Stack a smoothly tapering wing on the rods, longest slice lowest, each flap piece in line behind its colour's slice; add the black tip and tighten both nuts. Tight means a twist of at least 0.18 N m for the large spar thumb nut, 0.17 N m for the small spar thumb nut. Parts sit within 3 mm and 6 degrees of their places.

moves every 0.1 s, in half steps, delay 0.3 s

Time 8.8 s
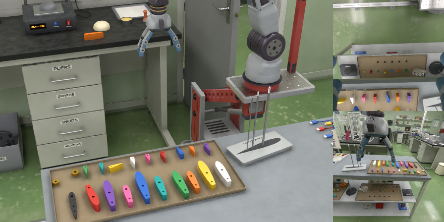C532 R491691669500600500596500527126t518426647i518574647m482574647r482426647e576605704

hold
B500497500
B500489500
B500476500
B500463500
B500452500
B500444500
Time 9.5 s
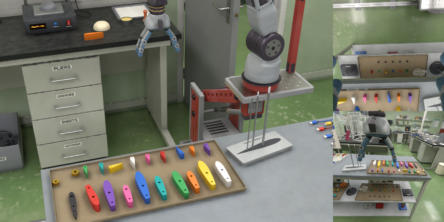C532 R488691668500600500596500527126t518426647i518574647m482574647r482426647e572605703

B500437500
B500432499
B500429499
B500428499
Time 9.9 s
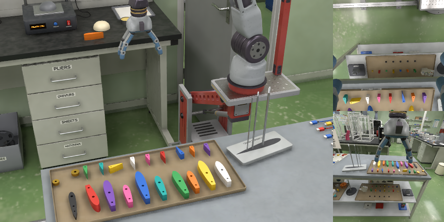C532 R470691663500600500596500527126t518426647i518574647m482574647r482426647e558605699

B500430500
B500433500
B500440500
B500448500
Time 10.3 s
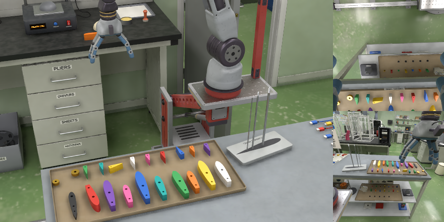C532 R443691655500600500596500526126t518426647i518574647m482574647r482426647e531605691

B500458500
B500469500
B500481500
hold
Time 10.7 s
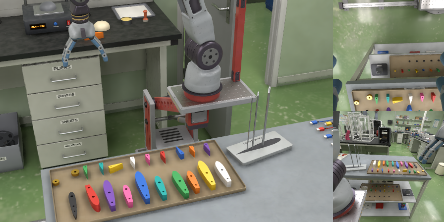C532 R420691648500600500596500526126t518426647i518574647m482574647r482426647e507605684

hold
hold
hold
hold
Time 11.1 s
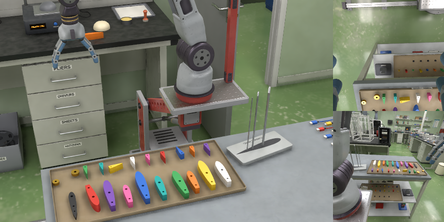C532 R414691646500600501596500526126t518426647i518574647m482574647r482426647e499605682

R500502500
R501512497e501512494
R501530494e504530488
R504546488e506544480
R505556482501502502500e505548478
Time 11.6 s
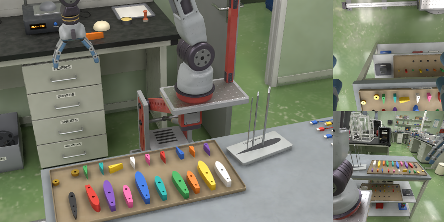C532 R414691646500600500596500526126t518426647i518574647m482574647r482426647e499605682

R506554480e505546478
R506550480e504546481
R504544483500500500500e503546482
R503538486e505544485
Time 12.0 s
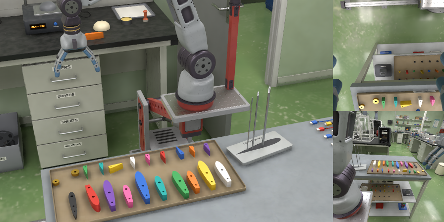C532 R415702643499600501597500526126t518426647i518574647m482574647r482426647e500614678

R502524492e505536490
hold
hold
hold
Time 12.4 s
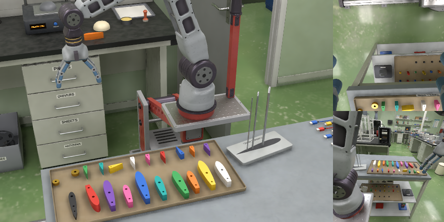C532 R416709640499600501597500526126t518426647i518574647m482574647r482426647e501621675

hold
hold
R506504491t500502500i500498500m500498500r500502500
R514506481t500505500i500495500m500495500r500505500
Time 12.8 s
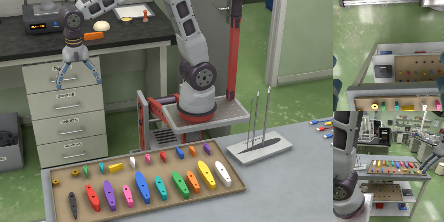C532 R416710640499600501597500526126t518426647i518574647m482574647r482426647e501623675

R519510471499500498500t500509500i500492500m500492500r500508500
R523512466497500499500t500510500i500490500m500490500r500510500
R530518457t500510500i500489500m500489500r500511500
R536520449497498499500t500507500i500489500m500489500r500511500
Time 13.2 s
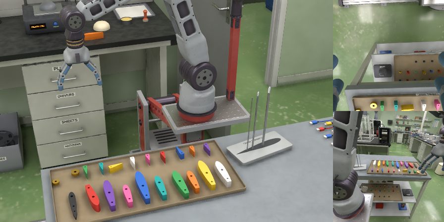C532 R418710638499600501597500526124t518430647i518570647m482570647r482430647e502623674

R539522442496498498500t500506500i500489500m500489500r500511500
R542522440t500505500i500489500m500489500r500511500
R546524438496500498500t500506500i500489500m500489500r500511500
R544524436t500507500i500489500m500489500r500511500
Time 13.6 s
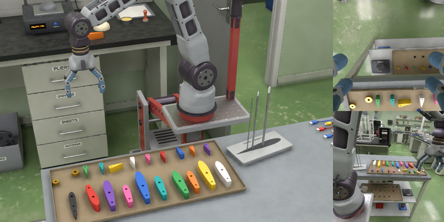C532 R424714629500600499596500526100t518441647i518557647m482557647r482443647e504623672

R544524436494500499500t500508500i500489500m500489500r500511500
R544524436t500508500i500489500m500489500r500511500
R546524438494500499500t500509500i500488500m500488500r500512500
R544524436t500509500i500489500m500489500r500511500
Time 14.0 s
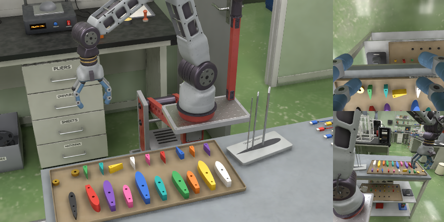C532 R434719615501600497596500527076t518450647i518543647m482543647r482457647e505623668

R544522436496498498500t500509500i500495500m500495500r500505500
R544524436496498498500t500509500i500496500m500496500r500504500
R544524436494500499500t500510500
R544524436t500505500
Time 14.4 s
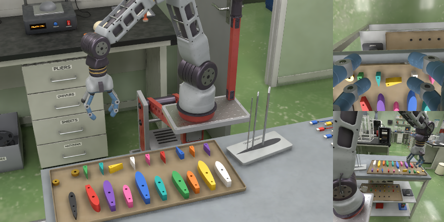C532 R443724602502600495596500527054t518461647i518531647m482531647r482469647e506624664

R544524436496500500500t500501499i500498499m500498499r500502499
R544524436496498498500t500502500i500499500m500499500r500501500
R546524438496498498500
R544524436496500498500
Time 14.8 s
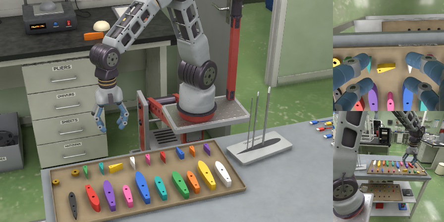C532 R451728591502600493596500527044t518469647i518529647m482529647r482471647e507625660

R544524436494500499500t500501500
R544526436
R544526439496498500500
R541528441
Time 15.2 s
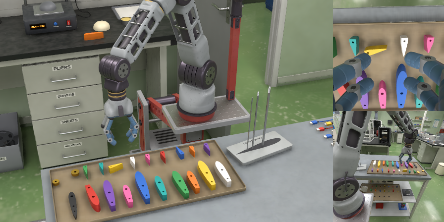C532 R460733578503599490596500527041t518471647i518528647m482528647r482472647e507627654

R536530449496500498500
R531534456496500498500
R524534468
R517532475
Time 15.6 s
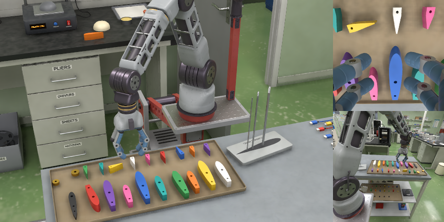C532 R469738566503599489596500528041t518471647i518528647m482528647r482472647e508629646

R509528485
R506524491
R503516498
hold
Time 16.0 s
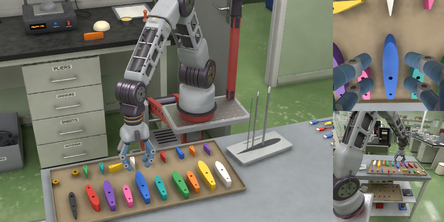C532 R473745559504599487596500528041t518471647i518528647m482528647r482472647e507632640

hold
hold
R499512498
R501526497497502499500
R503542498
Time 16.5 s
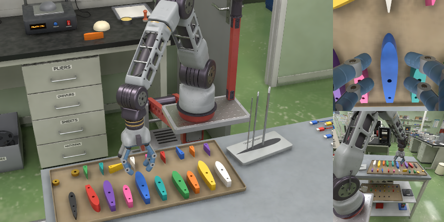C532 R474748559504599487596500528041t518471647i518528647m482528647r482472647e507633638

R503546501500502500500
R502542499
R500530500
R500516500
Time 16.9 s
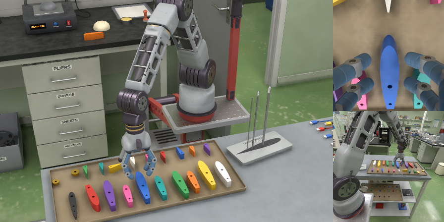C532 R474753558504599486596500528041t518471647i518528647m482528647r482472647e506635636

hold
hold
R500500500t500502500i500497500m500497500r500503500
Rt500506500i500494500m500494500r500506500
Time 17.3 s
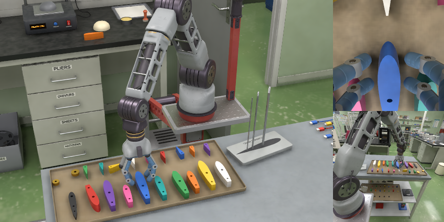C532 R474759558504599486596500527041t518471647i518528647m482528647r482472647e505637633

Rt500509500i500491500m500491500r500509500
Rt500511500i500489500m500489500r500511500
Rt500511500i500488500m500488500r500512500
Rt500502499i500496498m500495498r500505498
Rt500511494i500482491m500478490r500521490
Rt500522488i500468481m500464480r500536480
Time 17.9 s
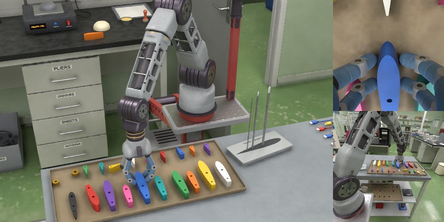C532 R474759558504599486596500527025t518480647i518520647m482522647r482478647e505637633

R500498500t500528485i500462477m500458474r500543474
R500480500t500521490i500471485m500465482r500536482
R500458500t500517492i500475488m500470485r500532484
R507428503498502501500
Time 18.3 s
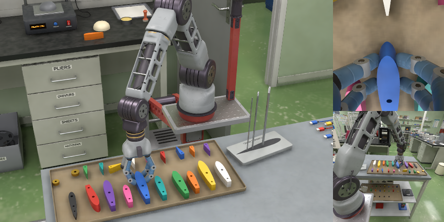C532 R474759558504599486596500527016t519483646i518516645m482520647r482480647e505637633

R518412510500506500500
R546406523500516500500
R571416537500526500500t500519491i500473487m500468484r500534483
R595428548500534500500t500518492i500475488m500469485r500533484
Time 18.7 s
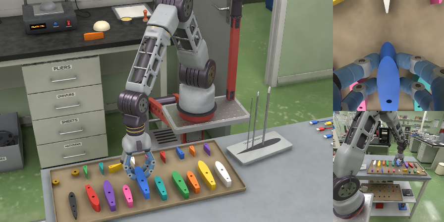C532 R474751558504599486596500527016t519484645i518515645m482519646r482480647e507634637

R603438553502538499500t500520490i500472485m500466482r500536481
R605442554502540499500t499523488i500468482m500462479r500539478
R607442555500540500500t499526486i500465479m500459475r500543474
R607442555499538498500
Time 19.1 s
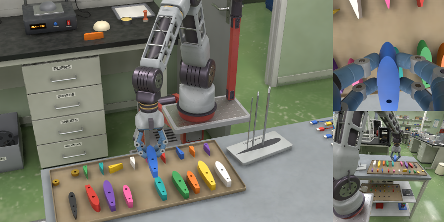C532 R487734565501599485599501511016t519484645i518515645m482519646r482480647e517625651

R608442554501538497500
R605442554501540497500
R607442553502540499500
R607442555502540499500
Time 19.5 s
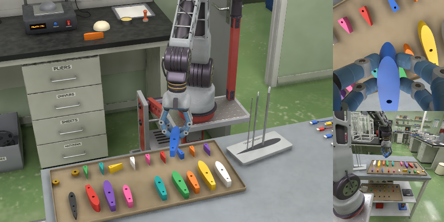C532 R508722576497599485599501484015t518484645i518515645m482519646r482480646e528620669

R608442554502538499500
R607442555501538497500
R607442553501540497500
R607442553501540497500
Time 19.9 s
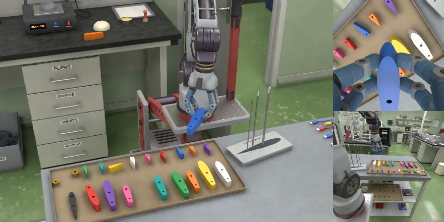C532 R529711587493599487591500458015t518484645i518515645m482519646r482480646e531618685

R609442551502540499500
R607442553502538499500
R609444551501538497500
R610456553501534497500
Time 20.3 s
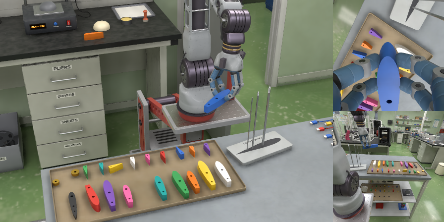C532 R550699598490599488576500435015t518484645i518515645m482519646r482480646e529619694

R610474553501530497500
R603498550503522498500
R594514547503514498500
R572522535
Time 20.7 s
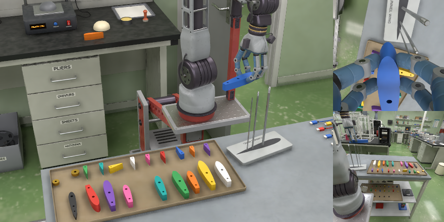C532 R572688609488599491556499417015t518484645i518515645m482519646r482480646e527619694

R547520522
R523514509
Rt500519491i500472486m500465482r500536481
Rt500517493i500476489m500469485r500532484
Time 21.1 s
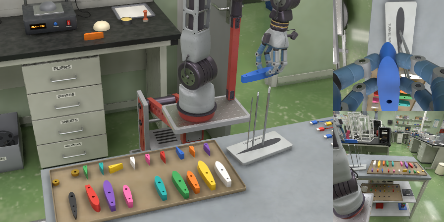C532 R590690619487599493547500412015t518484645i518515645m482519646r482480646e529618689

hold
hold
R507500488
R515500476
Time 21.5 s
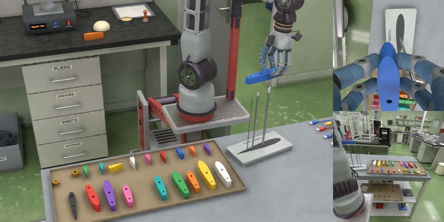C532 R593691620488599494547500412016t519484645i518515645m482519646r482480647e530618688

R526502462499502503500
R528500458498502504500
R524506463
R515508476
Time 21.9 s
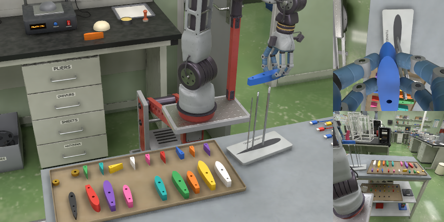C532 R595691617488599494547500412016t519484646i518515645m482519646r482480647e532618686

R507508488498500501500
R502504496
R500506500
R500510500
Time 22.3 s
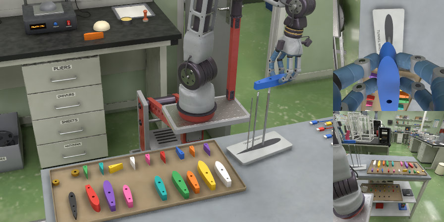C532 R599693611486599493546500411016t519484646i518515645m482519646r482480647e539619680

R500518500
R499522503497500499500
R501516502t500519491i500474487m500467483r500534482
R501506502
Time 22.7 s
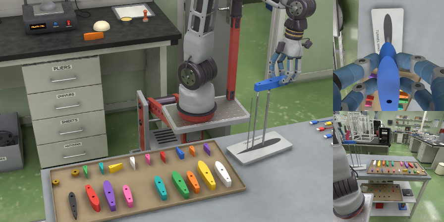C532 R599694611486599492546500411016t519484646i518515645m482519646r482480646e539619680

Rt500517492i500476489m500469485r500532484
Rt499518491i500474487m500467483r500534482
Rt499521490i500470485m500463480r500538479
R500502500t500525487i500465480m500458475r500543474
R500506500
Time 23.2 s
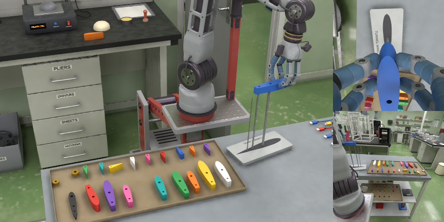C532 R599697611486599491546499411015t518484645i518515645m482519646r482480646e539619680

R500510500
R500516500t499519491i500473487m500465482r500536481
R500518500502500499500t499516492i500477489m500469484r500532483
R501516497505500497500
R501510497t500518492i500474488m500467483r500534483
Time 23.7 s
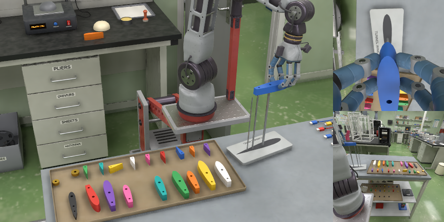C532 R599698611486599491546499411015t519484645i518515645m482519646r482480646e539619680

hold
R500502500t500521490i500471485m500464480r500538479
Rt500524488i500467482m500460477r500541476
Rt500525487i500465480m500459475r500543474
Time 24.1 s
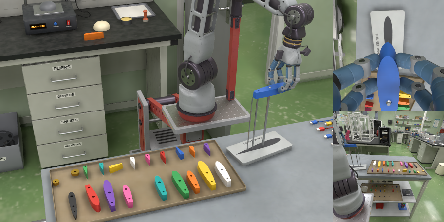C532 R599701611487599493546500411015t519484645i518515645m482519646r482480646e540619679

hold
R500498500501500497500
R500500500501498494500
R500514500
R500536500t499519491i501472486m500465482r500536481
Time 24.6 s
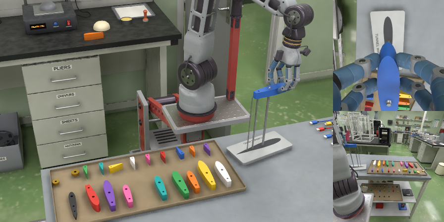C532 R599701610487599493546500411015t519484645i518515645m482519646r482480646e540619679

R500566500
R500588500t499522489i501469483m501462478r501539478
R502602499t500525487i501465480m501459475r500543474
R502604499501500497500
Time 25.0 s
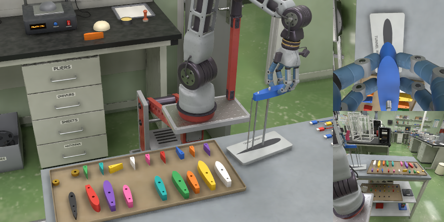C532 R599704611489599494547500412015t519484645i518515645m482519646r482480646e540619679

R501604497
R500604500r501542475
R500602500
R502600499
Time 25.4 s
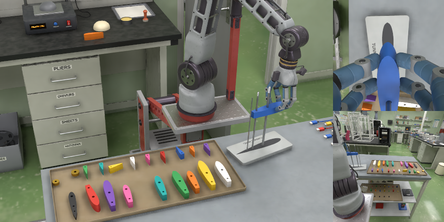C532 R599726610490599494546500411015t519484645i518515645m482519646r482480646e546620673

R502588499498500501500
R502572499
R500550500498498501500
R500532500
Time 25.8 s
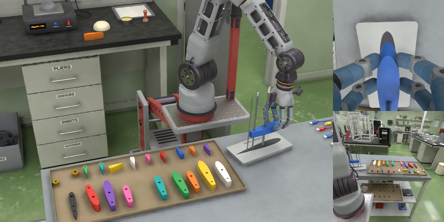C532 R599746610490599495546500411015t519484645i518515645m482519646r482480646e554623664

R500514500
hold
R502500499
hold
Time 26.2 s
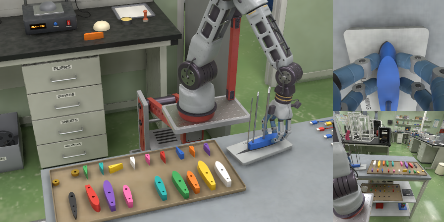C532 R599755611489599494547500412015t519484645i518515645m482519646r482480646e558625661

hold
Rt500513495i500481492m500477491r500524491
Rt500499500i500499500m500499500r500501500
Ri500501500m500501500r500500501
Rr500500499
Rt500500499
Ri500501500m500501500r500500499
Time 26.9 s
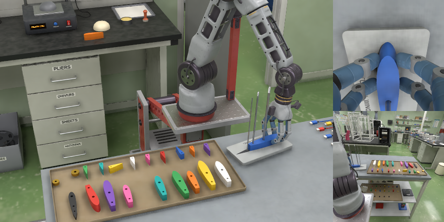C532 R599755610489599494547499412018t519483646i518516646m482520646r482478647e558625661

Rt500496500i500505500m500505500r500497500
Rt500491501i500512500m500509500r500493500
Rt499490501i500510500m500507500r500493500
Rt500494501i500507501m500503500r500496500
Rr500501500
Rr500502500
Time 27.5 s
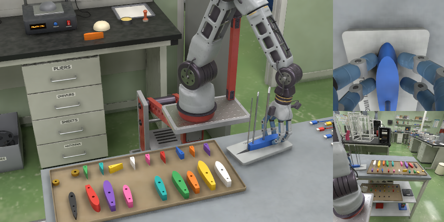C532 R599756610489599494547499412027t519478645i518521646m482525646r482474646e558625661

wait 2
R501490502
R507474503
R513448509
R519426511
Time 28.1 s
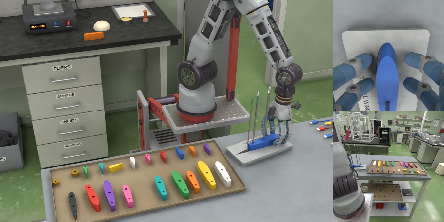C532 R599756610489599494547499412040t519472646i518528647m482528646r482472646e558625661

R507412526498492501500
R484414549499480503500
R455420571498466504500
R434430583498456504500
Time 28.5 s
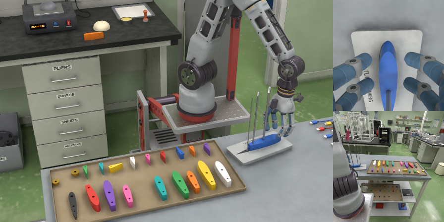C532 R602744612489599493547499412040t519472646i518528647m482528646r482472646e552622668

R413442572498448504500
R390454544497442507500
R378470507497440507500
R373484472496444505500
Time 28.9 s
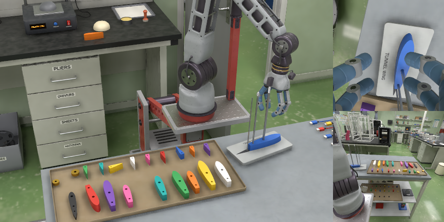C532 R594730624489599489564498423040t519472646i518528647m482528646r482472646e538619682

R378498450496450505500
R380506442496452505500
R382512442495452503500
R385520446495454503500
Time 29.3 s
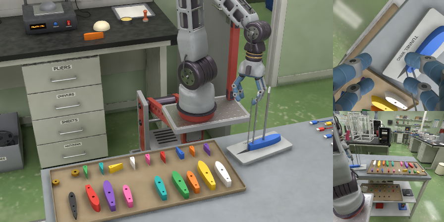C532 R571723627492598483589499454040t519472646i518528647m482528646r482472646e519620701

R388528448495454503500
R391538449495456503500
R389544450494456502500
R392548453494456502500
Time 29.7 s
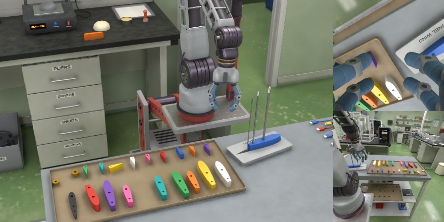C532 R548725616498598478599499486040t519472646i518528647m482528646r482472646e524621710

R394548454494456502500
R401552456494460502500
R409560458496464500500
R434558471497474502500
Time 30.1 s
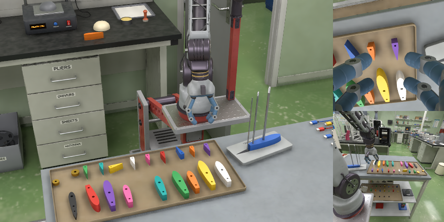C532 R527733606505597476599499517040t519472646i518528647m482528646r482472646e533619699

R462550482498486501500
R485530495
R493516497
hold
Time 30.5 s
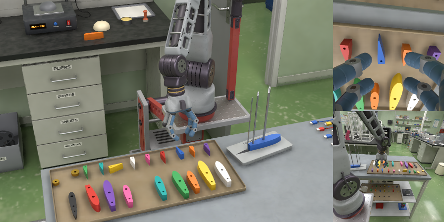C532 R510744598512596475591499541040t519472646i518528647m482528646r482472646e528619679

hold
hold
R500512500t500502500i500497500m500498500r500502500
R498524501498502501500t500505500i500495500m500495500r500505500
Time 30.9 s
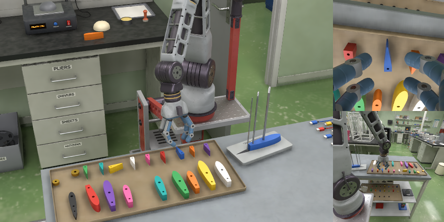C532 R508748598512596475591500543040t519472646i518528647m482528646r482472646e526619674

R498540501i500495500
R498544501t500505500i500495500m500496500r500504500
R499540498t500504500i500495500m500496500r500504500
R500528500t500506498i500490497m500491498r500509498
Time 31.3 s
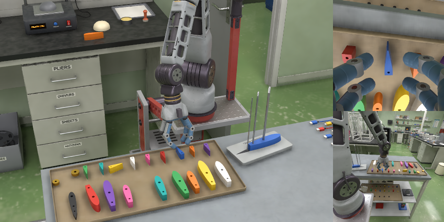C532 R508751598511596474591500542034t519475646i518525647m482525646r482475646e525619672

R500516500t500501500i500499500m500499500r500501500
Rt500502500i500497499m500498500r500502500
Rt500508498i500489497m500490497r500510497
Rt500499501i500502501m500501501r500499501
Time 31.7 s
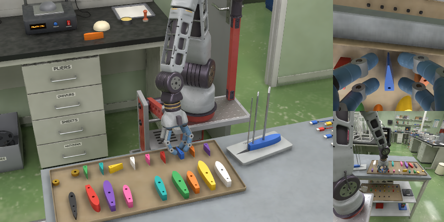C532 R508758598511596474591500542021t519481646i518518646m482519646r482481646e522621665

hold
Rr500494502
hold
R503500501
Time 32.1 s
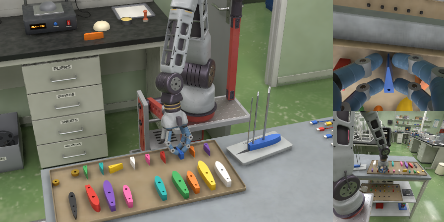C532 R508759598511596474591501542018t519482646i518516646m482517646r482483646e522621665

hold
hold
hold
Rt499503500i500498500m500498500r500502500
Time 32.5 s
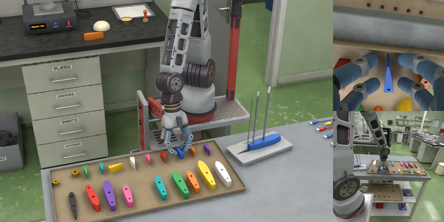C532 R508759598511596474591500542024t519480647i518520647m482520647r482480647e522621665

Rt499506500i500495500m500495500r500505500
hold
Rt500506500i500494500m500495500r500505500
Rt500506500i500494500m500495500r500505500
Rt500506500i500494500m500495500r500505500
Rt500506500i500494500m500494500r500505500
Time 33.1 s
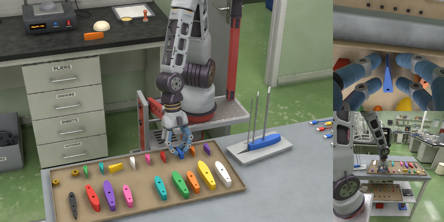C532 R508759598511596474591500542015t518485647i518516647m482516647r482484647e522621665

Rt500506500i500494500m500499500r500500499
R500498500i500494499r500500499
R500482500t500503498i500496498m500493497r500506498
R500462500t500506496i500491495m500487495r500513496
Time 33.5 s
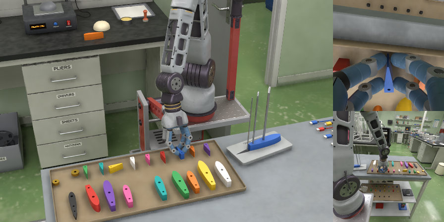C532 R508758598511596474591500542003t518491647i518510647m482513647r482487647e522621665

R502432499500506500500t500509495i500486493m500483493r500517494
R504414500500518500500m500484493
R510420501500538500500i500488494
R516444499500556500500r500514494
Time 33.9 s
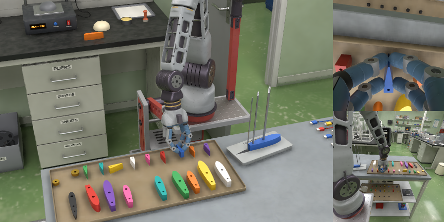C532 R508755598511596474591501542000t518493647i518508647m482512647r482487647e524620668

R519460497502566499500
R521468499500570500500
R521474499500570500500
R521478499499570498500
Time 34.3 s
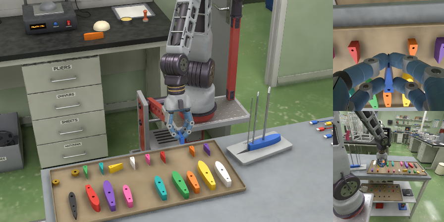C532 R510740598505596472598501520000t518494646i518507646m482512647r482488647e530618683

R519478497499572498500
R519478497499576498500
R521478496499578498500
R524476497499584498500
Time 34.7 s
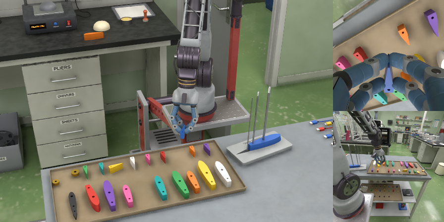C532 R514735597492596473596501473000t518494646i518507646m482512647r482488647e532618690

R526474495502590499500
R527470494502598499500
R527470494500604500500
R528468496499608498500
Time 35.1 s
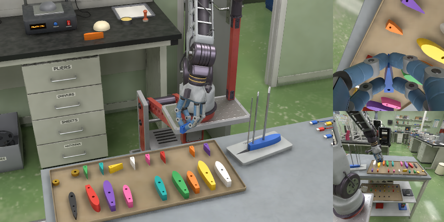C532 R518730597480596480569500428000t518494646i518507646m482512647r482488647e531618689

R529468493499610498500
R527468494500610500500
R527468494500608500500
R526468495500608500500
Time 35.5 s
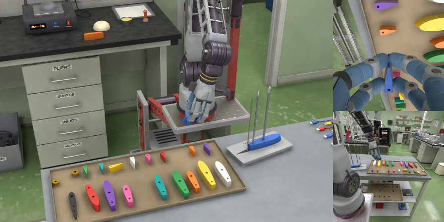C532 R523724597472596498506500400000t518494646i518507646m482512647r482488647e532618681

R526468495499608498500
R526468495502608499500
R526466495500608500500
R527468497500608500500
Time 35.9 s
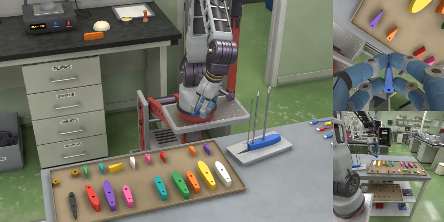C532 R529717596478596517436499423000t518494646i518507646m482512647r482488647e533619672

R525468498499608498500
R525468498501608497500
R525468498500608500500
R533470500500606500500
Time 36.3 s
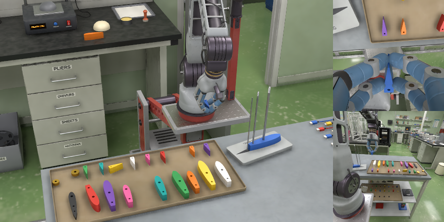C532 R534711596496596527401499487000t518494646i518507646m482512647r482488647e532620669

R540472500500604500500
R562484496502586499500
R579494494502562499500
R577504494500534500500
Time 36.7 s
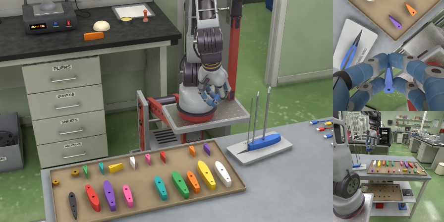C532 R540704595515596522418500557000t518494646i518507646m482512647r482488647e531619673

R556506498499514498500
R531506497499504498500
hold
hold
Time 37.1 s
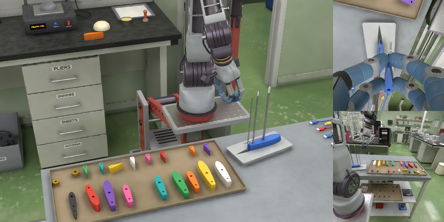C532 R556702594524596513453500588000t518494646i518507646m482512647r482488647e532619677

R500500500
hold
R501496502
R503484501
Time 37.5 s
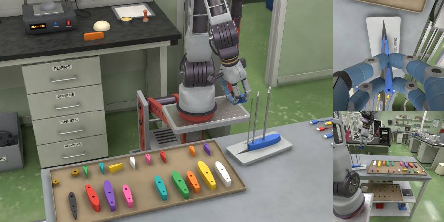C532 R558703594524596512454500589000t518494646i518507646m482512647r482488647e532619677

R509474499i500489495r500515494
R521470496499498498500
R528476496501498497500
R528488496500498496500
R523500495501498497500
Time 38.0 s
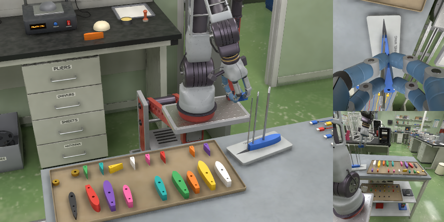C532 R560700594525596512454500589000t518494646i518507646m482512647r482488647e533619678

R512502497501498497500
hold
hold
hold
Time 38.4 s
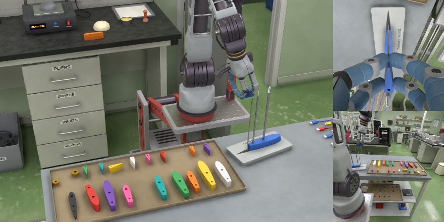C532 R565698593526596513452501588000t518494646i518507646m482512647r482488647e533619677

R500502500
R500506500
R500514500
R498520501
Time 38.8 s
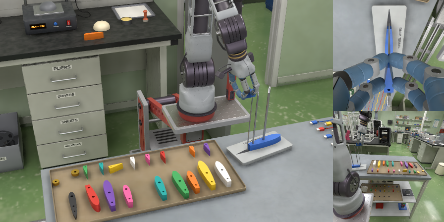C532 R565698593527595513452501588000t518494646i518507646m482512647r482488647e533619676

hold
R500506500
hold
hold
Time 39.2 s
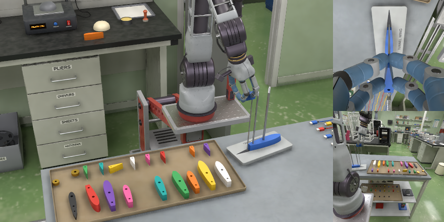C532 R565701593527595513452501588000t518494646i518507646m482512647r482488647e533619676

hold
R500516500
R500536500
R500562500
R500578500
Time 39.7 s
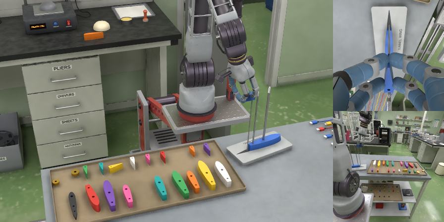C532 R565701593527595513452501588000t518494646i518507646m482512647r482488647e533619676

R500590500
R499592498
R499592498
R500590500
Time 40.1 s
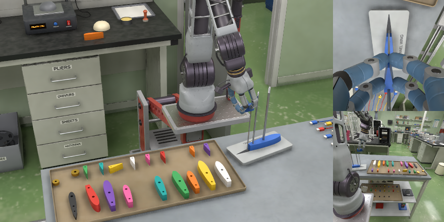C532 R565716593527595513452501588000t518494646i518507646m482512647r482488647e534620671

R500590500
R500590500
R500582500
R499570498
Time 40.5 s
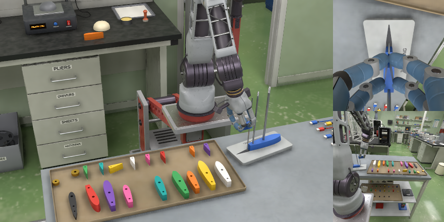C532 R565732593527595513452501588000t518494646i518507646m482512647r482488647e535621664

R499560498
R500554500r500516493
R500540500
R500526500
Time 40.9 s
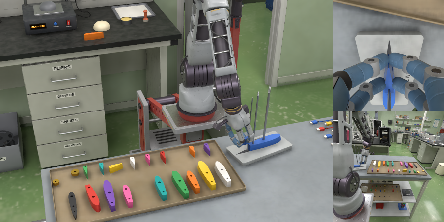C532 R565748593527595514452501588000t518494646i518507646m482512647r482488647e537624654

R500514500
hold
hold
Rt500506497i500492497m500488496r500512495
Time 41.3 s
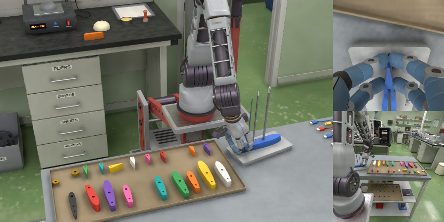C532 R565755593527595513452501588000t518494646i518507646m482512647r482488647e538626648

Rt500502499i500497499m500496499r500504499
Rt500499500i500501500m500501500r500499500
hold
Rt500499500i500501500r500499500
Rt500499500i500501500m500501500r500499500
Rt500497500i500503500m500503500r500497500
Rt500491500i500508500m500507499r500493499
Rt500486499i500513500m500509499r500491499
Rt500482499i500518500m500510499r500490499
Rt500485500i500520500m500511500r500489500
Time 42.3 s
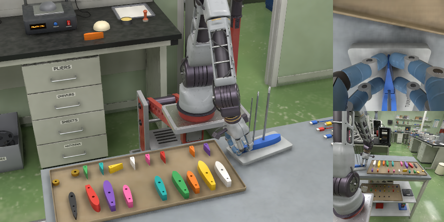C532 R565756593527596513452501588003t518491646i518510646m482515647r482485647e538626648

Rt500492500i500519499
Rt500498501i500515500m500504501
Rm500501500r500499500
Ri500497501
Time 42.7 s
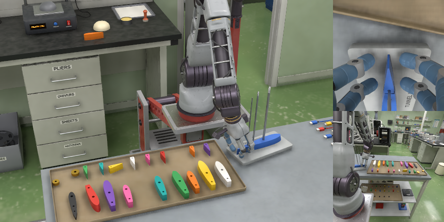C532 R565756593527596513452501588035t518474646i518524646m482525646r482476646e538626648

Ri500493501m500499500
Ri500491501
Ri500492501
Ri500493501
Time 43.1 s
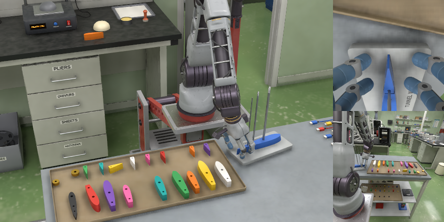C532 R565756593527596513452501588050t518471647i518537646m482529647r482471646e538626648

Ri500494501
R499500498
R487492491i500495500
R470480483
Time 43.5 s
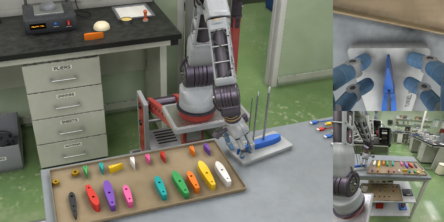C532 R565755593526596513452501588042t518471647i518530647m482528647r482471646e538626648

R449462473499498498500i500501499
R439446468498488501500i500503500
R452426474498454501500i500503500
R478412483499420503500i500502500
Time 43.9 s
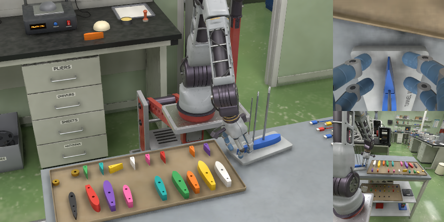C532 R562754591527595513452501588037t518471647i518525647m482528647r482471646e537626649

R495404492498400504500
R501402497498394504500
R503402501498392504500
R504404500499390503500
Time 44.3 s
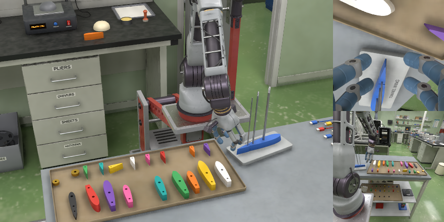C532 R553740586522596519430502571040t518472647i518527647m482528647r482471646e534624651

R506404501499390503500
R504406502499392503500
R502406503498392501500
R501410502498390501500
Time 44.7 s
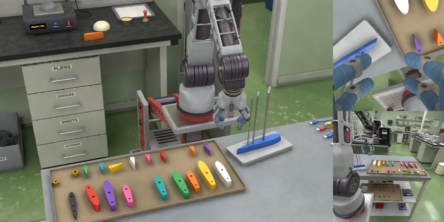C532 R553720586502597526400501505040t518472647i518528647m482528647r482471646e537623656

R496432498500388500500
R490460495500386500500
R478500488500386500500
R471530488499386498500
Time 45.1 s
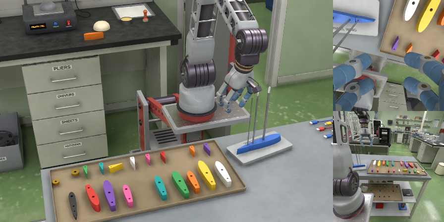C532 R553700586482597516431499428040t518472647i518528647m482528647r482471646e538621666

R465562482502388499500
R461576480500390500500
R460586478500390500500
R459584481501392497500
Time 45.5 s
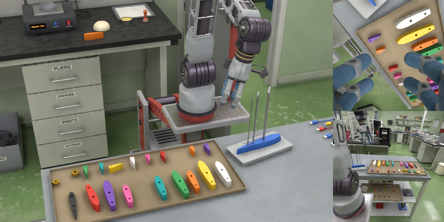C532 R548701583476597499502499400040t518472647i518528647m482528647r482471646e535619673

R461580480502396499500
R461576480502402499500
R464572480500406500500
R465570482500410500500
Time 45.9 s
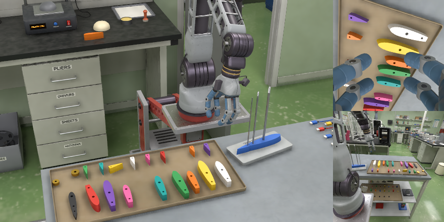C532 R541715579482597485563500422040t518472647i518528647m482528647r482471646e534619675

R468570483500412500500
R468574483503416501500
R472578482501428502500
R482566490501454502500
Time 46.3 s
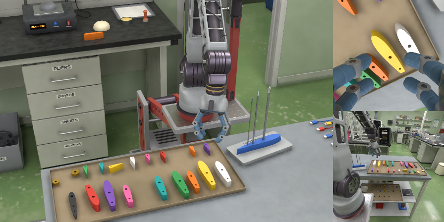C532 R533732575497598478599500484040t518472647i518528647m482528647r482471646e532620667

R491544496500476500500
R497522499
R500508500
hold
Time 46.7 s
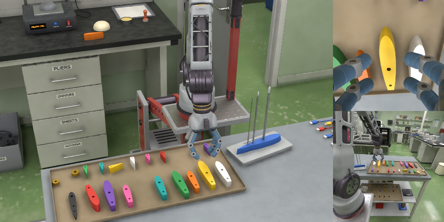C532 R529746572505598480597500526040t518472647i518528647m482528647r482471646e530623656

hold
R500510500
R498524501498502501500
R498538501
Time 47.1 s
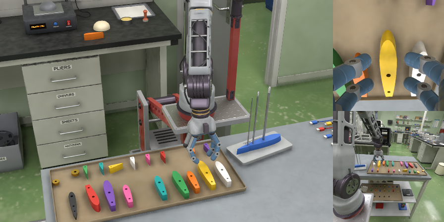C532 R529748572506598480596500528040t518472647i518528647m482528647r482471646e529623655

R498542501
R500538500
R500528500
R500516500
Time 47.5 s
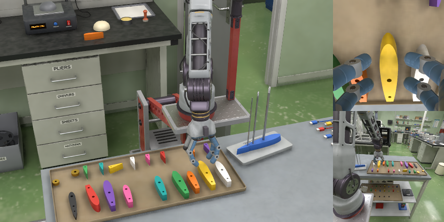C532 R529752572505598479596500527040t518472647i518528647m482528647r482471646e529624653

hold
hold
hold
Rt500504500i500496500m500496500r500503500
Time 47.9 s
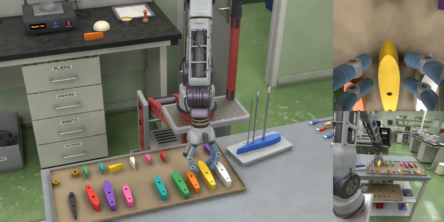C532 R528758572505598479596500527040t518472647i518528647m482528647r482471646e529626648

Rt500507500i500493500m500492500r500506500
Rt500510500i500490500m500489500r500510500
Rt500511500i500488500m500488500r500511500
Rt500511500i500488500m500489500r500511500
Rt500504498i500493497m500490496r500507497
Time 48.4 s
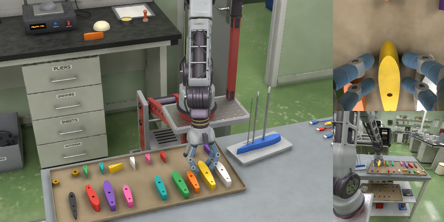C532 R528758572505598479596500527031t518476647i518524647m482523647r482475646e529626648

Rt500515492i500479489m500474487r500524489
Rt500525485i500465477m500460475r500537478
R500490500t500521490i500472485m500467482r500533484
R500474500t500518492i500476488m500470485r500530486
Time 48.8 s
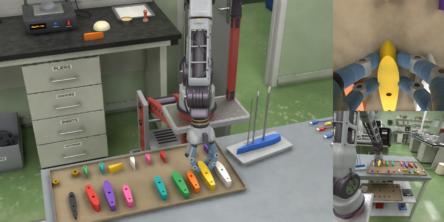C532 R528758572505598479596500527017t518482647i518516646m482519647r482479647e529626648

R503446501
R507422503500504500500
R515402509500514500500
R530396517500528500500
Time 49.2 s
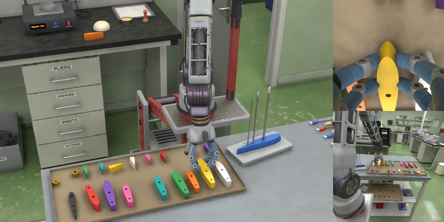C532 R528755572505598479596500527015t518483646i518515645m482518646r482480646e529625650

R548394526502540499500t500521489i500472485m500466481r500534482
R561396532502550499500t500524488i500469482m500463478r500537479
R566400536502558499500t500526486i500465479m500459475r500540476
R569402537500560500500
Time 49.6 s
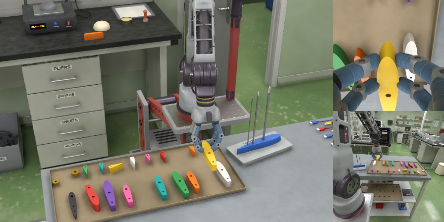C532 R533736575503598478599500514015t518483646i518515645m482518646r482480646e531621664

R569402537500560500500
R570402536500560500500
R569402534502560499500
R569402534501560497500
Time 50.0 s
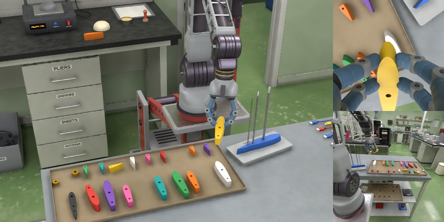C532 R547713583493598479596500471015t519484645i518515645m482518646r482480646e532618683

R570402536501560497500
R570404536502560499500
R577418539502554499500
R587440544502548499500
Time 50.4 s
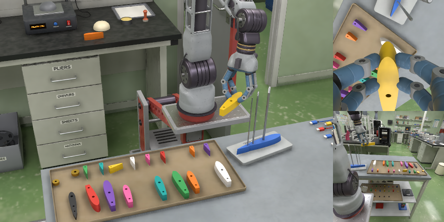C532 R559695589487598483579500439015t519484645i518515645m482518646r482480646e532618686

R592472548502536499500
R594506547502522499500
R588530546
R585542543
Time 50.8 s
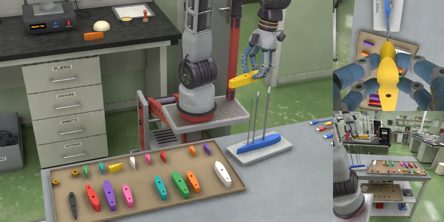C532 R575680598482598488552499415015t519484645i518515645m482518646r482480646e533618685

R569540537
R551530527
R529518515
R513508506t500523488i500469482m500462477r500537479
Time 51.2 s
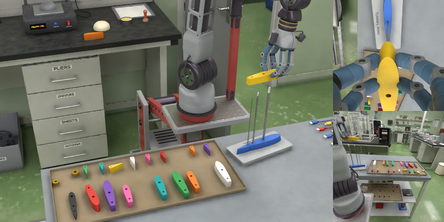C532 R592686607481598490547500412015t519484645i518515645m482518646r482480646e537619681

Rt500517492i501477489m501469484r501530486
hold
hold
R500510500499500503500i501476489
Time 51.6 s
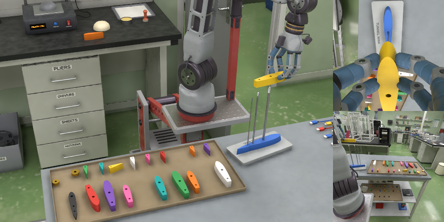C532 R597689610482598490547500412015t519484645i518515645m482518646r482480646e539619680

R503518501499500506500
R503520501
R503512501
R500510500501500502500
R500512500
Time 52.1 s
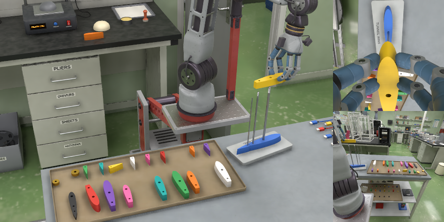C532 R597691610480597490547500412015t519484645i518515645m482518646r482480646e540619680

R500518500500500500500
R501524502497500499500
R501528502
R501528502499500498500
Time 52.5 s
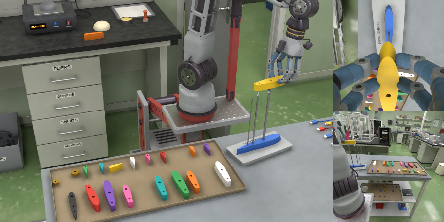C532 R597693610479597490547501412015t519484645i518515645m482518646r482480646e541619679

R499522498502500496500t499518491i501474487m501467482r501532483
R499514498505500497500i501474487m501467482r501532483
R499508498t500521490i501471485m501463479r501535481
Rt500517493i501477489m501469484r501530486
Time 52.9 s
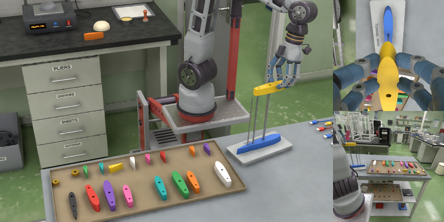C532 R597699610479597489547500412015t519484645i518515645m482518646r482480646e541619679

Ri501477489m501469484r501530486
Ri501477489m501469483r501530485
Ri501477489m501469483r501530485
R500510500
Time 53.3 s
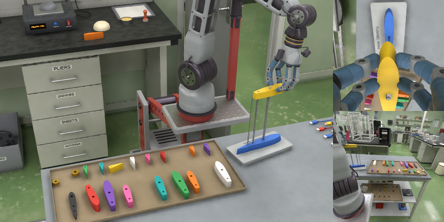C532 R597701610480598491547501412015t518484645i518515645m482518646r482480646e541619678

R500530500
R500558500499500498500
R500584500
R500602500
R502610499502500499500t500520490i501473486m501465481r501534482
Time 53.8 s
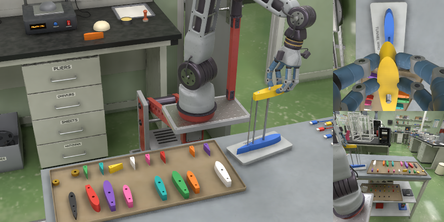C532 R597704610480598491547501412015t518484646i518515645m482518646r482480646e542619677

R500610500t500523489i501469484m501462478r501537479
R500610500t500525486i501466480m501459474r501541475
R500602500t500525487i501466480m501459474r501541475
R500590500498498501500i501466480m501459474r501540476
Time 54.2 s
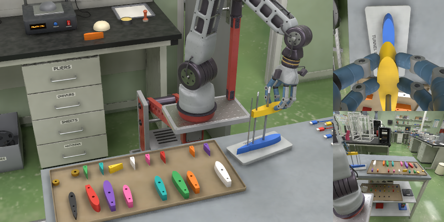C532 R597722610481598491547501412015t518484645i518515645m482518646r482480646e546620674

R500570500i501466480m501459474r501540476
R500546500498500501500
R500524500
Rt499522489i501469483m501462477r501537479
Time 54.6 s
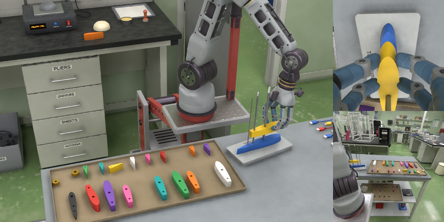C532 R597743610481598491547501412015t519484645i518515645m482518646r482480645e554623666

Rt499519491i501473486m501465481r501534482
R500500500t499517492i501475488m501467482r501532483
Rt500516493i501477489m501469484r501530485
Rt500512495i501482493m501476489r501523490
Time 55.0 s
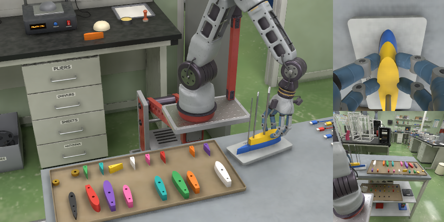C532 R597749610480598491547501412015t519484645i518515645m482518646r482480646e558624663

Rt500504498i500494498m500491497r500509497
Rt499500500i500500501m500500501r500501500
Rt500500499i500501500m500501500r500501500
Rt500500499r500500499
Rt500500499i500501499m500500499r500500499
Rt500498500i500502499m500502499r500498499
Rt500492501i500509500m500507500r500493501
Rt500490502i500511501m500508500r500492501
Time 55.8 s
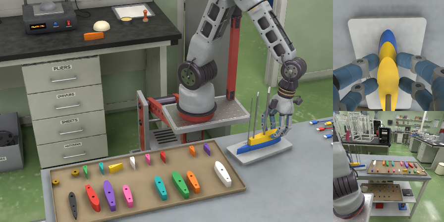C532 R597749610480598491547501412020t518481645i518517646m482521647r482478646e557624663

Rt500493501i500508501m500506500r500495501
Rm500502500r500499500
Rr500501500
hold
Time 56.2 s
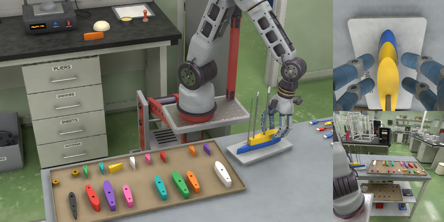C532 R597749610480598491547501412036t518474646i518525646m482527646r482472646e557624663

Rr500501500
R503498501
R513486506
R523470514
R524448534
R512434552
R478426573498500501500
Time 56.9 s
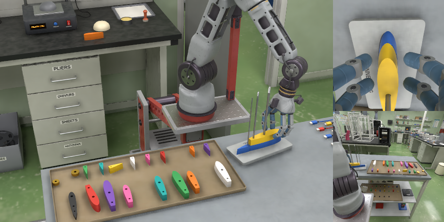C532 R599747611480598491547501412039t518472646i518527646m482528646r482472646e557624664

R439434582499500503500
R403444574
R385458547
R372478511499502503500
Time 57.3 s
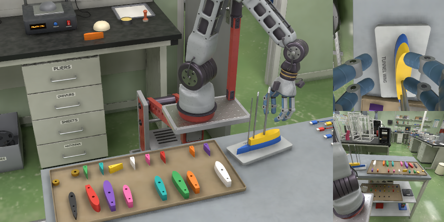C532 R596733624480597489547500412039t518472646i518527646m482528646r482472646e545620677

R368496480
R369510455499502506500
R370514445
R371518440
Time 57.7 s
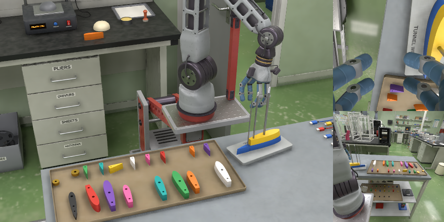C532 R575727629479597489547500412039t518472646i518527646m482528646r482472646e529618689

R370516441498500504500
R371516443
R371516443498500504500
R370516441498500504500
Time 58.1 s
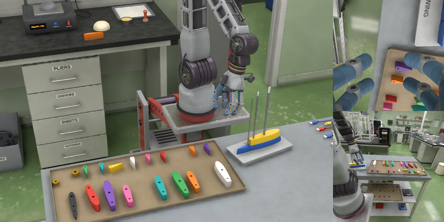C532 R550730618478597489546501411039t518472646i518527646m482528646r482472646e526619696

R370518441496500505500
R370516441
R370518441
R370516441499500506500
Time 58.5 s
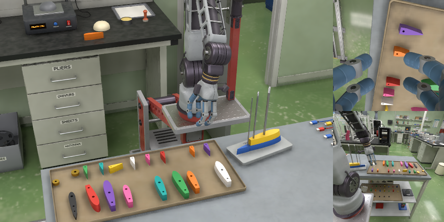C532 R524733607477597488546500411039t518472646i518527646m482528646r482472646e530618693

R370518441
R370516441
R369518439498500504500
R370516441496500505500
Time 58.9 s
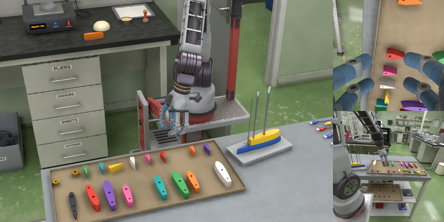C532 R499736595476596488546500411039t518472646i518527646m482528646r482472646e530619679

R371520443
R378526447498502504500
R396534453
R430538469
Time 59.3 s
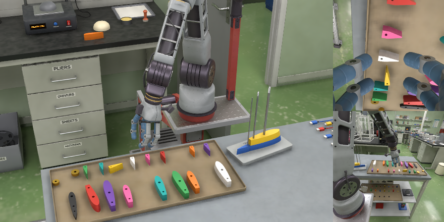C532 R474739584474596486546500411039t518472646i518527646m482528646r482472646e522621663

R461536484
R485524495
hold
hold
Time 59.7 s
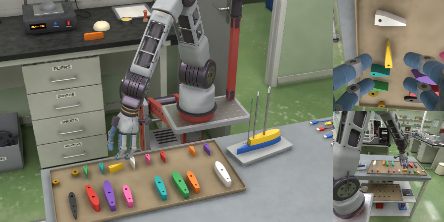C532 R456746576473595486545500411039t518472646i518527646m482528646r482472646e511627650

hold
R502512499t500503500i500497500m500497500r500503500
R502526499499498503500t500504500i500496500m500496500r500505500
R502540499t500504500m500496500
R500544500t500504500i500496500m500496500r500504500
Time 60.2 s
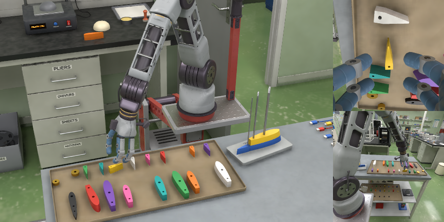C532 R455748576473595486545500411039t518472646i518527646m482528646r482472646e509628648

R500540500t500504500i500496500m500496500r500504500
R500530500t500506498i500491497m500491497r500510497
R500516500t500500501i500500501m500500501r500501500
Rt500501500i500498500m500498500r500503500
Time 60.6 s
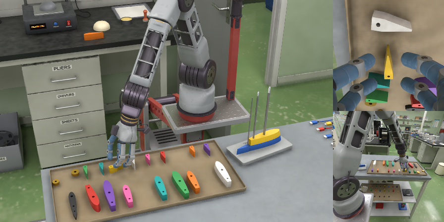C532 R455756575472595485546500411029t518478646i518523646m482523646r482477646e507631644

Rt500509497i500488496m500488496r500512496
Rt501500500i500501500m500500501r500499501
Rt500498501i500503501
Rt500498502i500504503m500505502r500495502
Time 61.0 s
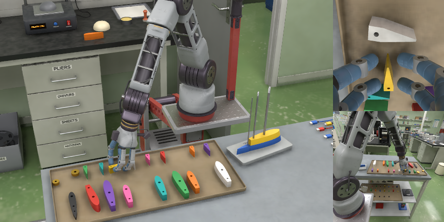C532 R455759575472595485546500411024t518480646i518519646m482520646r482481646e506631642

Rt500503501i500498502r500498501
hold
Rt500504500i500495500
Rt500505500i500494499
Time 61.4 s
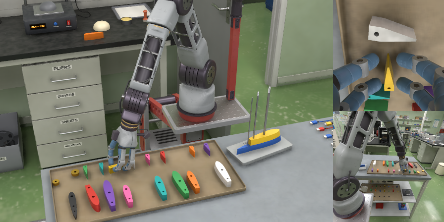C532 R455759575472595485546500411021t518481646i518518646m482518647r482482646e506631642

Rt500505500i500494499
Rt500505500i500495500
Rt500505500i500495500
Rt500505500i500496500
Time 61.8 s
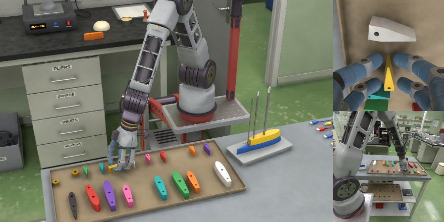C532 R455759575472595485546500411011t518487646i518513647m482519646r482482647e506631642

Rt500505500i500495500
Rt500502499i500495498m500496499r500505499
Rt500505497i500490495m500491497r500510497
Rt500508495i500486492m500487495r500514495
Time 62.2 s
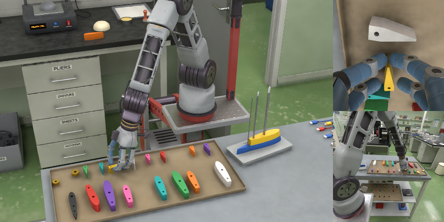C532 R455759575472595485546500411000t518492647i518508647m482519646r482482647e506631642

Ri500488494r500510496
R500490500m500493498r500507497
R500474500
R503446501500504500500
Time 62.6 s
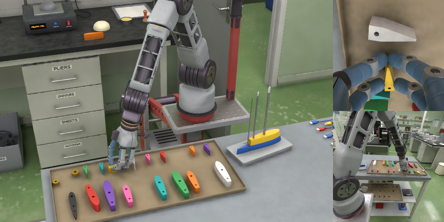C532 R455759575472595485546500411000t518493646i518506646m482513644r482488645e506631642

R508422502500508500500
R528410503500524500500
R554416506499548498500
R576430508500570500500
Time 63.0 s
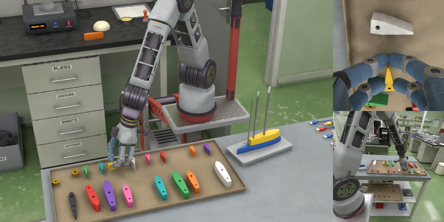C532 R455754575472595486545500411000t518493646i518506646m482513645r482488645e508630645

R587442511502584499500
R593452512502590499500
R596454512499592498500
R596454512500592500500
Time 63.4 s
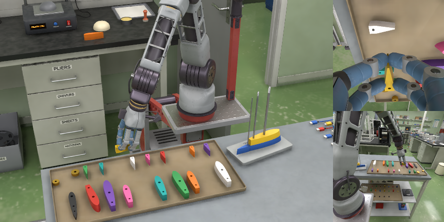C532 R465737577469595494518499402000t518493646i518506646m482513645r482488645e516625653

R593456512502592499500
R593456512502592499500
R593456512501590497500
R594454513501590497500
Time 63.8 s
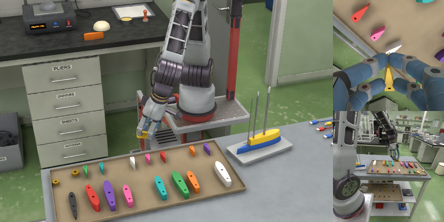C532 R486726580472595515450499413000t518493646i518506646m482513645r482488645e524624654

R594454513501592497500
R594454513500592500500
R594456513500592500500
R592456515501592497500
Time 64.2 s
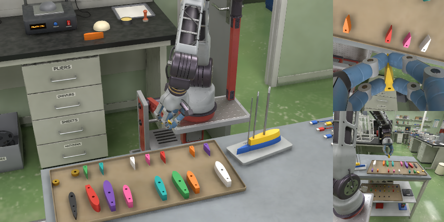C532 R502718583484595527413499451000t518493646i518506646m482513645r482488645e526624654

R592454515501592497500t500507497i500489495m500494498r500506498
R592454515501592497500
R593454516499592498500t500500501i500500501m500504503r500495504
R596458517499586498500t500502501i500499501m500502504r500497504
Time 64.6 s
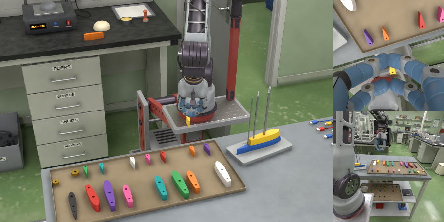C532 R524707587505595530402499520000t518495645i518504645m482508643r482493643e529622660

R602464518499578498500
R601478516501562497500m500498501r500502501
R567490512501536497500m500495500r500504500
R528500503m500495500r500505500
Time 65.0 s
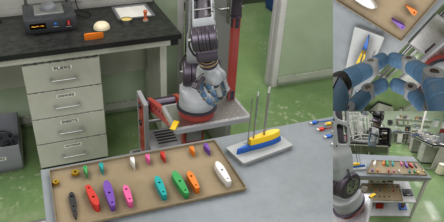C532 R543698590521595521431500572000t518493647i518507647m482510646r482490646e531619671

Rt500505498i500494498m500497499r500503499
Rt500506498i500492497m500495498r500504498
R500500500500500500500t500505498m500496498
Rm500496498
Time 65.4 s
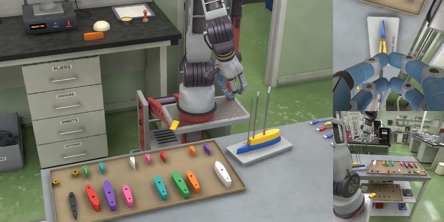C532 R555696592526595516448500586000t518494648i518507648m482507647r482493647e532619675

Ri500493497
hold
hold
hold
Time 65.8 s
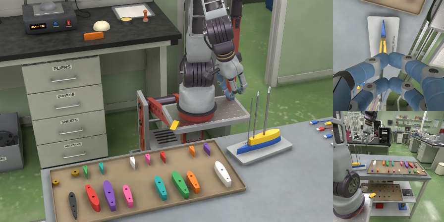C532 R555697592526595516448500586000t518494647i518506647m482506646r482493646e532619675

Rt500504497i500494497
hold
Rm500496498r500504498
R492502498t500502499i500496498m500498499r500502499
R478506495499500503500t500492500i500507500m500508500r500493500
R453512490498500504500t500479500i500520500m500519500r500481500
R428518484497500507500t500479499i500525500m500523500r500478500
R405522478495500508500t500482500i500520500
R393526474494500509500
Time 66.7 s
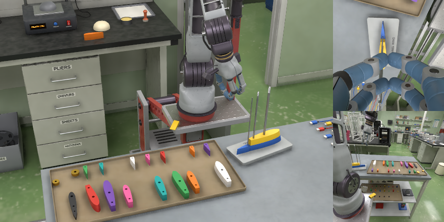C532 R552697591525595516448500586002t518490647i518508647m482509646r482491646e532619674

R384528475493500512500t500496500
R381530474493500512500t500499500i500501500
R380530472493500512500
R380530472495500510500t500501500i500499500
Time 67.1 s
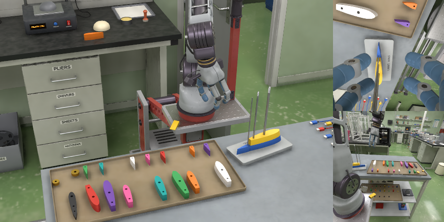C532 R533702586521597512448500586045t518469647i518531647m482529646r482471646e529620670

R383530473495500510500
R382530471493500512500
R382530471494500513500
R380528472494500513500
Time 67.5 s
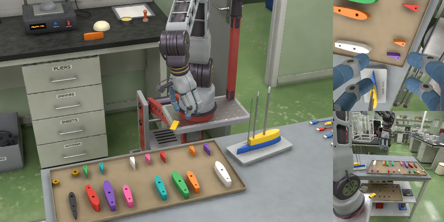C532 R512707581515598509448500586046t518469647i518531647m482530646r482471646e525621665

R381530474493500512500
R383532473493500512500
R391538475495500510500
R407546477495500510500
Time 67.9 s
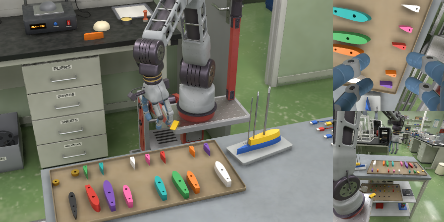C532 R488713576508600505448500586045t518470647i518530647m482530646r482471646e518624656

R430548483
R460544490
R483532496498500504500
R499518498
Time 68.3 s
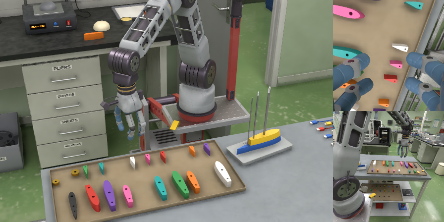C532 R466721571502600501449500586045t518470647i518530647m482530646r482471646e509628648

R502504499
hold
hold
hold
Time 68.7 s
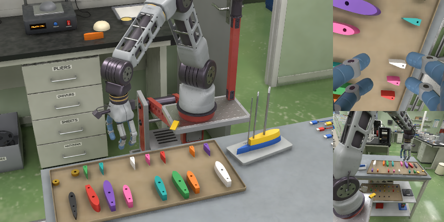C532 R461727569500600500448500586045t518470647i518530647m482530646r482471646e506630645

E501501
E516509
E545526
E581546
E611564
E627573
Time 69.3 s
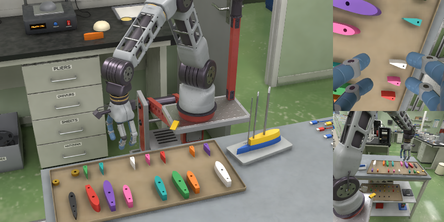C532 R461727569500600500448500586045t518470647i518530647m482530646r482471646e507630645

E623571
E601558
E565537
hold
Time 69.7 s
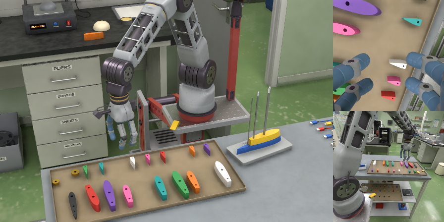C532 R461727569500600500448500586045t518470647i518530647m482530646r482471646e507630645

hold
hold
hold
hold
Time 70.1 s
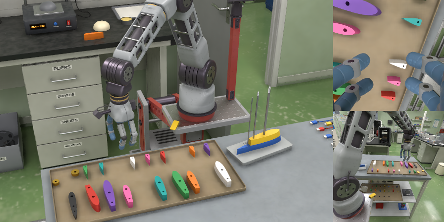C532 R461727569500600500448500586045t518470647i518530647m482530646r482471646e507630645

hold
R483498495t500498500i500502500m500502500r500497500
R461494489500502500500t500495500i500505500m500505500r500494500
R442490486500506498500t500491500i500509500m500509500r500491500
R432486484500508500500t500489500i500511500m500511500r500489500
R426486481500508500500t500489500i500512500m500512500r500488500
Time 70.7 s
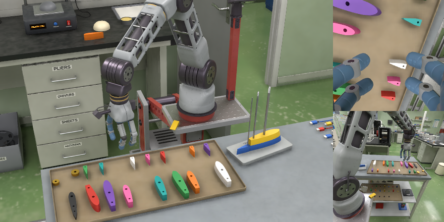C532 R460727569499600500448500586045t518469647i518531647m482530646r482470646e506630645

R425486479500506500500t500489500i500512500m500512500r500488500
R424486481500506500500t500489500i500512500m500512500r500488500
R424486481500506500500t500490500i500511499m500511500r500489500
R426486481500508502500
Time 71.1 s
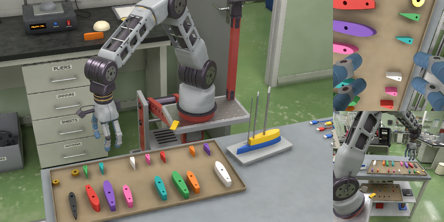C532 R445724565500600500453500588071t518456647i518543647m482543646r482457646e497636639

R426488481500508502500i500504500
R426486481500508500500
R426488481500506500500
R438488483500506500500
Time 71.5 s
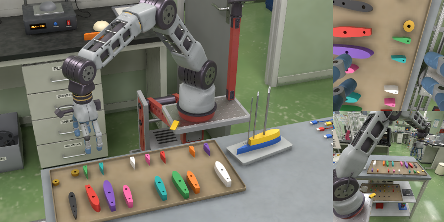C532 R432722562500600500456500590092t518446647i518554646m482554647r482446646e490642635

R455490488
R475496494
hold
hold
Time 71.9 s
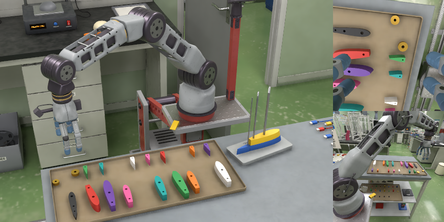C532 R418719558500600500461500592095t518445647i518556647m482555647r482445646e481651629

hold
hold
hold
R498500498
hold
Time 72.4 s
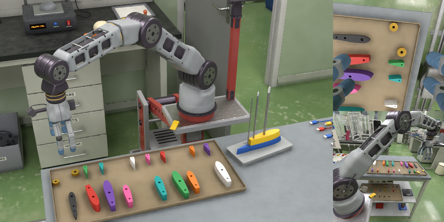C532 R415719557500600500461500592095t518445647i518556647m482555647r482445646e478654627

hold
hold
R508502510500486502500t500505500i500499500m500498500r500503500
R519504520497470506500t500508500i500496500m500495500r500506500
R535504534494446509500t500511500i500492500m500491500r500509500
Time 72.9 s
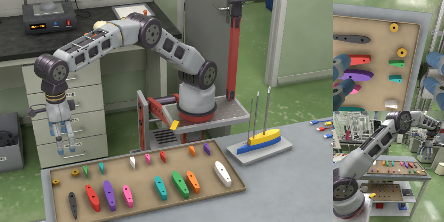C532 R415719557500600500461500592095t518445647i518556647m482555647r482445646e478655627

R543508544492430511500t500509500i500489500m500489500r500511500
R550510551490418510500i500489500m500488500r500512500
R552512554488414508500t500504500i500489500m500488500r500512500
R554510554486412508500t500503500i500489500m500488500r500511500
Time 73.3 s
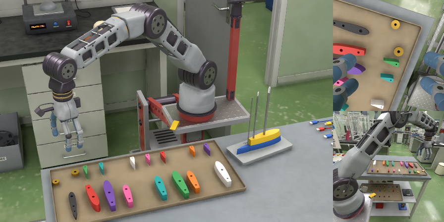C532 R419720561496600497439500579081t518454647i518551647m482549647r482451646e483648632

R551510556485412505500t500505500i500489500m500495500r500505500
R549510555485414504500t500507500i500495500m500495500r500505500
R550512553486414500500t500505500i500496500
R550512551484412497500t500505500
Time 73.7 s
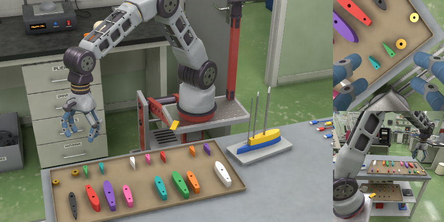C532 R429722572495599485405500532062t518459647i518538647m482536647r482465646e493634646

R548512553485412495500i500494499m500496499r500504499
R548510553485412493500t500508499i500487498m500488498r500512498
R548510551487412492500t500501500i500499500m500499500r500500501
R548512551490412490500i500503501m500502501r500497501
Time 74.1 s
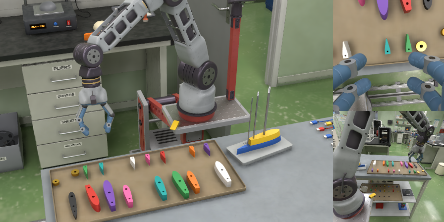C532 R441724584509596474406500466050t518466647i518532647m482532646r482468646e500627658

R548514549490412488500i500507501m500506501
R548512549493412484500t500499500
R548512549495412485500
R548512549497412483500
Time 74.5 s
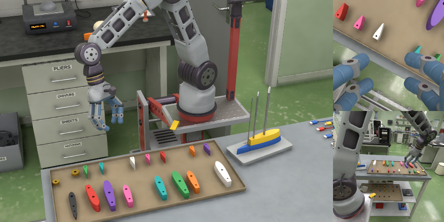C532 R450726593527593477436500423045t518468647i518529647m482530646r482470647e500626661

R551512547499412484500
R551514547503412484500
R553514548505416485500
R552520550507422483500
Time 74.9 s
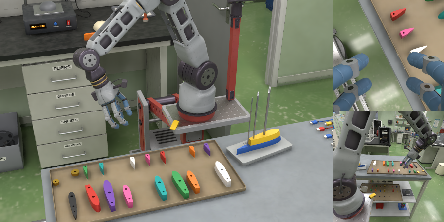C532 R460728603546589495491499400048t518468647i518532647m482532647r482468647e497628659

R554526554509432481500
R553532556511442482500
R551534556513452482500
R550536553515462484500
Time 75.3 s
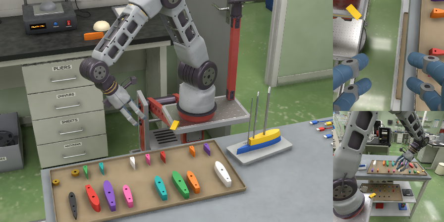C532 R471731614549583525546500411048t518468647i518532647m482532647r482468647e497629655

R546538551515470486500
R544538550515476486500
R544538550515480486500
R544538550516480489500
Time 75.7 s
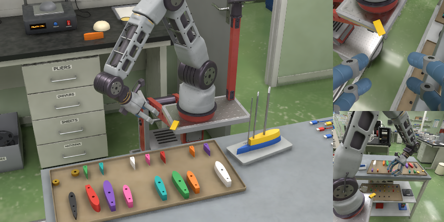C532 R481738626547574548571500430048t518468647i518532647m482532647r482468647e499630651

R544538548516480489500
R542540550516478489500
R544540550516480489500
R544538550518480491500
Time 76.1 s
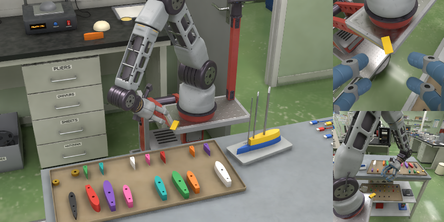C532 R490746636545564562581500441048t518468647i518532647m482532647r482468647e499632646

R542538548516480493500
R536532541513482494500
R527524529511488496500
R515512517507494497500
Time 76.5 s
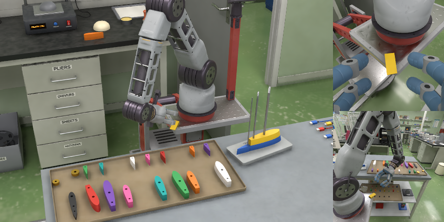C532 R498753647540553575588500453048t518468647i518532647m482532647r482468647e498636639

hold
hold
hold
hold
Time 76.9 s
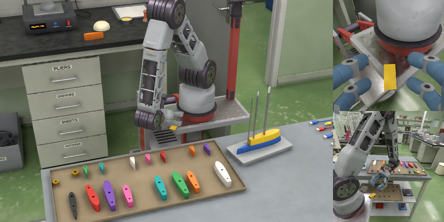C532 R503757653535547581592500460048t518468647i518532647m482532647r482468647e499640632

R505508509502500498500t500503500i500496500m500497500r500503500
R511518520504500499500t500505500i500495500m500495500r500505500
R515526529507500497500i500495500
R517526533507498497500t500505500i500495500m500495500r500505500
R515526533505498497500t500504499i500494499m500495499r500505499
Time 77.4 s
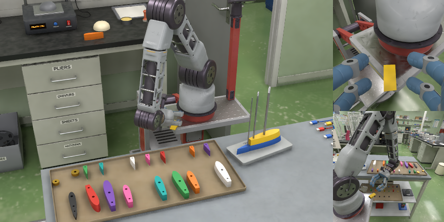C532 R503758654535546581592500460046t518469647i518531647m482531647r482469647e499640632

R515526531504500499500t500510497i500485496m500485496r500515496
R512524526502500498500t500501500i500498500m500499500r500502500
R511522520i500503501r500497501
R506518513500500500500r500493502
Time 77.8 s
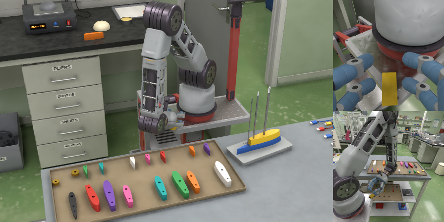C532 R507764661536542584592500461029t518477646i518522646m482523645r482478646e495645626

R505514509t500498501
hold
hold
hold
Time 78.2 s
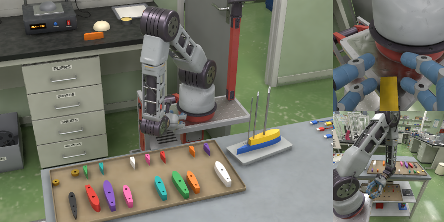C532 R508767664536541584592500461033t518476646i518524647m482524646r482476646e493648624

Rt500502500i500498500m500499500r500501500
Rt500505500i500495500m500496500r500505500
Rt500505500
Rt500505500i500495500m500496500r500505500
Rt500505500i500495500m500496500r500505500
Rt500505500i500495500m500496500r500505500
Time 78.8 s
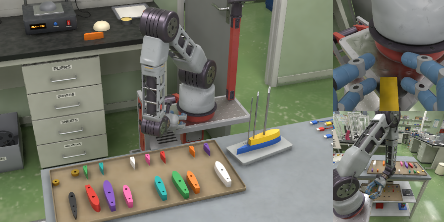C532 R508768664536541584592500461028t518478647i518522647m482523646r482478646e493648624

Rt500505500i500495500m500496500r500505500
Rt500505500i500495500m500501500r500499500
Rt500505500i500495500m500501500r500499500
Rt500505500i500495500
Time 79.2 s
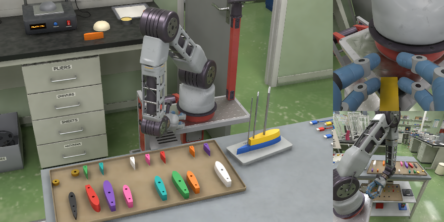C532 R508768664536541584592500461018t518483647i518517647m482520647r482482647e493648624

Rt500505500i500495500
Rt500505500i500494500
Rt500505500i500494500
Rt500502499i500498499m500497499r500504499
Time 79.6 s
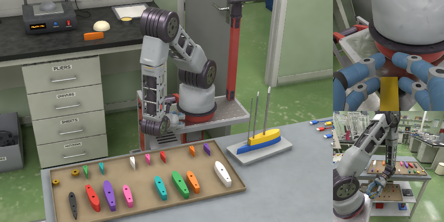C532 R508768664536541584592500461006t518490647i518512647m482520647r482481647e493648624

Rt500505497i500492496m500490497r500510497
hold
Rt500504499i500494498m500493499r500507498
Ri500495498
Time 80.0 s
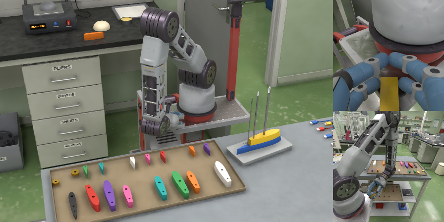C532 R508768664536541584592500461000t518494647i518508647m482520647r482481647e493648624

hold
hold
hold
R500490500
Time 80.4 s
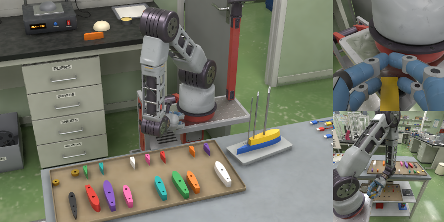C532 R508768664536541584592500461000t518495647i518507647m482519647r482483647e493648624

R498480498t500503498i500495498
R495468491
R493462483t500502498
R492460478
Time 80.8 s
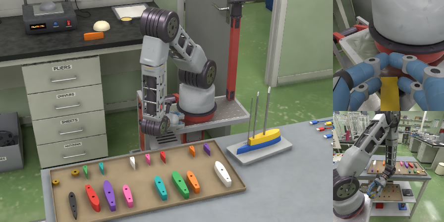C532 R508767664536541584592500461000t518495647i518507647m482519647r482483647e494648624

R492466478i500496498
R492480486
R497492495
hold
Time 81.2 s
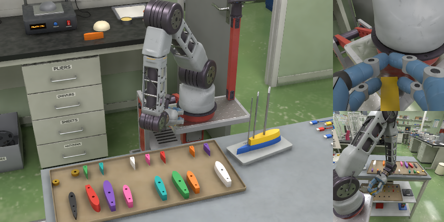C532 R507760662536541584592500461000t518494646i518507646m482519647r482483647e497642629

hold
R492494486498502502500
R483486469491504503500
R472476450487506506500
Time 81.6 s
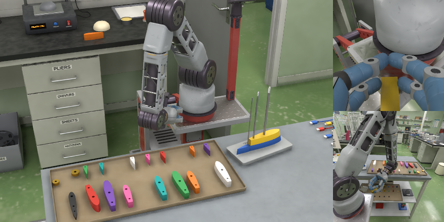C532 R506757660536541584592500461000t518494646i518507646m482519647r482483647e498641631

R466472439483508507500
R459468430482508511500
R460468428480508511500
R460466428482508511500
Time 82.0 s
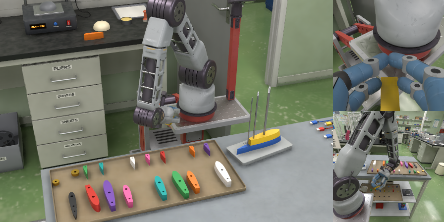C532 R503754653537547580591500458000t518494646i518507646m482519647r482483647e499638634

R459468430482510509500
R459468430482510509500
R459468430480510511500t500502499
R460468428480508513500
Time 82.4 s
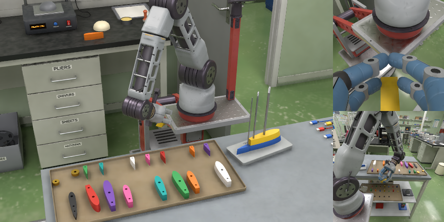C532 R494748638538560571588500453000t518494646i518507646m482519647r482483647e501634640

R460470428480508513500
R458476424480510513500
R457480423477510514500
R455488419475512518500
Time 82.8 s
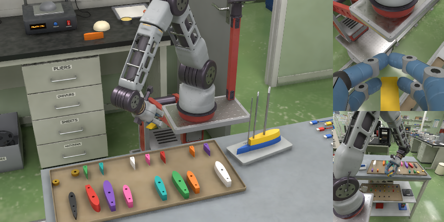C532 R486742623537572559585500447000t518494646i518507646m482519647r482483647e502632643

R458490417474512520500
R456498415472512521500
R456502415472512523500
R454506415469512525500
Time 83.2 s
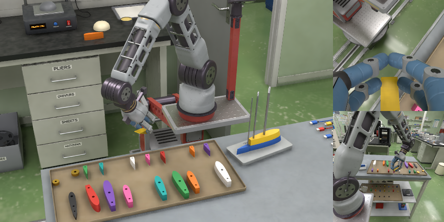C532 R476739605531585542580500440000t518494646i518507646m482519647r482483647e502632643

R456508413469512525500
R456510415471512525500
R459516420473512526500
R465534433478510523500
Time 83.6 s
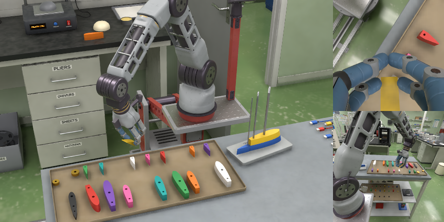C532 R467740587519596522575500434000t518494646i518507646m482519647r482483647e501633642

R476550451483506515500
R485560471490504510500
R494558487
R499552496
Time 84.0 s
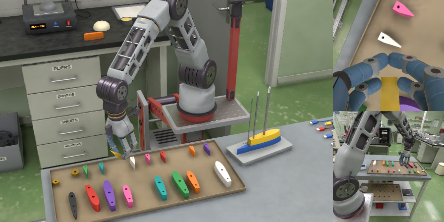C532 R460744574507599508570500429000t518494646i518507646m482519647r482483647e501635639

R500542500
R500528502498500500500
R500518500
R500510502
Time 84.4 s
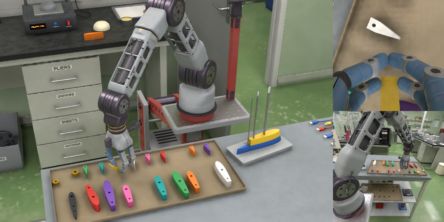C532 R459755571504600505569501428000t518494646i518507646m482519647r482483647e498638634

R502506502
R503502505
R504504503
R504504503
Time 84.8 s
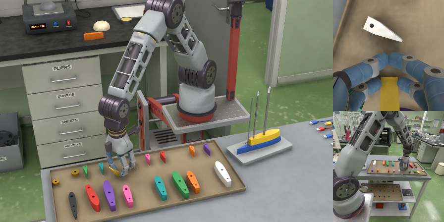C532 R459759571504600504569500428000t518494646i518507646m482519647r482483647e497640633

R504504503
hold
R502502502
R502502502
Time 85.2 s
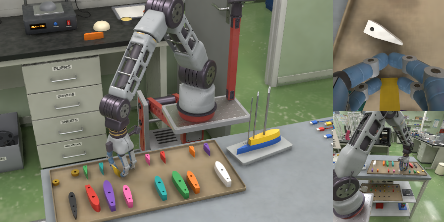C532 R460759572504600504569500428000t518494646i518507646m482519647r482483647e498639633

R502502502
R502502500i500497498
hold
hold
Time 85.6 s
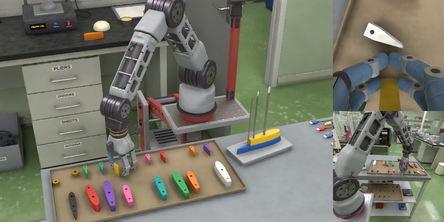C532 R460760572504600504569500428000t518494646i518507646m482519647r482483647e498639633

Ri500497499
hold
hold
hold
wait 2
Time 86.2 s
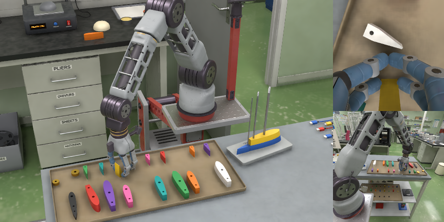C532 R460760572504600504569500428000t518494646i518507646m482519647r482483647e498639633

hold
hold
hold
Ri500496499
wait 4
Rm500494498
Rt500497500i500502499m500497498r500503499
Rt500487501i500512501m500503499r500496500
Rt500480501i500520501m500507500r500491500
Rt500482500i500519501m500508500r500491500
Rr500493500
Rt500496500m500503500
hold
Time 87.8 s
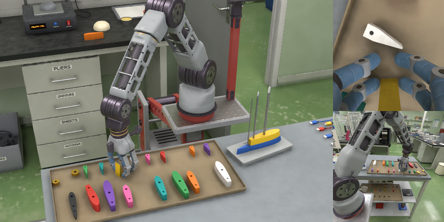C532 R460760572504600504569500428024t518479647i518519647m482523646r482478647e498639633

Rt500501500i500500499
Rt500501500i500499500
R500498500
R500484500
R498466500
R498446500
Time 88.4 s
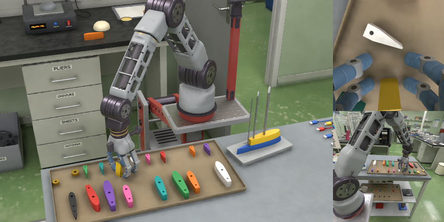C532 R460760572504600504569500428038t518473647i518527647m482527647r482473647e498639633

R498438498500504500500
R499436496500528502500
R499440492500556502500
R500444488500576502500
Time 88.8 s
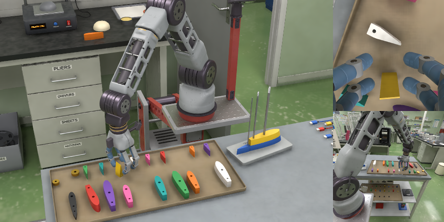C532 R460752572504600504569500428038t518473647i518527647m482527647r482473647e500636637

R500450486500586502500
R498456486499588504500
R498462487499590504500
R500484488499588504500
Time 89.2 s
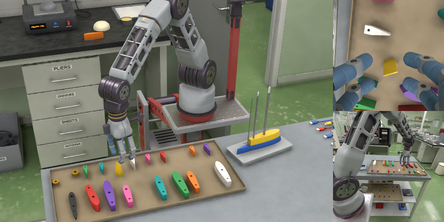C532 R460742570504600502543500410038t518473647i518527647m482527647r482473647e502634640

R500508486500586502500
R500532486502582502500
R498540487502578502500
R499540492500564502500
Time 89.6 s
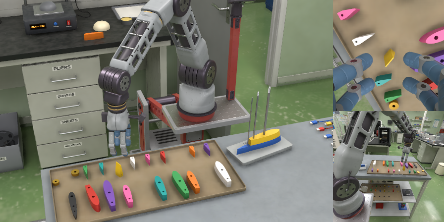C532 R460734568502600500483500401038t518473647i518527647m482527647r482473647e504632642

R499530494500546502500
R501514496500524500500
R500506498500510500500
hold
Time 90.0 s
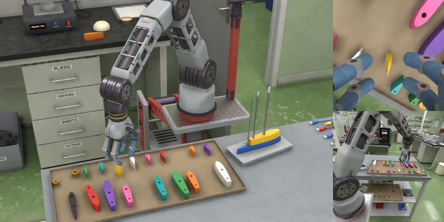C532 R459742565500600500436500423038t518473647i518527647m482527647r482473647e502635638

R500500500
hold
R500506500t500503500i500496500m500497500r500503500
R500518498t500505500i500494500m500495500r500505500
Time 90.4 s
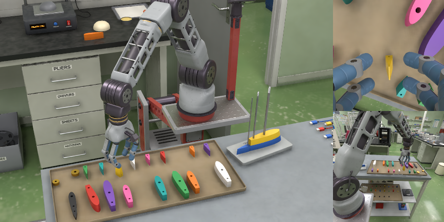C532 R460743565500600500427500431038t518473647i518527647m482527647r482473647e502636637

R500534498500498500500t500505500r500505500
R503548496t500502499i500496499m500496499r500504499
R503552496t500509497i500486495m500487496r500514496
R502548498t500501500i500499500m500499500r500501500
R500538500t500505499i500493498m500493498r500507498
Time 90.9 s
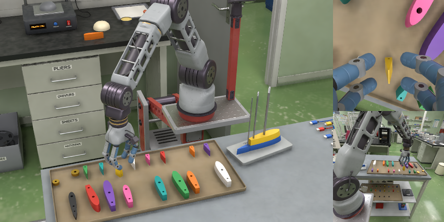C532 R460747565500600500428500431029t518477647i518522647m482523647r482477647e501637635

R498530500t500496502i500507502m500505502r500495502
R500524500
Rt500497501
hold
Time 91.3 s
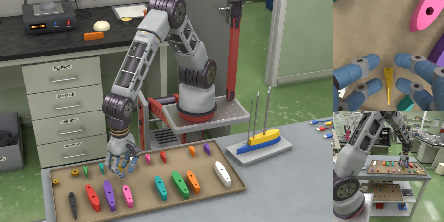C532 R460757564500600500428500430017t518482645i518515645m482517645r482483645e499640631

hold
hold
Rt500501500i500499500m500499500r500501500
Rt500504500i500496500m500496500r500505500
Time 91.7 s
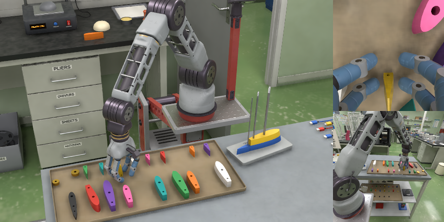C532 R460759564500600500428500430026t518479646i518521646m482521646r482480647e499641630

hold
Rt500504500i500496500m500496500r500505500
Rt500504500i500496500m500495500r500505500
Rt500504500i500496500r500505500
Rt500504500i500496500m500495500r500505500
Rt500504500i500496500m500495500r500502500
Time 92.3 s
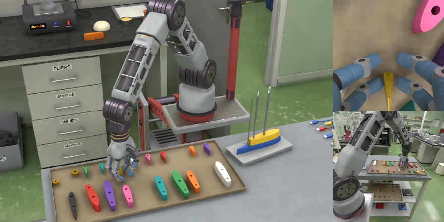C532 R460759564500600500428500430016t518484646i518516646m482516646r482485647e499641630

Rt500504500i500496500m500501500r500500499
Rt500504500i500496500m500501499r500500499
Rt500504500i500496500m500501499
Rt500504500i500496500
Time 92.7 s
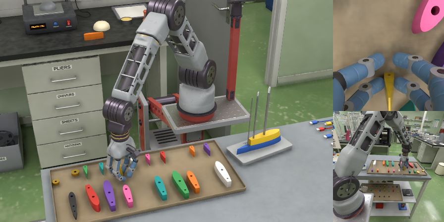C532 R460759564500600500428500430007t518489646i518512646m482514647r482487647e499641631

Rt500504500i500496500
Ri500496500
Rt500502499i500497499m500496499r500504499
Rt500505497i500492496m500491497r500509497
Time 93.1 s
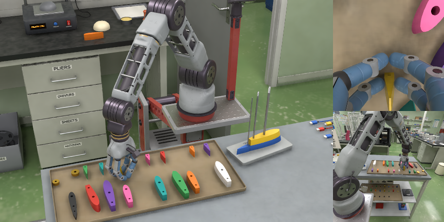C532 R460759564500600500428500430000t518494647i518508647m482515646r482487646e499641630

Rt500502498i500496497m500495498r500505498
hold
hold
Ri500497499m500496499
R500492500
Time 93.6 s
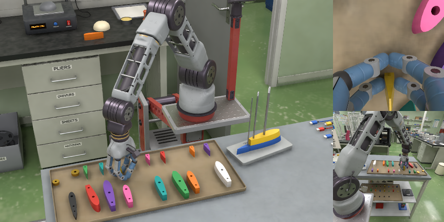C532 R460759564500600500428500430000t518494646i518507646m482514646r482488646e499641630

R500476500
R500454500495498495500
R498434500484496485500
R497432504471492469500
R499452506456486450500
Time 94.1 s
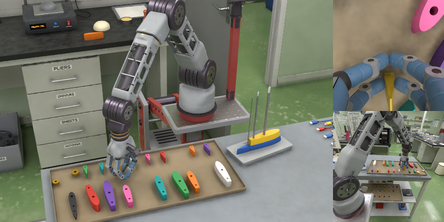C532 R460757564500600500428500430000t518494646i518507646m482514646r482488646e499640631

R499474506444482437500
R497484506439482429500
R495490503440482427500
R494506501445484430500
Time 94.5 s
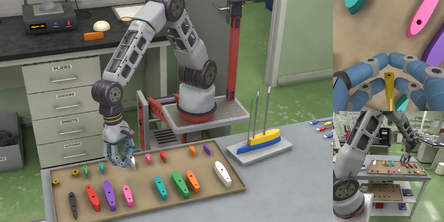C532 R461745564525594479433501425000t518494646i518507646m482514646r482488646e493636642

R496526499455486441500
R498544500474492463500
R500554500489496484500
R502548500
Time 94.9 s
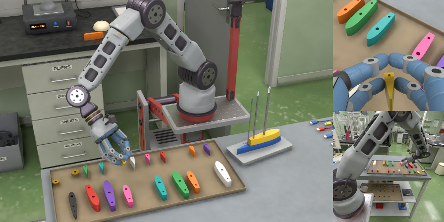C532 R461742564563564456442501419000t518494646i518507646m482514646r482488646e479644641

R500540500498500498500
R500526502
R500520502
R498508502
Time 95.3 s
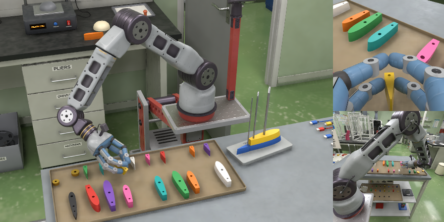C532 R461751564574547452445500416000t518494646i518507646m482514646r482488646e469655637

R496504501
R495502503r500504499
R497504504
R497504504
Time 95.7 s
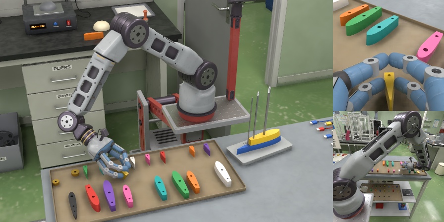C532 R461755564574547451445500416000t518494646i518507646m482514646r482488646e467657636

R495504503
R495504503
hold
hold
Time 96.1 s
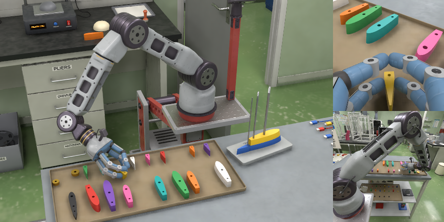C532 R460755565574547451445500417000t518494646i518507646m482514646r482488646e466658636

R500502500
hold
hold
hold
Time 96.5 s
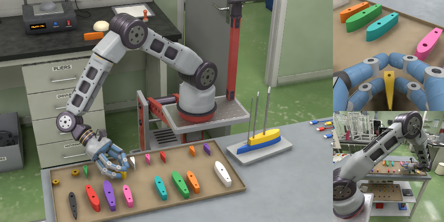C532 R460756565574547451445500416000t518494646i518507646m482514646r482488646e466658636

hold
Rt500499500i500500499m500498499r500501499
Rt500491501i500508500m500504500r500495500
Rt500485501i500514501m500508501r500490501
Rt500485500i500515501m500509500r500490500
Rt500491500r500493500
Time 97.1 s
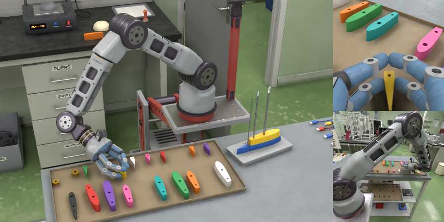C532 R460756565574547451445500416000t518493646i518508646m482514646r482487646e466658636

Rt500496500i500505500m500503500
hold
hold
hold
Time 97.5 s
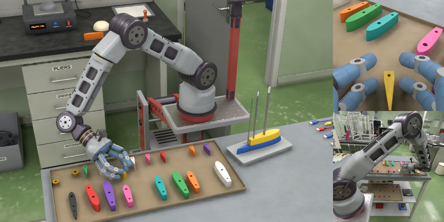C532 R460756565574547451445500416030t518477647i518523647m482523647r482477646e466658636

R498498500
R491488505
R481476513
R472462520502504502500
R470454521503512505500
R478456519510534512500
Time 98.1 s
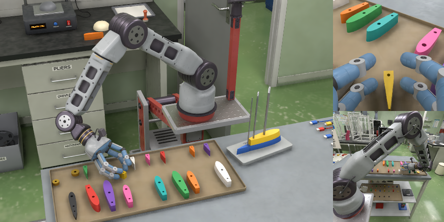C532 R459755566574547451445500416030t518477647i518523647m482523647r482477646e466658636

R494466511517558519500
R505472505525576523500
R508478501531582520500
R508480499534582516500
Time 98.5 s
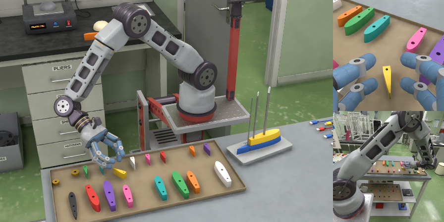C532 R453747569563553443433500426030t518477647i518523647m482523647r482477646e469651643

R508478499536580512500
R508480499531570507500
R504484499526554502500
R502490498520544499500
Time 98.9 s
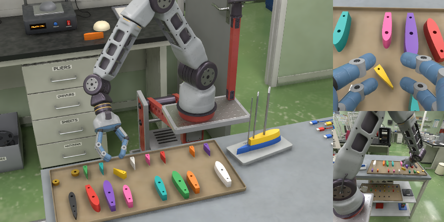C532 R453743569520572433404501472030t518477647i518523647m482523647r482477646e490633653

R503490496520542499500
R505490497518542499500
R501490496517540497500
R500490498515538495500
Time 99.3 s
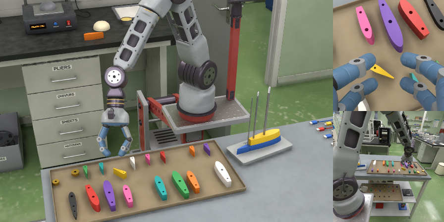C532 R454740569495583444400501510030t518477647i518523647m482523647r482477646e504626657

R500492498515538495500
R502490498517542493500
R501490496520548489500
R498488498520556487500
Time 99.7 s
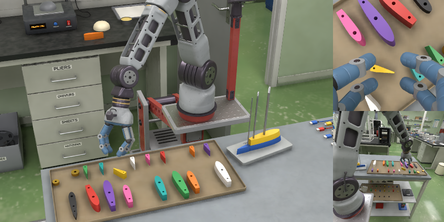C532 R454738569484589457407501536030t518477647i518523647m482523647r482477646e509625657

R498490498521564483500
R499494496522572477500
R499506496521576471500
R499514496517576471500
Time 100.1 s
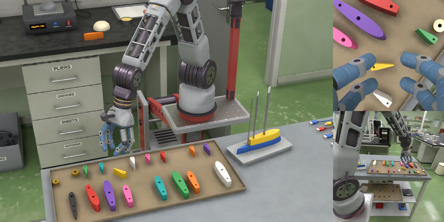C532 R454736569479595475424500565030t518477647i518523647m482523647r482477646e510626653

R498520498511574470500
R498524498508574467500
R498524500504574466500
R498524500500574465500
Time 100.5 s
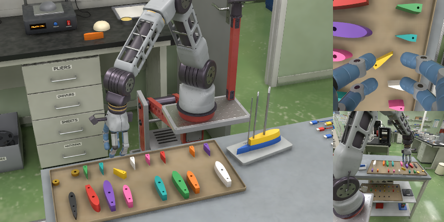C532 R454738569490599496466500594030t518477647i518523647m482523647r482477646e505631644

R498522502496574467500
R496522501491572468500
R498520502490562474500
R498516502491546482500
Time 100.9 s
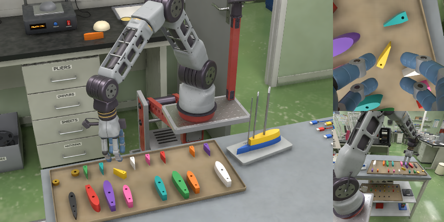C532 R454742569513599498517500599030t518477647i518523647m482523647r482477646e497636639

R500510500494526489500
R500504500497512495500
hold
hold
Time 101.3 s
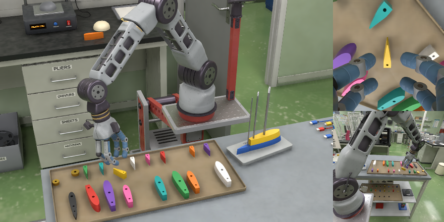C532 R454746569525596485553500585030t518477647i518523647m482523647r482477646e492638640

hold
E497499
E479488
E449471
E413450
E385434
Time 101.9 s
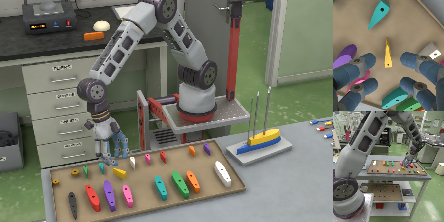C532 R454746569526595483556500583030t518477647i518523647m482523647r482477646e492637641

E372427
E379431
E405445
hold
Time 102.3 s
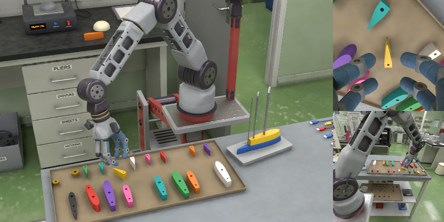C532 R454746569526595483556500583030t518477647i518523647m482523647r482477646e492637641

hold
hold
hold
hold
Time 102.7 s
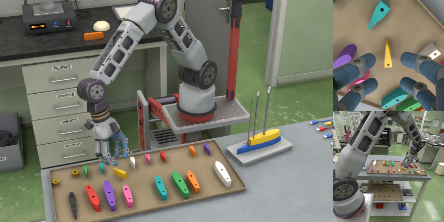C532 R454746569526595483556500583030t518477647i518523647m482523647r482477646e492637641

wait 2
R502514499500498500500t500503500i500498500m500497500r500502500
R502528499t500503499i500496499m500496499r500503499
R501546497500498500500t500509497i500487496m500487496r500512496
R499550498t500501500i500498500m500499500r500502500
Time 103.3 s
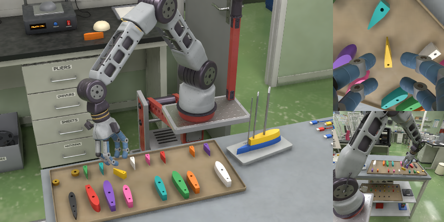C532 R454746569526595483555500583030t518477647i518523647m482523647r482477646e491638640

R499546498t500504499i500495499m500494499r500505499
R500534500t500497502i500505502m500505502r500495502
R500518500
R500508500t500497501
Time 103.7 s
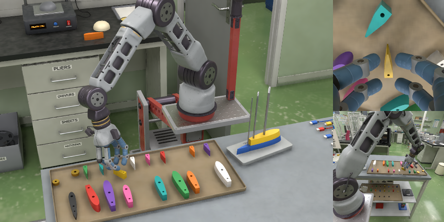C532 R454754568526595483554500584016t518483645i518515644m482515645r482484644e489640638

hold
hold
hold
Rt500504500i500497500m500497500r500502500
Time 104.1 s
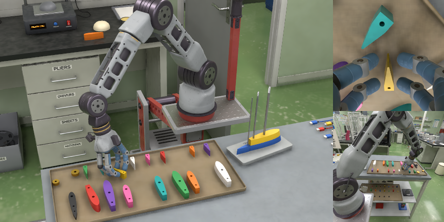C532 R454758568526595483554500584023t518480647i518519646m482519646r482480646e488642636

Rt500505500i500496500m500495500r500504500
Ri500496500
Rt500505500i500496500m500495500r500504500
Rt500505500i500496500m500495500r500504500
Rt500505500i500496500m500495500
Rt500505500i500496500m500495500r500504500
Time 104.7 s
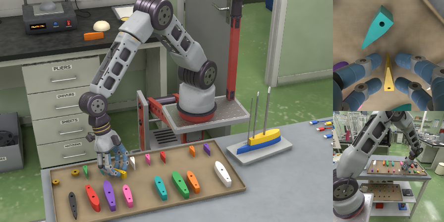C532 R454758568526595483554500584015t518485646i518516646m482515646r482483646e488642636

Rt500505500i500496500m500499500r500499500
Rt500505500i500496500m500500499r500499500
Rt500504500i500495500
Rt500503500i500495500
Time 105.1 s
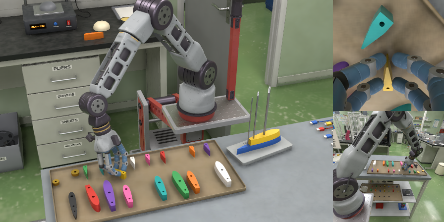C532 R454758568526595483554500584005t518491647i518512646m482512647r482485647e488642636

Rt500502499i500497499m500496499r500503499
Rt500505497i500493496m500491497r500508497
Rt500509495i500488494m500487495r500513495
R500490500i500488494r500513495
R500472500
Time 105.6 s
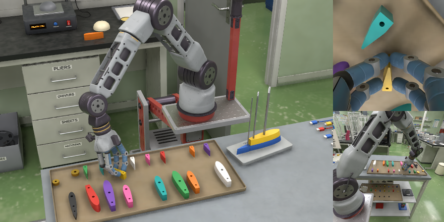C532 R454758568526595483554500584000t518494647i518509647m482512646r482484646e488642636

R506442501500498500500m500488495
R514416503500496500500
R536404508500488500500
R565410513500478500500
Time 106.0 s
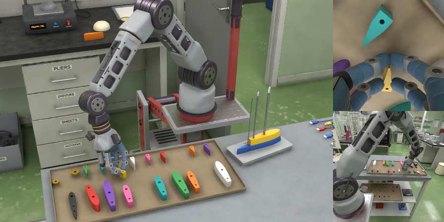C532 R454755568526595483554500584000t518495646i518508646m482510646r482486646e490640638

R596424520500470500500
R612434524500464500500
R618440525502462499500
R619442524501462497500
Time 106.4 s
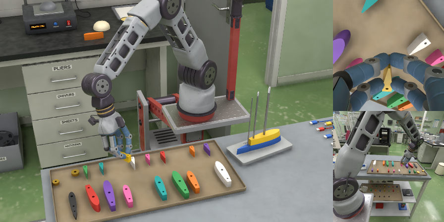C532 R464737570527595486545500589000t518495646i518508646m482510646r482486646e500631646

R619442526501462497500
R620442525500462500500
R620442525500462500500
R620442525501462497500
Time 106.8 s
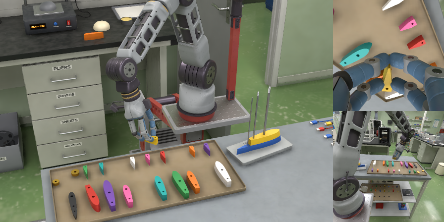C532 R484726575529595492524500597000t518495646i518508646m482510646r482486646e511626653

R618442525501462497500
R619442524502462499500
R619442524502462499500
R619442524502462499500
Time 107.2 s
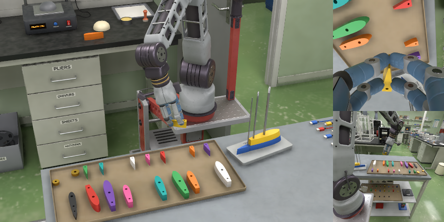C532 R508715581530595500498501600000t518495646i518508646m482510646r482486646e522621663

R620446525501464497500
R622454524501468497500
R618470525501474497500
R614486522501482497500
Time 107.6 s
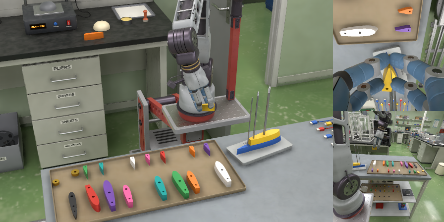C532 R532703586529595509473500596000t518495646i518508646m482510646r482486646e529619671

R596498520501490497500
R570504513
R540504508
hold
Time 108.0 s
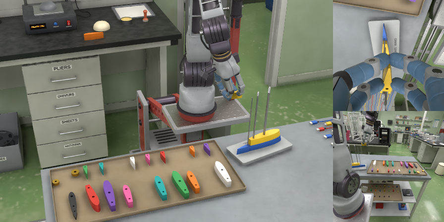C532 R558696592527595514454500589000t518495646i518508646m482510646r482486646e533619676

hold
hold
hold
R499500498499492498500
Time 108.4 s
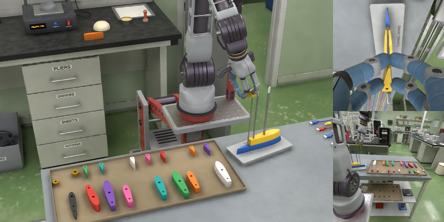C532 R565697593527595515453500589000t518495646i518508646m482510646r482486646e533619676

R498500497499486498500
R498506497499486498500
R499510498498490501500
R500508500498494501500
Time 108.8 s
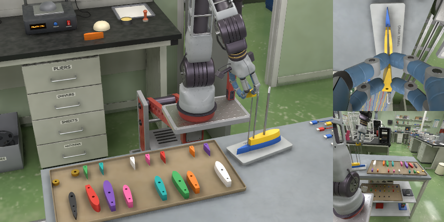C532 R565697593528595515452500588000t518495646i518508646m482510646r482486646e533619676

R500504500
R500510500
R500516500
R500514500
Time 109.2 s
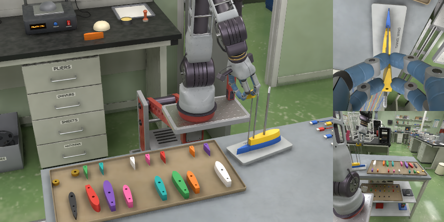C532 R565698593527595516446501584000t518495646i518508646m482510646r482486646e533619675

hold
hold
hold
R500518500
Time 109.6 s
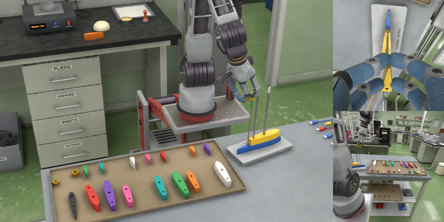C532 R565701593527595516445501584000t518495646i518508646m482510646r482486646e533619674

R500540500
R500568500
R499582498
R499594498
R500596500
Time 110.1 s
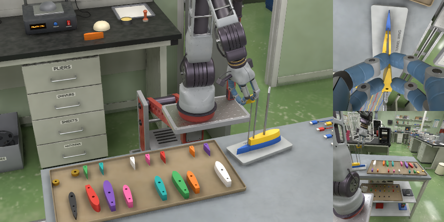C532 R565704593527595516445501584000t518495646i518508646m482510646r482486646e534619673

R500598500
R500594500
R499586498
R500576500
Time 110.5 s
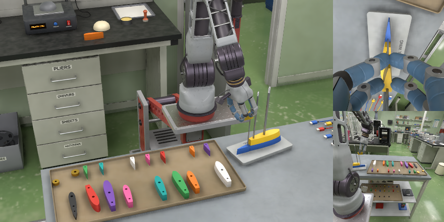C532 R565722593527595516445501584000t518495646i518508646m482510646r482486646e535620667

R500568500
R499560498m500487494r500511496
R500544500
R500528500
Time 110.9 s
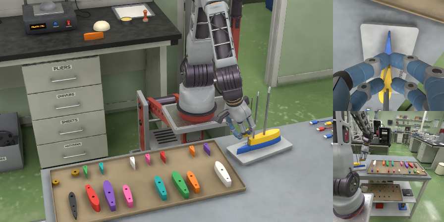C532 R565740593527595516445501584000t518495646i518507646m482510646r482486646e536623657

R500514500
hold
hold
Rt500505498i500492497m500490496r500508497
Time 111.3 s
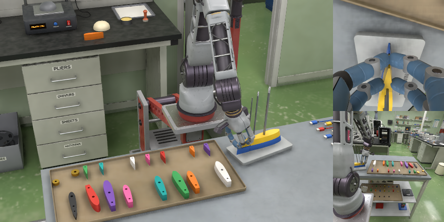C532 R565749593527595516445501584000t518495646i518507646m482510646r482486646e537625651

Rt500502499i500497499m500497499r500503499
Rt500499500i500501500m500501500r500499500
hold
Rt500499500i500501500r500499500
Rt500499500i500501500m500501500r500499500
Rt500497500i500503500m500503500r500497500
Rt500490500i500507500m500508500r500493500
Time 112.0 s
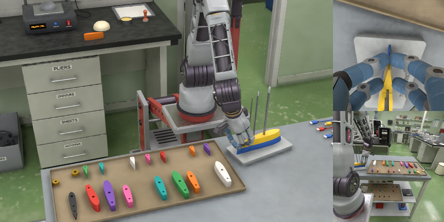C532 R565750593527595516445501584000t518494646i518509646m482512646r482485646e537625651

Rt500487500i500511500m500510500r500490500
Rt500486501i500513501m500512501r500488501
Rt500487501i500513501m500512501r500487501
Rm500508500r500492500
Rt500495500m500503500r500496500
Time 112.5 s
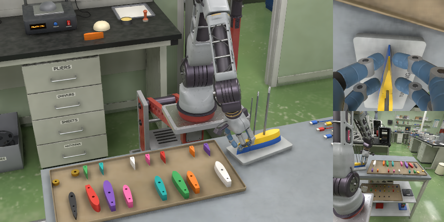C532 R565750593527595516445501584017t518483646i518516646m482519646r482478646e537625651

Rr500500499
Rr500502500
Rr500503500
R499498498
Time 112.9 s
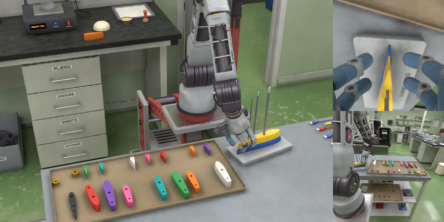C532 R565750593527595516445501584038t518472647i518527647m482528647r482468647e537625651

R496482498r500503500
R488466493500496500500
R469456484500476500500r500501500
R448460474500450500500
R427474468499424503500
R416490465499408503500
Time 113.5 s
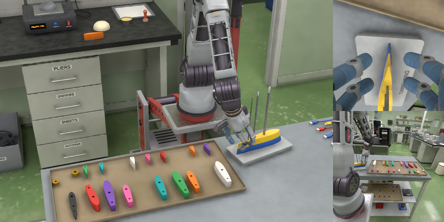C532 R564746592526595516445501583039t518472647i518527647m482528647r482472646e537624653

R411500464499400503500
R411502464499398503500
R412502466497398502500
R412502466497398502500
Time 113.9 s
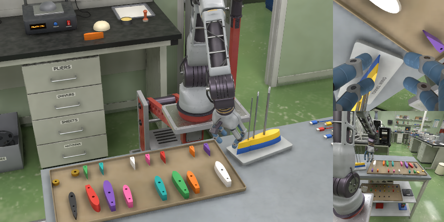C532 R551741587516595525413501550039t518472647i518527647m482528647r482472646e535626648

R412500466498398501500
R412500466498398501500
R411502469498396501500
R410502470497396502500
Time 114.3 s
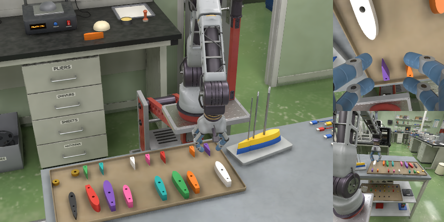C532 R532741580496596528402501482039t518472647i518527647m482528647r482472646e533629641

R411502469498398501500
R410500467498398501500
R410502467498398501500
R410500470497398499500
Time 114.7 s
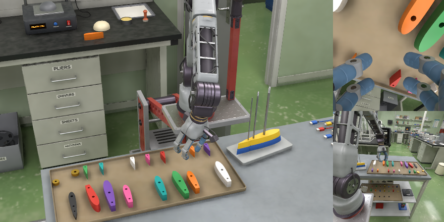C532 R512741572477596515444500417039t518472647i518527647m482528647r482472646e529628642

R412500470499400498500
R414500469500404500500
R418502472500410500500
R422500474500414500500
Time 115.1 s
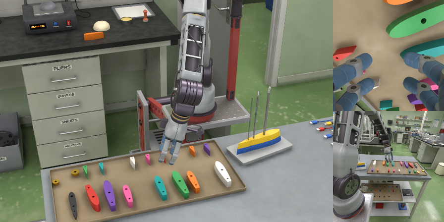C532 R496742566473596499502500400039t518472647i518527647m482528647r482472646e525628644

R425500475500416500500
R427500475500418500500
R427500475500420500500
R426500473501420502500
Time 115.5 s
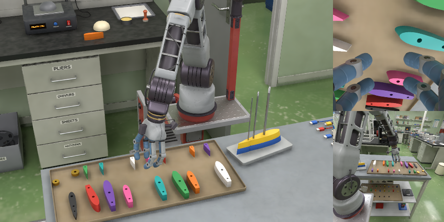C532 R479742559480597484561499420039t518472647i518527647m482528647r482472646e517628644

R423502473501416502500
R422504471501416502500
R425512472500418500500
R437522476500430500500
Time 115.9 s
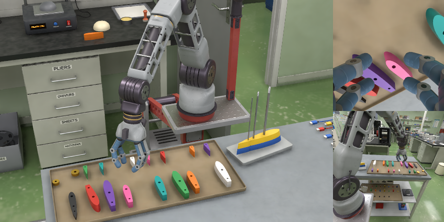C532 R463742553493597476596500471039t518472647i518527647m482528647r482472646e505633639

R460532485500454500500
R481530493501478502500
hold
hold
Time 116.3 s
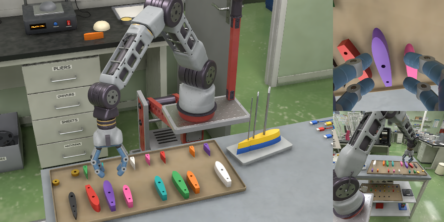C532 R451744548505597476598500518039t518472647i518527647m482528647r482472646e495640634

R500500500
hold
R500500500
hold
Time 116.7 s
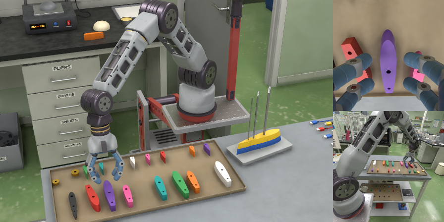C532 R448748548507597477596500527039t518472647i518527647m482528647r482472646e493643631

R500504500
R499516503
R499528503
R499540503
R500544500
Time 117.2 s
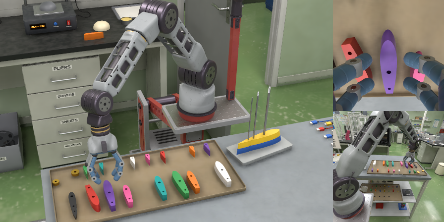C532 R448748548506597477596500527039t518472647i518527647m482528647r482472646e493643631

R500538500
R500524500
hold
R500504500
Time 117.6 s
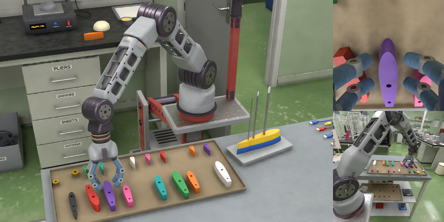C532 R448756548507597477596500527039t518472647i518527647m482528647r482472646e491645629

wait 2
Rt500503500i500497500m500497500r500502500
Rt500507500i500494500m500493500r500506500
Rt500510500i500490500m500490500r500509500
Rt500511500i500489500m500489500r500511500
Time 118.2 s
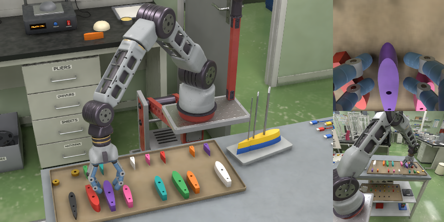C532 R448758548506597477596500527039t518472647i518527647m482527647r482472646e490646628

Rt500511500i500488500m500488500r500512500
Rt500503500i500495500m500500499r500499500
Rt500509496i500488495m500485494r500513495
Rt500520489i500472485m500469484r500529485
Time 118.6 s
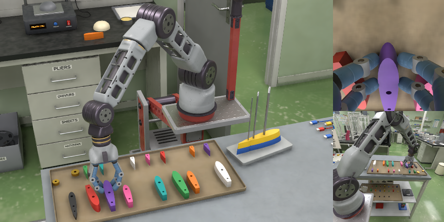C532 R448758548506597477596500527019t518483647i518518647m482520648r482479647e490646628

Rt500529483i500461475m500458475r500541476
Rt500529483i500461474m500458474r500542475
R500492500i500461475m500458474
R500474500
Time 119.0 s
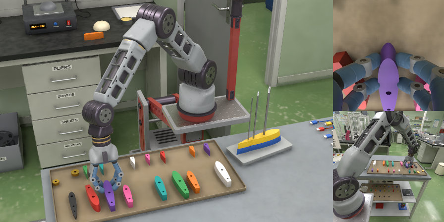C532 R448758548506597477596500527015t519485646i518516646m482518647r482481646e490646628

R503450501t499527485
R509424504499502498500
R526410512499508498500
R556412524500516500500
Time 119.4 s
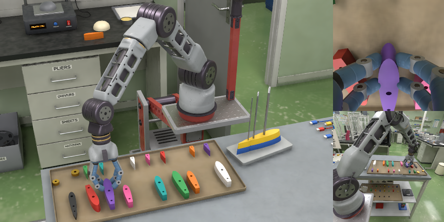C532 R448755548506597477596500527013t519486646i518515646m482518646r482481646e491646628

R586426535500524500500
R603438543500530500500
R612446545500532500500
R614450546502532499500
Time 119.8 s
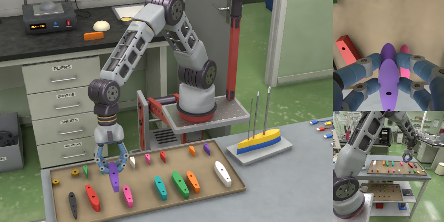C532 R456739551505597476598500520013t519486646i518515646m482518646r482482646e497638636

R614450546502532499500
R613450547502532499500
R613450547500534500500
R613450547499534498500
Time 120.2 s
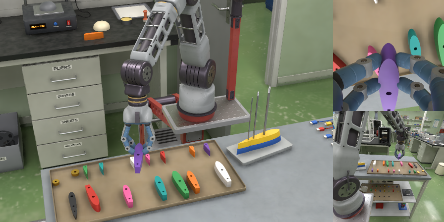C532 R478728560499597475600500498013t519486646i518515646m482518646r482482646e513626651

R614450546501532497500
R613450544501532497500
R613450544502534499500
R613448547502534499500
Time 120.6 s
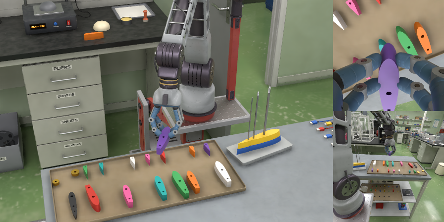C532 R500718570493597476597500475013t519486646i518515646m482518646r482482646e526620667

R613448544502532499500
R613450544501532497500
R613450544501534497500
R614450546501534497500
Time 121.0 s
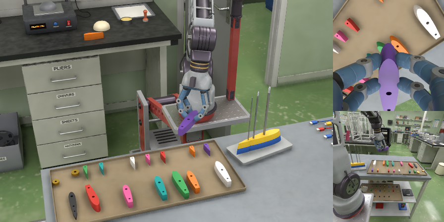C532 R523707579488597478589500454013t518486646i518515646m482518646r482482646e531618682

R613450544502534499500
R613450544502532499500
R613450544502532499500
R616450545501532497500
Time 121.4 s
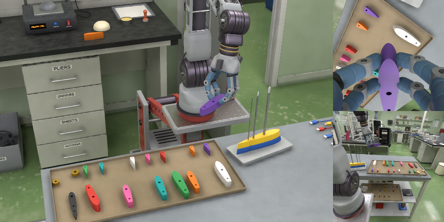C532 R545698588484597481576500435013t518486646i518515646m482518646r482482646e531618690

R616456545501532497500
R616468545502528499500
R612488542502522499500
R606508539502516499500
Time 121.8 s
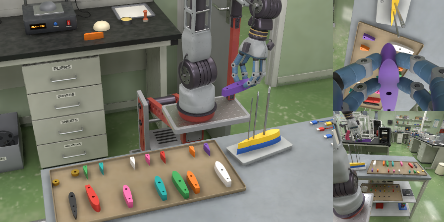C532 R568687598480597485559499420013t518486646i518515646m482518646r482482646e530618689

R588522534
R565524525502504499500
R540518515
R518510505
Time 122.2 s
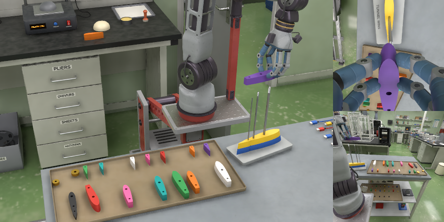C532 R589686607478597488547499412013t518486646i518515646m482518646r482482646e535618683

R506504501
hold
hold
R500510500500498500500
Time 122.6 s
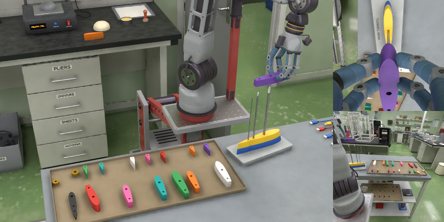C532 R596689609478597488546500411013t518486646i518515646m482518646r482482646e539619680

R502520499500496500500
R502520499
R502512499
R500510500
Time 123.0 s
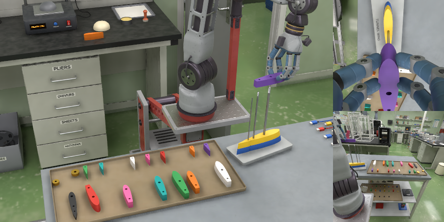C532 R596690609478597488547500412013t518486646i518515646m482518646r482482646e539619680

R501512502
R499518503497498499500i500460474
R501524502
R501528502
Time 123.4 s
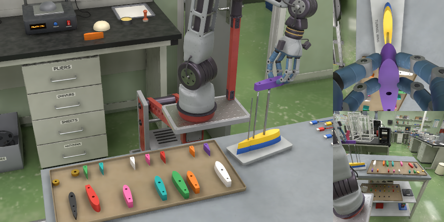C532 R596693609479597488548500412013t518486646i518515646m482518646r482482646e540619680

R500530500
R500524500502500496500
R499516498
R501508497502500496500
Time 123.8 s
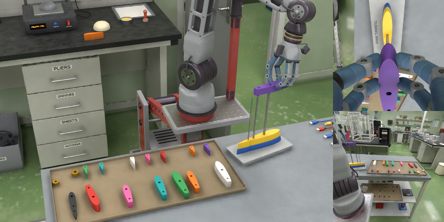C532 R596699610479597487549499413013t518486646i518515646m482518646r482482646e540619680

R502502499502500499500
R500500500
hold
hold
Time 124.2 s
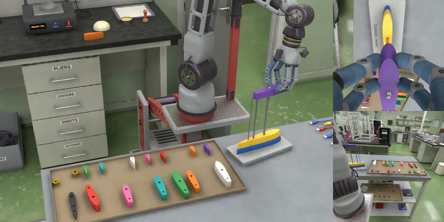C532 R596701609481597488549499413013t518486646i518515646m482518646r482481646e540619679

R500516500
R500538500
R502566499502500499500
R502582499
R500596500
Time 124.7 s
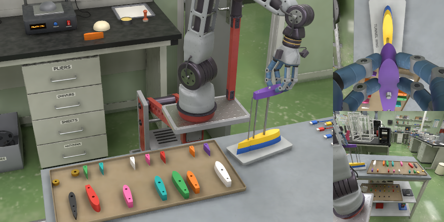C532 R596703609481597488549499413013t518486646i518515646m482518646r482482646e540619679

R500600500
R502600499
R503596501
R503584501
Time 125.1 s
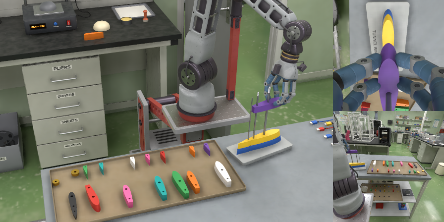C532 R596720609481598489548500412013t518486646i518515646m482518646r482482646e545620674

R503570501
R500546500498500501500
R500530500
hold
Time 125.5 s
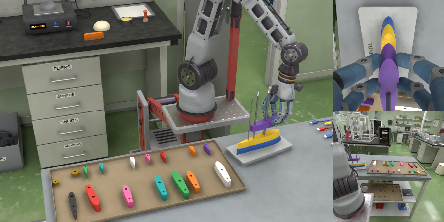C532 R596736610481598489548500412013t518486646i518515646m482518646r482481646e551622669

hold
hold
hold
Rt500514494i500478490m500476490r500523491
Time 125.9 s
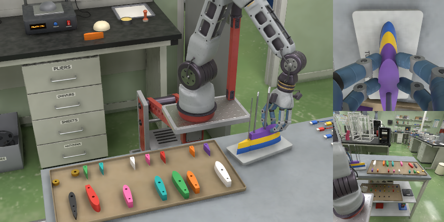C532 R596743610480597489548500412013t518486646i518515646m482518646r482482646e554623667

Rt500499500i500499500m500499500r500501500
Ri500501500m500501500r500499500
hold
Rt500500499
R500502500i500500499m500500499r500500499
Rt500495500i500505500m500504500r500496500
Rt500489501i500511500m500509500r500491500
Rt500489501i500511500r500491500
Rt500494500i500506500m500504500r500495500
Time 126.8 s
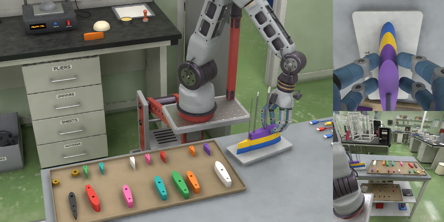C532 R596743610480597488548499412019t518483646i518518646m482521646r482479646e554623667

Rr500500501
Rm500499500r500502500
Rm500499500
hold
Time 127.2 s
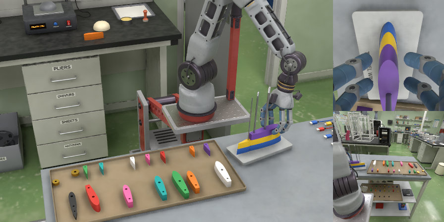C532 R596743610480597489548499412039t518473646i518527646m482528647r482471647e554623667

R503490501r500501500
R508474505
R514450508
R518428510
R527424490500508500500
R538436452499524503500
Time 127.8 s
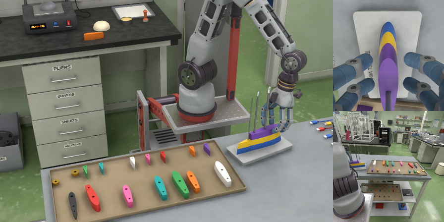C532 R597741610480597488548499412038t518473646i518527646m482527647r482473646e553622667

R544460413499542503500
R538478388499556503500
R506492383499564503500
R464498388499568503500
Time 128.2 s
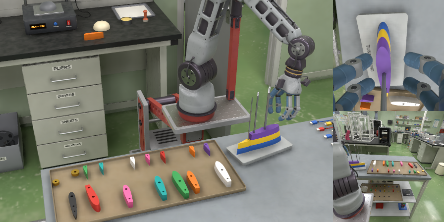C532 R603726605478597490539499408038t518473646i518527646m482527647r482473646e555623666

R423498405499566503500
R397500421499562503500
R384504441499558503500
R378508457499560503500
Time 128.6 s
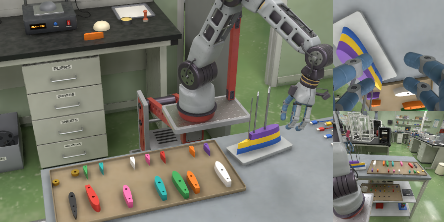C532 R602724583475597501496500400038t518473646i518527646m482527647r482473646e561630649

R376518484502562503500
R378528513502562503500
R385536542502560503500
R392540561502558503500
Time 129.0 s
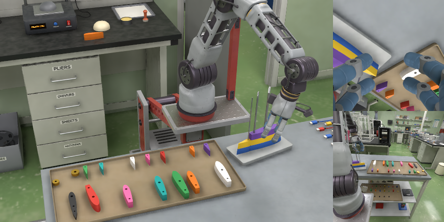C532 R582725573476596510460500408038t518473646i518527646m482527647r482473646e555630644

R400544573502558503500
R403544578501556502500
R410548571501552502500
R421552562501546502500
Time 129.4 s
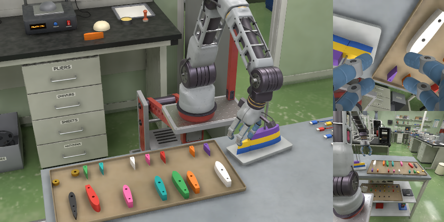C532 R559732579481596522426500433038t518473646i518527646m482527647r482473646e545628646

R441552545504534502500
R465544527501518502500
R488530510500506500500
R498514504
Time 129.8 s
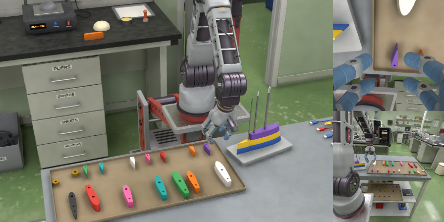C532 R541741593489595528407500464038t518473646i518527646m482527647r482473646e537625651

hold
hold
R501512497t500501500i500499500m500498500r500501500
R500526496501502502500t500504500i500496500m500495500r500505500
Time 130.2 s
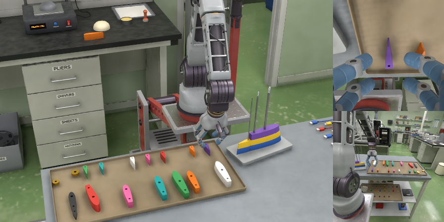C532 R536748597492595530404500472038t518473646i518527646m482527647r482473646e535625649

R500540496m500495500
R499542498t500504500i500496500m500495500r500505500
R500540500t500504500i500496500m500496500r500504500
R501530502i500495499m500495499r500505499
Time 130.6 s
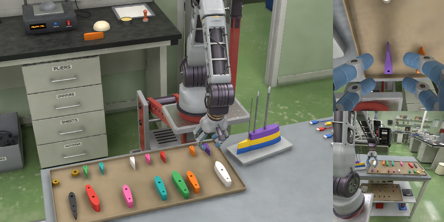C532 R536751597491595530404500473034t518475646i518526646m482525647r482475646e535626647

R500516500t500510497i500484495m500484494r500516495
Rt500501500i500499500m500499500r500500501
Rt500504499i500494499m500494499r500506499
R500500500t500496502i500507503m500508503r500492502
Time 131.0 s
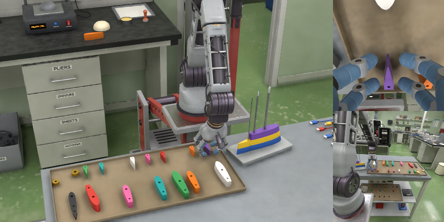C532 R536758597491595530404500473025t518480646i518520646m482519646r482481646e536629642

Ri500504502m500505502r500495501
Rt500500501i500501501m500500501r500501501
Rt500504500i500496500m500496500
Ri500495500m500495500
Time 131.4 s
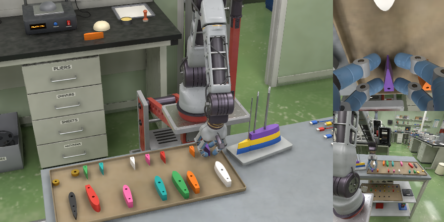C532 R536759597491595530404500473020t518481646i518518646m482518646r482482646e536629641

Rt500504500i500496500m500495500r500505500
Rt500504500i500496500m500495500r500505500
Rt500504500i500496500m500495500r500505500
Rt500504501i500496501m500500499r500500499
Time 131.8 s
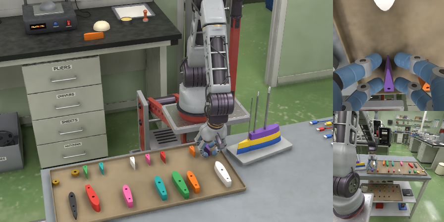C532 R536759597491595530404500473014t518485646i518515646m482514647r482486646e536629641

Rt500504500i500496500m500500499r500499499
Rt500504500i500495500
Rt500505500i500494500
Rt500501499i500498499m500498499r500502499
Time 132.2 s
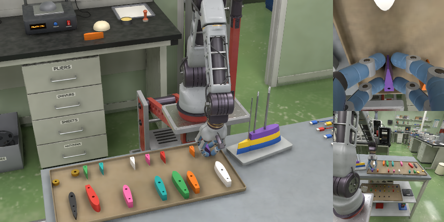C532 R536758597491595530404500473005t518490647i518511647m482513647r482487647e536629641

Rt500503498i500494497m500493498r500507498
Rt500505497i500491495m500490497r500510497
Ri500492496m500491497
R500490500
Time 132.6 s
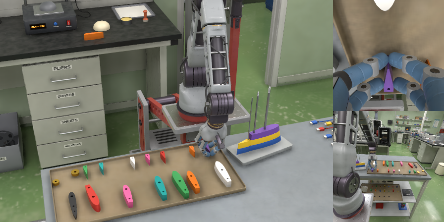C532 R536759597491595530404500473000t518492647i518507647m482513646r482486646e536629641

R500472500t500505498
R502442499499502498500m500491496r500509496
R503416501500508500500i500492496
R507396500500524500500r500510496
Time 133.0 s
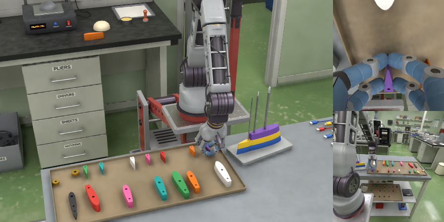C532 R536757597491595530404500473000t518493646i518506646m482512646r482488646e536629642

R515388498500546500500t500506497i500491496m500490496
R522386498500568500500t500507496i500490495m500488495r500512495
R527388497502582499500t500507497
R529390498502590499500
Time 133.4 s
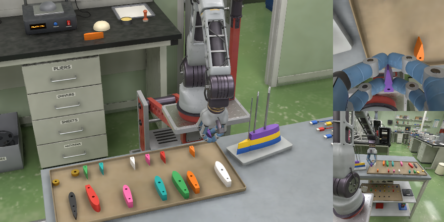C532 R537740596495595530401500483000t518493646i518506646m482512646r482488646e535624652

R531392497502592499500
R536394496502592499500
R542398495502590499500
R558416494500578500500
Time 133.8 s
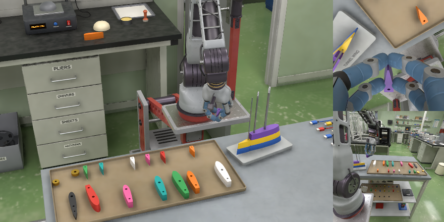C532 R543718596512595528408500539000t519494646i518506645m482512646r482488646e532621664

R578446493500558500500
R582474491502536499500
R566494491502516499500
R539502494
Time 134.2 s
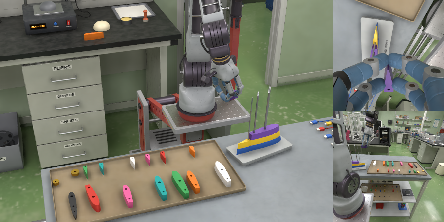C532 R553699594525595517444500583000t519494646i518506645m482512646r482488646e532619676

R517504496
Ri500491496
R500500500
hold
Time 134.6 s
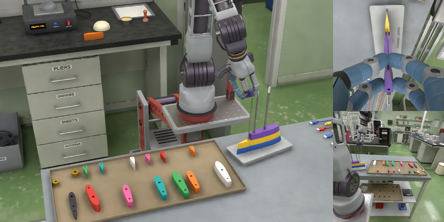C532 R565697593527595515453500588000t519494646i518506645m482512646r482488646e533619676

hold
R498506501499502498500
R498510501501502497500
R498516501
R499520498
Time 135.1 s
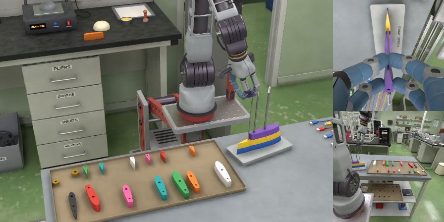C532 R565697593527595515453500588000t519494646i518506646m482512646r482488646e533619676

R500516500
hold
hold
hold
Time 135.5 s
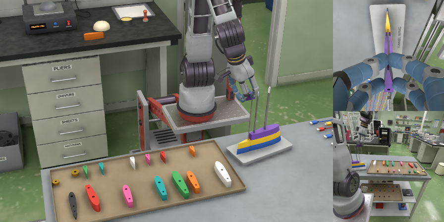C532 R565701593528595515454500589000t519494646i518506646m482512646r482488646e533619675

R500514500
R500534500
R500558500
R500574500
R499584498
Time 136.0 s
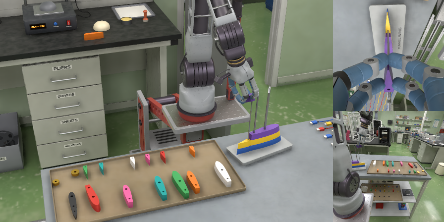C532 R565704593528595515454500589000t519494646i518506646m482512646r482488646e533619674

R499588498
R500586500
R500584500t500505497i500493497m500487494r500513494
R500574500
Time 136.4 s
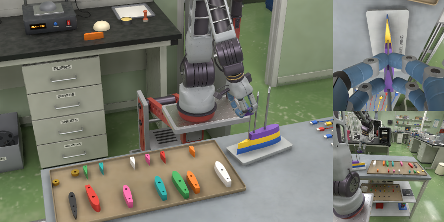C532 R565720593528595515454500589000t519495645i518505645m482512646r482488646e534620668

R500566500
R500556500
R502550499
R502538499
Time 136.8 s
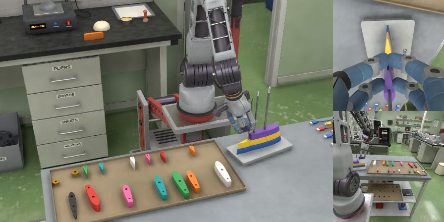C532 R565734593528595515454500589000t519495645i518505645m482511646r482488646e535621662

R500526500
R501514502
Rt499504498
hold
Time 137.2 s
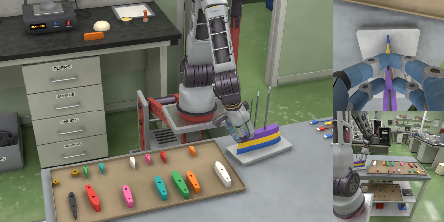C532 R565743593528595515454500589000t519495645i518505645m482512646r482488646e536623656

hold
Rt500502500i500497499m500493498r500507498
Rt501500500i500499500m500499500r500501500
Rt500499500i500501500m500501500r500499500
hold
Rt500499500i500501500m500501500r500499500
Rt500498500i500502500r500499500
Rt500494500i500506500m500505500r500495500
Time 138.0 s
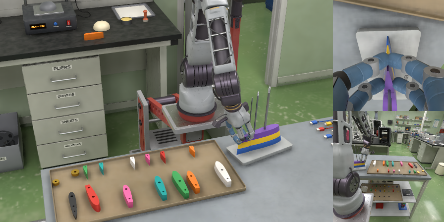C532 R565744593528595514454500589000t519495645i518505645m482513646r482487646e536623656

Rt499486501i500515500m500510500r500490500
Rt499482501i500517501m500512500r500488500
Rt499487501i500513501
Rt500494501m500504500
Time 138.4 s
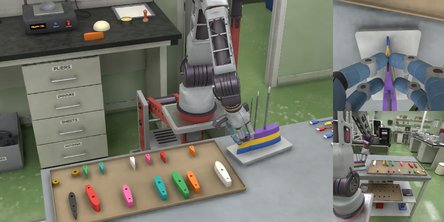C532 R565744593528595515454500589003t519491645i518509645m482515646r482484646e536623656

Rr500499501
Rr500501501
Rm500499500
R496490498
R492472495
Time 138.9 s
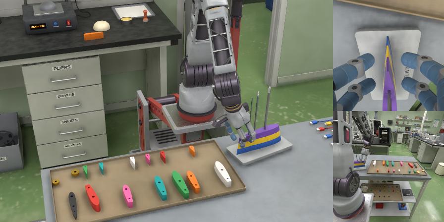C532 R565744593528595515454500589032t519475646i518524646m482525646r482474647e536623655

R484460489500482500500
R471458481500454500500
R460470474500424500500
R455488470500402500500
R455502470500390500500
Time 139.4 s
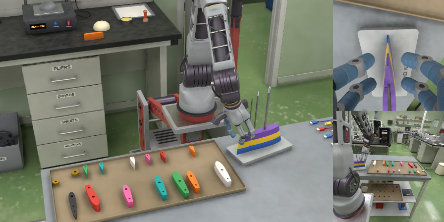C532 R563739592527595517447500585032t519476646i518524646m482525646r482475647e535623656

R455508470501386502500
R456506471498386501500
R456508471498386501500
R454506472498386501500
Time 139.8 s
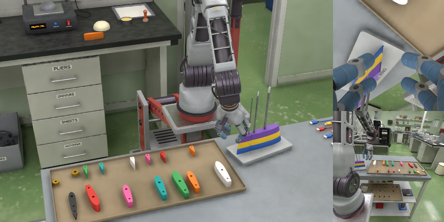C532 R555736587514595529409501542033t519476646i518524646m482524646r482475647e536626649

R454508472501386502500
R455506474501386502500
R453506475500386500500
R453504475498386501500
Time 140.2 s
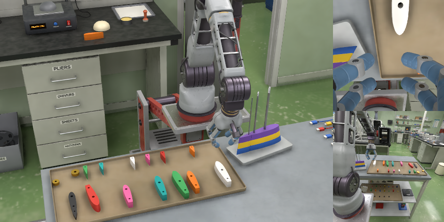C532 R545738581490595529406500465033t519476646i518524646m482524646r482475647e539628643

R452506476498386501500
R453506475500386500500
R451506475500386500500
R452504476500390500500
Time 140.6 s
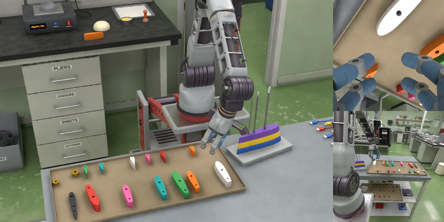C532 R535739575472595513458500409033t519476646i518524646m482524646r482475647e539627645

R453506478500394500500
R456506479500402500500
R461504480498412501500
R465502482498422501500
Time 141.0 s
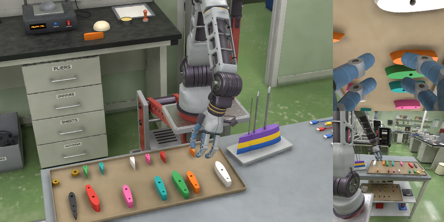C532 R525740570471595490534500406033t519476646i518524646m482524646r482475647e535624652

R468504483500426500500
R467504485500428500500
R469504484500430500500
R469504484500432500500
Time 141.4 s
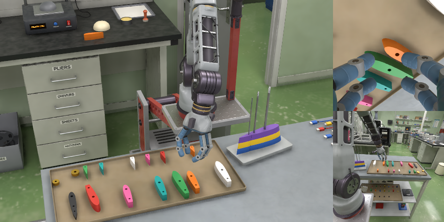C532 R518741565482595474583500444033t519476646i518524646m482524646r482475647e531623656

R469510482500432500500
R468514483500432500500
R470522483500434500500
R478528488498452501500
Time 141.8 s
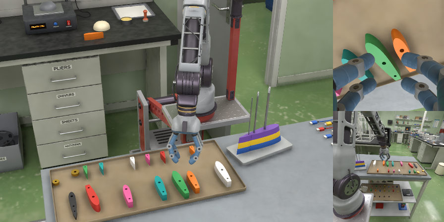C532 R512742562497595469599500488033t519476646i518524646m482524646r482475647e526623655

R488532493498472501500
R496520498
R499508498501496502500
hold
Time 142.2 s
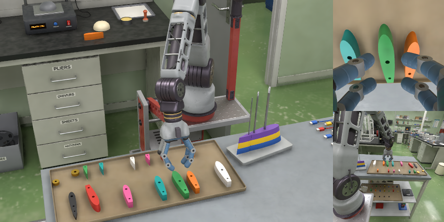C532 R506747558510595470595500531033t519476646i518524646m482524646r482475647e520627647

hold
R499500503
R495500515
R489502528
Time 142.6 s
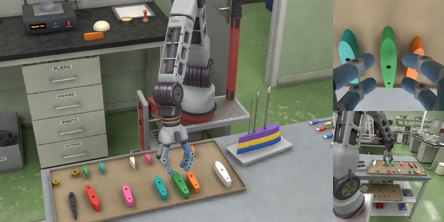C532 R506748558510595471594500534033t519476646i518524646m482524646r482475647e520627646

R485506543499502498500
R485518547
R488532536
R495544515
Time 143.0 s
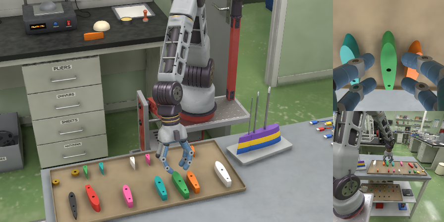C532 R504749562510595471594500534033t519476646i518524646m482524646r482475647e519626649

R498544501
R500534500
R500518500
hold
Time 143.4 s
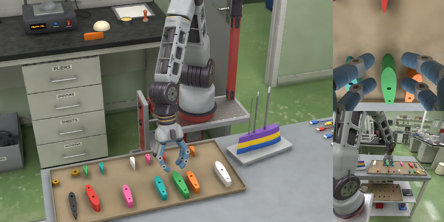C532 R503755568511595470594500534033t519476646i518524646m482524646r482475647e517627647

R500502500
hold
hold
Rt500503500i500498500m500497500r500504499
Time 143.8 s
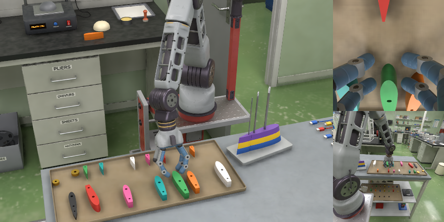C532 R503759568511595471594500534033t519476646i518524646m482524646r482475647e517628645

Rt500506500i500494500m500494500r500508499
Rt500509500i500491500m500491500r500511499
Rt500511500i500489500m500489500r500511500
Rt500501500i500498500m500498500r500502500
Rt500503499i500495498m500494498r500505498
Rt500504497i500492496m500489495r500510495
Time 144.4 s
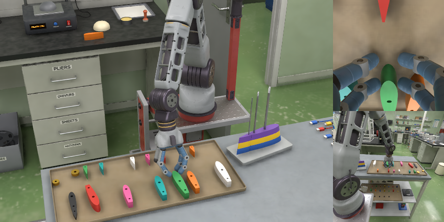C532 R503759568511595471594500534019t519483646i518518646m482518646r482483646e517628645

Rt500507497i500490496m500488495r500512495
Rt500507497i500491497m500487495r500513495
Rt500504499
hold
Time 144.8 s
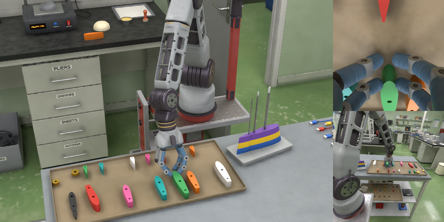C532 R503759568511595471594500534006t519488645i518510644m482516646r482485646e517628645

hold
Rt500496502i500506503m500496499r500504499
hold
Rt500497501i500504501m500494498r500506498
Rt500503499i500496498m500488496r500511496
Rt500505498i500493497m500487495r500513495
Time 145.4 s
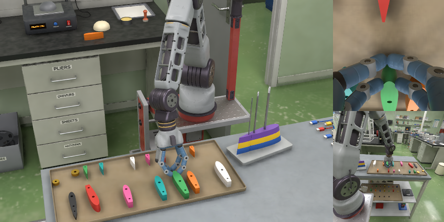C532 R503759568511595471594500533000t519491644i518506643m482516646r482485646e517628645

hold
hold
Ri500498499
Rt500495501i500506502m500496499r500504499
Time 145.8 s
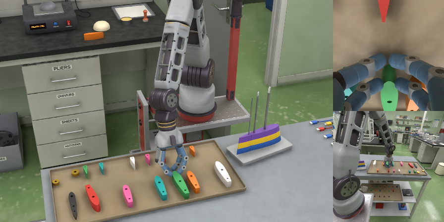C532 R503759568511595471594500534000t519491644i518507643m482515646r482485646e517628645

hold
Rt500497501i500504501m500494498r500506498
Rt500504499i500496499m500489496r500511496
Rt500506498i500493497m500487495r500513495
hold
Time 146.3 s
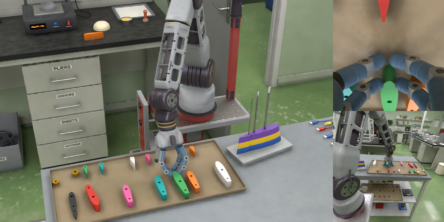C532 R503759568511595471594500534007t519488645i518510644m482516646r482485646e517628645

Rt500502499
Ri500498499
Rt500495502i500506503m500496499r500504499
hold
Rt500497501i500504501m500494498r500506498
Rt500503499i500496498m500489496r500511496
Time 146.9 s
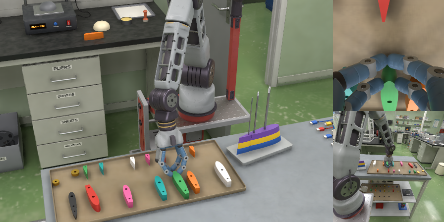C532 R503759568511595471594500534000t519492644i518506642m482515646r482486646e517628645

Rt500506498i500493497m500487495r500513495
Rt500505498
Rr500512495
Rt500501499
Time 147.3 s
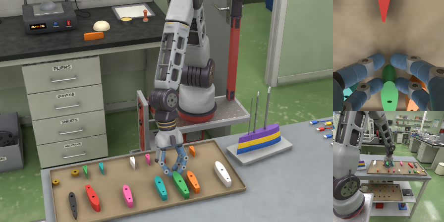C532 R503759568511595471594500533003t519490645i518508644m482516646r482486646e517628645

Rt500495502i500506503m500496499r500503499
hold
Rt500498501i500504501m500494498r500505498
Rt500503499i500496498m500489496r500511496
Rt500505498i500493497m500487495r500513495
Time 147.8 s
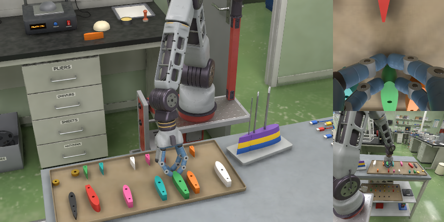C532 R503759568511595471594500533002t519490644i518508644m482516646r482485646e517628645

Ri500494497
hold
Ri500498499
Rt500499500i500502501m500492497r500508497
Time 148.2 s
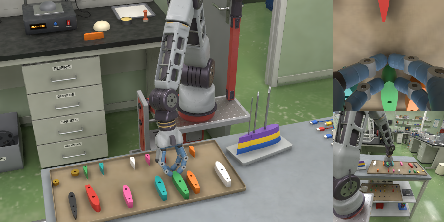C532 R503759568511595471594500534000t519492644i518506643m482515646r482486646e517628645

Rt500496502i500507503m500496499r500503499
Rt500497501i500504502m500494498r500505498
Rt500501499i500498499m500489496r500511496
Rt500504498i500494497m500487495r500513495
Ri500494497
R497498502m500488495r500512495
R489496509
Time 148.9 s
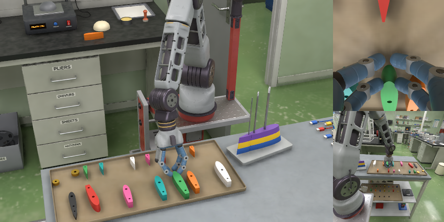C532 R503759568511595471594500534004t519489645i518510644m482515646r482485646e517628645

R485498514
R485502517
R489504512
hold
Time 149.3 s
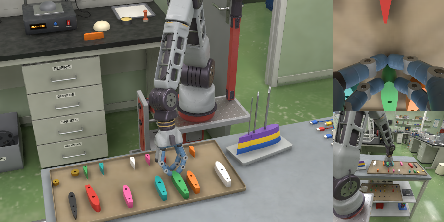C532 R502758568511595471594500534000t519492644i518506642m482515646r482486646e517628646

hold
hold
hold
hold
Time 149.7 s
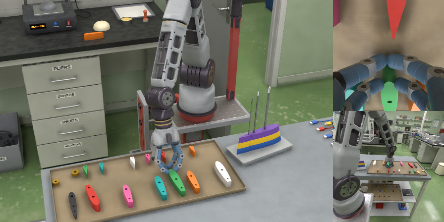C532 R499759571511595471594500534000t519492644i518506642m482515646r482486646e516627647

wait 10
Rt500501500i500499500m500489496r500511496
Rt500495501i500506502m500496498r500504498
Rt500486503i500515504m500506500r500493500
Rt500482503i500520504m500512501r500487501
Rm500512501r500487501
Ri500510501
Rm500503500r500497500
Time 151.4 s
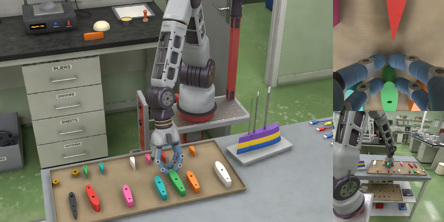C532 R499759571511595471594500534014t519484646i518514645m482517646r482483646e516627647

hold
hold
hold
R502500496
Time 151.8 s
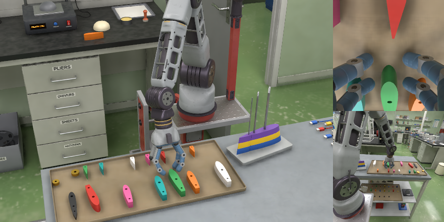C532 R499759571511595471594500534037t519473647i518527647m482527647r482473647e516627647

R507500481
R512500466
R514500458
R512500464
R508500479
hold
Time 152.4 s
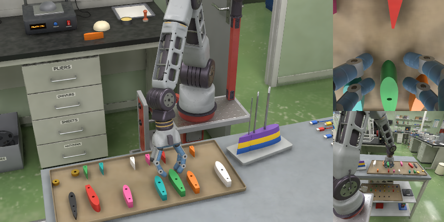C532 R501759567511595471594500533037t519473647i518527647m482527647r482473647e516628645

R502500499
hold
Rt500502500i500499500m500499500r500501500
Rt500505500i500496500m500495500r500504500
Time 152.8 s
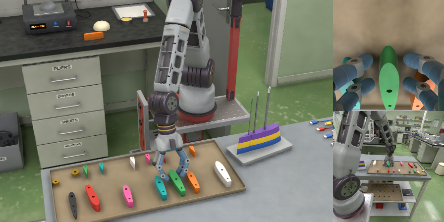C532 R502759562511595471594500533037t519473647i518527647m482527647r482473647e516629642

Rt500508500i500492500m500492500r500508500
Rt500510500i500489500m500489500r500510500
Rt500511500i500488500m500489500r500512500
Rt500506500i500495500m500498500r500507500
Rt500503499i500497499m500495498r500504498
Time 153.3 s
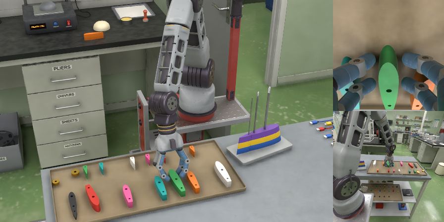C532 R502759562511595471594500533030t519478647i518524647m482523647r482476647e516629642

Rt500513493i500481491m500478490r500520491
Rt500522488i500468482m500464481r500532482
Rt500521489i500469484m500466483r500531484
Rr500531484
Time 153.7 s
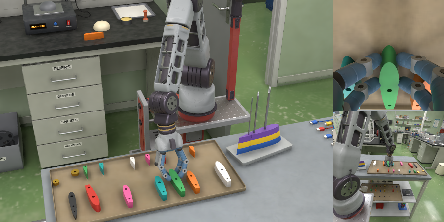C532 R502759562511595471594500533017t519484647i518517647m482520648r482481647e516629642

R499486498
R500468500
R501440502500502500500
R508418505500506500500
R525404513500516500500
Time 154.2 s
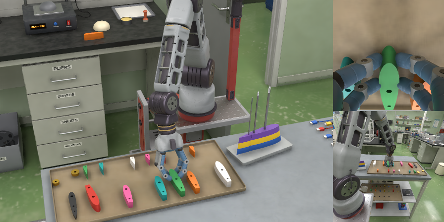C532 R502758562511595471594500534013t519486646i518516646m482519647r482482646e516629642

R548404524500528500500
R569410534500540500500
R583416542500548500500t499522489i500468483m500464481r500534482
R589420543502554499500t499525487i500464479m500460477r500538479
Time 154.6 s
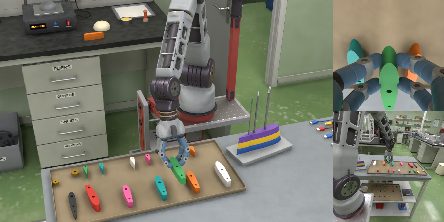C532 R504743563509595470596500529013t519486646i518516646m482519647r482482646e521624653

R592422544502554499500t500527485i500461476m500457474r500541476
R592422544502554499500i500460475m500457473r500541474
R592422544500554500500i500461475
R591422542499556498500r500541475
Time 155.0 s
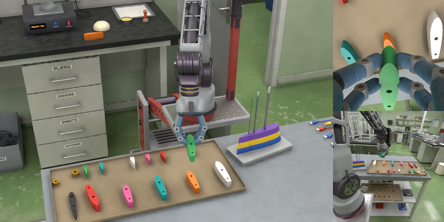C532 R522724572498595469600500494013t519486646i518515646m482518647r482482646e531619677

R591424542501556497500
R592422544501556497500
R592422544502554499500
R592424544502554499500
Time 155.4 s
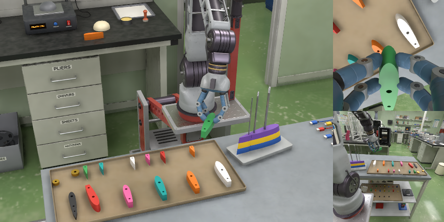C532 R537710580488595471593500462012t519487646i518515646m482518646r482482646e531618686

R592428541502554499500
R596438543502548499500
R600454545502540499500
R602476549502528496500
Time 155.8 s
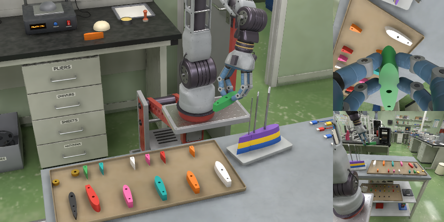C532 R555695589478595477572500431012t519487646i518515646m482518646r482482646e530618689

R601498547503518498500
R596516546502510499500
R591526542
R572524535
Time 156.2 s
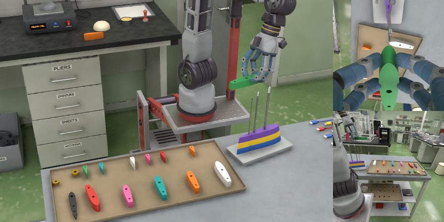C532 R574685599473595483550499413012t519487646i518515646m482518646r482482646e534618684

R551518524
R527510513t499527485i500462476m500458474
Rt499521490i500469484m500465482r500533483
Rt499519491i501471486m501467484r501531485
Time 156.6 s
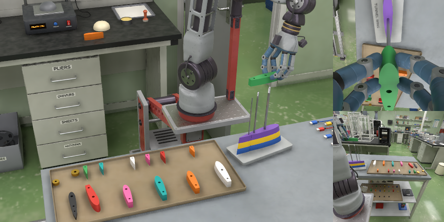C532 R593689608472595485546500411012t519487646i518515646m482518646r482482646e540619680

hold
Ri501471485
R500504500
R501512502500498500500
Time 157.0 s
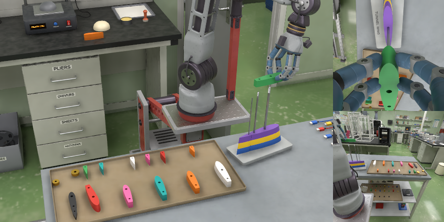C532 R595689609472595485546500411013t519486646i518515646m482518647r482482646e540619679

R501520502501496502500
R503516501
R502512499
R500510500
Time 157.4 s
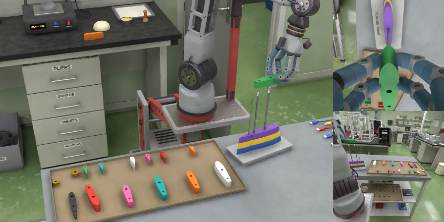C532 R595691609472595485547500412013t519486646i518515646m482518647r482482646e540619679

R500514500
R501520502497500499500
R501524502
R499528503
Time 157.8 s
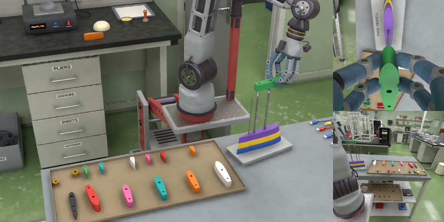C532 R595694609472595485548500412013t519486646i518515646m482518647r482482646e541619679

R501528502
R500522500502500496500
R501514497t500520490i500470484m500466482r500532483
R499506498502500496500t500522489i500468483m500464481r500534482
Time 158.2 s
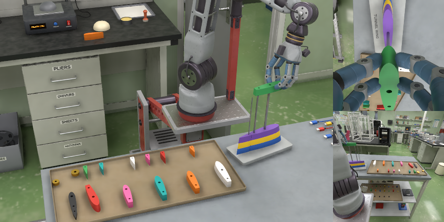C532 R595699609472595484548499412013t518486646i518515646m482518647r482482646e541619679

Rt500519491i500471485m500467483r500531484
hold
hold
R500518500
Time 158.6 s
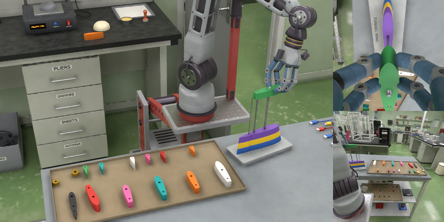C532 R595701609474595485548500412013t519486646i518515646m482518647r482482646e542619678

R500542500
R502572499502500499500
R502592499
R501606502
R501606502t499522489i500467482m500464480r500535481
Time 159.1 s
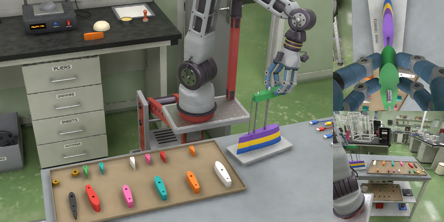C532 R595707609474596486548500412013t519486646i518515646m482518647r482482646e543619677

R501596502t499525487i500464479m500460477r500539478
R503580501500500500500t499527485i500461475m500457473r500542474
R503554501498500501500
R502534499
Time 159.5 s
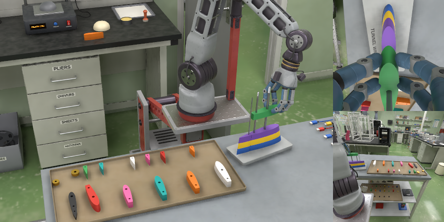C532 R595725609474596486548500412013t519486646i518515646m482518647r482482646e548621673

R500514500
R500506500
Rt500525487i500465479m500460477r500538478
Rt500527485i500461476m500457474r500541475
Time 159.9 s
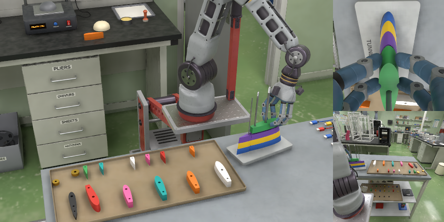C532 R595737609473595485548500412012t518486646i518515646m482518646r482482646e553622668

hold
Rt500514494i500478490m500476490r500523490
Rt499500500i500499500m500499500r500501500
Rt500499500i500501500m500501500r500499500
hold
Rt500500499i500500499
Rt500499500i500500499m500500499r500500499
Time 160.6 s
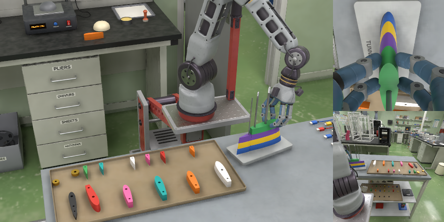C532 R595738609474595485548500412015t518485646i518516646m482519647r482481647e553622668

Rt500495500i500505500m500504500r500496500
Rt500489500i500510500m500508500r500491500
Ri500509501m500508500
Rt500494500m500504500r500496500
Rm500500499r500501500
Rm500499500r500502500
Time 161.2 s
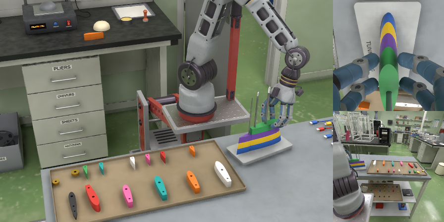C532 R595738609474595486548500412025t518479646i518521646m482523647r482477647e553622668

Rm500499500
hold
R508494505
R521486510
R538472523
R553458535
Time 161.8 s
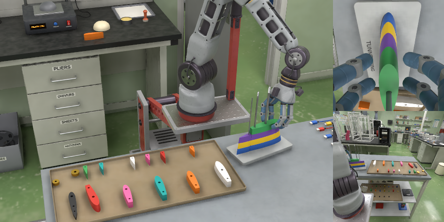C532 R595738609474595486548500412037t518473646i518526647m482527647r482474647e553622668

R535444551
R486438568
R435436577
R409440572500504500500
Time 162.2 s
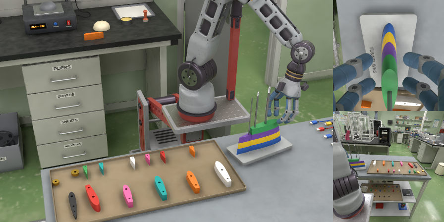C532 R602733613474595485548500412037t518473646i518526647m482527647r482474647e554622670

R393454552501512502500
R377474523501522502500
R370494490501532502500
R370508467501538502500
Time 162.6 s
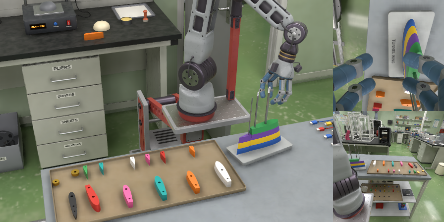C532 R594720627474595485547499412037t518473646i518527647m482527647r482474647e538619683

R373518450501540502500
R376522446501540502500
R375522445499542503500
R375522445499542503500
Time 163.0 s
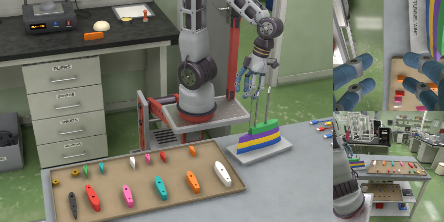C532 R569717627472595491530500405037t518473646i518527647m482527647r482474647e525619693

R374522443499540503500
R374522443498540501500
R374522443499540503500
R375524445499540503500
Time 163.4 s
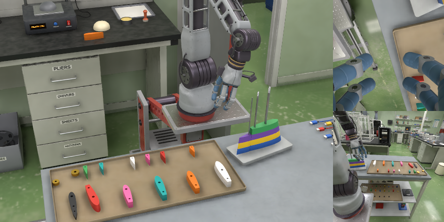C532 R544722617470595500502501400037t518473646i518527647m482527647r482474647e528619694

R374524443499540503500
R372522444498540504500
R372522444499540503500
R372524444499540503500
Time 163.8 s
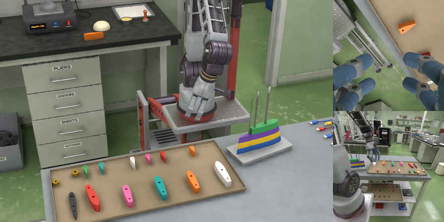C532 R520726606471595509474501403037t518473646i518527647m482527647r482474647e532618683

R372524444499540503500
R372524444499540503500
R372522444499540503500
R372524444499542503500
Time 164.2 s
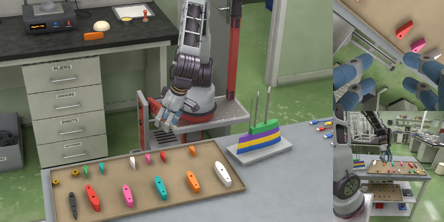C532 R495730595475595516449501414037t518473646i518527647m482527647r482474647e527621665

R372524444499542503500
R372524444498540501500
R373524446498540501500
R371522447501540502500
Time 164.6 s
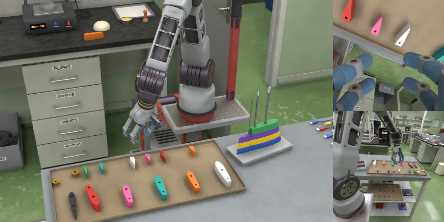C532 R467735583480595524424501435037t518473646i518527647m482527647r482474647e511630642

R381528450501538502500
R394534456499532503500
R422538467498524501500
R454540480498514501500
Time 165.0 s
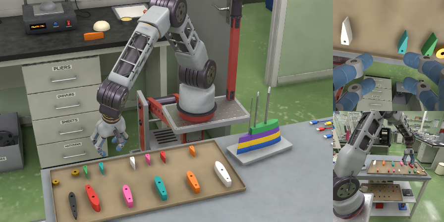C532 R445739574487595528411501455037t518473646i518527647m482527647r482474647e498641631

R480530491
hold
hold
R500500500500500500500
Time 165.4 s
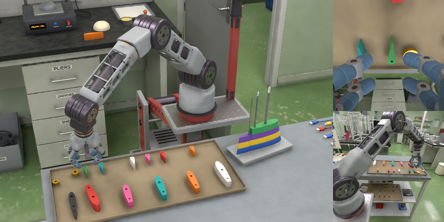C532 R429746567492595530404501472037t518473646i518527647m482527647r482474647e486655621

hold
hold
R502512499t500501500i500498500m500498500r500502500
R501526497t500504500i500495500m500495500r500505500
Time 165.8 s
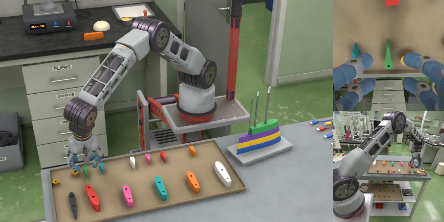C532 R428748566492595529404500472037t518473646i518527647m482527647r482474647e485656621

R501540497
R502544499t500504500i500495500m500495500r500505500
R502540499t500504500i500495500m500495500r500505500
R500532500t500504500m500495500
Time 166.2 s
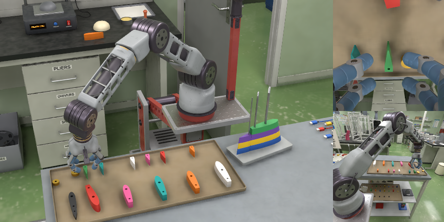C532 R428751566492595530404500472032t518475646i518524647m482524647r482476647e484657619

Rt500504500i500497500
R500506500t500505498i500492497m500492497r500508497
Rt500500501i500499500m500499500r500501500
Rt500501500i500496499m500497499r500504499
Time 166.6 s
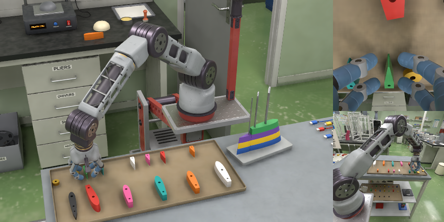C532 R429758566492595530404500472023t518480646i518519647m482519647r482481647e483659618

Rt500506498i500491497m500491497r500509497
Rt500502500i500499501m500499501r500501501
Rt500503501i500498502m500503502r500497502
Rt500501502i500500503
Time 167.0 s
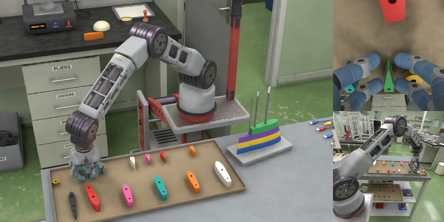C532 R429759566492595530404500472016t518482646i518515646m482515646r482485646e483660618

Rt500503501i500497501
Rt500505500i500494500m500501500r500499500
Rt500505500i500494500
Rt500505500i500494500
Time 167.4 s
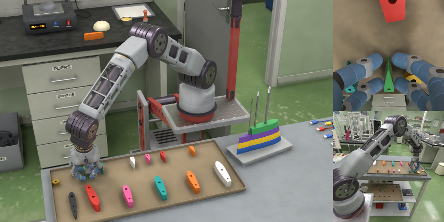C532 R429759566492595530404500472010t518486647i518512647m482515647r482485647e483660618

Rt500505500
Rt500502499i500495498m500495499r500505499
Rt500505497i500491495m500489496r500511496
R500490500i500492496m500490497r500510497
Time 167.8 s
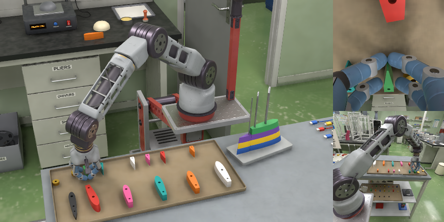C532 R429759566492595529404500472000t518492647i518506647m482516647r482484647e483660618

R500472500t500506497i500491496m500492497r500509497
R504444500500502500500t500507498i500490496m500491497r500509497
R511418502500506500500t500508497i500488494m500490496r500510496
R536408508500512500500t500509496i500487493m500488495r500511495
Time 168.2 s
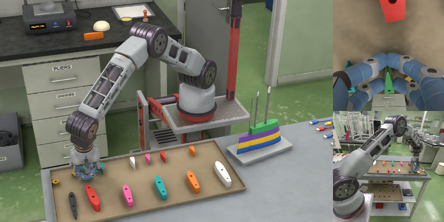C532 R429759566492595530404500472000t518493646i518503646m482512646r482488646e483659618

R568416514500522500500t500510495i500486493r500512495
R597432519503530501500t500507497i500490495m500492497r500508497
R611444522502538499500t500503498i500495497m500497499r500503499
R619452524500540500500t500502499i500495498
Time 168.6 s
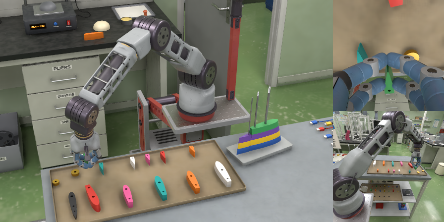C532 R431744566493595529403500476000t518493647i518504647m482512646r482489646e487653622

R622454524500540500500i500495498
R624454523502540499500m500496499
R622454524501540497500t500503498i500495498
R622454524501540497500
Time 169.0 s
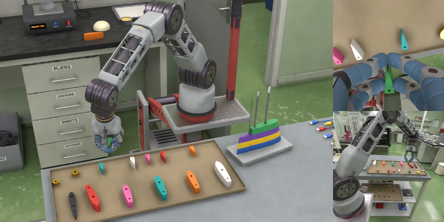C532 R452732571499595531400500500000t518492646i518505647m482512646r482488646e498642629

R620452525499540498500
R621454523502540499500i500496498
R622452524500540500500t500503499
R623454522501540497500
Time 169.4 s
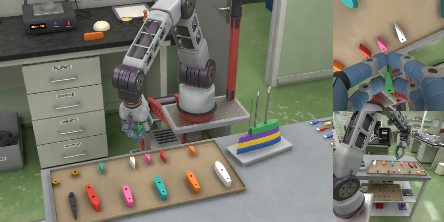C532 R480722576509595529404500530000t518492646i518505647m482512646r482488646e512630642

R620452525499540498500
R621454523501540497500
R623452526501540497500t500502499
R622454524501540497500
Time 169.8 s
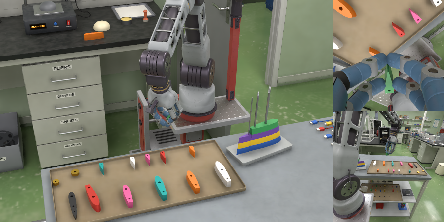C532 R505712581516595526416500554000t518492646i518505647m482512646r482488646e522624653

R622454524500540500500
R621458523500538500500
R622466524501532497500
R617478523501526497500
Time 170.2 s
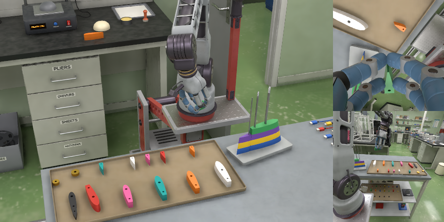C532 R526704586522595521431500573000t518492646i518505647m482512646r482488646e527621663

R610492520499518498500
R592502518499510498500
R569504511
R539506506501502497500
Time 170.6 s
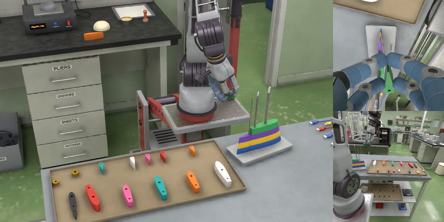C532 R550697590526595516449500586000t518492646i518505646m482512646r482488646e532619674

R517504501
hold
R500500500500500500500
hold
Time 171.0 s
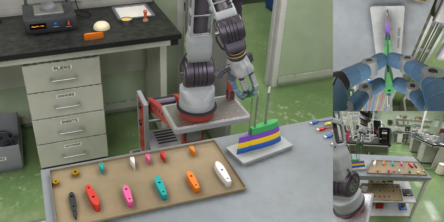C532 R565698593527595514454500589000t518492646i518505646m482512646r482488646e533619676

hold
R496502498501502502500
R495504496502502503500
R495504496502502503500
R497504499502502503500
R498510501
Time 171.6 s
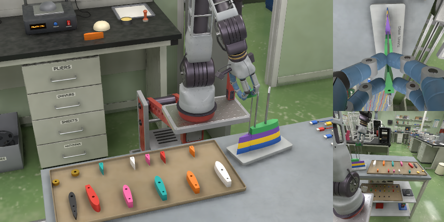C532 R565698593527595514454500589000t518492646i518505646m482512646r482488646e533619676

R500518500
R500514500
hold
R500500500
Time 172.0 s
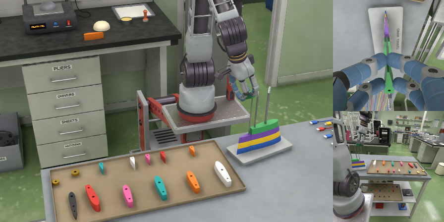C532 R564699593525596515455497589000t518492646i518505646m482512646r482488646e533619675

hold
hold
R500516500
R500536500
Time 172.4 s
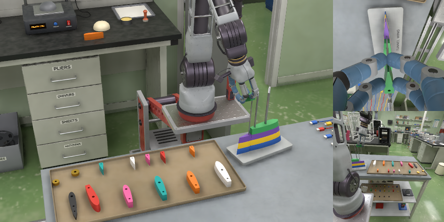C532 R564701593525596515455497589000t518492646i518505646m482512646r482488646e533619674

R500564500
R500580500
R499590498
R499590498
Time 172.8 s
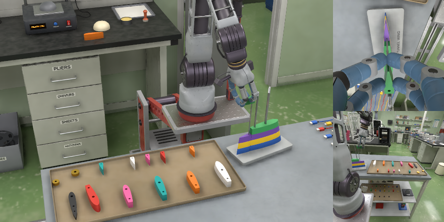C532 R564706593525596515455497589000t518492646i518505646m482512646r482488646e534619673

R499582498
R500572500
R498562501
R500554500i500497498
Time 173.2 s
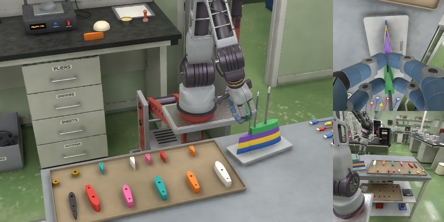C532 R564725593525595516455497589000t518492646i518505646m482512646r482488646e535621665

R500542500
R500528500
R501514502
R500504500
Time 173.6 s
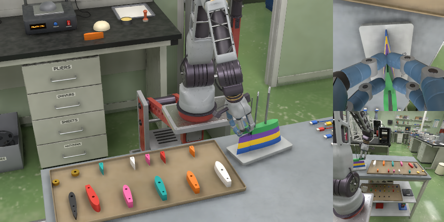C532 R564735593525595516455497589000t518492646i518505646m482512646r482488646e536622661

hold
hold
Rt500500499i500499499m500498499r500502499
Rt500492500i500509501m500504500r500495500
Rt500483500i500520501m500512500r500488501
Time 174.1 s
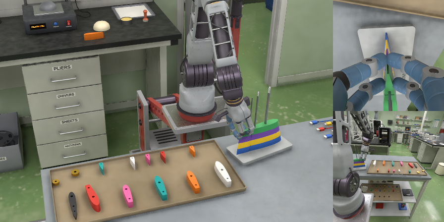C532 R564738593525596515455497589000t518492646i518505646m482512646r482488646e536622659

Rt500481501i500523501m500514501r500486501
Rt500487500i500517500
Rt500495500i500508500
Rm500502500
hold
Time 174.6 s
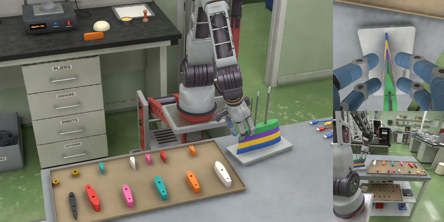C532 R564738593525596515455497589026t518477646i518520647m482521646r482479646e536622659

Rt500501500
Ri500499500
R499490498t500501500
R493472497
R485460491498484501500
R477456482497454502500
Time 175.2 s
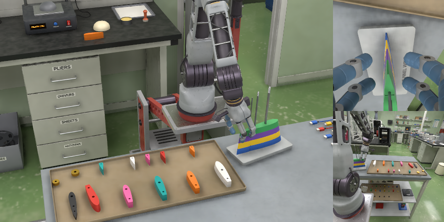C532 R564738593525596515455497589039t518473646i518528647m482526647r482474647e536622659

R474466474496424505500
R473482472493402507500
R473496472492392505500
R471500473489388502500
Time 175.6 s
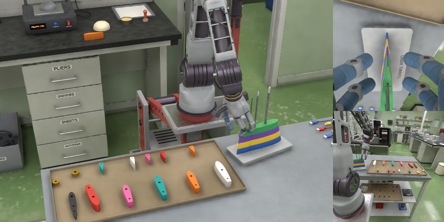C532 R561730590521596518439499579038t518473646i518527647m482526647r482474647e536622659

R470500472488388500500
R471500473487386499500
R473500472486386497500
R471500473488386496500
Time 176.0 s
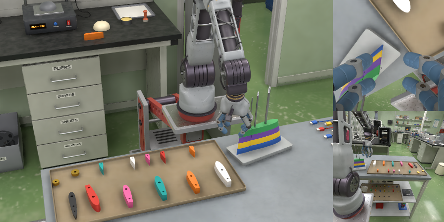C532 R555729585505598521404499526038t518473646i518527647m482526647r482474647e537623655

R468498473488388493500
R468500473492388491500
R469500474494386490500
R472504475495386492500
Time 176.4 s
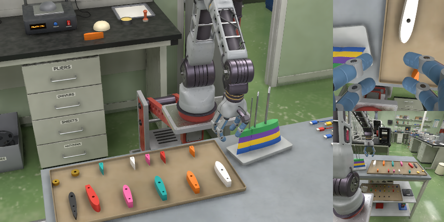C532 R549729580494599512413500450038t518473646i518527647m482526647r482474647e538623655

R474506478496386493500
R482512483499386498500
R491516489499386506500
R498522494496386512500
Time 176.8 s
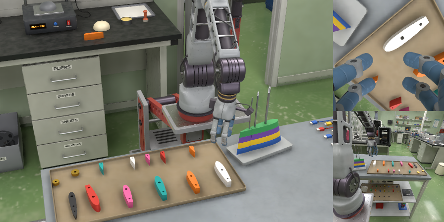C532 R543729573496600501483500402038t518473646i518527647m482526647r482474647e535623656

R503526501490386514500
R507530503485388514500
R506530506484390512500
R508530505482394509500
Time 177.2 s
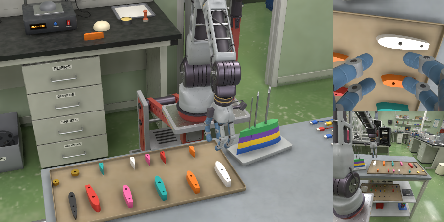C532 R541733571493600495558500418038t518473646i518527647m482526647r482474647e535623657

R505528504483402506500
R502532503485414502500
R502536503486426500500
R501538502490446499500
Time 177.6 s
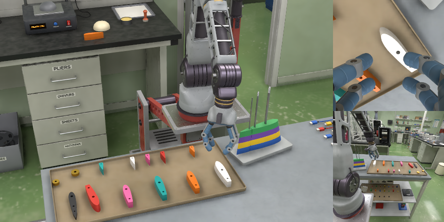C532 R542738572494598480596500471038t518473646i518527647m482526647r482474647e535622660

R501538502493468500500
R500528500
hold
hold
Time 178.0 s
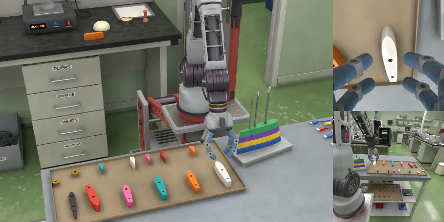C532 R543745572506595471598500522038t518473646i518527647m482526647r482474647e533622660

hold
R501510502
R500524504502500499500
R500538504
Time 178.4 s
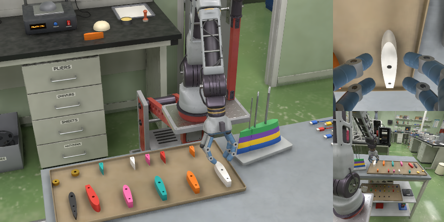C532 R543749572508595470596500527038t518473646i518527647m482526647r482474647e533622658

R501540502
R501538502
R501528502
R500516500
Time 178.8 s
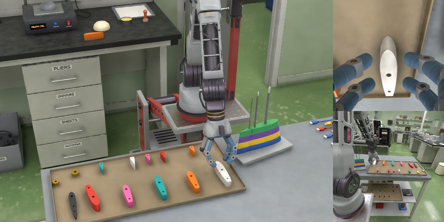C532 R543754572509595471596500527038t518473646i518527647m482526647r482474647e534623655

hold
hold
hold
Rt500503500i500496500m500496500r500504500
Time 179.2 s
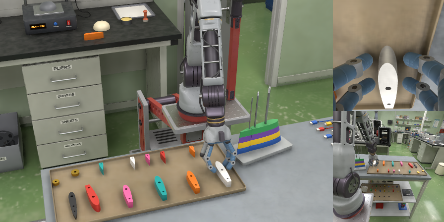C532 R543759573509595471596500527038t518473646i518527647m482526647r482474647e534625650

Rt500506500i500492500m500493500r500507500
Rt500509500i500489500m500490500r500510500
Rt500511500i500488500m500488500r500511500
Rt500511500i500494500m500493500r500507500
Rt500504500i500494499m500500499r500500499
Rt500505498i500489496m500488496r500512496
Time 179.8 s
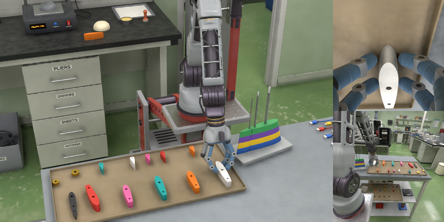C532 R543759573509595471596500527022t518480646i518519647m482520647r482480647e534625650

Rt500515492i500473486m500471486r500528487
Rt500525485i500461476m500459476r500540477
Rt500528484i500459473m500457473r500543473
R500490500i500460474r500543473
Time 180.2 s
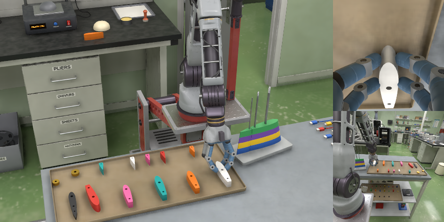C532 R543758573509595471596500527015t518485647i518515647m482519647r482481647e534625650

R500470500
R500442500t500521489i500467481m500464480r500536480
R500416500t500518491i500470484m500467483r500532484
R498398501
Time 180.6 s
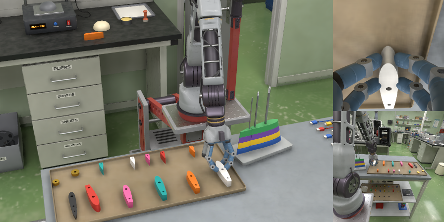C532 R543756573509595471596500527012t519486646i518514646m482517647r482482647e534624652

R500390500t500520490i500468483m500466482r500534482
R505388504500508500500t499523488i500465479m500462478r500538478
R516386511500522500500t499525486i500462476m500459475r500541475
R530392521500540500500t500526485i500460474m500457473r500543473
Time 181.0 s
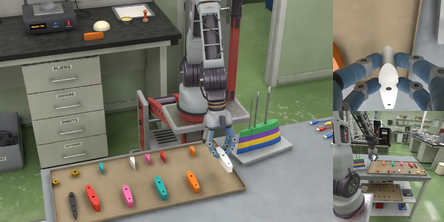C532 R543740573509595471596500527012t519486646i518514646m482517647r482482647e533621663

R543406527500556500500r500543474
R551416532500566500500
R556418536500574500500
R558416539502580499500
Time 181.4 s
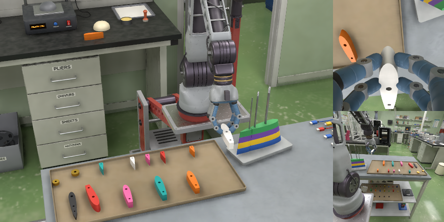C532 R548716576501595469600500503011t519486645i518514646m482517647r482482647e532618681

R561414540502584499500
R563412540500586500500
R572418547500582500500
R580430551500576500500
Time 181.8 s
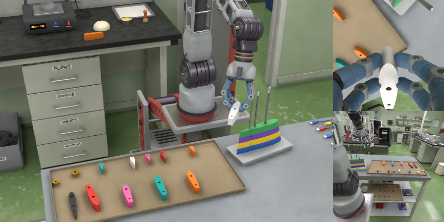C532 R558701583487595472591500459011t519486645i518514646m482517647r482482647e532618686

R589460557502558499500
R594488561502538499500
R592512562502518499500
R584524558
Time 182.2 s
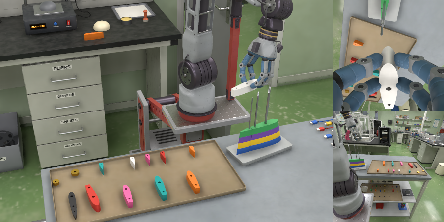C532 R572686593474595482556499417011t519486645i518514646m482517647r482482647e534618683

R567526545
R546520532
R525510517
Rt499521489i501466480m501463479r501537479
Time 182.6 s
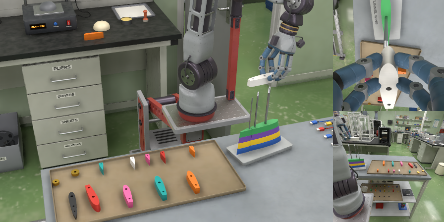C532 R590688606472595485546500411011t519486645i518514646m482517647r482482647e539619680

Rt499518491i501470484m501468483r501532483
hold
Ri501470484m501467483
R500506500
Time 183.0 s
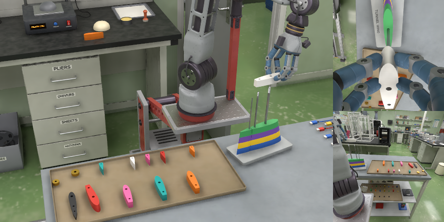C532 R594689608472595485546500411012t519486645i518514646m482517647r482482647e540619679

R503518501
R503526501498498501500
R503524501
R500520500
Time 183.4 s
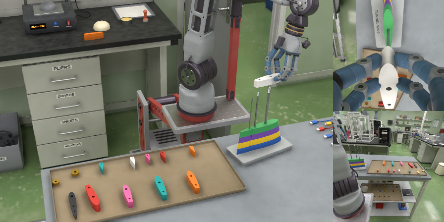C532 R594690608473595486546500411012t518486645i518514646m482517647r482482647e540619679

R501520502499500498500
R501526502
R499528503
R500528500
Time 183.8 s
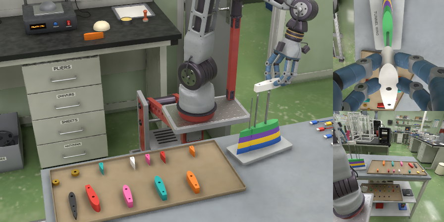C532 R594695608472595485547499412012t518486645i518514646m482517647r482482647e541619679

R500520500503500498500t500521489i501467481m501464480r501536480
R501514497t500518491i501470484m501467483r501532484
R501506497502500496500t500520490i501469482m501465481r501534482
Rt500519491i501469483m501466482r501534483
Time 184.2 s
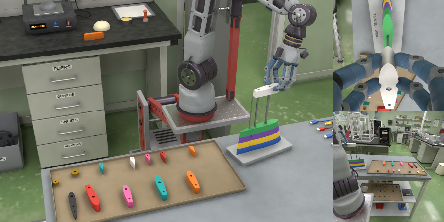C532 R594700608473595484547499412012t518486645i518514646m482518647r482482647e541619679

R500498500t500520490r501535482
Rt499522488i501465479m501462478r501538478
R500502500t499526485i501460474m501457473r501543473
R500514500t499522489i501466480m501463479r501537479
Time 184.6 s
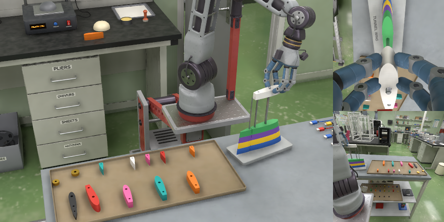C532 R594701608474596486547499412012t519486645i518514646m482517647r482482647e541619678

R500532500t500520491i501469483m501466482r501534482
R500556500t500519491i501470483m501466482r501534483
R502576499502500499500i501469483r501534482
R502590499t500520490i501469483m501466482r501535482
R500594500500500500500t500523488i501465479m501462478r501538478
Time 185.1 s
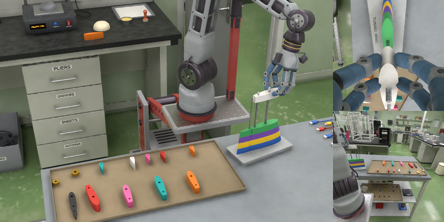C532 R594705608475596486547499412012t518486646i518514646m482517647r482482647e541619678

R501582502t500525486i501462476m501459475r501542475
R501566502t499526485i501461474m501457473r501543473
R503544501498500501500
R502528499t499524487i501463477m501459476r501541476
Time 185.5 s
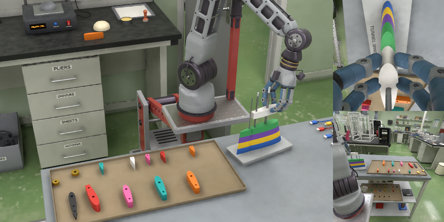C532 R594723608474596486547500412012t519486645i518514646m482517647r482482647e546620674

R500514500t500519491i501469483m501466482r501534482
Rt500522489i501466480m501462479r501538479
Rt500520491i501469483m501466482r501535482
Rt500522489i501466480m501462479r501538479
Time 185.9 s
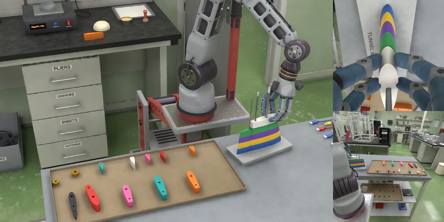C532 R594732608473595485547500412011t518486645i518514646m482517647r482482647e550621670

Rt500525486i501462476m501459475r501541475
Rt500515493i500477489m500475489r500525489
Rt500501500i500498500m500497500r500503500
Rt500499500i500501500m500501500r500499500
hold
Rt500500499i500500499m500500499r500500499
Rt500499500i500501500m500500499r500500499
Rt500496500i500504500m500504500r500497500
Rt500490501i500511500m500508500r500492500
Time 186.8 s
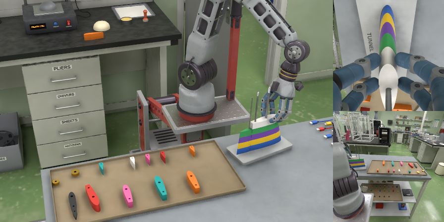C532 R594732608474595485547499412016t519484646i518516647m482519647r482480647e550621671

Rt500490501i500511500
Rt500494501i500507500m500504500r500496500
hold
Rr500501500
hold
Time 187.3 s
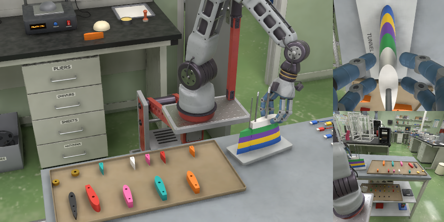C532 R594732608474595485547499412035t519474647i518525646m482526647r482473647e550621670

Rm500499500r500501500
R506494501
R517482508
R526464522
R526444538
R510432557
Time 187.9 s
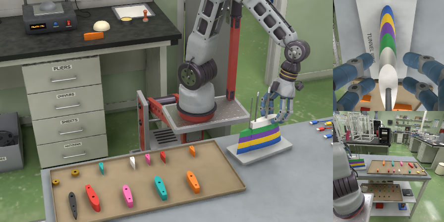C532 R595731608474595486547499412036t519474647i518526646m482526647r482474647e550621671

R477430579
R439436586500504500500
R411442573500512500500
R395454543503524501500
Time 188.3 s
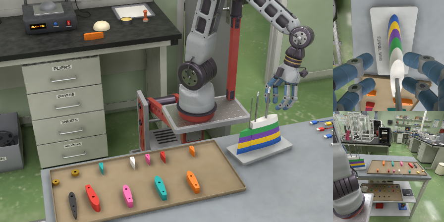C532 R598720617474595485547499412036t519474647i518526646m482526647r482474647e547620676

R382470501503538501500
R377486467501546502500
R376496446501550502500
R379504440501550502500
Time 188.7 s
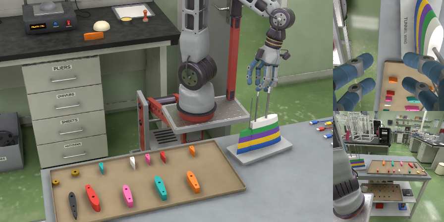C532 R577708629473596489534499406036t519474647i518526646m482526647r482474647e524619692

R379514437501552502500
R379522437499552503500
R380532439499552503500
R381540440499550503500
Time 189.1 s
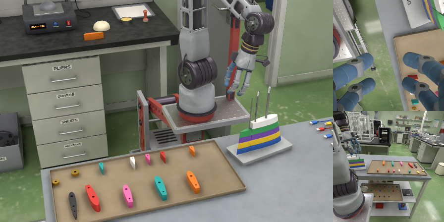C532 R553709618471596500500500400036t519474647i518526646m482526647r482474647e526619696

R383546442499550503500
R384548444499550503500
R384550444499552503500
R381550443499552503500
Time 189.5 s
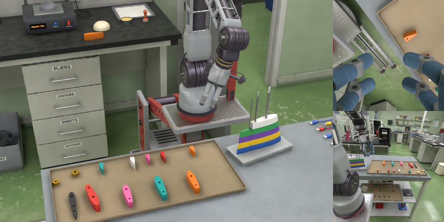C532 R533715608472596510470501405036t519474647i518526646m482526647r482474647e531618689

R381552443499550503500
R382552445499550503500
R382552445499550503500
R382550445499550503500
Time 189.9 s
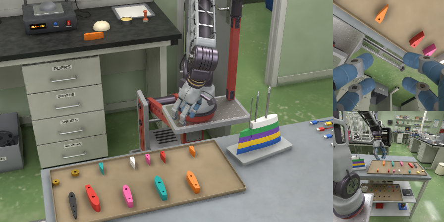C532 R510724597477595519438501421036t519474647i518526646m482526647r482474647e531619671

R381552443499550503500
R387554449499548503500
R400558455498542501500
R425556467498532501500
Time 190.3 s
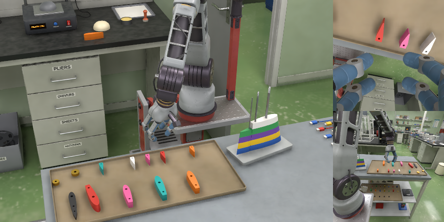C532 R488734587484595526415501447036t519474647i518526646m482526647r482474647e522625651

R456550479500518500500
R480536491501508502500
R493520497
R497506499498500501500
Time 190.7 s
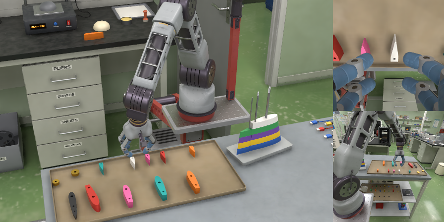C532 R470746578492595530404501472036t519474647i518526646m482526647r482474647e508636633

R500500500
hold
R500502500t500502500i500499500m500498500r500502500
R499510498t500506500i500495500m500495500r500505500
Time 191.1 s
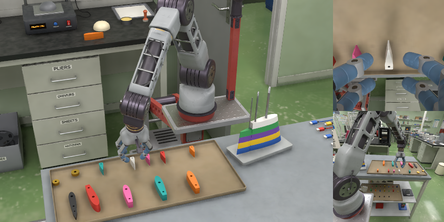C532 R469748578492595530404500472036t519474647i518526646m482526647r482474647e507637632

R501522497m500494500r500505500
R501536497i500495500m500496500r500505500
R502544499t500503499i500497499m500496499r500504499
R500540500t500501500i500498500m500499500r500502500
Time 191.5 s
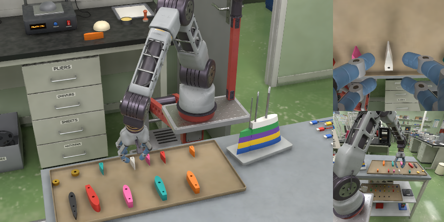C532 R469749578492595530404500472031t519477647i518524646m482523647r482476647e507637632

R500530500
R500518500
hold
R500500500
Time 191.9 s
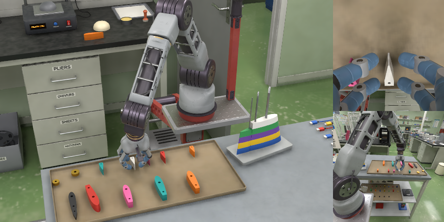C532 R469758577492595530404500472024t519481647i518520646m482520647r482480647e505640628

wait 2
Rt500504500i500497500m500496500r500503500
Rt500506500i500495500m500495500r500505500
Rm500494500r500505500
Rt500506500i500495500m500494500r500505500
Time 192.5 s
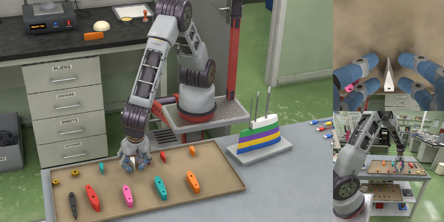C532 R469759577492595530404500472022t519481647i518520646m482519647r482481647e505641627

Rt500505500i500495500m500494500r500505500
Rt500505500i500495500m500494500r500505500
Rt500506500i500495500m500499500r500501500
Rt500505500i500495500
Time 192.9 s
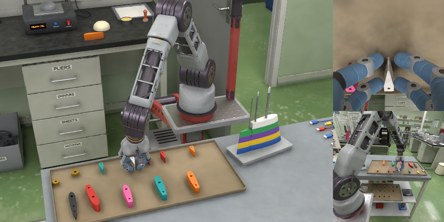C532 R469759577492595530404500472011t519488647i518515646m482513647r482486647e505641627

Rt500504500i500495500m500500499
Ri500495500
R500492500t500502499i500498499m500495498r500505498
R500474500t500506497i500493496m500490496r500510496
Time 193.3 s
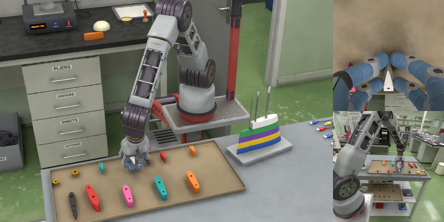C532 R469759577492595530404500472000t519494647i518509647m482513647r482486647e505641627

R503446501500502500500i500493496m500489496r500510496
R511418502500506500500
R531404504500516500500t500506497i500492496m500490496r500510496
R560406509500530500500t500507497i500490496m500488496r500511496
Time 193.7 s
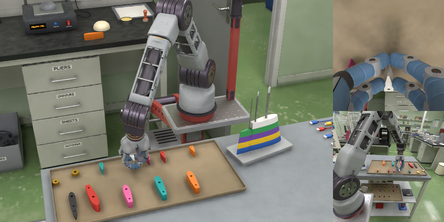C532 R469755577492595530404500472000t519495647i518508646m482511646r482488646e505640628

R587418514500542500500t500508496i500489495m500487495r500513495
R604426519502550499500t500509496i500488494m500486494r500514494
R613432518502554499500
R613434518502556499500t500506497i500491496m500489496r500511496
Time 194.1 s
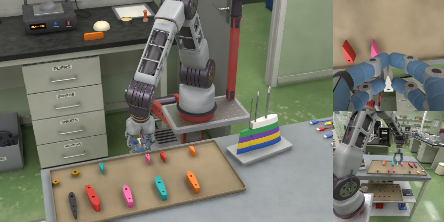C532 R477737579496595530401500486000t519496646i518507646m482510646r482488646e510634636

R613434518500558500500t500502499i500497499m500495498r500505498
R614436520501558497500t500501499
R614436520501556497500i500497499
R614436520501556497500
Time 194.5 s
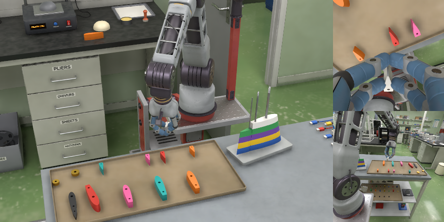C532 R503722583508595529404499528000t519496646i518508646m482510647r482488646e521626649

R614434520502556499500
R614434520502558499500
R616440519500554500500
R618448518499550498500
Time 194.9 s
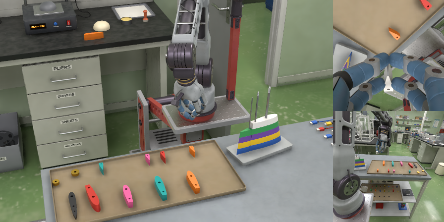C532 R523710586518595525419500558000t519495646i518508646m482511647r482488647e526622658

R618462518501540497500
R612478519501530497500
R598494516501518497500
R573502510499508498500
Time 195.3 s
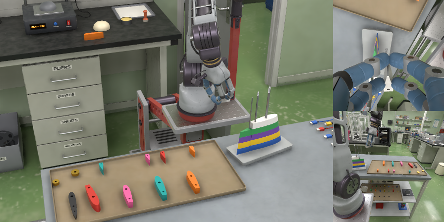C532 R546699590525595517444500583000t519495646i518508646m482511647r482488647e531619671

R544506505
R518504503
hold
hold
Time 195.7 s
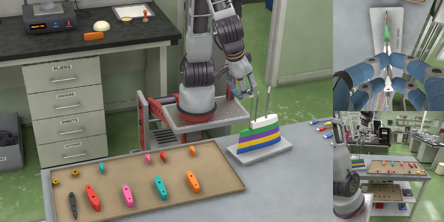C532 R564697593527595514453500588000t519495646i518508646m482511647r482488647e533619676

R500500500
R500500500502500499500
R496500498505500492500
R492500495508500486500
R492504495510500482500
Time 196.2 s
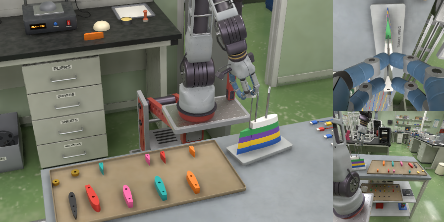C532 R565698593527595514453500588000t519495646i518508646m482511647r482488647e533619676

R495508496509500485500
R496508498
R497506499502500496500
R501510502
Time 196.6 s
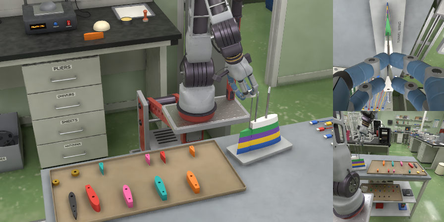C532 R564698593536591519453500588000t519495646i518508646m482511647r482488647e533619672

R500518500
R500514500
R500506500
hold
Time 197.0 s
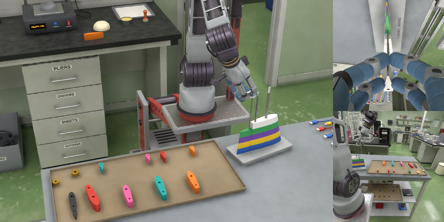C532 R564700593539590521453499588000t519495646i518508646m482511647r482488647e533620671

hold
hold
R500520500
R500542500
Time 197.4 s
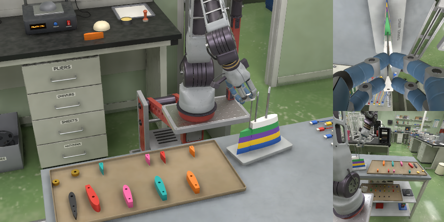C532 R564701593539590521453499588000t519495646i518508646m482511647r482488647e533620671

R499570498
R500584500
R500590500
R500580500
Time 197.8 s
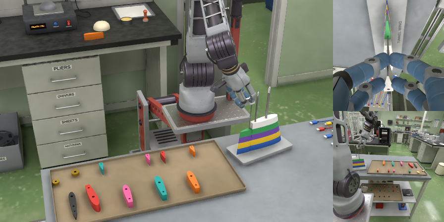C532 R564707593539590521453499588000t519495646i518508646m482511647r482488647e533620670

R499570498
R500562500
R500548500
R500530500
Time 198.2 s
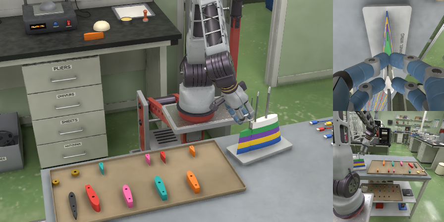C532 R564725593539590521453499588000t519495646i518508646m482511647r482488646e533621661

R500514500
hold
hold
hold
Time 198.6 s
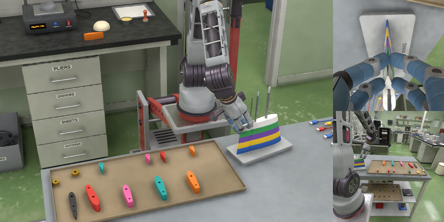C532 R564732593539590521453499588000t519495646i518508646m482511647r482488646e534622658

Rt500497500i500502499m500499499r500501499
Rt500486500i500512500m500508500r500492500
Rt500480500i500518500m500514500r500487500
Rt500482500i500517501m500515500r500487500
Rt500490500m500510500
Rt500497500i500504500r500496500
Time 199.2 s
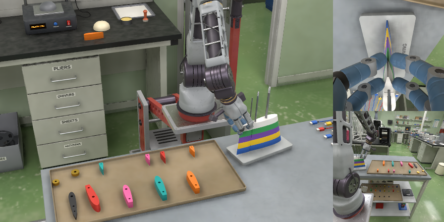C532 R564732593539590521453499588010t519487646i518513646m482514646r482485646e534622658

Ri500501500m500501500
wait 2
R499500498
R486494492
R469486484
R448476474
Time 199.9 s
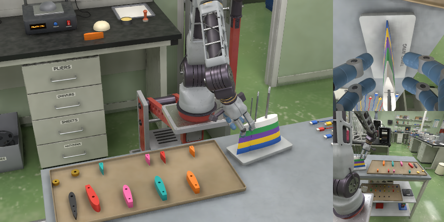C532 R564732593538590521453499588036t519474646i518526646m482526646r482474646e534622658

R433472465
R418472457500496500500
R409478454499488503500
R398494448499474503500
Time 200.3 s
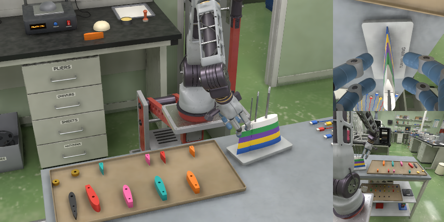C532 R557729589539590521453500588036t519474646i518526646m482526646r482474646e531623656

R391508444498460504500
R386520440498454504500
R385520443498452504500
R384522441498452504500
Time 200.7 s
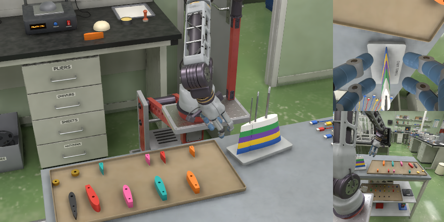C532 R541725581536590523446500584036t519474646i518526646m482526646r482474646e527625650

R384520441495450503500
R386520440495450503500
R386520440495450503500
R384520441495452503500
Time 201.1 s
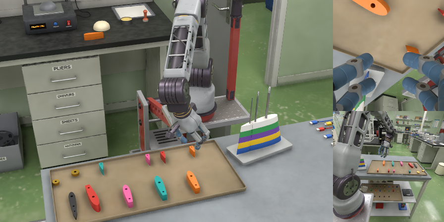C532 R515730567524591533420500560036t519474646i518526646m482526646r482474646e518636630

R385520443495452503500
R385520443495452503500
R387522442497450502500
R384520441496450500500
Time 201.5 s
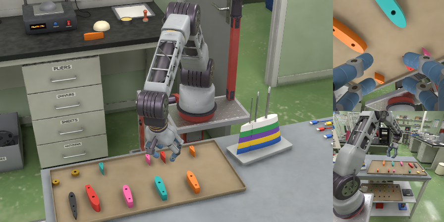C532 R494733557513593536406500533036t519474646i518526646m482526646r482474646e512644621

R384520441496450500500
R384520441494450502500
R388522443494452502500
R398528448494456499500
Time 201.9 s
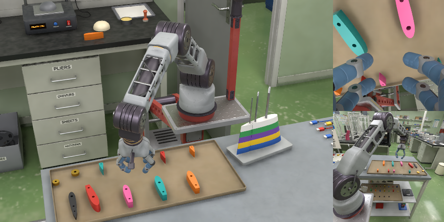C532 R471737546501593536400501501036t519474646i518526646m482526646r482474646e503657610

R414536458496464500500
R446540471497476499500
R473534484498488501500
R491522494
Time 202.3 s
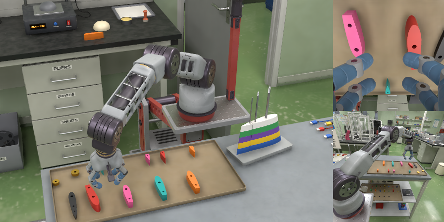C532 R448741535491595531405501469036t519474646i518526646m482526646r482474646e493675601

hold
hold
hold
R501512497500498500500
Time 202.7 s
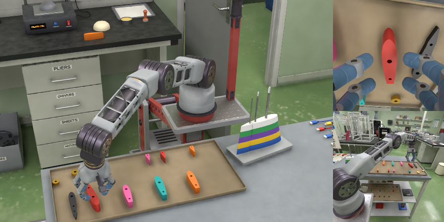C532 R440748531488595529409501458036t519474646i518526646m482526646r482474646e489684598

R501524494
R501538494
R501542494
R501540497
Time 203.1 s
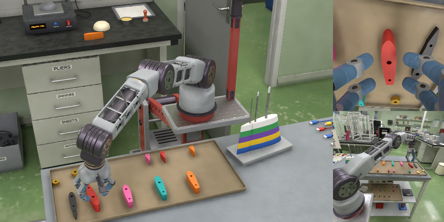C532 R440749530487595528409500458036t519474646i518526646m482526646r482474646e489684598

R500530500
R500516500498500501500
hold
hold
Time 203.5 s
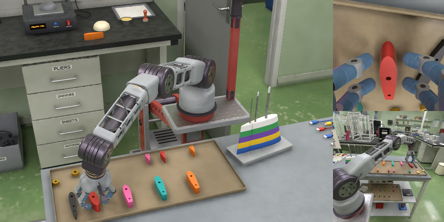C532 R441758529487595528409500457036t519474646i518526646m482526646r482474646e489687597

hold
Rt500501500i500499500m500499500r500501500
Rt500505500i500495500m500495500r500504500
Rt500508500i500492500m500492500r500508500
Rt500510500i500489500m500489500r500510500
Rt500511500i500488500m500488500r500511500
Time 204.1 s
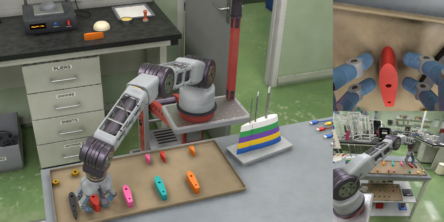C532 R441759529487595528409500457036t519474646i518526646m482526646r482474646e489687597

Rt500502499i500497499m500497499r500503499
Rt500509495i500486493m500483492r500517493
Rt500519489i500472483m500468481r500532482
R498498501t500526485i500465477m500460475r500540475
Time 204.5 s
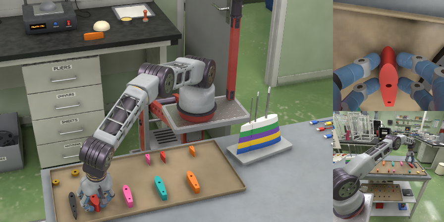C532 R441759529487595528409500457016t519484647i518516647m482519647r482481647e489687597

R498482501t500524487i500467480m500462477r500539476
R501460502
R507432503500498500500t499517492i500475487m500469484r500532484
R517412508500494500500t499515493i500478489m500473486r500528486
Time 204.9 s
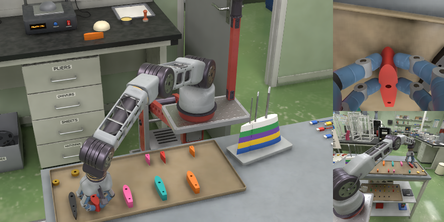C532 R441759529487595528409500457011t519486644i518513644m482517645r482482646e489687597

R544410521500484500500i500478490m500473487
R573422537500476500500t500515493
R598436549502470499500
R605446554502466499500t500518491i500474486m500469483r500532483
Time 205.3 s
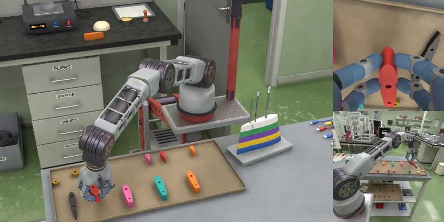C532 R442747530486595527410500456011t519486645i518513644m482517646r482482646e491682599

R609452556500464500500t500521489i500470483m500465480r500535479
R609452556500464500500t500523487i500467480m500462477r500539476
R609454556502464499500
R609454556502464499500t499523488
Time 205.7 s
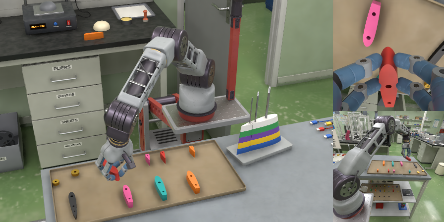C532 R461732540480595524423500437011t519486645i518513644m482517645r482482646e507651615

R609452556502464499500t499522488
R609452556500464500500
R608452554502466499500
R609452556501466497500t500520490i500471484m500465480r500535480
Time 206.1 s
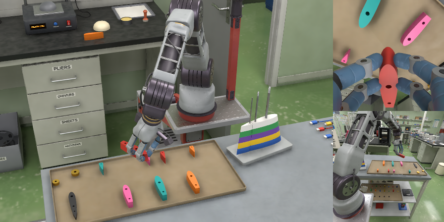C532 R480724550475595519438500421011t519487644i518513644m482517645r482483645e517638627

R608454555501464497500t500515493i500477488m500470485r500530485
R609452556502464499500t500518491i500473485m500467482r500534481
R608454554502464499500t499521489i500469482m500463478r500537478
R609454556502466499500t499522488i500468481m500462477r500539476
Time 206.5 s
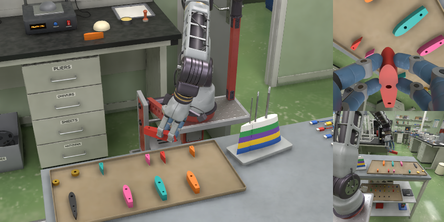C532 R502715561471595512460500409011t519487644i518513644m482517645r482483645e528628644

R608454557500464500500
R608454554502464499500
R608452554502464499500t500522488
R607452553502466499500
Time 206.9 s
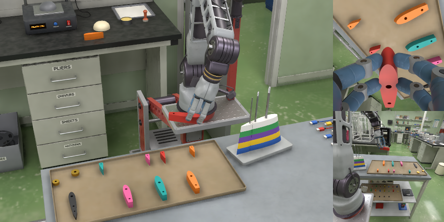C532 R524705572469595505484500401011t519486644i518513644m482517645r482483645e534622661

R609452556502464499500
R608454555501464497500
R608454554501464497500
R608456555502466499500
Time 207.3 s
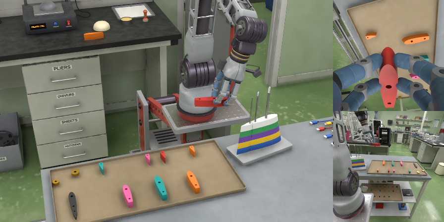C532 R545696583468595497509500400011t519487644i518513644m482517645r482483645e536619674

R608468554502470499500
R607486553502476499500
R600504550502484499500
R591520542502490499500
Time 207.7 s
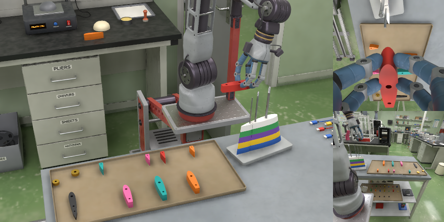C532 R567687594471595489534500406011t519487644i518513644m482517645r482483645e535619681

R567524531
R543522520499498498500
R521510510t499519490i500471484m500465480r500536479
Rt499514494i500479490m500472486r500529485
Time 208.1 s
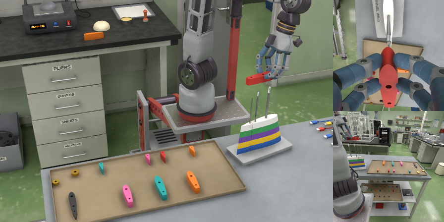C532 R587686605472595486546500411011t519487644i518513644m482517645r482483645e538619681

R502500499502500499500
Rt500514494
hold
R500508500
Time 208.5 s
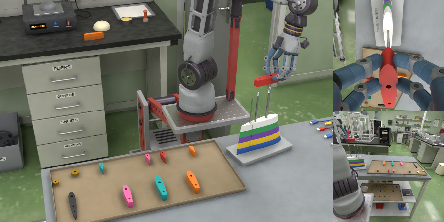C532 R592689607473595485547500411011t518486644i518513644m482517646r482483645e539619680

R500522500499502503500
R502528499
R502524499501500502500
R501518502500500500500
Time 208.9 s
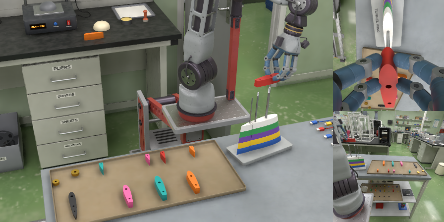C532 R593690607473595486547500412011t519486645i518513644m482517646r482482646e540619680

R499520503
R499526503497500499500
R501530502
R500526500501500497500
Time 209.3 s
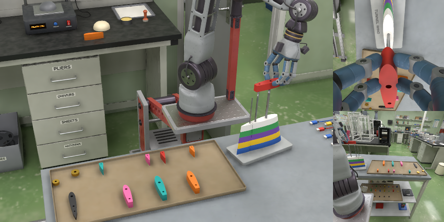C532 R593695607471595486546501411011t519486645i518513644m482517646r482482646e541619679

R499520498503500498500
R499512498505500497500t500517492i500475488m500468483r500533482
Rt500515494i500479491m500472486r500529485
hold
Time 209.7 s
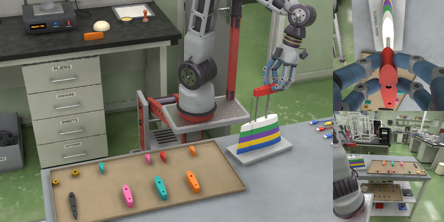C532 R593700608472595485546500411011t519486645i518513644m482517646r482482646e541619678

Ri500479490
hold
hold
R500500500501500497500
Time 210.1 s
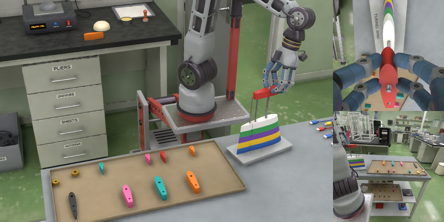C532 R593701607473596487546501411011t519486645i518514645m482517646r482482646e541619678

R500502500502500496500
R500518500
R500540500
R500568500
R500586500
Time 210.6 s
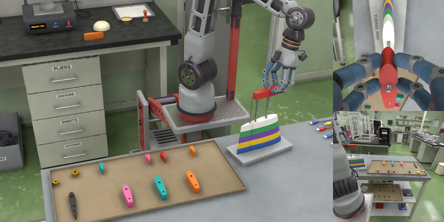C532 R593702607475596488546501411011t519486645i518514645m482517646r482482646e541619678

R500588500
R500576500t499517491i500475487m500468483r500533482
R500554500498500501500t499520489i500471484m500465480r500536478
R501534502t499522488i500468481m500462477r500539475
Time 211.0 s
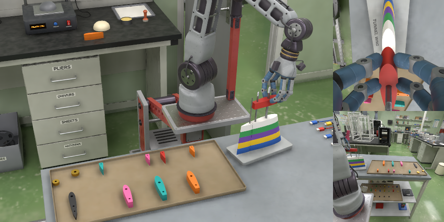C532 R593716607475596488546501411011t519486645i518514645m482517646r482482646e545620674

R501514502
Rt500516492i500475487m500468483r500532482
Rt500515493i500477489m500470485r500531484
Rt500518491i500473486m500466482r500534481
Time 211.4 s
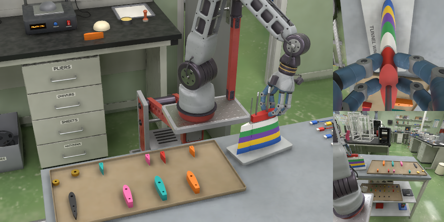C532 R593726608474596488546501411010t518487645i518513645m482517645r482483645e548621672

Rt499521489i500470483m500463478r500537477
Rt500511495i500484493m500480491r500521491
Rt500499500i500500501m500499500r500501500
Ri500501500m500501500r500499500
Rt500499500
Ri500500499r500500499
Rt500499500i500501500m500501500
Rt500495500i500505500m500504500r500496500
Rt500491501i500510501m500507500r500493501
Rr500493501
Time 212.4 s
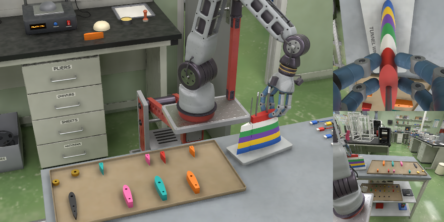C532 R593726608474596488546501411015t519484645i518516645m482519646r482480645e547621672

Ri500506501m500503501r500496501
Rr500500501
hold
R507492503r500501500
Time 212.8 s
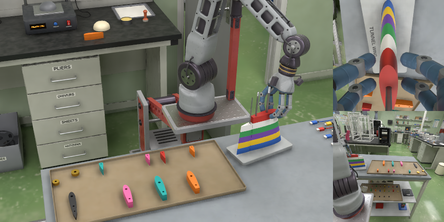C532 R593726608474596488546501411032t519476646i518524646m482525646r482474646e548621672

R517480508
R526462522
R531444537
R513432558t500499501
R480432581
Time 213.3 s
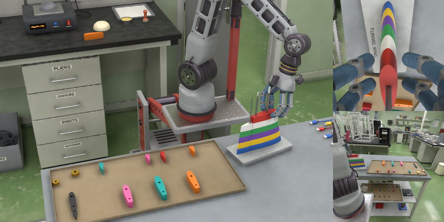C532 R594724608474596488546501411034t519475646i518525646m482525647r482475647e548621672

R443438589500504500500
R417442579502512499500
R399454543502526499500
R386470504502540499500
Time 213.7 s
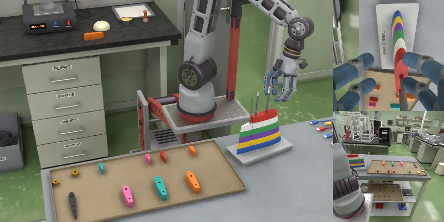C532 R596712619474596487546501411035t519475647i518525646m482525647r482475647e541619680

R380488467502550499500
R380496449502554499500
R384508436502556499500
R389522430499556498500
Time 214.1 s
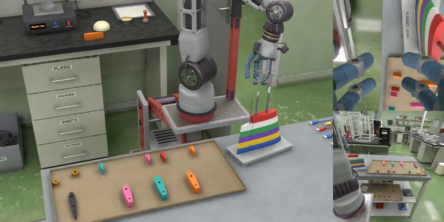C532 R577703629474596491532500405035t519474647i518525646m482525647r482475647e523619694

R398540425499558498500
R407556421499558498500
R418570419497556499500
R425580420497554499500
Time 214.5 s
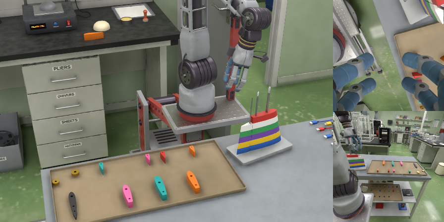C532 R555704618475597502495501400035t519474647i518525646m482525647r482475647e526619697

R437584426497550499500
R446586437497542499500
R462574458496530500500
R477558475497516499500
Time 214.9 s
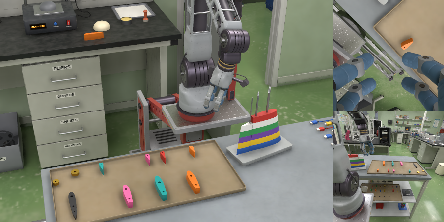C532 R538716603480597511458501409035t519474647i518525646m482525647r482475647e533618681

R491536489497506499500
hold
hold
hold
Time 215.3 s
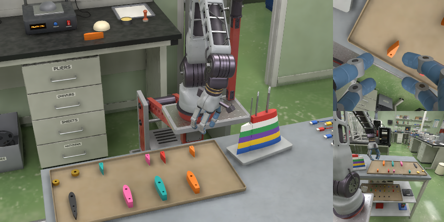C532 R530731593483598514439501421035t519474647i518525646m482525647r482475647e533620666

hold
hold
R494500499 B500502500
R489500498 B500505500
R482500495 B500509500
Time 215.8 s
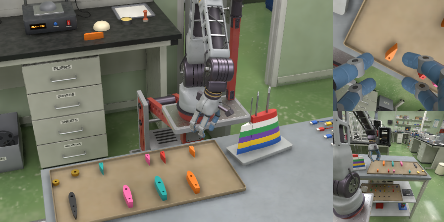C532 R530733593483598513438500421035t519474647i518525646m482525647r482475647e533621664

R479500492 B500512500
R474500493 B500514500
R474500493 B500514500
R474500493 B500513500
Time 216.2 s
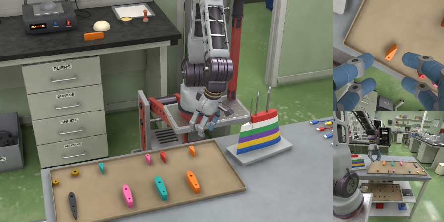C532 R530733593483598513438500421035t519474647i518525646m482525647r482475647e536621664

R477502493 B500512500
R482500495 B500510500
R488500496 B500507500
hold
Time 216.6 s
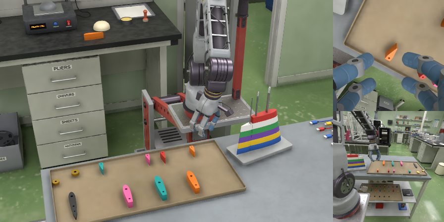C532 R530733593483598513438500421035t519474647i518525646m482525647r482475647e539621665

hold
hold
hold
R497500499500502500500t500501499m500499499
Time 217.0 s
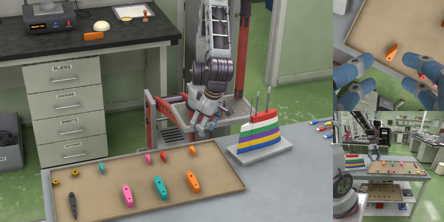C532 R530733593483598513438500421035t519474647i518525646m482525647r482475647e541621665

R483504496500508500500t500505499i500497500m500496499r500504500
R464508492499518498500t500505500i500496500m500495500r500505500
R437516486499532498500
R414520481499546498500t500502499i500497499m500497499r500504499
R397528476497554499500t500509497i500487496m500487496r500513496
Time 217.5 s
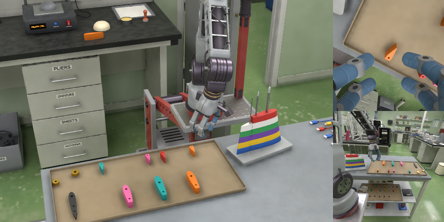C532 R529733593484598514437500423033t519476646i518525646m482524646r482475646e541621664

R390530475496558498500t500501500i500499500m500499500r500501500
R401540478496552498500t500503499i500496499m500495499r500505499
R418548483497542499500t500496501i500505502m500506502r500494502
R450548489498526501500t500497501
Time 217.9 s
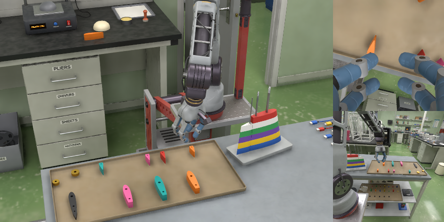C532 R513737589489598517418501443022t519481645i518519645m482518645r482482646e535624657

R475540494498514501500
R493522500
hold
R500500500
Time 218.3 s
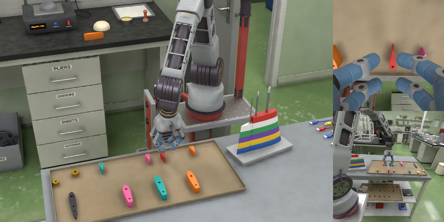C532 R497746585496598517404501471021t519481646i518518646m482518646r482482646e526629647

hold
hold
R501512497
R501524497499500503500
R501538497
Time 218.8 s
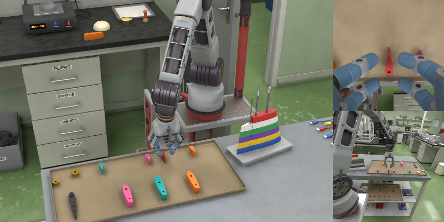C532 R496749585496598517404501473024t519480646i518520646m482520646r482480646e525629645

R499542498
R499540498
R500530500
R500516500
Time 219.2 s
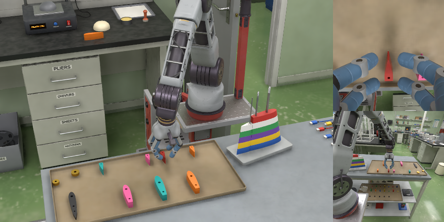C532 R496753585495598517404500472024t519480646i518520646m482520646r482480646e524631643

hold
hold
hold
Rt500503500i500498500m500497500r500503500
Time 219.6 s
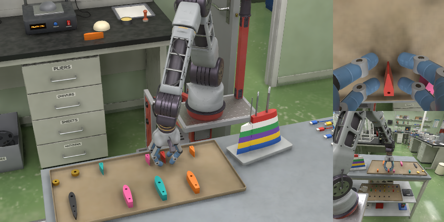C532 R496759585495598517404500473024t519480646i518520646m482520646r482480646e523633639

Rt500505500i500496500m500496500r500504500
Rm500496500r500504500
Rt500505500i500496500m500496500r500504500
Rt500505500i500496500m500496500r500504500
Rt500505500m500496500r500504500
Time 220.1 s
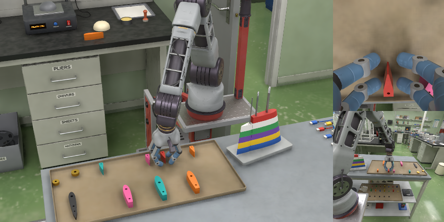C532 R496759585495598517404500472018t519483646i518518646m482517646r482483646e523633639

Rt500505500i500496500m500496500r500504500
Rt500505500i500496500m500496500r500505500
Rt500505500m500501500r500499500
Rt500504500i500496501m500501500r500499500
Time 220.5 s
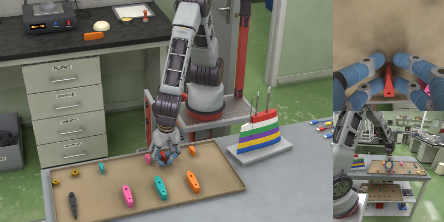C532 R496759585495598517404500472008t519489646i518513646m482513646r482487646e523633639

Ri500496500
Ri500496500
R501490502i500498499m500498499r500502499
R501474502t500505498i500493497m500493497r500508497
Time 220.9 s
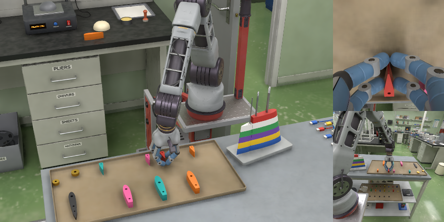C532 R496759585495598517404500472000t519495647i518510647m482514647r482486647e523633639

R503448501500502500500t500508496i500489495m500488495r500513495
R507424500500506500500t500507497i500491496m500490497r500510497
R521406503500516500500t500503499i500496498m500495499r500504499
R543402504500530500500
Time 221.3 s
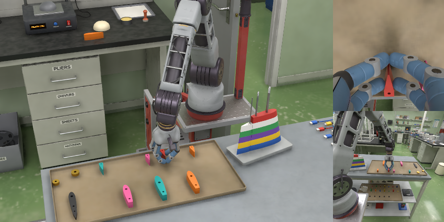C532 R496756585495598517404500472000t519495647i518508646m482512646r482488646e523632641

R564408507502546499500
R581414508502560499500
R587420511502566499500
R592420510499568498500t500502498
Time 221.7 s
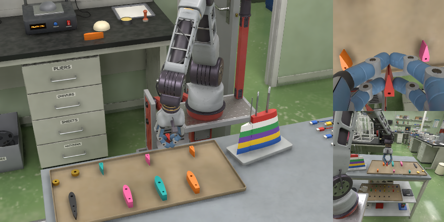C532 R502738585497599517401499487000t519495647i518508646m482512647r482488647e528627650

R592422510499568498500
R592422510499568498500
R590422511502568499500
R590420511502568499500
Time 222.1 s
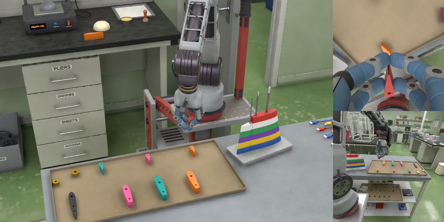C532 R522719588506599515407500537000t519495646i518508646m482512647r482488647e536622664

R595428511501564497500
R600438512501556497500
R600458512502544499500
R599478510502532499500i500497499
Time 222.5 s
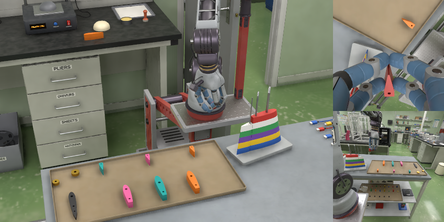C532 R538705590511599512429500571000t519495646i518508646m482512647r482488647e539620672

R585494510499518498500
R562502508499508498500
R537502505
hold
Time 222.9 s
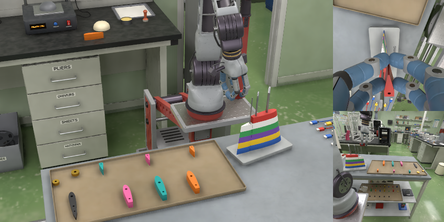C532 R558698592515599509452499588000t519495646i518508646m482512647r482488647e542619679

R503500501
hold
hold
R499502498502500499500
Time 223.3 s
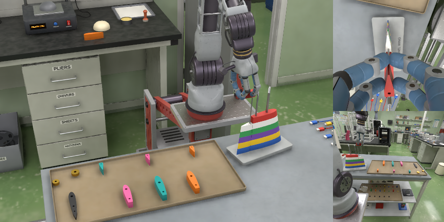C532 R565698593515599508453500588000t519495646i518508646m482512647r482488647e542619680

R498504497502502496500
R498504497
R497504499501500497500
R500512500
R500518500
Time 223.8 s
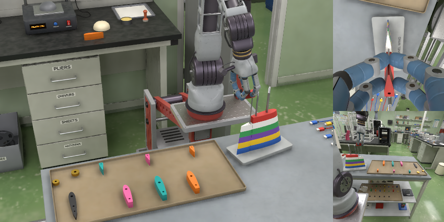C532 R564699592517598509454500589000t519495646i518508646m482512647r482488647e542619679

R500514500
R500506500
hold
hold
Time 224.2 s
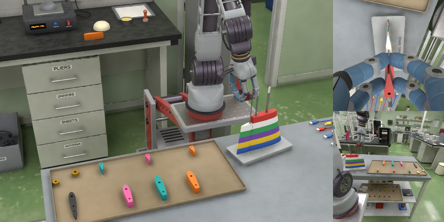C532 R564701592518598509454500589000t519495646i518508646m482512647r482488647e542619679

hold
R500516500
R500534500
R502558499
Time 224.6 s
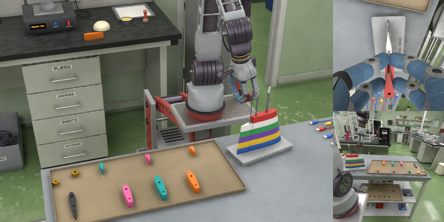C532 R564702592518598509454500589000t519495646i518508646m482512647r482488647e542619679

R502570499
R500572500
R499562503
R500556500
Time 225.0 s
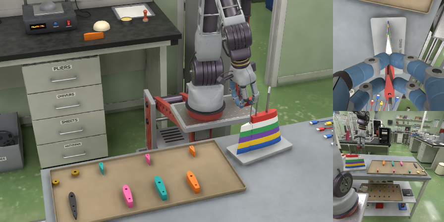C532 R564708592518598509454500589000t519495646i518508646m482512647r482488647e543619677

R500550500
R500538500
R501524502
R502512499
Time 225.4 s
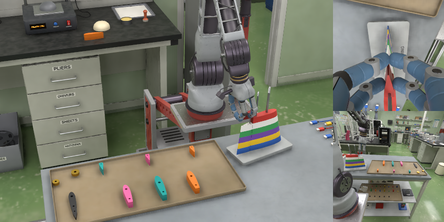C532 R565722593518598509454500589000t519495646i518508646m482512647r482488647e543620671

hold
hold
hold
hold
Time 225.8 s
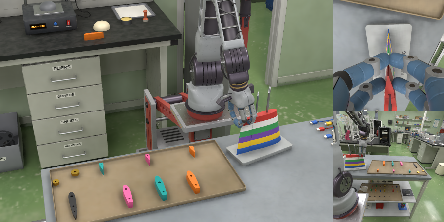C532 R565726593518598509454500589000t519495646i518508646m482512646r482489646e543620670

hold
hold
hold
hold
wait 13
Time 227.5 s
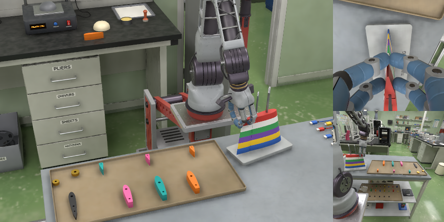C532 R565726593518598509454500589000t519495646i518508646m482512646r482489646e543620670

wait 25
Rt500502499
hold
hold
hold
hold
hold
hold
hold
hold
hold
hold
hold
hold
hold
hold
hold
hold
hold
hold
Rt500499500i500500499m500498499r500502499
Rt500489501i500509501m500505500r500494500
Rt500481500i500517500m500512500r500488500
Rt500481500i500517501m500513500r500487500
hold
Rt500496500m500505500
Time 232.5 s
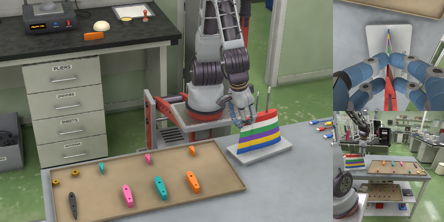C532 R565727593518598509454500589001t519492646i518509646m482513646r482488646e543620670

Ri500501500
hold
hold
hold
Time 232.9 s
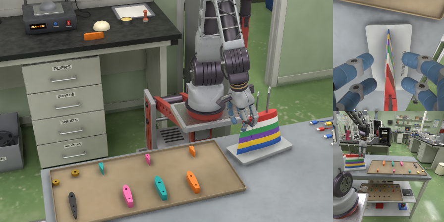C532 R565727593517598509454500589035t519474646i518525647m482525646r482475646e544620670

R490494495
R475484487
R456470479500498500500
R440460469500494500500
R431468463501468502500
R433488462499434503500
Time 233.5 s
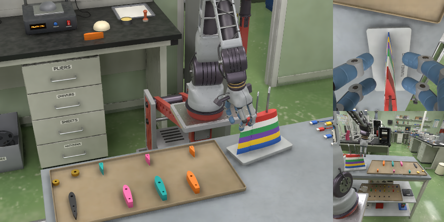C532 R562725591518598509454500589035t519474646i518525647m482526646r482475646e543620670

R441508464498406504500
R448516467495394503500
R451520467495390503500
R450518470494390502500
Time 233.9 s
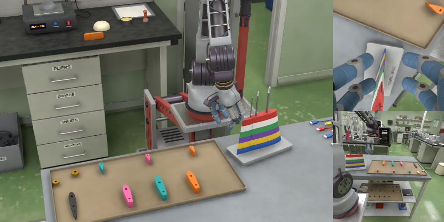C532 R548720584514598513430500571035t519474646i518525647m482526646r482475646e541621665

R450518470496390500500
R450518470496390500500
R450520470494390499500
R451518472494390499500
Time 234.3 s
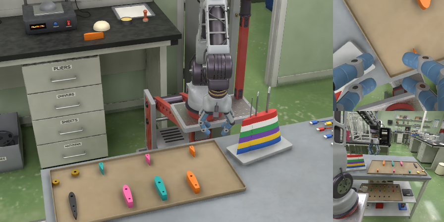C532 R538723578501599515400501504035t519474646i518525647m482526646r482475646e540624656

R450520470496390498500
R448520471496388498500
R448520471497388495500
R448518471497390495500
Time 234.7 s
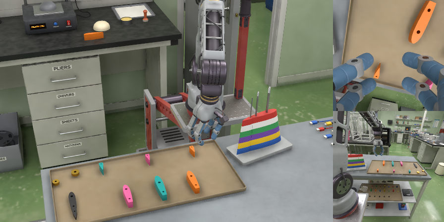C532 R528727571492599509425500434035t519474646i518525647m482526646r482475646e539625652

R449520468500390496500
R448518471500390496500
R448520471500390496500
R447518469500390496500
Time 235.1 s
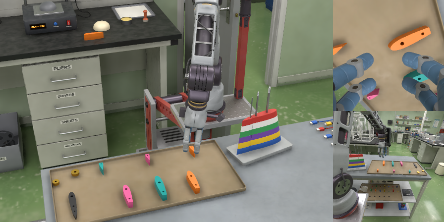C532 R517731565492600501492500400035t519474646i518525647m482526646r482475646e536626649

R447520469502388496500
R447518469503388498500
R447518469503390498500
R449520468504390500500
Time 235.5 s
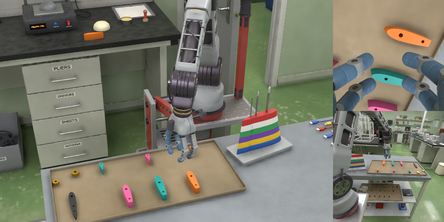C532 R506736558497600497570500428035t519474646i518525647m482526646r482475646e529630642

R451526472504396500500
R458532475504408500500
R469536482503434501500
R484538489501462502500
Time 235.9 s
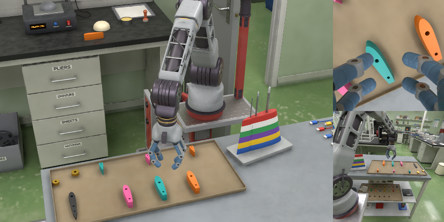C532 R497739553500600498599500487035t519474646i518525647m482526646r482475646e524634636

R493526497498484501500
hold
R500502500
hold
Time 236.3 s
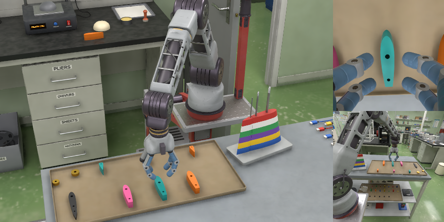C532 R492746550500600500596500527035t519474646i518525647m482526646r482475646e520640629

hold
R500512500
R498524501
R498538501
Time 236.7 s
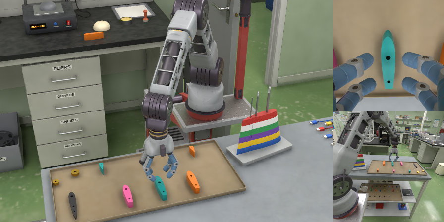C532 R491747550500600500596500527035t519474646i518525647m482526646r482475646e520640629

R501542502501500502500
R500540500
R500530500
R498516501
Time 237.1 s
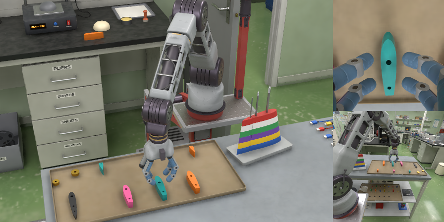C532 R491752550500600500596500527035t519474646i518525647m482526646r482475646e519641628

hold
R500500500
hold
hold
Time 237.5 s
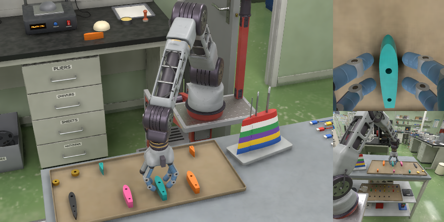C532 R491757550500600500596500527035t519474646i518525647m482526646r482475646e518643625

Rt500503500i500496500m500497500r500503500
Rt500506500i500493500m500493500r500506500
Rt500509500i500490500m500490500r500509500
Rt500511500i500489500m500489500r500511500
Rt500502500i500496499m500497500r500503500
Rt500508496i500486494m500487494r500513495
Rt500517491i500473486m500474486r500526487
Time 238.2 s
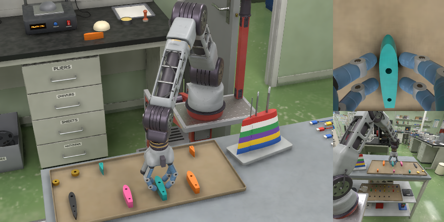C532 R491757550500600500596500527024t519480646i518520647m482520647r482480646e518643625

Rt500524488i500467481m500467481r500533481
R500490500i500468482m500469483
R500474500
R503446501500502500500t499522489r500531483
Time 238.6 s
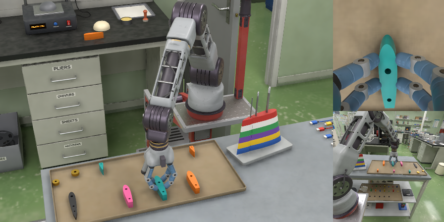C532 R491757550500600500596500527017t519483646i518516646m482516646r482483646e518643625

R507422503500504500500
R524406511500512500500
R549406521500522500500
R574414534500532500500
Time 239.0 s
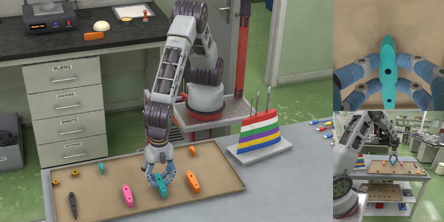C532 R491753550500600500596500527016t519484645i518515646m482516645r482484645e519642627

R590424540502538499500
R596430543501542497500
R599434544501544497500
R598432547500546500500
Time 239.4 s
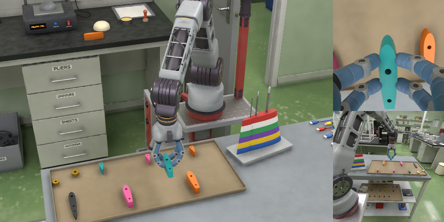C532 R500734554499600500599501514016t518484645i518515646m482516645r482484645e526634637

R600434545502546499500
R599432544502544499500
R598434542502544499500
R599432544500544500500
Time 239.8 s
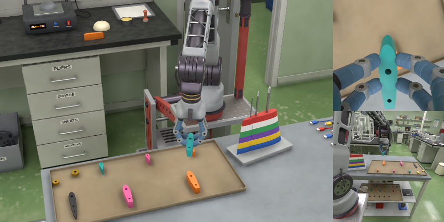C532 R519721563500600500599500484016t518484645i518515646m482516645r482484645e535626651

R597432545499544498500
R597432545501544497500
R597432545501544497500
R599434544502544499500
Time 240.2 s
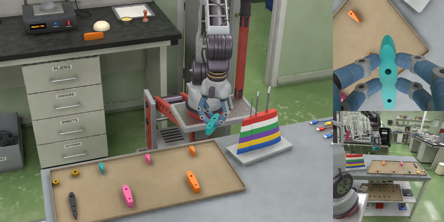C532 R539707572499600500589501454016t518484645i518515646m482516645r482484645e541622664

R599432544502544499500
R601440543502542499500
R603448546501536497500
R602466544501528497500
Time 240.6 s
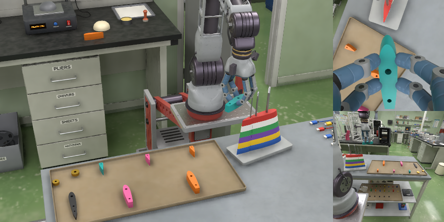C532 R559693581500600499571500430016t518484645i518515646m482516645r482484645e544619674

R596482543500520500500
R581498534500512500500
R558504525
R533506515
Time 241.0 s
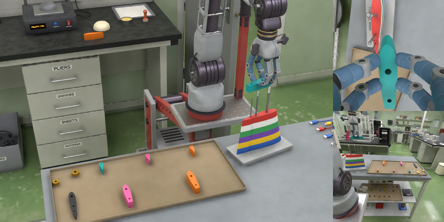C532 R579683590500600500551500414016t518484645i518515646m482516645r482484645e545619679

hold
R504500502502500499500
hold
hold
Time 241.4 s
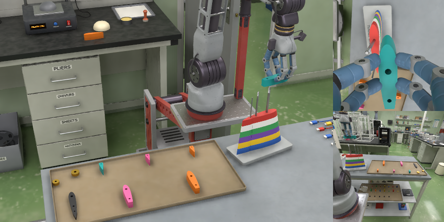C532 R591683596499600499546500411016t518484645i518515646m482516645r482484645e547619680

R498516504
R493532512
R486538526
R479532537501502502500
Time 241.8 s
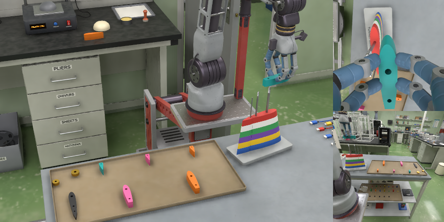C532 R592683596500600500546500411016t518484645i518515646m482516645r482484645e547619679

R480522539
R485516529
R492508517
hold
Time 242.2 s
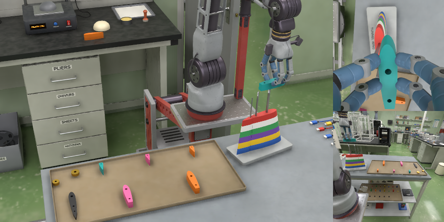C532 R589689600500600500546501411016t518484645i518515646m482516645r482484645e544619683

R500504500
R499510498
R500520500
R499524503497500499500
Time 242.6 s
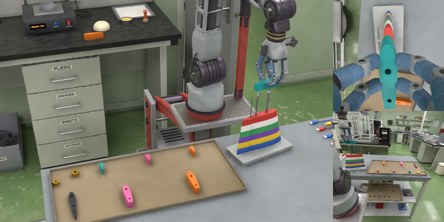C532 R587692604499600501546501411016t518484645i518515646m482516645r482484645e543618687

R501530502
R500528500
R501526497503500498500
R499516498505500497500
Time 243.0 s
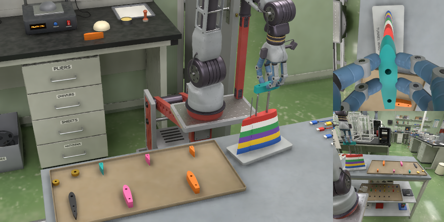C532 R587695604499600500546501411016t518484645i518515646m482516645r482484645e543618687

R499518498
hold
hold
hold
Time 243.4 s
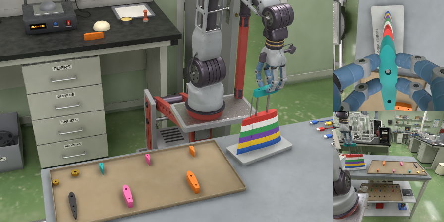C532 R587698604501600501545501411015t518484645i518515645m482516645r482484645e543618686

R500514500
R500530500
R502552499502500499500
R502564499
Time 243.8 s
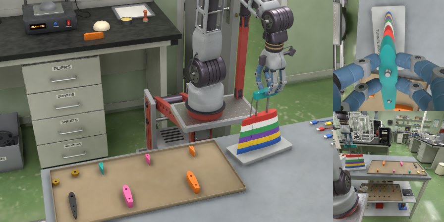C532 R587700604501600502546501411016t518484645i518515645m482516645r482484645e543618685

R501566497
R500556500498500501500
R500540500
R502524499
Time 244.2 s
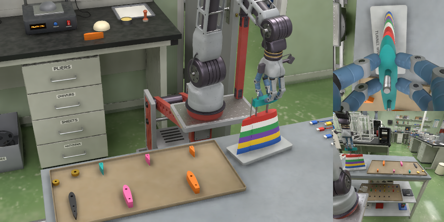C532 R587711604501600503545502411016t518484645i518515645m482516645r482484645e545619682

R502512499
hold
hold
Rt500517493i500475488m500476489r500525489
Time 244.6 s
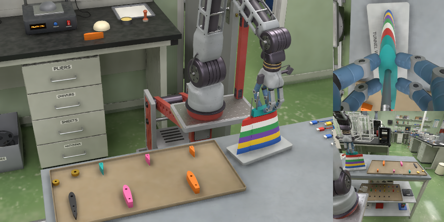C532 R587718604500600502545502411016t518484645i518515645m482516645r482484645e546619680

Rt500506498i500491497m500491497r500509497
Rt500499500i500500501m500500501r500500501
Ri500501500m500501500r500500499
R500502500r500500499
Rt500500499i500501499m500501499r500500499
Rt500498500i500503500m500503500r500498500
Rt500496500i500504500m500504500r500497500
Rt500496500r500497500
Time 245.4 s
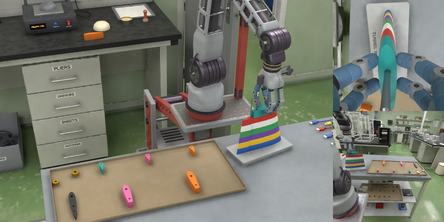C532 R587718604500600502545502411020t518481646i518517646m482518646r482481645e546619680

Rt500498500i500504500m500503500
Rt500499501i500504501m500503501r500498501
Rt500499501r500498501
R503498501t500498501m500502501r500498501
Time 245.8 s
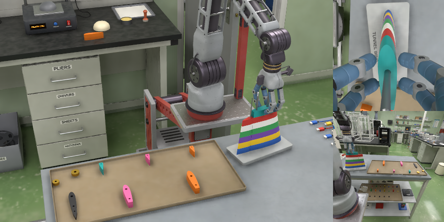C532 R587719604500600502545502411027t518477645i518521646m482521646r482478645e546619680

R514494508
R531486516i500501500m500501500
R553476528r500499500
R566468536
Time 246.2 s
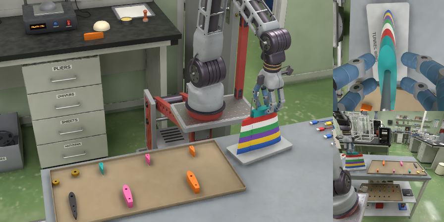C532 R588718605500600502545502411032t518476647i518524647m482524647r482476646e546619681

R557458552
R534450564
R486442578
R444442583500502500500
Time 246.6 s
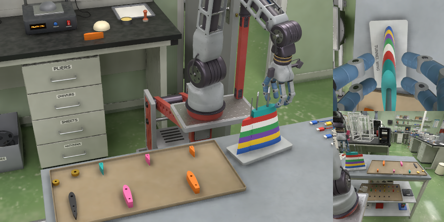C532 R598713610500600502545502411033t518475647i518525647m482524646r482475646e546619682

R407450573500508500500
R390466551500516500500
R379492515503528501500
R376514484501536502500
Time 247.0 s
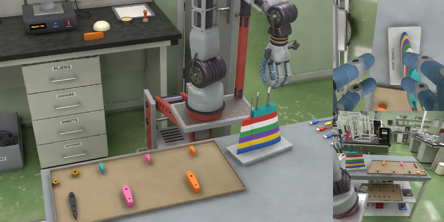C532 R593702626500600501545501411033t518475647i518525647m482524646r482475646e537618695

R376532458501540502500
R376536451499542503500
R379540447499542503500
R380540446499542503500
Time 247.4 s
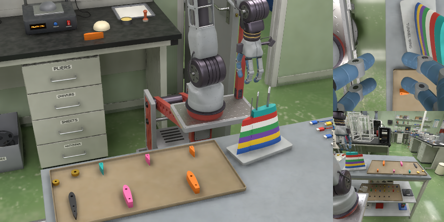C532 R570701627501600501527501404033t518475647i518525647m482524646r482475646e530621711

R380540446499542503500
R379540444499542503500
R379540447499542503500
R377542445499544503500
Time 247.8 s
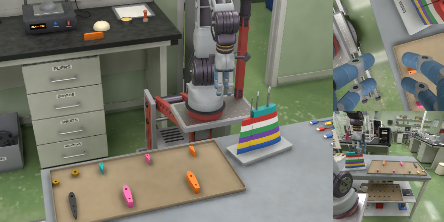C532 R546709617502600501498501400033t518475647i518525647m482524646r482475646e539620709

R377540445498544504500
R377540445498542504500
R379540447499542503500
R379542447499542503500
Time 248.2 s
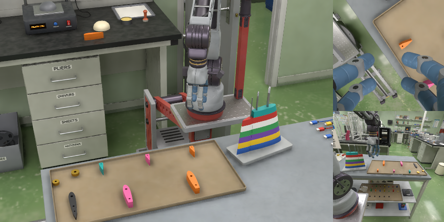C532 R523716607502600501469502405033t518475647i518525647m482524646r482475646e542618694

R377540445499542503500
R377540445499542503500
R377542445499542503500
R379542447499542503500
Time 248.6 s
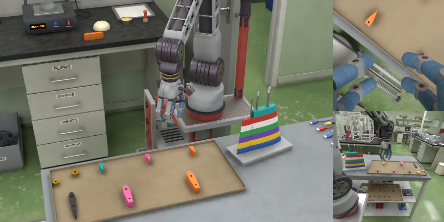C532 R499724596501600500443501418033t518475647i518525647m482524646r482475646e535619676

R379542447499542503500
R376542446498544501500
R376542446498544501500
R380542449498542501500
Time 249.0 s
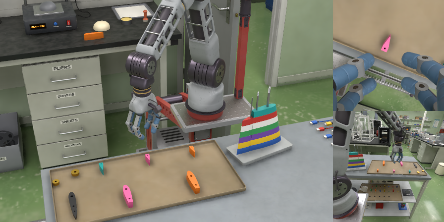C532 R476731585501600501423501437033t518475647i518525647m482524646r482475646e522625659

R393546454499536503500
R412552461501530502500
R441550474501520502500
R468542487498512501500
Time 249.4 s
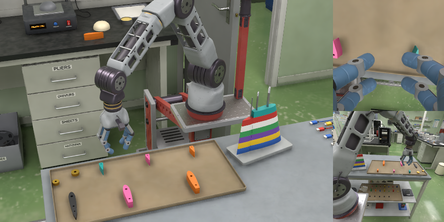C532 R452739575501600500408501462033t518475647i518525647m482524646r482475646e507635644

R488524496
hold
hold
hold
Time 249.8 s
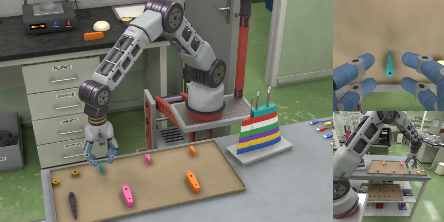C532 R442748570500600500403501474033t518475647i518525647m482524646r482475646e496644636

R500512500500498500500t500503500i500496500m500497500r500503500
R501524502t500505500i500495500m500496500r500504500
R501538502t500502500i500499500m500499500r500501500
R501542502t500507498i500490497m500490497r500510497
R500540500t500501500i500499500m500499500r500501500
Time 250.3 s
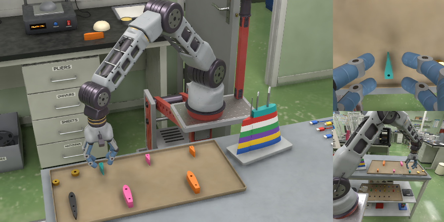C532 R442749570500600500404500473033t518476647i518524647m482524646r482476646e496645636

R500530500t500503499i500495499m500496499r500504499
Rt500498501i500503501m500503502r500498502
R500506500
hold
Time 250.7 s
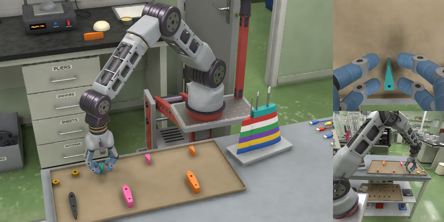C532 R442757571500600500404500473019t518482646i518517645m482517645r482482645e495647634

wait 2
Rt500502500i500499500m500497500r500502500
Rt500505500i500496500m500494499r500506499
hold
Rt500505500i500496500m500494500r500505500
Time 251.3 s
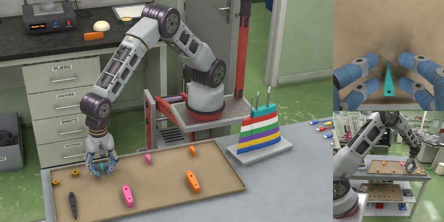C532 R442759571500600500404500473024t518480647i518520646m482520647r482480647e494648633

Rt500505500i500496500m500495500r500504500
Rt500505500i500496500m500496500r500504500
Rt500505500i500496500m500499500r500501500
Rt500505500i500496500
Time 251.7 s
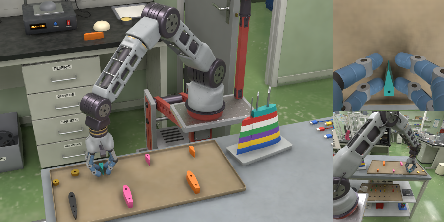C532 R442759571500600500404500473014t518486647i518516646m482514647r482486646e494648633

Rt500505500i500496500
Rt500505500i500496500m500500499
Rt500503500i500495500
Ri500495500
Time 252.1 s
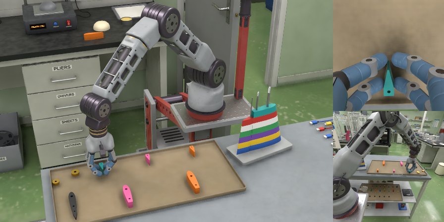C532 R442759571500600500404500473002t518493647i518511646m482514647r482486647e494648633

R500496500i500495500
R500480500t500504498i500495497m500495498r500506498
R500458500
R507430500500502500500t500505498m500494499r500506498
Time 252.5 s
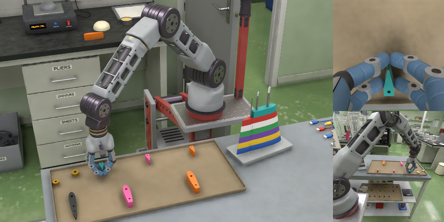C532 R442759571500600500404500473000t518495647i518508647m482514646r482486647e494648633

R521410503500506500500i500495498
R553408509500518500500
R583420516500530500500m500495498
R607436520500538500500
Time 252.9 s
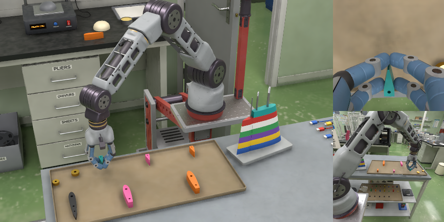C532 R443746571500600500403500474000t518496646i518508646m482513647r482487647e498643637

R617444520500542500500
R623450522502544499500
R623448522502544499500t500503498i500495498
R621448523502544499500
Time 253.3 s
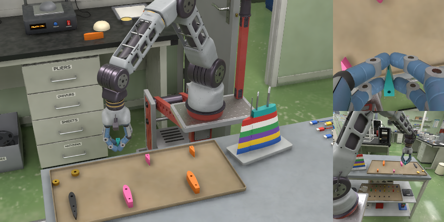C532 R460734574500600499400500494000t518496647i518508647m482513646r482487647e508634644

R621448523499544498500
R620450521499544498500
R620450521501544497500t500503499i500496498
R620450521502544499500
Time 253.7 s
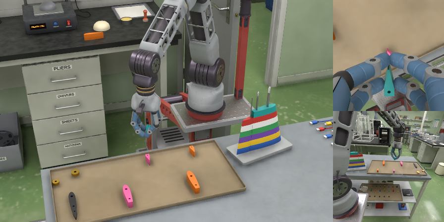C532 R484723578499600500403499525000t518496646i518508647m482513646r482487647e523626655

R621448523502544499500
R623448521501544497500
R622448520501544497500
R622450520501544497500
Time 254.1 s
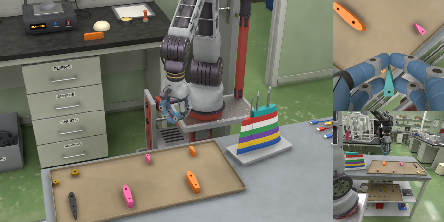C532 R511712583499600500417499556000t518496646i518508646m482513646r482487647e536620671

R620450521500542500500
R620458521500538500500t500502498
R620466521501534497500
R616482519501524497500
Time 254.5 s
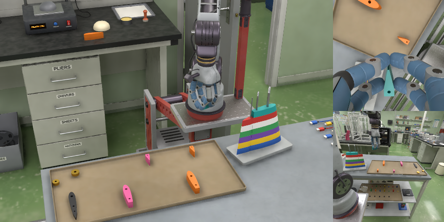C532 R533703587500600500435500576000t518496646i518509646m482513646r482487647e540619678

R606494518501516497500
R581504512
R553506509
R525504503
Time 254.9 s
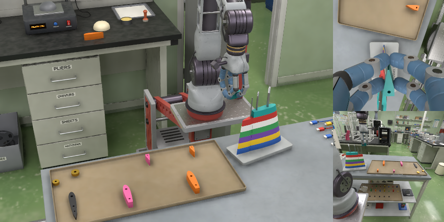C532 R556697592499600500451500587000t518495646i518508646m482513646r482487647e542618684

R510502501
hold
hold
hold
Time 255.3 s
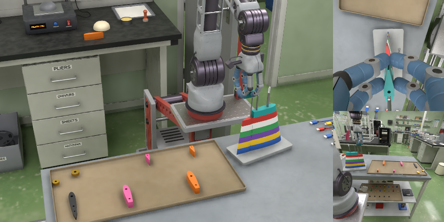C532 R566698593500600500453500588000t518495646i518508646m482513646r482487647e542618684

R500502500497502502500
R500504500496502505500
R500504500496502505500
R499504498
R500510500498500501500
R500518500
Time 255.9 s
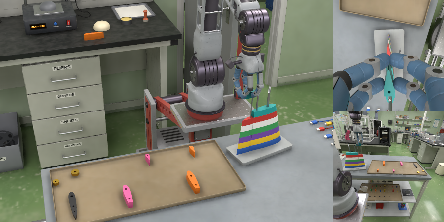C532 R566698593499600498454501589000t518495646i518508646m482513646r482487647e542618685

hold
R500506500
hold
hold
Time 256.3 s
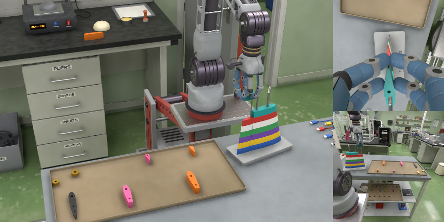C532 R566700593497600497454501589000t518495646i518508646m482513646r482487647e542618685

hold
hold
R500518500
R500538500t500502499
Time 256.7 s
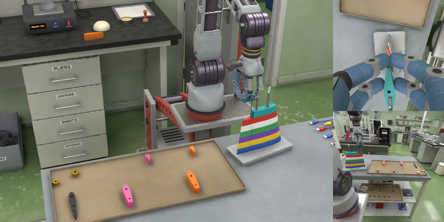C532 R566701593497600497454501589000t518495646i518508646m482513646r482487647e542618684

R500556500
R500562500
R502562499
R502556499
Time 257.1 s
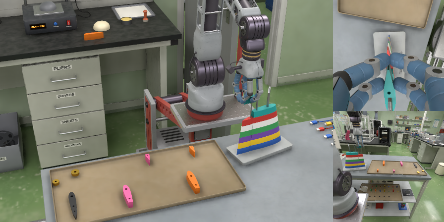C532 R566704593497600497454501589000t518495646i518508646m482513646r482488647e543618684

R500542500
R500528500
R500514500
hold
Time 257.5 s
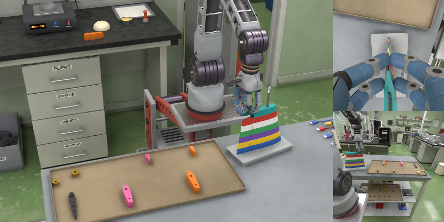C532 R566718593497600497454501589000t518495646i518508646m482513646r482488646e544619679

hold
hold
hold
hold
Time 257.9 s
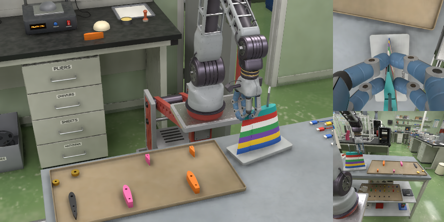C532 R566720593498600497454501589000t518495646i518508646m482513646r482488646e544619679

hold
hold
hold
hold
hold
hold
Rt500503499
hold
hold
Ri500497499
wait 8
Rt500502499
hold
hold
hold
Rt500499500i500500499m500497499r500503499
Rt500491500i500506500m500502500r500498500
Rt500485500i500512500m500506500r500493500
Rt500486500i500512501r500493500
Rt500492501i500508501m500505501
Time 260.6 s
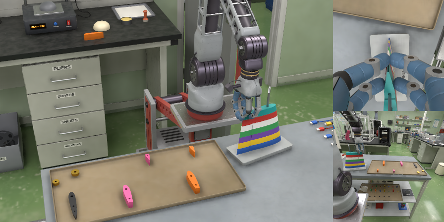C532 R566720593498600497454501589000t518494646i518509646m482513646r482488646e544619679

hold
Rm500501500
hold
R492504495501500494500t500501500i500499500
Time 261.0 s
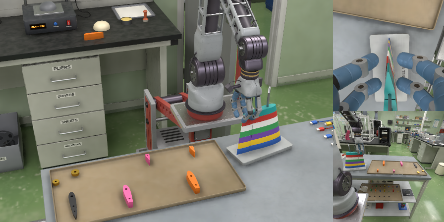C532 R566720593497600497454501589023t518480646i518520646m482519646r482482646e544619679

R479508490507500488500
R465516482512500481500
R456520476514498474500
R457518477514498474500
R468514483512500481500
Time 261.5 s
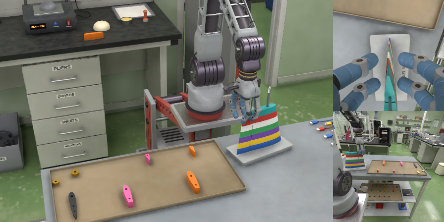C532 R563721592502600500454501589023t518480647i518520647m482519646r482481646e544619675

R483506492505500490500
R493502497502500496500
hold
hold
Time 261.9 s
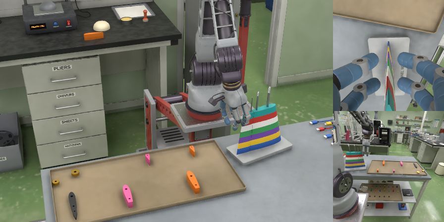C532 R557724589517598509454500589023t518481647i518519647m482519646r482481646e542621668

hold
R510500505
R521500510
R526500514
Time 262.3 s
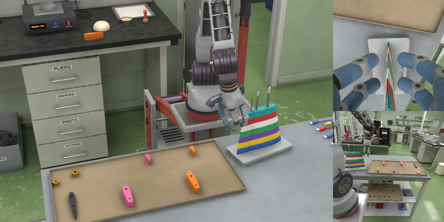C532 R556725588518598510454500589023t518481647i518519647m482519646r482481646e542621667

R522500512
R514500508
hold
hold
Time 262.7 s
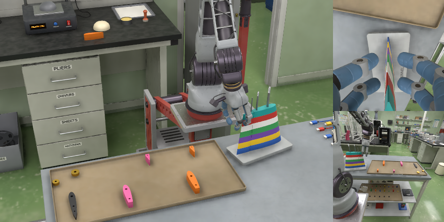C532 R560725590518598509454500589023t518481647i518519647m482519646r482481646e542620669

hold
Rt500504500i500496500m500497500r500503500
Rt500505500i500495500m500496500r500504500
Rt500505500i500495500m500496500r500504500
Rt500505500i500495500m500496500r500504500
Rt500505500i500495500m500496500r500504500
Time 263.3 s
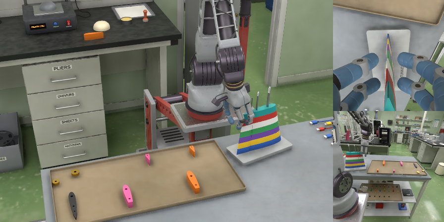C532 R561725591518598510454500589020t518482647i518518647m482518646r482482646e543620669

Rt500505500i500495500m500496500r500504500
Rt500505500i500494500m500496500r500504500
Rt500505500i500494500m500496500r500504500
Rt500505500i500494500m500496500r500504500
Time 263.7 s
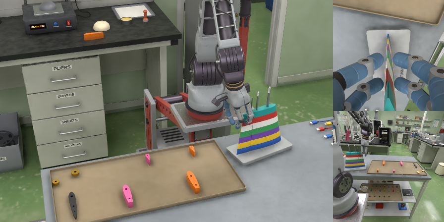C532 R561725591518598510454500589007t518489647i518512647m482514646r482487646e543620669

Rm500496500r500505500
Rm500495500r500505500
Rt500504498i500494497m500497498r500503498
Rt500505497i500493496m500495497r500505497
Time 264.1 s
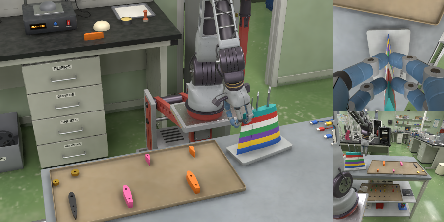C532 R561725591518598510454500589000t518493647i518507647m482510646r482490646e543620669

hold
Ri500493497r500504498
hold
hold
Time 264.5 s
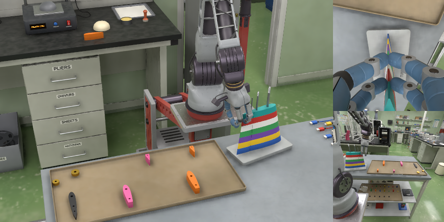C532 R561725591518598510454500589000t518494647i518506647m482509646r482491646e543620669

Rt500504498i500494497
Rt500503499m500496499
Rt500499499i500499498m500500499r500501499
Rt500491500i500508500m500506500r500494500
Rt500486499i500513500m500510500r500490500
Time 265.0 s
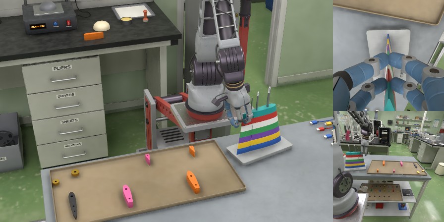C532 R561725591518598510454500589000t518494647i518506647m482509646r482491646e543620669

Rt500488500i500513501m500510501r500490501
hold
hold
Ri500501500m500501500
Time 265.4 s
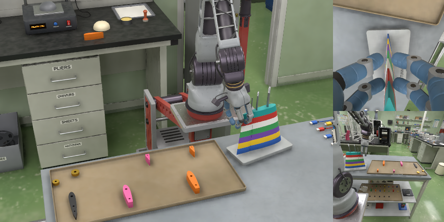C532 R561725591518598510454500589018t518482646i518516647m482517646r482484646e543620669

R497500499
R488500496
R476500489
R471500485
R474500486
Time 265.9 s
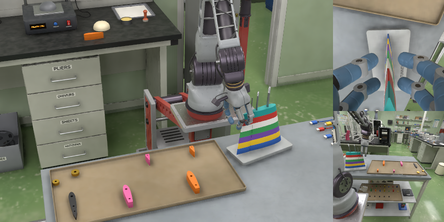C532 R561725591518598510454500589024t518480646i518520647m482520647r482481647e543620669

R485500491
hold
hold
hold
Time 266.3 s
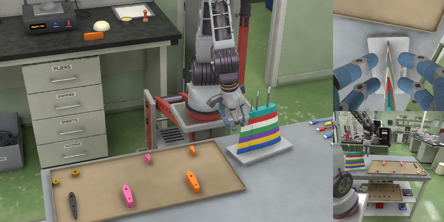C532 R556725588518598510454500589024t518480646i518520647m482520647r482481647e542621667

Rt500496500i500504500m500504500r500496500
Rt500495500i500505500m500505500r500494500
Rr500495500
hold
hold
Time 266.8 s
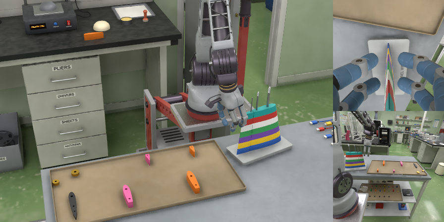C532 R555725588518598510454500589025t518479646i518520647m482520647r482480647e542621667

hold
R497490499
R493474497
R485464491498484501500
R477466482498456501500
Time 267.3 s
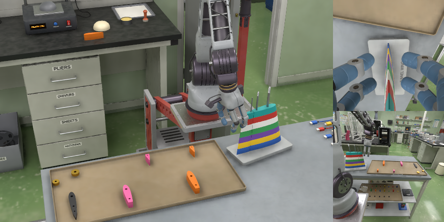C532 R555725588518598510454500589034t518475646i518525647m482524647r482475647e542621667

R471482476498424504500
R471502473498404504500
R474516474495392503500
R473524472495388503500
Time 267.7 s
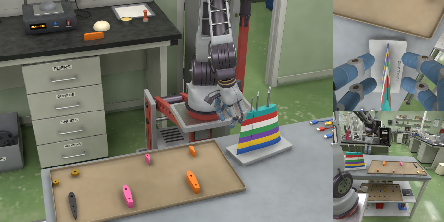C532 R552718586516598512438501578034t518475646i518525647m482524647r482475647e541621665

R472524475494386502500
R472524475496388500500
R472522475494388499500
R472522475494388499500
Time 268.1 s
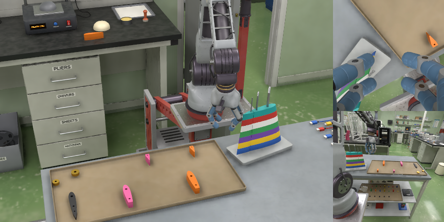C532 R547721581504599516403500525034t518475646i518525647m482524647r482475647e542623659

R471524476494386499500
R471524476496386498500
R469524474498388497500
R469522474497388495500
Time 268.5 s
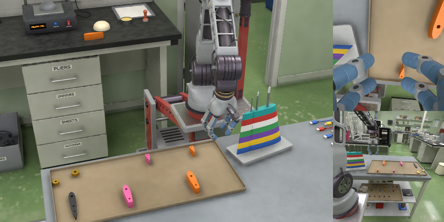C532 R541725576494599511413500450034t518475646i518525647m482524647r482475647e542624655

R469522474498388494500
R471522476500386496500
R471524476500386496500
R471524476501388494500
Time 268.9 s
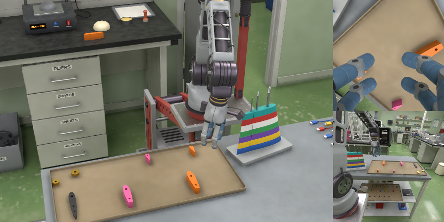C532 R535730570491600503474500404034t518475646i518525647m482524647r482475647e541625653

R468524473502388496500
R468522473503386498500
R469522474503386498500
R471522473503388498500
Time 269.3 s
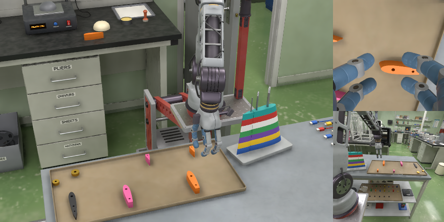C532 R529735566495600497549500413034t518475646i518525647m482524647r482475647e538626650

R472528475504392500500
R473534477504402500500
R479540482503424501500
R486540490500456500500
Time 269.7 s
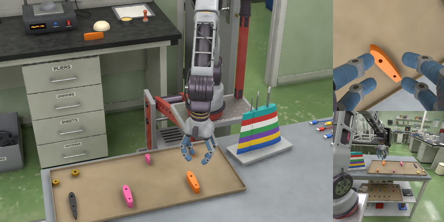C532 R522740559500600498598500481034t518475646i518525647m482524647r482475647e534630641

R497530495500480500500
R499516498
hold
hold
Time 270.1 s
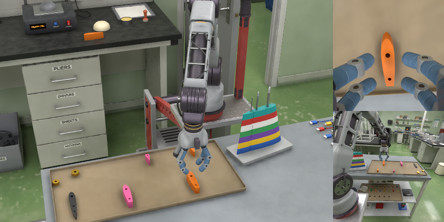C532 R519747556500600500597500525034t518475646i518525647m482524647r482475647e532633636

hold
R501512502
R501524502
R501538502501500502500
R500540500
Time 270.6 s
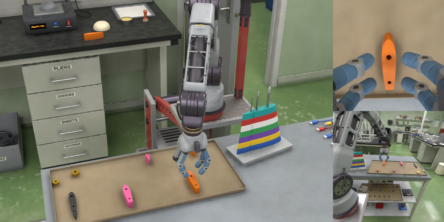C532 R518749556500600500596500527034t518475646i518525647m482524647r482475647e532634635

R500538500
R500528500
R500516500
hold
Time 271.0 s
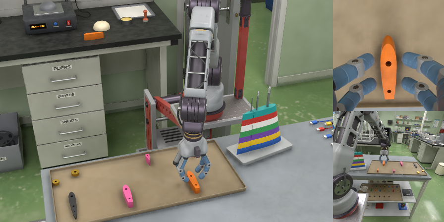C532 R519755557500600500596500527034t518475646i518525647m482524647r482475647e532636632

hold
hold
Rt500503500i500496500m500497500r500504500
Rt500506500i500492500m500493500r500508500
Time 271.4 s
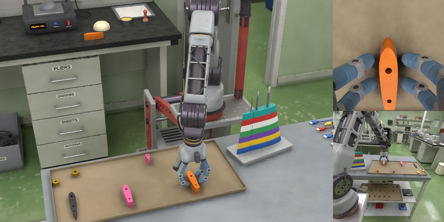C532 R519759557500600500596500527034t518475646i518525647m482524647r482475647e531637630

Rt500509500i500489500m500490500r500511500
Rt500511501i500488500m500488500r500511500
Rt500506501i500494500m500495500r500506500
Rt500504498i500492496m500493497r500508496
Rt500513493i500478489m500479490r500522489
Rt500521488i500467481m500468482r500532482
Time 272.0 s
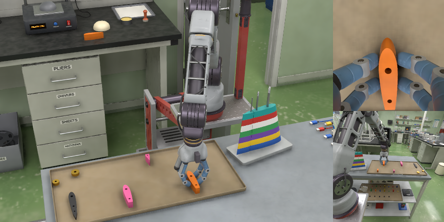C532 R519759557500600500596500527018t518483648i518517648m482517648r482483648e531637630

R500490500t500523488i500466481m500466481r500534481
R500474500i500466480r500534480
R501448502500502500500
R505424504500504500500r500534481
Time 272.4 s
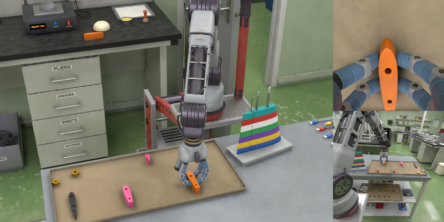C532 R519759557500600500596500527016t518484646i518516647m482516646r482484647e531637630

R516404511500512500500
R532398520500526500500
R546400532500540500500
R557406542500552500500
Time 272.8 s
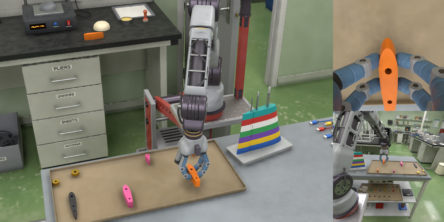C532 R519747557500600500597500526015t519484646i518515646m482516646r482485646e533632637

R565408546500558500500
R569410549500560500500
R568410547501560497500
R568410547501560497500
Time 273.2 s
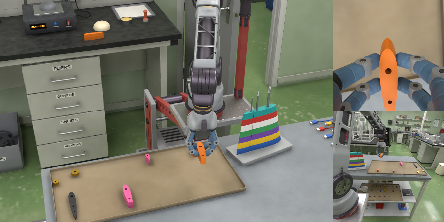C532 R527730563499600500600501502015t519484646i518515646m482516646r482485646e537627648

R568410547502560499500
R571410548502560499500
R569412546502558499500
R569412549502558499500
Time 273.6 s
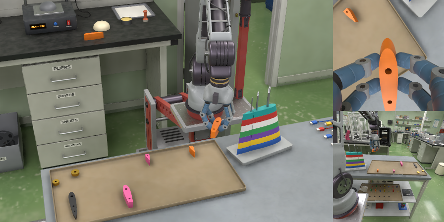C532 R541712572500600499592500461015t519484646i518515646m482516646r482485646e541622663

R573422551500554500500
R580438556499548498500
R586464557501536497500
R587488558502522499500
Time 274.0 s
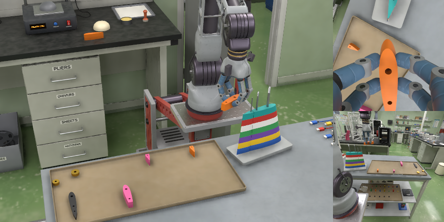C532 R555694582499600500569500428014t519485646i518515646m482516646r482485646e543619675

R584510558502512499500
R579520557
R565522546
R548518534
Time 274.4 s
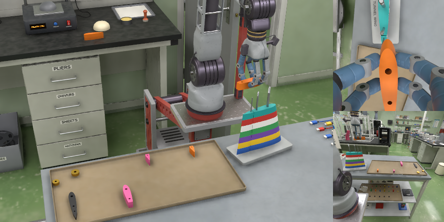C532 R571686593500600500548500412014t519485646i518515646m482516646r482485646e543618684

R528510518
R513506509
hold
R500500500
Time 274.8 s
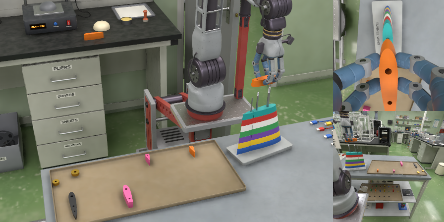C532 R584689603500600500546500411014t519485646i518515646m482516646r482485646e542618688

hold
hold
R500508500501500497500
R502516499504502495500
R502516499
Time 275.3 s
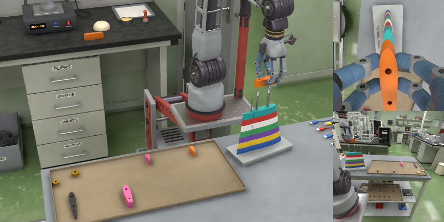C532 R586690604500600500546500411014t519485646i518515646m482516646r482485646e542618688

R502512499501502497500
R501508502i500467482m500466481
R499512503
R501518502
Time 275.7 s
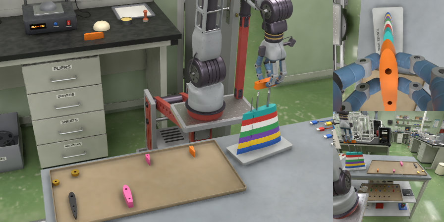C532 R586692604502600502545501411014t519485646i518515646m482516646r482485646e542618687

R501524502499500498500
R501528502
R498528501
R499524498502500499500
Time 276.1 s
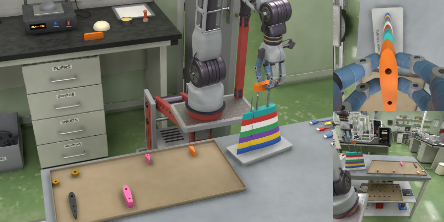C532 R586695604503600501545500411014t519485646i518515646m482516646r482485646e542618687

R499518498503500498500
R499510498
hold
R500500500
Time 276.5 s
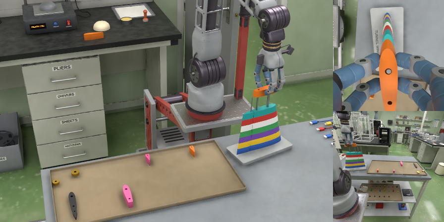C532 R586700604504600501545499411014t519485646i518515646m482516646r482485646e542618687

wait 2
R500516500502500499500
R500534500
R500552500
R500554500
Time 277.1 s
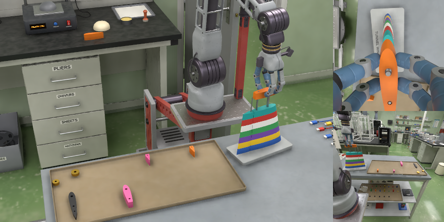C532 R586701604505600502545500411014t519485646i518515646m482516646r482485646e543618686

R500544500
R500528500498500501500
R500514500
hold
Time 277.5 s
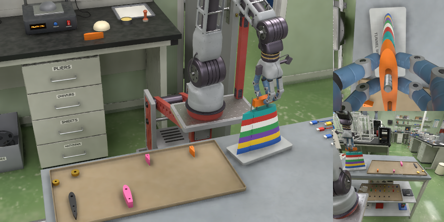C532 R586710604505600503545501411014t519485646i518515646m482516646r482485646e544619684

hold
hold
Rt500517492i500474488m500473487r500526488
Rt500506498i500491497m500490497r500510497
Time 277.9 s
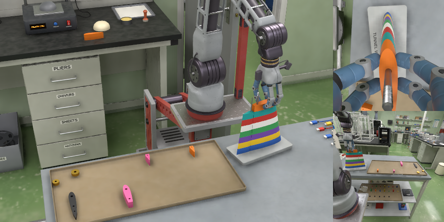C532 R586713604505600502545500411016t519484646i518516646m482517646r482484647e544619683

Rt500499500i500500501m500500501r500500501
R500502500i500501500m500501500r500499500
hold
Rt500500499i500500499m500500499r500500499
Rt500498499i500502499m500502499r500498499
Rt500493500i500508500m500506500r500493500
Rt500492501i500509500m500508500r500492500
Rt500495501i500506500m500505500r500495500
Rt500499501i500502500m500502500
hold
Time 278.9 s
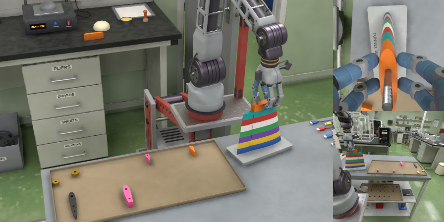C532 R586714604504600503545500411027t519478646i518521646m482521646r482479646e544619683

R500496500
R502480499
R503460501
R504432502
R504414502
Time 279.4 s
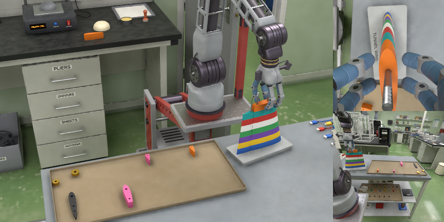C532 R586714604504600503545500411033t519476647i518525646m482525646r482475646e544619683

R497406499500504500500
R482416490500514500500
R444446472500536500500
R406480453499556503500
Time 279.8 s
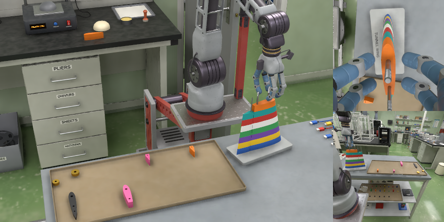C532 R587699604505600502545500411033t519476647i518525646m482525646r482475646e542618687

R385512445499572503500
R382530452499576503500
R390556465499578503500
R398576482500578504500
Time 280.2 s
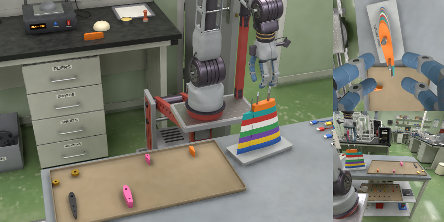C532 R577690599505600501524500403033t519476647i518525646m482525646r482475646e542618687

R410596496500576504500
R416606502500574504500
R422610507502572503500
R422610507501572502500
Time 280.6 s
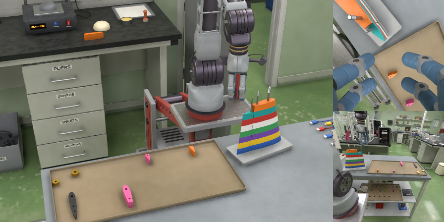C532 R555699592504600499472500404033t519476647i518525646m482525646r482475646e542618685

R422608507499572503500
R422608507500570504500
R432604505502560503500
R446596504501548502500
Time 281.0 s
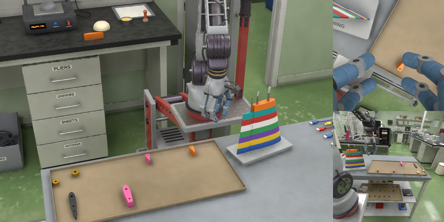C532 R537723593502600499425501434033t519476647i518525646m482525646r482475646e540619677

R466576503498532501500
R483554504498516501500
R494526502
R498510501501500502500
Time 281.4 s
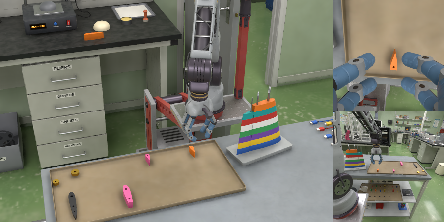C532 R524743594501600500405501468033t519476647i518525646m482525646r482475646e536621665

hold
R502500499
hold
R502506499t500504500i500497500m500497500r500503500
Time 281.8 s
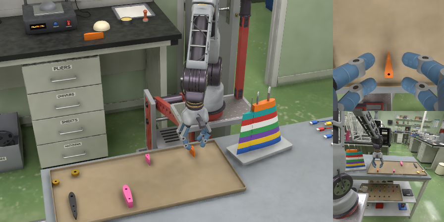C532 R522748594500600500404500472033t519476647i518525646m482525646r482475646e536622663

R499516498499502498500i500496500m500496500r500504500
R501530497i500496500m500496500r500504500
R499540498t500506498i500492498m500492498r500508498
R502542499t500501500i500499500m500499500r500501500
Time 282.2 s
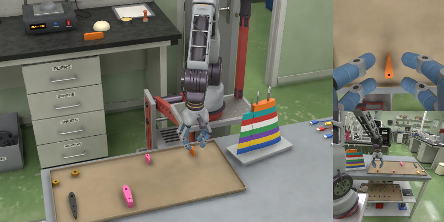C532 R523750594500600500404500472028t519479647i518523646m482523646r482477646e536622662

R500534500
R500522500i500502501m500502501r500498501
R500510500
Rt500499500
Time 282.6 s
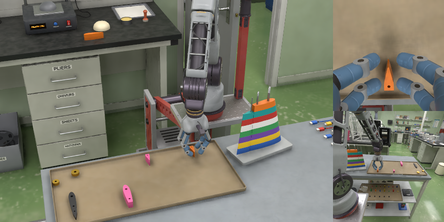C532 R523757594501600500404501473022t519481646i518519646m482519646r482481646e535624656

hold
hold
Rt500502500i500499500m500499500r500501500
Rt500505500i500496500m500496500r500504500
hold
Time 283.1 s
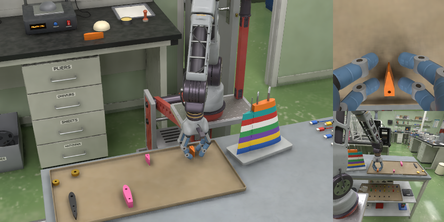C532 R523759594501600500404501473024t519480647i518520646m482520646r482480646e534624655

Rt500505500i500496500m500496500r500504500
Rt500505500i500495500m500496500r500504500
Rt500505500m500496500r500504500
Rt500505500i500495500m500496500r500504500
Rt500505500i500495500m500496500r500504500
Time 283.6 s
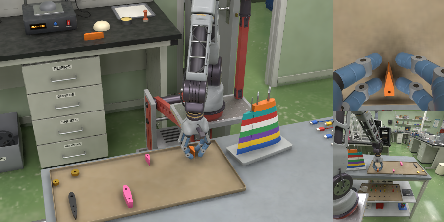C532 R523759594501600500404500473014t519486647i518516646m482516646r482484646e534624655

Rt500505500i500495500m500501500r500499500
Rt500505500i500495500m500501500r500499500
R500498500i500495500
R500484500t500501500i500497500m500499500r500501500
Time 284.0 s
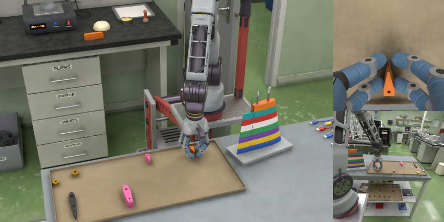C532 R523758594501600500404500473003t519492647i518511647m482513647r482487647e534624655

R500464500t500504498i500494497m500493498r500507498
R503436501500504500500
R507416500500510500500
R517400501500524500500i500495498
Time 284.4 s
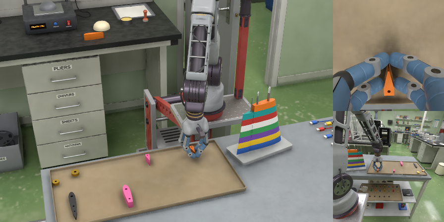C532 R523758593501600500404500473000t519495647i518508647m482514647r482486647e534624656

R531398500500542500500
R545398500502562499500
R554404499502574499500t500504498
R557406500502580499500
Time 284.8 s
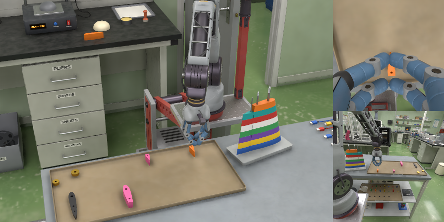C532 R524742593500600499402500480000t519495647i518508646m482508645r482492645e537621667

R557406500500580500500
R558406498502582499500t500503499i500495498
R561408499502580499500
R568418499502576499500
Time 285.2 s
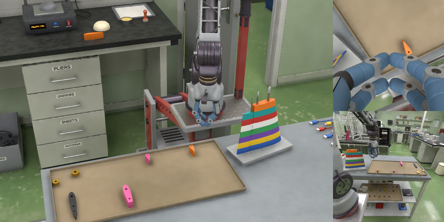C532 R535720593500600499406500534000t519496646i518508646m482508645r482492645e541619682

R578428500500568500500
R586454497502550499500m500499500
R587476499502532499500r500501500
R570496498502516499500t500503498
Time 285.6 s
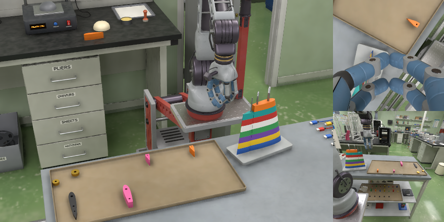C532 R546704594500600500432500573000t519495647i518508646m482508645r482492645e541618686

R548502500
R523504499499502498500
Ri500496498
hold
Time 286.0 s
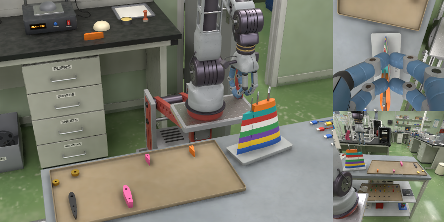C532 R563697593499600500453500588000t519495647i518508646m482507645r482492645e542618685

hold
R487514501500488500500t500501499i500498499m500501500r500499500
R472528501500474500500t500494500i500504500m500505501r500495501
R451550501500456500500t500486500i500511500m500510501r500489501
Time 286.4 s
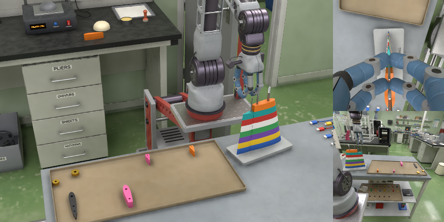C532 R566698593500600500454500589000t519495646i518508646m482508645r482493645e542618684

R433564500500440500500t500485500i500513500m500511501r500489501
R420580501500428500500i500510501
R414584503500422500500
R412586504500420500500r500498500
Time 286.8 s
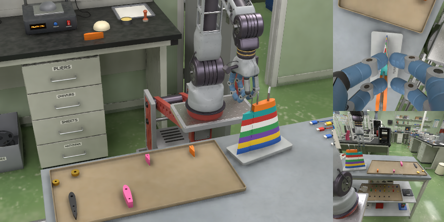C532 R561703593500600500440500580005t519490646i518511646m482511646r482488646e542618684

R412586504499418503500
R412588504499420503500t500501500i500500499
R417588503498422501500
R427590501500432500500
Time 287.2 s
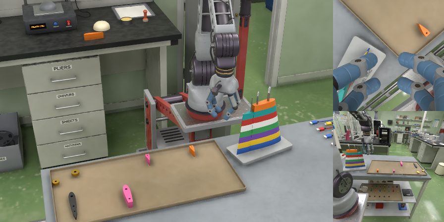C532 R542722594501600501406501534025t519479646i518520647m482519646r482481646e541619679

R442586502498444501500
R462570500498466501500
R482548502498484501500
R496526500
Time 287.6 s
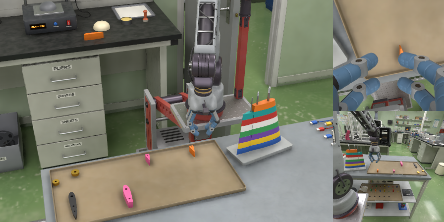C532 R526739594501600501401501484024t519480646i518520646m482520646r482480646e537621668

R500510500501498502500
hold
hold
hold
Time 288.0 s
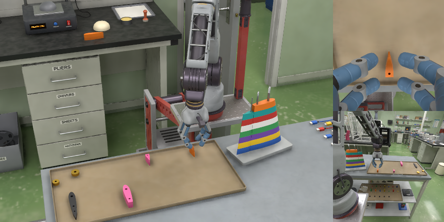C532 R523748594501600500404501473024t519480646i518520646m482520646r482480646e536622663

R500512500
R499524498497500499500
R499538498
R500542500
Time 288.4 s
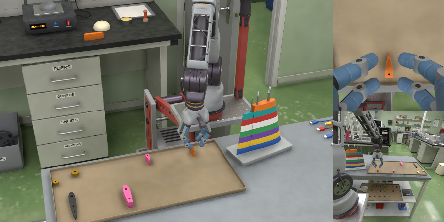C532 R523749594500600500404500473024t519480646i518520646m482520646r482480646e536622663

R500540500500502500500
R500528500
R500514500
hold
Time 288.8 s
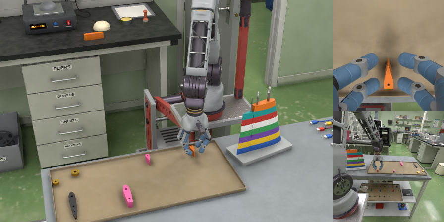C532 R522757594500600500404500473024t519480646i518520646m482520646r482480646e535624657

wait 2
Rt500502500i500498500m500497500r500503500
Rt500504500i500497500m500496500r500504500
Rm500496500r500504500
Rt500504500i500497500m500495500r500504500
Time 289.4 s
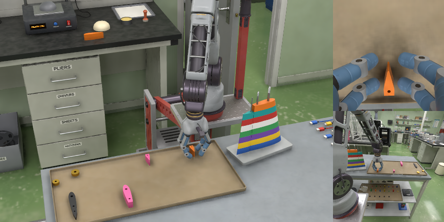C532 R522758594500600499404500474024t519480646i518520646m482519646r482480646e534624656

Rt500504500i500497500m500496500r500504500
Ri500497500m500495500r500504500
Rt500504500i500497500m500495500r500504500
Rt500504501i500497501m500501500r500499500
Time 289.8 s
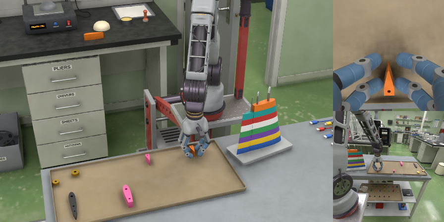C532 R522758594500600499404500474016t519485646i518517646m482515646r482485646e534624656

Ri500497501m500501500r500499500
R500502500t500504501i500496501
Rt500505500i500495500
Rt500505500i500494500
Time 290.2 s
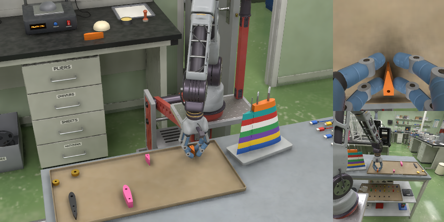C532 R522758594500600499404500473008t519489647i518514646m482513647r482486647e534624656

Ri500494500
Rt500501499i500498499m500498499r500502499
Rt500505498i500493497m500492498r500508498
Ri500494497r500507498
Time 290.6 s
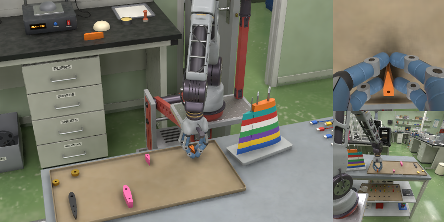C532 R522759594500600499404500474000t519494647i518509647m482514647r482485647e534624656

R500490500
R500474500m500494498
R502450499
R504426500500504500500
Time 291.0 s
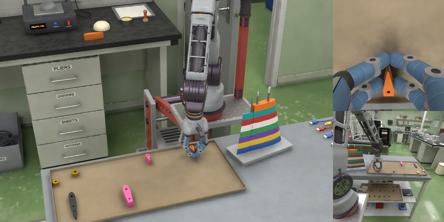C532 R522759594500600499404500474000t519496647i518508647m482512647r482487647e534624656

R512406500500516500500
R523396499502534499500t500503498i500495498
R538398500502554499500
R549402499502570499500
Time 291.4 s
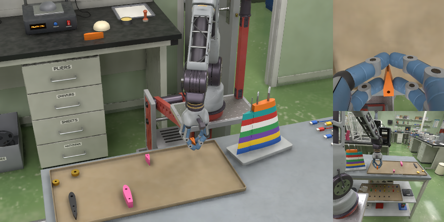C532 R523747594500600499403500475000t519496647i518508647m482512647r482487647e536622663

R557404500500578500500
R558406498502580499500
R558406498502580499500i500496498
R558408498502580499500
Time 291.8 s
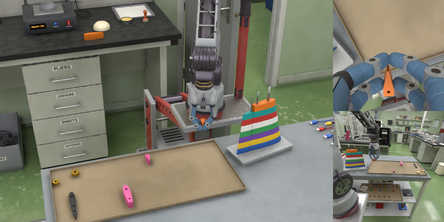C532 R532724594500600499402500521000t519495646i518508647m482512647r482487647e540619679

R564410500500578500500
R574420498502572499500
R583440497502560499500
R588466496502542499500t500503499
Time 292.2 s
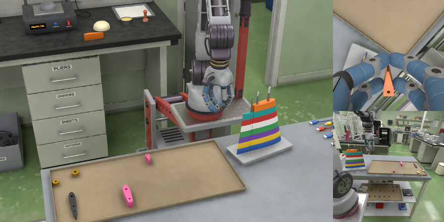C532 R543708594500600499423500564000t519495646i518508647m482512647r482487647e541618685

R580488499499524498500
R560500497499510498500t500502499
R535502499
R515504498502500499500i500496498
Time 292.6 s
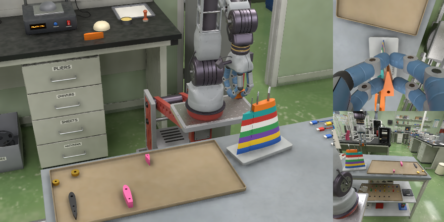C532 R561697594499600500452500588000t519495646i518508647m482512647r482487647e542618685

hold
hold
hold
hold
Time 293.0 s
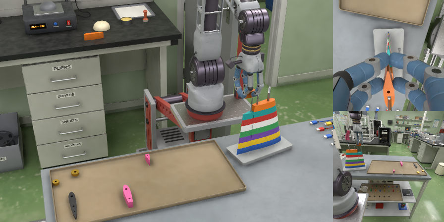C532 R566698593500600500453500588000t519495646i518508646m482512647r482487647e542618684

R501502502501500502500
R501504502500502504500
R501504502
R498504501
R498512501
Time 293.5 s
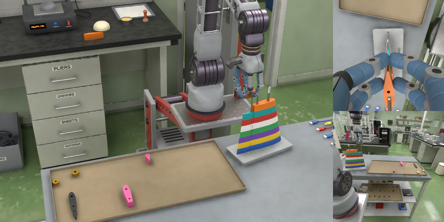C532 R566698594499600500453499589000t519495646i518508646m482512647r482487647e543618684

R500518500
R500514500
hold
hold
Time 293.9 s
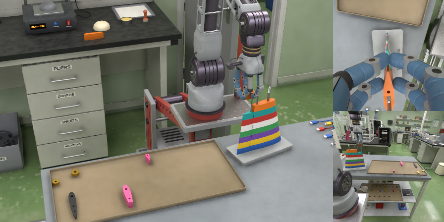C532 R566700594498600500454499589000t519495646i518508646m482512647r482487647e543618684

hold
hold
R500518500i500497498
R500538500t500502498
R500554500
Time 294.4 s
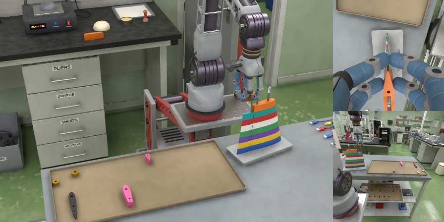C532 R566701594498600500454499589000t519495646i518508646m482512647r482487647e543619683

R499554498
R500546500
R500532500
hold
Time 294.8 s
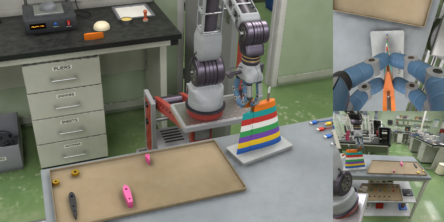C532 R566710594498600500454499589000t519495645i518508646m482512647r482487647e543619681

R500506500
hold
hold
R500502500
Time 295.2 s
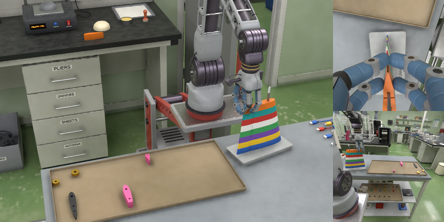C532 R566714594498600500454499589000t519495645i518508646m482512647r482487646e544619680

Rt499500500i500499500m500496499r500504499
Rt500491501i500507501m500503500r500498500
Rt500482501i500515501m500510500r500491500
Rt500481501i500517501m500512500r500489500
Rm500511500
Rt500495500m500506500
Ri500502500m500502500
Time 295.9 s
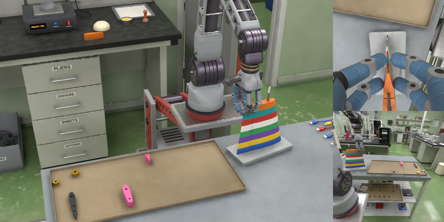C532 R566714594498600500454499589010t519487646i518513646m482514647r482485646e544619680

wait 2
Rt500501500i500499500
R492496495
R478490488
R457482477
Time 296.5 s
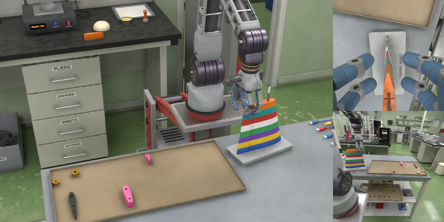C532 R566714594498600500454499589035t519475647i518525647m482525647r482476647e544619680

R440474469
R425470460500490500500
R417476458500476500500
R418492457500452500500
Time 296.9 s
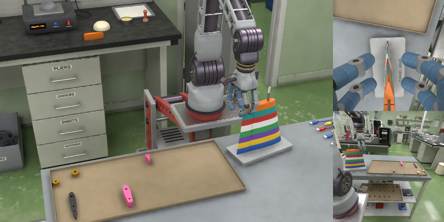C532 R558711590498600500454499589033t519476647i518524647m482525647r482476647e543619678

R425510460500424500500
R430524461500402500500
R431530466500394500500
R431530463500392500500
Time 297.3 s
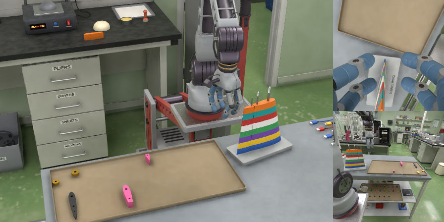C532 R544708582499600500435499576033t519476647i518524647m482525647r482476647e542619675

R431530463500392500500
R431530463500392500500
R433530465497392499500
R433530465499392498500
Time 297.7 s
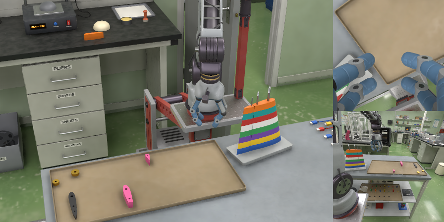C532 R530714575500600500401500514033t519476647i518524647m482525647r482476647e539621666

R433528465500392500500
R431530463500392500500
R431530463498392501500
R431530463498394501500
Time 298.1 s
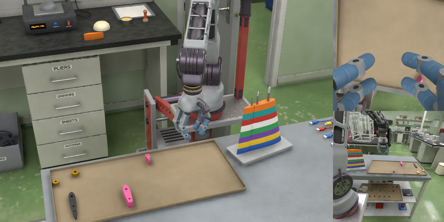C532 R515721567501600500423501436033t519476647i518524647m482525647r482476647e533625654

R433530465498394501500
R433530465500392500500
R433530462500392500500
R431530463498392501500
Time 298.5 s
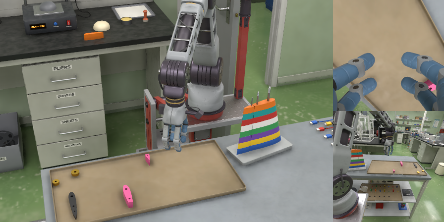C532 R503726560501600500477500403033t519476647i518524647m482524647r482476647e529628646

R431530463498394501500
R433528465498394501500
R433530462498392501500
R433530465498392501500
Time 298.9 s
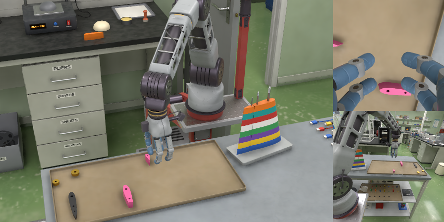C532 R490732553501600501549500413033t519476647i518524647m482524647r482476647e522635636

R433532465498392501500
R436532467498400501500
R442540468498410501500
R456544476498432501500
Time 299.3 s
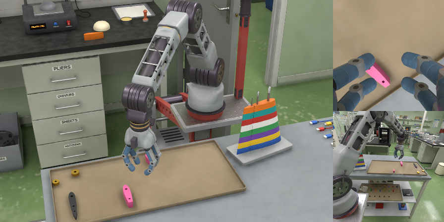C532 R476738545501600500595499468033t519476647i518524647m482524647r482476647e514643628

R475542487498458501500
R490528495498482501500
R497516499
hold
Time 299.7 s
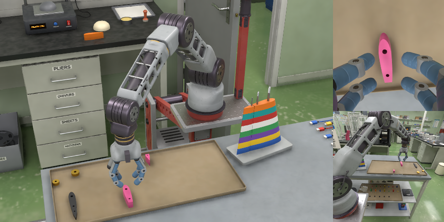C532 R466746540501600500597499523033t519476647i518524647m482524647r482476647e506652620

hold
hold
R500510500501500502500
R501524502
R503538501
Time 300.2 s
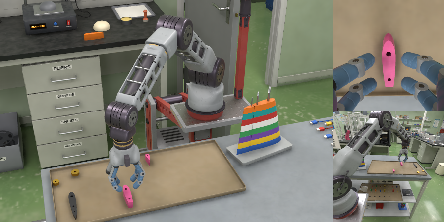C532 R465749540500600499596500528033t519476647i518524647m482524647r482476647e505653619

R501542502
R500538500
R500530500
R500516500
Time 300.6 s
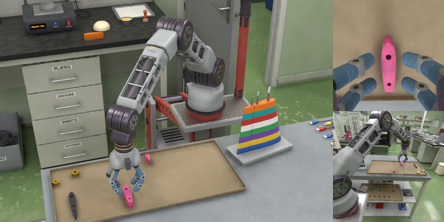C532 R465753540500600500596500528033t519476647i518524647m482524647r482476647e505654618

hold
hold
Rt500502500i500498500m500498500r500502500
R500500500t500505500i500494500m500494500r500505500
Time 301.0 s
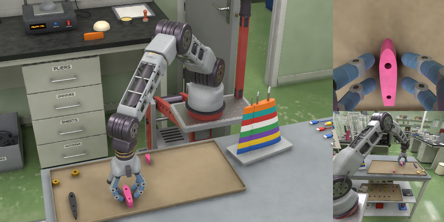C532 R465759540500600500596500528033t519476647i518524647m482524647r482476647e505657617

Rt500508500i500491500m500491500r500508500
Rt500510500i500489500m500489500r500511500
Rt500502499i500496499m500496499r500503499
Rt500510496i500485494m500485494r500514495
Rt500519491i500472486m500473486r500526487
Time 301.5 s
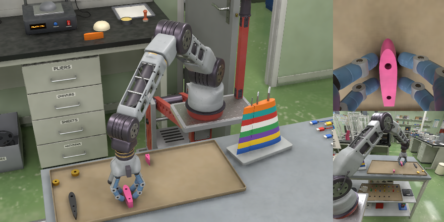C532 R465759540500600500596500528021t519482647i518518647m482518647r482481647e504656617

Rt500525487i500466480m500467481r500534481
R500496500t500524488i500467481m500468482r500533482
R500480500
R500458500500502500500t500522489r500532483
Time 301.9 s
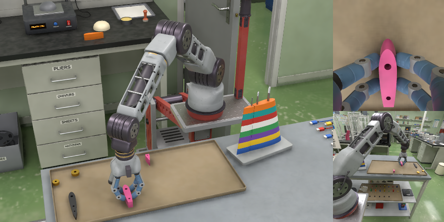C532 R465759540500600500596500528015t519484646i518515646m482515646r482484646e505656617

R507430503500504500500
R518410510502508499500
R547404525500516500500
R574416538500526500500
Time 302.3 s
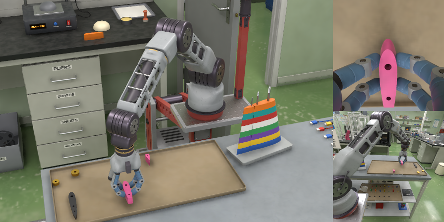C532 R465754540500600500596500527014t519485646i518515646m482515646r482484646e505655618

R595426549500534500500
R603436553502538499500
R607440557502540499500
R608440557502540499500
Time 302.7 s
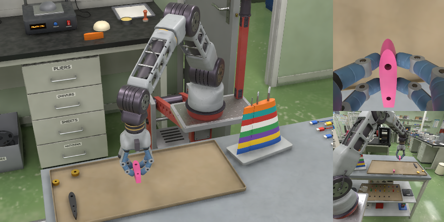C532 R476736545499600500599501514014t519485646i518515646m482515646r482484646e512645626

R606440556499538498500
R606440556499538498500
R608440557502540499500
R606440556502540499500
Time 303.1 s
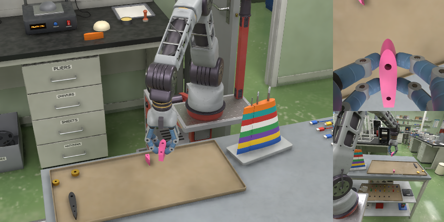C532 R497723557499600500599501487014t519485646i518515646m482515646r482484646e524632640

R606440556502540499500
R606440556501540497500
R609442556501538497500
R609440556502538499500
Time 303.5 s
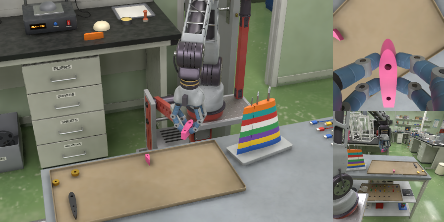C532 R518712568499600499592500461014t519485646i518515646m482515646r482484646e534624656

R608440554502540499500
R606440556502540499500
R606440556501540497500
R608442554501538497500
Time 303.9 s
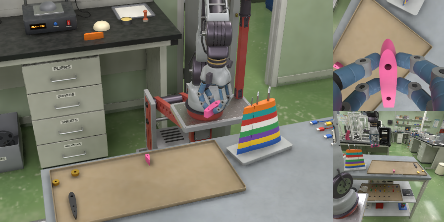C532 R540700579499600500578500437014t519485646i518515646m482515646r482484646e540620671

R608454554501534497500
R609470556502530499500
R603494553502522499500
R594514547502514499500
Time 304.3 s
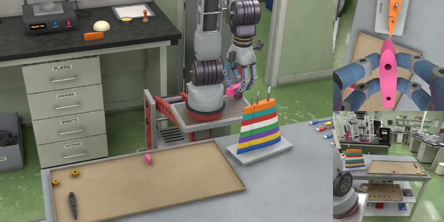C532 R561688591500600500558500419014t519485646i518515646m482515646r482484646e542619683

R572522535
R548520524
R523512509
hold
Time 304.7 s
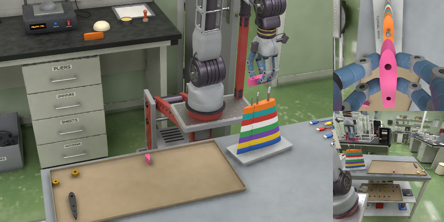C532 R580688601499600500546500411014t519485646i518515646m482515646r482484646e542618688

hold
R500500500
hold
R501506502
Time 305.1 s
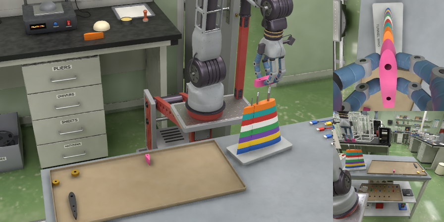C532 R585690603500600500546500411014t519485646i518515646m482515646r482484646e542618687

R501518502499498503500
R501526502
R502522499
R500518500
R501520502499500498500
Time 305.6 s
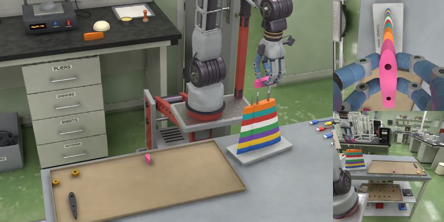C532 R585691603500600500547500412014t519485646i518515646m482515646r482484646e542618687

R501526502
R501530502497500499500
R500528500499500498500
R500522500503500498500
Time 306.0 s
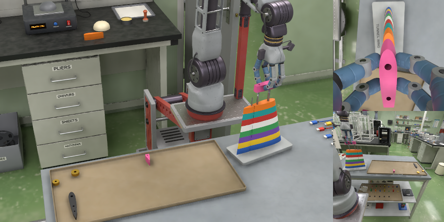C532 R585696603499600500547500412014t519485646i518515646m482515646r482484646e542618687

R501514497505500497500
hold
R500502500
hold
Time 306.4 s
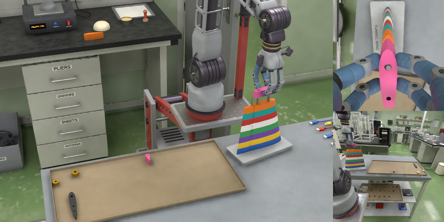C532 R585701603500600500547500412014t519485646i518515646m482515646r482484646e543618686

hold
R500516500
R500530500
R500536500
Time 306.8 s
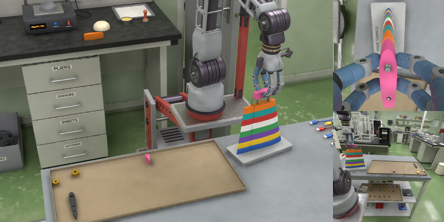C532 R585702603501600501547500412014t519485646i518515646m482515646r482484646e543618686

R500526500
R500514500
hold
Rm501469483r501532482
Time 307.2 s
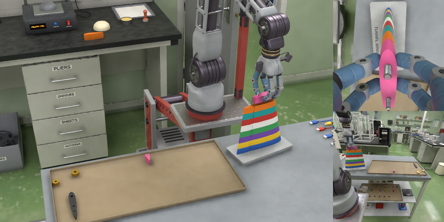C532 R585706603501600501547501412014t519485646i518515646m482515646r482484646e544618685

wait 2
Rt500512495i500482493m500483493r500517493
Rt500499500i500499500m500499500r500500501
Ri500501500m500501500
Rr500499500
Rt500500499i500500499
Rt500499500i500500499m500501500r500500499
Rt500495500i500505500m500505500r500496499
Rt500493500i500507500m500507500r500494500
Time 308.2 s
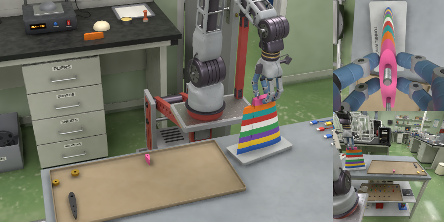C532 R585708603501600501547500412019t519483646i518517646m482517646r482482646e544618684

Rt500494500r500494500
Rt500498501
Rr500499501
Ri500500501
R503490501
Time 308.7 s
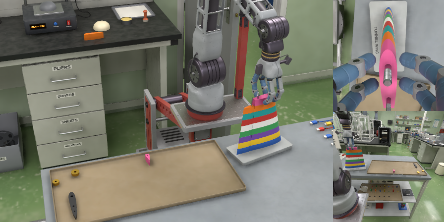C532 R585708603501600501547500412031t519476646i518523646m482522646r482477646e544618684

R503474501
R504450502
R505428504
R491424496498508501500
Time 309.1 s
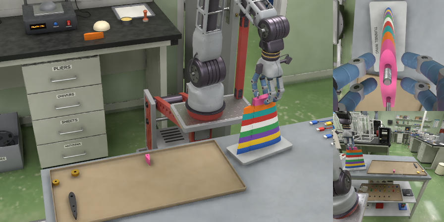C532 R585707603501600501547500412032t519476647i518524647m482524646r482476647e544618684

R461438480499520503500
R427462463501534502500
R402486451500546500500
R388506450500554500500
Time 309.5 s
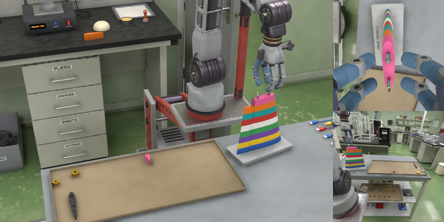C532 R584694603501600500544500410031t519476647i518524647m482524646r482476647e542618687

R384526455500556500500
R383544465499556503500
R384558474499556503500
R387566482499556503500
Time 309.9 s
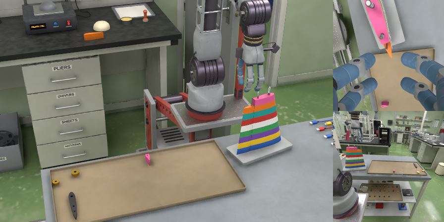C532 R565691594501600501514501401031t519476647i518524647m482524646r482476647e542618686

R390570487498556501500
R393574488499554503500
R393576488499554503500
R390576487499554503500
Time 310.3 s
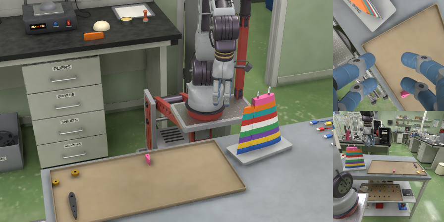C532 R539704588501600500471501404031t519476647i518524647m482524646r482476647e541619680

R391574489498554501500
R391574489499554503500
R391574489499554503500
R391574489501554502500
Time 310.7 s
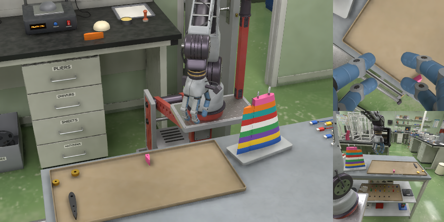C532 R520717586501600500441501419031t519476647i518524647m482524646r482476647e538620674

R393574488500556500500
R400576488498550501500
R415576490499542503500
R439568494499530503500
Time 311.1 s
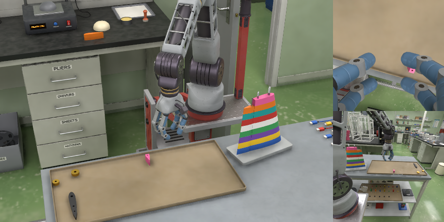C532 R498731584501600501416501446031t519476647i518524647m482524646r482476647e531622662

R466554495499518503500
R487532499
R497516499
R500504500500500500500
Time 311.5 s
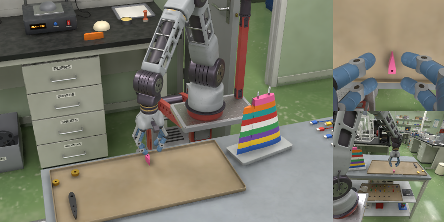C532 R482746582500600500404500471031t519476647i518524647m482524646r482476647e519629650

hold
hold
R501512502t500502500i500497500r500502500
R501524502500502500500t500504500i500496500m500496501r500504500
R498538501t500506498i500491497m500493498r500508497
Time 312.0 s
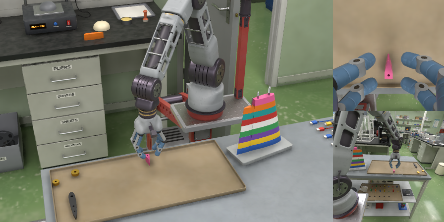C532 R482748582500600500404500472031t519476647i518524647m482524646r482476647e519629649

R500542500t500501500i500498500m500500501r500501500
R500538500t499500500m500499500r500500501
R500528500t500499501r500498501
R500516500
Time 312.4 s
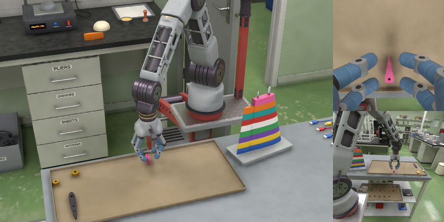C532 R482754582500600500404500473021t519481646i518518646m482520646r482481646e517631646

hold
hold
hold
Rt500502500i500498500m500499500r500501500
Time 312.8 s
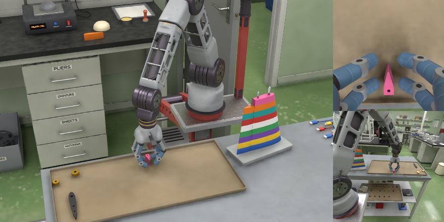C532 R482759582500600500404500473023t519480647i518520647m482521646r482480647e516632644

Rt500505500i500494500m500496500r500504500
Rt500505500
Rt500505500i500494500m500496500r500504500
Rt500505500i500494500m500495500r500504500
Rt500505500i500494500r500504500
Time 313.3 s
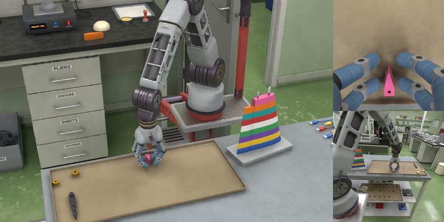C532 R482759582500600500404500473017t519483647i518517647m482519646r482482646e516632644

Rt500505500i500494500m500495500r500504500
Rt500505500i500494500m500495500r500505500
Rt500505500i500495500m500500499r500499500
Rt500501499i500497498m500497499r500503499
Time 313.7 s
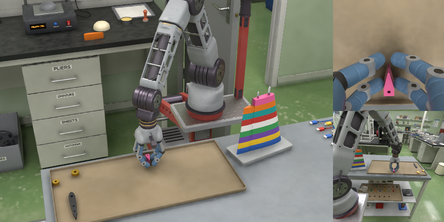C532 R482759582500600500404500473003t519490647i518509647m482514647r482486647e516632644

Rt500504498i500493496m500492497r500508497
Rt500503498i500494497m500493498r500507498
R500496500t500502499i500496498m500495498r500505498
R500482500r500505498
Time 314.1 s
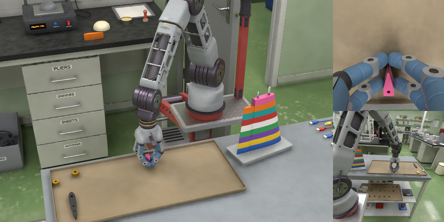C532 R482759582500600500404500473000t519493646i518506646m482513646r482487647e516632644

R500462500
R503436501500504500500
R513416501500508500500
R537406505500520500500
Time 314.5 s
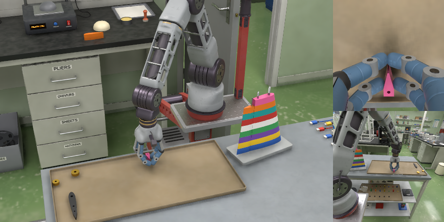C532 R482757582500600500404500473000t519493646i518506646m482513646r482487647e516632644

R560410509500534500500
R583420511500546500500
R596428513502554499500
R601432514502558499500
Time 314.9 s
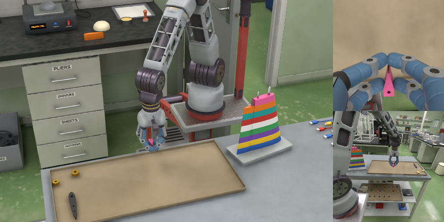C532 R487740583500600500402500482000t519493646i518506646m482513646r482487647e522627653

R601432514502558499500
R603432513499558498500
R602432511499558498500
R601432514499558498500
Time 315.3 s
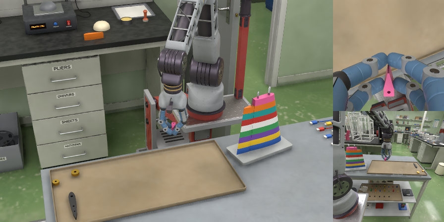C532 R506726585499600500402499519000t519493646i518506646m482513646r482487647e532622665

R600434512502558499500
R601434514502558499500
R602436511501558497500
R606442513499552498500
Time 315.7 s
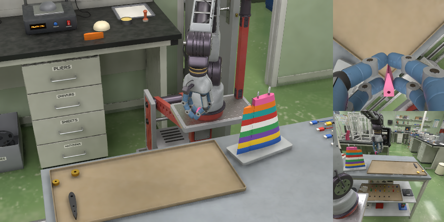C532 R528710589499600499420500560000t519493646i518506646m482513646r482487647e540619679

R607456512501544497500
R606476513502530499500
R595492511502520499500
R574502508
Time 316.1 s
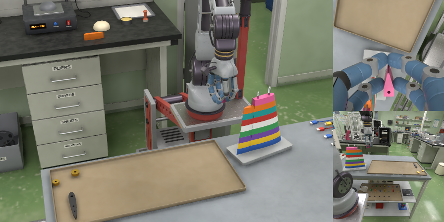C532 R547700591499600499443500582000t519493646i518506646m482513646r482487647e541618684

R548504505501504497500
R523504502
R508502502
hold
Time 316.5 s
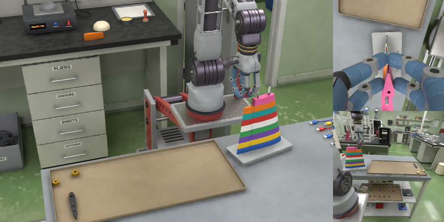C532 R565698593499600500454500589000t519493646i518506646m482513646r482487647e542618684

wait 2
R499502498497500499500
R499504498
R498504501497500499500
R500504500497500499500
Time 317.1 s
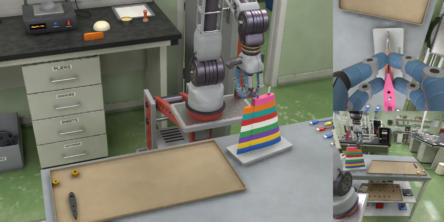C532 R566698593500600500454500589000t519493646i518506646m482513646r482487647e542618684

R500510500
R500518500
R500516500
hold
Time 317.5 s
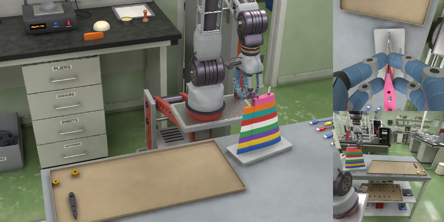C532 R566699593501600498454502589000t519493646i518506646m482513646r482487647e542618685

hold
hold
hold
R500518500
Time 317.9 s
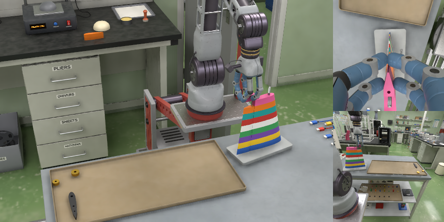C532 R566701593501600498454502589000t519493646i518506646m482513646r482487647e542618685

R500534500
R500538500
R500528500
R500516500
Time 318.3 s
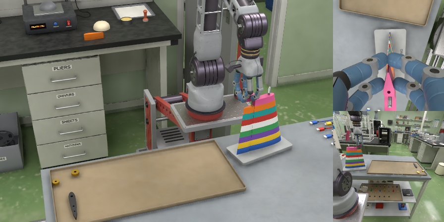C532 R566703593501600498454502589000t519493646i518506646m482513646r482487646e543618684

hold
hold
hold
Rt500498499i500502499m500499499r500501499
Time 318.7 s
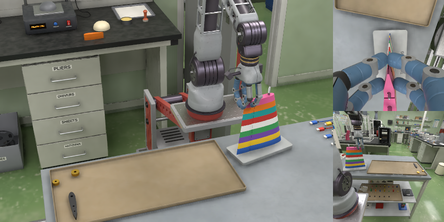C532 R566708593501600498454502589000t519493646i518506646m482513646r482488646e543619683

Rt500490500i500511500m500506500r500494500
Rt500485501i500517501m500510501r500489501
Rt500486501i500516501m500511501r500489501
Rm500507500
Rm500503500
Rr500499500
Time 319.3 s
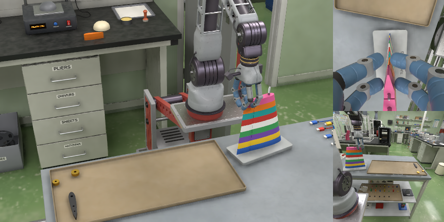C532 R566708593501600498454502589013t519484646i518513646m482517646r482483646e543619683

hold
hold
R496498498
R485492491
R468486483
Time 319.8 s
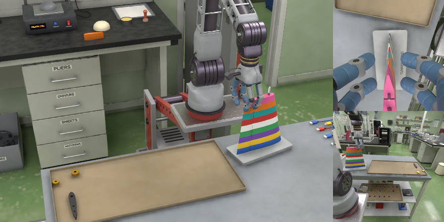C532 R566708593501600498454502589031t519476647i518524646m482524647r482476647e543619683

R447476472
R430472464500496500500
R421478462500478500500
R423492464499456503500
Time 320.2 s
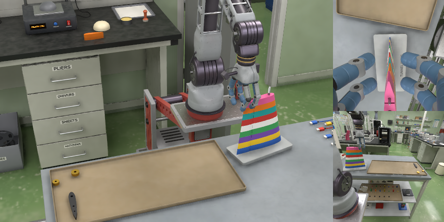C532 R562706591501600498454502589032t519476647i518524646m482524647r482476647e543619682

R432512472499428503500
R444532483499406503500
R455548488499402503500
R464554492499414503500
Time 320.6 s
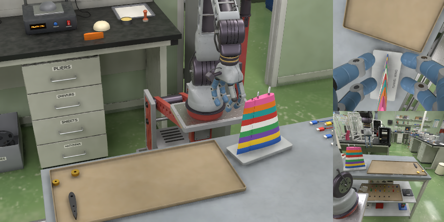C532 R547703584501600498437502578032t519476647i518524646m482524647r482476647e542619678

R477552493499442503500
R489540498498470501500
R497524499498488501500
R500510500
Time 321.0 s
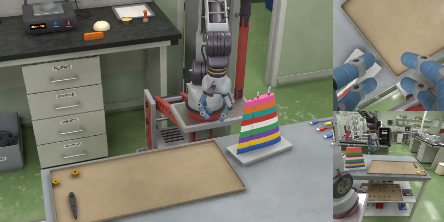C532 R538713581501600499404501527032t519476647i518524646m482524647r482476647e541620673

hold
R500500500
hold
R503500501 B500499500
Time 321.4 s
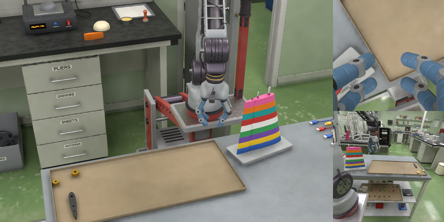C532 R537717581501600498402501518032t519476647i518524646m482524647r482476647e540620671

R508500502 B500497500
R514500503 B500493500
R519500504 B500490500
R523500507 B500487500
R526500507 B500486500
R526500507 B500485500
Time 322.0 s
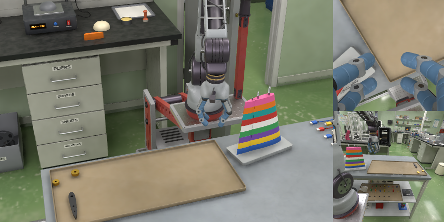C532 R538717581501600498402501518032t519476647i518524646m482524647r482476647e539620671

R525500506 B500487500
R520500506 B500489500
R515500505 B500492500
R508500505
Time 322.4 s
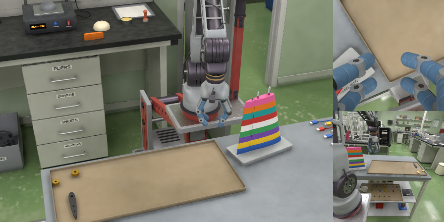C532 R537717581500600498402501518032t519476647i518524646m482524647r482476647e535620671

hold
hold
hold
R497500499500498500500
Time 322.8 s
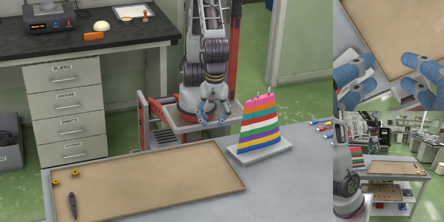C532 R537717581501600498402501518032t519476647i518524646m482524647r482476647e532620671

R484504494500486500500
R468508487500470500500
R442514475500448500500
R422518467500430500500
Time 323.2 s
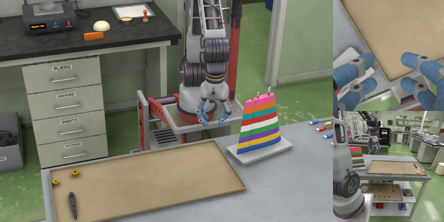C532 R537717581501600498401501517032t519476647i518524646m482524647r482476647e532620671

R403522460500416500500
R398522458498410501500
R395522458498406501500
R397524457499406503500
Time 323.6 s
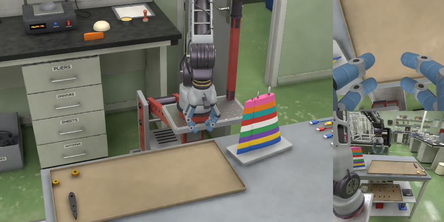C532 R525720576502600498402501479032t519476647i518524646m482524647r482476647e530620666

R397524457499404503500
R397524457499404503500
R397522457498406501500
R396524455498406501500
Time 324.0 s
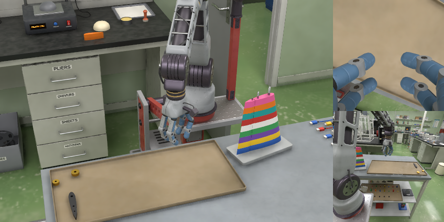C532 R501725566502600499441501419032t519476647i518524646m482524647r482476647e522625651

R397524457498406501500
R397524457499404503500
R397522457499406503500
R394524456498406501500
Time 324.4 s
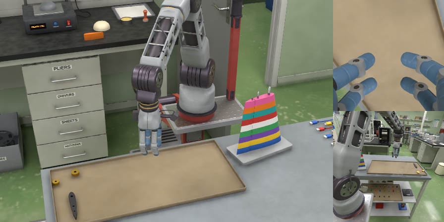C532 R480730557503600500502500400032t519476647i518524646m482524647r482476647e512632639

R395524458498406501500
R395524458497404502500
R397524457497404502500
R397524457498406501500
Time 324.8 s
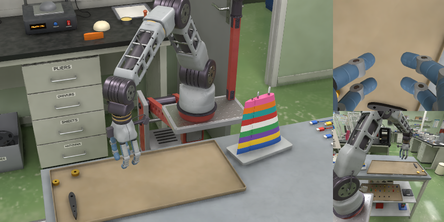C532 R462734550502600501555499417032t519476647i518524646m482524647r482476647e504639630

R397524457499406503500
R399526457498408501500
R407536462498416501500
R422546467498428501500
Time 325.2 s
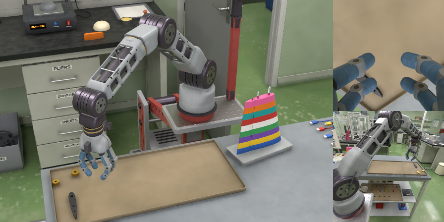C532 R441738541501600501595499468032t519476647i518524646m482524647r482476647e491652620

R448548478498452501500
R474542488498476501500
R491524496498492501500
R497510499
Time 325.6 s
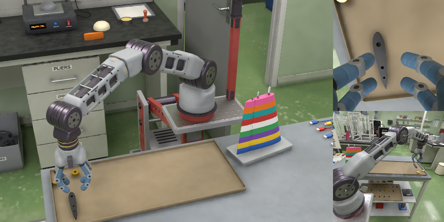C532 R423747533501600500597499525032t519476647i518524646m482524647r482476647e477675610

hold
hold
hold
R501510502
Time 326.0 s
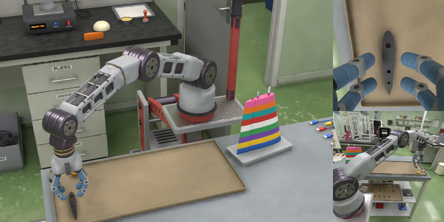C532 R422751533501600500596499528032t519476647i518524646m482524647r482476647e476677609

R499522503501502502500
R499536503
R499542503
R500538500
R500528500
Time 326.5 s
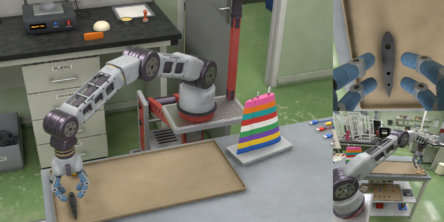C532 R422752533500600500596500528032t519476647i518524646m482524647r482476647e476677609

R500516500
hold
hold
hold
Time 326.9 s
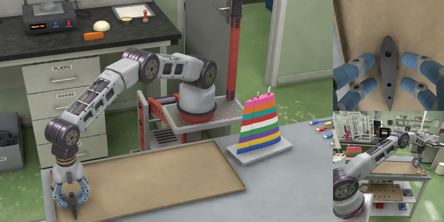C532 R422760533500600500596500527032t519476647i518524646m482524647r482476647e476679609

Rt500504500i500497500m500497500r500504500
Rt500507500i500493500m500493500r500508500
Rt500510500i500490500m500490500r500511500
Rt500508500
Rt500507497i500491497m500491497r500510496
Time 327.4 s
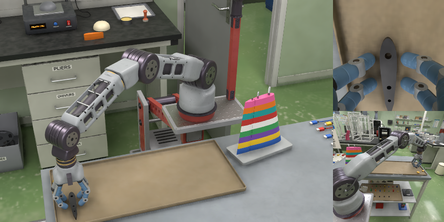C532 R422760533500600500596500527031t519477647i518523646m482523647r482476647e476679609

Rt500515493i500478490m500480491r500521490
Rt500523487i500467481m500468482r500531481
Rt500523488i500466481m500468482r500531482
R500490500
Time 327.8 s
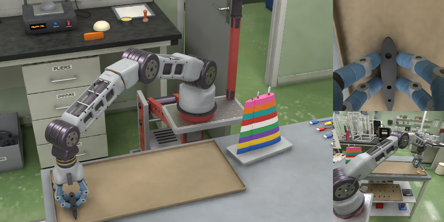C532 R422760533500600500596500527018t519484647i518517647m482516647r482485647e476679609

R500472500
R506444501
R512418504500504500500
R533408515500510500500
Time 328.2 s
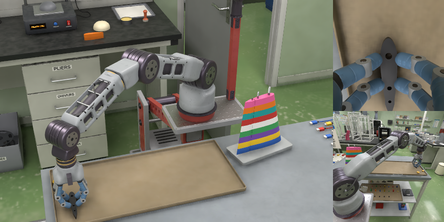C532 R422760533500600500596500527015t519485646i518517646m482515646r482486645e476679609

R563416529500518500500
R593432538500526500500
R609444545500532500500
R613452547500532500500
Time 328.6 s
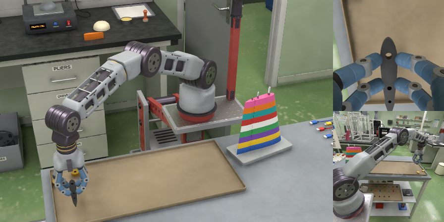C532 R426744535500600500597500523015t519485646i518516646m482515646r482486645e481666614

R617454549500532500500
R615456547502532499500
R614454548501534497500
R614454549501534497500
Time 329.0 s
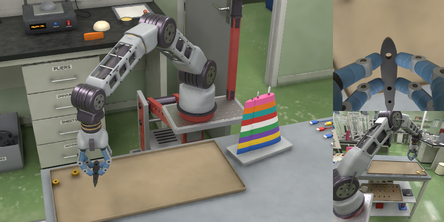C532 R444734543499600500600501505015t519485646i518516646m482515646r482486645e493650622

R615454550501534497500
R615456547502532499500
R614454548502532499500i500466481r500529484
R615454547502532499500
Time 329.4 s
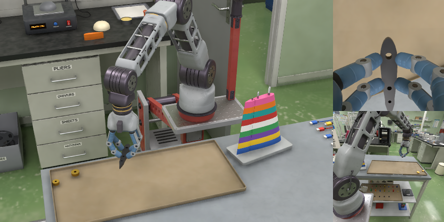C532 R467725553499600499598500481015t519485646i518516646m482515646r482486645e507635635

R614454548501534497500
R614454546499534498500
R614454549500532500500
R615454547502532499500
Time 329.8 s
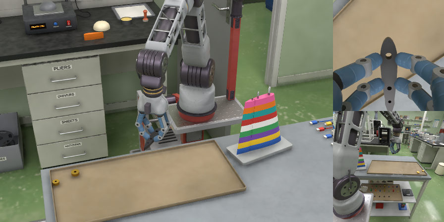C532 R490716563499600500592501460015t519485646i518516646m482515646r482486645e519626649

R614454548502532499500
R614454546501534497500
R615454547501534497500
R615454547501532497500
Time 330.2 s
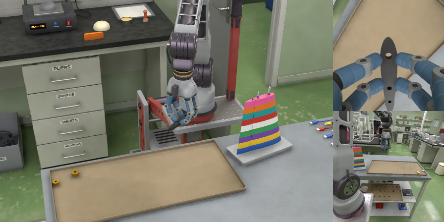C532 R513707573499600500580500440015t519485646i518516646m482515646r482486645e528621664

R614454548502532499500
R613460547502530499500
R613468547501526497500
R612478545501518497500
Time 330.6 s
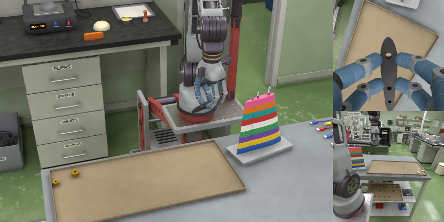C532 R536697582499600499564500423015t519485646i518516646m482515646r482486645e532619676

R609490545502512499500
R606500539502506499500
R598506539
R583508533
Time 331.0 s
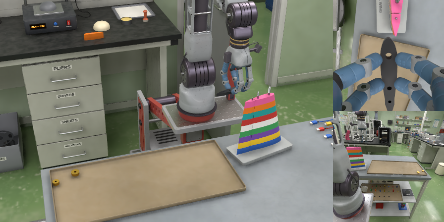C532 R558691592500600500549500413015t519485646i518516646m482515646r482486645e532618683

R562506522499500498500
R536504512
R518502505
R504500502502500499500
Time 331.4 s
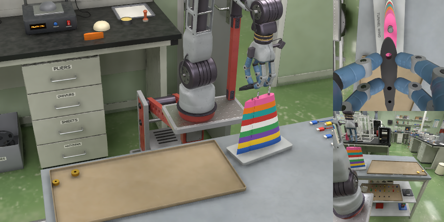C532 R578692601499600500547500412015t519485646i518516646m482515646r482486645e533618683

hold
R499500498i500466480r500529485
hold
hold
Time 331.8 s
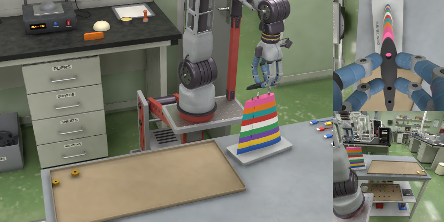C532 R583692602500600500547500411015t519485646i518516646m482515646r482486645e534618683

R500506500499500498500
R500512500498500497500
R498512501
R498510501
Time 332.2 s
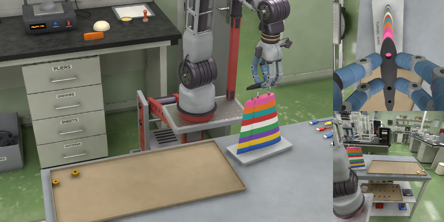C532 R583692602500600500547500412015t519485646i518516646m482515646r482486646e534618683

R500510500
R501512502497500499500
R501516502496500500500
R500522504491500501500
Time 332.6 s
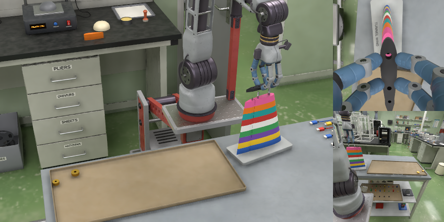C532 R582694602501600499547499412015t519485646i518516646m482515646r482486646e533618684

R501530502
R501530502
R501528497505500497500
R499520498510500496500
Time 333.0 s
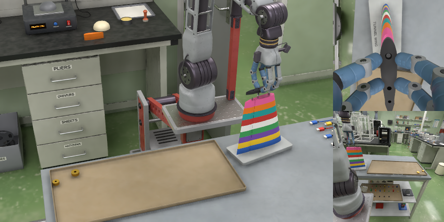C532 R583698602501600496546496412015t519485646i518516646m482515646r482486646e533618684

R499520498508500497500
R499518498504500500500i500468483r500531482
hold
hold
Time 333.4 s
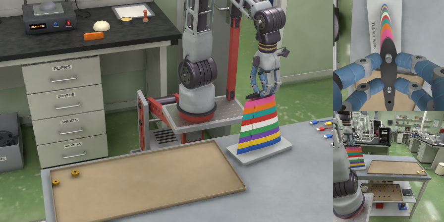C532 R583701602503600498546497411015t519485645i518516645m482515645r482486645e534618683

R500506500
R500494500
R500492500
hold
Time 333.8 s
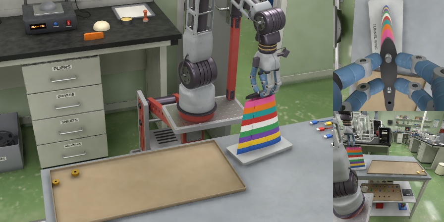C532 R582701602503600499546497411015t519485645i518516645m482515645r482486645e534618683

hold
hold
hold
R501496502495500503500
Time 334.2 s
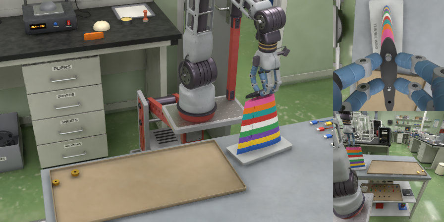C532 R582700602503600499546498411015t519485645i518516646m482515645r482486645e534618683

R502492503490500504500
hold
R501500502496500500500
R501512502
R501520502500500500500
R501524497506500498500
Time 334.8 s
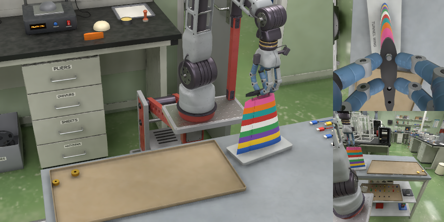C532 R582699603501600495546495412015t519485645i518516646m482515645r482486645e533618685

R500520496510500496500
R500512496510500496500
hold
hold
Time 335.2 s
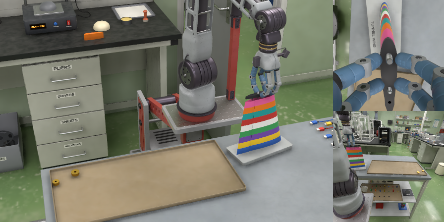C532 R582702602501600496547495412015t519485645i518516646m482515645r482486645e533618684

Rt500517492i500475488m500476488r500524488
Rt500506498i500491497m500491497r500509497
Rt500499500i500500501m500500501r500500501
Ri500501500m500501500r500499500
hold
Rt500500499i500501499m500501499r500500499
Rt500498500i500503500m500503500r500498500
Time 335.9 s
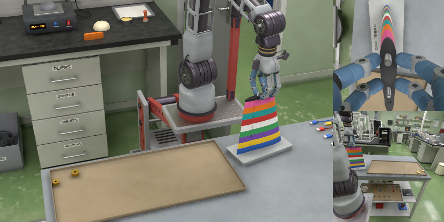C532 R582703602503600500547498412019t519483646i518517646m482516646r482484646e534618682

Rt500494500i500506500m500507500r500494500
Rt500493501m500507501r500492501
Rt500495501r500494501
hold
hold
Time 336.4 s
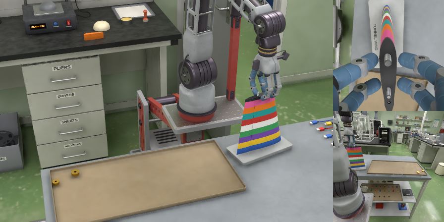C532 R582704602503600500547498411027t519479646i518522646m482520646r482480646e534618682

R500496500i500501501
R501482502
R504464502
R501440502
R492428495
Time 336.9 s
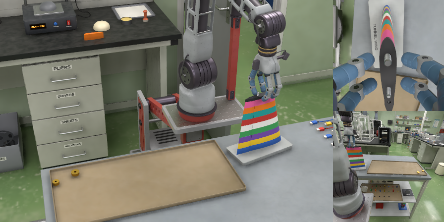C532 R582703602503600500547498411033t519475647i518525646m482524646r482476647e534618682

R452444476500502500500
R411476453500504500500
R382502445501506502500
R377514448
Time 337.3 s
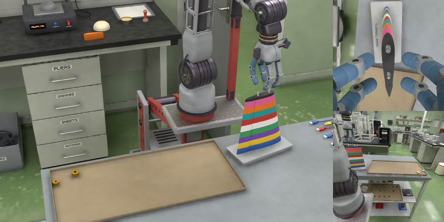C532 R582691602503600500547498412034t519475647i518525647m482524646r482476647e533618684

R375524456499504503500
R375532463498506501500
R376538470499506503500
R375540471499506503500
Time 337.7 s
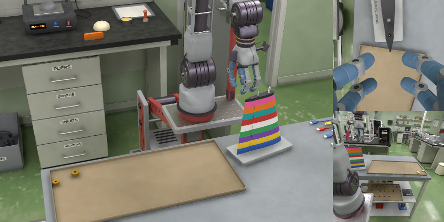C532 R559691591503600500544499410034t519475647i518525647m482524646r482476647e533618683

R376542472
R374544473499504503500
R376544472499506503500
R374542473499506503500
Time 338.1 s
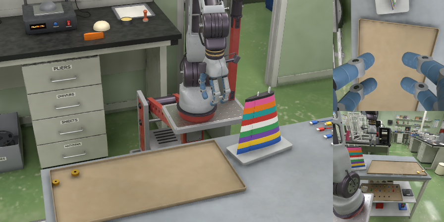C532 R534698585503600500540499408034t519475647i518525647m482524646r482476647e532619679

R374542473499506503500
R374544473
R375544471499504503500
R373542472499506503500
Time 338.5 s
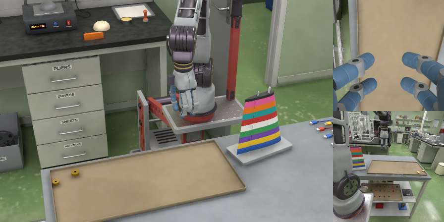C532 R509707580502600500537499407034t519475647i518525647m482524646r482476647e528620671

R374542473501506502500
R374542473501506502500
R376544472
R376544472499504503500
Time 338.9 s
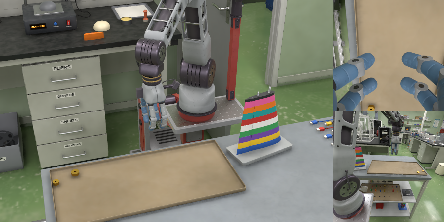C532 R484715574502600500534499406034t519475647i518525647m482524646r482476647e520623659

R374542473499506503500
R374542473499506503500
R374542473499506503500
R376542472
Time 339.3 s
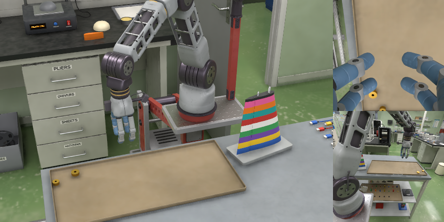C532 R459723569502600500531500405034t519475647i518525647m482524646r482476647e508629646

R376542472499504503500
R376542472499506503500
R376542472
R380542475498506501500
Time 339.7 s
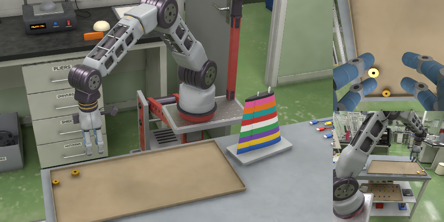C532 R434731563501600500528500404034t519475647i518525647m482524646r482476647e492640636

R391548477
R410550481499504503500
R444548486
R472538494
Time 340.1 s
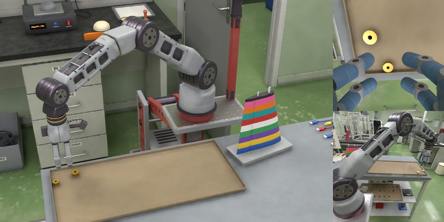C532 R410740558501600500524500403034t519475647i518525647m482524646r482476647e476657626

R492522498
R497508499
R500502500500500500500
R500500500
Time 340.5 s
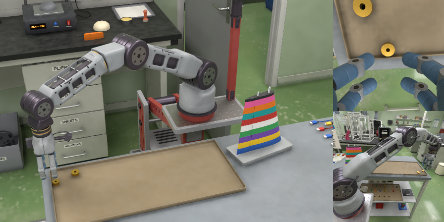C532 R399749556500600500523500403034t519475647i518525647m482524646r482476647e466672622

hold
R502506499
R503518501
R501532502
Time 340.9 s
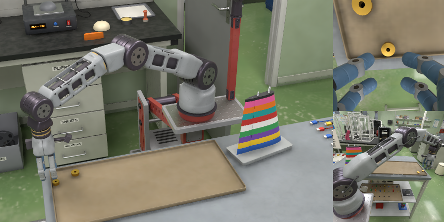C532 R399749556500600500523500403034t519475647i518525647m482524646r482476647e466672621

R500542500
R500544500
R500536500
R500522500
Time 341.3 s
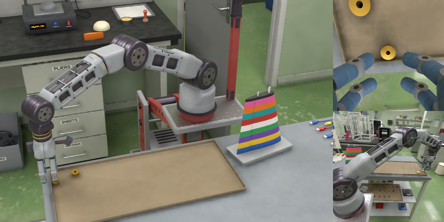C532 R400755556500600500523500403034t519475647i518525647m482524646r482476647e466673621

hold
R500502500
hold
hold
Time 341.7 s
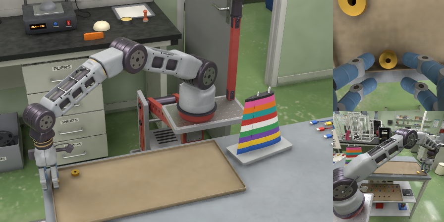C532 R400760556500600500523500403034t519475647i518525647m482524646r482476647e465674620

Rt500504500i500496500m500497500r500504500
Rt500505500i500494500m500496500r500505500
Rt500505500m500495500r500505500
Rt500505500i500494500m500496500r500505500
Rt499505500i500494500m500496500r500505500
Rt499505500i500494500m500496500r500505500
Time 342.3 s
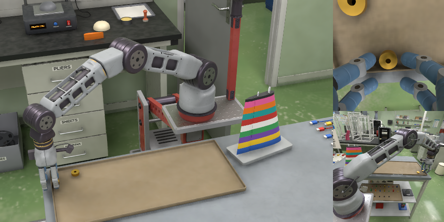C532 R400760556500600500523500403028t519478647i518522647m482522646r482478647e465674620

Rt499500500i500499499m500496500r500505500
Rt500500499m500496500r500505500
Rm500496500r500505500
Rm500496500r500505500
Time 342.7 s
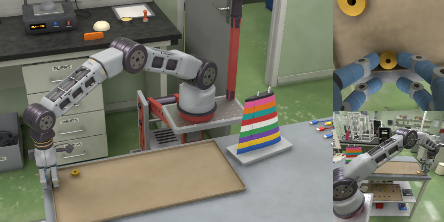C532 R400760556500600500523500403019t518482647i518518648m482517646r482484647e465674621

Rm500495500r500505500
Rm500495500r500505500
Rm500495500r500505500
Rm500495500
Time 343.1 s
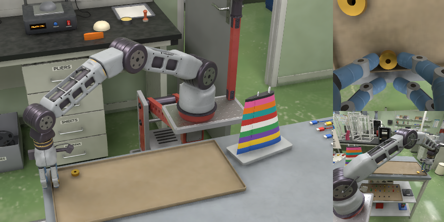C532 R400760556500600500523500403021t518482647i518518647m482513646r482490647e465674620

Rm500495500
Rt500504499i500495498m500496498r500505497
Rt500507498i500490497m500491495r500511495
Rt500510496i500486495m500488493r500514492
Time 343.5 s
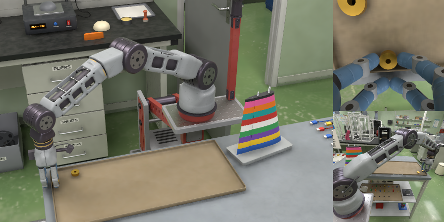C532 R400760556500600500523500403021t518482647i518518647m482508647r482494647e465674620

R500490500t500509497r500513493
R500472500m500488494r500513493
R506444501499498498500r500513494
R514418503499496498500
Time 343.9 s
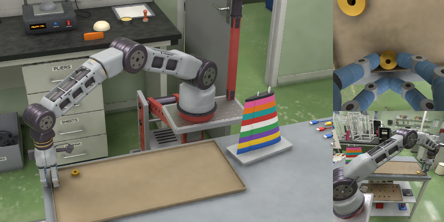C532 R400760556500600500523500403017t518483646i518517646m482507646r482496646e465674621

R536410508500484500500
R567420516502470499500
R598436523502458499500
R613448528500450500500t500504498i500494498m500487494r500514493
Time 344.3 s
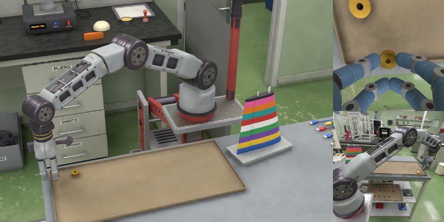C532 R401748556500600499524499403017t518483646i518517646m482507646r482496646e469667623

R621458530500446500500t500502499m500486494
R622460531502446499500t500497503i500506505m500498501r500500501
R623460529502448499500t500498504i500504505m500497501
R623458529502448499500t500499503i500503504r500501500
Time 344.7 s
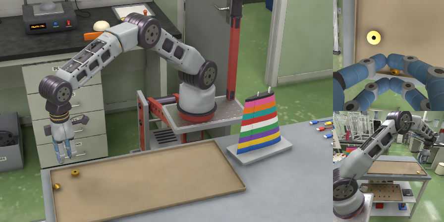C532 R418736560500600500548500412000t518491644i518505642m482507646r482496646e480652629

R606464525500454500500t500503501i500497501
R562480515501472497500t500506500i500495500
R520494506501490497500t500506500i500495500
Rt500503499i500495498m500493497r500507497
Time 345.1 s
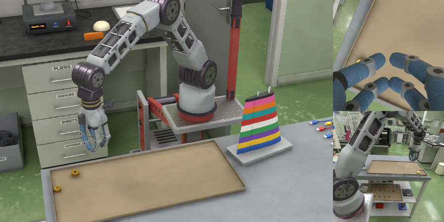C532 R442728566500600500576500436004t518489647i518510647m482507648r482494648e496637639

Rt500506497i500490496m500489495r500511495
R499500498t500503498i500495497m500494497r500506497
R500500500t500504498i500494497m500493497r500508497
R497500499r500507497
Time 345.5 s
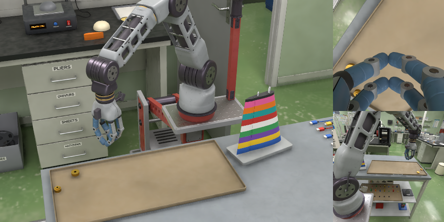C532 R450726568500600500584500446000t518494647i518507648m482506648r482493648e501633643

R487506494500506500500t500498499i500501499m500500498r500500498
R470512486500516500500t500488500i500512500m500512499r500489499
R447522477500528500500t500482500i500519500m500519499r500481499
R426528469500538500500t500484500i500518500m500518500r500482500
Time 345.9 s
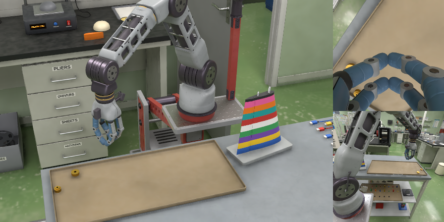C532 R450726568500600500584500445000t518494647i518506647m482506647r482494647e501633642

R409536461500548500500i500512500
R400538455500552500500i500505500
R397542454501554502500
R401544456499552503500
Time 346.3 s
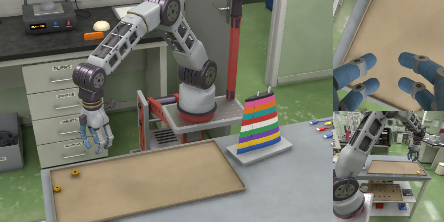C532 R438730563501600500571500429030t518476647i518523646m482523646r482477646e494639637

R415550464499544503500
R434554471498534501500
R459550481498522501500
R479540490
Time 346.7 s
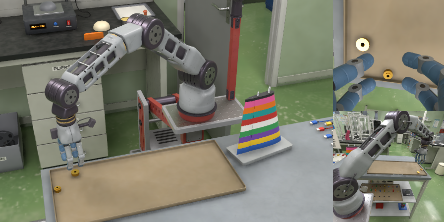C532 R418738554500600501541500409035t518475646i518525646m482526646r482474646e480655625

R495520496
R500510500500500500500
hold
hold
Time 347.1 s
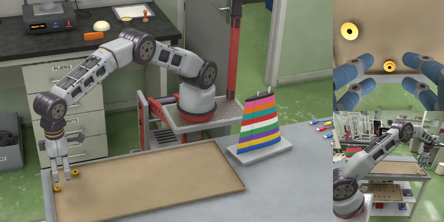C532 R411748551500600500528500404035t518475646i518525646m482526646r482474646e473666620

hold
R501516497
R501534497
R501548497
R500546500
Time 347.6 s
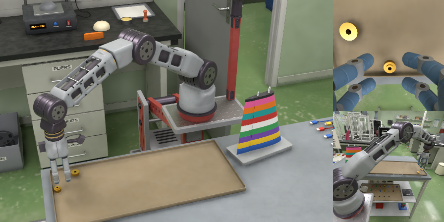C532 R411748551500600500528500404035t518475646i518525646m482526646r482474646e473666620

R499542498
R500534500
R500520500
hold
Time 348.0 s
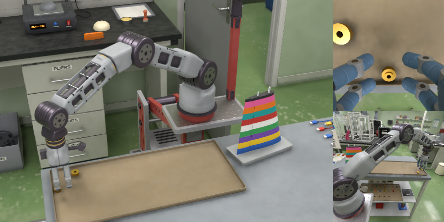C532 R411756550500600500528500404035t518475646i518525646m482526646r482474646e472669619

hold
hold
Rt500503500i500497500m500497500r500503500
Rt500504500i500496500m500496500r500504500
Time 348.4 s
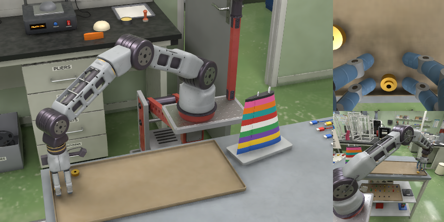C532 R411761550500600500528500404035t518475646i518525646m482526646r482474646e471670618

Rt500504500i500496500m500496500r500504500
Rt500504500i500496500m500496500r500504500
Rt500504500i500496500m500496500r500504500
Rt500504500i500496500m500496500r500504500
Rt500504500i500496500m500496500r500504500
Rt500504500i500496500m500496500r500504500
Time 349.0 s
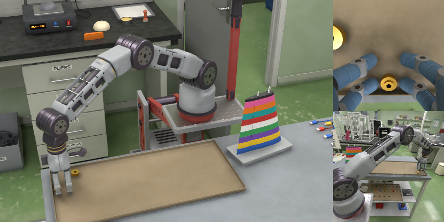C532 R411760550500600500528500404026t518479646i518521646m482522646r482478646e471670618

Rt500504500i500496500m500495500r500505500
Rt500504500i500496500m500501500r500499500
Rt500504501i500496501m500501500r500499500
Rt500504500i500496500
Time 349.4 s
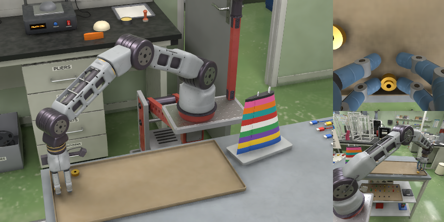C532 R411760550500600500528500404017t518484646i518517646m482518647r482482647e471670618

Rt500505500i500495500
Rt500505500i500494500
Rt500505500i500495500
Rt500504500i500495500
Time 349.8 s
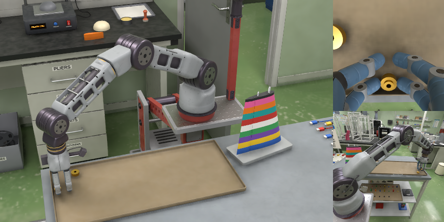C532 R411760550500600500528500404007t518489647i518513647m482519647r482481647e471670618

Rt500503499i500496498m500494499r500506499
Rt500507497i500489495m500488496r500512496
Rt500501499i500498499m500499499r500501499
Rt500504498i500493497m500495498r500505498
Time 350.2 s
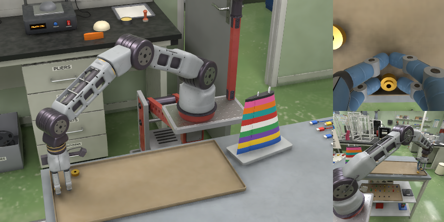C532 R411760550500600500528500404000t518494647i518507647m482518647r482482647e471670618

R500492500
R500476500
R500464500i500494498
R500462500
R500472500
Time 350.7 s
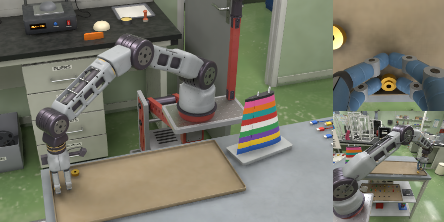C532 R411760550500600500528500404000t518494647i518507647m482517646r482482646e471670618

hold
hold
Rt500503499
Ri500495498
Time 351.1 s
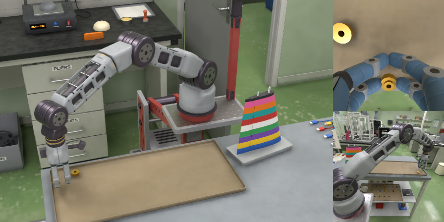C532 R411753550500600500528500404000t518494647i518507647m482517646r482482646e472668619

R502498499500502500500
R508496497502510492500t500503498
R517494496504522483500
R528492496506538468500
R538488497505548459500
R542488495500554452500
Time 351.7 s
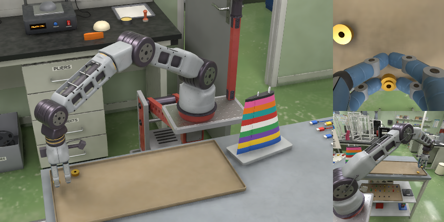C532 R412752550502600500526500403000t518494647i518507647m482517646r482482646e472668619

R544486495495556451500
R546488497491556452500
R547490499486556452500i500496498
R547496499482556452500
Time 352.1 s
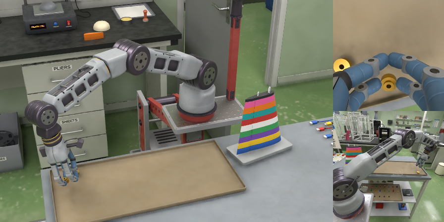C532 R420750549530595497491500400000t518494646i518507647m482517646r482482646e466676619

R547498499477558453500
R549502499472558456500
R550504501470558460500
R552508500465556463500t500502499
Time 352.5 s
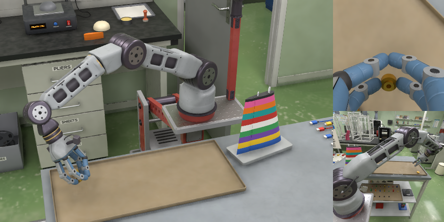C532 R429748548551582476458499409000t518494646i518507647m482517646r482482646e464671625

R552508500462558467500
R554510499458558472500
R552510500459556476500
R543518501463546483500
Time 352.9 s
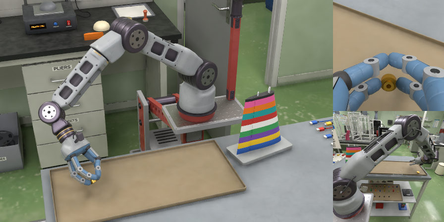C532 R441748546554554436424500436000t518494646i518507647m482517646r482482646e467657635

R532522501472536489500
R516526499484520494500
R506526498493508497500
R500524500
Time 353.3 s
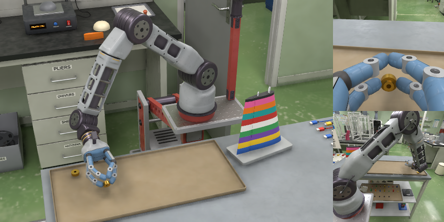C532 R449750546532527409406499466000t518494646i518507646m482517646r482482646e470654635

R501522502
R498514501
hold
hold
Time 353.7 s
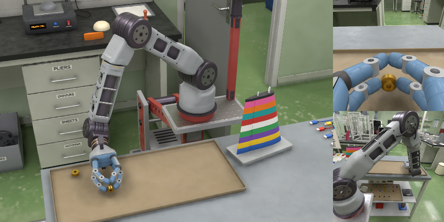C532 R451754545527522406404500472000t518494646i518507646m482517646r482482646e469657634

hold
Rt500500499i500499499m500496499r500504499
Rt500491500i500508500m500501500r500499500
Rt500482500i500518500m500506500r500494500
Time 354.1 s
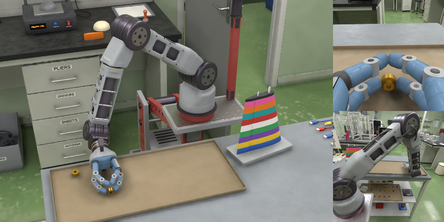C532 R451756545527522406404500472000t518494646i518507646m482517646r482482646e468658633

Rt500481500i500520500m500508500r500492500
Rt500487500m500507500
Rt500495500i500507500
hold
hold
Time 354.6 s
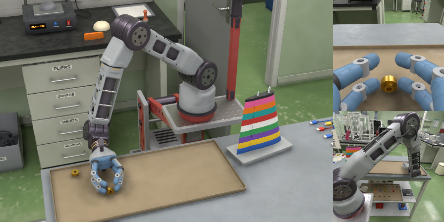C532 R451756545527522406404500472025t518478646i518520646m482521646r482478646e468658633

hold
Rt500501500
R500494507i500499500
R496484519
R490470533506500501500
R489458538514500503500
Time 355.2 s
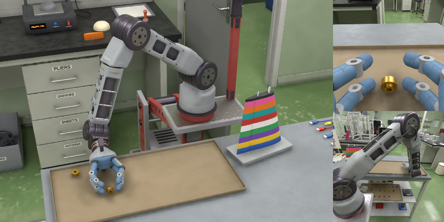C532 R451756546527523406404500472037t518474646i518526646m482526647r482474646e468658633

R495448522531500508500
R503446498555498515500
R508446479569498520500
R506452475568500521500
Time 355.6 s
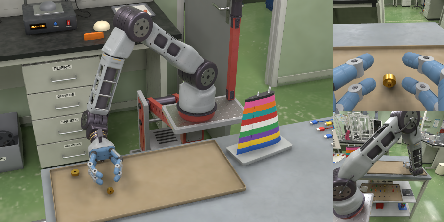C532 R449749552527532409404501472035t518474646i518526646m482526647r482474646e473649641

R506460475560502519500
R507470477556502517500
R507486477556502517500
R507500477558500517500
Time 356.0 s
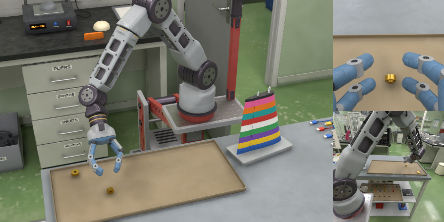C532 R450741549521567429404500471035t518474646i518526646m482526647r482474646e487638644

R507516474563500517500
R506534472568502518500
R506544475564502519500
R504538481550502516500
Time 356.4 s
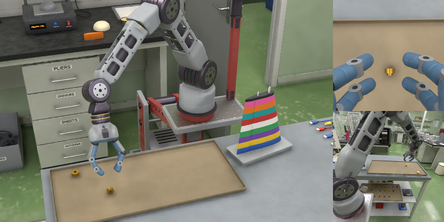C532 R451739545512591459404500471035t518474646i518526646m482526647r482474646e494637639

R502522492531502511500
R501512497515500505500
hold
hold
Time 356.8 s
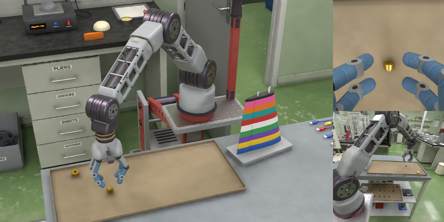C532 R452747541500600498404500473035t518474646i518526646m482526647r482474646e495651620

R500500500
R500502500
R501518497
R501534494
R502548492
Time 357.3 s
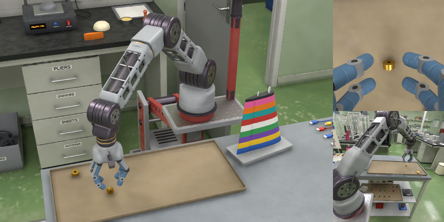C532 R452747541500600500404500472035t518474646i518526646m482526647r482474646e495651619

R501548494
R501544497499498498500
R500532500
R500518500
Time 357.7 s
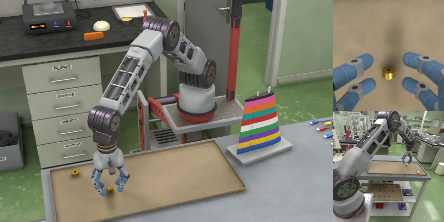C532 R452754540500600500404500472035t518474646i518526646m482526647r482474646e494654617

R500508500
hold
hold
Rt500503500i500497500m500497500r500503500
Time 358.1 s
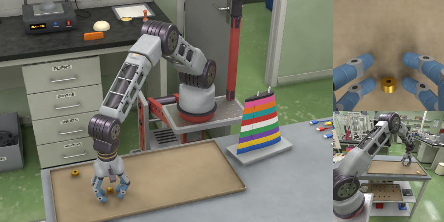C532 R452760540501600500404500471035t518474646i518526646m482526647r482474646e493656615

Rt500504500i500496500m500495500r500505500
Rt500504500i500496500
Rt500504500i500496500m500495500r500505500
Rt500504500i500496500m500495500r500505500
Rt500504500i500496500m500495500r500505500
Rt500504500i500496500m500495500r500505500
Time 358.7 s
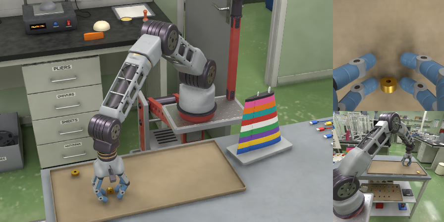C532 R452760540501600500404500471029t518478646i518522646m482522647r482478646e493656615

Rt500504500i500496500m500498500r500499500
Rt500504501i500496501m500500499r500499500
Rt500504500i500496500m500500499
Rt500504500i500495500r500501500
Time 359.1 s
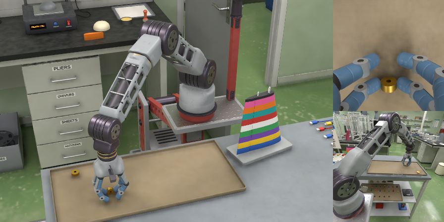C532 R452760540501600500404500471019t518483646i518518646m482518647r482482647e493656615

Rt500505500i500494500
Rt500505500i500495500m500501500
Rt500505500i500495500
Rt500505500i500494500
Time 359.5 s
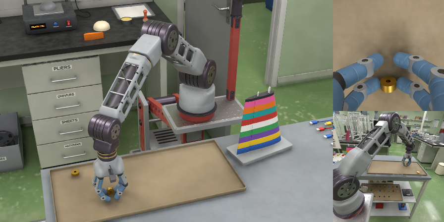C532 R452760540501600500404500471010t518487647i518514647m482518646r482481647e493656615

Rt500501500i500498499m500499500r500503499
Rt500504498i500493497m500492498r500509497
Rt500508495i500487493m500486495r500516494
Rt500512494i500482491m500481493r500520492
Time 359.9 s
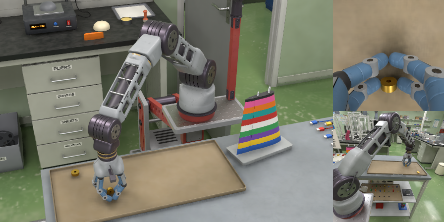C532 R452760540501600500404500471000t518493647i518508647m482519646r482481647e493656615

Rt500505498i500492496m500490497r500510497
Rt500502500i500496499m500495499r500505499
Rt500501499i500497499
Ri500497499
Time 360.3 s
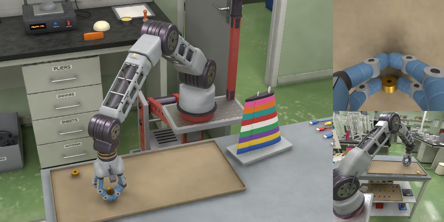C532 R452760540501600500404500471000t518495646i518506646m482517646r482484646e493656615

hold
hold
hold
hold
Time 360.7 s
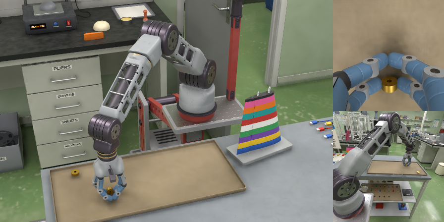C532 R452760540501600500404500471000t518493646i518506646m482518647r482483647e493656615

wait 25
R500494500
R500480500t500503499
R500470500
R500468500
R500478500
R500488500
hold
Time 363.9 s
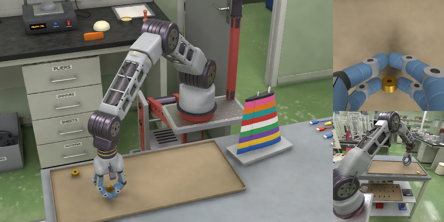C532 R452756540500600500404500471000t518493646i518506646m482518647r482483647e493655616

hold
R499498503488500496500
R500498507471500492500
R499494513455500486500
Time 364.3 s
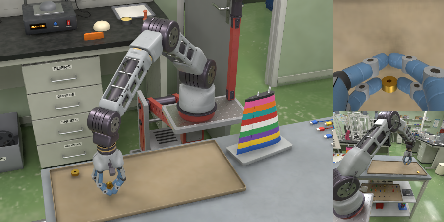C532 R452754540501600500404500471000t518493646i518506646m482518647r482483647e494654617

R498496511444500483500
R494494513442500483500
R496496512443502484500
R498496511445500485500
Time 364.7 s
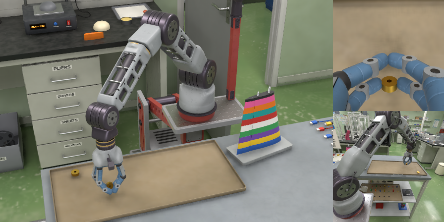C532 R453753540506598483404501471000t518493646i518506646m482518647r482483647e493649623

R496498512447500484500
R495498510444500483500t500502499
R496498509442500483500
R496502509442500483500
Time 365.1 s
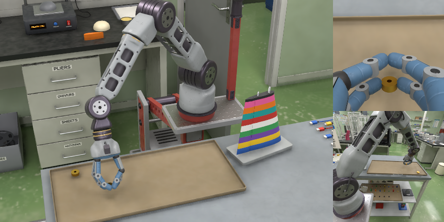C532 R452752542516584448404500472000t518493646i518506646m482518647r482483647e490643634

R495508508449500487500
R496516505463502490500
R498518501480500494500
R498522501
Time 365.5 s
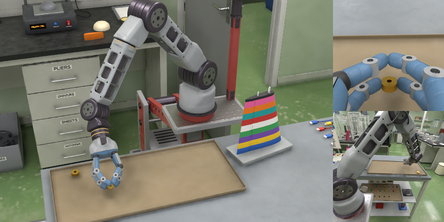C532 R452751543524556421404501471000t518493646i518506646m482518647r482483647e482645637

R500522500
R500520500500500500500
hold
hold
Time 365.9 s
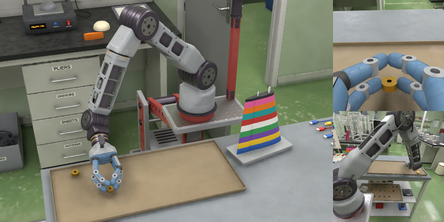C532 R451754543526541413404500472000t518493646i518506646m482518647r482483647e475651635

hold
hold
hold
hold
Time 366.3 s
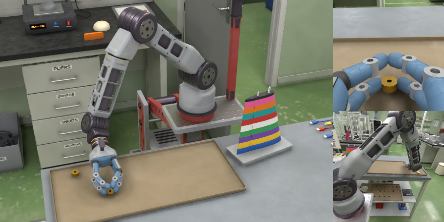C532 R451756544526541412404500472000t518493646i518506646m482518647r482483647e474652634

Rt500503499
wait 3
Rt500499500i500501499m500496499r500503499
Rt500489500i500510500m500502499r500497499
Rt500482501i500518501m500506500r500492500
Rt500483501i500517501m500507500r500491500
Rt500490500
Rr500497500
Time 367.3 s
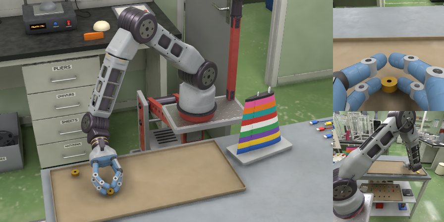C532 R451756544526541413404500472006t518488646i518510646m482519646r482482646e474652634

hold
Ri500501500
hold
hold
R498492508
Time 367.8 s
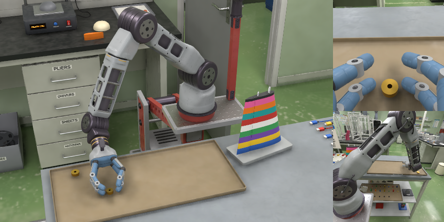C532 R451756544526541413404500472035t518474646i518525647m482525647r482475647e474652634

R496480519
R492464531501500502500
R491458534506500501500
R496450519526500507500
R503448498549498514500
R507446481561498518500
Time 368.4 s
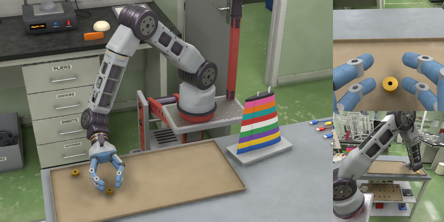C532 R450753547526541413404500472035t518474646i518525647m482525647r482475647e475649637

R505456478558500517500
R504462476556502517500
R504476476556502517500
R506492475558500517500
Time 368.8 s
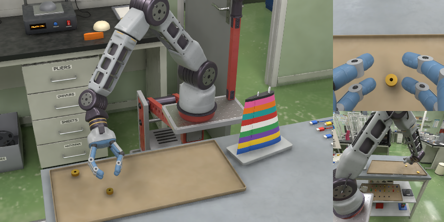C532 R450744548523564427404501471035t518474646i518525647m482525647r482475647e486639643

R507510474561500518500
R506530472565502520500
R506542475561502518500
R504540481547502515500
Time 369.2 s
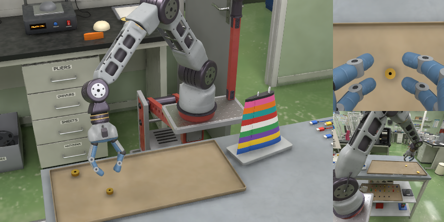C532 R451739544512591461404501471035t518474646i518525647m482525647r482475647e494640634

R502526489530500510500
R502514496515500505500
hold
hold
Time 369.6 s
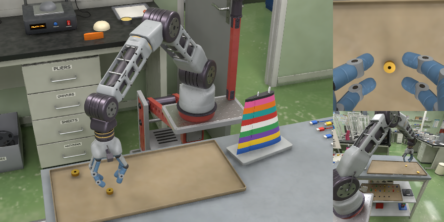C532 R452746540501600496404500472035t518474646i518525647m482525647r482475647e495651619

hold
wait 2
R497502514
R491506527
R485516543
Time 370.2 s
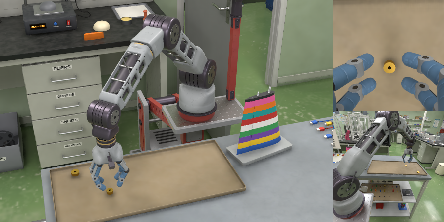C532 R452747540500600500404500472035t518474646i518525647m482525647r482475647e495652618

R486530545
R490542533
R496548512
R499546503
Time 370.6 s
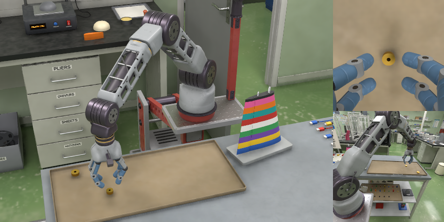C532 R450749546500600500404500472035t518474646i518525647m482525647r482475647e494650621

R500534500
R500520500
hold
hold
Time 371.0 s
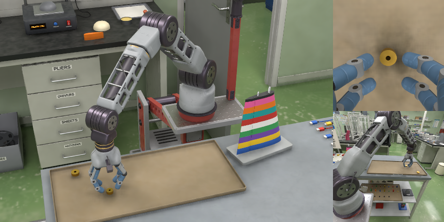C532 R449758549500600500404500472035t518474646i518525647m482525647r482475647e492651621

hold
Rt500503500i500496500m500497500r500504500
Rt500504500i500495500m500495500r500505500
Rt500504500i500495500r500505500
Rt500504500i500494500m500495500r500505500
Rt500504500i500494500m500495500r500505500
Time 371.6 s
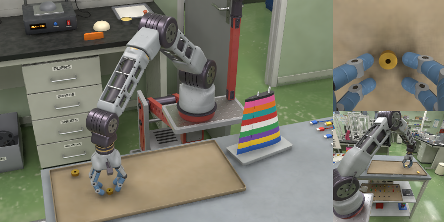C532 R449760549500600500404500472034t518475646i518525647m482525647r482475647e492652620

Rt500504500i500494500m500495500r500505500
Rt500504500i500494500m500495500r500505500
Rt500499500i500499499m500495500r500505500
Rt500499500i500500499m500495500r500505500
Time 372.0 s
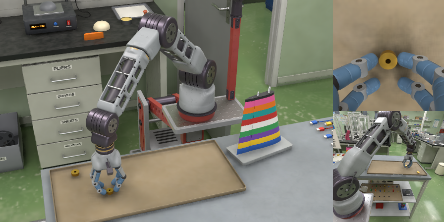C532 R449760549500600500404500472022t518480646i518518647m482519647r482481647e492652620

Rm500495500r500505500
Rm500495500r500505500
Rm500495500r500505500
Rm500495500r500505500
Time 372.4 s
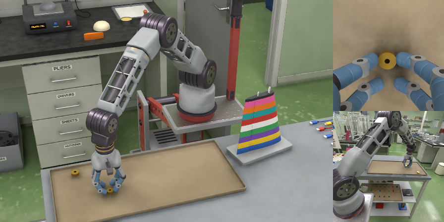C532 R449760549500600500404500472021t518480647i518517647m482513647r482487647e492652620

Rm500495500r500505500
Rt500505498i500493498m500495497r500505497
Rt500509497i500487495m500489494r500511494
Rt500512495i500483493m500485491r500515491
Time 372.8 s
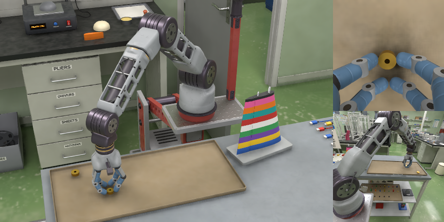C532 R449760549500600500404500472021t518480647i518517647m482508647r482493647e492652620

Rt500511496
R500490500t500511496m500486493
R500472500i500484494
R503446501500496500500
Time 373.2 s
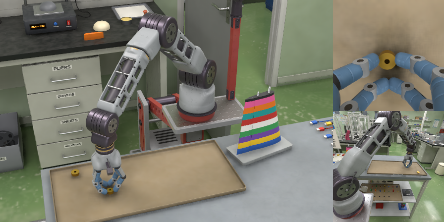C532 R449760549500600500404500472017t518482646i518515646m482506646r482494646e492652620

R508420502500492500500
R525410510499474498500
R551416520499448498500
R573434529502426499500
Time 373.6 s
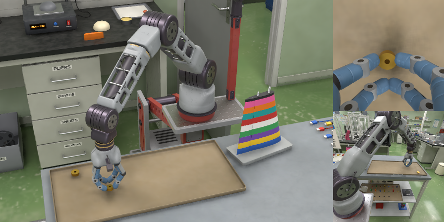C532 R449755549500600500404500471017t518482646i518515646m482506645r482495645e493650622

R585446533500412500500
R587454537500408500500
R589456536500406500500
R588456534502406499500
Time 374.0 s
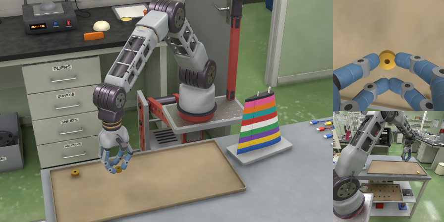C532 R458738552500600500418500443017t518482646i518515646m482506645r482495645e500641630

R589456536502406499500
R589458536502408499500
R592458536502408499500
R589458536502406499500
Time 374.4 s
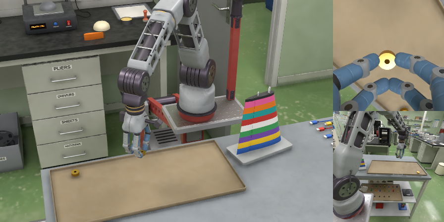C532 R476729559500600500469500405017t518482646i518515646m482506645r482495645e511631640

R589456536499406498500
R589456536499406498500
R589456536502408499500
R589458536502408499500
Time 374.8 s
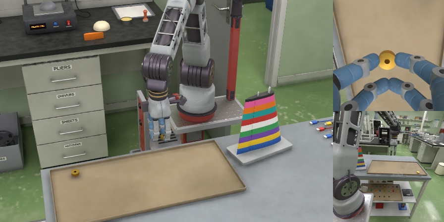C532 R494721567500600500532500405017t518482646i518515646m482506645r482495645e520625652

R588458534502406499500
R589456536499406498500
R589456536502406499500
R590456537502408499500
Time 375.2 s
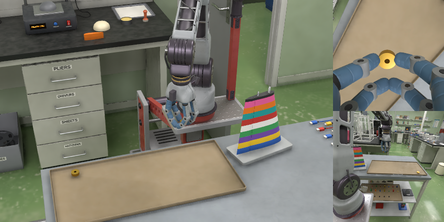C532 R514711575500600500587500451017t518482646i518515646m482506645r482495645e529620666

R590458533502406499500
R588456534499406498500
R588456534499406498500
R591460539501412497500
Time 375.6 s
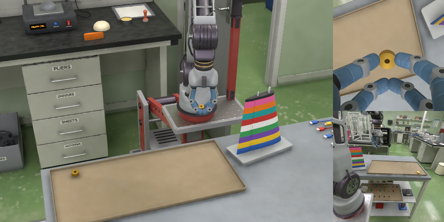C532 R530703581500600500600500505017t518482646i518515646m482506645r482495645e531619674

R597468538502420499500
R598478539502436499500
R597492538500456500500
R583502533501474497500
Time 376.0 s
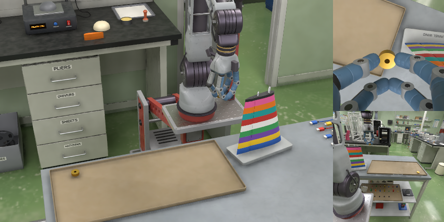C532 R550694590500600500572500569017t518482646i518515646m482506645r482495645e532618683

R561506525
R535504514
R516502506500500500500
hold
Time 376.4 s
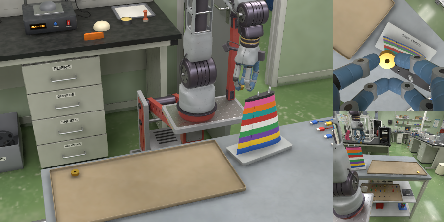C532 R568692597500600500549500587017t518482646i518515646m482506645r482495645e533618684

hold
hold
R511500498
R524502497
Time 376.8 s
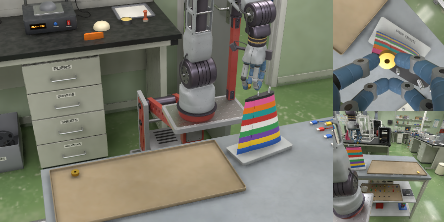C532 R571693598500600500549500587017t518482646i518515646m482506645r482495645e533618684

R540504496
R546504497
R538508497
R522514498
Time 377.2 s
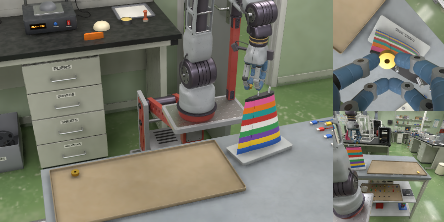C532 R573693598500600500549500587017t518482646i518515646m482506645r482495645e533618683

R511518498
R504518500
R500512500
hold
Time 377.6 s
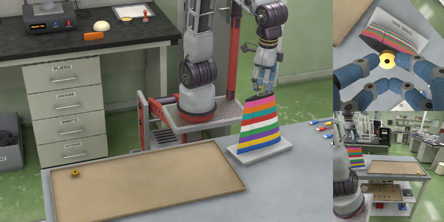C532 R580695597500600500549500587017t518482646i518515646m482506645r482495645e535619680

hold
hold
R500508500
R499514498500508500500t500509497i500485494m500488494r500512494
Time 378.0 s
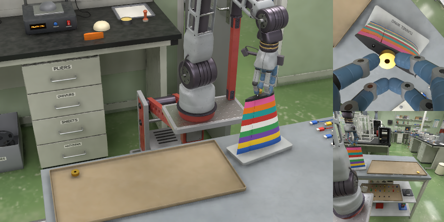C532 R581697597500600500549500587017t518482646i518515646m482506645r482495645e536619679

R496512493500548500500i500486494
R490506488500594500500i500486495
R486502485500620500500m500489495
R483502487500626500500t500508498i500486495r500511495
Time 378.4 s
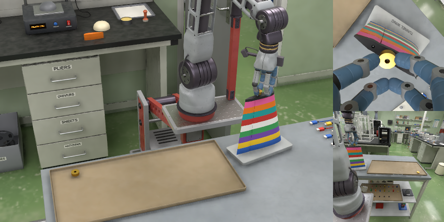C532 R581699597500600500550500586017t518482646i518515646m482506645r482495645e536619679

R480502491500626500500
R481502496500626500500
R479502501500626500500
R479504504500626500500
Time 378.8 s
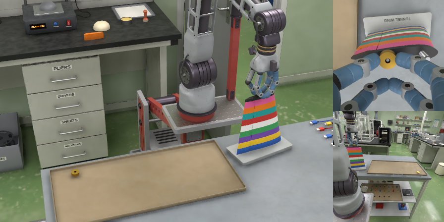C532 R579699595500600500595500532017t518483646i518516646m482506645r482495645e536619678

R481504507500626500500
R483502511500626500500
R486502516500626500500
R490502518501626502500
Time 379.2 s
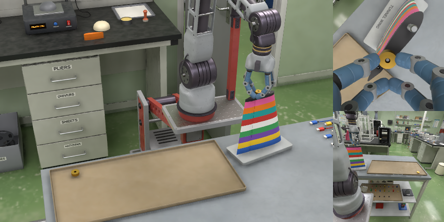C532 R575699595501600500586500449017t518483646i518516646m482506645r482495646e535619680

R495502518501626502500
R497504518501626502500
R503502519500626500500
R507502519500626500500
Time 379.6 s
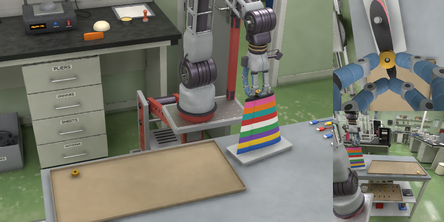C532 R572699598501600500518500402017t518482647i518516646m482506645r482495646e533618683

R511502517501626502500
R513504513501626502500
R515502509501626502500
R516502506500618500500
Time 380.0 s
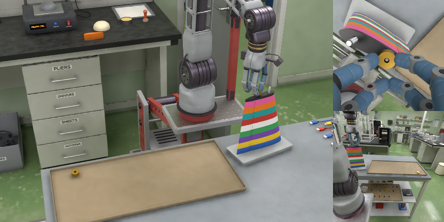C532 R573699602501600500437501422017t518482647i518515646m482506645r482495646e532618686

R511502502502580499500i500488496
hold
hold
hold
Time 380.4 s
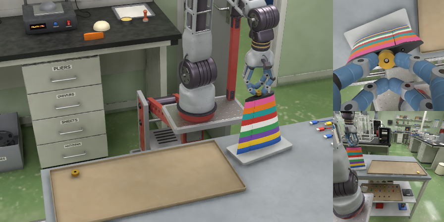C532 R577699604501600499400501503017t518481647i518515646m482506645r482495646e532618686

R498500501501488502500t500505498i500494498m500494498r500506498
R494494499501470502500t499500500i500499500m500499500r500501500
R489492498500434500500t500499500i500501500m500501500r500499500
R485492495500402500500
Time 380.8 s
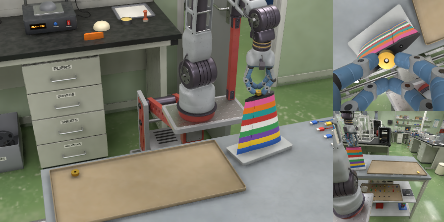C532 R577699604501600500401501510017t518481647i518515646m482506645r482495646e532618686

R484494494498382501500t500500499i500501499m500501499r500499499
R485498488498378501500t500499500i500501500
R489500486500378500500t500495500i500505500m500505500r500495500
R491500482500378500500t500494500i500506501m500511501r500489501
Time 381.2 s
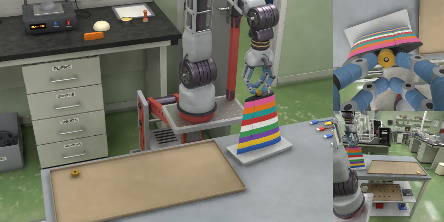C532 R575698603501600500405501470021t518479647i518516646m482507646r482493646e532618686

R494500483500378500500t500496500m500513501r500487501
R497500481500380500500t501500500
R503500482500380500500t500502500i500501500r500494500
R505500482500378500500t500503500
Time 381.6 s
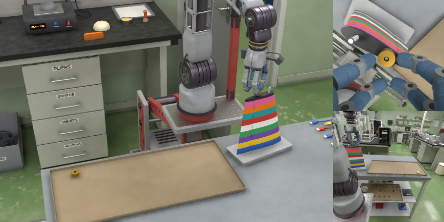C532 R572698600500600500469500405029t518475647i518520646m482514646r482486646e533618684

R509500485500378500500m500501500
R514502484500378500500t500502500m500501500
R517498489499380498500
R518500491499380498500
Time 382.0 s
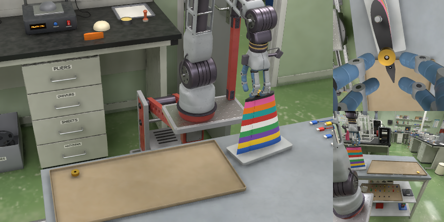C532 R573698597500600500549500413029t518477647i518522647m482521646r482479646e534618681

R518500498500378500500
R519502500498378501500
R518502505498378501500
R517504508500380500500
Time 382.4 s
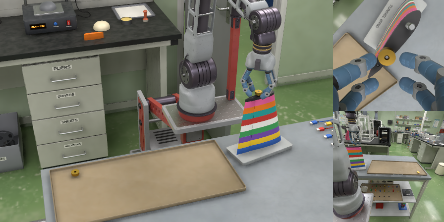C532 R576698594501600500597499478028t518478647i518522647m482522647r482478646e536619678

R515508512500380500500
R512508511500386500500
R508504509500424500500
R502502503500468500500
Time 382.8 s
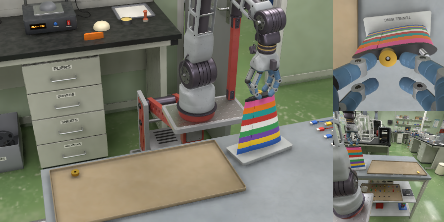C532 R580698596500600500582500557028t518478647i518522647m482522647r482478646e536619678

hold
R500500500
hold
R500500500500502500500t500504500i500496500m500497500r500503500
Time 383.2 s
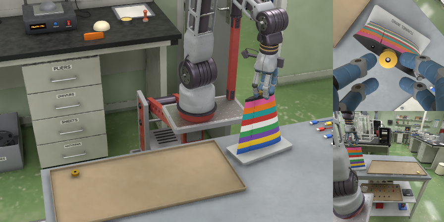C532 R581699597500600500549500587028t518478647i518522647m482522647r482478646e536619679

R500500500500506500500t500506500i500495500m500495500r500504500
R499498498500520500500i500495500r500504500
R498498497500540500500t500501500i500499500m500498500r500502500
R493500493500566500500t500504498i500495498m500496498r500504498
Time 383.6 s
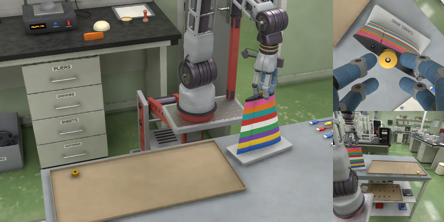C532 R581699597500600500550500587024t518480647i518521647m482521647r482479646e536619679

R489500490500594500500t500508497i500490496m500492497r500508497
R487500491500610500500t500510496i500487495m500489496r500511496
R484500494500616500500
R483500496500618500500t500511496i500488496m500494498r500506498
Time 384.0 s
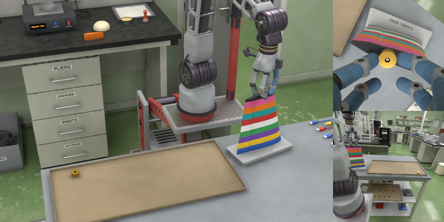C532 R580699596500600500576500565020t518482647i518517646m482516646r482483646e536619678

R483500499500618500500
R483500504500618500500
R484500508500618500500
R485500510500618500500
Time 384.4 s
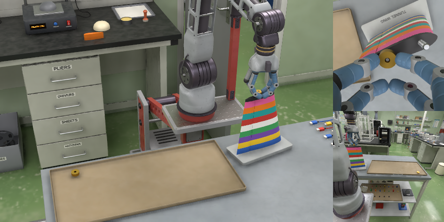C532 R577699595500600500600500501017t518482647i518516646m482507643r482492642e536619678

R489500512500618500500
R492500514499618498500
R495500518499618498500
R497500518500618500500
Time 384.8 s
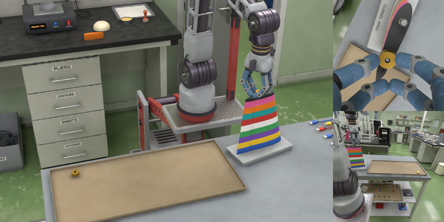C532 R574699596500600500570500429017t518483647i518516646m482507643r482493642e534619680

R502500518502618499500
R505500516500618500500
R508500516500618500500
R511500514500616500500
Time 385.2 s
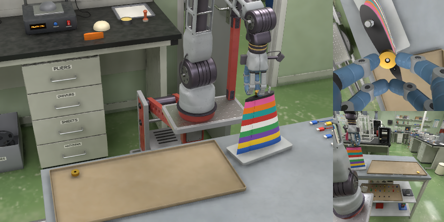C532 R572699599500600500496500400017t518483647i518516646m482507643r482493642e533618684

R514500510500616500500
R517502508500618500500t501509497i499489496m500499500r500501500
R518500505500618500500i499489496
R514500503500594500500i499489496
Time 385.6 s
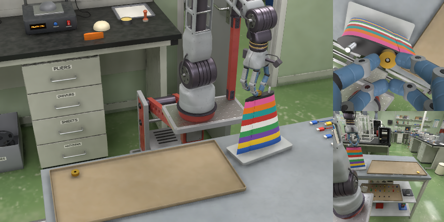C532 R574699603500600500425500434017t518483647i518516646m482507643r482493642e532618686

R507500500500550500500i499489496m500500499r500500501
Rt500508497i499490496m500501500
Ri499491497r500499500
Ri499491497m500501501r500499500
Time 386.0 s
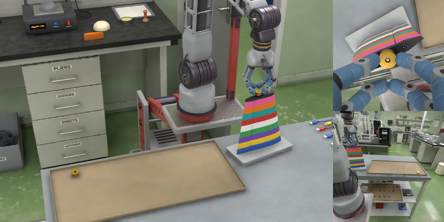C532 R577699604500600500400500503017t518483647i518516646m482507643r482493643e532618686

Rt500506498i500493498
R497498499500488500500t500502499i500498499
R494494499500470500500t500499500i500501500m500500499
R489492498500434500500
R485492495500402500500i500501500m500501500
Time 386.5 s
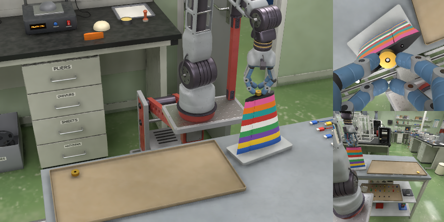C532 R577699604500600500400500510018t518483647i518516646m482508643r482492643e532618686

R484494494500382500500t500499499m500502500r500498500
R485498491500378500500t500497500i500503500m500504501r500496501
R487500487500378500500t500496500i500503500m500506501r500494501
R489500483500380500500t500498500i500503500m500508502r500491502
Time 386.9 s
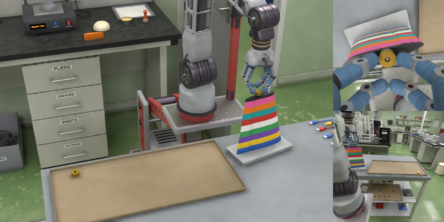C532 R575698603500600500405500470021t518481647i518518646m482508643r482491643e532618686

R495500482500380500500m500508503r500491502
R497500481500378500500m500507502r500493502
R503500482500378500500i500501500m500505502
R505500482500378500500r500497501
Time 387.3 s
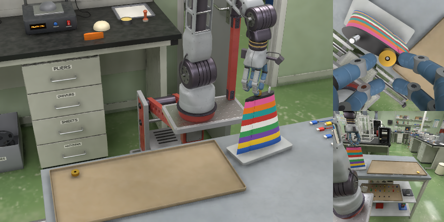C532 R573698600500600500468500405027t518478647i518521646m482515644r482484645e533618685

R511500484498378501500
R512500485498378501500m500501500
R515500490500380500500
R516500492500380500500m500501500
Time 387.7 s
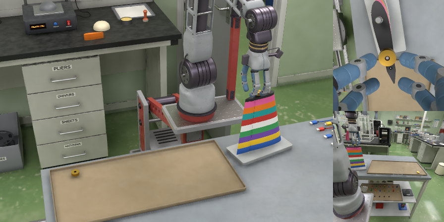C532 R573698597501600500540500408028t518478646i518522646m482521646r482479646e534618682

R518500495500378500500
R519500500500378500500
R519504504500378500500
R517506508500380500500
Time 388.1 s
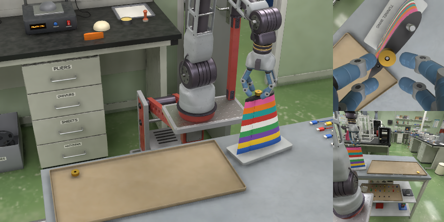C532 R576698595500600500598500478028t518478646i518522646m482522646r482478647e535619679

R514508510500380500500
R512506511500386500500
R508504509500424500500
hold
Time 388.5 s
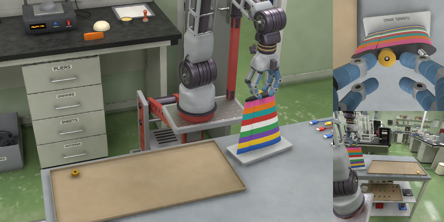C532 R580698595500600500587500549028t518478646i518522646m482522646r482478647e536619678

hold
hold
R498500501499504498500t500503500i500497500m500497500r500504500
R497500499499512498500t500505500i500495500m500495500r500505500
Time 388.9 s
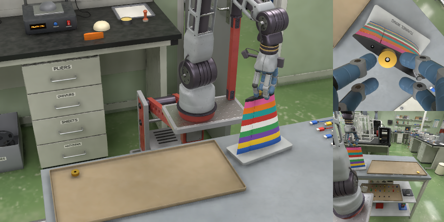C532 R581699597500600500549500587028t518478646i518522646m482522646r482478647e536619679

R496500498500530500500r500505500
R496500493500552500500t500502500i500498500m500498500r500501500
R492500491500584500500t500503498i500496498m500496498r500504498
R486500490500610500500t500506498i500491497m500492497r500509497
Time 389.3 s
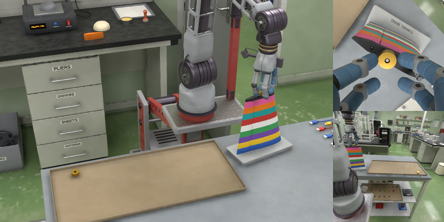C532 R581699597501600500554500584022t518481647i518519647m482519646r482481647e536619679

R483500492500626500500t500509496i500488495m500489495r500512495
R480500494500630500500t500508497i500489496m500491497
R480500498500630500500t500509497i500488496m500494498r500507498
R481500503502628499500
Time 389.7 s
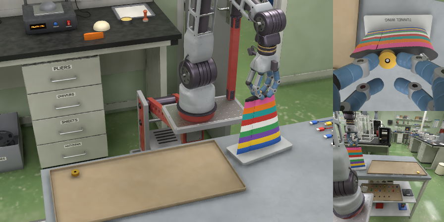C532 R578699595500600500596500527018t518482646i518516646m482511644r482489644e536619678

R482500509500628500500
R483500511500630500500r500502499
R486500516500630500500
R489500516499628498500
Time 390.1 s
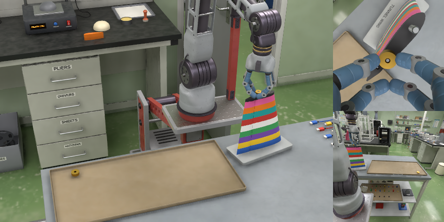C532 R574699596500600500582500442017t518483646i518516646m482508643r482494643e535619680

R495500518500628500500
R498500520500630500500
R503500519502630499500
R507500519499630498500
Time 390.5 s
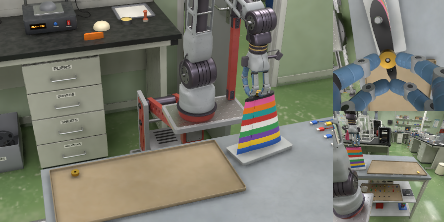C532 R572699598500600499518499402017t518483646i518516646m482508643r482494643e533618683

R511502517500628500500
R513500513500628500500
R515500509502630499500
R516500506502622499500
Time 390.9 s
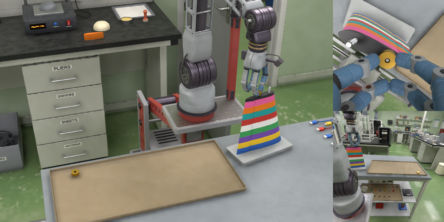C532 R573699602500600499434500424017t518483646i518516646m482507643r482494643e532618686

R512500504500580500500
R506500501500534500500
hold
hold
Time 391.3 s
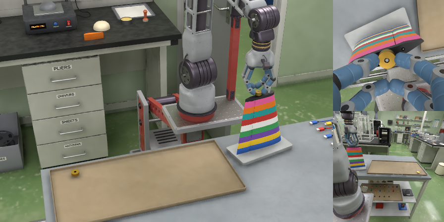C532 R577699604500600500400500499017t518482646i518515646m482507643r482494643e532618686

hold
R497498502500486500500t500505498i500495498m500499499r500501499
R494494502500468500500t500499500i500499500m500499500r500501500
R489492498500434500500i500501500m500501500r500499500
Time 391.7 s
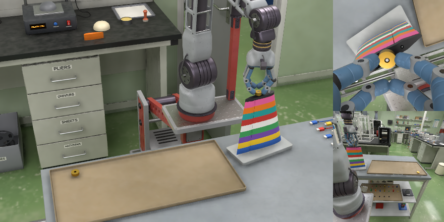C532 R577699604500600500400500505017t518482646i518516646m482507643r482494643e532618686

R485490495500402500500
R485494491500384500500t500500499i500501500m500502500r500498500
R485498488498380501500t500499500
R488500484498380501500t500497500i500504500m500509502r500490502
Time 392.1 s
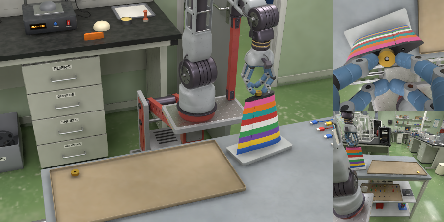C532 R575698603500600500406500465020t518480647i518517646m482508643r482493643e532618687

R492498484500380500500i500505500m500510503r500488503
R495500482501380502500m500510503r500489503
R498500482500380500500m500507502r500493502
R503500482498380501500r500496501
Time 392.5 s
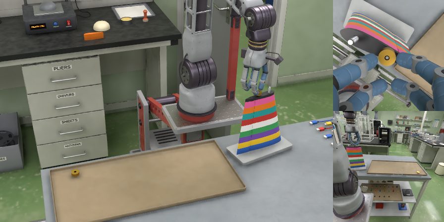C532 R573698601500600499453500412024t518479646i518518646m482513644r482488644e532618686

R507500481498380501500
R511500484498380501500
R513500487500380500500
R515500490500380500500
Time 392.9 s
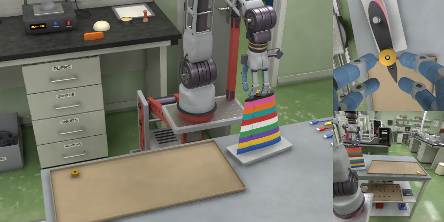C532 R573698597500600499533499406028t518478646i518522646m482521646r482479646e533618683

R517500494501380502500
R518500498501382502500
R519502500500382500500
R519504504500380500500
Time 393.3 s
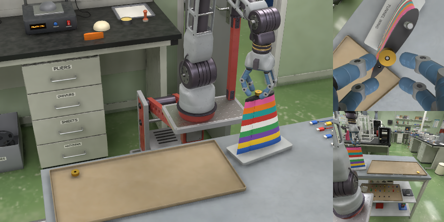C532 R576698595500600500595499470028t518478646i518522646m482521646r482479646e535619680

R517506508498380501500
R515506512498380501500
R510506512500388500500
R508504509500426500500
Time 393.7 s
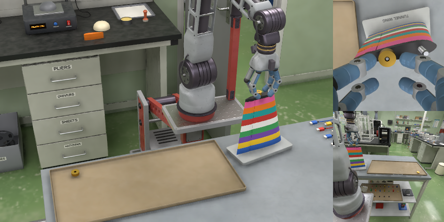C532 R579698595500600500591500541028t518478646i518522646m482521646r482479646e536619678

hold
R500500500500494500500
hold
hold
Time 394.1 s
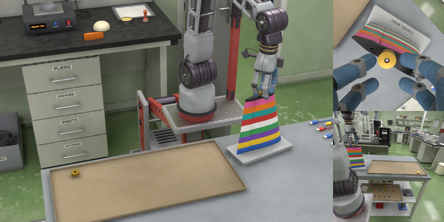C532 R581699597500600499550500587028t518478646i518522646m482521646r482479646e536619679

hold
R500500500500506500500t500503500i500497500m500497500r500503500
R499500498500514500500t500504500i500496500m500496500r500504500
R497500495500532500500t500504500
R496500493500552500500t500504500i500496500m500496500r500504500
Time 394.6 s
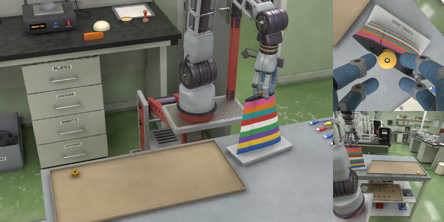C532 R581699597500600500549500587028t518478646i518522646m482521646r482479646e536619679

R492500491502584499500t500502499i500498499m500498499r500502499
R486500490502610499500t500505498i500493498m500494498r500506498
R483500492500626500500t501508497i500489496m500490496r500510496
R481500496500628500500t501508497m500490496r500510496
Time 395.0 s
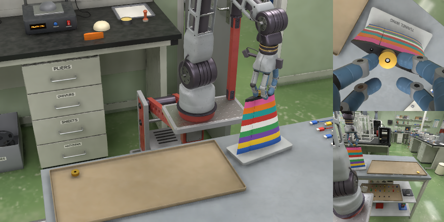C532 R581699596500600500566500575021t518481647i518518646m482518646r482482646e536619679

R479500501500630500500t501509497i500489496m500492497r500508497
R479500504500630500500t500510497i500489496
R482500509500630500500t500509497
R484500512500628500500i500488496m500498500r500502500
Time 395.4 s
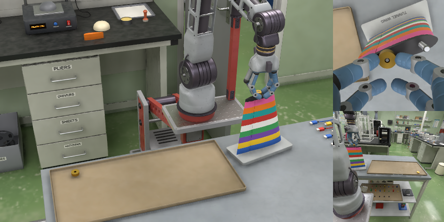C532 R577699595500600500600500494018t518482646i518516646m482508642r482492642e535619679

R488500515500628500500
R490500518500628500500
R496500519500630500500
R498500520500630500500
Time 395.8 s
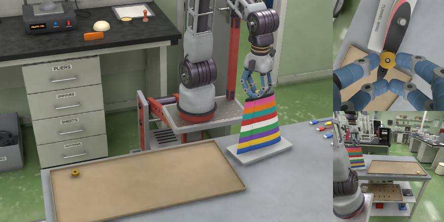C532 R574699596500600500566500425017t518483646i518516646m482507642r482493642e534619681

R503500519500628500500
R507500519499628498500
R512502516502630499500
R515500512502630499500
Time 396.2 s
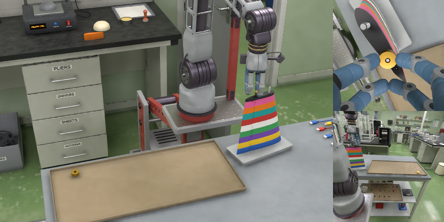C532 R572699600500600500484500401017t518483646i518516646m482507643r482493643e533618684

R517500508502630499500
R516500506500620500500
R511502502500580500500
R506500501500534500500
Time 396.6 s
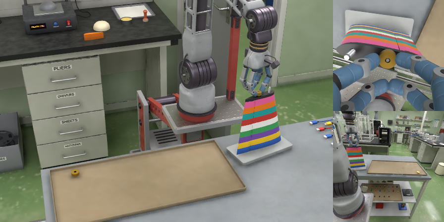C532 R575700603500600500413500450017t518483646i518516646m482507643r482493643e532618686

hold
hold
R497498499500486500500t500507498i501491497
R494494499500468500500t500502499i500497499m500499500r500501500
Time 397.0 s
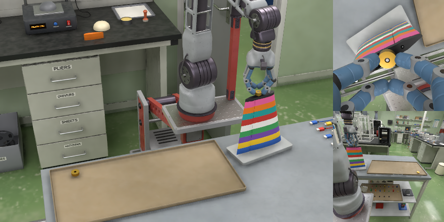C532 R577700604500600500400500505017t518482646i518516646m482507643r482493643e532618686

R489490498500434500500t500499500i500501500m500501500r500499500
R485490495500404500500
R483494492498384501500t500499500i500501500m500501500r500499500
R485498488498380501500m500502500r500498500
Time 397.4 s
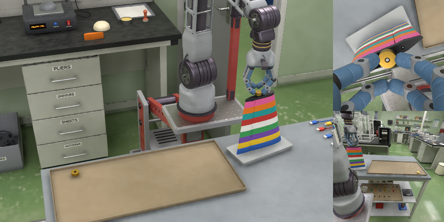C532 R577699604500600500400500496018t518482646i518516646m482507643r482493643e532618686

R489500486500380500500t500496500i500504500m500510502r500490502
R492500484500380500500t500497500i500504500m500511502r500489502
R495500482500380500500t500498500m500511503r500489503
R498500482500380500500
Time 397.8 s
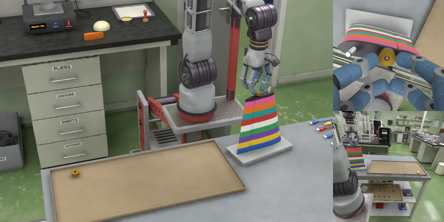C532 R574698602500600499428500430020t518481646i518517646m482508643r482492643e532618686

R503502482500380500500i500501500r500496501
R506500484498380501500
R511500484498380501500m500501500
R513500487500380500500m500501500
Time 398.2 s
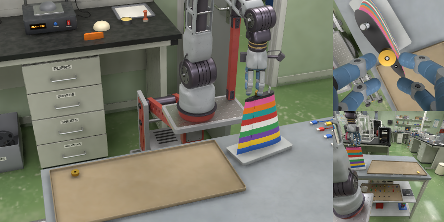C532 R572698598501600500513500401027t518478646i518521646m482520646r482480646e533618683

R515500490500380500500
R516498492500380500500
R518500495498380501500
R519502500500382500500
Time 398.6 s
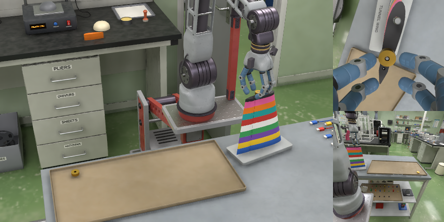C532 R574698596500600500575500434027t518478646i518521646m482521646r482479646e534619681

R518502505500382500500
R517506508500380500500
R515506512498380501500
R513508513500388500500
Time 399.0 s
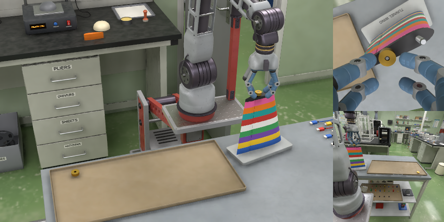C532 R578698595500600500599500510027t518478646i518521646m482522646r482478646e536619679

R508504509500426500500
R502502503500468500500
hold
hold
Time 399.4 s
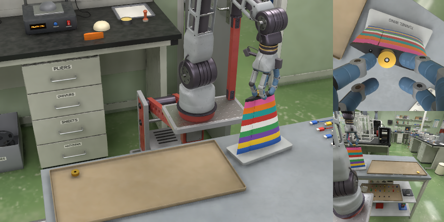C532 R581699597500600500561500579027t518478646i518521646m482522646r482478646e536619679

hold
R501502497500506500500t500503500i500498500m500497500r500502500
R500502496500512500500t500505500i500496500m500496500r500504500
R498502494500530500500m500496500
R494500494500552500500t500504500i500496500m500496500r500504500
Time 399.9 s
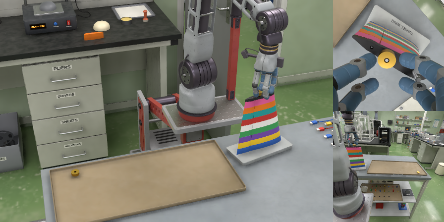C532 R581699597500600500549500587027t518478646i518521646m482522646r482478646e536619679

R490500492500586500500t500501500i500499500m500498500r500501500
R486500490500612500500t500505498i500494498m500494498r500505498
R483500492500626500500t500509496i500490496m500490496r500510496
R480500494500628500500t500509496i500489496m500490496r500511496
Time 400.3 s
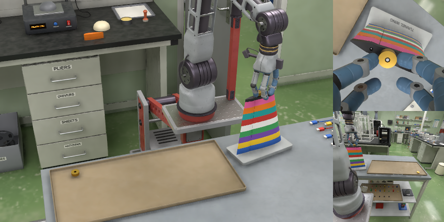C532 R581700596500600500565500576021t518481647i518518646m482518646r482482646e536619678

R481500500499628498500t500510496i500488496m500492497r500509497
R482500505499628498500t500509497
R482498509500630500500
R483500511502630499500
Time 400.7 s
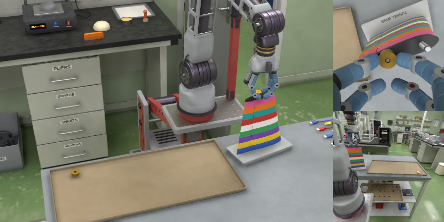C532 R577700595500600500600500494018t518483646i518517646m482508643r482492643e536619679

R488500515502630499500r500501500
R492500517500628500500
R496500519500628500500
R498500520500630500500
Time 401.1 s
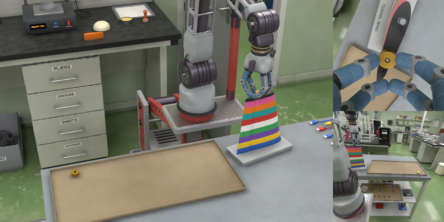C532 R574700596500600500567500425018t518482646i518516646m482507643r482493642e534619681

R503500519500630500500
R509500518500630500500
R512500516500630500500
R515500512502630499500
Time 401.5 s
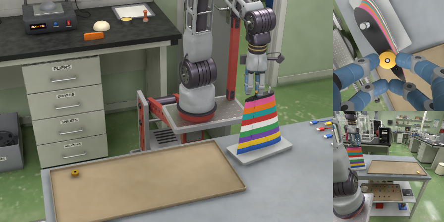C532 R572700600500600500484500401017t518482646i518516646m482507642r482493643e533618684

R517500508500628500500
R518500505500620500500
R511500502500580500500
R504500500499536498500
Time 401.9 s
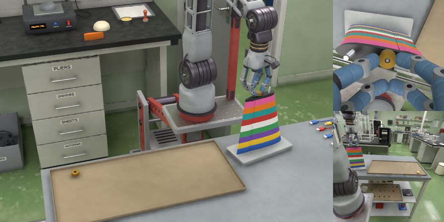C532 R575700603500600500413500450017t518482646i518516646m482507642r482493643e532618686

hold
R500500500500500500500
hold
hold
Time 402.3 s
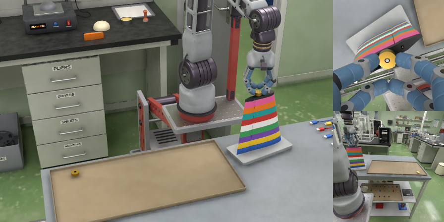C532 R577700604500600500400500506017t518482646i518516646m482507642r482493643e532618686

R497496499500486500500t500505499i500494499m500499500
R494492499500468500500t500499500i500499500m500499500r500501500
R489490498500434500500i500501500m500501500r500499500
R485492495500404500500
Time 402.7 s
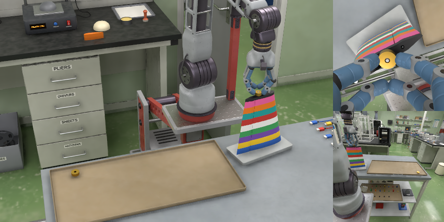C532 R577700604500600500400500506017t518482646i518516646m482507642r482493643e532618686

R483496492500384500500t500500499i500501500m500502500r500498500
R485498488500380500500t500499500i500502500r500498500
R489500486500380500500t500496500i500503500m500504500r500496500
R492500484500380500500t500497500m500503500
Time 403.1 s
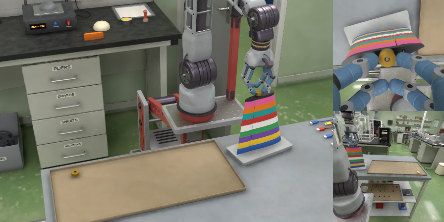C532 R575698603500600500406500465020t518481647i518517646m482507643r482492643e532618686

R495500482498380501500i500502500m500508502r500492502
R498500482498380501500i500502500m500509503r500492503
R503500482500380500500m500509503r500492503
R505500482500380500500m500506502r500494502
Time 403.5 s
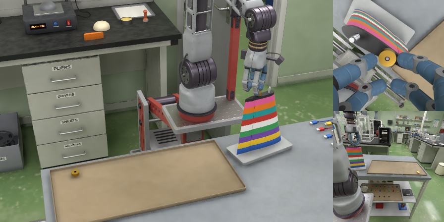C532 R573698601500600500462500408025t518478646i518519646m482510643r482489643e532618685

R511500484500380500500i500501500m500504501
R513500487500380500500
R515500490500380500500
R517500494500380500500
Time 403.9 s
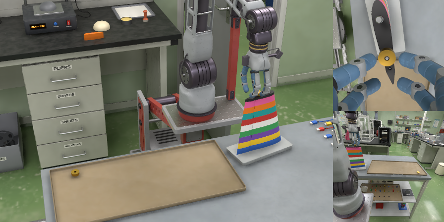C532 R573698597500600500542500409027t518478646i518521646m482520646r482480646e534618682

R519500497498380501500
R519502500498382501500
R517502504500382500500
R516506506500380500500
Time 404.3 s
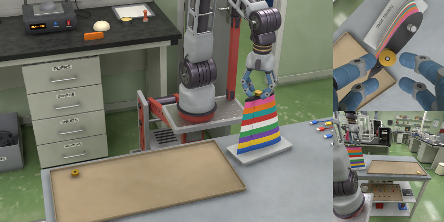C532 R576698595500600500595500470028t518478646i518522646m482522646r482479646e535619679

R515506512500380500500
R511506514500388500500
R508504509500426500500
R504502502500468500500
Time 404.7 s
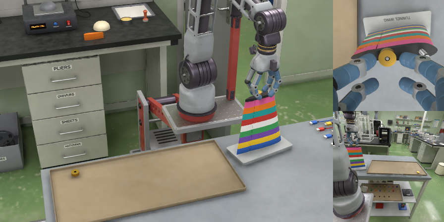C532 R579699595500600500587500549028t518478646i518522646m482522646r482479646e536619678

hold
hold
hold
R498500501500506500500t500503500i500498500m500497500r500503500
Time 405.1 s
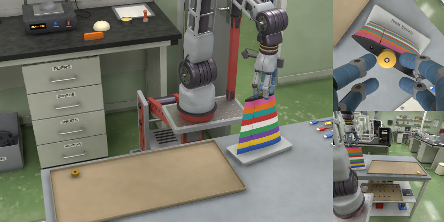C532 R581700597500600500550500587028t518478646i518522646m482522646r482479646e536619679

R497500499500512500500t500504500i500496500m500496500r500504500
R495500496500530500500t500504500r500504500
R496502493500552500500t500504500i500496500m500496500r500504500
R492500491500584500500t500501500i500499500m500499500r500502500
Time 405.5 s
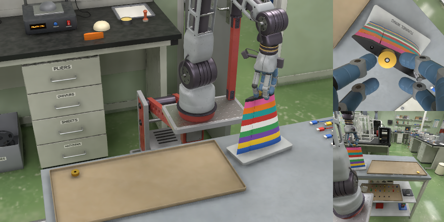C532 R581700597500600500552500586026t518479646i518521646m482521646r482480646e536619679

R486500490500610500500t500504498i500494498m500494498r500506498
R483500492500626500500t500508497i500490496m500490496r500510496
R481502496500630500500i500488496m500489496r500511496
R480500498500630500500t501509497i500488496m500491497
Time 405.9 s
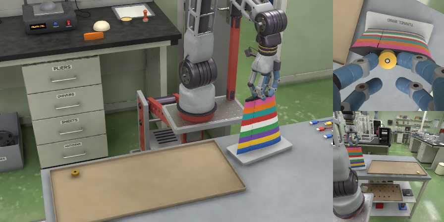C532 R580700596500600500583500556021t518481647i518518646m482517646r482484646e536619678

R481500503500628500500r500505498
R481500507500628500500i500488496r500503499
R483500511499628498500t500509497
R486500516500630500500
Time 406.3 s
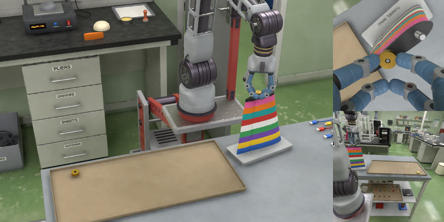C532 R576700595500600500596500472018t518483646i518516646m482507643r482493643e536619679

R490500518500630500500
R496500519500630500500
R498500520500628500500
R503500519500628500500
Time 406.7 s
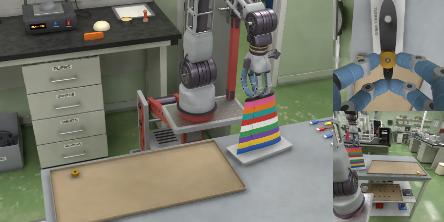C532 R573700597500600500538500408018t519483646i518516646m482507643r482493643e534618682

R506500517500630500500
R511500517499630498500
R513502513501630497500
R516500511502630499500
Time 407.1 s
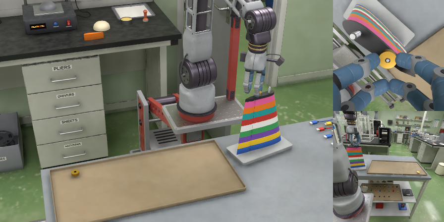C532 R573700601500600500453500412018t518483646i518516646m482507643r482493643e532618685

R518500505502622499500
R511500502500580500500
hold
hold
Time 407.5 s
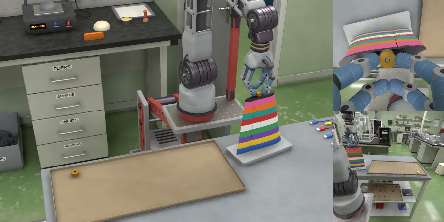C532 R576700604500600500402500481017t518482646i518516646m482507643r482493643e532618686

hold
R497498499501486502500t500505498i500494498m500499499r500501499
R493494500501468502500t500499500i500499500m500499500r500501500
R489492498500434500500i500501500m500501500r500499500
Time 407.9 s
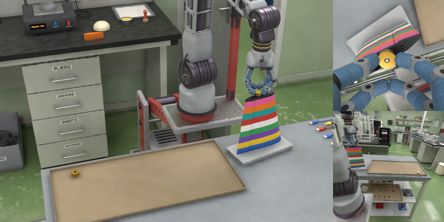C532 R577700604501600499400501505017t518482646i518516646m482507643r482493643e532618686

R485490495500404500500r500499500
R485494491500386500500t500500499i500502500m500502500r500499500
R485498488500382500500t500499500r500498500
R487500487500382500500t500497500i500504500m500507501r500493501
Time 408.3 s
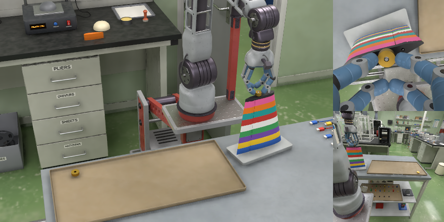C532 R575699604500600500403500475020t519480647i518516646m482508643r482493643e532618686

R490500485498382501500m500510502r500489502
R495500482498382501500t500499500i500503500m500510503r500489503
R500500481500382500500m500508502
R503500482500382500500i500502501m500505502r500495502
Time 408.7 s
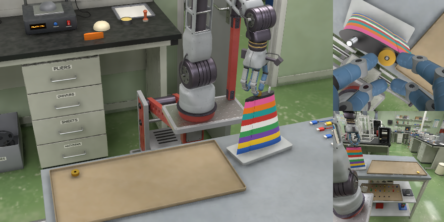C532 R573698601500600500451500413024t519479646i518519646m482511643r482489643e532618686

R505500482500380500500
R509500485498380501500
R513500487499382503500
R515498490500382500500m500501500
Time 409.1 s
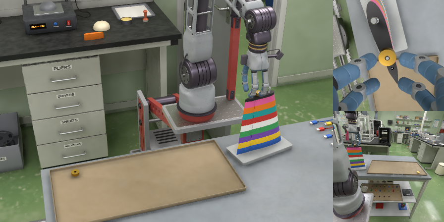C532 R573698598501600500530499405027t519478646i518521646m482521646r482479646e533618683

R518500491500382500500
R517500496500382500500
R519502500498382501500
R518504503500382500500
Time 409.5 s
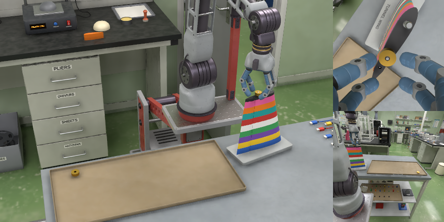C532 R575698595501600500590499457028t519478646i518522647m482522647r482479647e535619680

R519506507500382500500
R514508510500382500500
R510506512498388501500
R507504507500426500500
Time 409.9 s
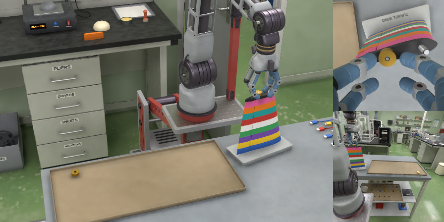C532 R579699595501600500593500536028t519478646i518522647m482522647r482479647e536619679

hold
R500500500500496500500
hold
hold
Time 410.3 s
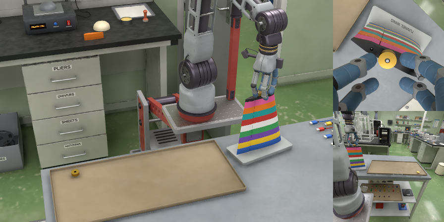C532 R581700597500600500554500584028t519478646i518522647m482522647r482479647e536619679

R502502499500504500500t500503500i500496500m500497500r500504500
R502502499500512500500t500504500i500494500m500495500r500505500
R500500496500530500500t500504500r500505500
R494500494500552500500t500500501i500499500m500498500r500501500
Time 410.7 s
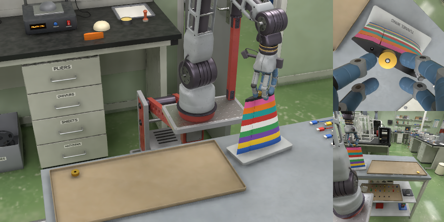C532 R581700597500600500554500584028t519478646i518522647m482522647r482479647e536619679

R490500492500580500500t500503499i500495498m500496498r500504498
R487500491500602500500t500507497i500490496m500492497r500509496
R485500491500614500500t500509496i500488495m500489496r500511495
R482500495500618500500r500509497
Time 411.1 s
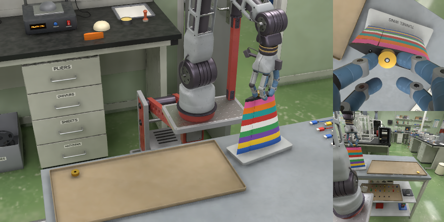C532 R580700596500600500574500568022t518480647i518518647m482518647r482483647e536619679

R481500500500618500500t500510497i500488496m500493498r500506498
R481498503500618500500t500509497m500497499
R483500506500618500500
R485500510500618500500r500502500
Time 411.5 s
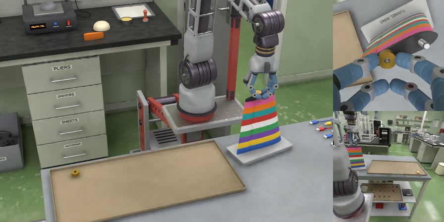C532 R577700595500600500600500496018t518482646i518516646m482508643r482493642e536619678

R487500513499618498500
R489500516499618498500
R492500517500618500500
R497500518502618499500
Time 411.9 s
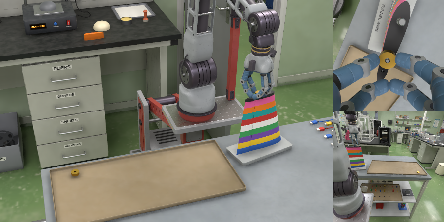C532 R574700596500600500566500425017t518482646i518516646m482507643r482494643e535619680

R500500519500618500500
R505500518500618500500
R508500516500618500500
R510500515500612500500
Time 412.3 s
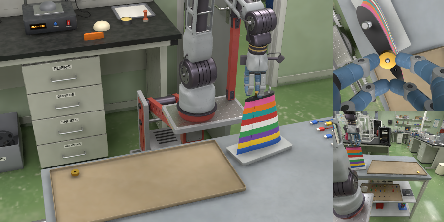C532 R573700600500600500481500402017t518483646i518516646m482507643r482494643e533618684

R506500510500574500500
R502500503500532500500
hold
hold
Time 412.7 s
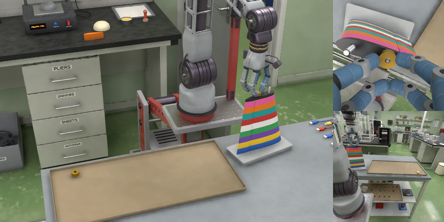C532 R574700603499600500421499438018t518483646i518516646m482507643r482494643e532618686

R499496498500486500500t500506498i500490496
R496492498500468500500t500502500i500497499m500499500r500501500
R493490493500434500500t500499500i500501500m500501500r500499500
R492490488500406500500
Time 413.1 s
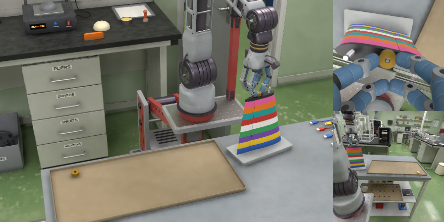C532 R574700603499600500420499440018t518483646i518516646m482507643r482494643e532618686

R494498483500388500500i500501500m500501500r500499500
R497504481500384500500t500499500i500501500m500501500r500498500
R500508481500382500500t500496500i500503500m500503500r500497500
R504506483500390500500t500496500i500503500m500504500r500496500
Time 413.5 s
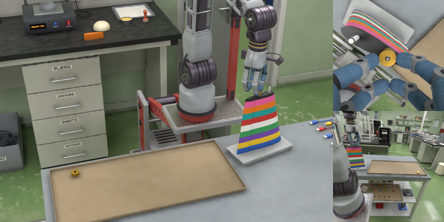C532 R573698601500600499458499409020t518481646i518517646m482508643r482493643e532618686

R502504489500428500500t500497500m500503500
R501502494500470500500t500499500i500502500m500507502r500492502
Rt500501500i500502500m500508503r500491503
Rm500508503r500491503
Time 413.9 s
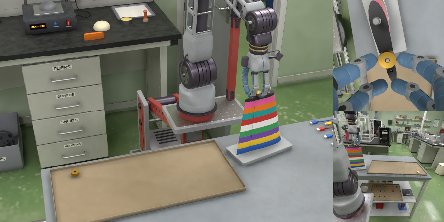C532 R573700598500600499533499406026t518478646i518520647m482511643r482490643e533618683

Rm500506502r500494502
Rt500502500i500496500m500498501r500502501
Rt500504500i500495500
Rt500504500m500495500
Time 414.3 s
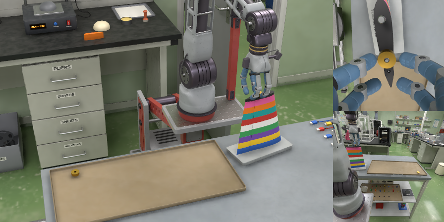C532 R573700597500600499539499408028t518478646i518522647m482519646r482481646e534618682

Rt500504500i500495500m500495500r500505500
Rt500499500i500495500m500495500r500505500
Ri500499500m500495500r500505500
Rm500495500r500505500
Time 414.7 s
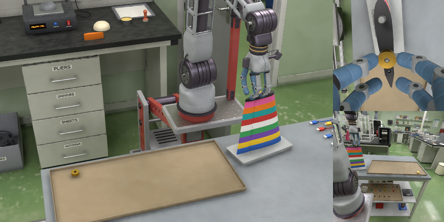C532 R573700597500600499539499408021t518481647i518518647m482516647r482483647e534618682

Rm500495500r500505500
Rm500495500r500505500
Rm500495500r500505500
Rt500501499i500497499m500498499r500501499
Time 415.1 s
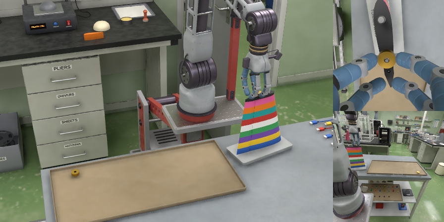C532 R573700597500600499538499408022t518479647i518517647m482511647r482489647e534618682

Rt500512496i500482493m500484492r500515492
Rt500523490i500467483m500471481r500529481
Rt500529485i500459474m500463472r500537472
R499500506501522502500r500536473
R498502511503564501500t500528485
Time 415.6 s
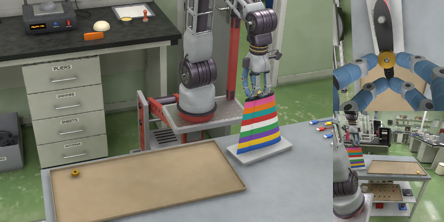C532 R573700597500600499538499408019t518481646i518516647m482506646r482493646e534618682

R496502517502596499500r500536474
R497500518500610500500t501527486
R502500518500612500500
R506500517501612502500
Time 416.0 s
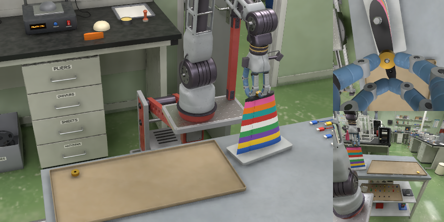C532 R573700598500600500521500402015t518483645i518514646m482504645r482495645e534618682

R507500515500588500500
R504500507500548500500
hold
hold
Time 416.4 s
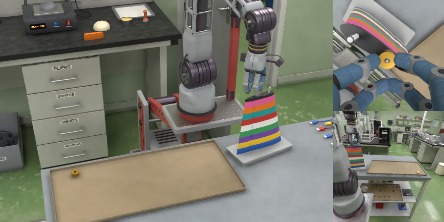C532 R573700602500600500441500419015t518483645i518514646m482505645r482495645e532618685

hold
R503500505500528500500
R506500506500550500500
R506500506500542500500
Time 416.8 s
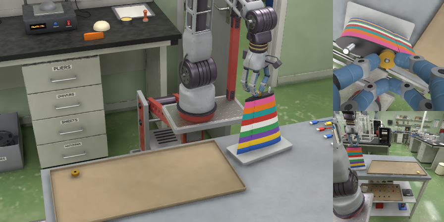C532 R573700602500600500431500427015t518483645i518514646m482505645r482495645e532618685

hold
hold
hold
R504500502500528500500
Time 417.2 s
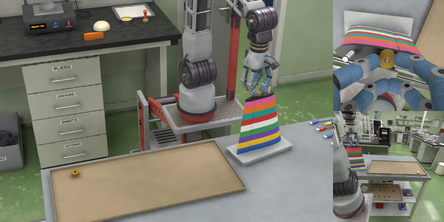C532 R574700603500600500417500444015t518483645i518514646m482505645r482495645e532618686

R506500506500550500500
R506500506500542500500
R504500502502520499500
hold
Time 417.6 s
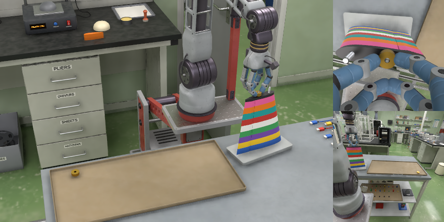C532 R574700603500600500413500450015t518483645i518514646m482505645r482495645e532618686

hold
R500500500500500500500
R501500502500504500500
R504500502500526500500
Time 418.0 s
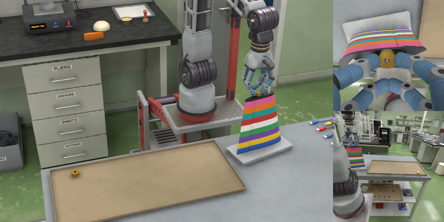C532 R575700604500600501405500467015t518483645i518515646m482505645r482495645e532618686

R507500503500546500500
R507500503500540500500
hold
hold
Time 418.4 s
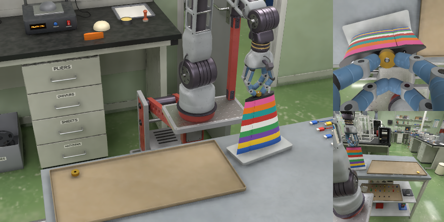C532 R576700604500600500402500482015t518483645i518514646m482505645r482495645e532618686

Ri499460473
hold
Rt500514494i499477489m500480489r500520489
Rt499500500i500500501m500499500r500501500
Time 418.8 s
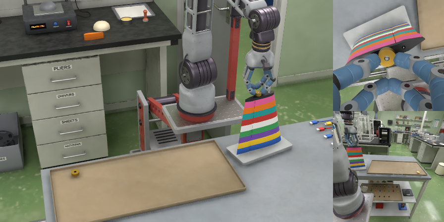C532 R576700605500600501400500490015t518483645i518514646m482505645r482495645e532618686

Rt500499500m500501500r500499500
Ri500501500
Rt501500499m500500499r500500499
Rt500499499i500500499m500500499r500500499
Rt500496500i500504499m500504500r500496500
Rt500493501i500505500m500509501r500491501
Ri500505499m500513501r500487501
Rt500497501i500503500m500511501r500489501
R500498500500492500500t500500501i500501500m500508501
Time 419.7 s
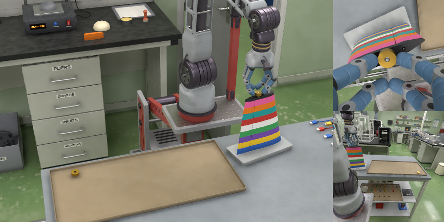C532 R576700604500600500400500490022t518480645i518518647m482508645r482492645e532618686

R499494498500480500500t500502501
R496492498500460500500t500503500
R492492495500440500500r500499500
R490496495500426500500t500502500
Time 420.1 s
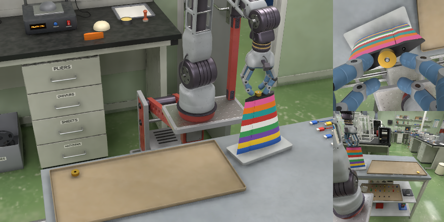C532 R576700604500600500401500488032t518474646i518522646m482520646r482480646e532618686

R488502493500422500500
R490506492500420500500
R492508491500420500500
R496506493500436500500
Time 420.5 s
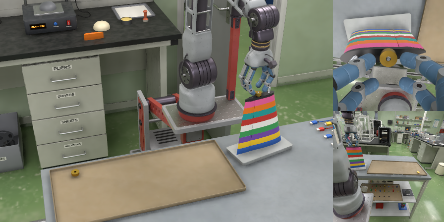C532 R575699603500600500412500453029t518477647i518522646m482522647r482479646e532618686

R498502497500466500500
hold
hold
hold
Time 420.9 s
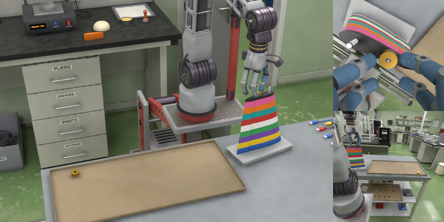C532 R573700602500600500447500415029t518478647i518522646m482522647r482478646e532618685

Rt500504500i500497501m500496500r500503501
Rt500505500i500496501m500494500r500504501
Rt500506500i500495500r500504500
R500502500502504499500t500505500i500494500m500494500r500506500
R502502503502524499500t500501500i500497500m500494500r500506500
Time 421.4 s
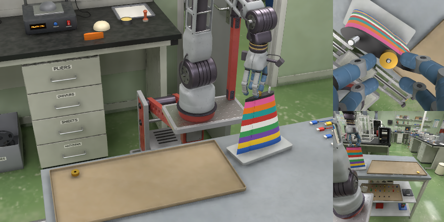C532 R573700602500600500450500413028t518478647i518522646m482521647r482479646e532618685

R503502505500544500500i500499500m500494500
R503502505498538501500i500499499m500494500r500506500
Rm500494500r500506500
Rm500494499r500506499
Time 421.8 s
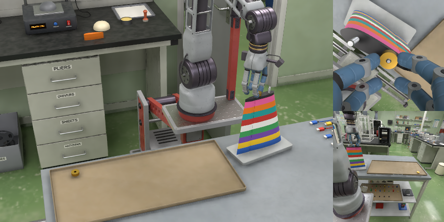C532 R573700602500600501445501416020t518483647i518519648m482514647r482484647e532618685

Rm500495499r500506499
Rt500507497i500491497m500492496r500508496
R501500502500506500500t500518492i500475489m500478487r500523487
R504500502500520500500t501528485i500462478m500465475r500535475
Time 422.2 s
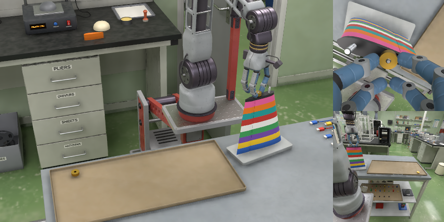C532 R574700602500600500432500427020t518482647i518519647m482508647r482491647e532618685

R504500502500524500500t501530483i500459474m500463472r500537472
Rt501528484m500464473r500536473
Rr500536474
hold
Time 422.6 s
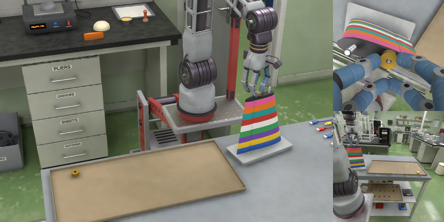C532 R574700603500600500428500430016t518485646i518517646m482504645r482495645e532618685

hold
R501498502500514500500
R503498501500526500500
R503498501499522498500
hold
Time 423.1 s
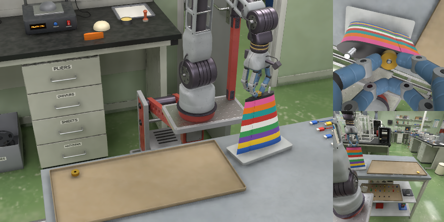C532 R574700603500600500424500435015t518485646i518517646m482504645r482495645e532618685

R498498504500504500500
hold
hold
hold
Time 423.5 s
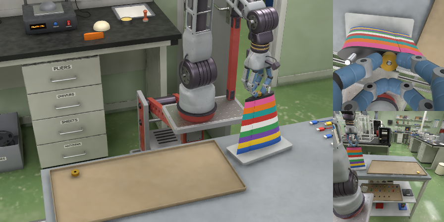C532 R575700603500600500417500444015t519486645i518516646m482504645r482495645e532618686

Rt500514494i500477490m500480489r500520489
Rt500501500i500499500m500499500r500501500
Rt500499500i500501500m500501500r500499500
hold
Rt500500499i500500499m500500499r500500499
Rt500500499m500500499r500500499
Rt500496500i500504500m500504500r500496500
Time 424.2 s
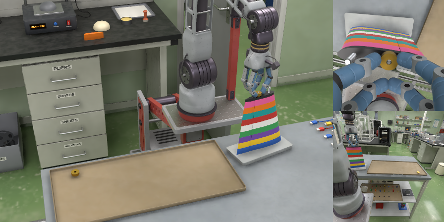C532 R575700603500600500417500445020t519483646i518519647m482506646r482492646e532618686

Rt499490500i500509500m500512501r500488501
Rt499486500i500512500m500519501r500482501
Rt499491501i500507500
Rt500497500i500502500
Rt500502500i500498500m500505500
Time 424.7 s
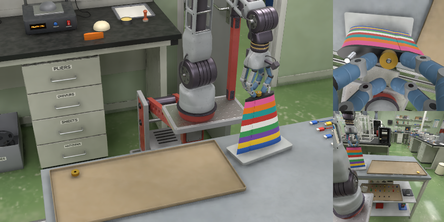C532 R575700603500600500417500445036t519474646i518526646m482516646r482483646e532618686

Rt500503500
Rr500499500
R501492497
R503474493
R496458483500496500500
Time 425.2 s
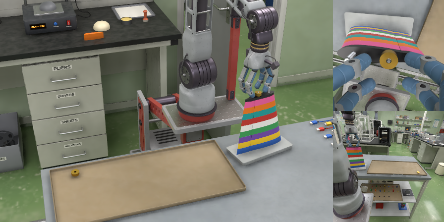C532 R575700603500600500417500445039t518472646i518528646m482526646r482474646e532618686

R480448472500492500500
R450460458502484499500
R416484449500478500500
R390510449500472500500
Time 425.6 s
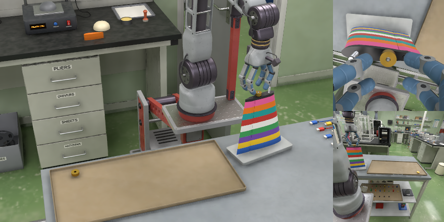C532 R575696602500600500417500444038t518473646i518527646m482527646r482473646e532618685

R377526460498472501500
R376536470498470501500
R376542477499470503500
R376546480499472503500
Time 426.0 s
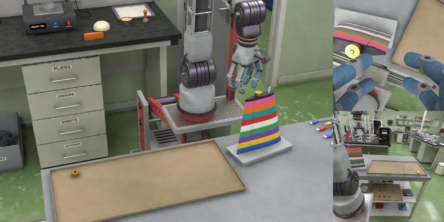C532 R560691592501600500426501433038t518473646i518527646m482527646r482473646e533618683

R374548481499472503500
R375546482499472503500
R377546481501470502500
R377546481498472501500
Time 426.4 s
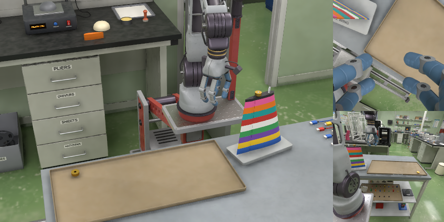C532 R535699587501600500440501420038t518473646i518527646m482527646r482473646e532619680

R377548481498472501500
R375546482499472503500
R376546480499470503500
R376546480499470503500
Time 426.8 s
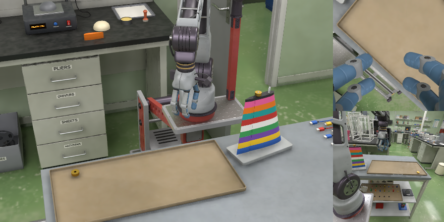C532 R511708583501600500457501410038t518473646i518527646m482527646r482473646e528619672

R376546480499472503500
R375546482501472502500
R375546482498472501500
R376548480498472501500
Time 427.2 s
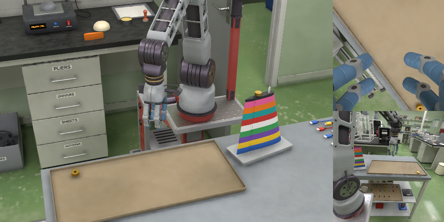C532 R483718579501600500478500402038t518473646i518527646m482527646r482473646e518623658

R377546481499472503500
R376546480501470502500
R377544481499470503500
R376548480498472501500
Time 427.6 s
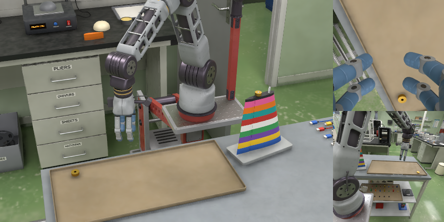C532 R461726575501600500495500400038t518473646i518527646m482527646r482473646e508628650

R377546481498472501500
R386550480500474500500
R402552484499478503500
R429552488499484503500
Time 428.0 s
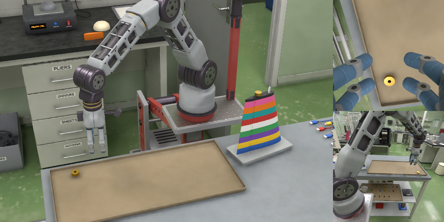C532 R433737571501600500518500402038t518473646i518527646m482527646r482473646e488642637

R459544495
R483530496498496501500
hold
R500504500
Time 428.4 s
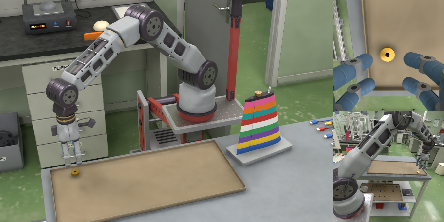C532 R416746568501600500531500405038t518473646i518527646m482527646r482473646e478651632

hold
hold
R500512500503500501500
R499524498
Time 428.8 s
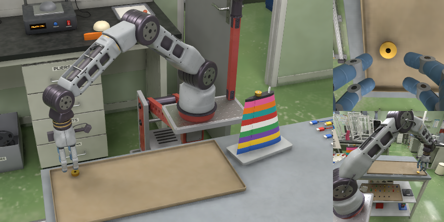C532 R414750568500600499532499405038t518473646i518527646m482527646r482473646e476653631

R499538498
R500540500
R500538500
R500528500
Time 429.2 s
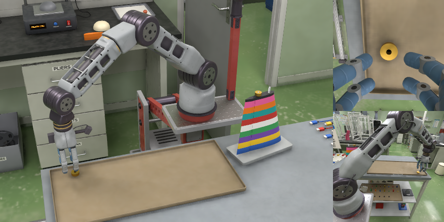C532 R414753568500600501532501405038t518473646i518527646m482527646r482473646e475655630

R500516500
hold
hold
hold
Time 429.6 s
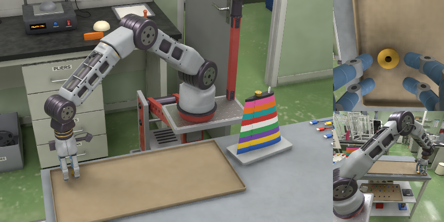C532 R414759568500600501532501405038t518473646i518527646m482527646r482473646e474656629

Rt500503500i500497500m500497500r500503500
Rt500504500i500496500m500496500r500504500
Rt500504500i500496500m500496500r500504500
Rt500504500i500496500m500496500r500504500
Rt500504500i500496500m500496500r500504500
Rt500504500i500496500m500496500r500504500
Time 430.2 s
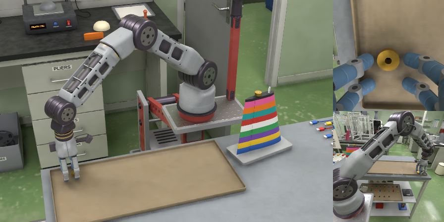C532 R414760568500600501532501405034t518475646i518525646m482525646r482475646e474657628

Rt500504500i500496500m500496500r500504500
Rt500499500i500499500m500496500r500504500
Ri500501500m500496500r500504500
Rm500496500r500504500
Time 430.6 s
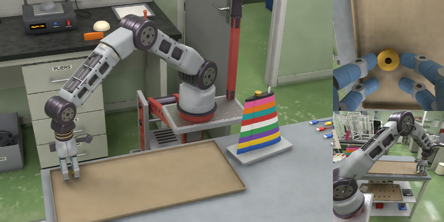C532 R414760568500600501532501405026t518480646i518521646m482520646r482480646e474657628

Rm500496500r500504500
Rm500496500r500504500
Rm500496500r500504500
Rm500496500r500504500
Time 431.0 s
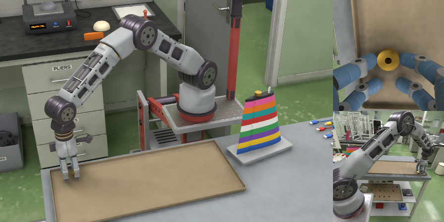C532 R414760568500600501532501405027t518479646i518522647m482516646r482484646e474657628

Rm500496500r500504500
Rm500496500r500504500
Rm500496500r500504500
Rm500496500r500504500
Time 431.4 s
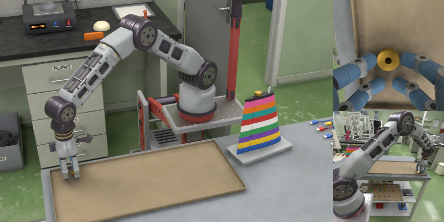C532 R414760568500600501532501405027t518479646i518522647m482511646r482489646e474657628

Ri500499500m500499500r500501500
Rt500505499i500492498m500494497r500506497
Rt500501500i500499500m500498500r500502500
Rm500497500r500503500
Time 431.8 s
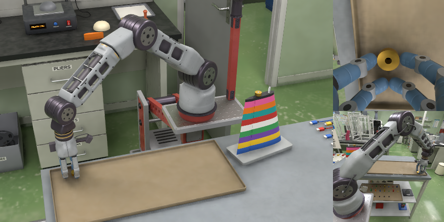C532 R414760568500600501532501405027t518479646i518522647m482507647r482493647e474657628

Rt500503499i500494498m500495498r500505498
Rt500508497i500487496m500488494r500512494
Rt500511496i500483494m500484491r500516491
Rt500511496
R500490500t500511496m500484492
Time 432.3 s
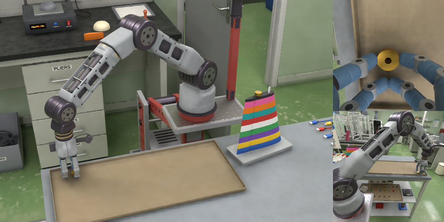C532 R414760568500600501532501405024t518480646i518520646m482506647r482494647e474657628

R500472500
R504446502500498500500
R509422504500494500500
R533412510500482500500
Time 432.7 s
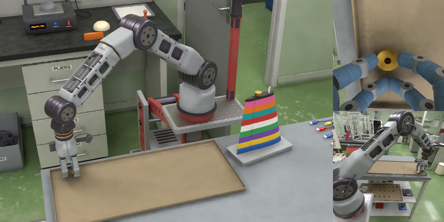C532 R414759568500600501532501405022t518481646i518519646m482505646r482495646e474657628

R562420520500466500500
R589436529500450500500
R604450533502442499500
R612460535502438499500
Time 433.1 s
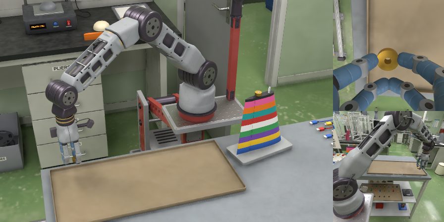C532 R420742570500600500543500410022t518481646i518519646m482505646r482495646e482647634

R615464536502436499500
R614462537501436497500
R612462538501436497500
R613462537501436497500
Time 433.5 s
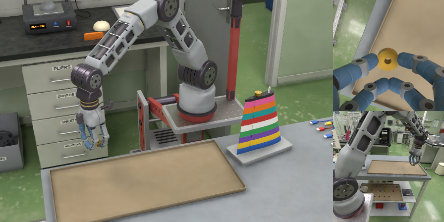C532 R439734576499600501573501431022t518481646i518519646m482505646r482495646e493636642

R614462537500436500500
R614462537502436499500
R614462537502436499500
R612462535501436497500
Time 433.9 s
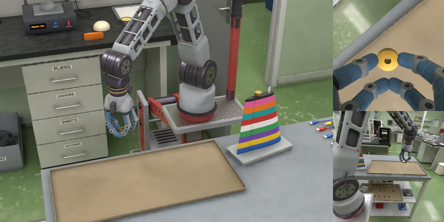C532 R464726584499600500597501475022t518481646i518519646m482505646r482495646e512624657

R614462537501436497500
R613462537501436497500
R612462535502436499500
R612462535502436499500
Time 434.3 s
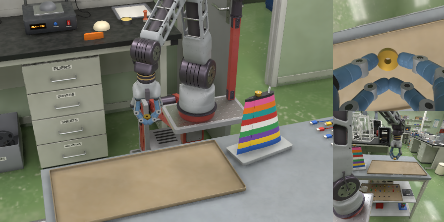C532 R484719591499600500599501514022t518481646i518519646m482505646r482495646e522620668

R612462535501438497500
R613462537501438497500
R613462537501436497500
R614462534501436497500
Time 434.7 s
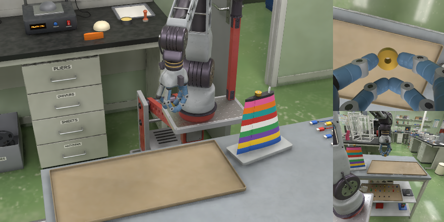C532 R507712598499600500583501555022t518481646i518519646m482505646r482495646e530618683

R612460535501436497500
R612462535502436499500
R612460535502436499500
R614462534501436497500
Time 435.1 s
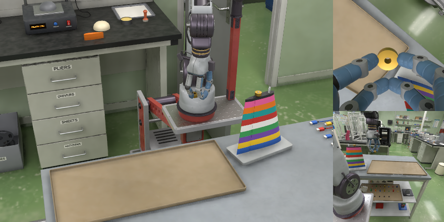C532 R529704606499600500552500585022t518481646i518519646m482505646r482495646e532619697

R614460534501436497500
R615464529501438497500
R616466519501440497500
R608476495501450497500
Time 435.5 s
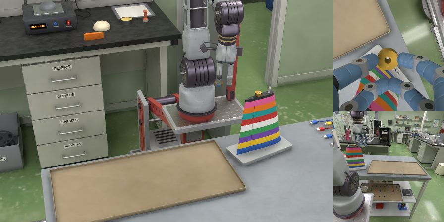C532 R552696613499600500510500600022t518481646i518519646m482505646r482495646e527620703

R596488465502464499500
R574502448502480499500
R545506452501490497500
R521504470
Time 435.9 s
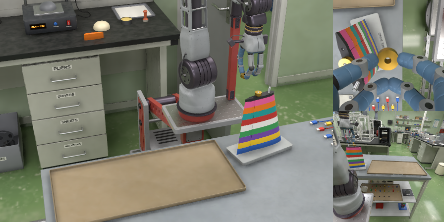C532 R576690614499600500469500595022t518481646i518519646m482505646r482495646e527619695

R508502483
hold
hold
hold
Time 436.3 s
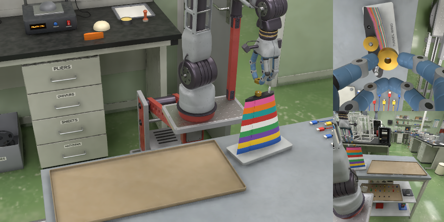C532 R582692608500600500465500594022t518481646i518519646m482505646r482495646e531618687

R512500500
R525502498
R540504496
R544504495
R537508498
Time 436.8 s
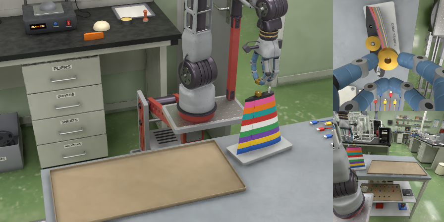C532 R584692607500600500465500594022t518481646i518519646m482505646r482495646e532618686

R522512498
R509518499
R504518500
R500510500
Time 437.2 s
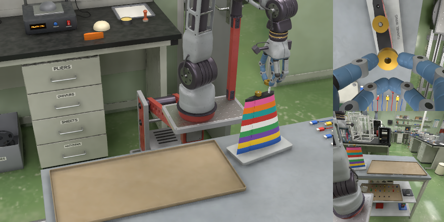C532 R591692607500600500465500594022t518481646i518519646m482505646r482495646e535618683

R500504500
R498500501498500501500
hold
R500500500
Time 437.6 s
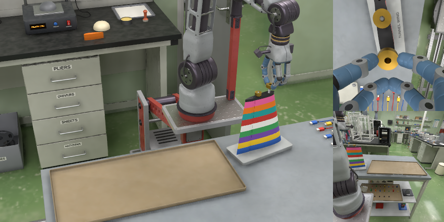C532 R592696607500600500465500594022t518481646i518519646m482505646r482495646e535619682

hold
R500504500t500510497i500486495m500486493r500514493
R500510500
R500514500i500487496m500487494r500513494
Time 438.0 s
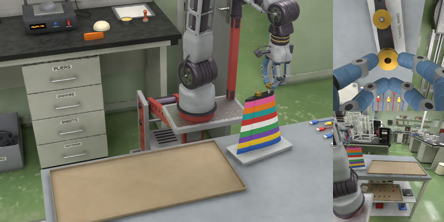C532 R592696607500600499465501594022t518481646i518519646m482505646r482495646e535618682

R500516500t500509497
R502512496500524500500
R502506489500566500500
R502502485500598500500
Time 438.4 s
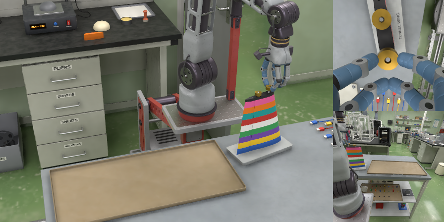C532 R592698607500600499465500594022t518481646i518519646m482505646r482495646e536619682

R498502482500612500500
R495502482499614498500
R494502483499614498500
R490502485499614498500
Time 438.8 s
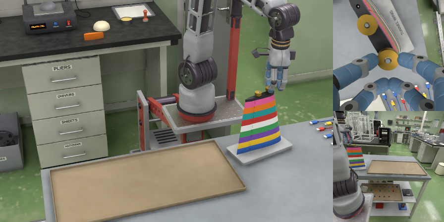C532 R592699605500600499511501599022t518481646i518519646m482505646r482495646e537619680

R487502487502614499500
R484502489500614500500
R483502492500614500500
R485502495500590500500
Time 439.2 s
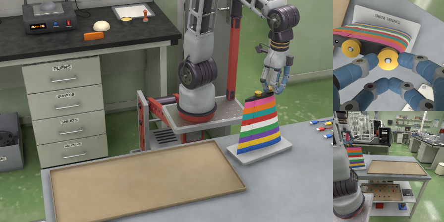C532 R591699601500600499578501563022t518481646i518519646m482505646r482495646e537619679

R493502497499550498500
hold
hold
hold
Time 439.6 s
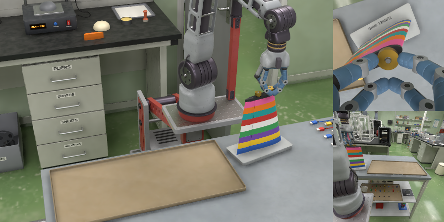C532 R588699600500600500600500500022t518481646i518519646m482505646r482494646e537619678

R499502498t500504498i500494498m500494497r500506497
Rt500501500i500499500m500499500r500501500
Rt500499500i500501500m500501500r500499500
hold
Rt500499500i500501500m500501500r500499500
Rt500499500
Rt500495500i500505500m500505500r500495500
Rt500493500i500508500m500511500r500489500
Ri500507500m500514500r500486500
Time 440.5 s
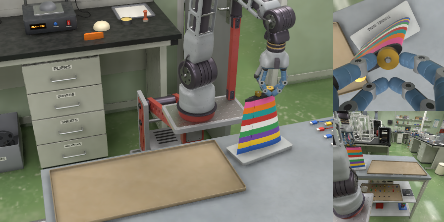C532 R588699600500600499600500497026t518479646i518521647m482508647r482492646e537619679

Rt500498500i500503500m500513500r500487500
Rt500501500i500499500
Rt500502500i500497500
R500494500500496500500t500503500i500497500
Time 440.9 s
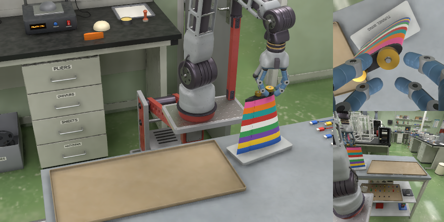C532 R587699600500600499600500497039t518472646i518528647m482518646r482482646e537619679

R501482502500490500500
R499478503501472502500
R500486504501442502500
R502496506500414500500
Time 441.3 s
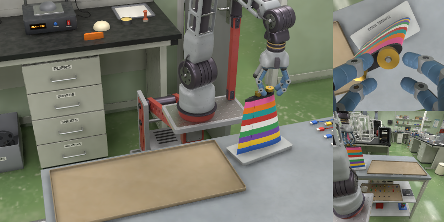C532 R588698600500600499600500499035t518475646i518525647m482524646r482476646e537619679

R499500510500396500500
R499500510500388500500
R501500509500384500500
R502498511500382500500
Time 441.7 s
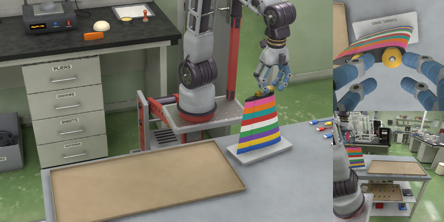C532 R588696601500600500591500542033t518476646i518525647m482524646r482476646e536619680

R500498512501382502500
R499500510501390502500
R498500508500402500500
R500506507500428500500
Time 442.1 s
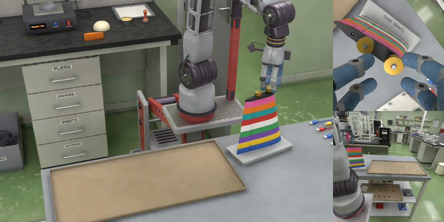C532 R588696603500600500533500594033t518476646i518525647m482524646r482476646e535619681

R500518504500458500500
R500524500500482500500
hold
hold
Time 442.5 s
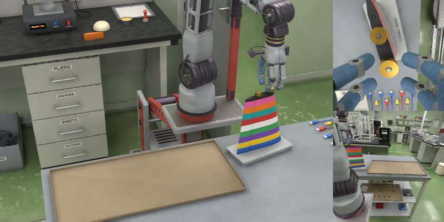C532 R588697605500600500472500596033t518476646i518525647m482524646r482476646e535618682

hold
Rt500501500i500498500m500499500r500501500
Rt500504500i500495500m500495500r500505500
hold
Rt500504500i500495500m500495500r500505500
Rt500504500i500495500m500495500r500505500
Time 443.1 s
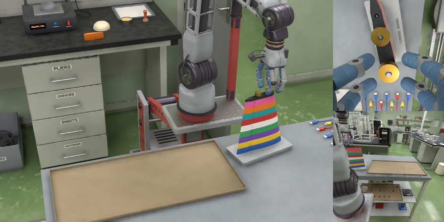C532 R587699605500600500470500595033t518476646i518524647m482524646r482476646e535618682

Rt500504500i500495500m500495500r500505500
Rt500504500i500495500m500495500r500505500
Rt500504500i500495500m500495500r500505500
Rt500504500i500495500m500495500r500505500
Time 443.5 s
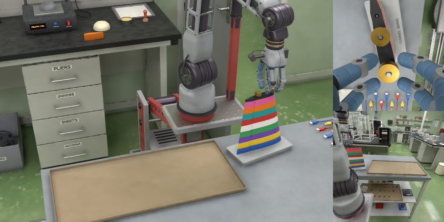C532 R587699605500600500470500595022t518481646i518519647m482519646r482481646e535618682

Rt500504500i500495500m500495500r500505500
Rt500504500
Rt500501500i500498499m500498499r500502499
Rt500502499i500494497m500493497r500507497
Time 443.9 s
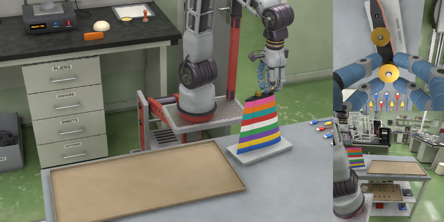C532 R587699605500600500470500595010t518486646i518512647m482512647r482488647e535618682

Rt500505497i500490495m500489495r500511495
R500500500t500507497i500489495m500487494r500513494
Ri500490496m500488495r500512495
R500500500500508500500
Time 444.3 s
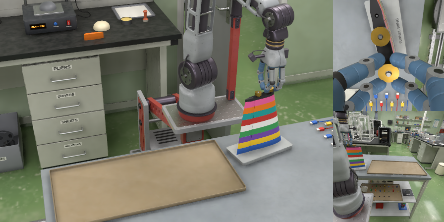C532 R587699605500600500470500595003t518489646i518508645m482510646r482490646e535618682

R500498500500550500500t500505498m500490496
R500498500500596500500
R500500500499622498500t500502499i500496498m500495498r500505498
R500500500499626498500t500503499i500494498m500494498r500506498
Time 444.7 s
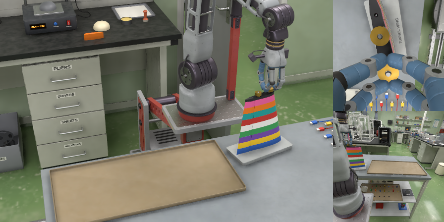C532 R588699605500600500474500597000t519492645i518505644m482507645r482494645e535618682

R500498500500628500500t500504499i500493497m500493497r500507497
R500500500502628499500t500506498i500491497m500491496r500509496
R500500500500630500500i500492496
R500500500500630500500t500505498i500493497m500493497r500507497
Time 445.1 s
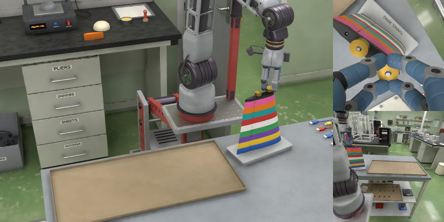C532 R588699605501600499543500590000t519492645i518505644m482505645r482495645e535618682

R501500502500628500500t500504499i500495498m500495498r500505498
R501500502499628498500t499503499i500497498m500496498r500504498
R501500502499628498500t499502499i500498499m500497499r500503499
R501500502502628499500t500501499i500499499m500499499r500502499
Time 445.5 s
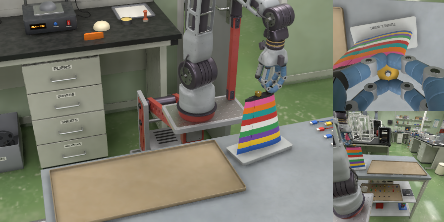C532 R588699605500600499597500523000t519492645i518504645m482505645r482495645e535618682

R501500502502628499500t500501500i500499500m500499500r500501500
R503500501502630499500t500501500i500500501m500499500
R503500501499630498500t500502500i500498500m500497499r500503499
R502500499499628498500i500498499m500497499r500502499
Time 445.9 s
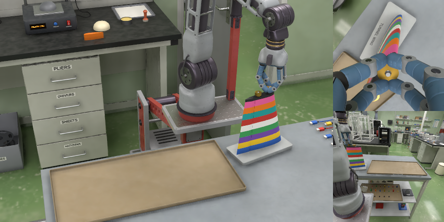C532 R588699605500600499580500440000t519492645i518505645m482506645r482494645e535618682

R503500501500628500500t500501500i500500499m500499500r500501500
R502502499502628499500i500501500m500500499
R502502499500628500500m500501500r500499500
R502500499499628498500t500499500i500501501
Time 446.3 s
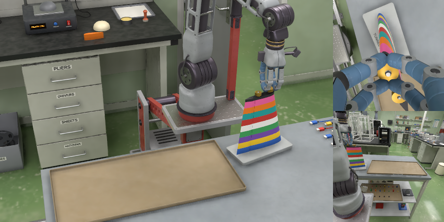C532 R588699605500600499504499400000t519492646i518505645m482506645r482494646e535618682

R502500499499630498500m500501501
R502500499499630498500r500498500
R501502497500628500500i500501500
R501502497500628500500m500501500
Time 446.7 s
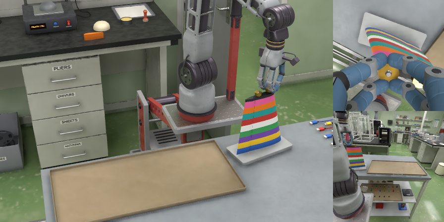C532 R588699605500600500426500433000t519492646i518506645m482507645r482494646e535618682

R499502498500628500500
R500500500500620500500t500501500i500499500m500499500r500501500
R500500500500580500500t500502499i500498499m500497499r500503499
R500500500500534500500t499503499i500497499m500496499r500504499
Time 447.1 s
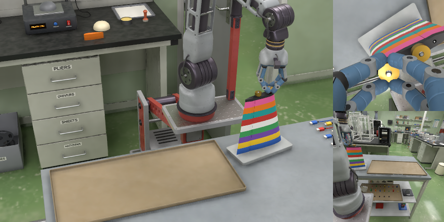C532 R588699605500600500401500516000t519491646i518507645m482507646r482493645e535618682

Ri500498499m500497499r500503499
Rt500501499m500498499r500502499
R499500498500500500500t500501500i500499500r500501500
R498500497500498500500t499500500i500501500m500500499r500501500
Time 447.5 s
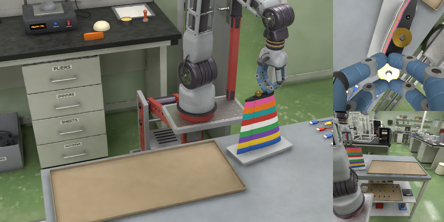C532 R588699605500600500426500567000t519492646i518506645m482507646r482493645e535618682

R497496495500494500500t500497501i500504501m500503501r500497501
R497494495500478500500t500494501i500508501m500507501r500493501
R497494495500456500500t500493501i500508501m500508501r500491501
R495494496500426500500i500508501m500508501r500492501
R496498498500400500500t500498500i500504500m500506500r500495500
R500500500498384501500i500501500m500503500r500498500
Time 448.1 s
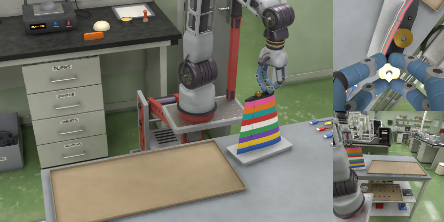C532 R588698605500600500420500559007t518488647i518511646m482510646r482490646e535618682

R500500500498380501500m500501500
R500500500500378500500m500499500r500501500
R500500500500378500500r500502500
R500500500500378500500
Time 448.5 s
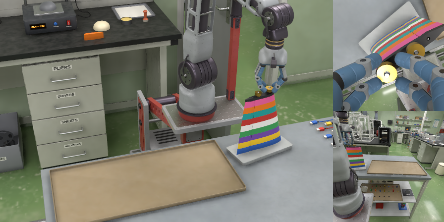C532 R587698604500600500400500505015t518484647i518516646m482517646r482483647e535618682

R500500500500378500500
R500500500500378500500
R500500500500378500500
R500500500500378500500
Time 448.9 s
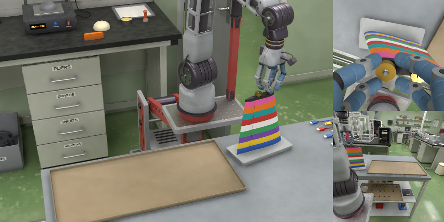C532 R587698604500600499429500429015t518485647i518515646m482516646r482484647e535618682

R500500500499378503500
R500500500498378501500
R500500500500378500500
R500500500500378500500
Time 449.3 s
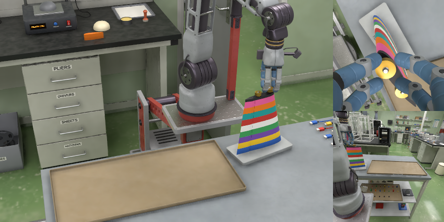C532 R587698604501600500505500400015t519485647i518515646m482516646r482485647e535618682

R500500500501378502500
R500500500500376500500
R500502500500378500500
R500500500498378501500
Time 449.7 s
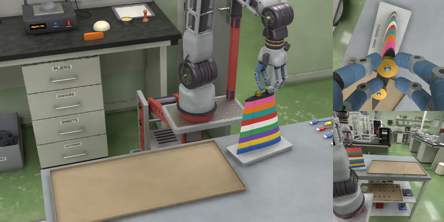C532 R587698604501600500578499438015t519484647i518515646m482516646r482485647e535618682

R500500500498378501500
R500500500500378500500
R500500500501378502500
R500502500499378503500
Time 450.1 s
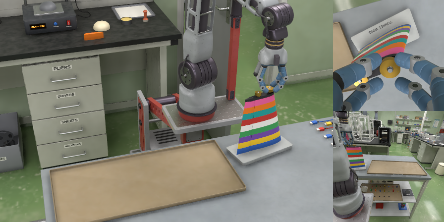C532 R587698604500600500599500517015t519484647i518516647m482516646r482485647e535618682

R500502500498378501500
R500504500500378500500
R500504500500378500500
R500504500500402500500
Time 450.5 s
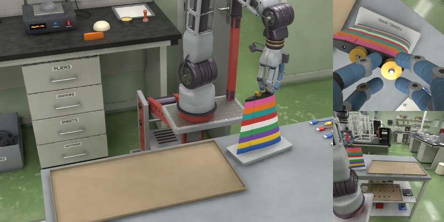C532 R587698604500600500553500585015t519484647i518516647m482516646r482485647e535618682

R498502501500448500500
R500502500500484500500m500499500
hold
hold
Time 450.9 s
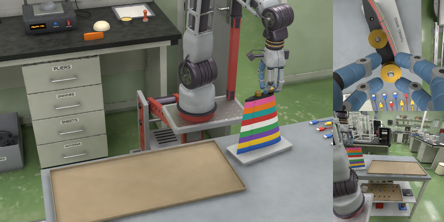C532 R587699604500600500472500596015t519484647i518516647m482516646r482485647e535618682

R501500502500506500500t500502500i500498500m500500501r500502500
R502502503500512500500t500505500i500495500m500501500r500506500
R502502503500530500500t500505500
R501500502500552500500t500501499i500499499m500497499r500502499
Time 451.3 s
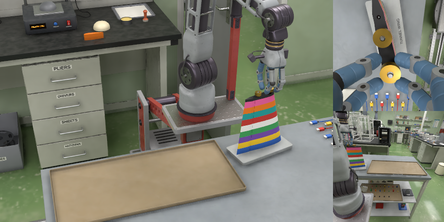C532 R587699604500600500470500595015t519484647i518516647m482516647r482485647e535618682

R500500500500582500500t500504498i500494497m500491497r500506497
R500500500500606500500t500507497i500490496m500486496r500510495
R500500500500620500500t500509497i500488496m500485495r500512495
R500500500500622500500m500489496r500510496
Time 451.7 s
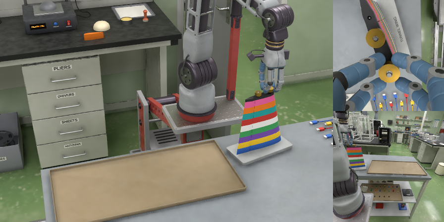C532 R588699605500600500489500599007t519489647i518512646m482516647r482489647e535618682

R499500498500622500500i500492496m500490496
R499500498500622500500t500506497i500492496m500490496r500509496
R499498498500624500500t500506498i500492497r500508497
R500498500499624498500t500505498i500493497m500491497
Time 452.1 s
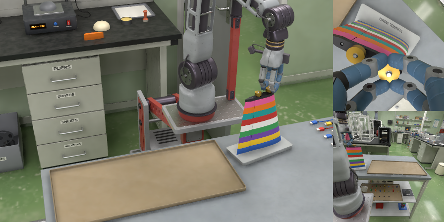C532 R588699605500600500562500579000t519493645i518506644m482508645r482495644e535618682

R500500500499624498500
R499500498499622498500i500493497m500492497r500507497
R499500498500622500500t499503499i500495499m500494498r500505498
R499500498500624500500t499502499i500497499m500495498r500503499
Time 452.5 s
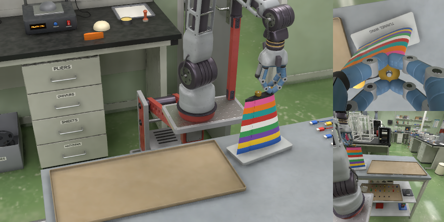C532 R587699605500600500600500506000t519494645i518506645m482507645r482495645e535618682

R499500498500624500500m500496498r500502499
R499500498499624498500t500501500i500499500m500497500r500501500
R499500498499622498500t500501500i500500501m500499500
R499500498500622500500t500501500i500501500r500501500
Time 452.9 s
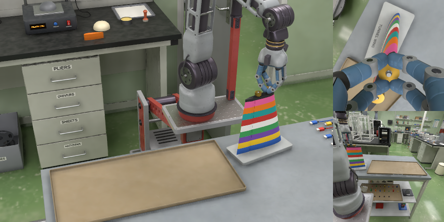C532 R588699605500600500571500429000t519493645i518506645m482508645r482495645e535618682

R499502498500622500500i500501500r500500499
R499502498500624500500t499500500r500499500
R497500499499624498500m500501500
R499500498500624500500i500501501
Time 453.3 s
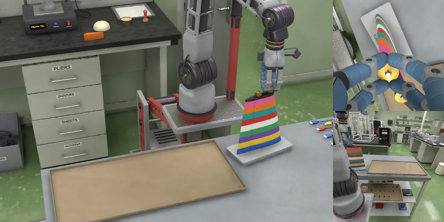C532 R588699605500600500494500400000t519492646i518506645m482508646r482493646e535618682

R500500500500622500500i500502501
R500502500500622500500
R500502500499622498500
R500502500500624500500
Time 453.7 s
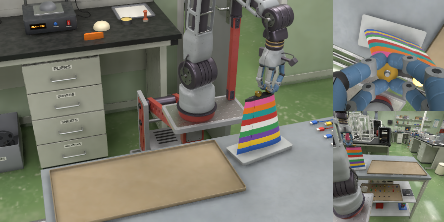C532 R587699605500600500421500439000t519491646i518507645m482508646r482492646e535618682

R502500499500624500500r500499501
R501502497500616500500
R499502498500576500500
R499502498500532500500
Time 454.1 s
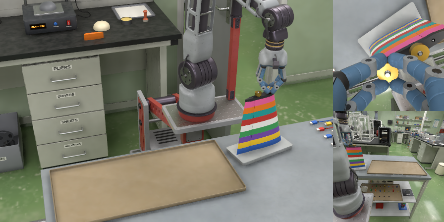C532 R587699605500600500402500518000t518491646i518507646m482508646r482493646e535618682

hold
hold
R499498498500494500500t500499500
R501496497500486500500t500498500i500502500m500502500r500497500
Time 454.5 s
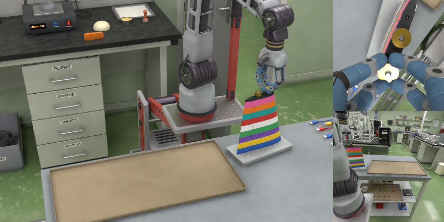C532 R588699605500600500426500567000t518492646i518508646m482509646r482493646e535618682

R501496497500466500500t500495501i500505501m500504501r500494501
R499494498500442500500t500494500i500507500m500506500r500492500
R500496500500412500500t500495500i500506500m500505500
R500498500500390500500m500504500r500495500
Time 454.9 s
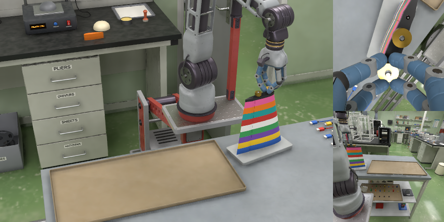C532 R588699605500600500424500565002t518491646i518509646m482509646r482493646e535618682

R501500502500380500500r500498500
R499500503500378500500m500501500
R501500502500378500500
R500500500500378500500
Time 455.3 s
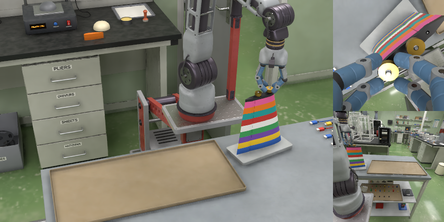C532 R588698605500600500401500516014t518485646i518515646m482515646r482485646e535618682

R500500500500378500500
R498500501500378500500
R500500500500378500500
R500500500500378500500
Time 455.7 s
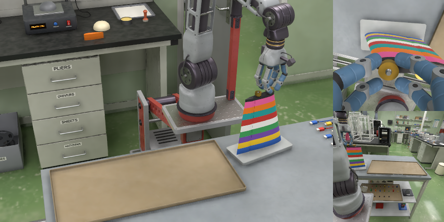C532 R588698605500600500422500437015t518485646i518516646m482516646r482484646e535618682

R500500500500378500500
R498500501500378500500
R498500501500378500500
R500500500500378500500
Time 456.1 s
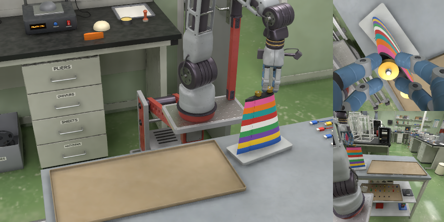C532 R588698605500600500495500400015t518485646i518516646m482516646r482484646e535618682

R500500500500378500500
R499500498500378500500
R499500498498378501500
R500500500498378501500
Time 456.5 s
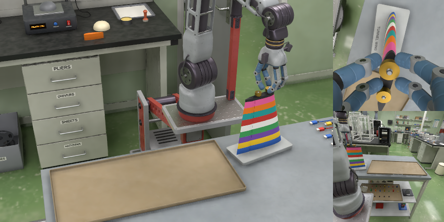C532 R587698605500600500571500430015t518485646i518516646m482516646r482484646e535618682

R500500500501378502500
R500500500501378502500
R501502497500378500500
R500500500500378500500
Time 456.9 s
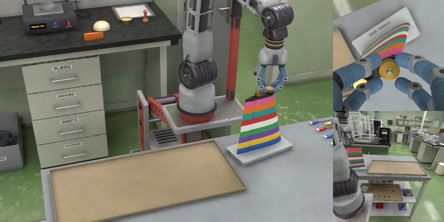C532 R587698605500600499599500517015t518485646i518516646m482516646r482484646e535618682

R500502500500378500500
R500504500500378500500
R500506500500378500500
R502506499498384501500
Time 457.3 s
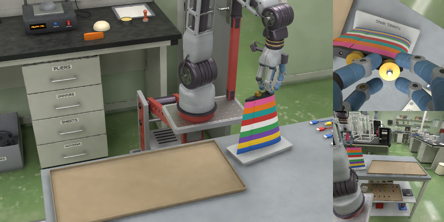C532 R587698605500600500562500579015t518485646i518516646m482516646r482484646e535618682

R500502500498424501500
R500500500500468500500
hold
hold
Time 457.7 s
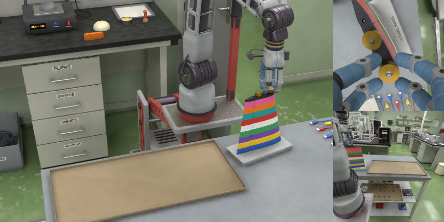C532 R587699605500600500476500597015t518485646i518516646m482516646r482484646e535618682

R500500500500504500500t500501500i500499500m500499500r500501500
R502500499500512500500t500505500i500496500m500496500r500504500
R500500500500530500500
R500500500500552500500t500505500i500495500m500496500r500504500
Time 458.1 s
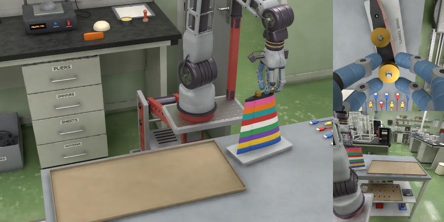C532 R587699605500600500470500595015t518485646i518516646m482516646r482484646e535618682

R498500501500582500500t500501500i500499500m500499500r500501500
R500500500500606500500t500504499i500494498m500493498r500506498
R500500500500620500500t500507497i500489496m500488496r500511496
R500500500500624500500t500509496i500487494m500486494r500513494
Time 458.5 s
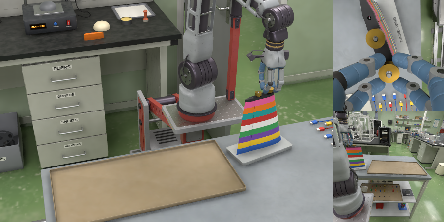C532 R587699605500600500489500599007t518489646i518512646m482513646r482488646e535618682

R500500500500624500500
R500500500499622498500i500492497m500490496r500508497
R500500500499622498500t500505498i500493497m500492496
R500498500500624500500m500492497r500507498
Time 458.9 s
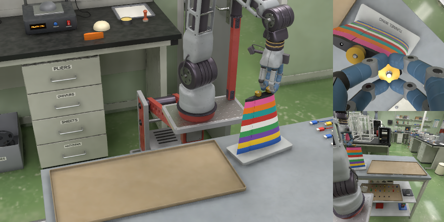C532 R587700605500600500562500579000t519493645i518507645m482508645r482493645e535618682

R501500502500624500500r500506497
R501500502500622500500t500504499i500494498m500493498r500505498
R500500500499622498500t500503499i500495498m500494498
R500500500502624499500i500496499m500495498r500504499
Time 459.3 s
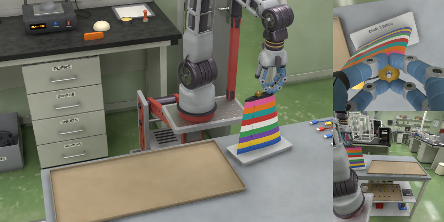C532 R587700605500600500600500506000t519494645i518507645m482508645r482494645e535618682

R500500500502624499500t499502499i500498499m500497498r500502499
R500500500500622500500t499500500i500499500m500498499r500501500
R500500500499622498500i500501500m500499500r500500499
R500500500499624498500m500499500r500499500
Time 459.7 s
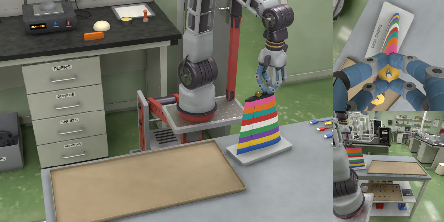C532 R588700605500600499571500429000t519493646i518507645m482508646r482493645e535618682

R502500499500624500500
R502500499500622500500
R502500499500622500500i500499500m500498499r500501500
R500500500499624498500
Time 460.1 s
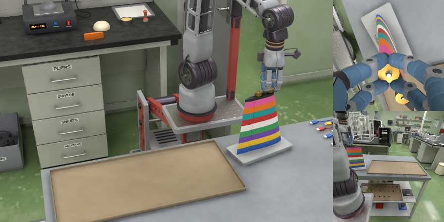C532 R588700605501600500494500400000t518492646i518508645m482509646r482492645e535618682

R500502500500624500500
R500500500499622498500
R501500497500622500500
R499500498500624500500
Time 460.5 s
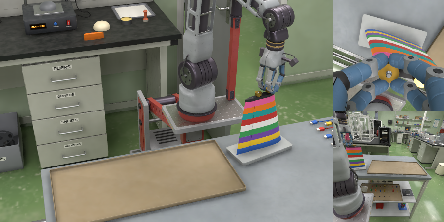C532 R588700605500600500421500438000t518492646i518508645m482509646r482492645e535618682

R499502498502624499500
R499500498499616498500i500500499m500498500r500499500
R500500500500576500500i500501500
R500500500
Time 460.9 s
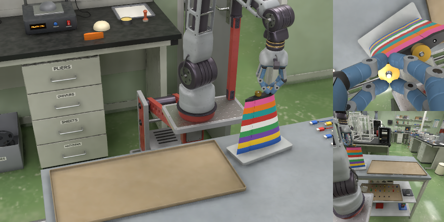C532 R588700605500600500402500518000t518492646i518508646m482510646r482493645e535618682

R500500500500506500500i500499500m500498499r500501500
hold
hold
R499498498500494500500m500499500
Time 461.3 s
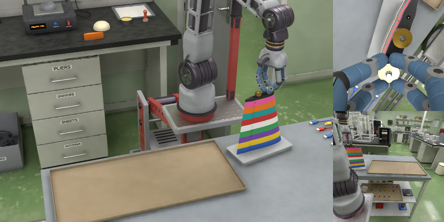C532 R588700605500600500426500567000t518492646i518508645m482509646r482492645e535618682

R499496498500486500500t500501500i500501500m500500501r500499500
R499494498500466500500t500499500m500501500
R499494498500442500500i500501500m500501500r500499500
R500496500500414500500t500498500i500501500m500502500r500499500
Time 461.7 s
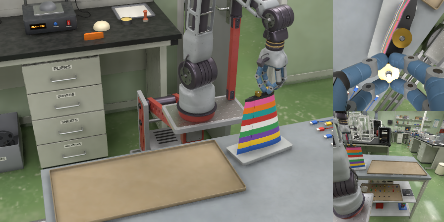C532 R588699605500600500424500565000t518492646i518508646m482510646r482492646e535618682

R500498500500392500500t500498500i500502500m500502500r500499499
R500500500498380501500t500495500i500504500m500505500r500496499
R500500500498378501500t500496500m500505500r500496499
R500500500500378500500i500502500
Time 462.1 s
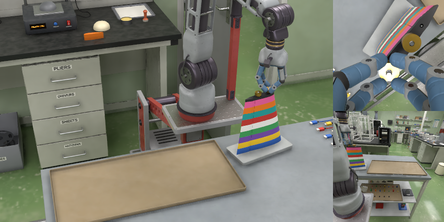C532 R588699605500600500406501535002t518491646i518509646m482511647r482490646e535618682

R502500499501378502500t500498500i500501500m500501500r500499500
R500500500501378502500i500502500r500499501
R501500502500378500500i500502501
R500500500500378500500t500499501r500499501
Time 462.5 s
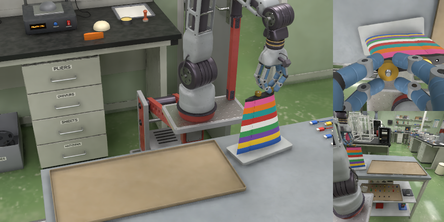C532 R588698605500600499411500455010t518487646i518513646m482516647r482486645e535618682

R500500500500378500500
R500500500500378500500i500501500
R499500503500378500500
R501502502500378500500
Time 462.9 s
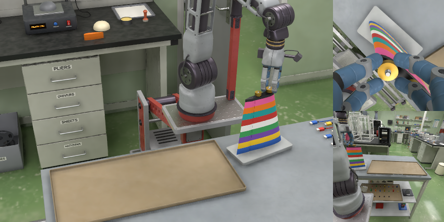C532 R588698605500600500485500401014t518485647i518515647m482515647r482485646e535618682

R500500500500378500500
R500500500500378500500
R498500501498378501500
R500500500498378501500
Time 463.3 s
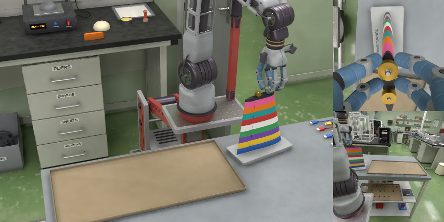C532 R588699605500600500555500416015t518485647i518515646m482515647r482485646e535618682

R500500500498378501500
R500500500501378502500
R498500501501378502500
R499500498501378502500
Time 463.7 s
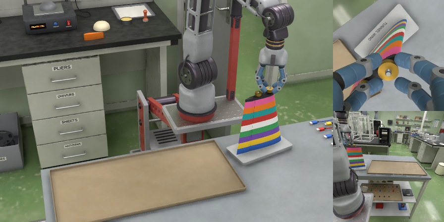C532 R588699605500600499599499485015t518485647i518516646m482515647r482485646e535618682

R499500498500378500500
R500502500500376500500
R500504500500378500500
R500504500498378501500
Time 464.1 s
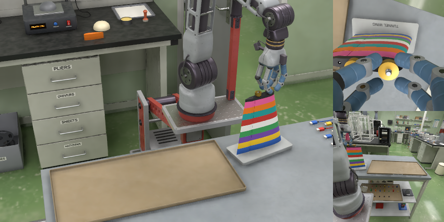C532 R588699605500600500577500564015t518485647i518516646m482515647r482485646e535618682

R499504498498386501500
R500502500500424500500
R500502500500468500500
hold
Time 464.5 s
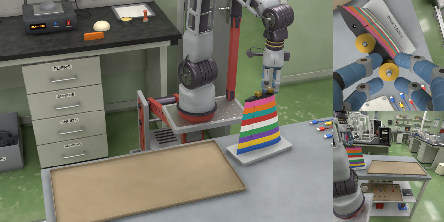C532 R588699605500600500503500600015t518485647i518516646m482515647r482485646e535618682

R500500500
hold
R500500500500502500500t500504500i500497500m500497500r500503500
R500500500500506500500t500506500i500495500m500495500r500505500
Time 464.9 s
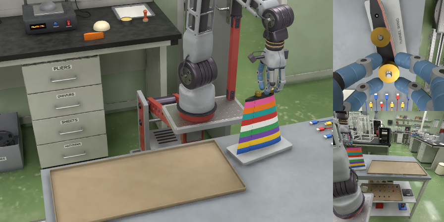C532 R587700605500600499470501595015t518485647i518516646m482515647r482485646e535618682

R500500500502520499500m500495500
R500500500502540499500t500502499i500499499m500498499r500501499
R500500500500568500500t500505498i500494498m500493498r500506498
R500500500500596500500t500500499i500498500m500497500r500502500
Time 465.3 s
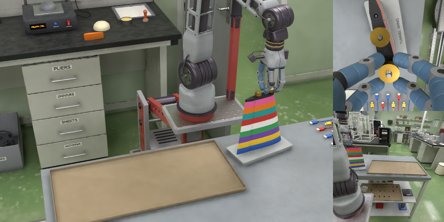C532 R588700605500600499473501596008t518489647i518513647m482513647r482487647e535618682

R500500500500614500500t500502500i500497500m500496499r500503500
R500500500500622500500t500505498i500494498m500493497r500506498
R501502502500622500500t500508497i500492496m500489495r500508496
R501502502500622500500t500505497i500495497m500492496r500506497
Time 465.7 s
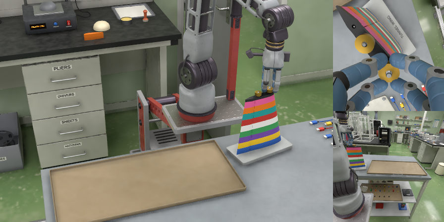C532 R588700605500600500524500597002t518491646i518509646m482510647r482491646e535618682

R500500500500622500500t500502499i500497499m500494498r500503499
R500500500502624499500i500499500m500497499r500502500
R500500500502624499500i500498500m500496499
R502500499500624500500r500503499
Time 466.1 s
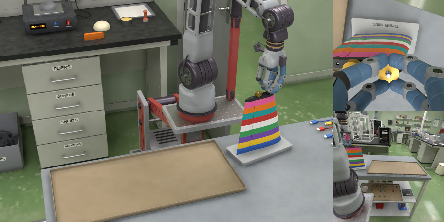C532 R588700605500600500588500547000t519493645i518507645m482508645r482493645e535618682

R502500499500622500500i500499499r500502499
R502500499500622500500t500501500m500498499r500501500
R500500500500624500500t499500500i500501500r500500499
R500500500500624500500i500501501m500499500r500499500
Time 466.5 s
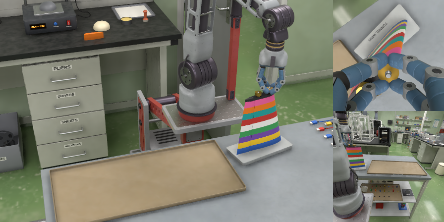C532 R588700605500600500589500455000t519493646i518506645m482508646r482493645e535618682

R500500500499622498500i500502501m500499500
R502500499499622498500
R502500499500624500500i500501500
R502502499502624499500
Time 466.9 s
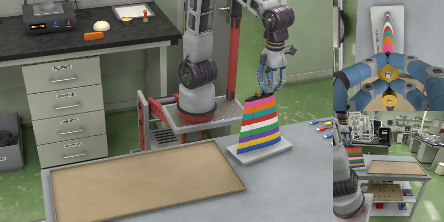C532 R588700605500600500526500403000t518492646i518507645m482509646r482492645e535618682

R502500499500622500500
R502500499500622500500i500499500m500498499r500501500
R502500499500622500500
R501500497499624498500t500502500
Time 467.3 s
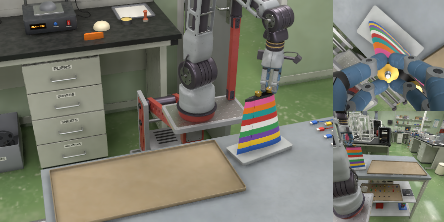C532 R588700605500600500453500412000t518492646i518508645m482509646r482492645e535618682

R501500497500624500500
R501500497500624500500
R501502497500622500500t500500499
R499500498500622500500i500501500m500498499
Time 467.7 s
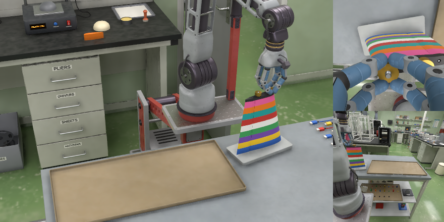C532 R588700605500600500403500476000t518492646i518508646m482509646r482492645e535618682

R499500498500598500500t500499500m500499500r500499501
R499500498500554500500
Rt500502499i500498499m500496498r500502499
Rt500502499m500496498
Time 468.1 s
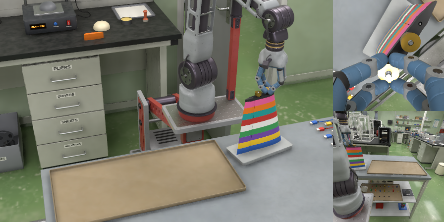C532 R588700605500600500417500556000t519492646i518508646m482509646r482493645e535618682

Ri500498500m500497499r500501500
Rt500501500i500499500
R499498498498494501500t500499500i500501500m500500499r500498500
R499496498498486501500t500495500i500505500m500504500r500494500
R501494497500466500500t500493501i500507501m500506501r500492501
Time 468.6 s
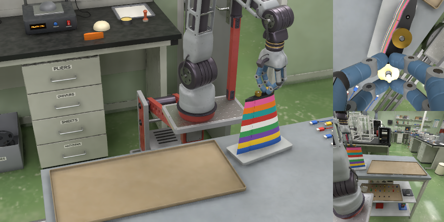C532 R588700605500600500426500567000t519492646i518508645m482509646r482493646e535618682

R501494497500440500500t499493501i500507501m500506501r500492501
R500496500500410500500m500505501r500494501
R500498500500388500500m500503500r500498500
R500500500500376500500m500501500
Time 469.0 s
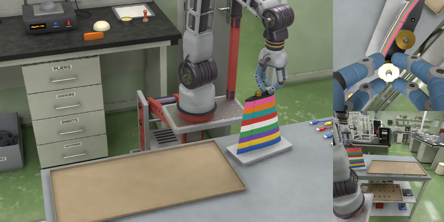C532 R588699605500600500417500555010t519487646i518513646m482513646r482487646e535618682

R500502500500374500500
R501500502500374500500m500499500
R501500502500372500500
R501500502500372500500
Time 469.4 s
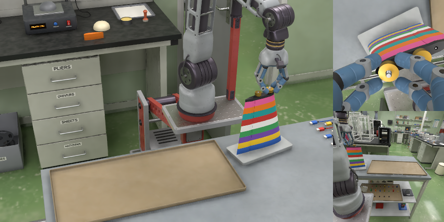C532 R588699605500600500404500471016t518484647i518516647m482516647r482484646e535618682

R500500500500374500500
R500500500500374500500
R500500500500374500500
R498500501500372500500
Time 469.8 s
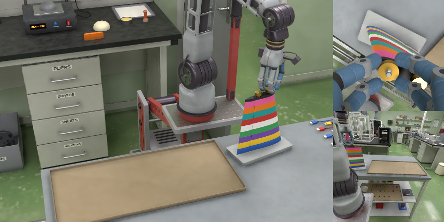C532 R588699605500600500451500413016t518484647i518516647m482516647r482484646e535618682

R500500500500372500500
R498502501500374500500
R500504500500374500500
R500506500500374500500
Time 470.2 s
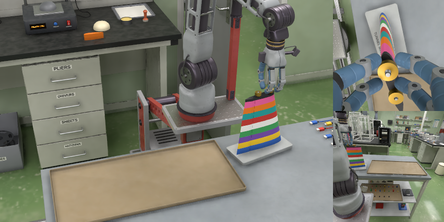C532 R588699605500600500535500406016t518484647i518516647m482515647r482484646e535618682

R500504500500380500500
R500502500500422500500
R500500500500466500500
hold
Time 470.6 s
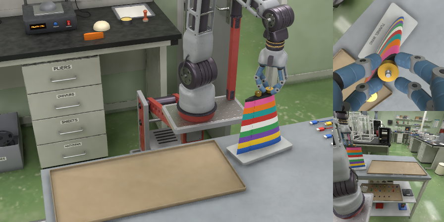C532 R588700605500600500594500466016t518484647i518516647m482515647r482484646e535618682

hold
R500500500500506500500t500502500i500498500m500498500r500501500
R499502503498514501500t500505500i500495500m500495500r500505500
R499502503498532501500t500505500m500495500
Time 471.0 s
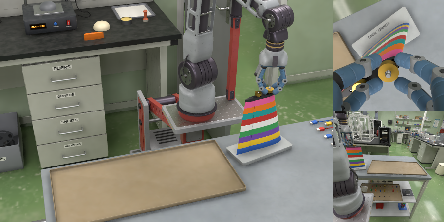C532 R588700605500600500600500491016t518484647i518516647m482515647r482484646e535618682

R500500500500552500500t500505500i500495500m500496500r500505500
R501500497500582500500t500502499i500498499m500497498r500502499
R500500500500608500500t500504498i500494497m500492496r500506497
R500500500499622498500t500508496i500489495m500487494r500511495
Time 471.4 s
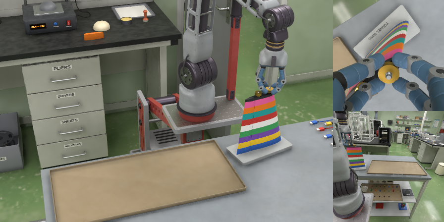C532 R588700605500600500596500471006t518489647i518511647m482512647r482488647e535618682

R500500500499626498500t500509497i500489496r500511496
R500500500500626500500i500490496m500487495r500510496
R500498500500624500500t500507497
R500498500500624500500t500506498i500493497m500490497r500508497
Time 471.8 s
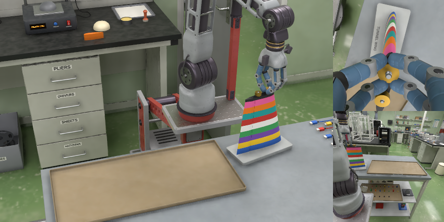C532 R588700605500600500556500417000t518492645i518506644m482508645r482493645e535618682

R500500500499626498500t500504498i500495498m500493498r500506498
R502500499499626498500t500503499i500496499m500495498r500504499
R500500500499626498500t500502499i500498500m500497499r500503499
R500500500500626500500t500501500i500499500m500498499r500501500
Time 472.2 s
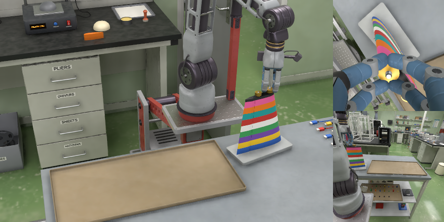C532 R588700605500600500463500407000t519493646i518506645m482506645r482493645e535618682

R499500498500626500500t499500500m500499500
R499500498500624500500i500501500m500499500r500500501
R500500500500624500500m500501500
R500500500500626500500t500500499
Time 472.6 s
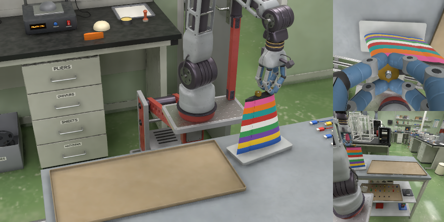C532 R588700605500600500409500458000t519492646i518507645m482507646r482492646e535618682

R500500500500618500500i500501501r500499500
R498500501500578500500t500499500
hold
R500500500500506500500t500502500i500499500m500498499r500501499
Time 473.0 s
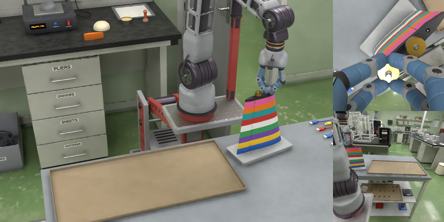C532 R588700605500600500409500541000t518492646i518507645m482508646r482493646e535618682

Rm500497499r500502499
hold
Rt500500499i500502500m500499500r500499500
Rt500494500i500508501m500507501r500493501
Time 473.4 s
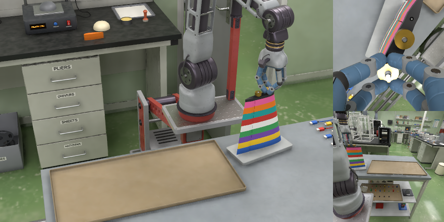C532 R588700605500600500421500561000t519491646i518506646m482508646r482493646e535618682

Rt500487500i500516501m500514501r500486501
Rt500485501i500518501m500516501r500484501
Ri500514500m500513500r500487500
Ri500507500m500507500r500493500
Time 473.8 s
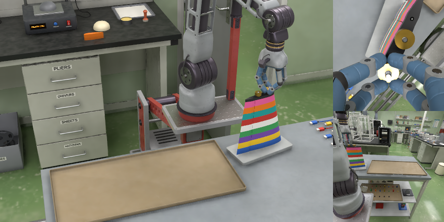C532 R588700605500600500421500561004t519489646i518509646m482510646r482490646e535618682

hold
hold
hold
hold
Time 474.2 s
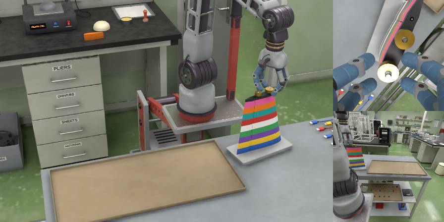C532 R588700605500600500421500561033t519476647i518525646m482525646r482475646e535618682

R500490500
R500474500500498500500
R497468502500478500500
R495480503500446500500
R493492507500416500500
R494498509500396500500
R492498510500386500500
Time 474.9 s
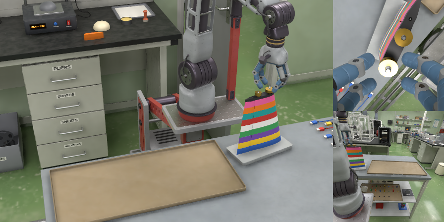C532 R587696605500600500418500557033t519475647i518525646m482525646r482475646e535618682

R492500510500382500500
R492502510500390500500
R493506507500404500500
R493516504500430500500
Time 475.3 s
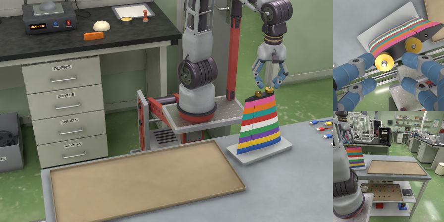C532 R586695606500600500400500495033t519475647i518525646m482525646r482475646e533618684

R497528502500464500500
R501528502
R501516502
R500504500500500500500
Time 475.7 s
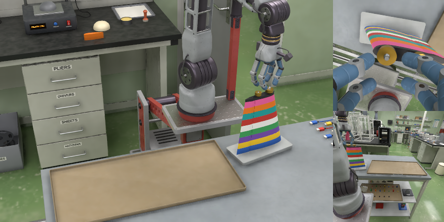C532 R584696608500600500424500435033t519475647i518525646m482525646r482475646e532618686

hold
hold
Rt500502500i500499500m500499500r500501500
Rt500506500i500496500m500495500r500505500
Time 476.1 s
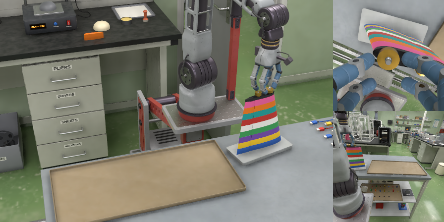C532 R584700608500600500428500431033t519475647i518525646m482525646r482475646e532618686

hold
Rt500506500i500496500m500495500r500505500
Rt500501499i500496500m500495500r500505500
Ri500496500m500495500r500505500
Rt500500499i500501500m500495500r500505500
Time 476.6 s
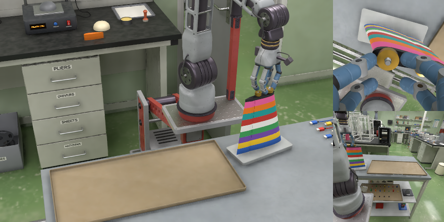C532 R584700608500600500428500431027t519479647i518522646m482522646r482478646e532618685

Ri500501500m500495500r500505500
Rm500495500r500505500
Rm500495500r500505500
Rm500495500r500505500
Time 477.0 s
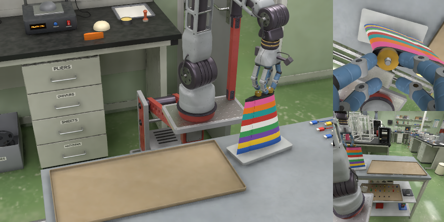C532 R584700608500600500428500431026t519479647i518521647m482515646r482484646e532618685

Rm500495500r500505500
Rm500495500r500505500
Rm500495500r500505500
Rt500506498i500491497m500493496r500507496
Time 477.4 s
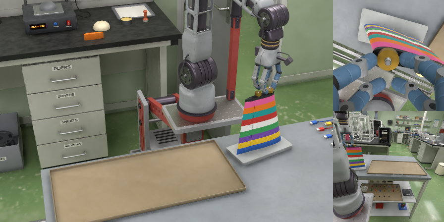C532 R584700608500600500428500431026t519479647i518521647m482511647r482489647e532618685

Rt500517493i500475490m500478487r500522487
Rt500527487i500462480m500466475r500534475
Rt500529485i500460477m500464473r500536473
R501498502500506500500t500529485m500464473
R505498504500542500500
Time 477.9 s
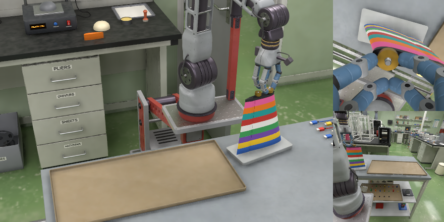C532 R584700608500600500428500431022t519481646i518519646m482505645r482495645e532618685

R512500507500582500500
R516500506500606500500
R517498504500606500500
R510498501500570500500
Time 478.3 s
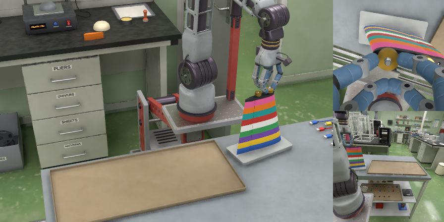C532 R585700609500600500417500445020t519482646i518518646m482505645r482495645e533618685

R504498500499530498500
hold
hold
R503500501500518500500
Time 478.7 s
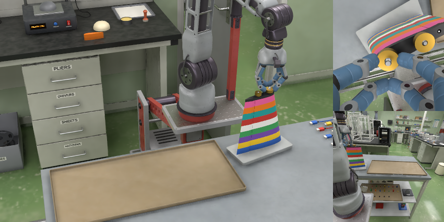C532 R588700609500600500400500500020t518482646i518518646m482505645r482495645e533618685

R506498501500534500500
R504498500500530500500
hold
hold
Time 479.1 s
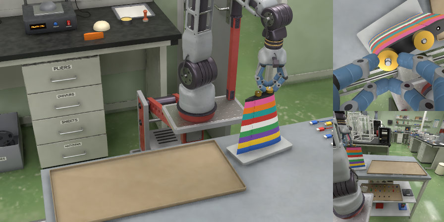C532 R588700609500600500400500508020t518482646i518518646m482505645r482495645e533618685

hold
R504498500500520500500
R506498498500538500500
R506500498500532500500
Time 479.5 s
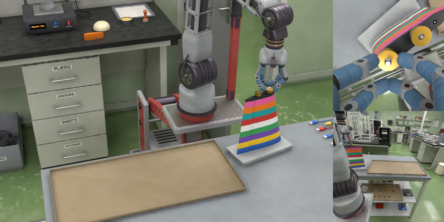C532 R588700609500600500401500517020t518482646i518518646m482505645r482495645e533618684

hold
R500498500500504500500
hold
hold
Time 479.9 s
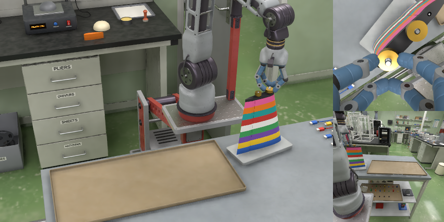C532 R589700609500600500406500533020t518482646i518518646m482505645r482495645e534618684

R504500500500520500500
R506500498500536500500
R504498500500532500500
hold
hold
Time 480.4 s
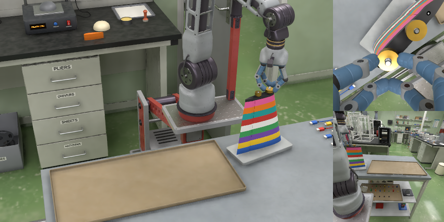C532 R589700609500600500407500537020t518482646i518518646m482505645r482495645e534618684

hold
R503500498500518500500
R505500497500532500500i499461477
R503498498498528501500i499461477
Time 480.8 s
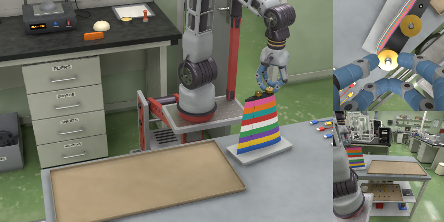C532 R590700609500600500413500549020t518482646i518518646m482505645r482495645e534618683

Ri499461477
Ri498461477
Ri498461477
Ri498461477
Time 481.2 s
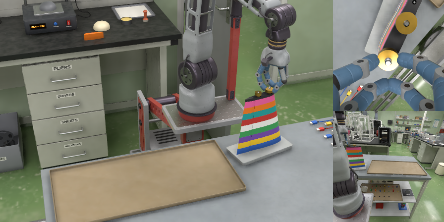C532 R590700608500600500421500561020t517482646i518518646m482505645r482495645e534618683

Ri498461477
Ri498461477
Ri498461477
R501498502i498461477
Ri498461477
Ri498461477
Ri498461477
Ri497461477
Ri497461477
Ri497461477
Ri497461477
Ri497461477
Ri497461477
Ri497461477
Ri497461477
Ri497461477
Ri497461477
Ri496461477
Ri496461477
Ri496461477
Ri496461477
Ri496461477
Ri496461477
Ri496461477
Ri496461477
Ri496461477
Ri496461477
Ri495461477
Ri495461477
Ri495461477
Rt502528486i495461477
Ri495461477
Ri495461477
Ri495461477
Ri495461477
Ri495461477
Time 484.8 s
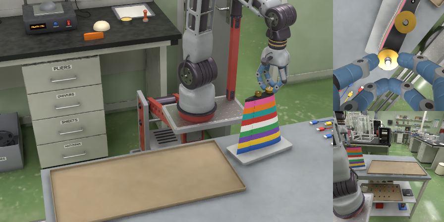C532 R591700609500600500421500561020t518482646i518518646m482505645r482495645e534618683

Ri495461477
Ri495461477
Rt501523489i497467483m500470480r500530480
Rt500509497i498486495m500488494r500512494
Rt500499500i500500501m500500501r500500501
Ri500501500m500501500r500499500
hold
Rt500500499i500500499m500500499r500500499
Rt500498499i500501499m500501499r500498499
Rt500493500i500506500m500508500r500492500
Rt500489501i500510500m500515501r500486501
Rt500493501i500508500m500517501r500483501
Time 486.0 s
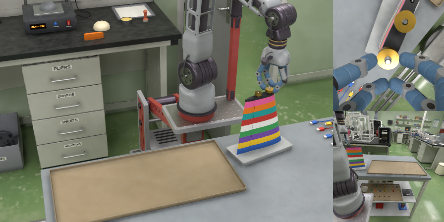C532 R591700609500600500422500562026t518479646i518521646m482507645r482492645e534618683

Ri500503500m500513501r500487501
Rt500502500i500499500
Ri500497500
Rt500503500
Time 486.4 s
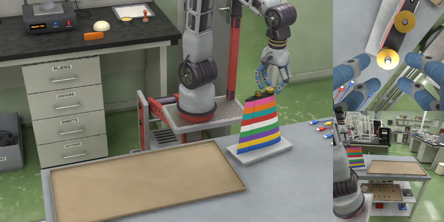C532 R591700609500600500422500562044t518470646i518529646m482523646r482477646e534618683

Rm500501500
R500496500500492500500
R498490501500486500500
R498478501500488500500
R498464501500492500500
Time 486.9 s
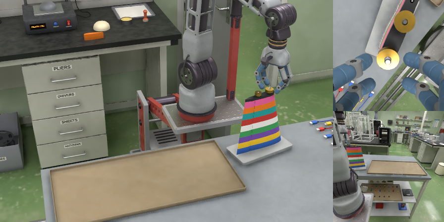C532 R591700609500600500421500562038t518473646i518527646m482526646r482474646e534618683

R495458496500476500500
R490460492500450500500
R484476486500418500500
R479490485500396500500
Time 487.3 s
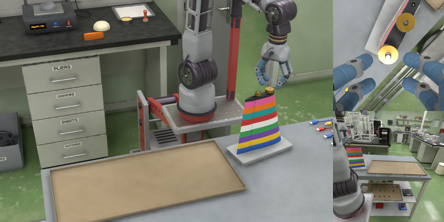C532 R590695609500600500416500555037t518473646i518527646m482526646r482474646e534618684

R477500482500384500500
R477500482500382500500
R477502482501382502500
R478502483501382502500
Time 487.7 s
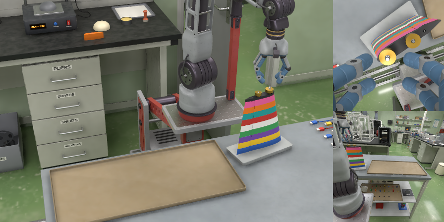C532 R587691606500600500400500499037t518473646i518527646m482526646r482474646e533618684

R478502483500382500500
R478500483500382500500
R477502482500382500500
R478502481498382501500
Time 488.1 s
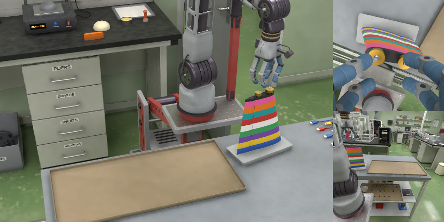C532 R582691603500600500432500427037t518473646i518527646m482526646r482474646e534618683

R477502482500382500500
R478502483500384500500
R480510484500398500500
R485520488500416500500
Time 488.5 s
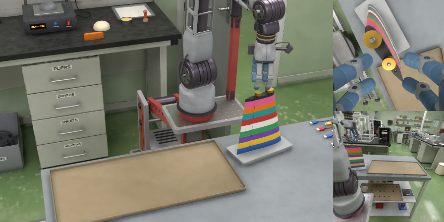C532 R577691599500600500516500401037t518473646i518527646m482526646r482474646e534618683

R491530494500448500500
R496536498
R500530500
R500524500
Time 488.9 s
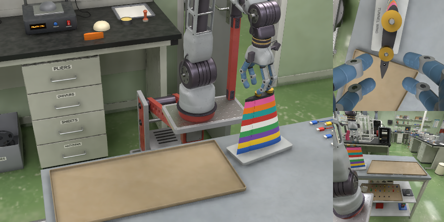C532 R574694596500600500566500425037t518473646i518527646m482526646r482474646e534618681

R500512500
hold
hold
hold
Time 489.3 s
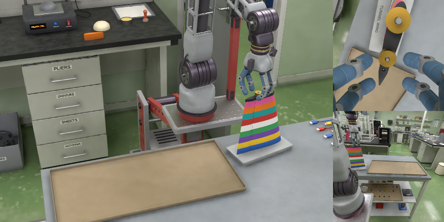C532 R574699596500600500569500428037t518473646i518527646m482526646r482474646e534619681

Rt500503500i500498500m500497500r500502500
Rt500504500i500496500m500496500r500504500
Rt500504500m500496500
Rt500504500i500496500m500496500r500504500
Rt500504500i500496500m500496500r500504500
Rt500504500m500496500r500504500
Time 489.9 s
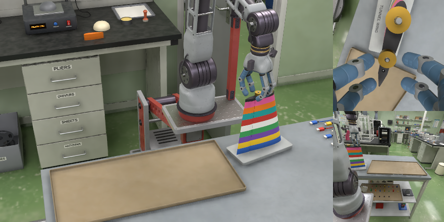C532 R574700596500600500569500428032t518476646i518524646m482524646r482476646e534619680

Rt500504500i500496500m500496500r500504500
Rt500504500m500496500r500504500
Rt500499500i500496500m500496500r500504500
Ri500496500m500496500r500504500
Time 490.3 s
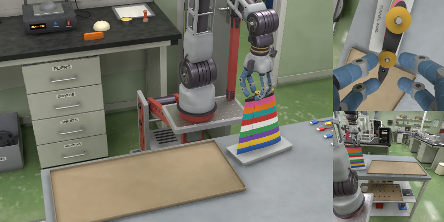C532 R574700596500600500569500428023t518481646i518520646m482519646r482481646e534619680

Rm500496500r500504500
Ri500501500m500496500r500504500
Rm500496500r500504500
Rm500496500r500504500
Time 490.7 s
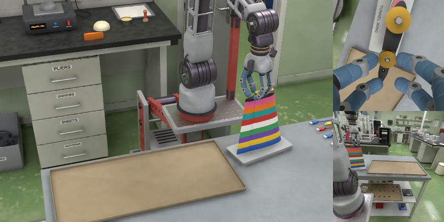C532 R574700596500600500569500428021t518480647i518517646m482514646r482485646e534619680

Rm500496500r500504500
Rm500496500r500504500
Rm500495500r500504500
Rm500495500r500504500
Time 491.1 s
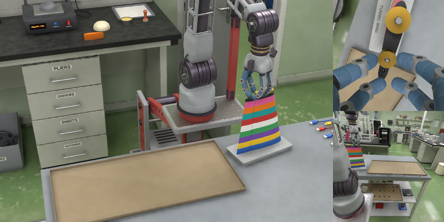C532 R574700596500600500569500428022t518480647i518518646m482510646r482490646e534619680

Rt500505498i500494498m500494497r500506497
Rt500517494i500477491m500479488r500522488
Rt500499501i500499501m500498500r500503500
Rt500508498i500488496m500486494r500514494
Rt500519491i500473486m500472483r500528483
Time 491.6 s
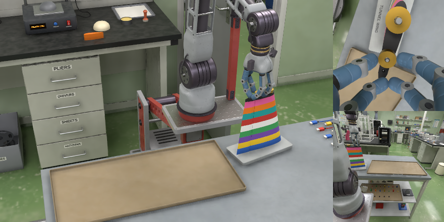C532 R574700596500600500569500428021t518480646i518518646m482506647r482493647e534619680

Rt500529484i500461475m500460469r500539470
R498502501500502500500m500461470
R498502501500506500500t501528485r500539471
R498506501501510502500t501520489i500468480m500462472r500537472
R498508504499512503500t501521489i500466479m500461471r500538472
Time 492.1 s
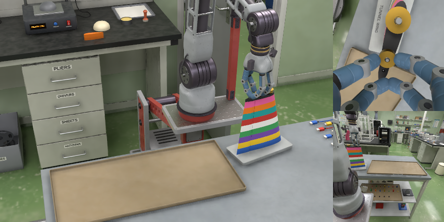C532 R574699596501600500569500428014t518484645i518513644m482504646r482495646e534619680

R498508504499510503500
R498508504500510500500
hold
hold
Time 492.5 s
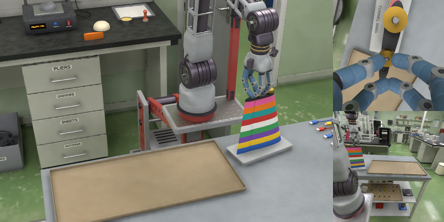C532 R574699596500600499565499424007t518489643i518512644m482504646r482495646e534619681

R498508501
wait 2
R498508501499506503500
R498508504499512503500
R498508504501512502500
R497508502501508502500
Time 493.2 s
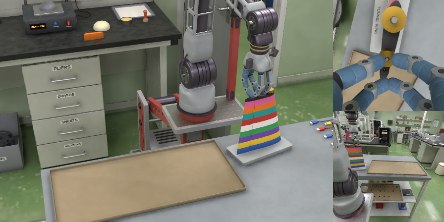C532 R574699596501600500562499422007t518489643i518512644m482504646r482495646e534618681

R498508501501506502500
hold
hold
R497508502500508500500
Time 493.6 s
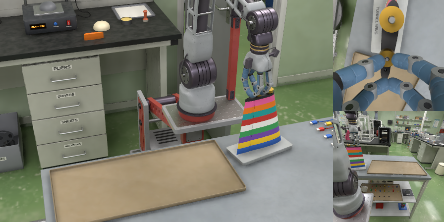C532 R574699596501600500558499419007t517489644i518512644m482504646r482495646e534618681

R498508504500514500500
R498508504501518502500
R498508504499516503500
R498508504499514503500
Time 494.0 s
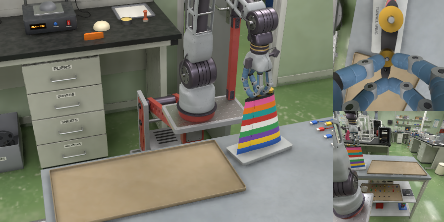C532 R573699596501600500556499417007t517489644i518512644m482504646r482495646e534618681

R498508504501510502500
hold
R498508501501504502500
hold
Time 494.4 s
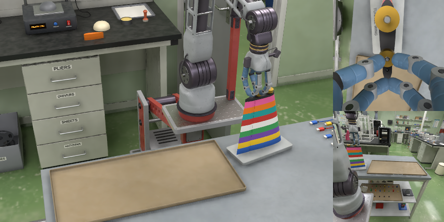C532 R573699597501600499548499412007t517489644i518512644m482504646r482495646e534618682

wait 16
Rt501522488i500465478r500538471
Rt501517491i500471483m500469478r500531478
Rt501501499i500492496m500493494r500507494
Rt501485502i500513501m500519500r500481500
Rt501481503i500519502m500526501r500475501
Rt501477504i500522503
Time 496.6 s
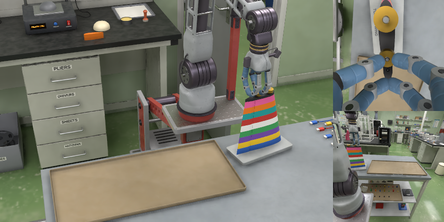C532 R573699597501600500546499411008t517489644i518512644m482504646r482495646e534618682

Rt501483503i500514502
Rt501496500i500504500
Rt500502500i500499500
hold
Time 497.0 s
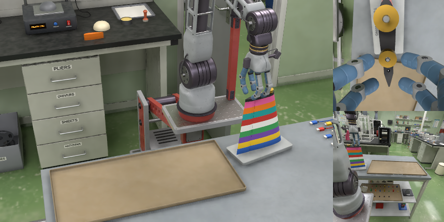C532 R573700597500600500546500411039t518472646i518527646m482525646r482475646e534618682

hold
R500490500t500501500
R500474500
R494452502
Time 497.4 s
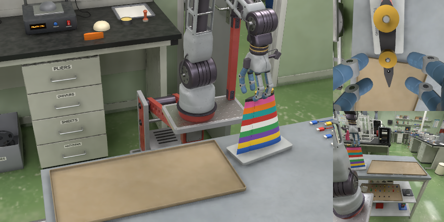C532 R573700597500600500546500411046t518469647i518531647m482530647r482470646e534618682

R487434501
R461436501
R431452499
R406472501
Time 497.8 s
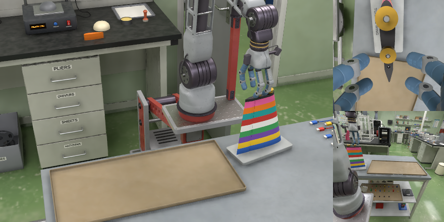C532 R573695597500600500546500411046t518469647i518531647m482530647r482470646e533618683

R397484502
R400492502
R407494500
R427496501
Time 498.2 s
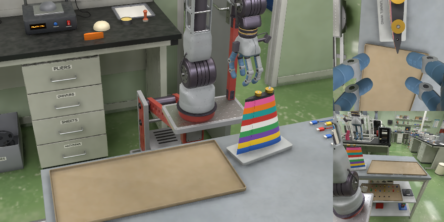C532 R561685597500600500545500411045t518469647i518531647m482530647r482470646e531618688

R449496502
R474500500
R490500499
hold
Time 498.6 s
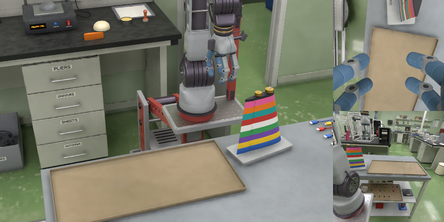C532 R542683597501600500546499411045t518469647i518531647m482530647r482470646e531618692

R500500500
hold
hold
hold
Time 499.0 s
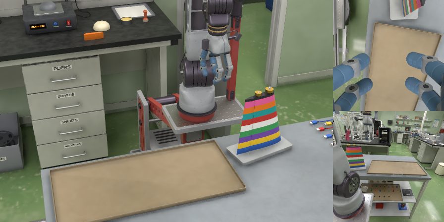C532 R539683597500600500546500411045t518469647i518531647m482530647r482470646e531618692

hold
R500502500
hold
hold
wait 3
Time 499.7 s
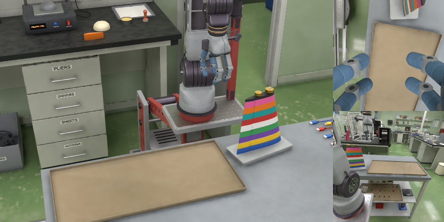C532 R539683597500600500546500411045t518469647i518531647m482530647r482470646e531618692

hold
hold
hold
hold
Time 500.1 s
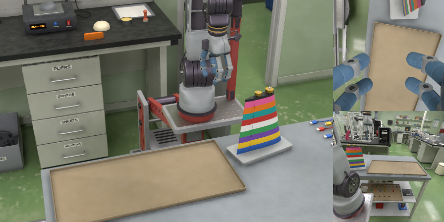C532 R539683597500600500546500411045t518469647i518531647m482530647r482470646e531618692

hold
hold
hold
hold
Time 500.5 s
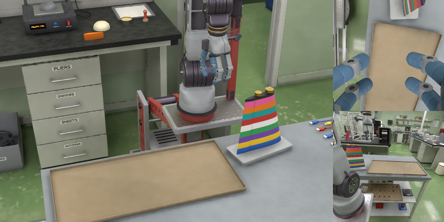C532 R539683597500600500546500411045t518469647i518531647m482530647r482470646e531618692

done
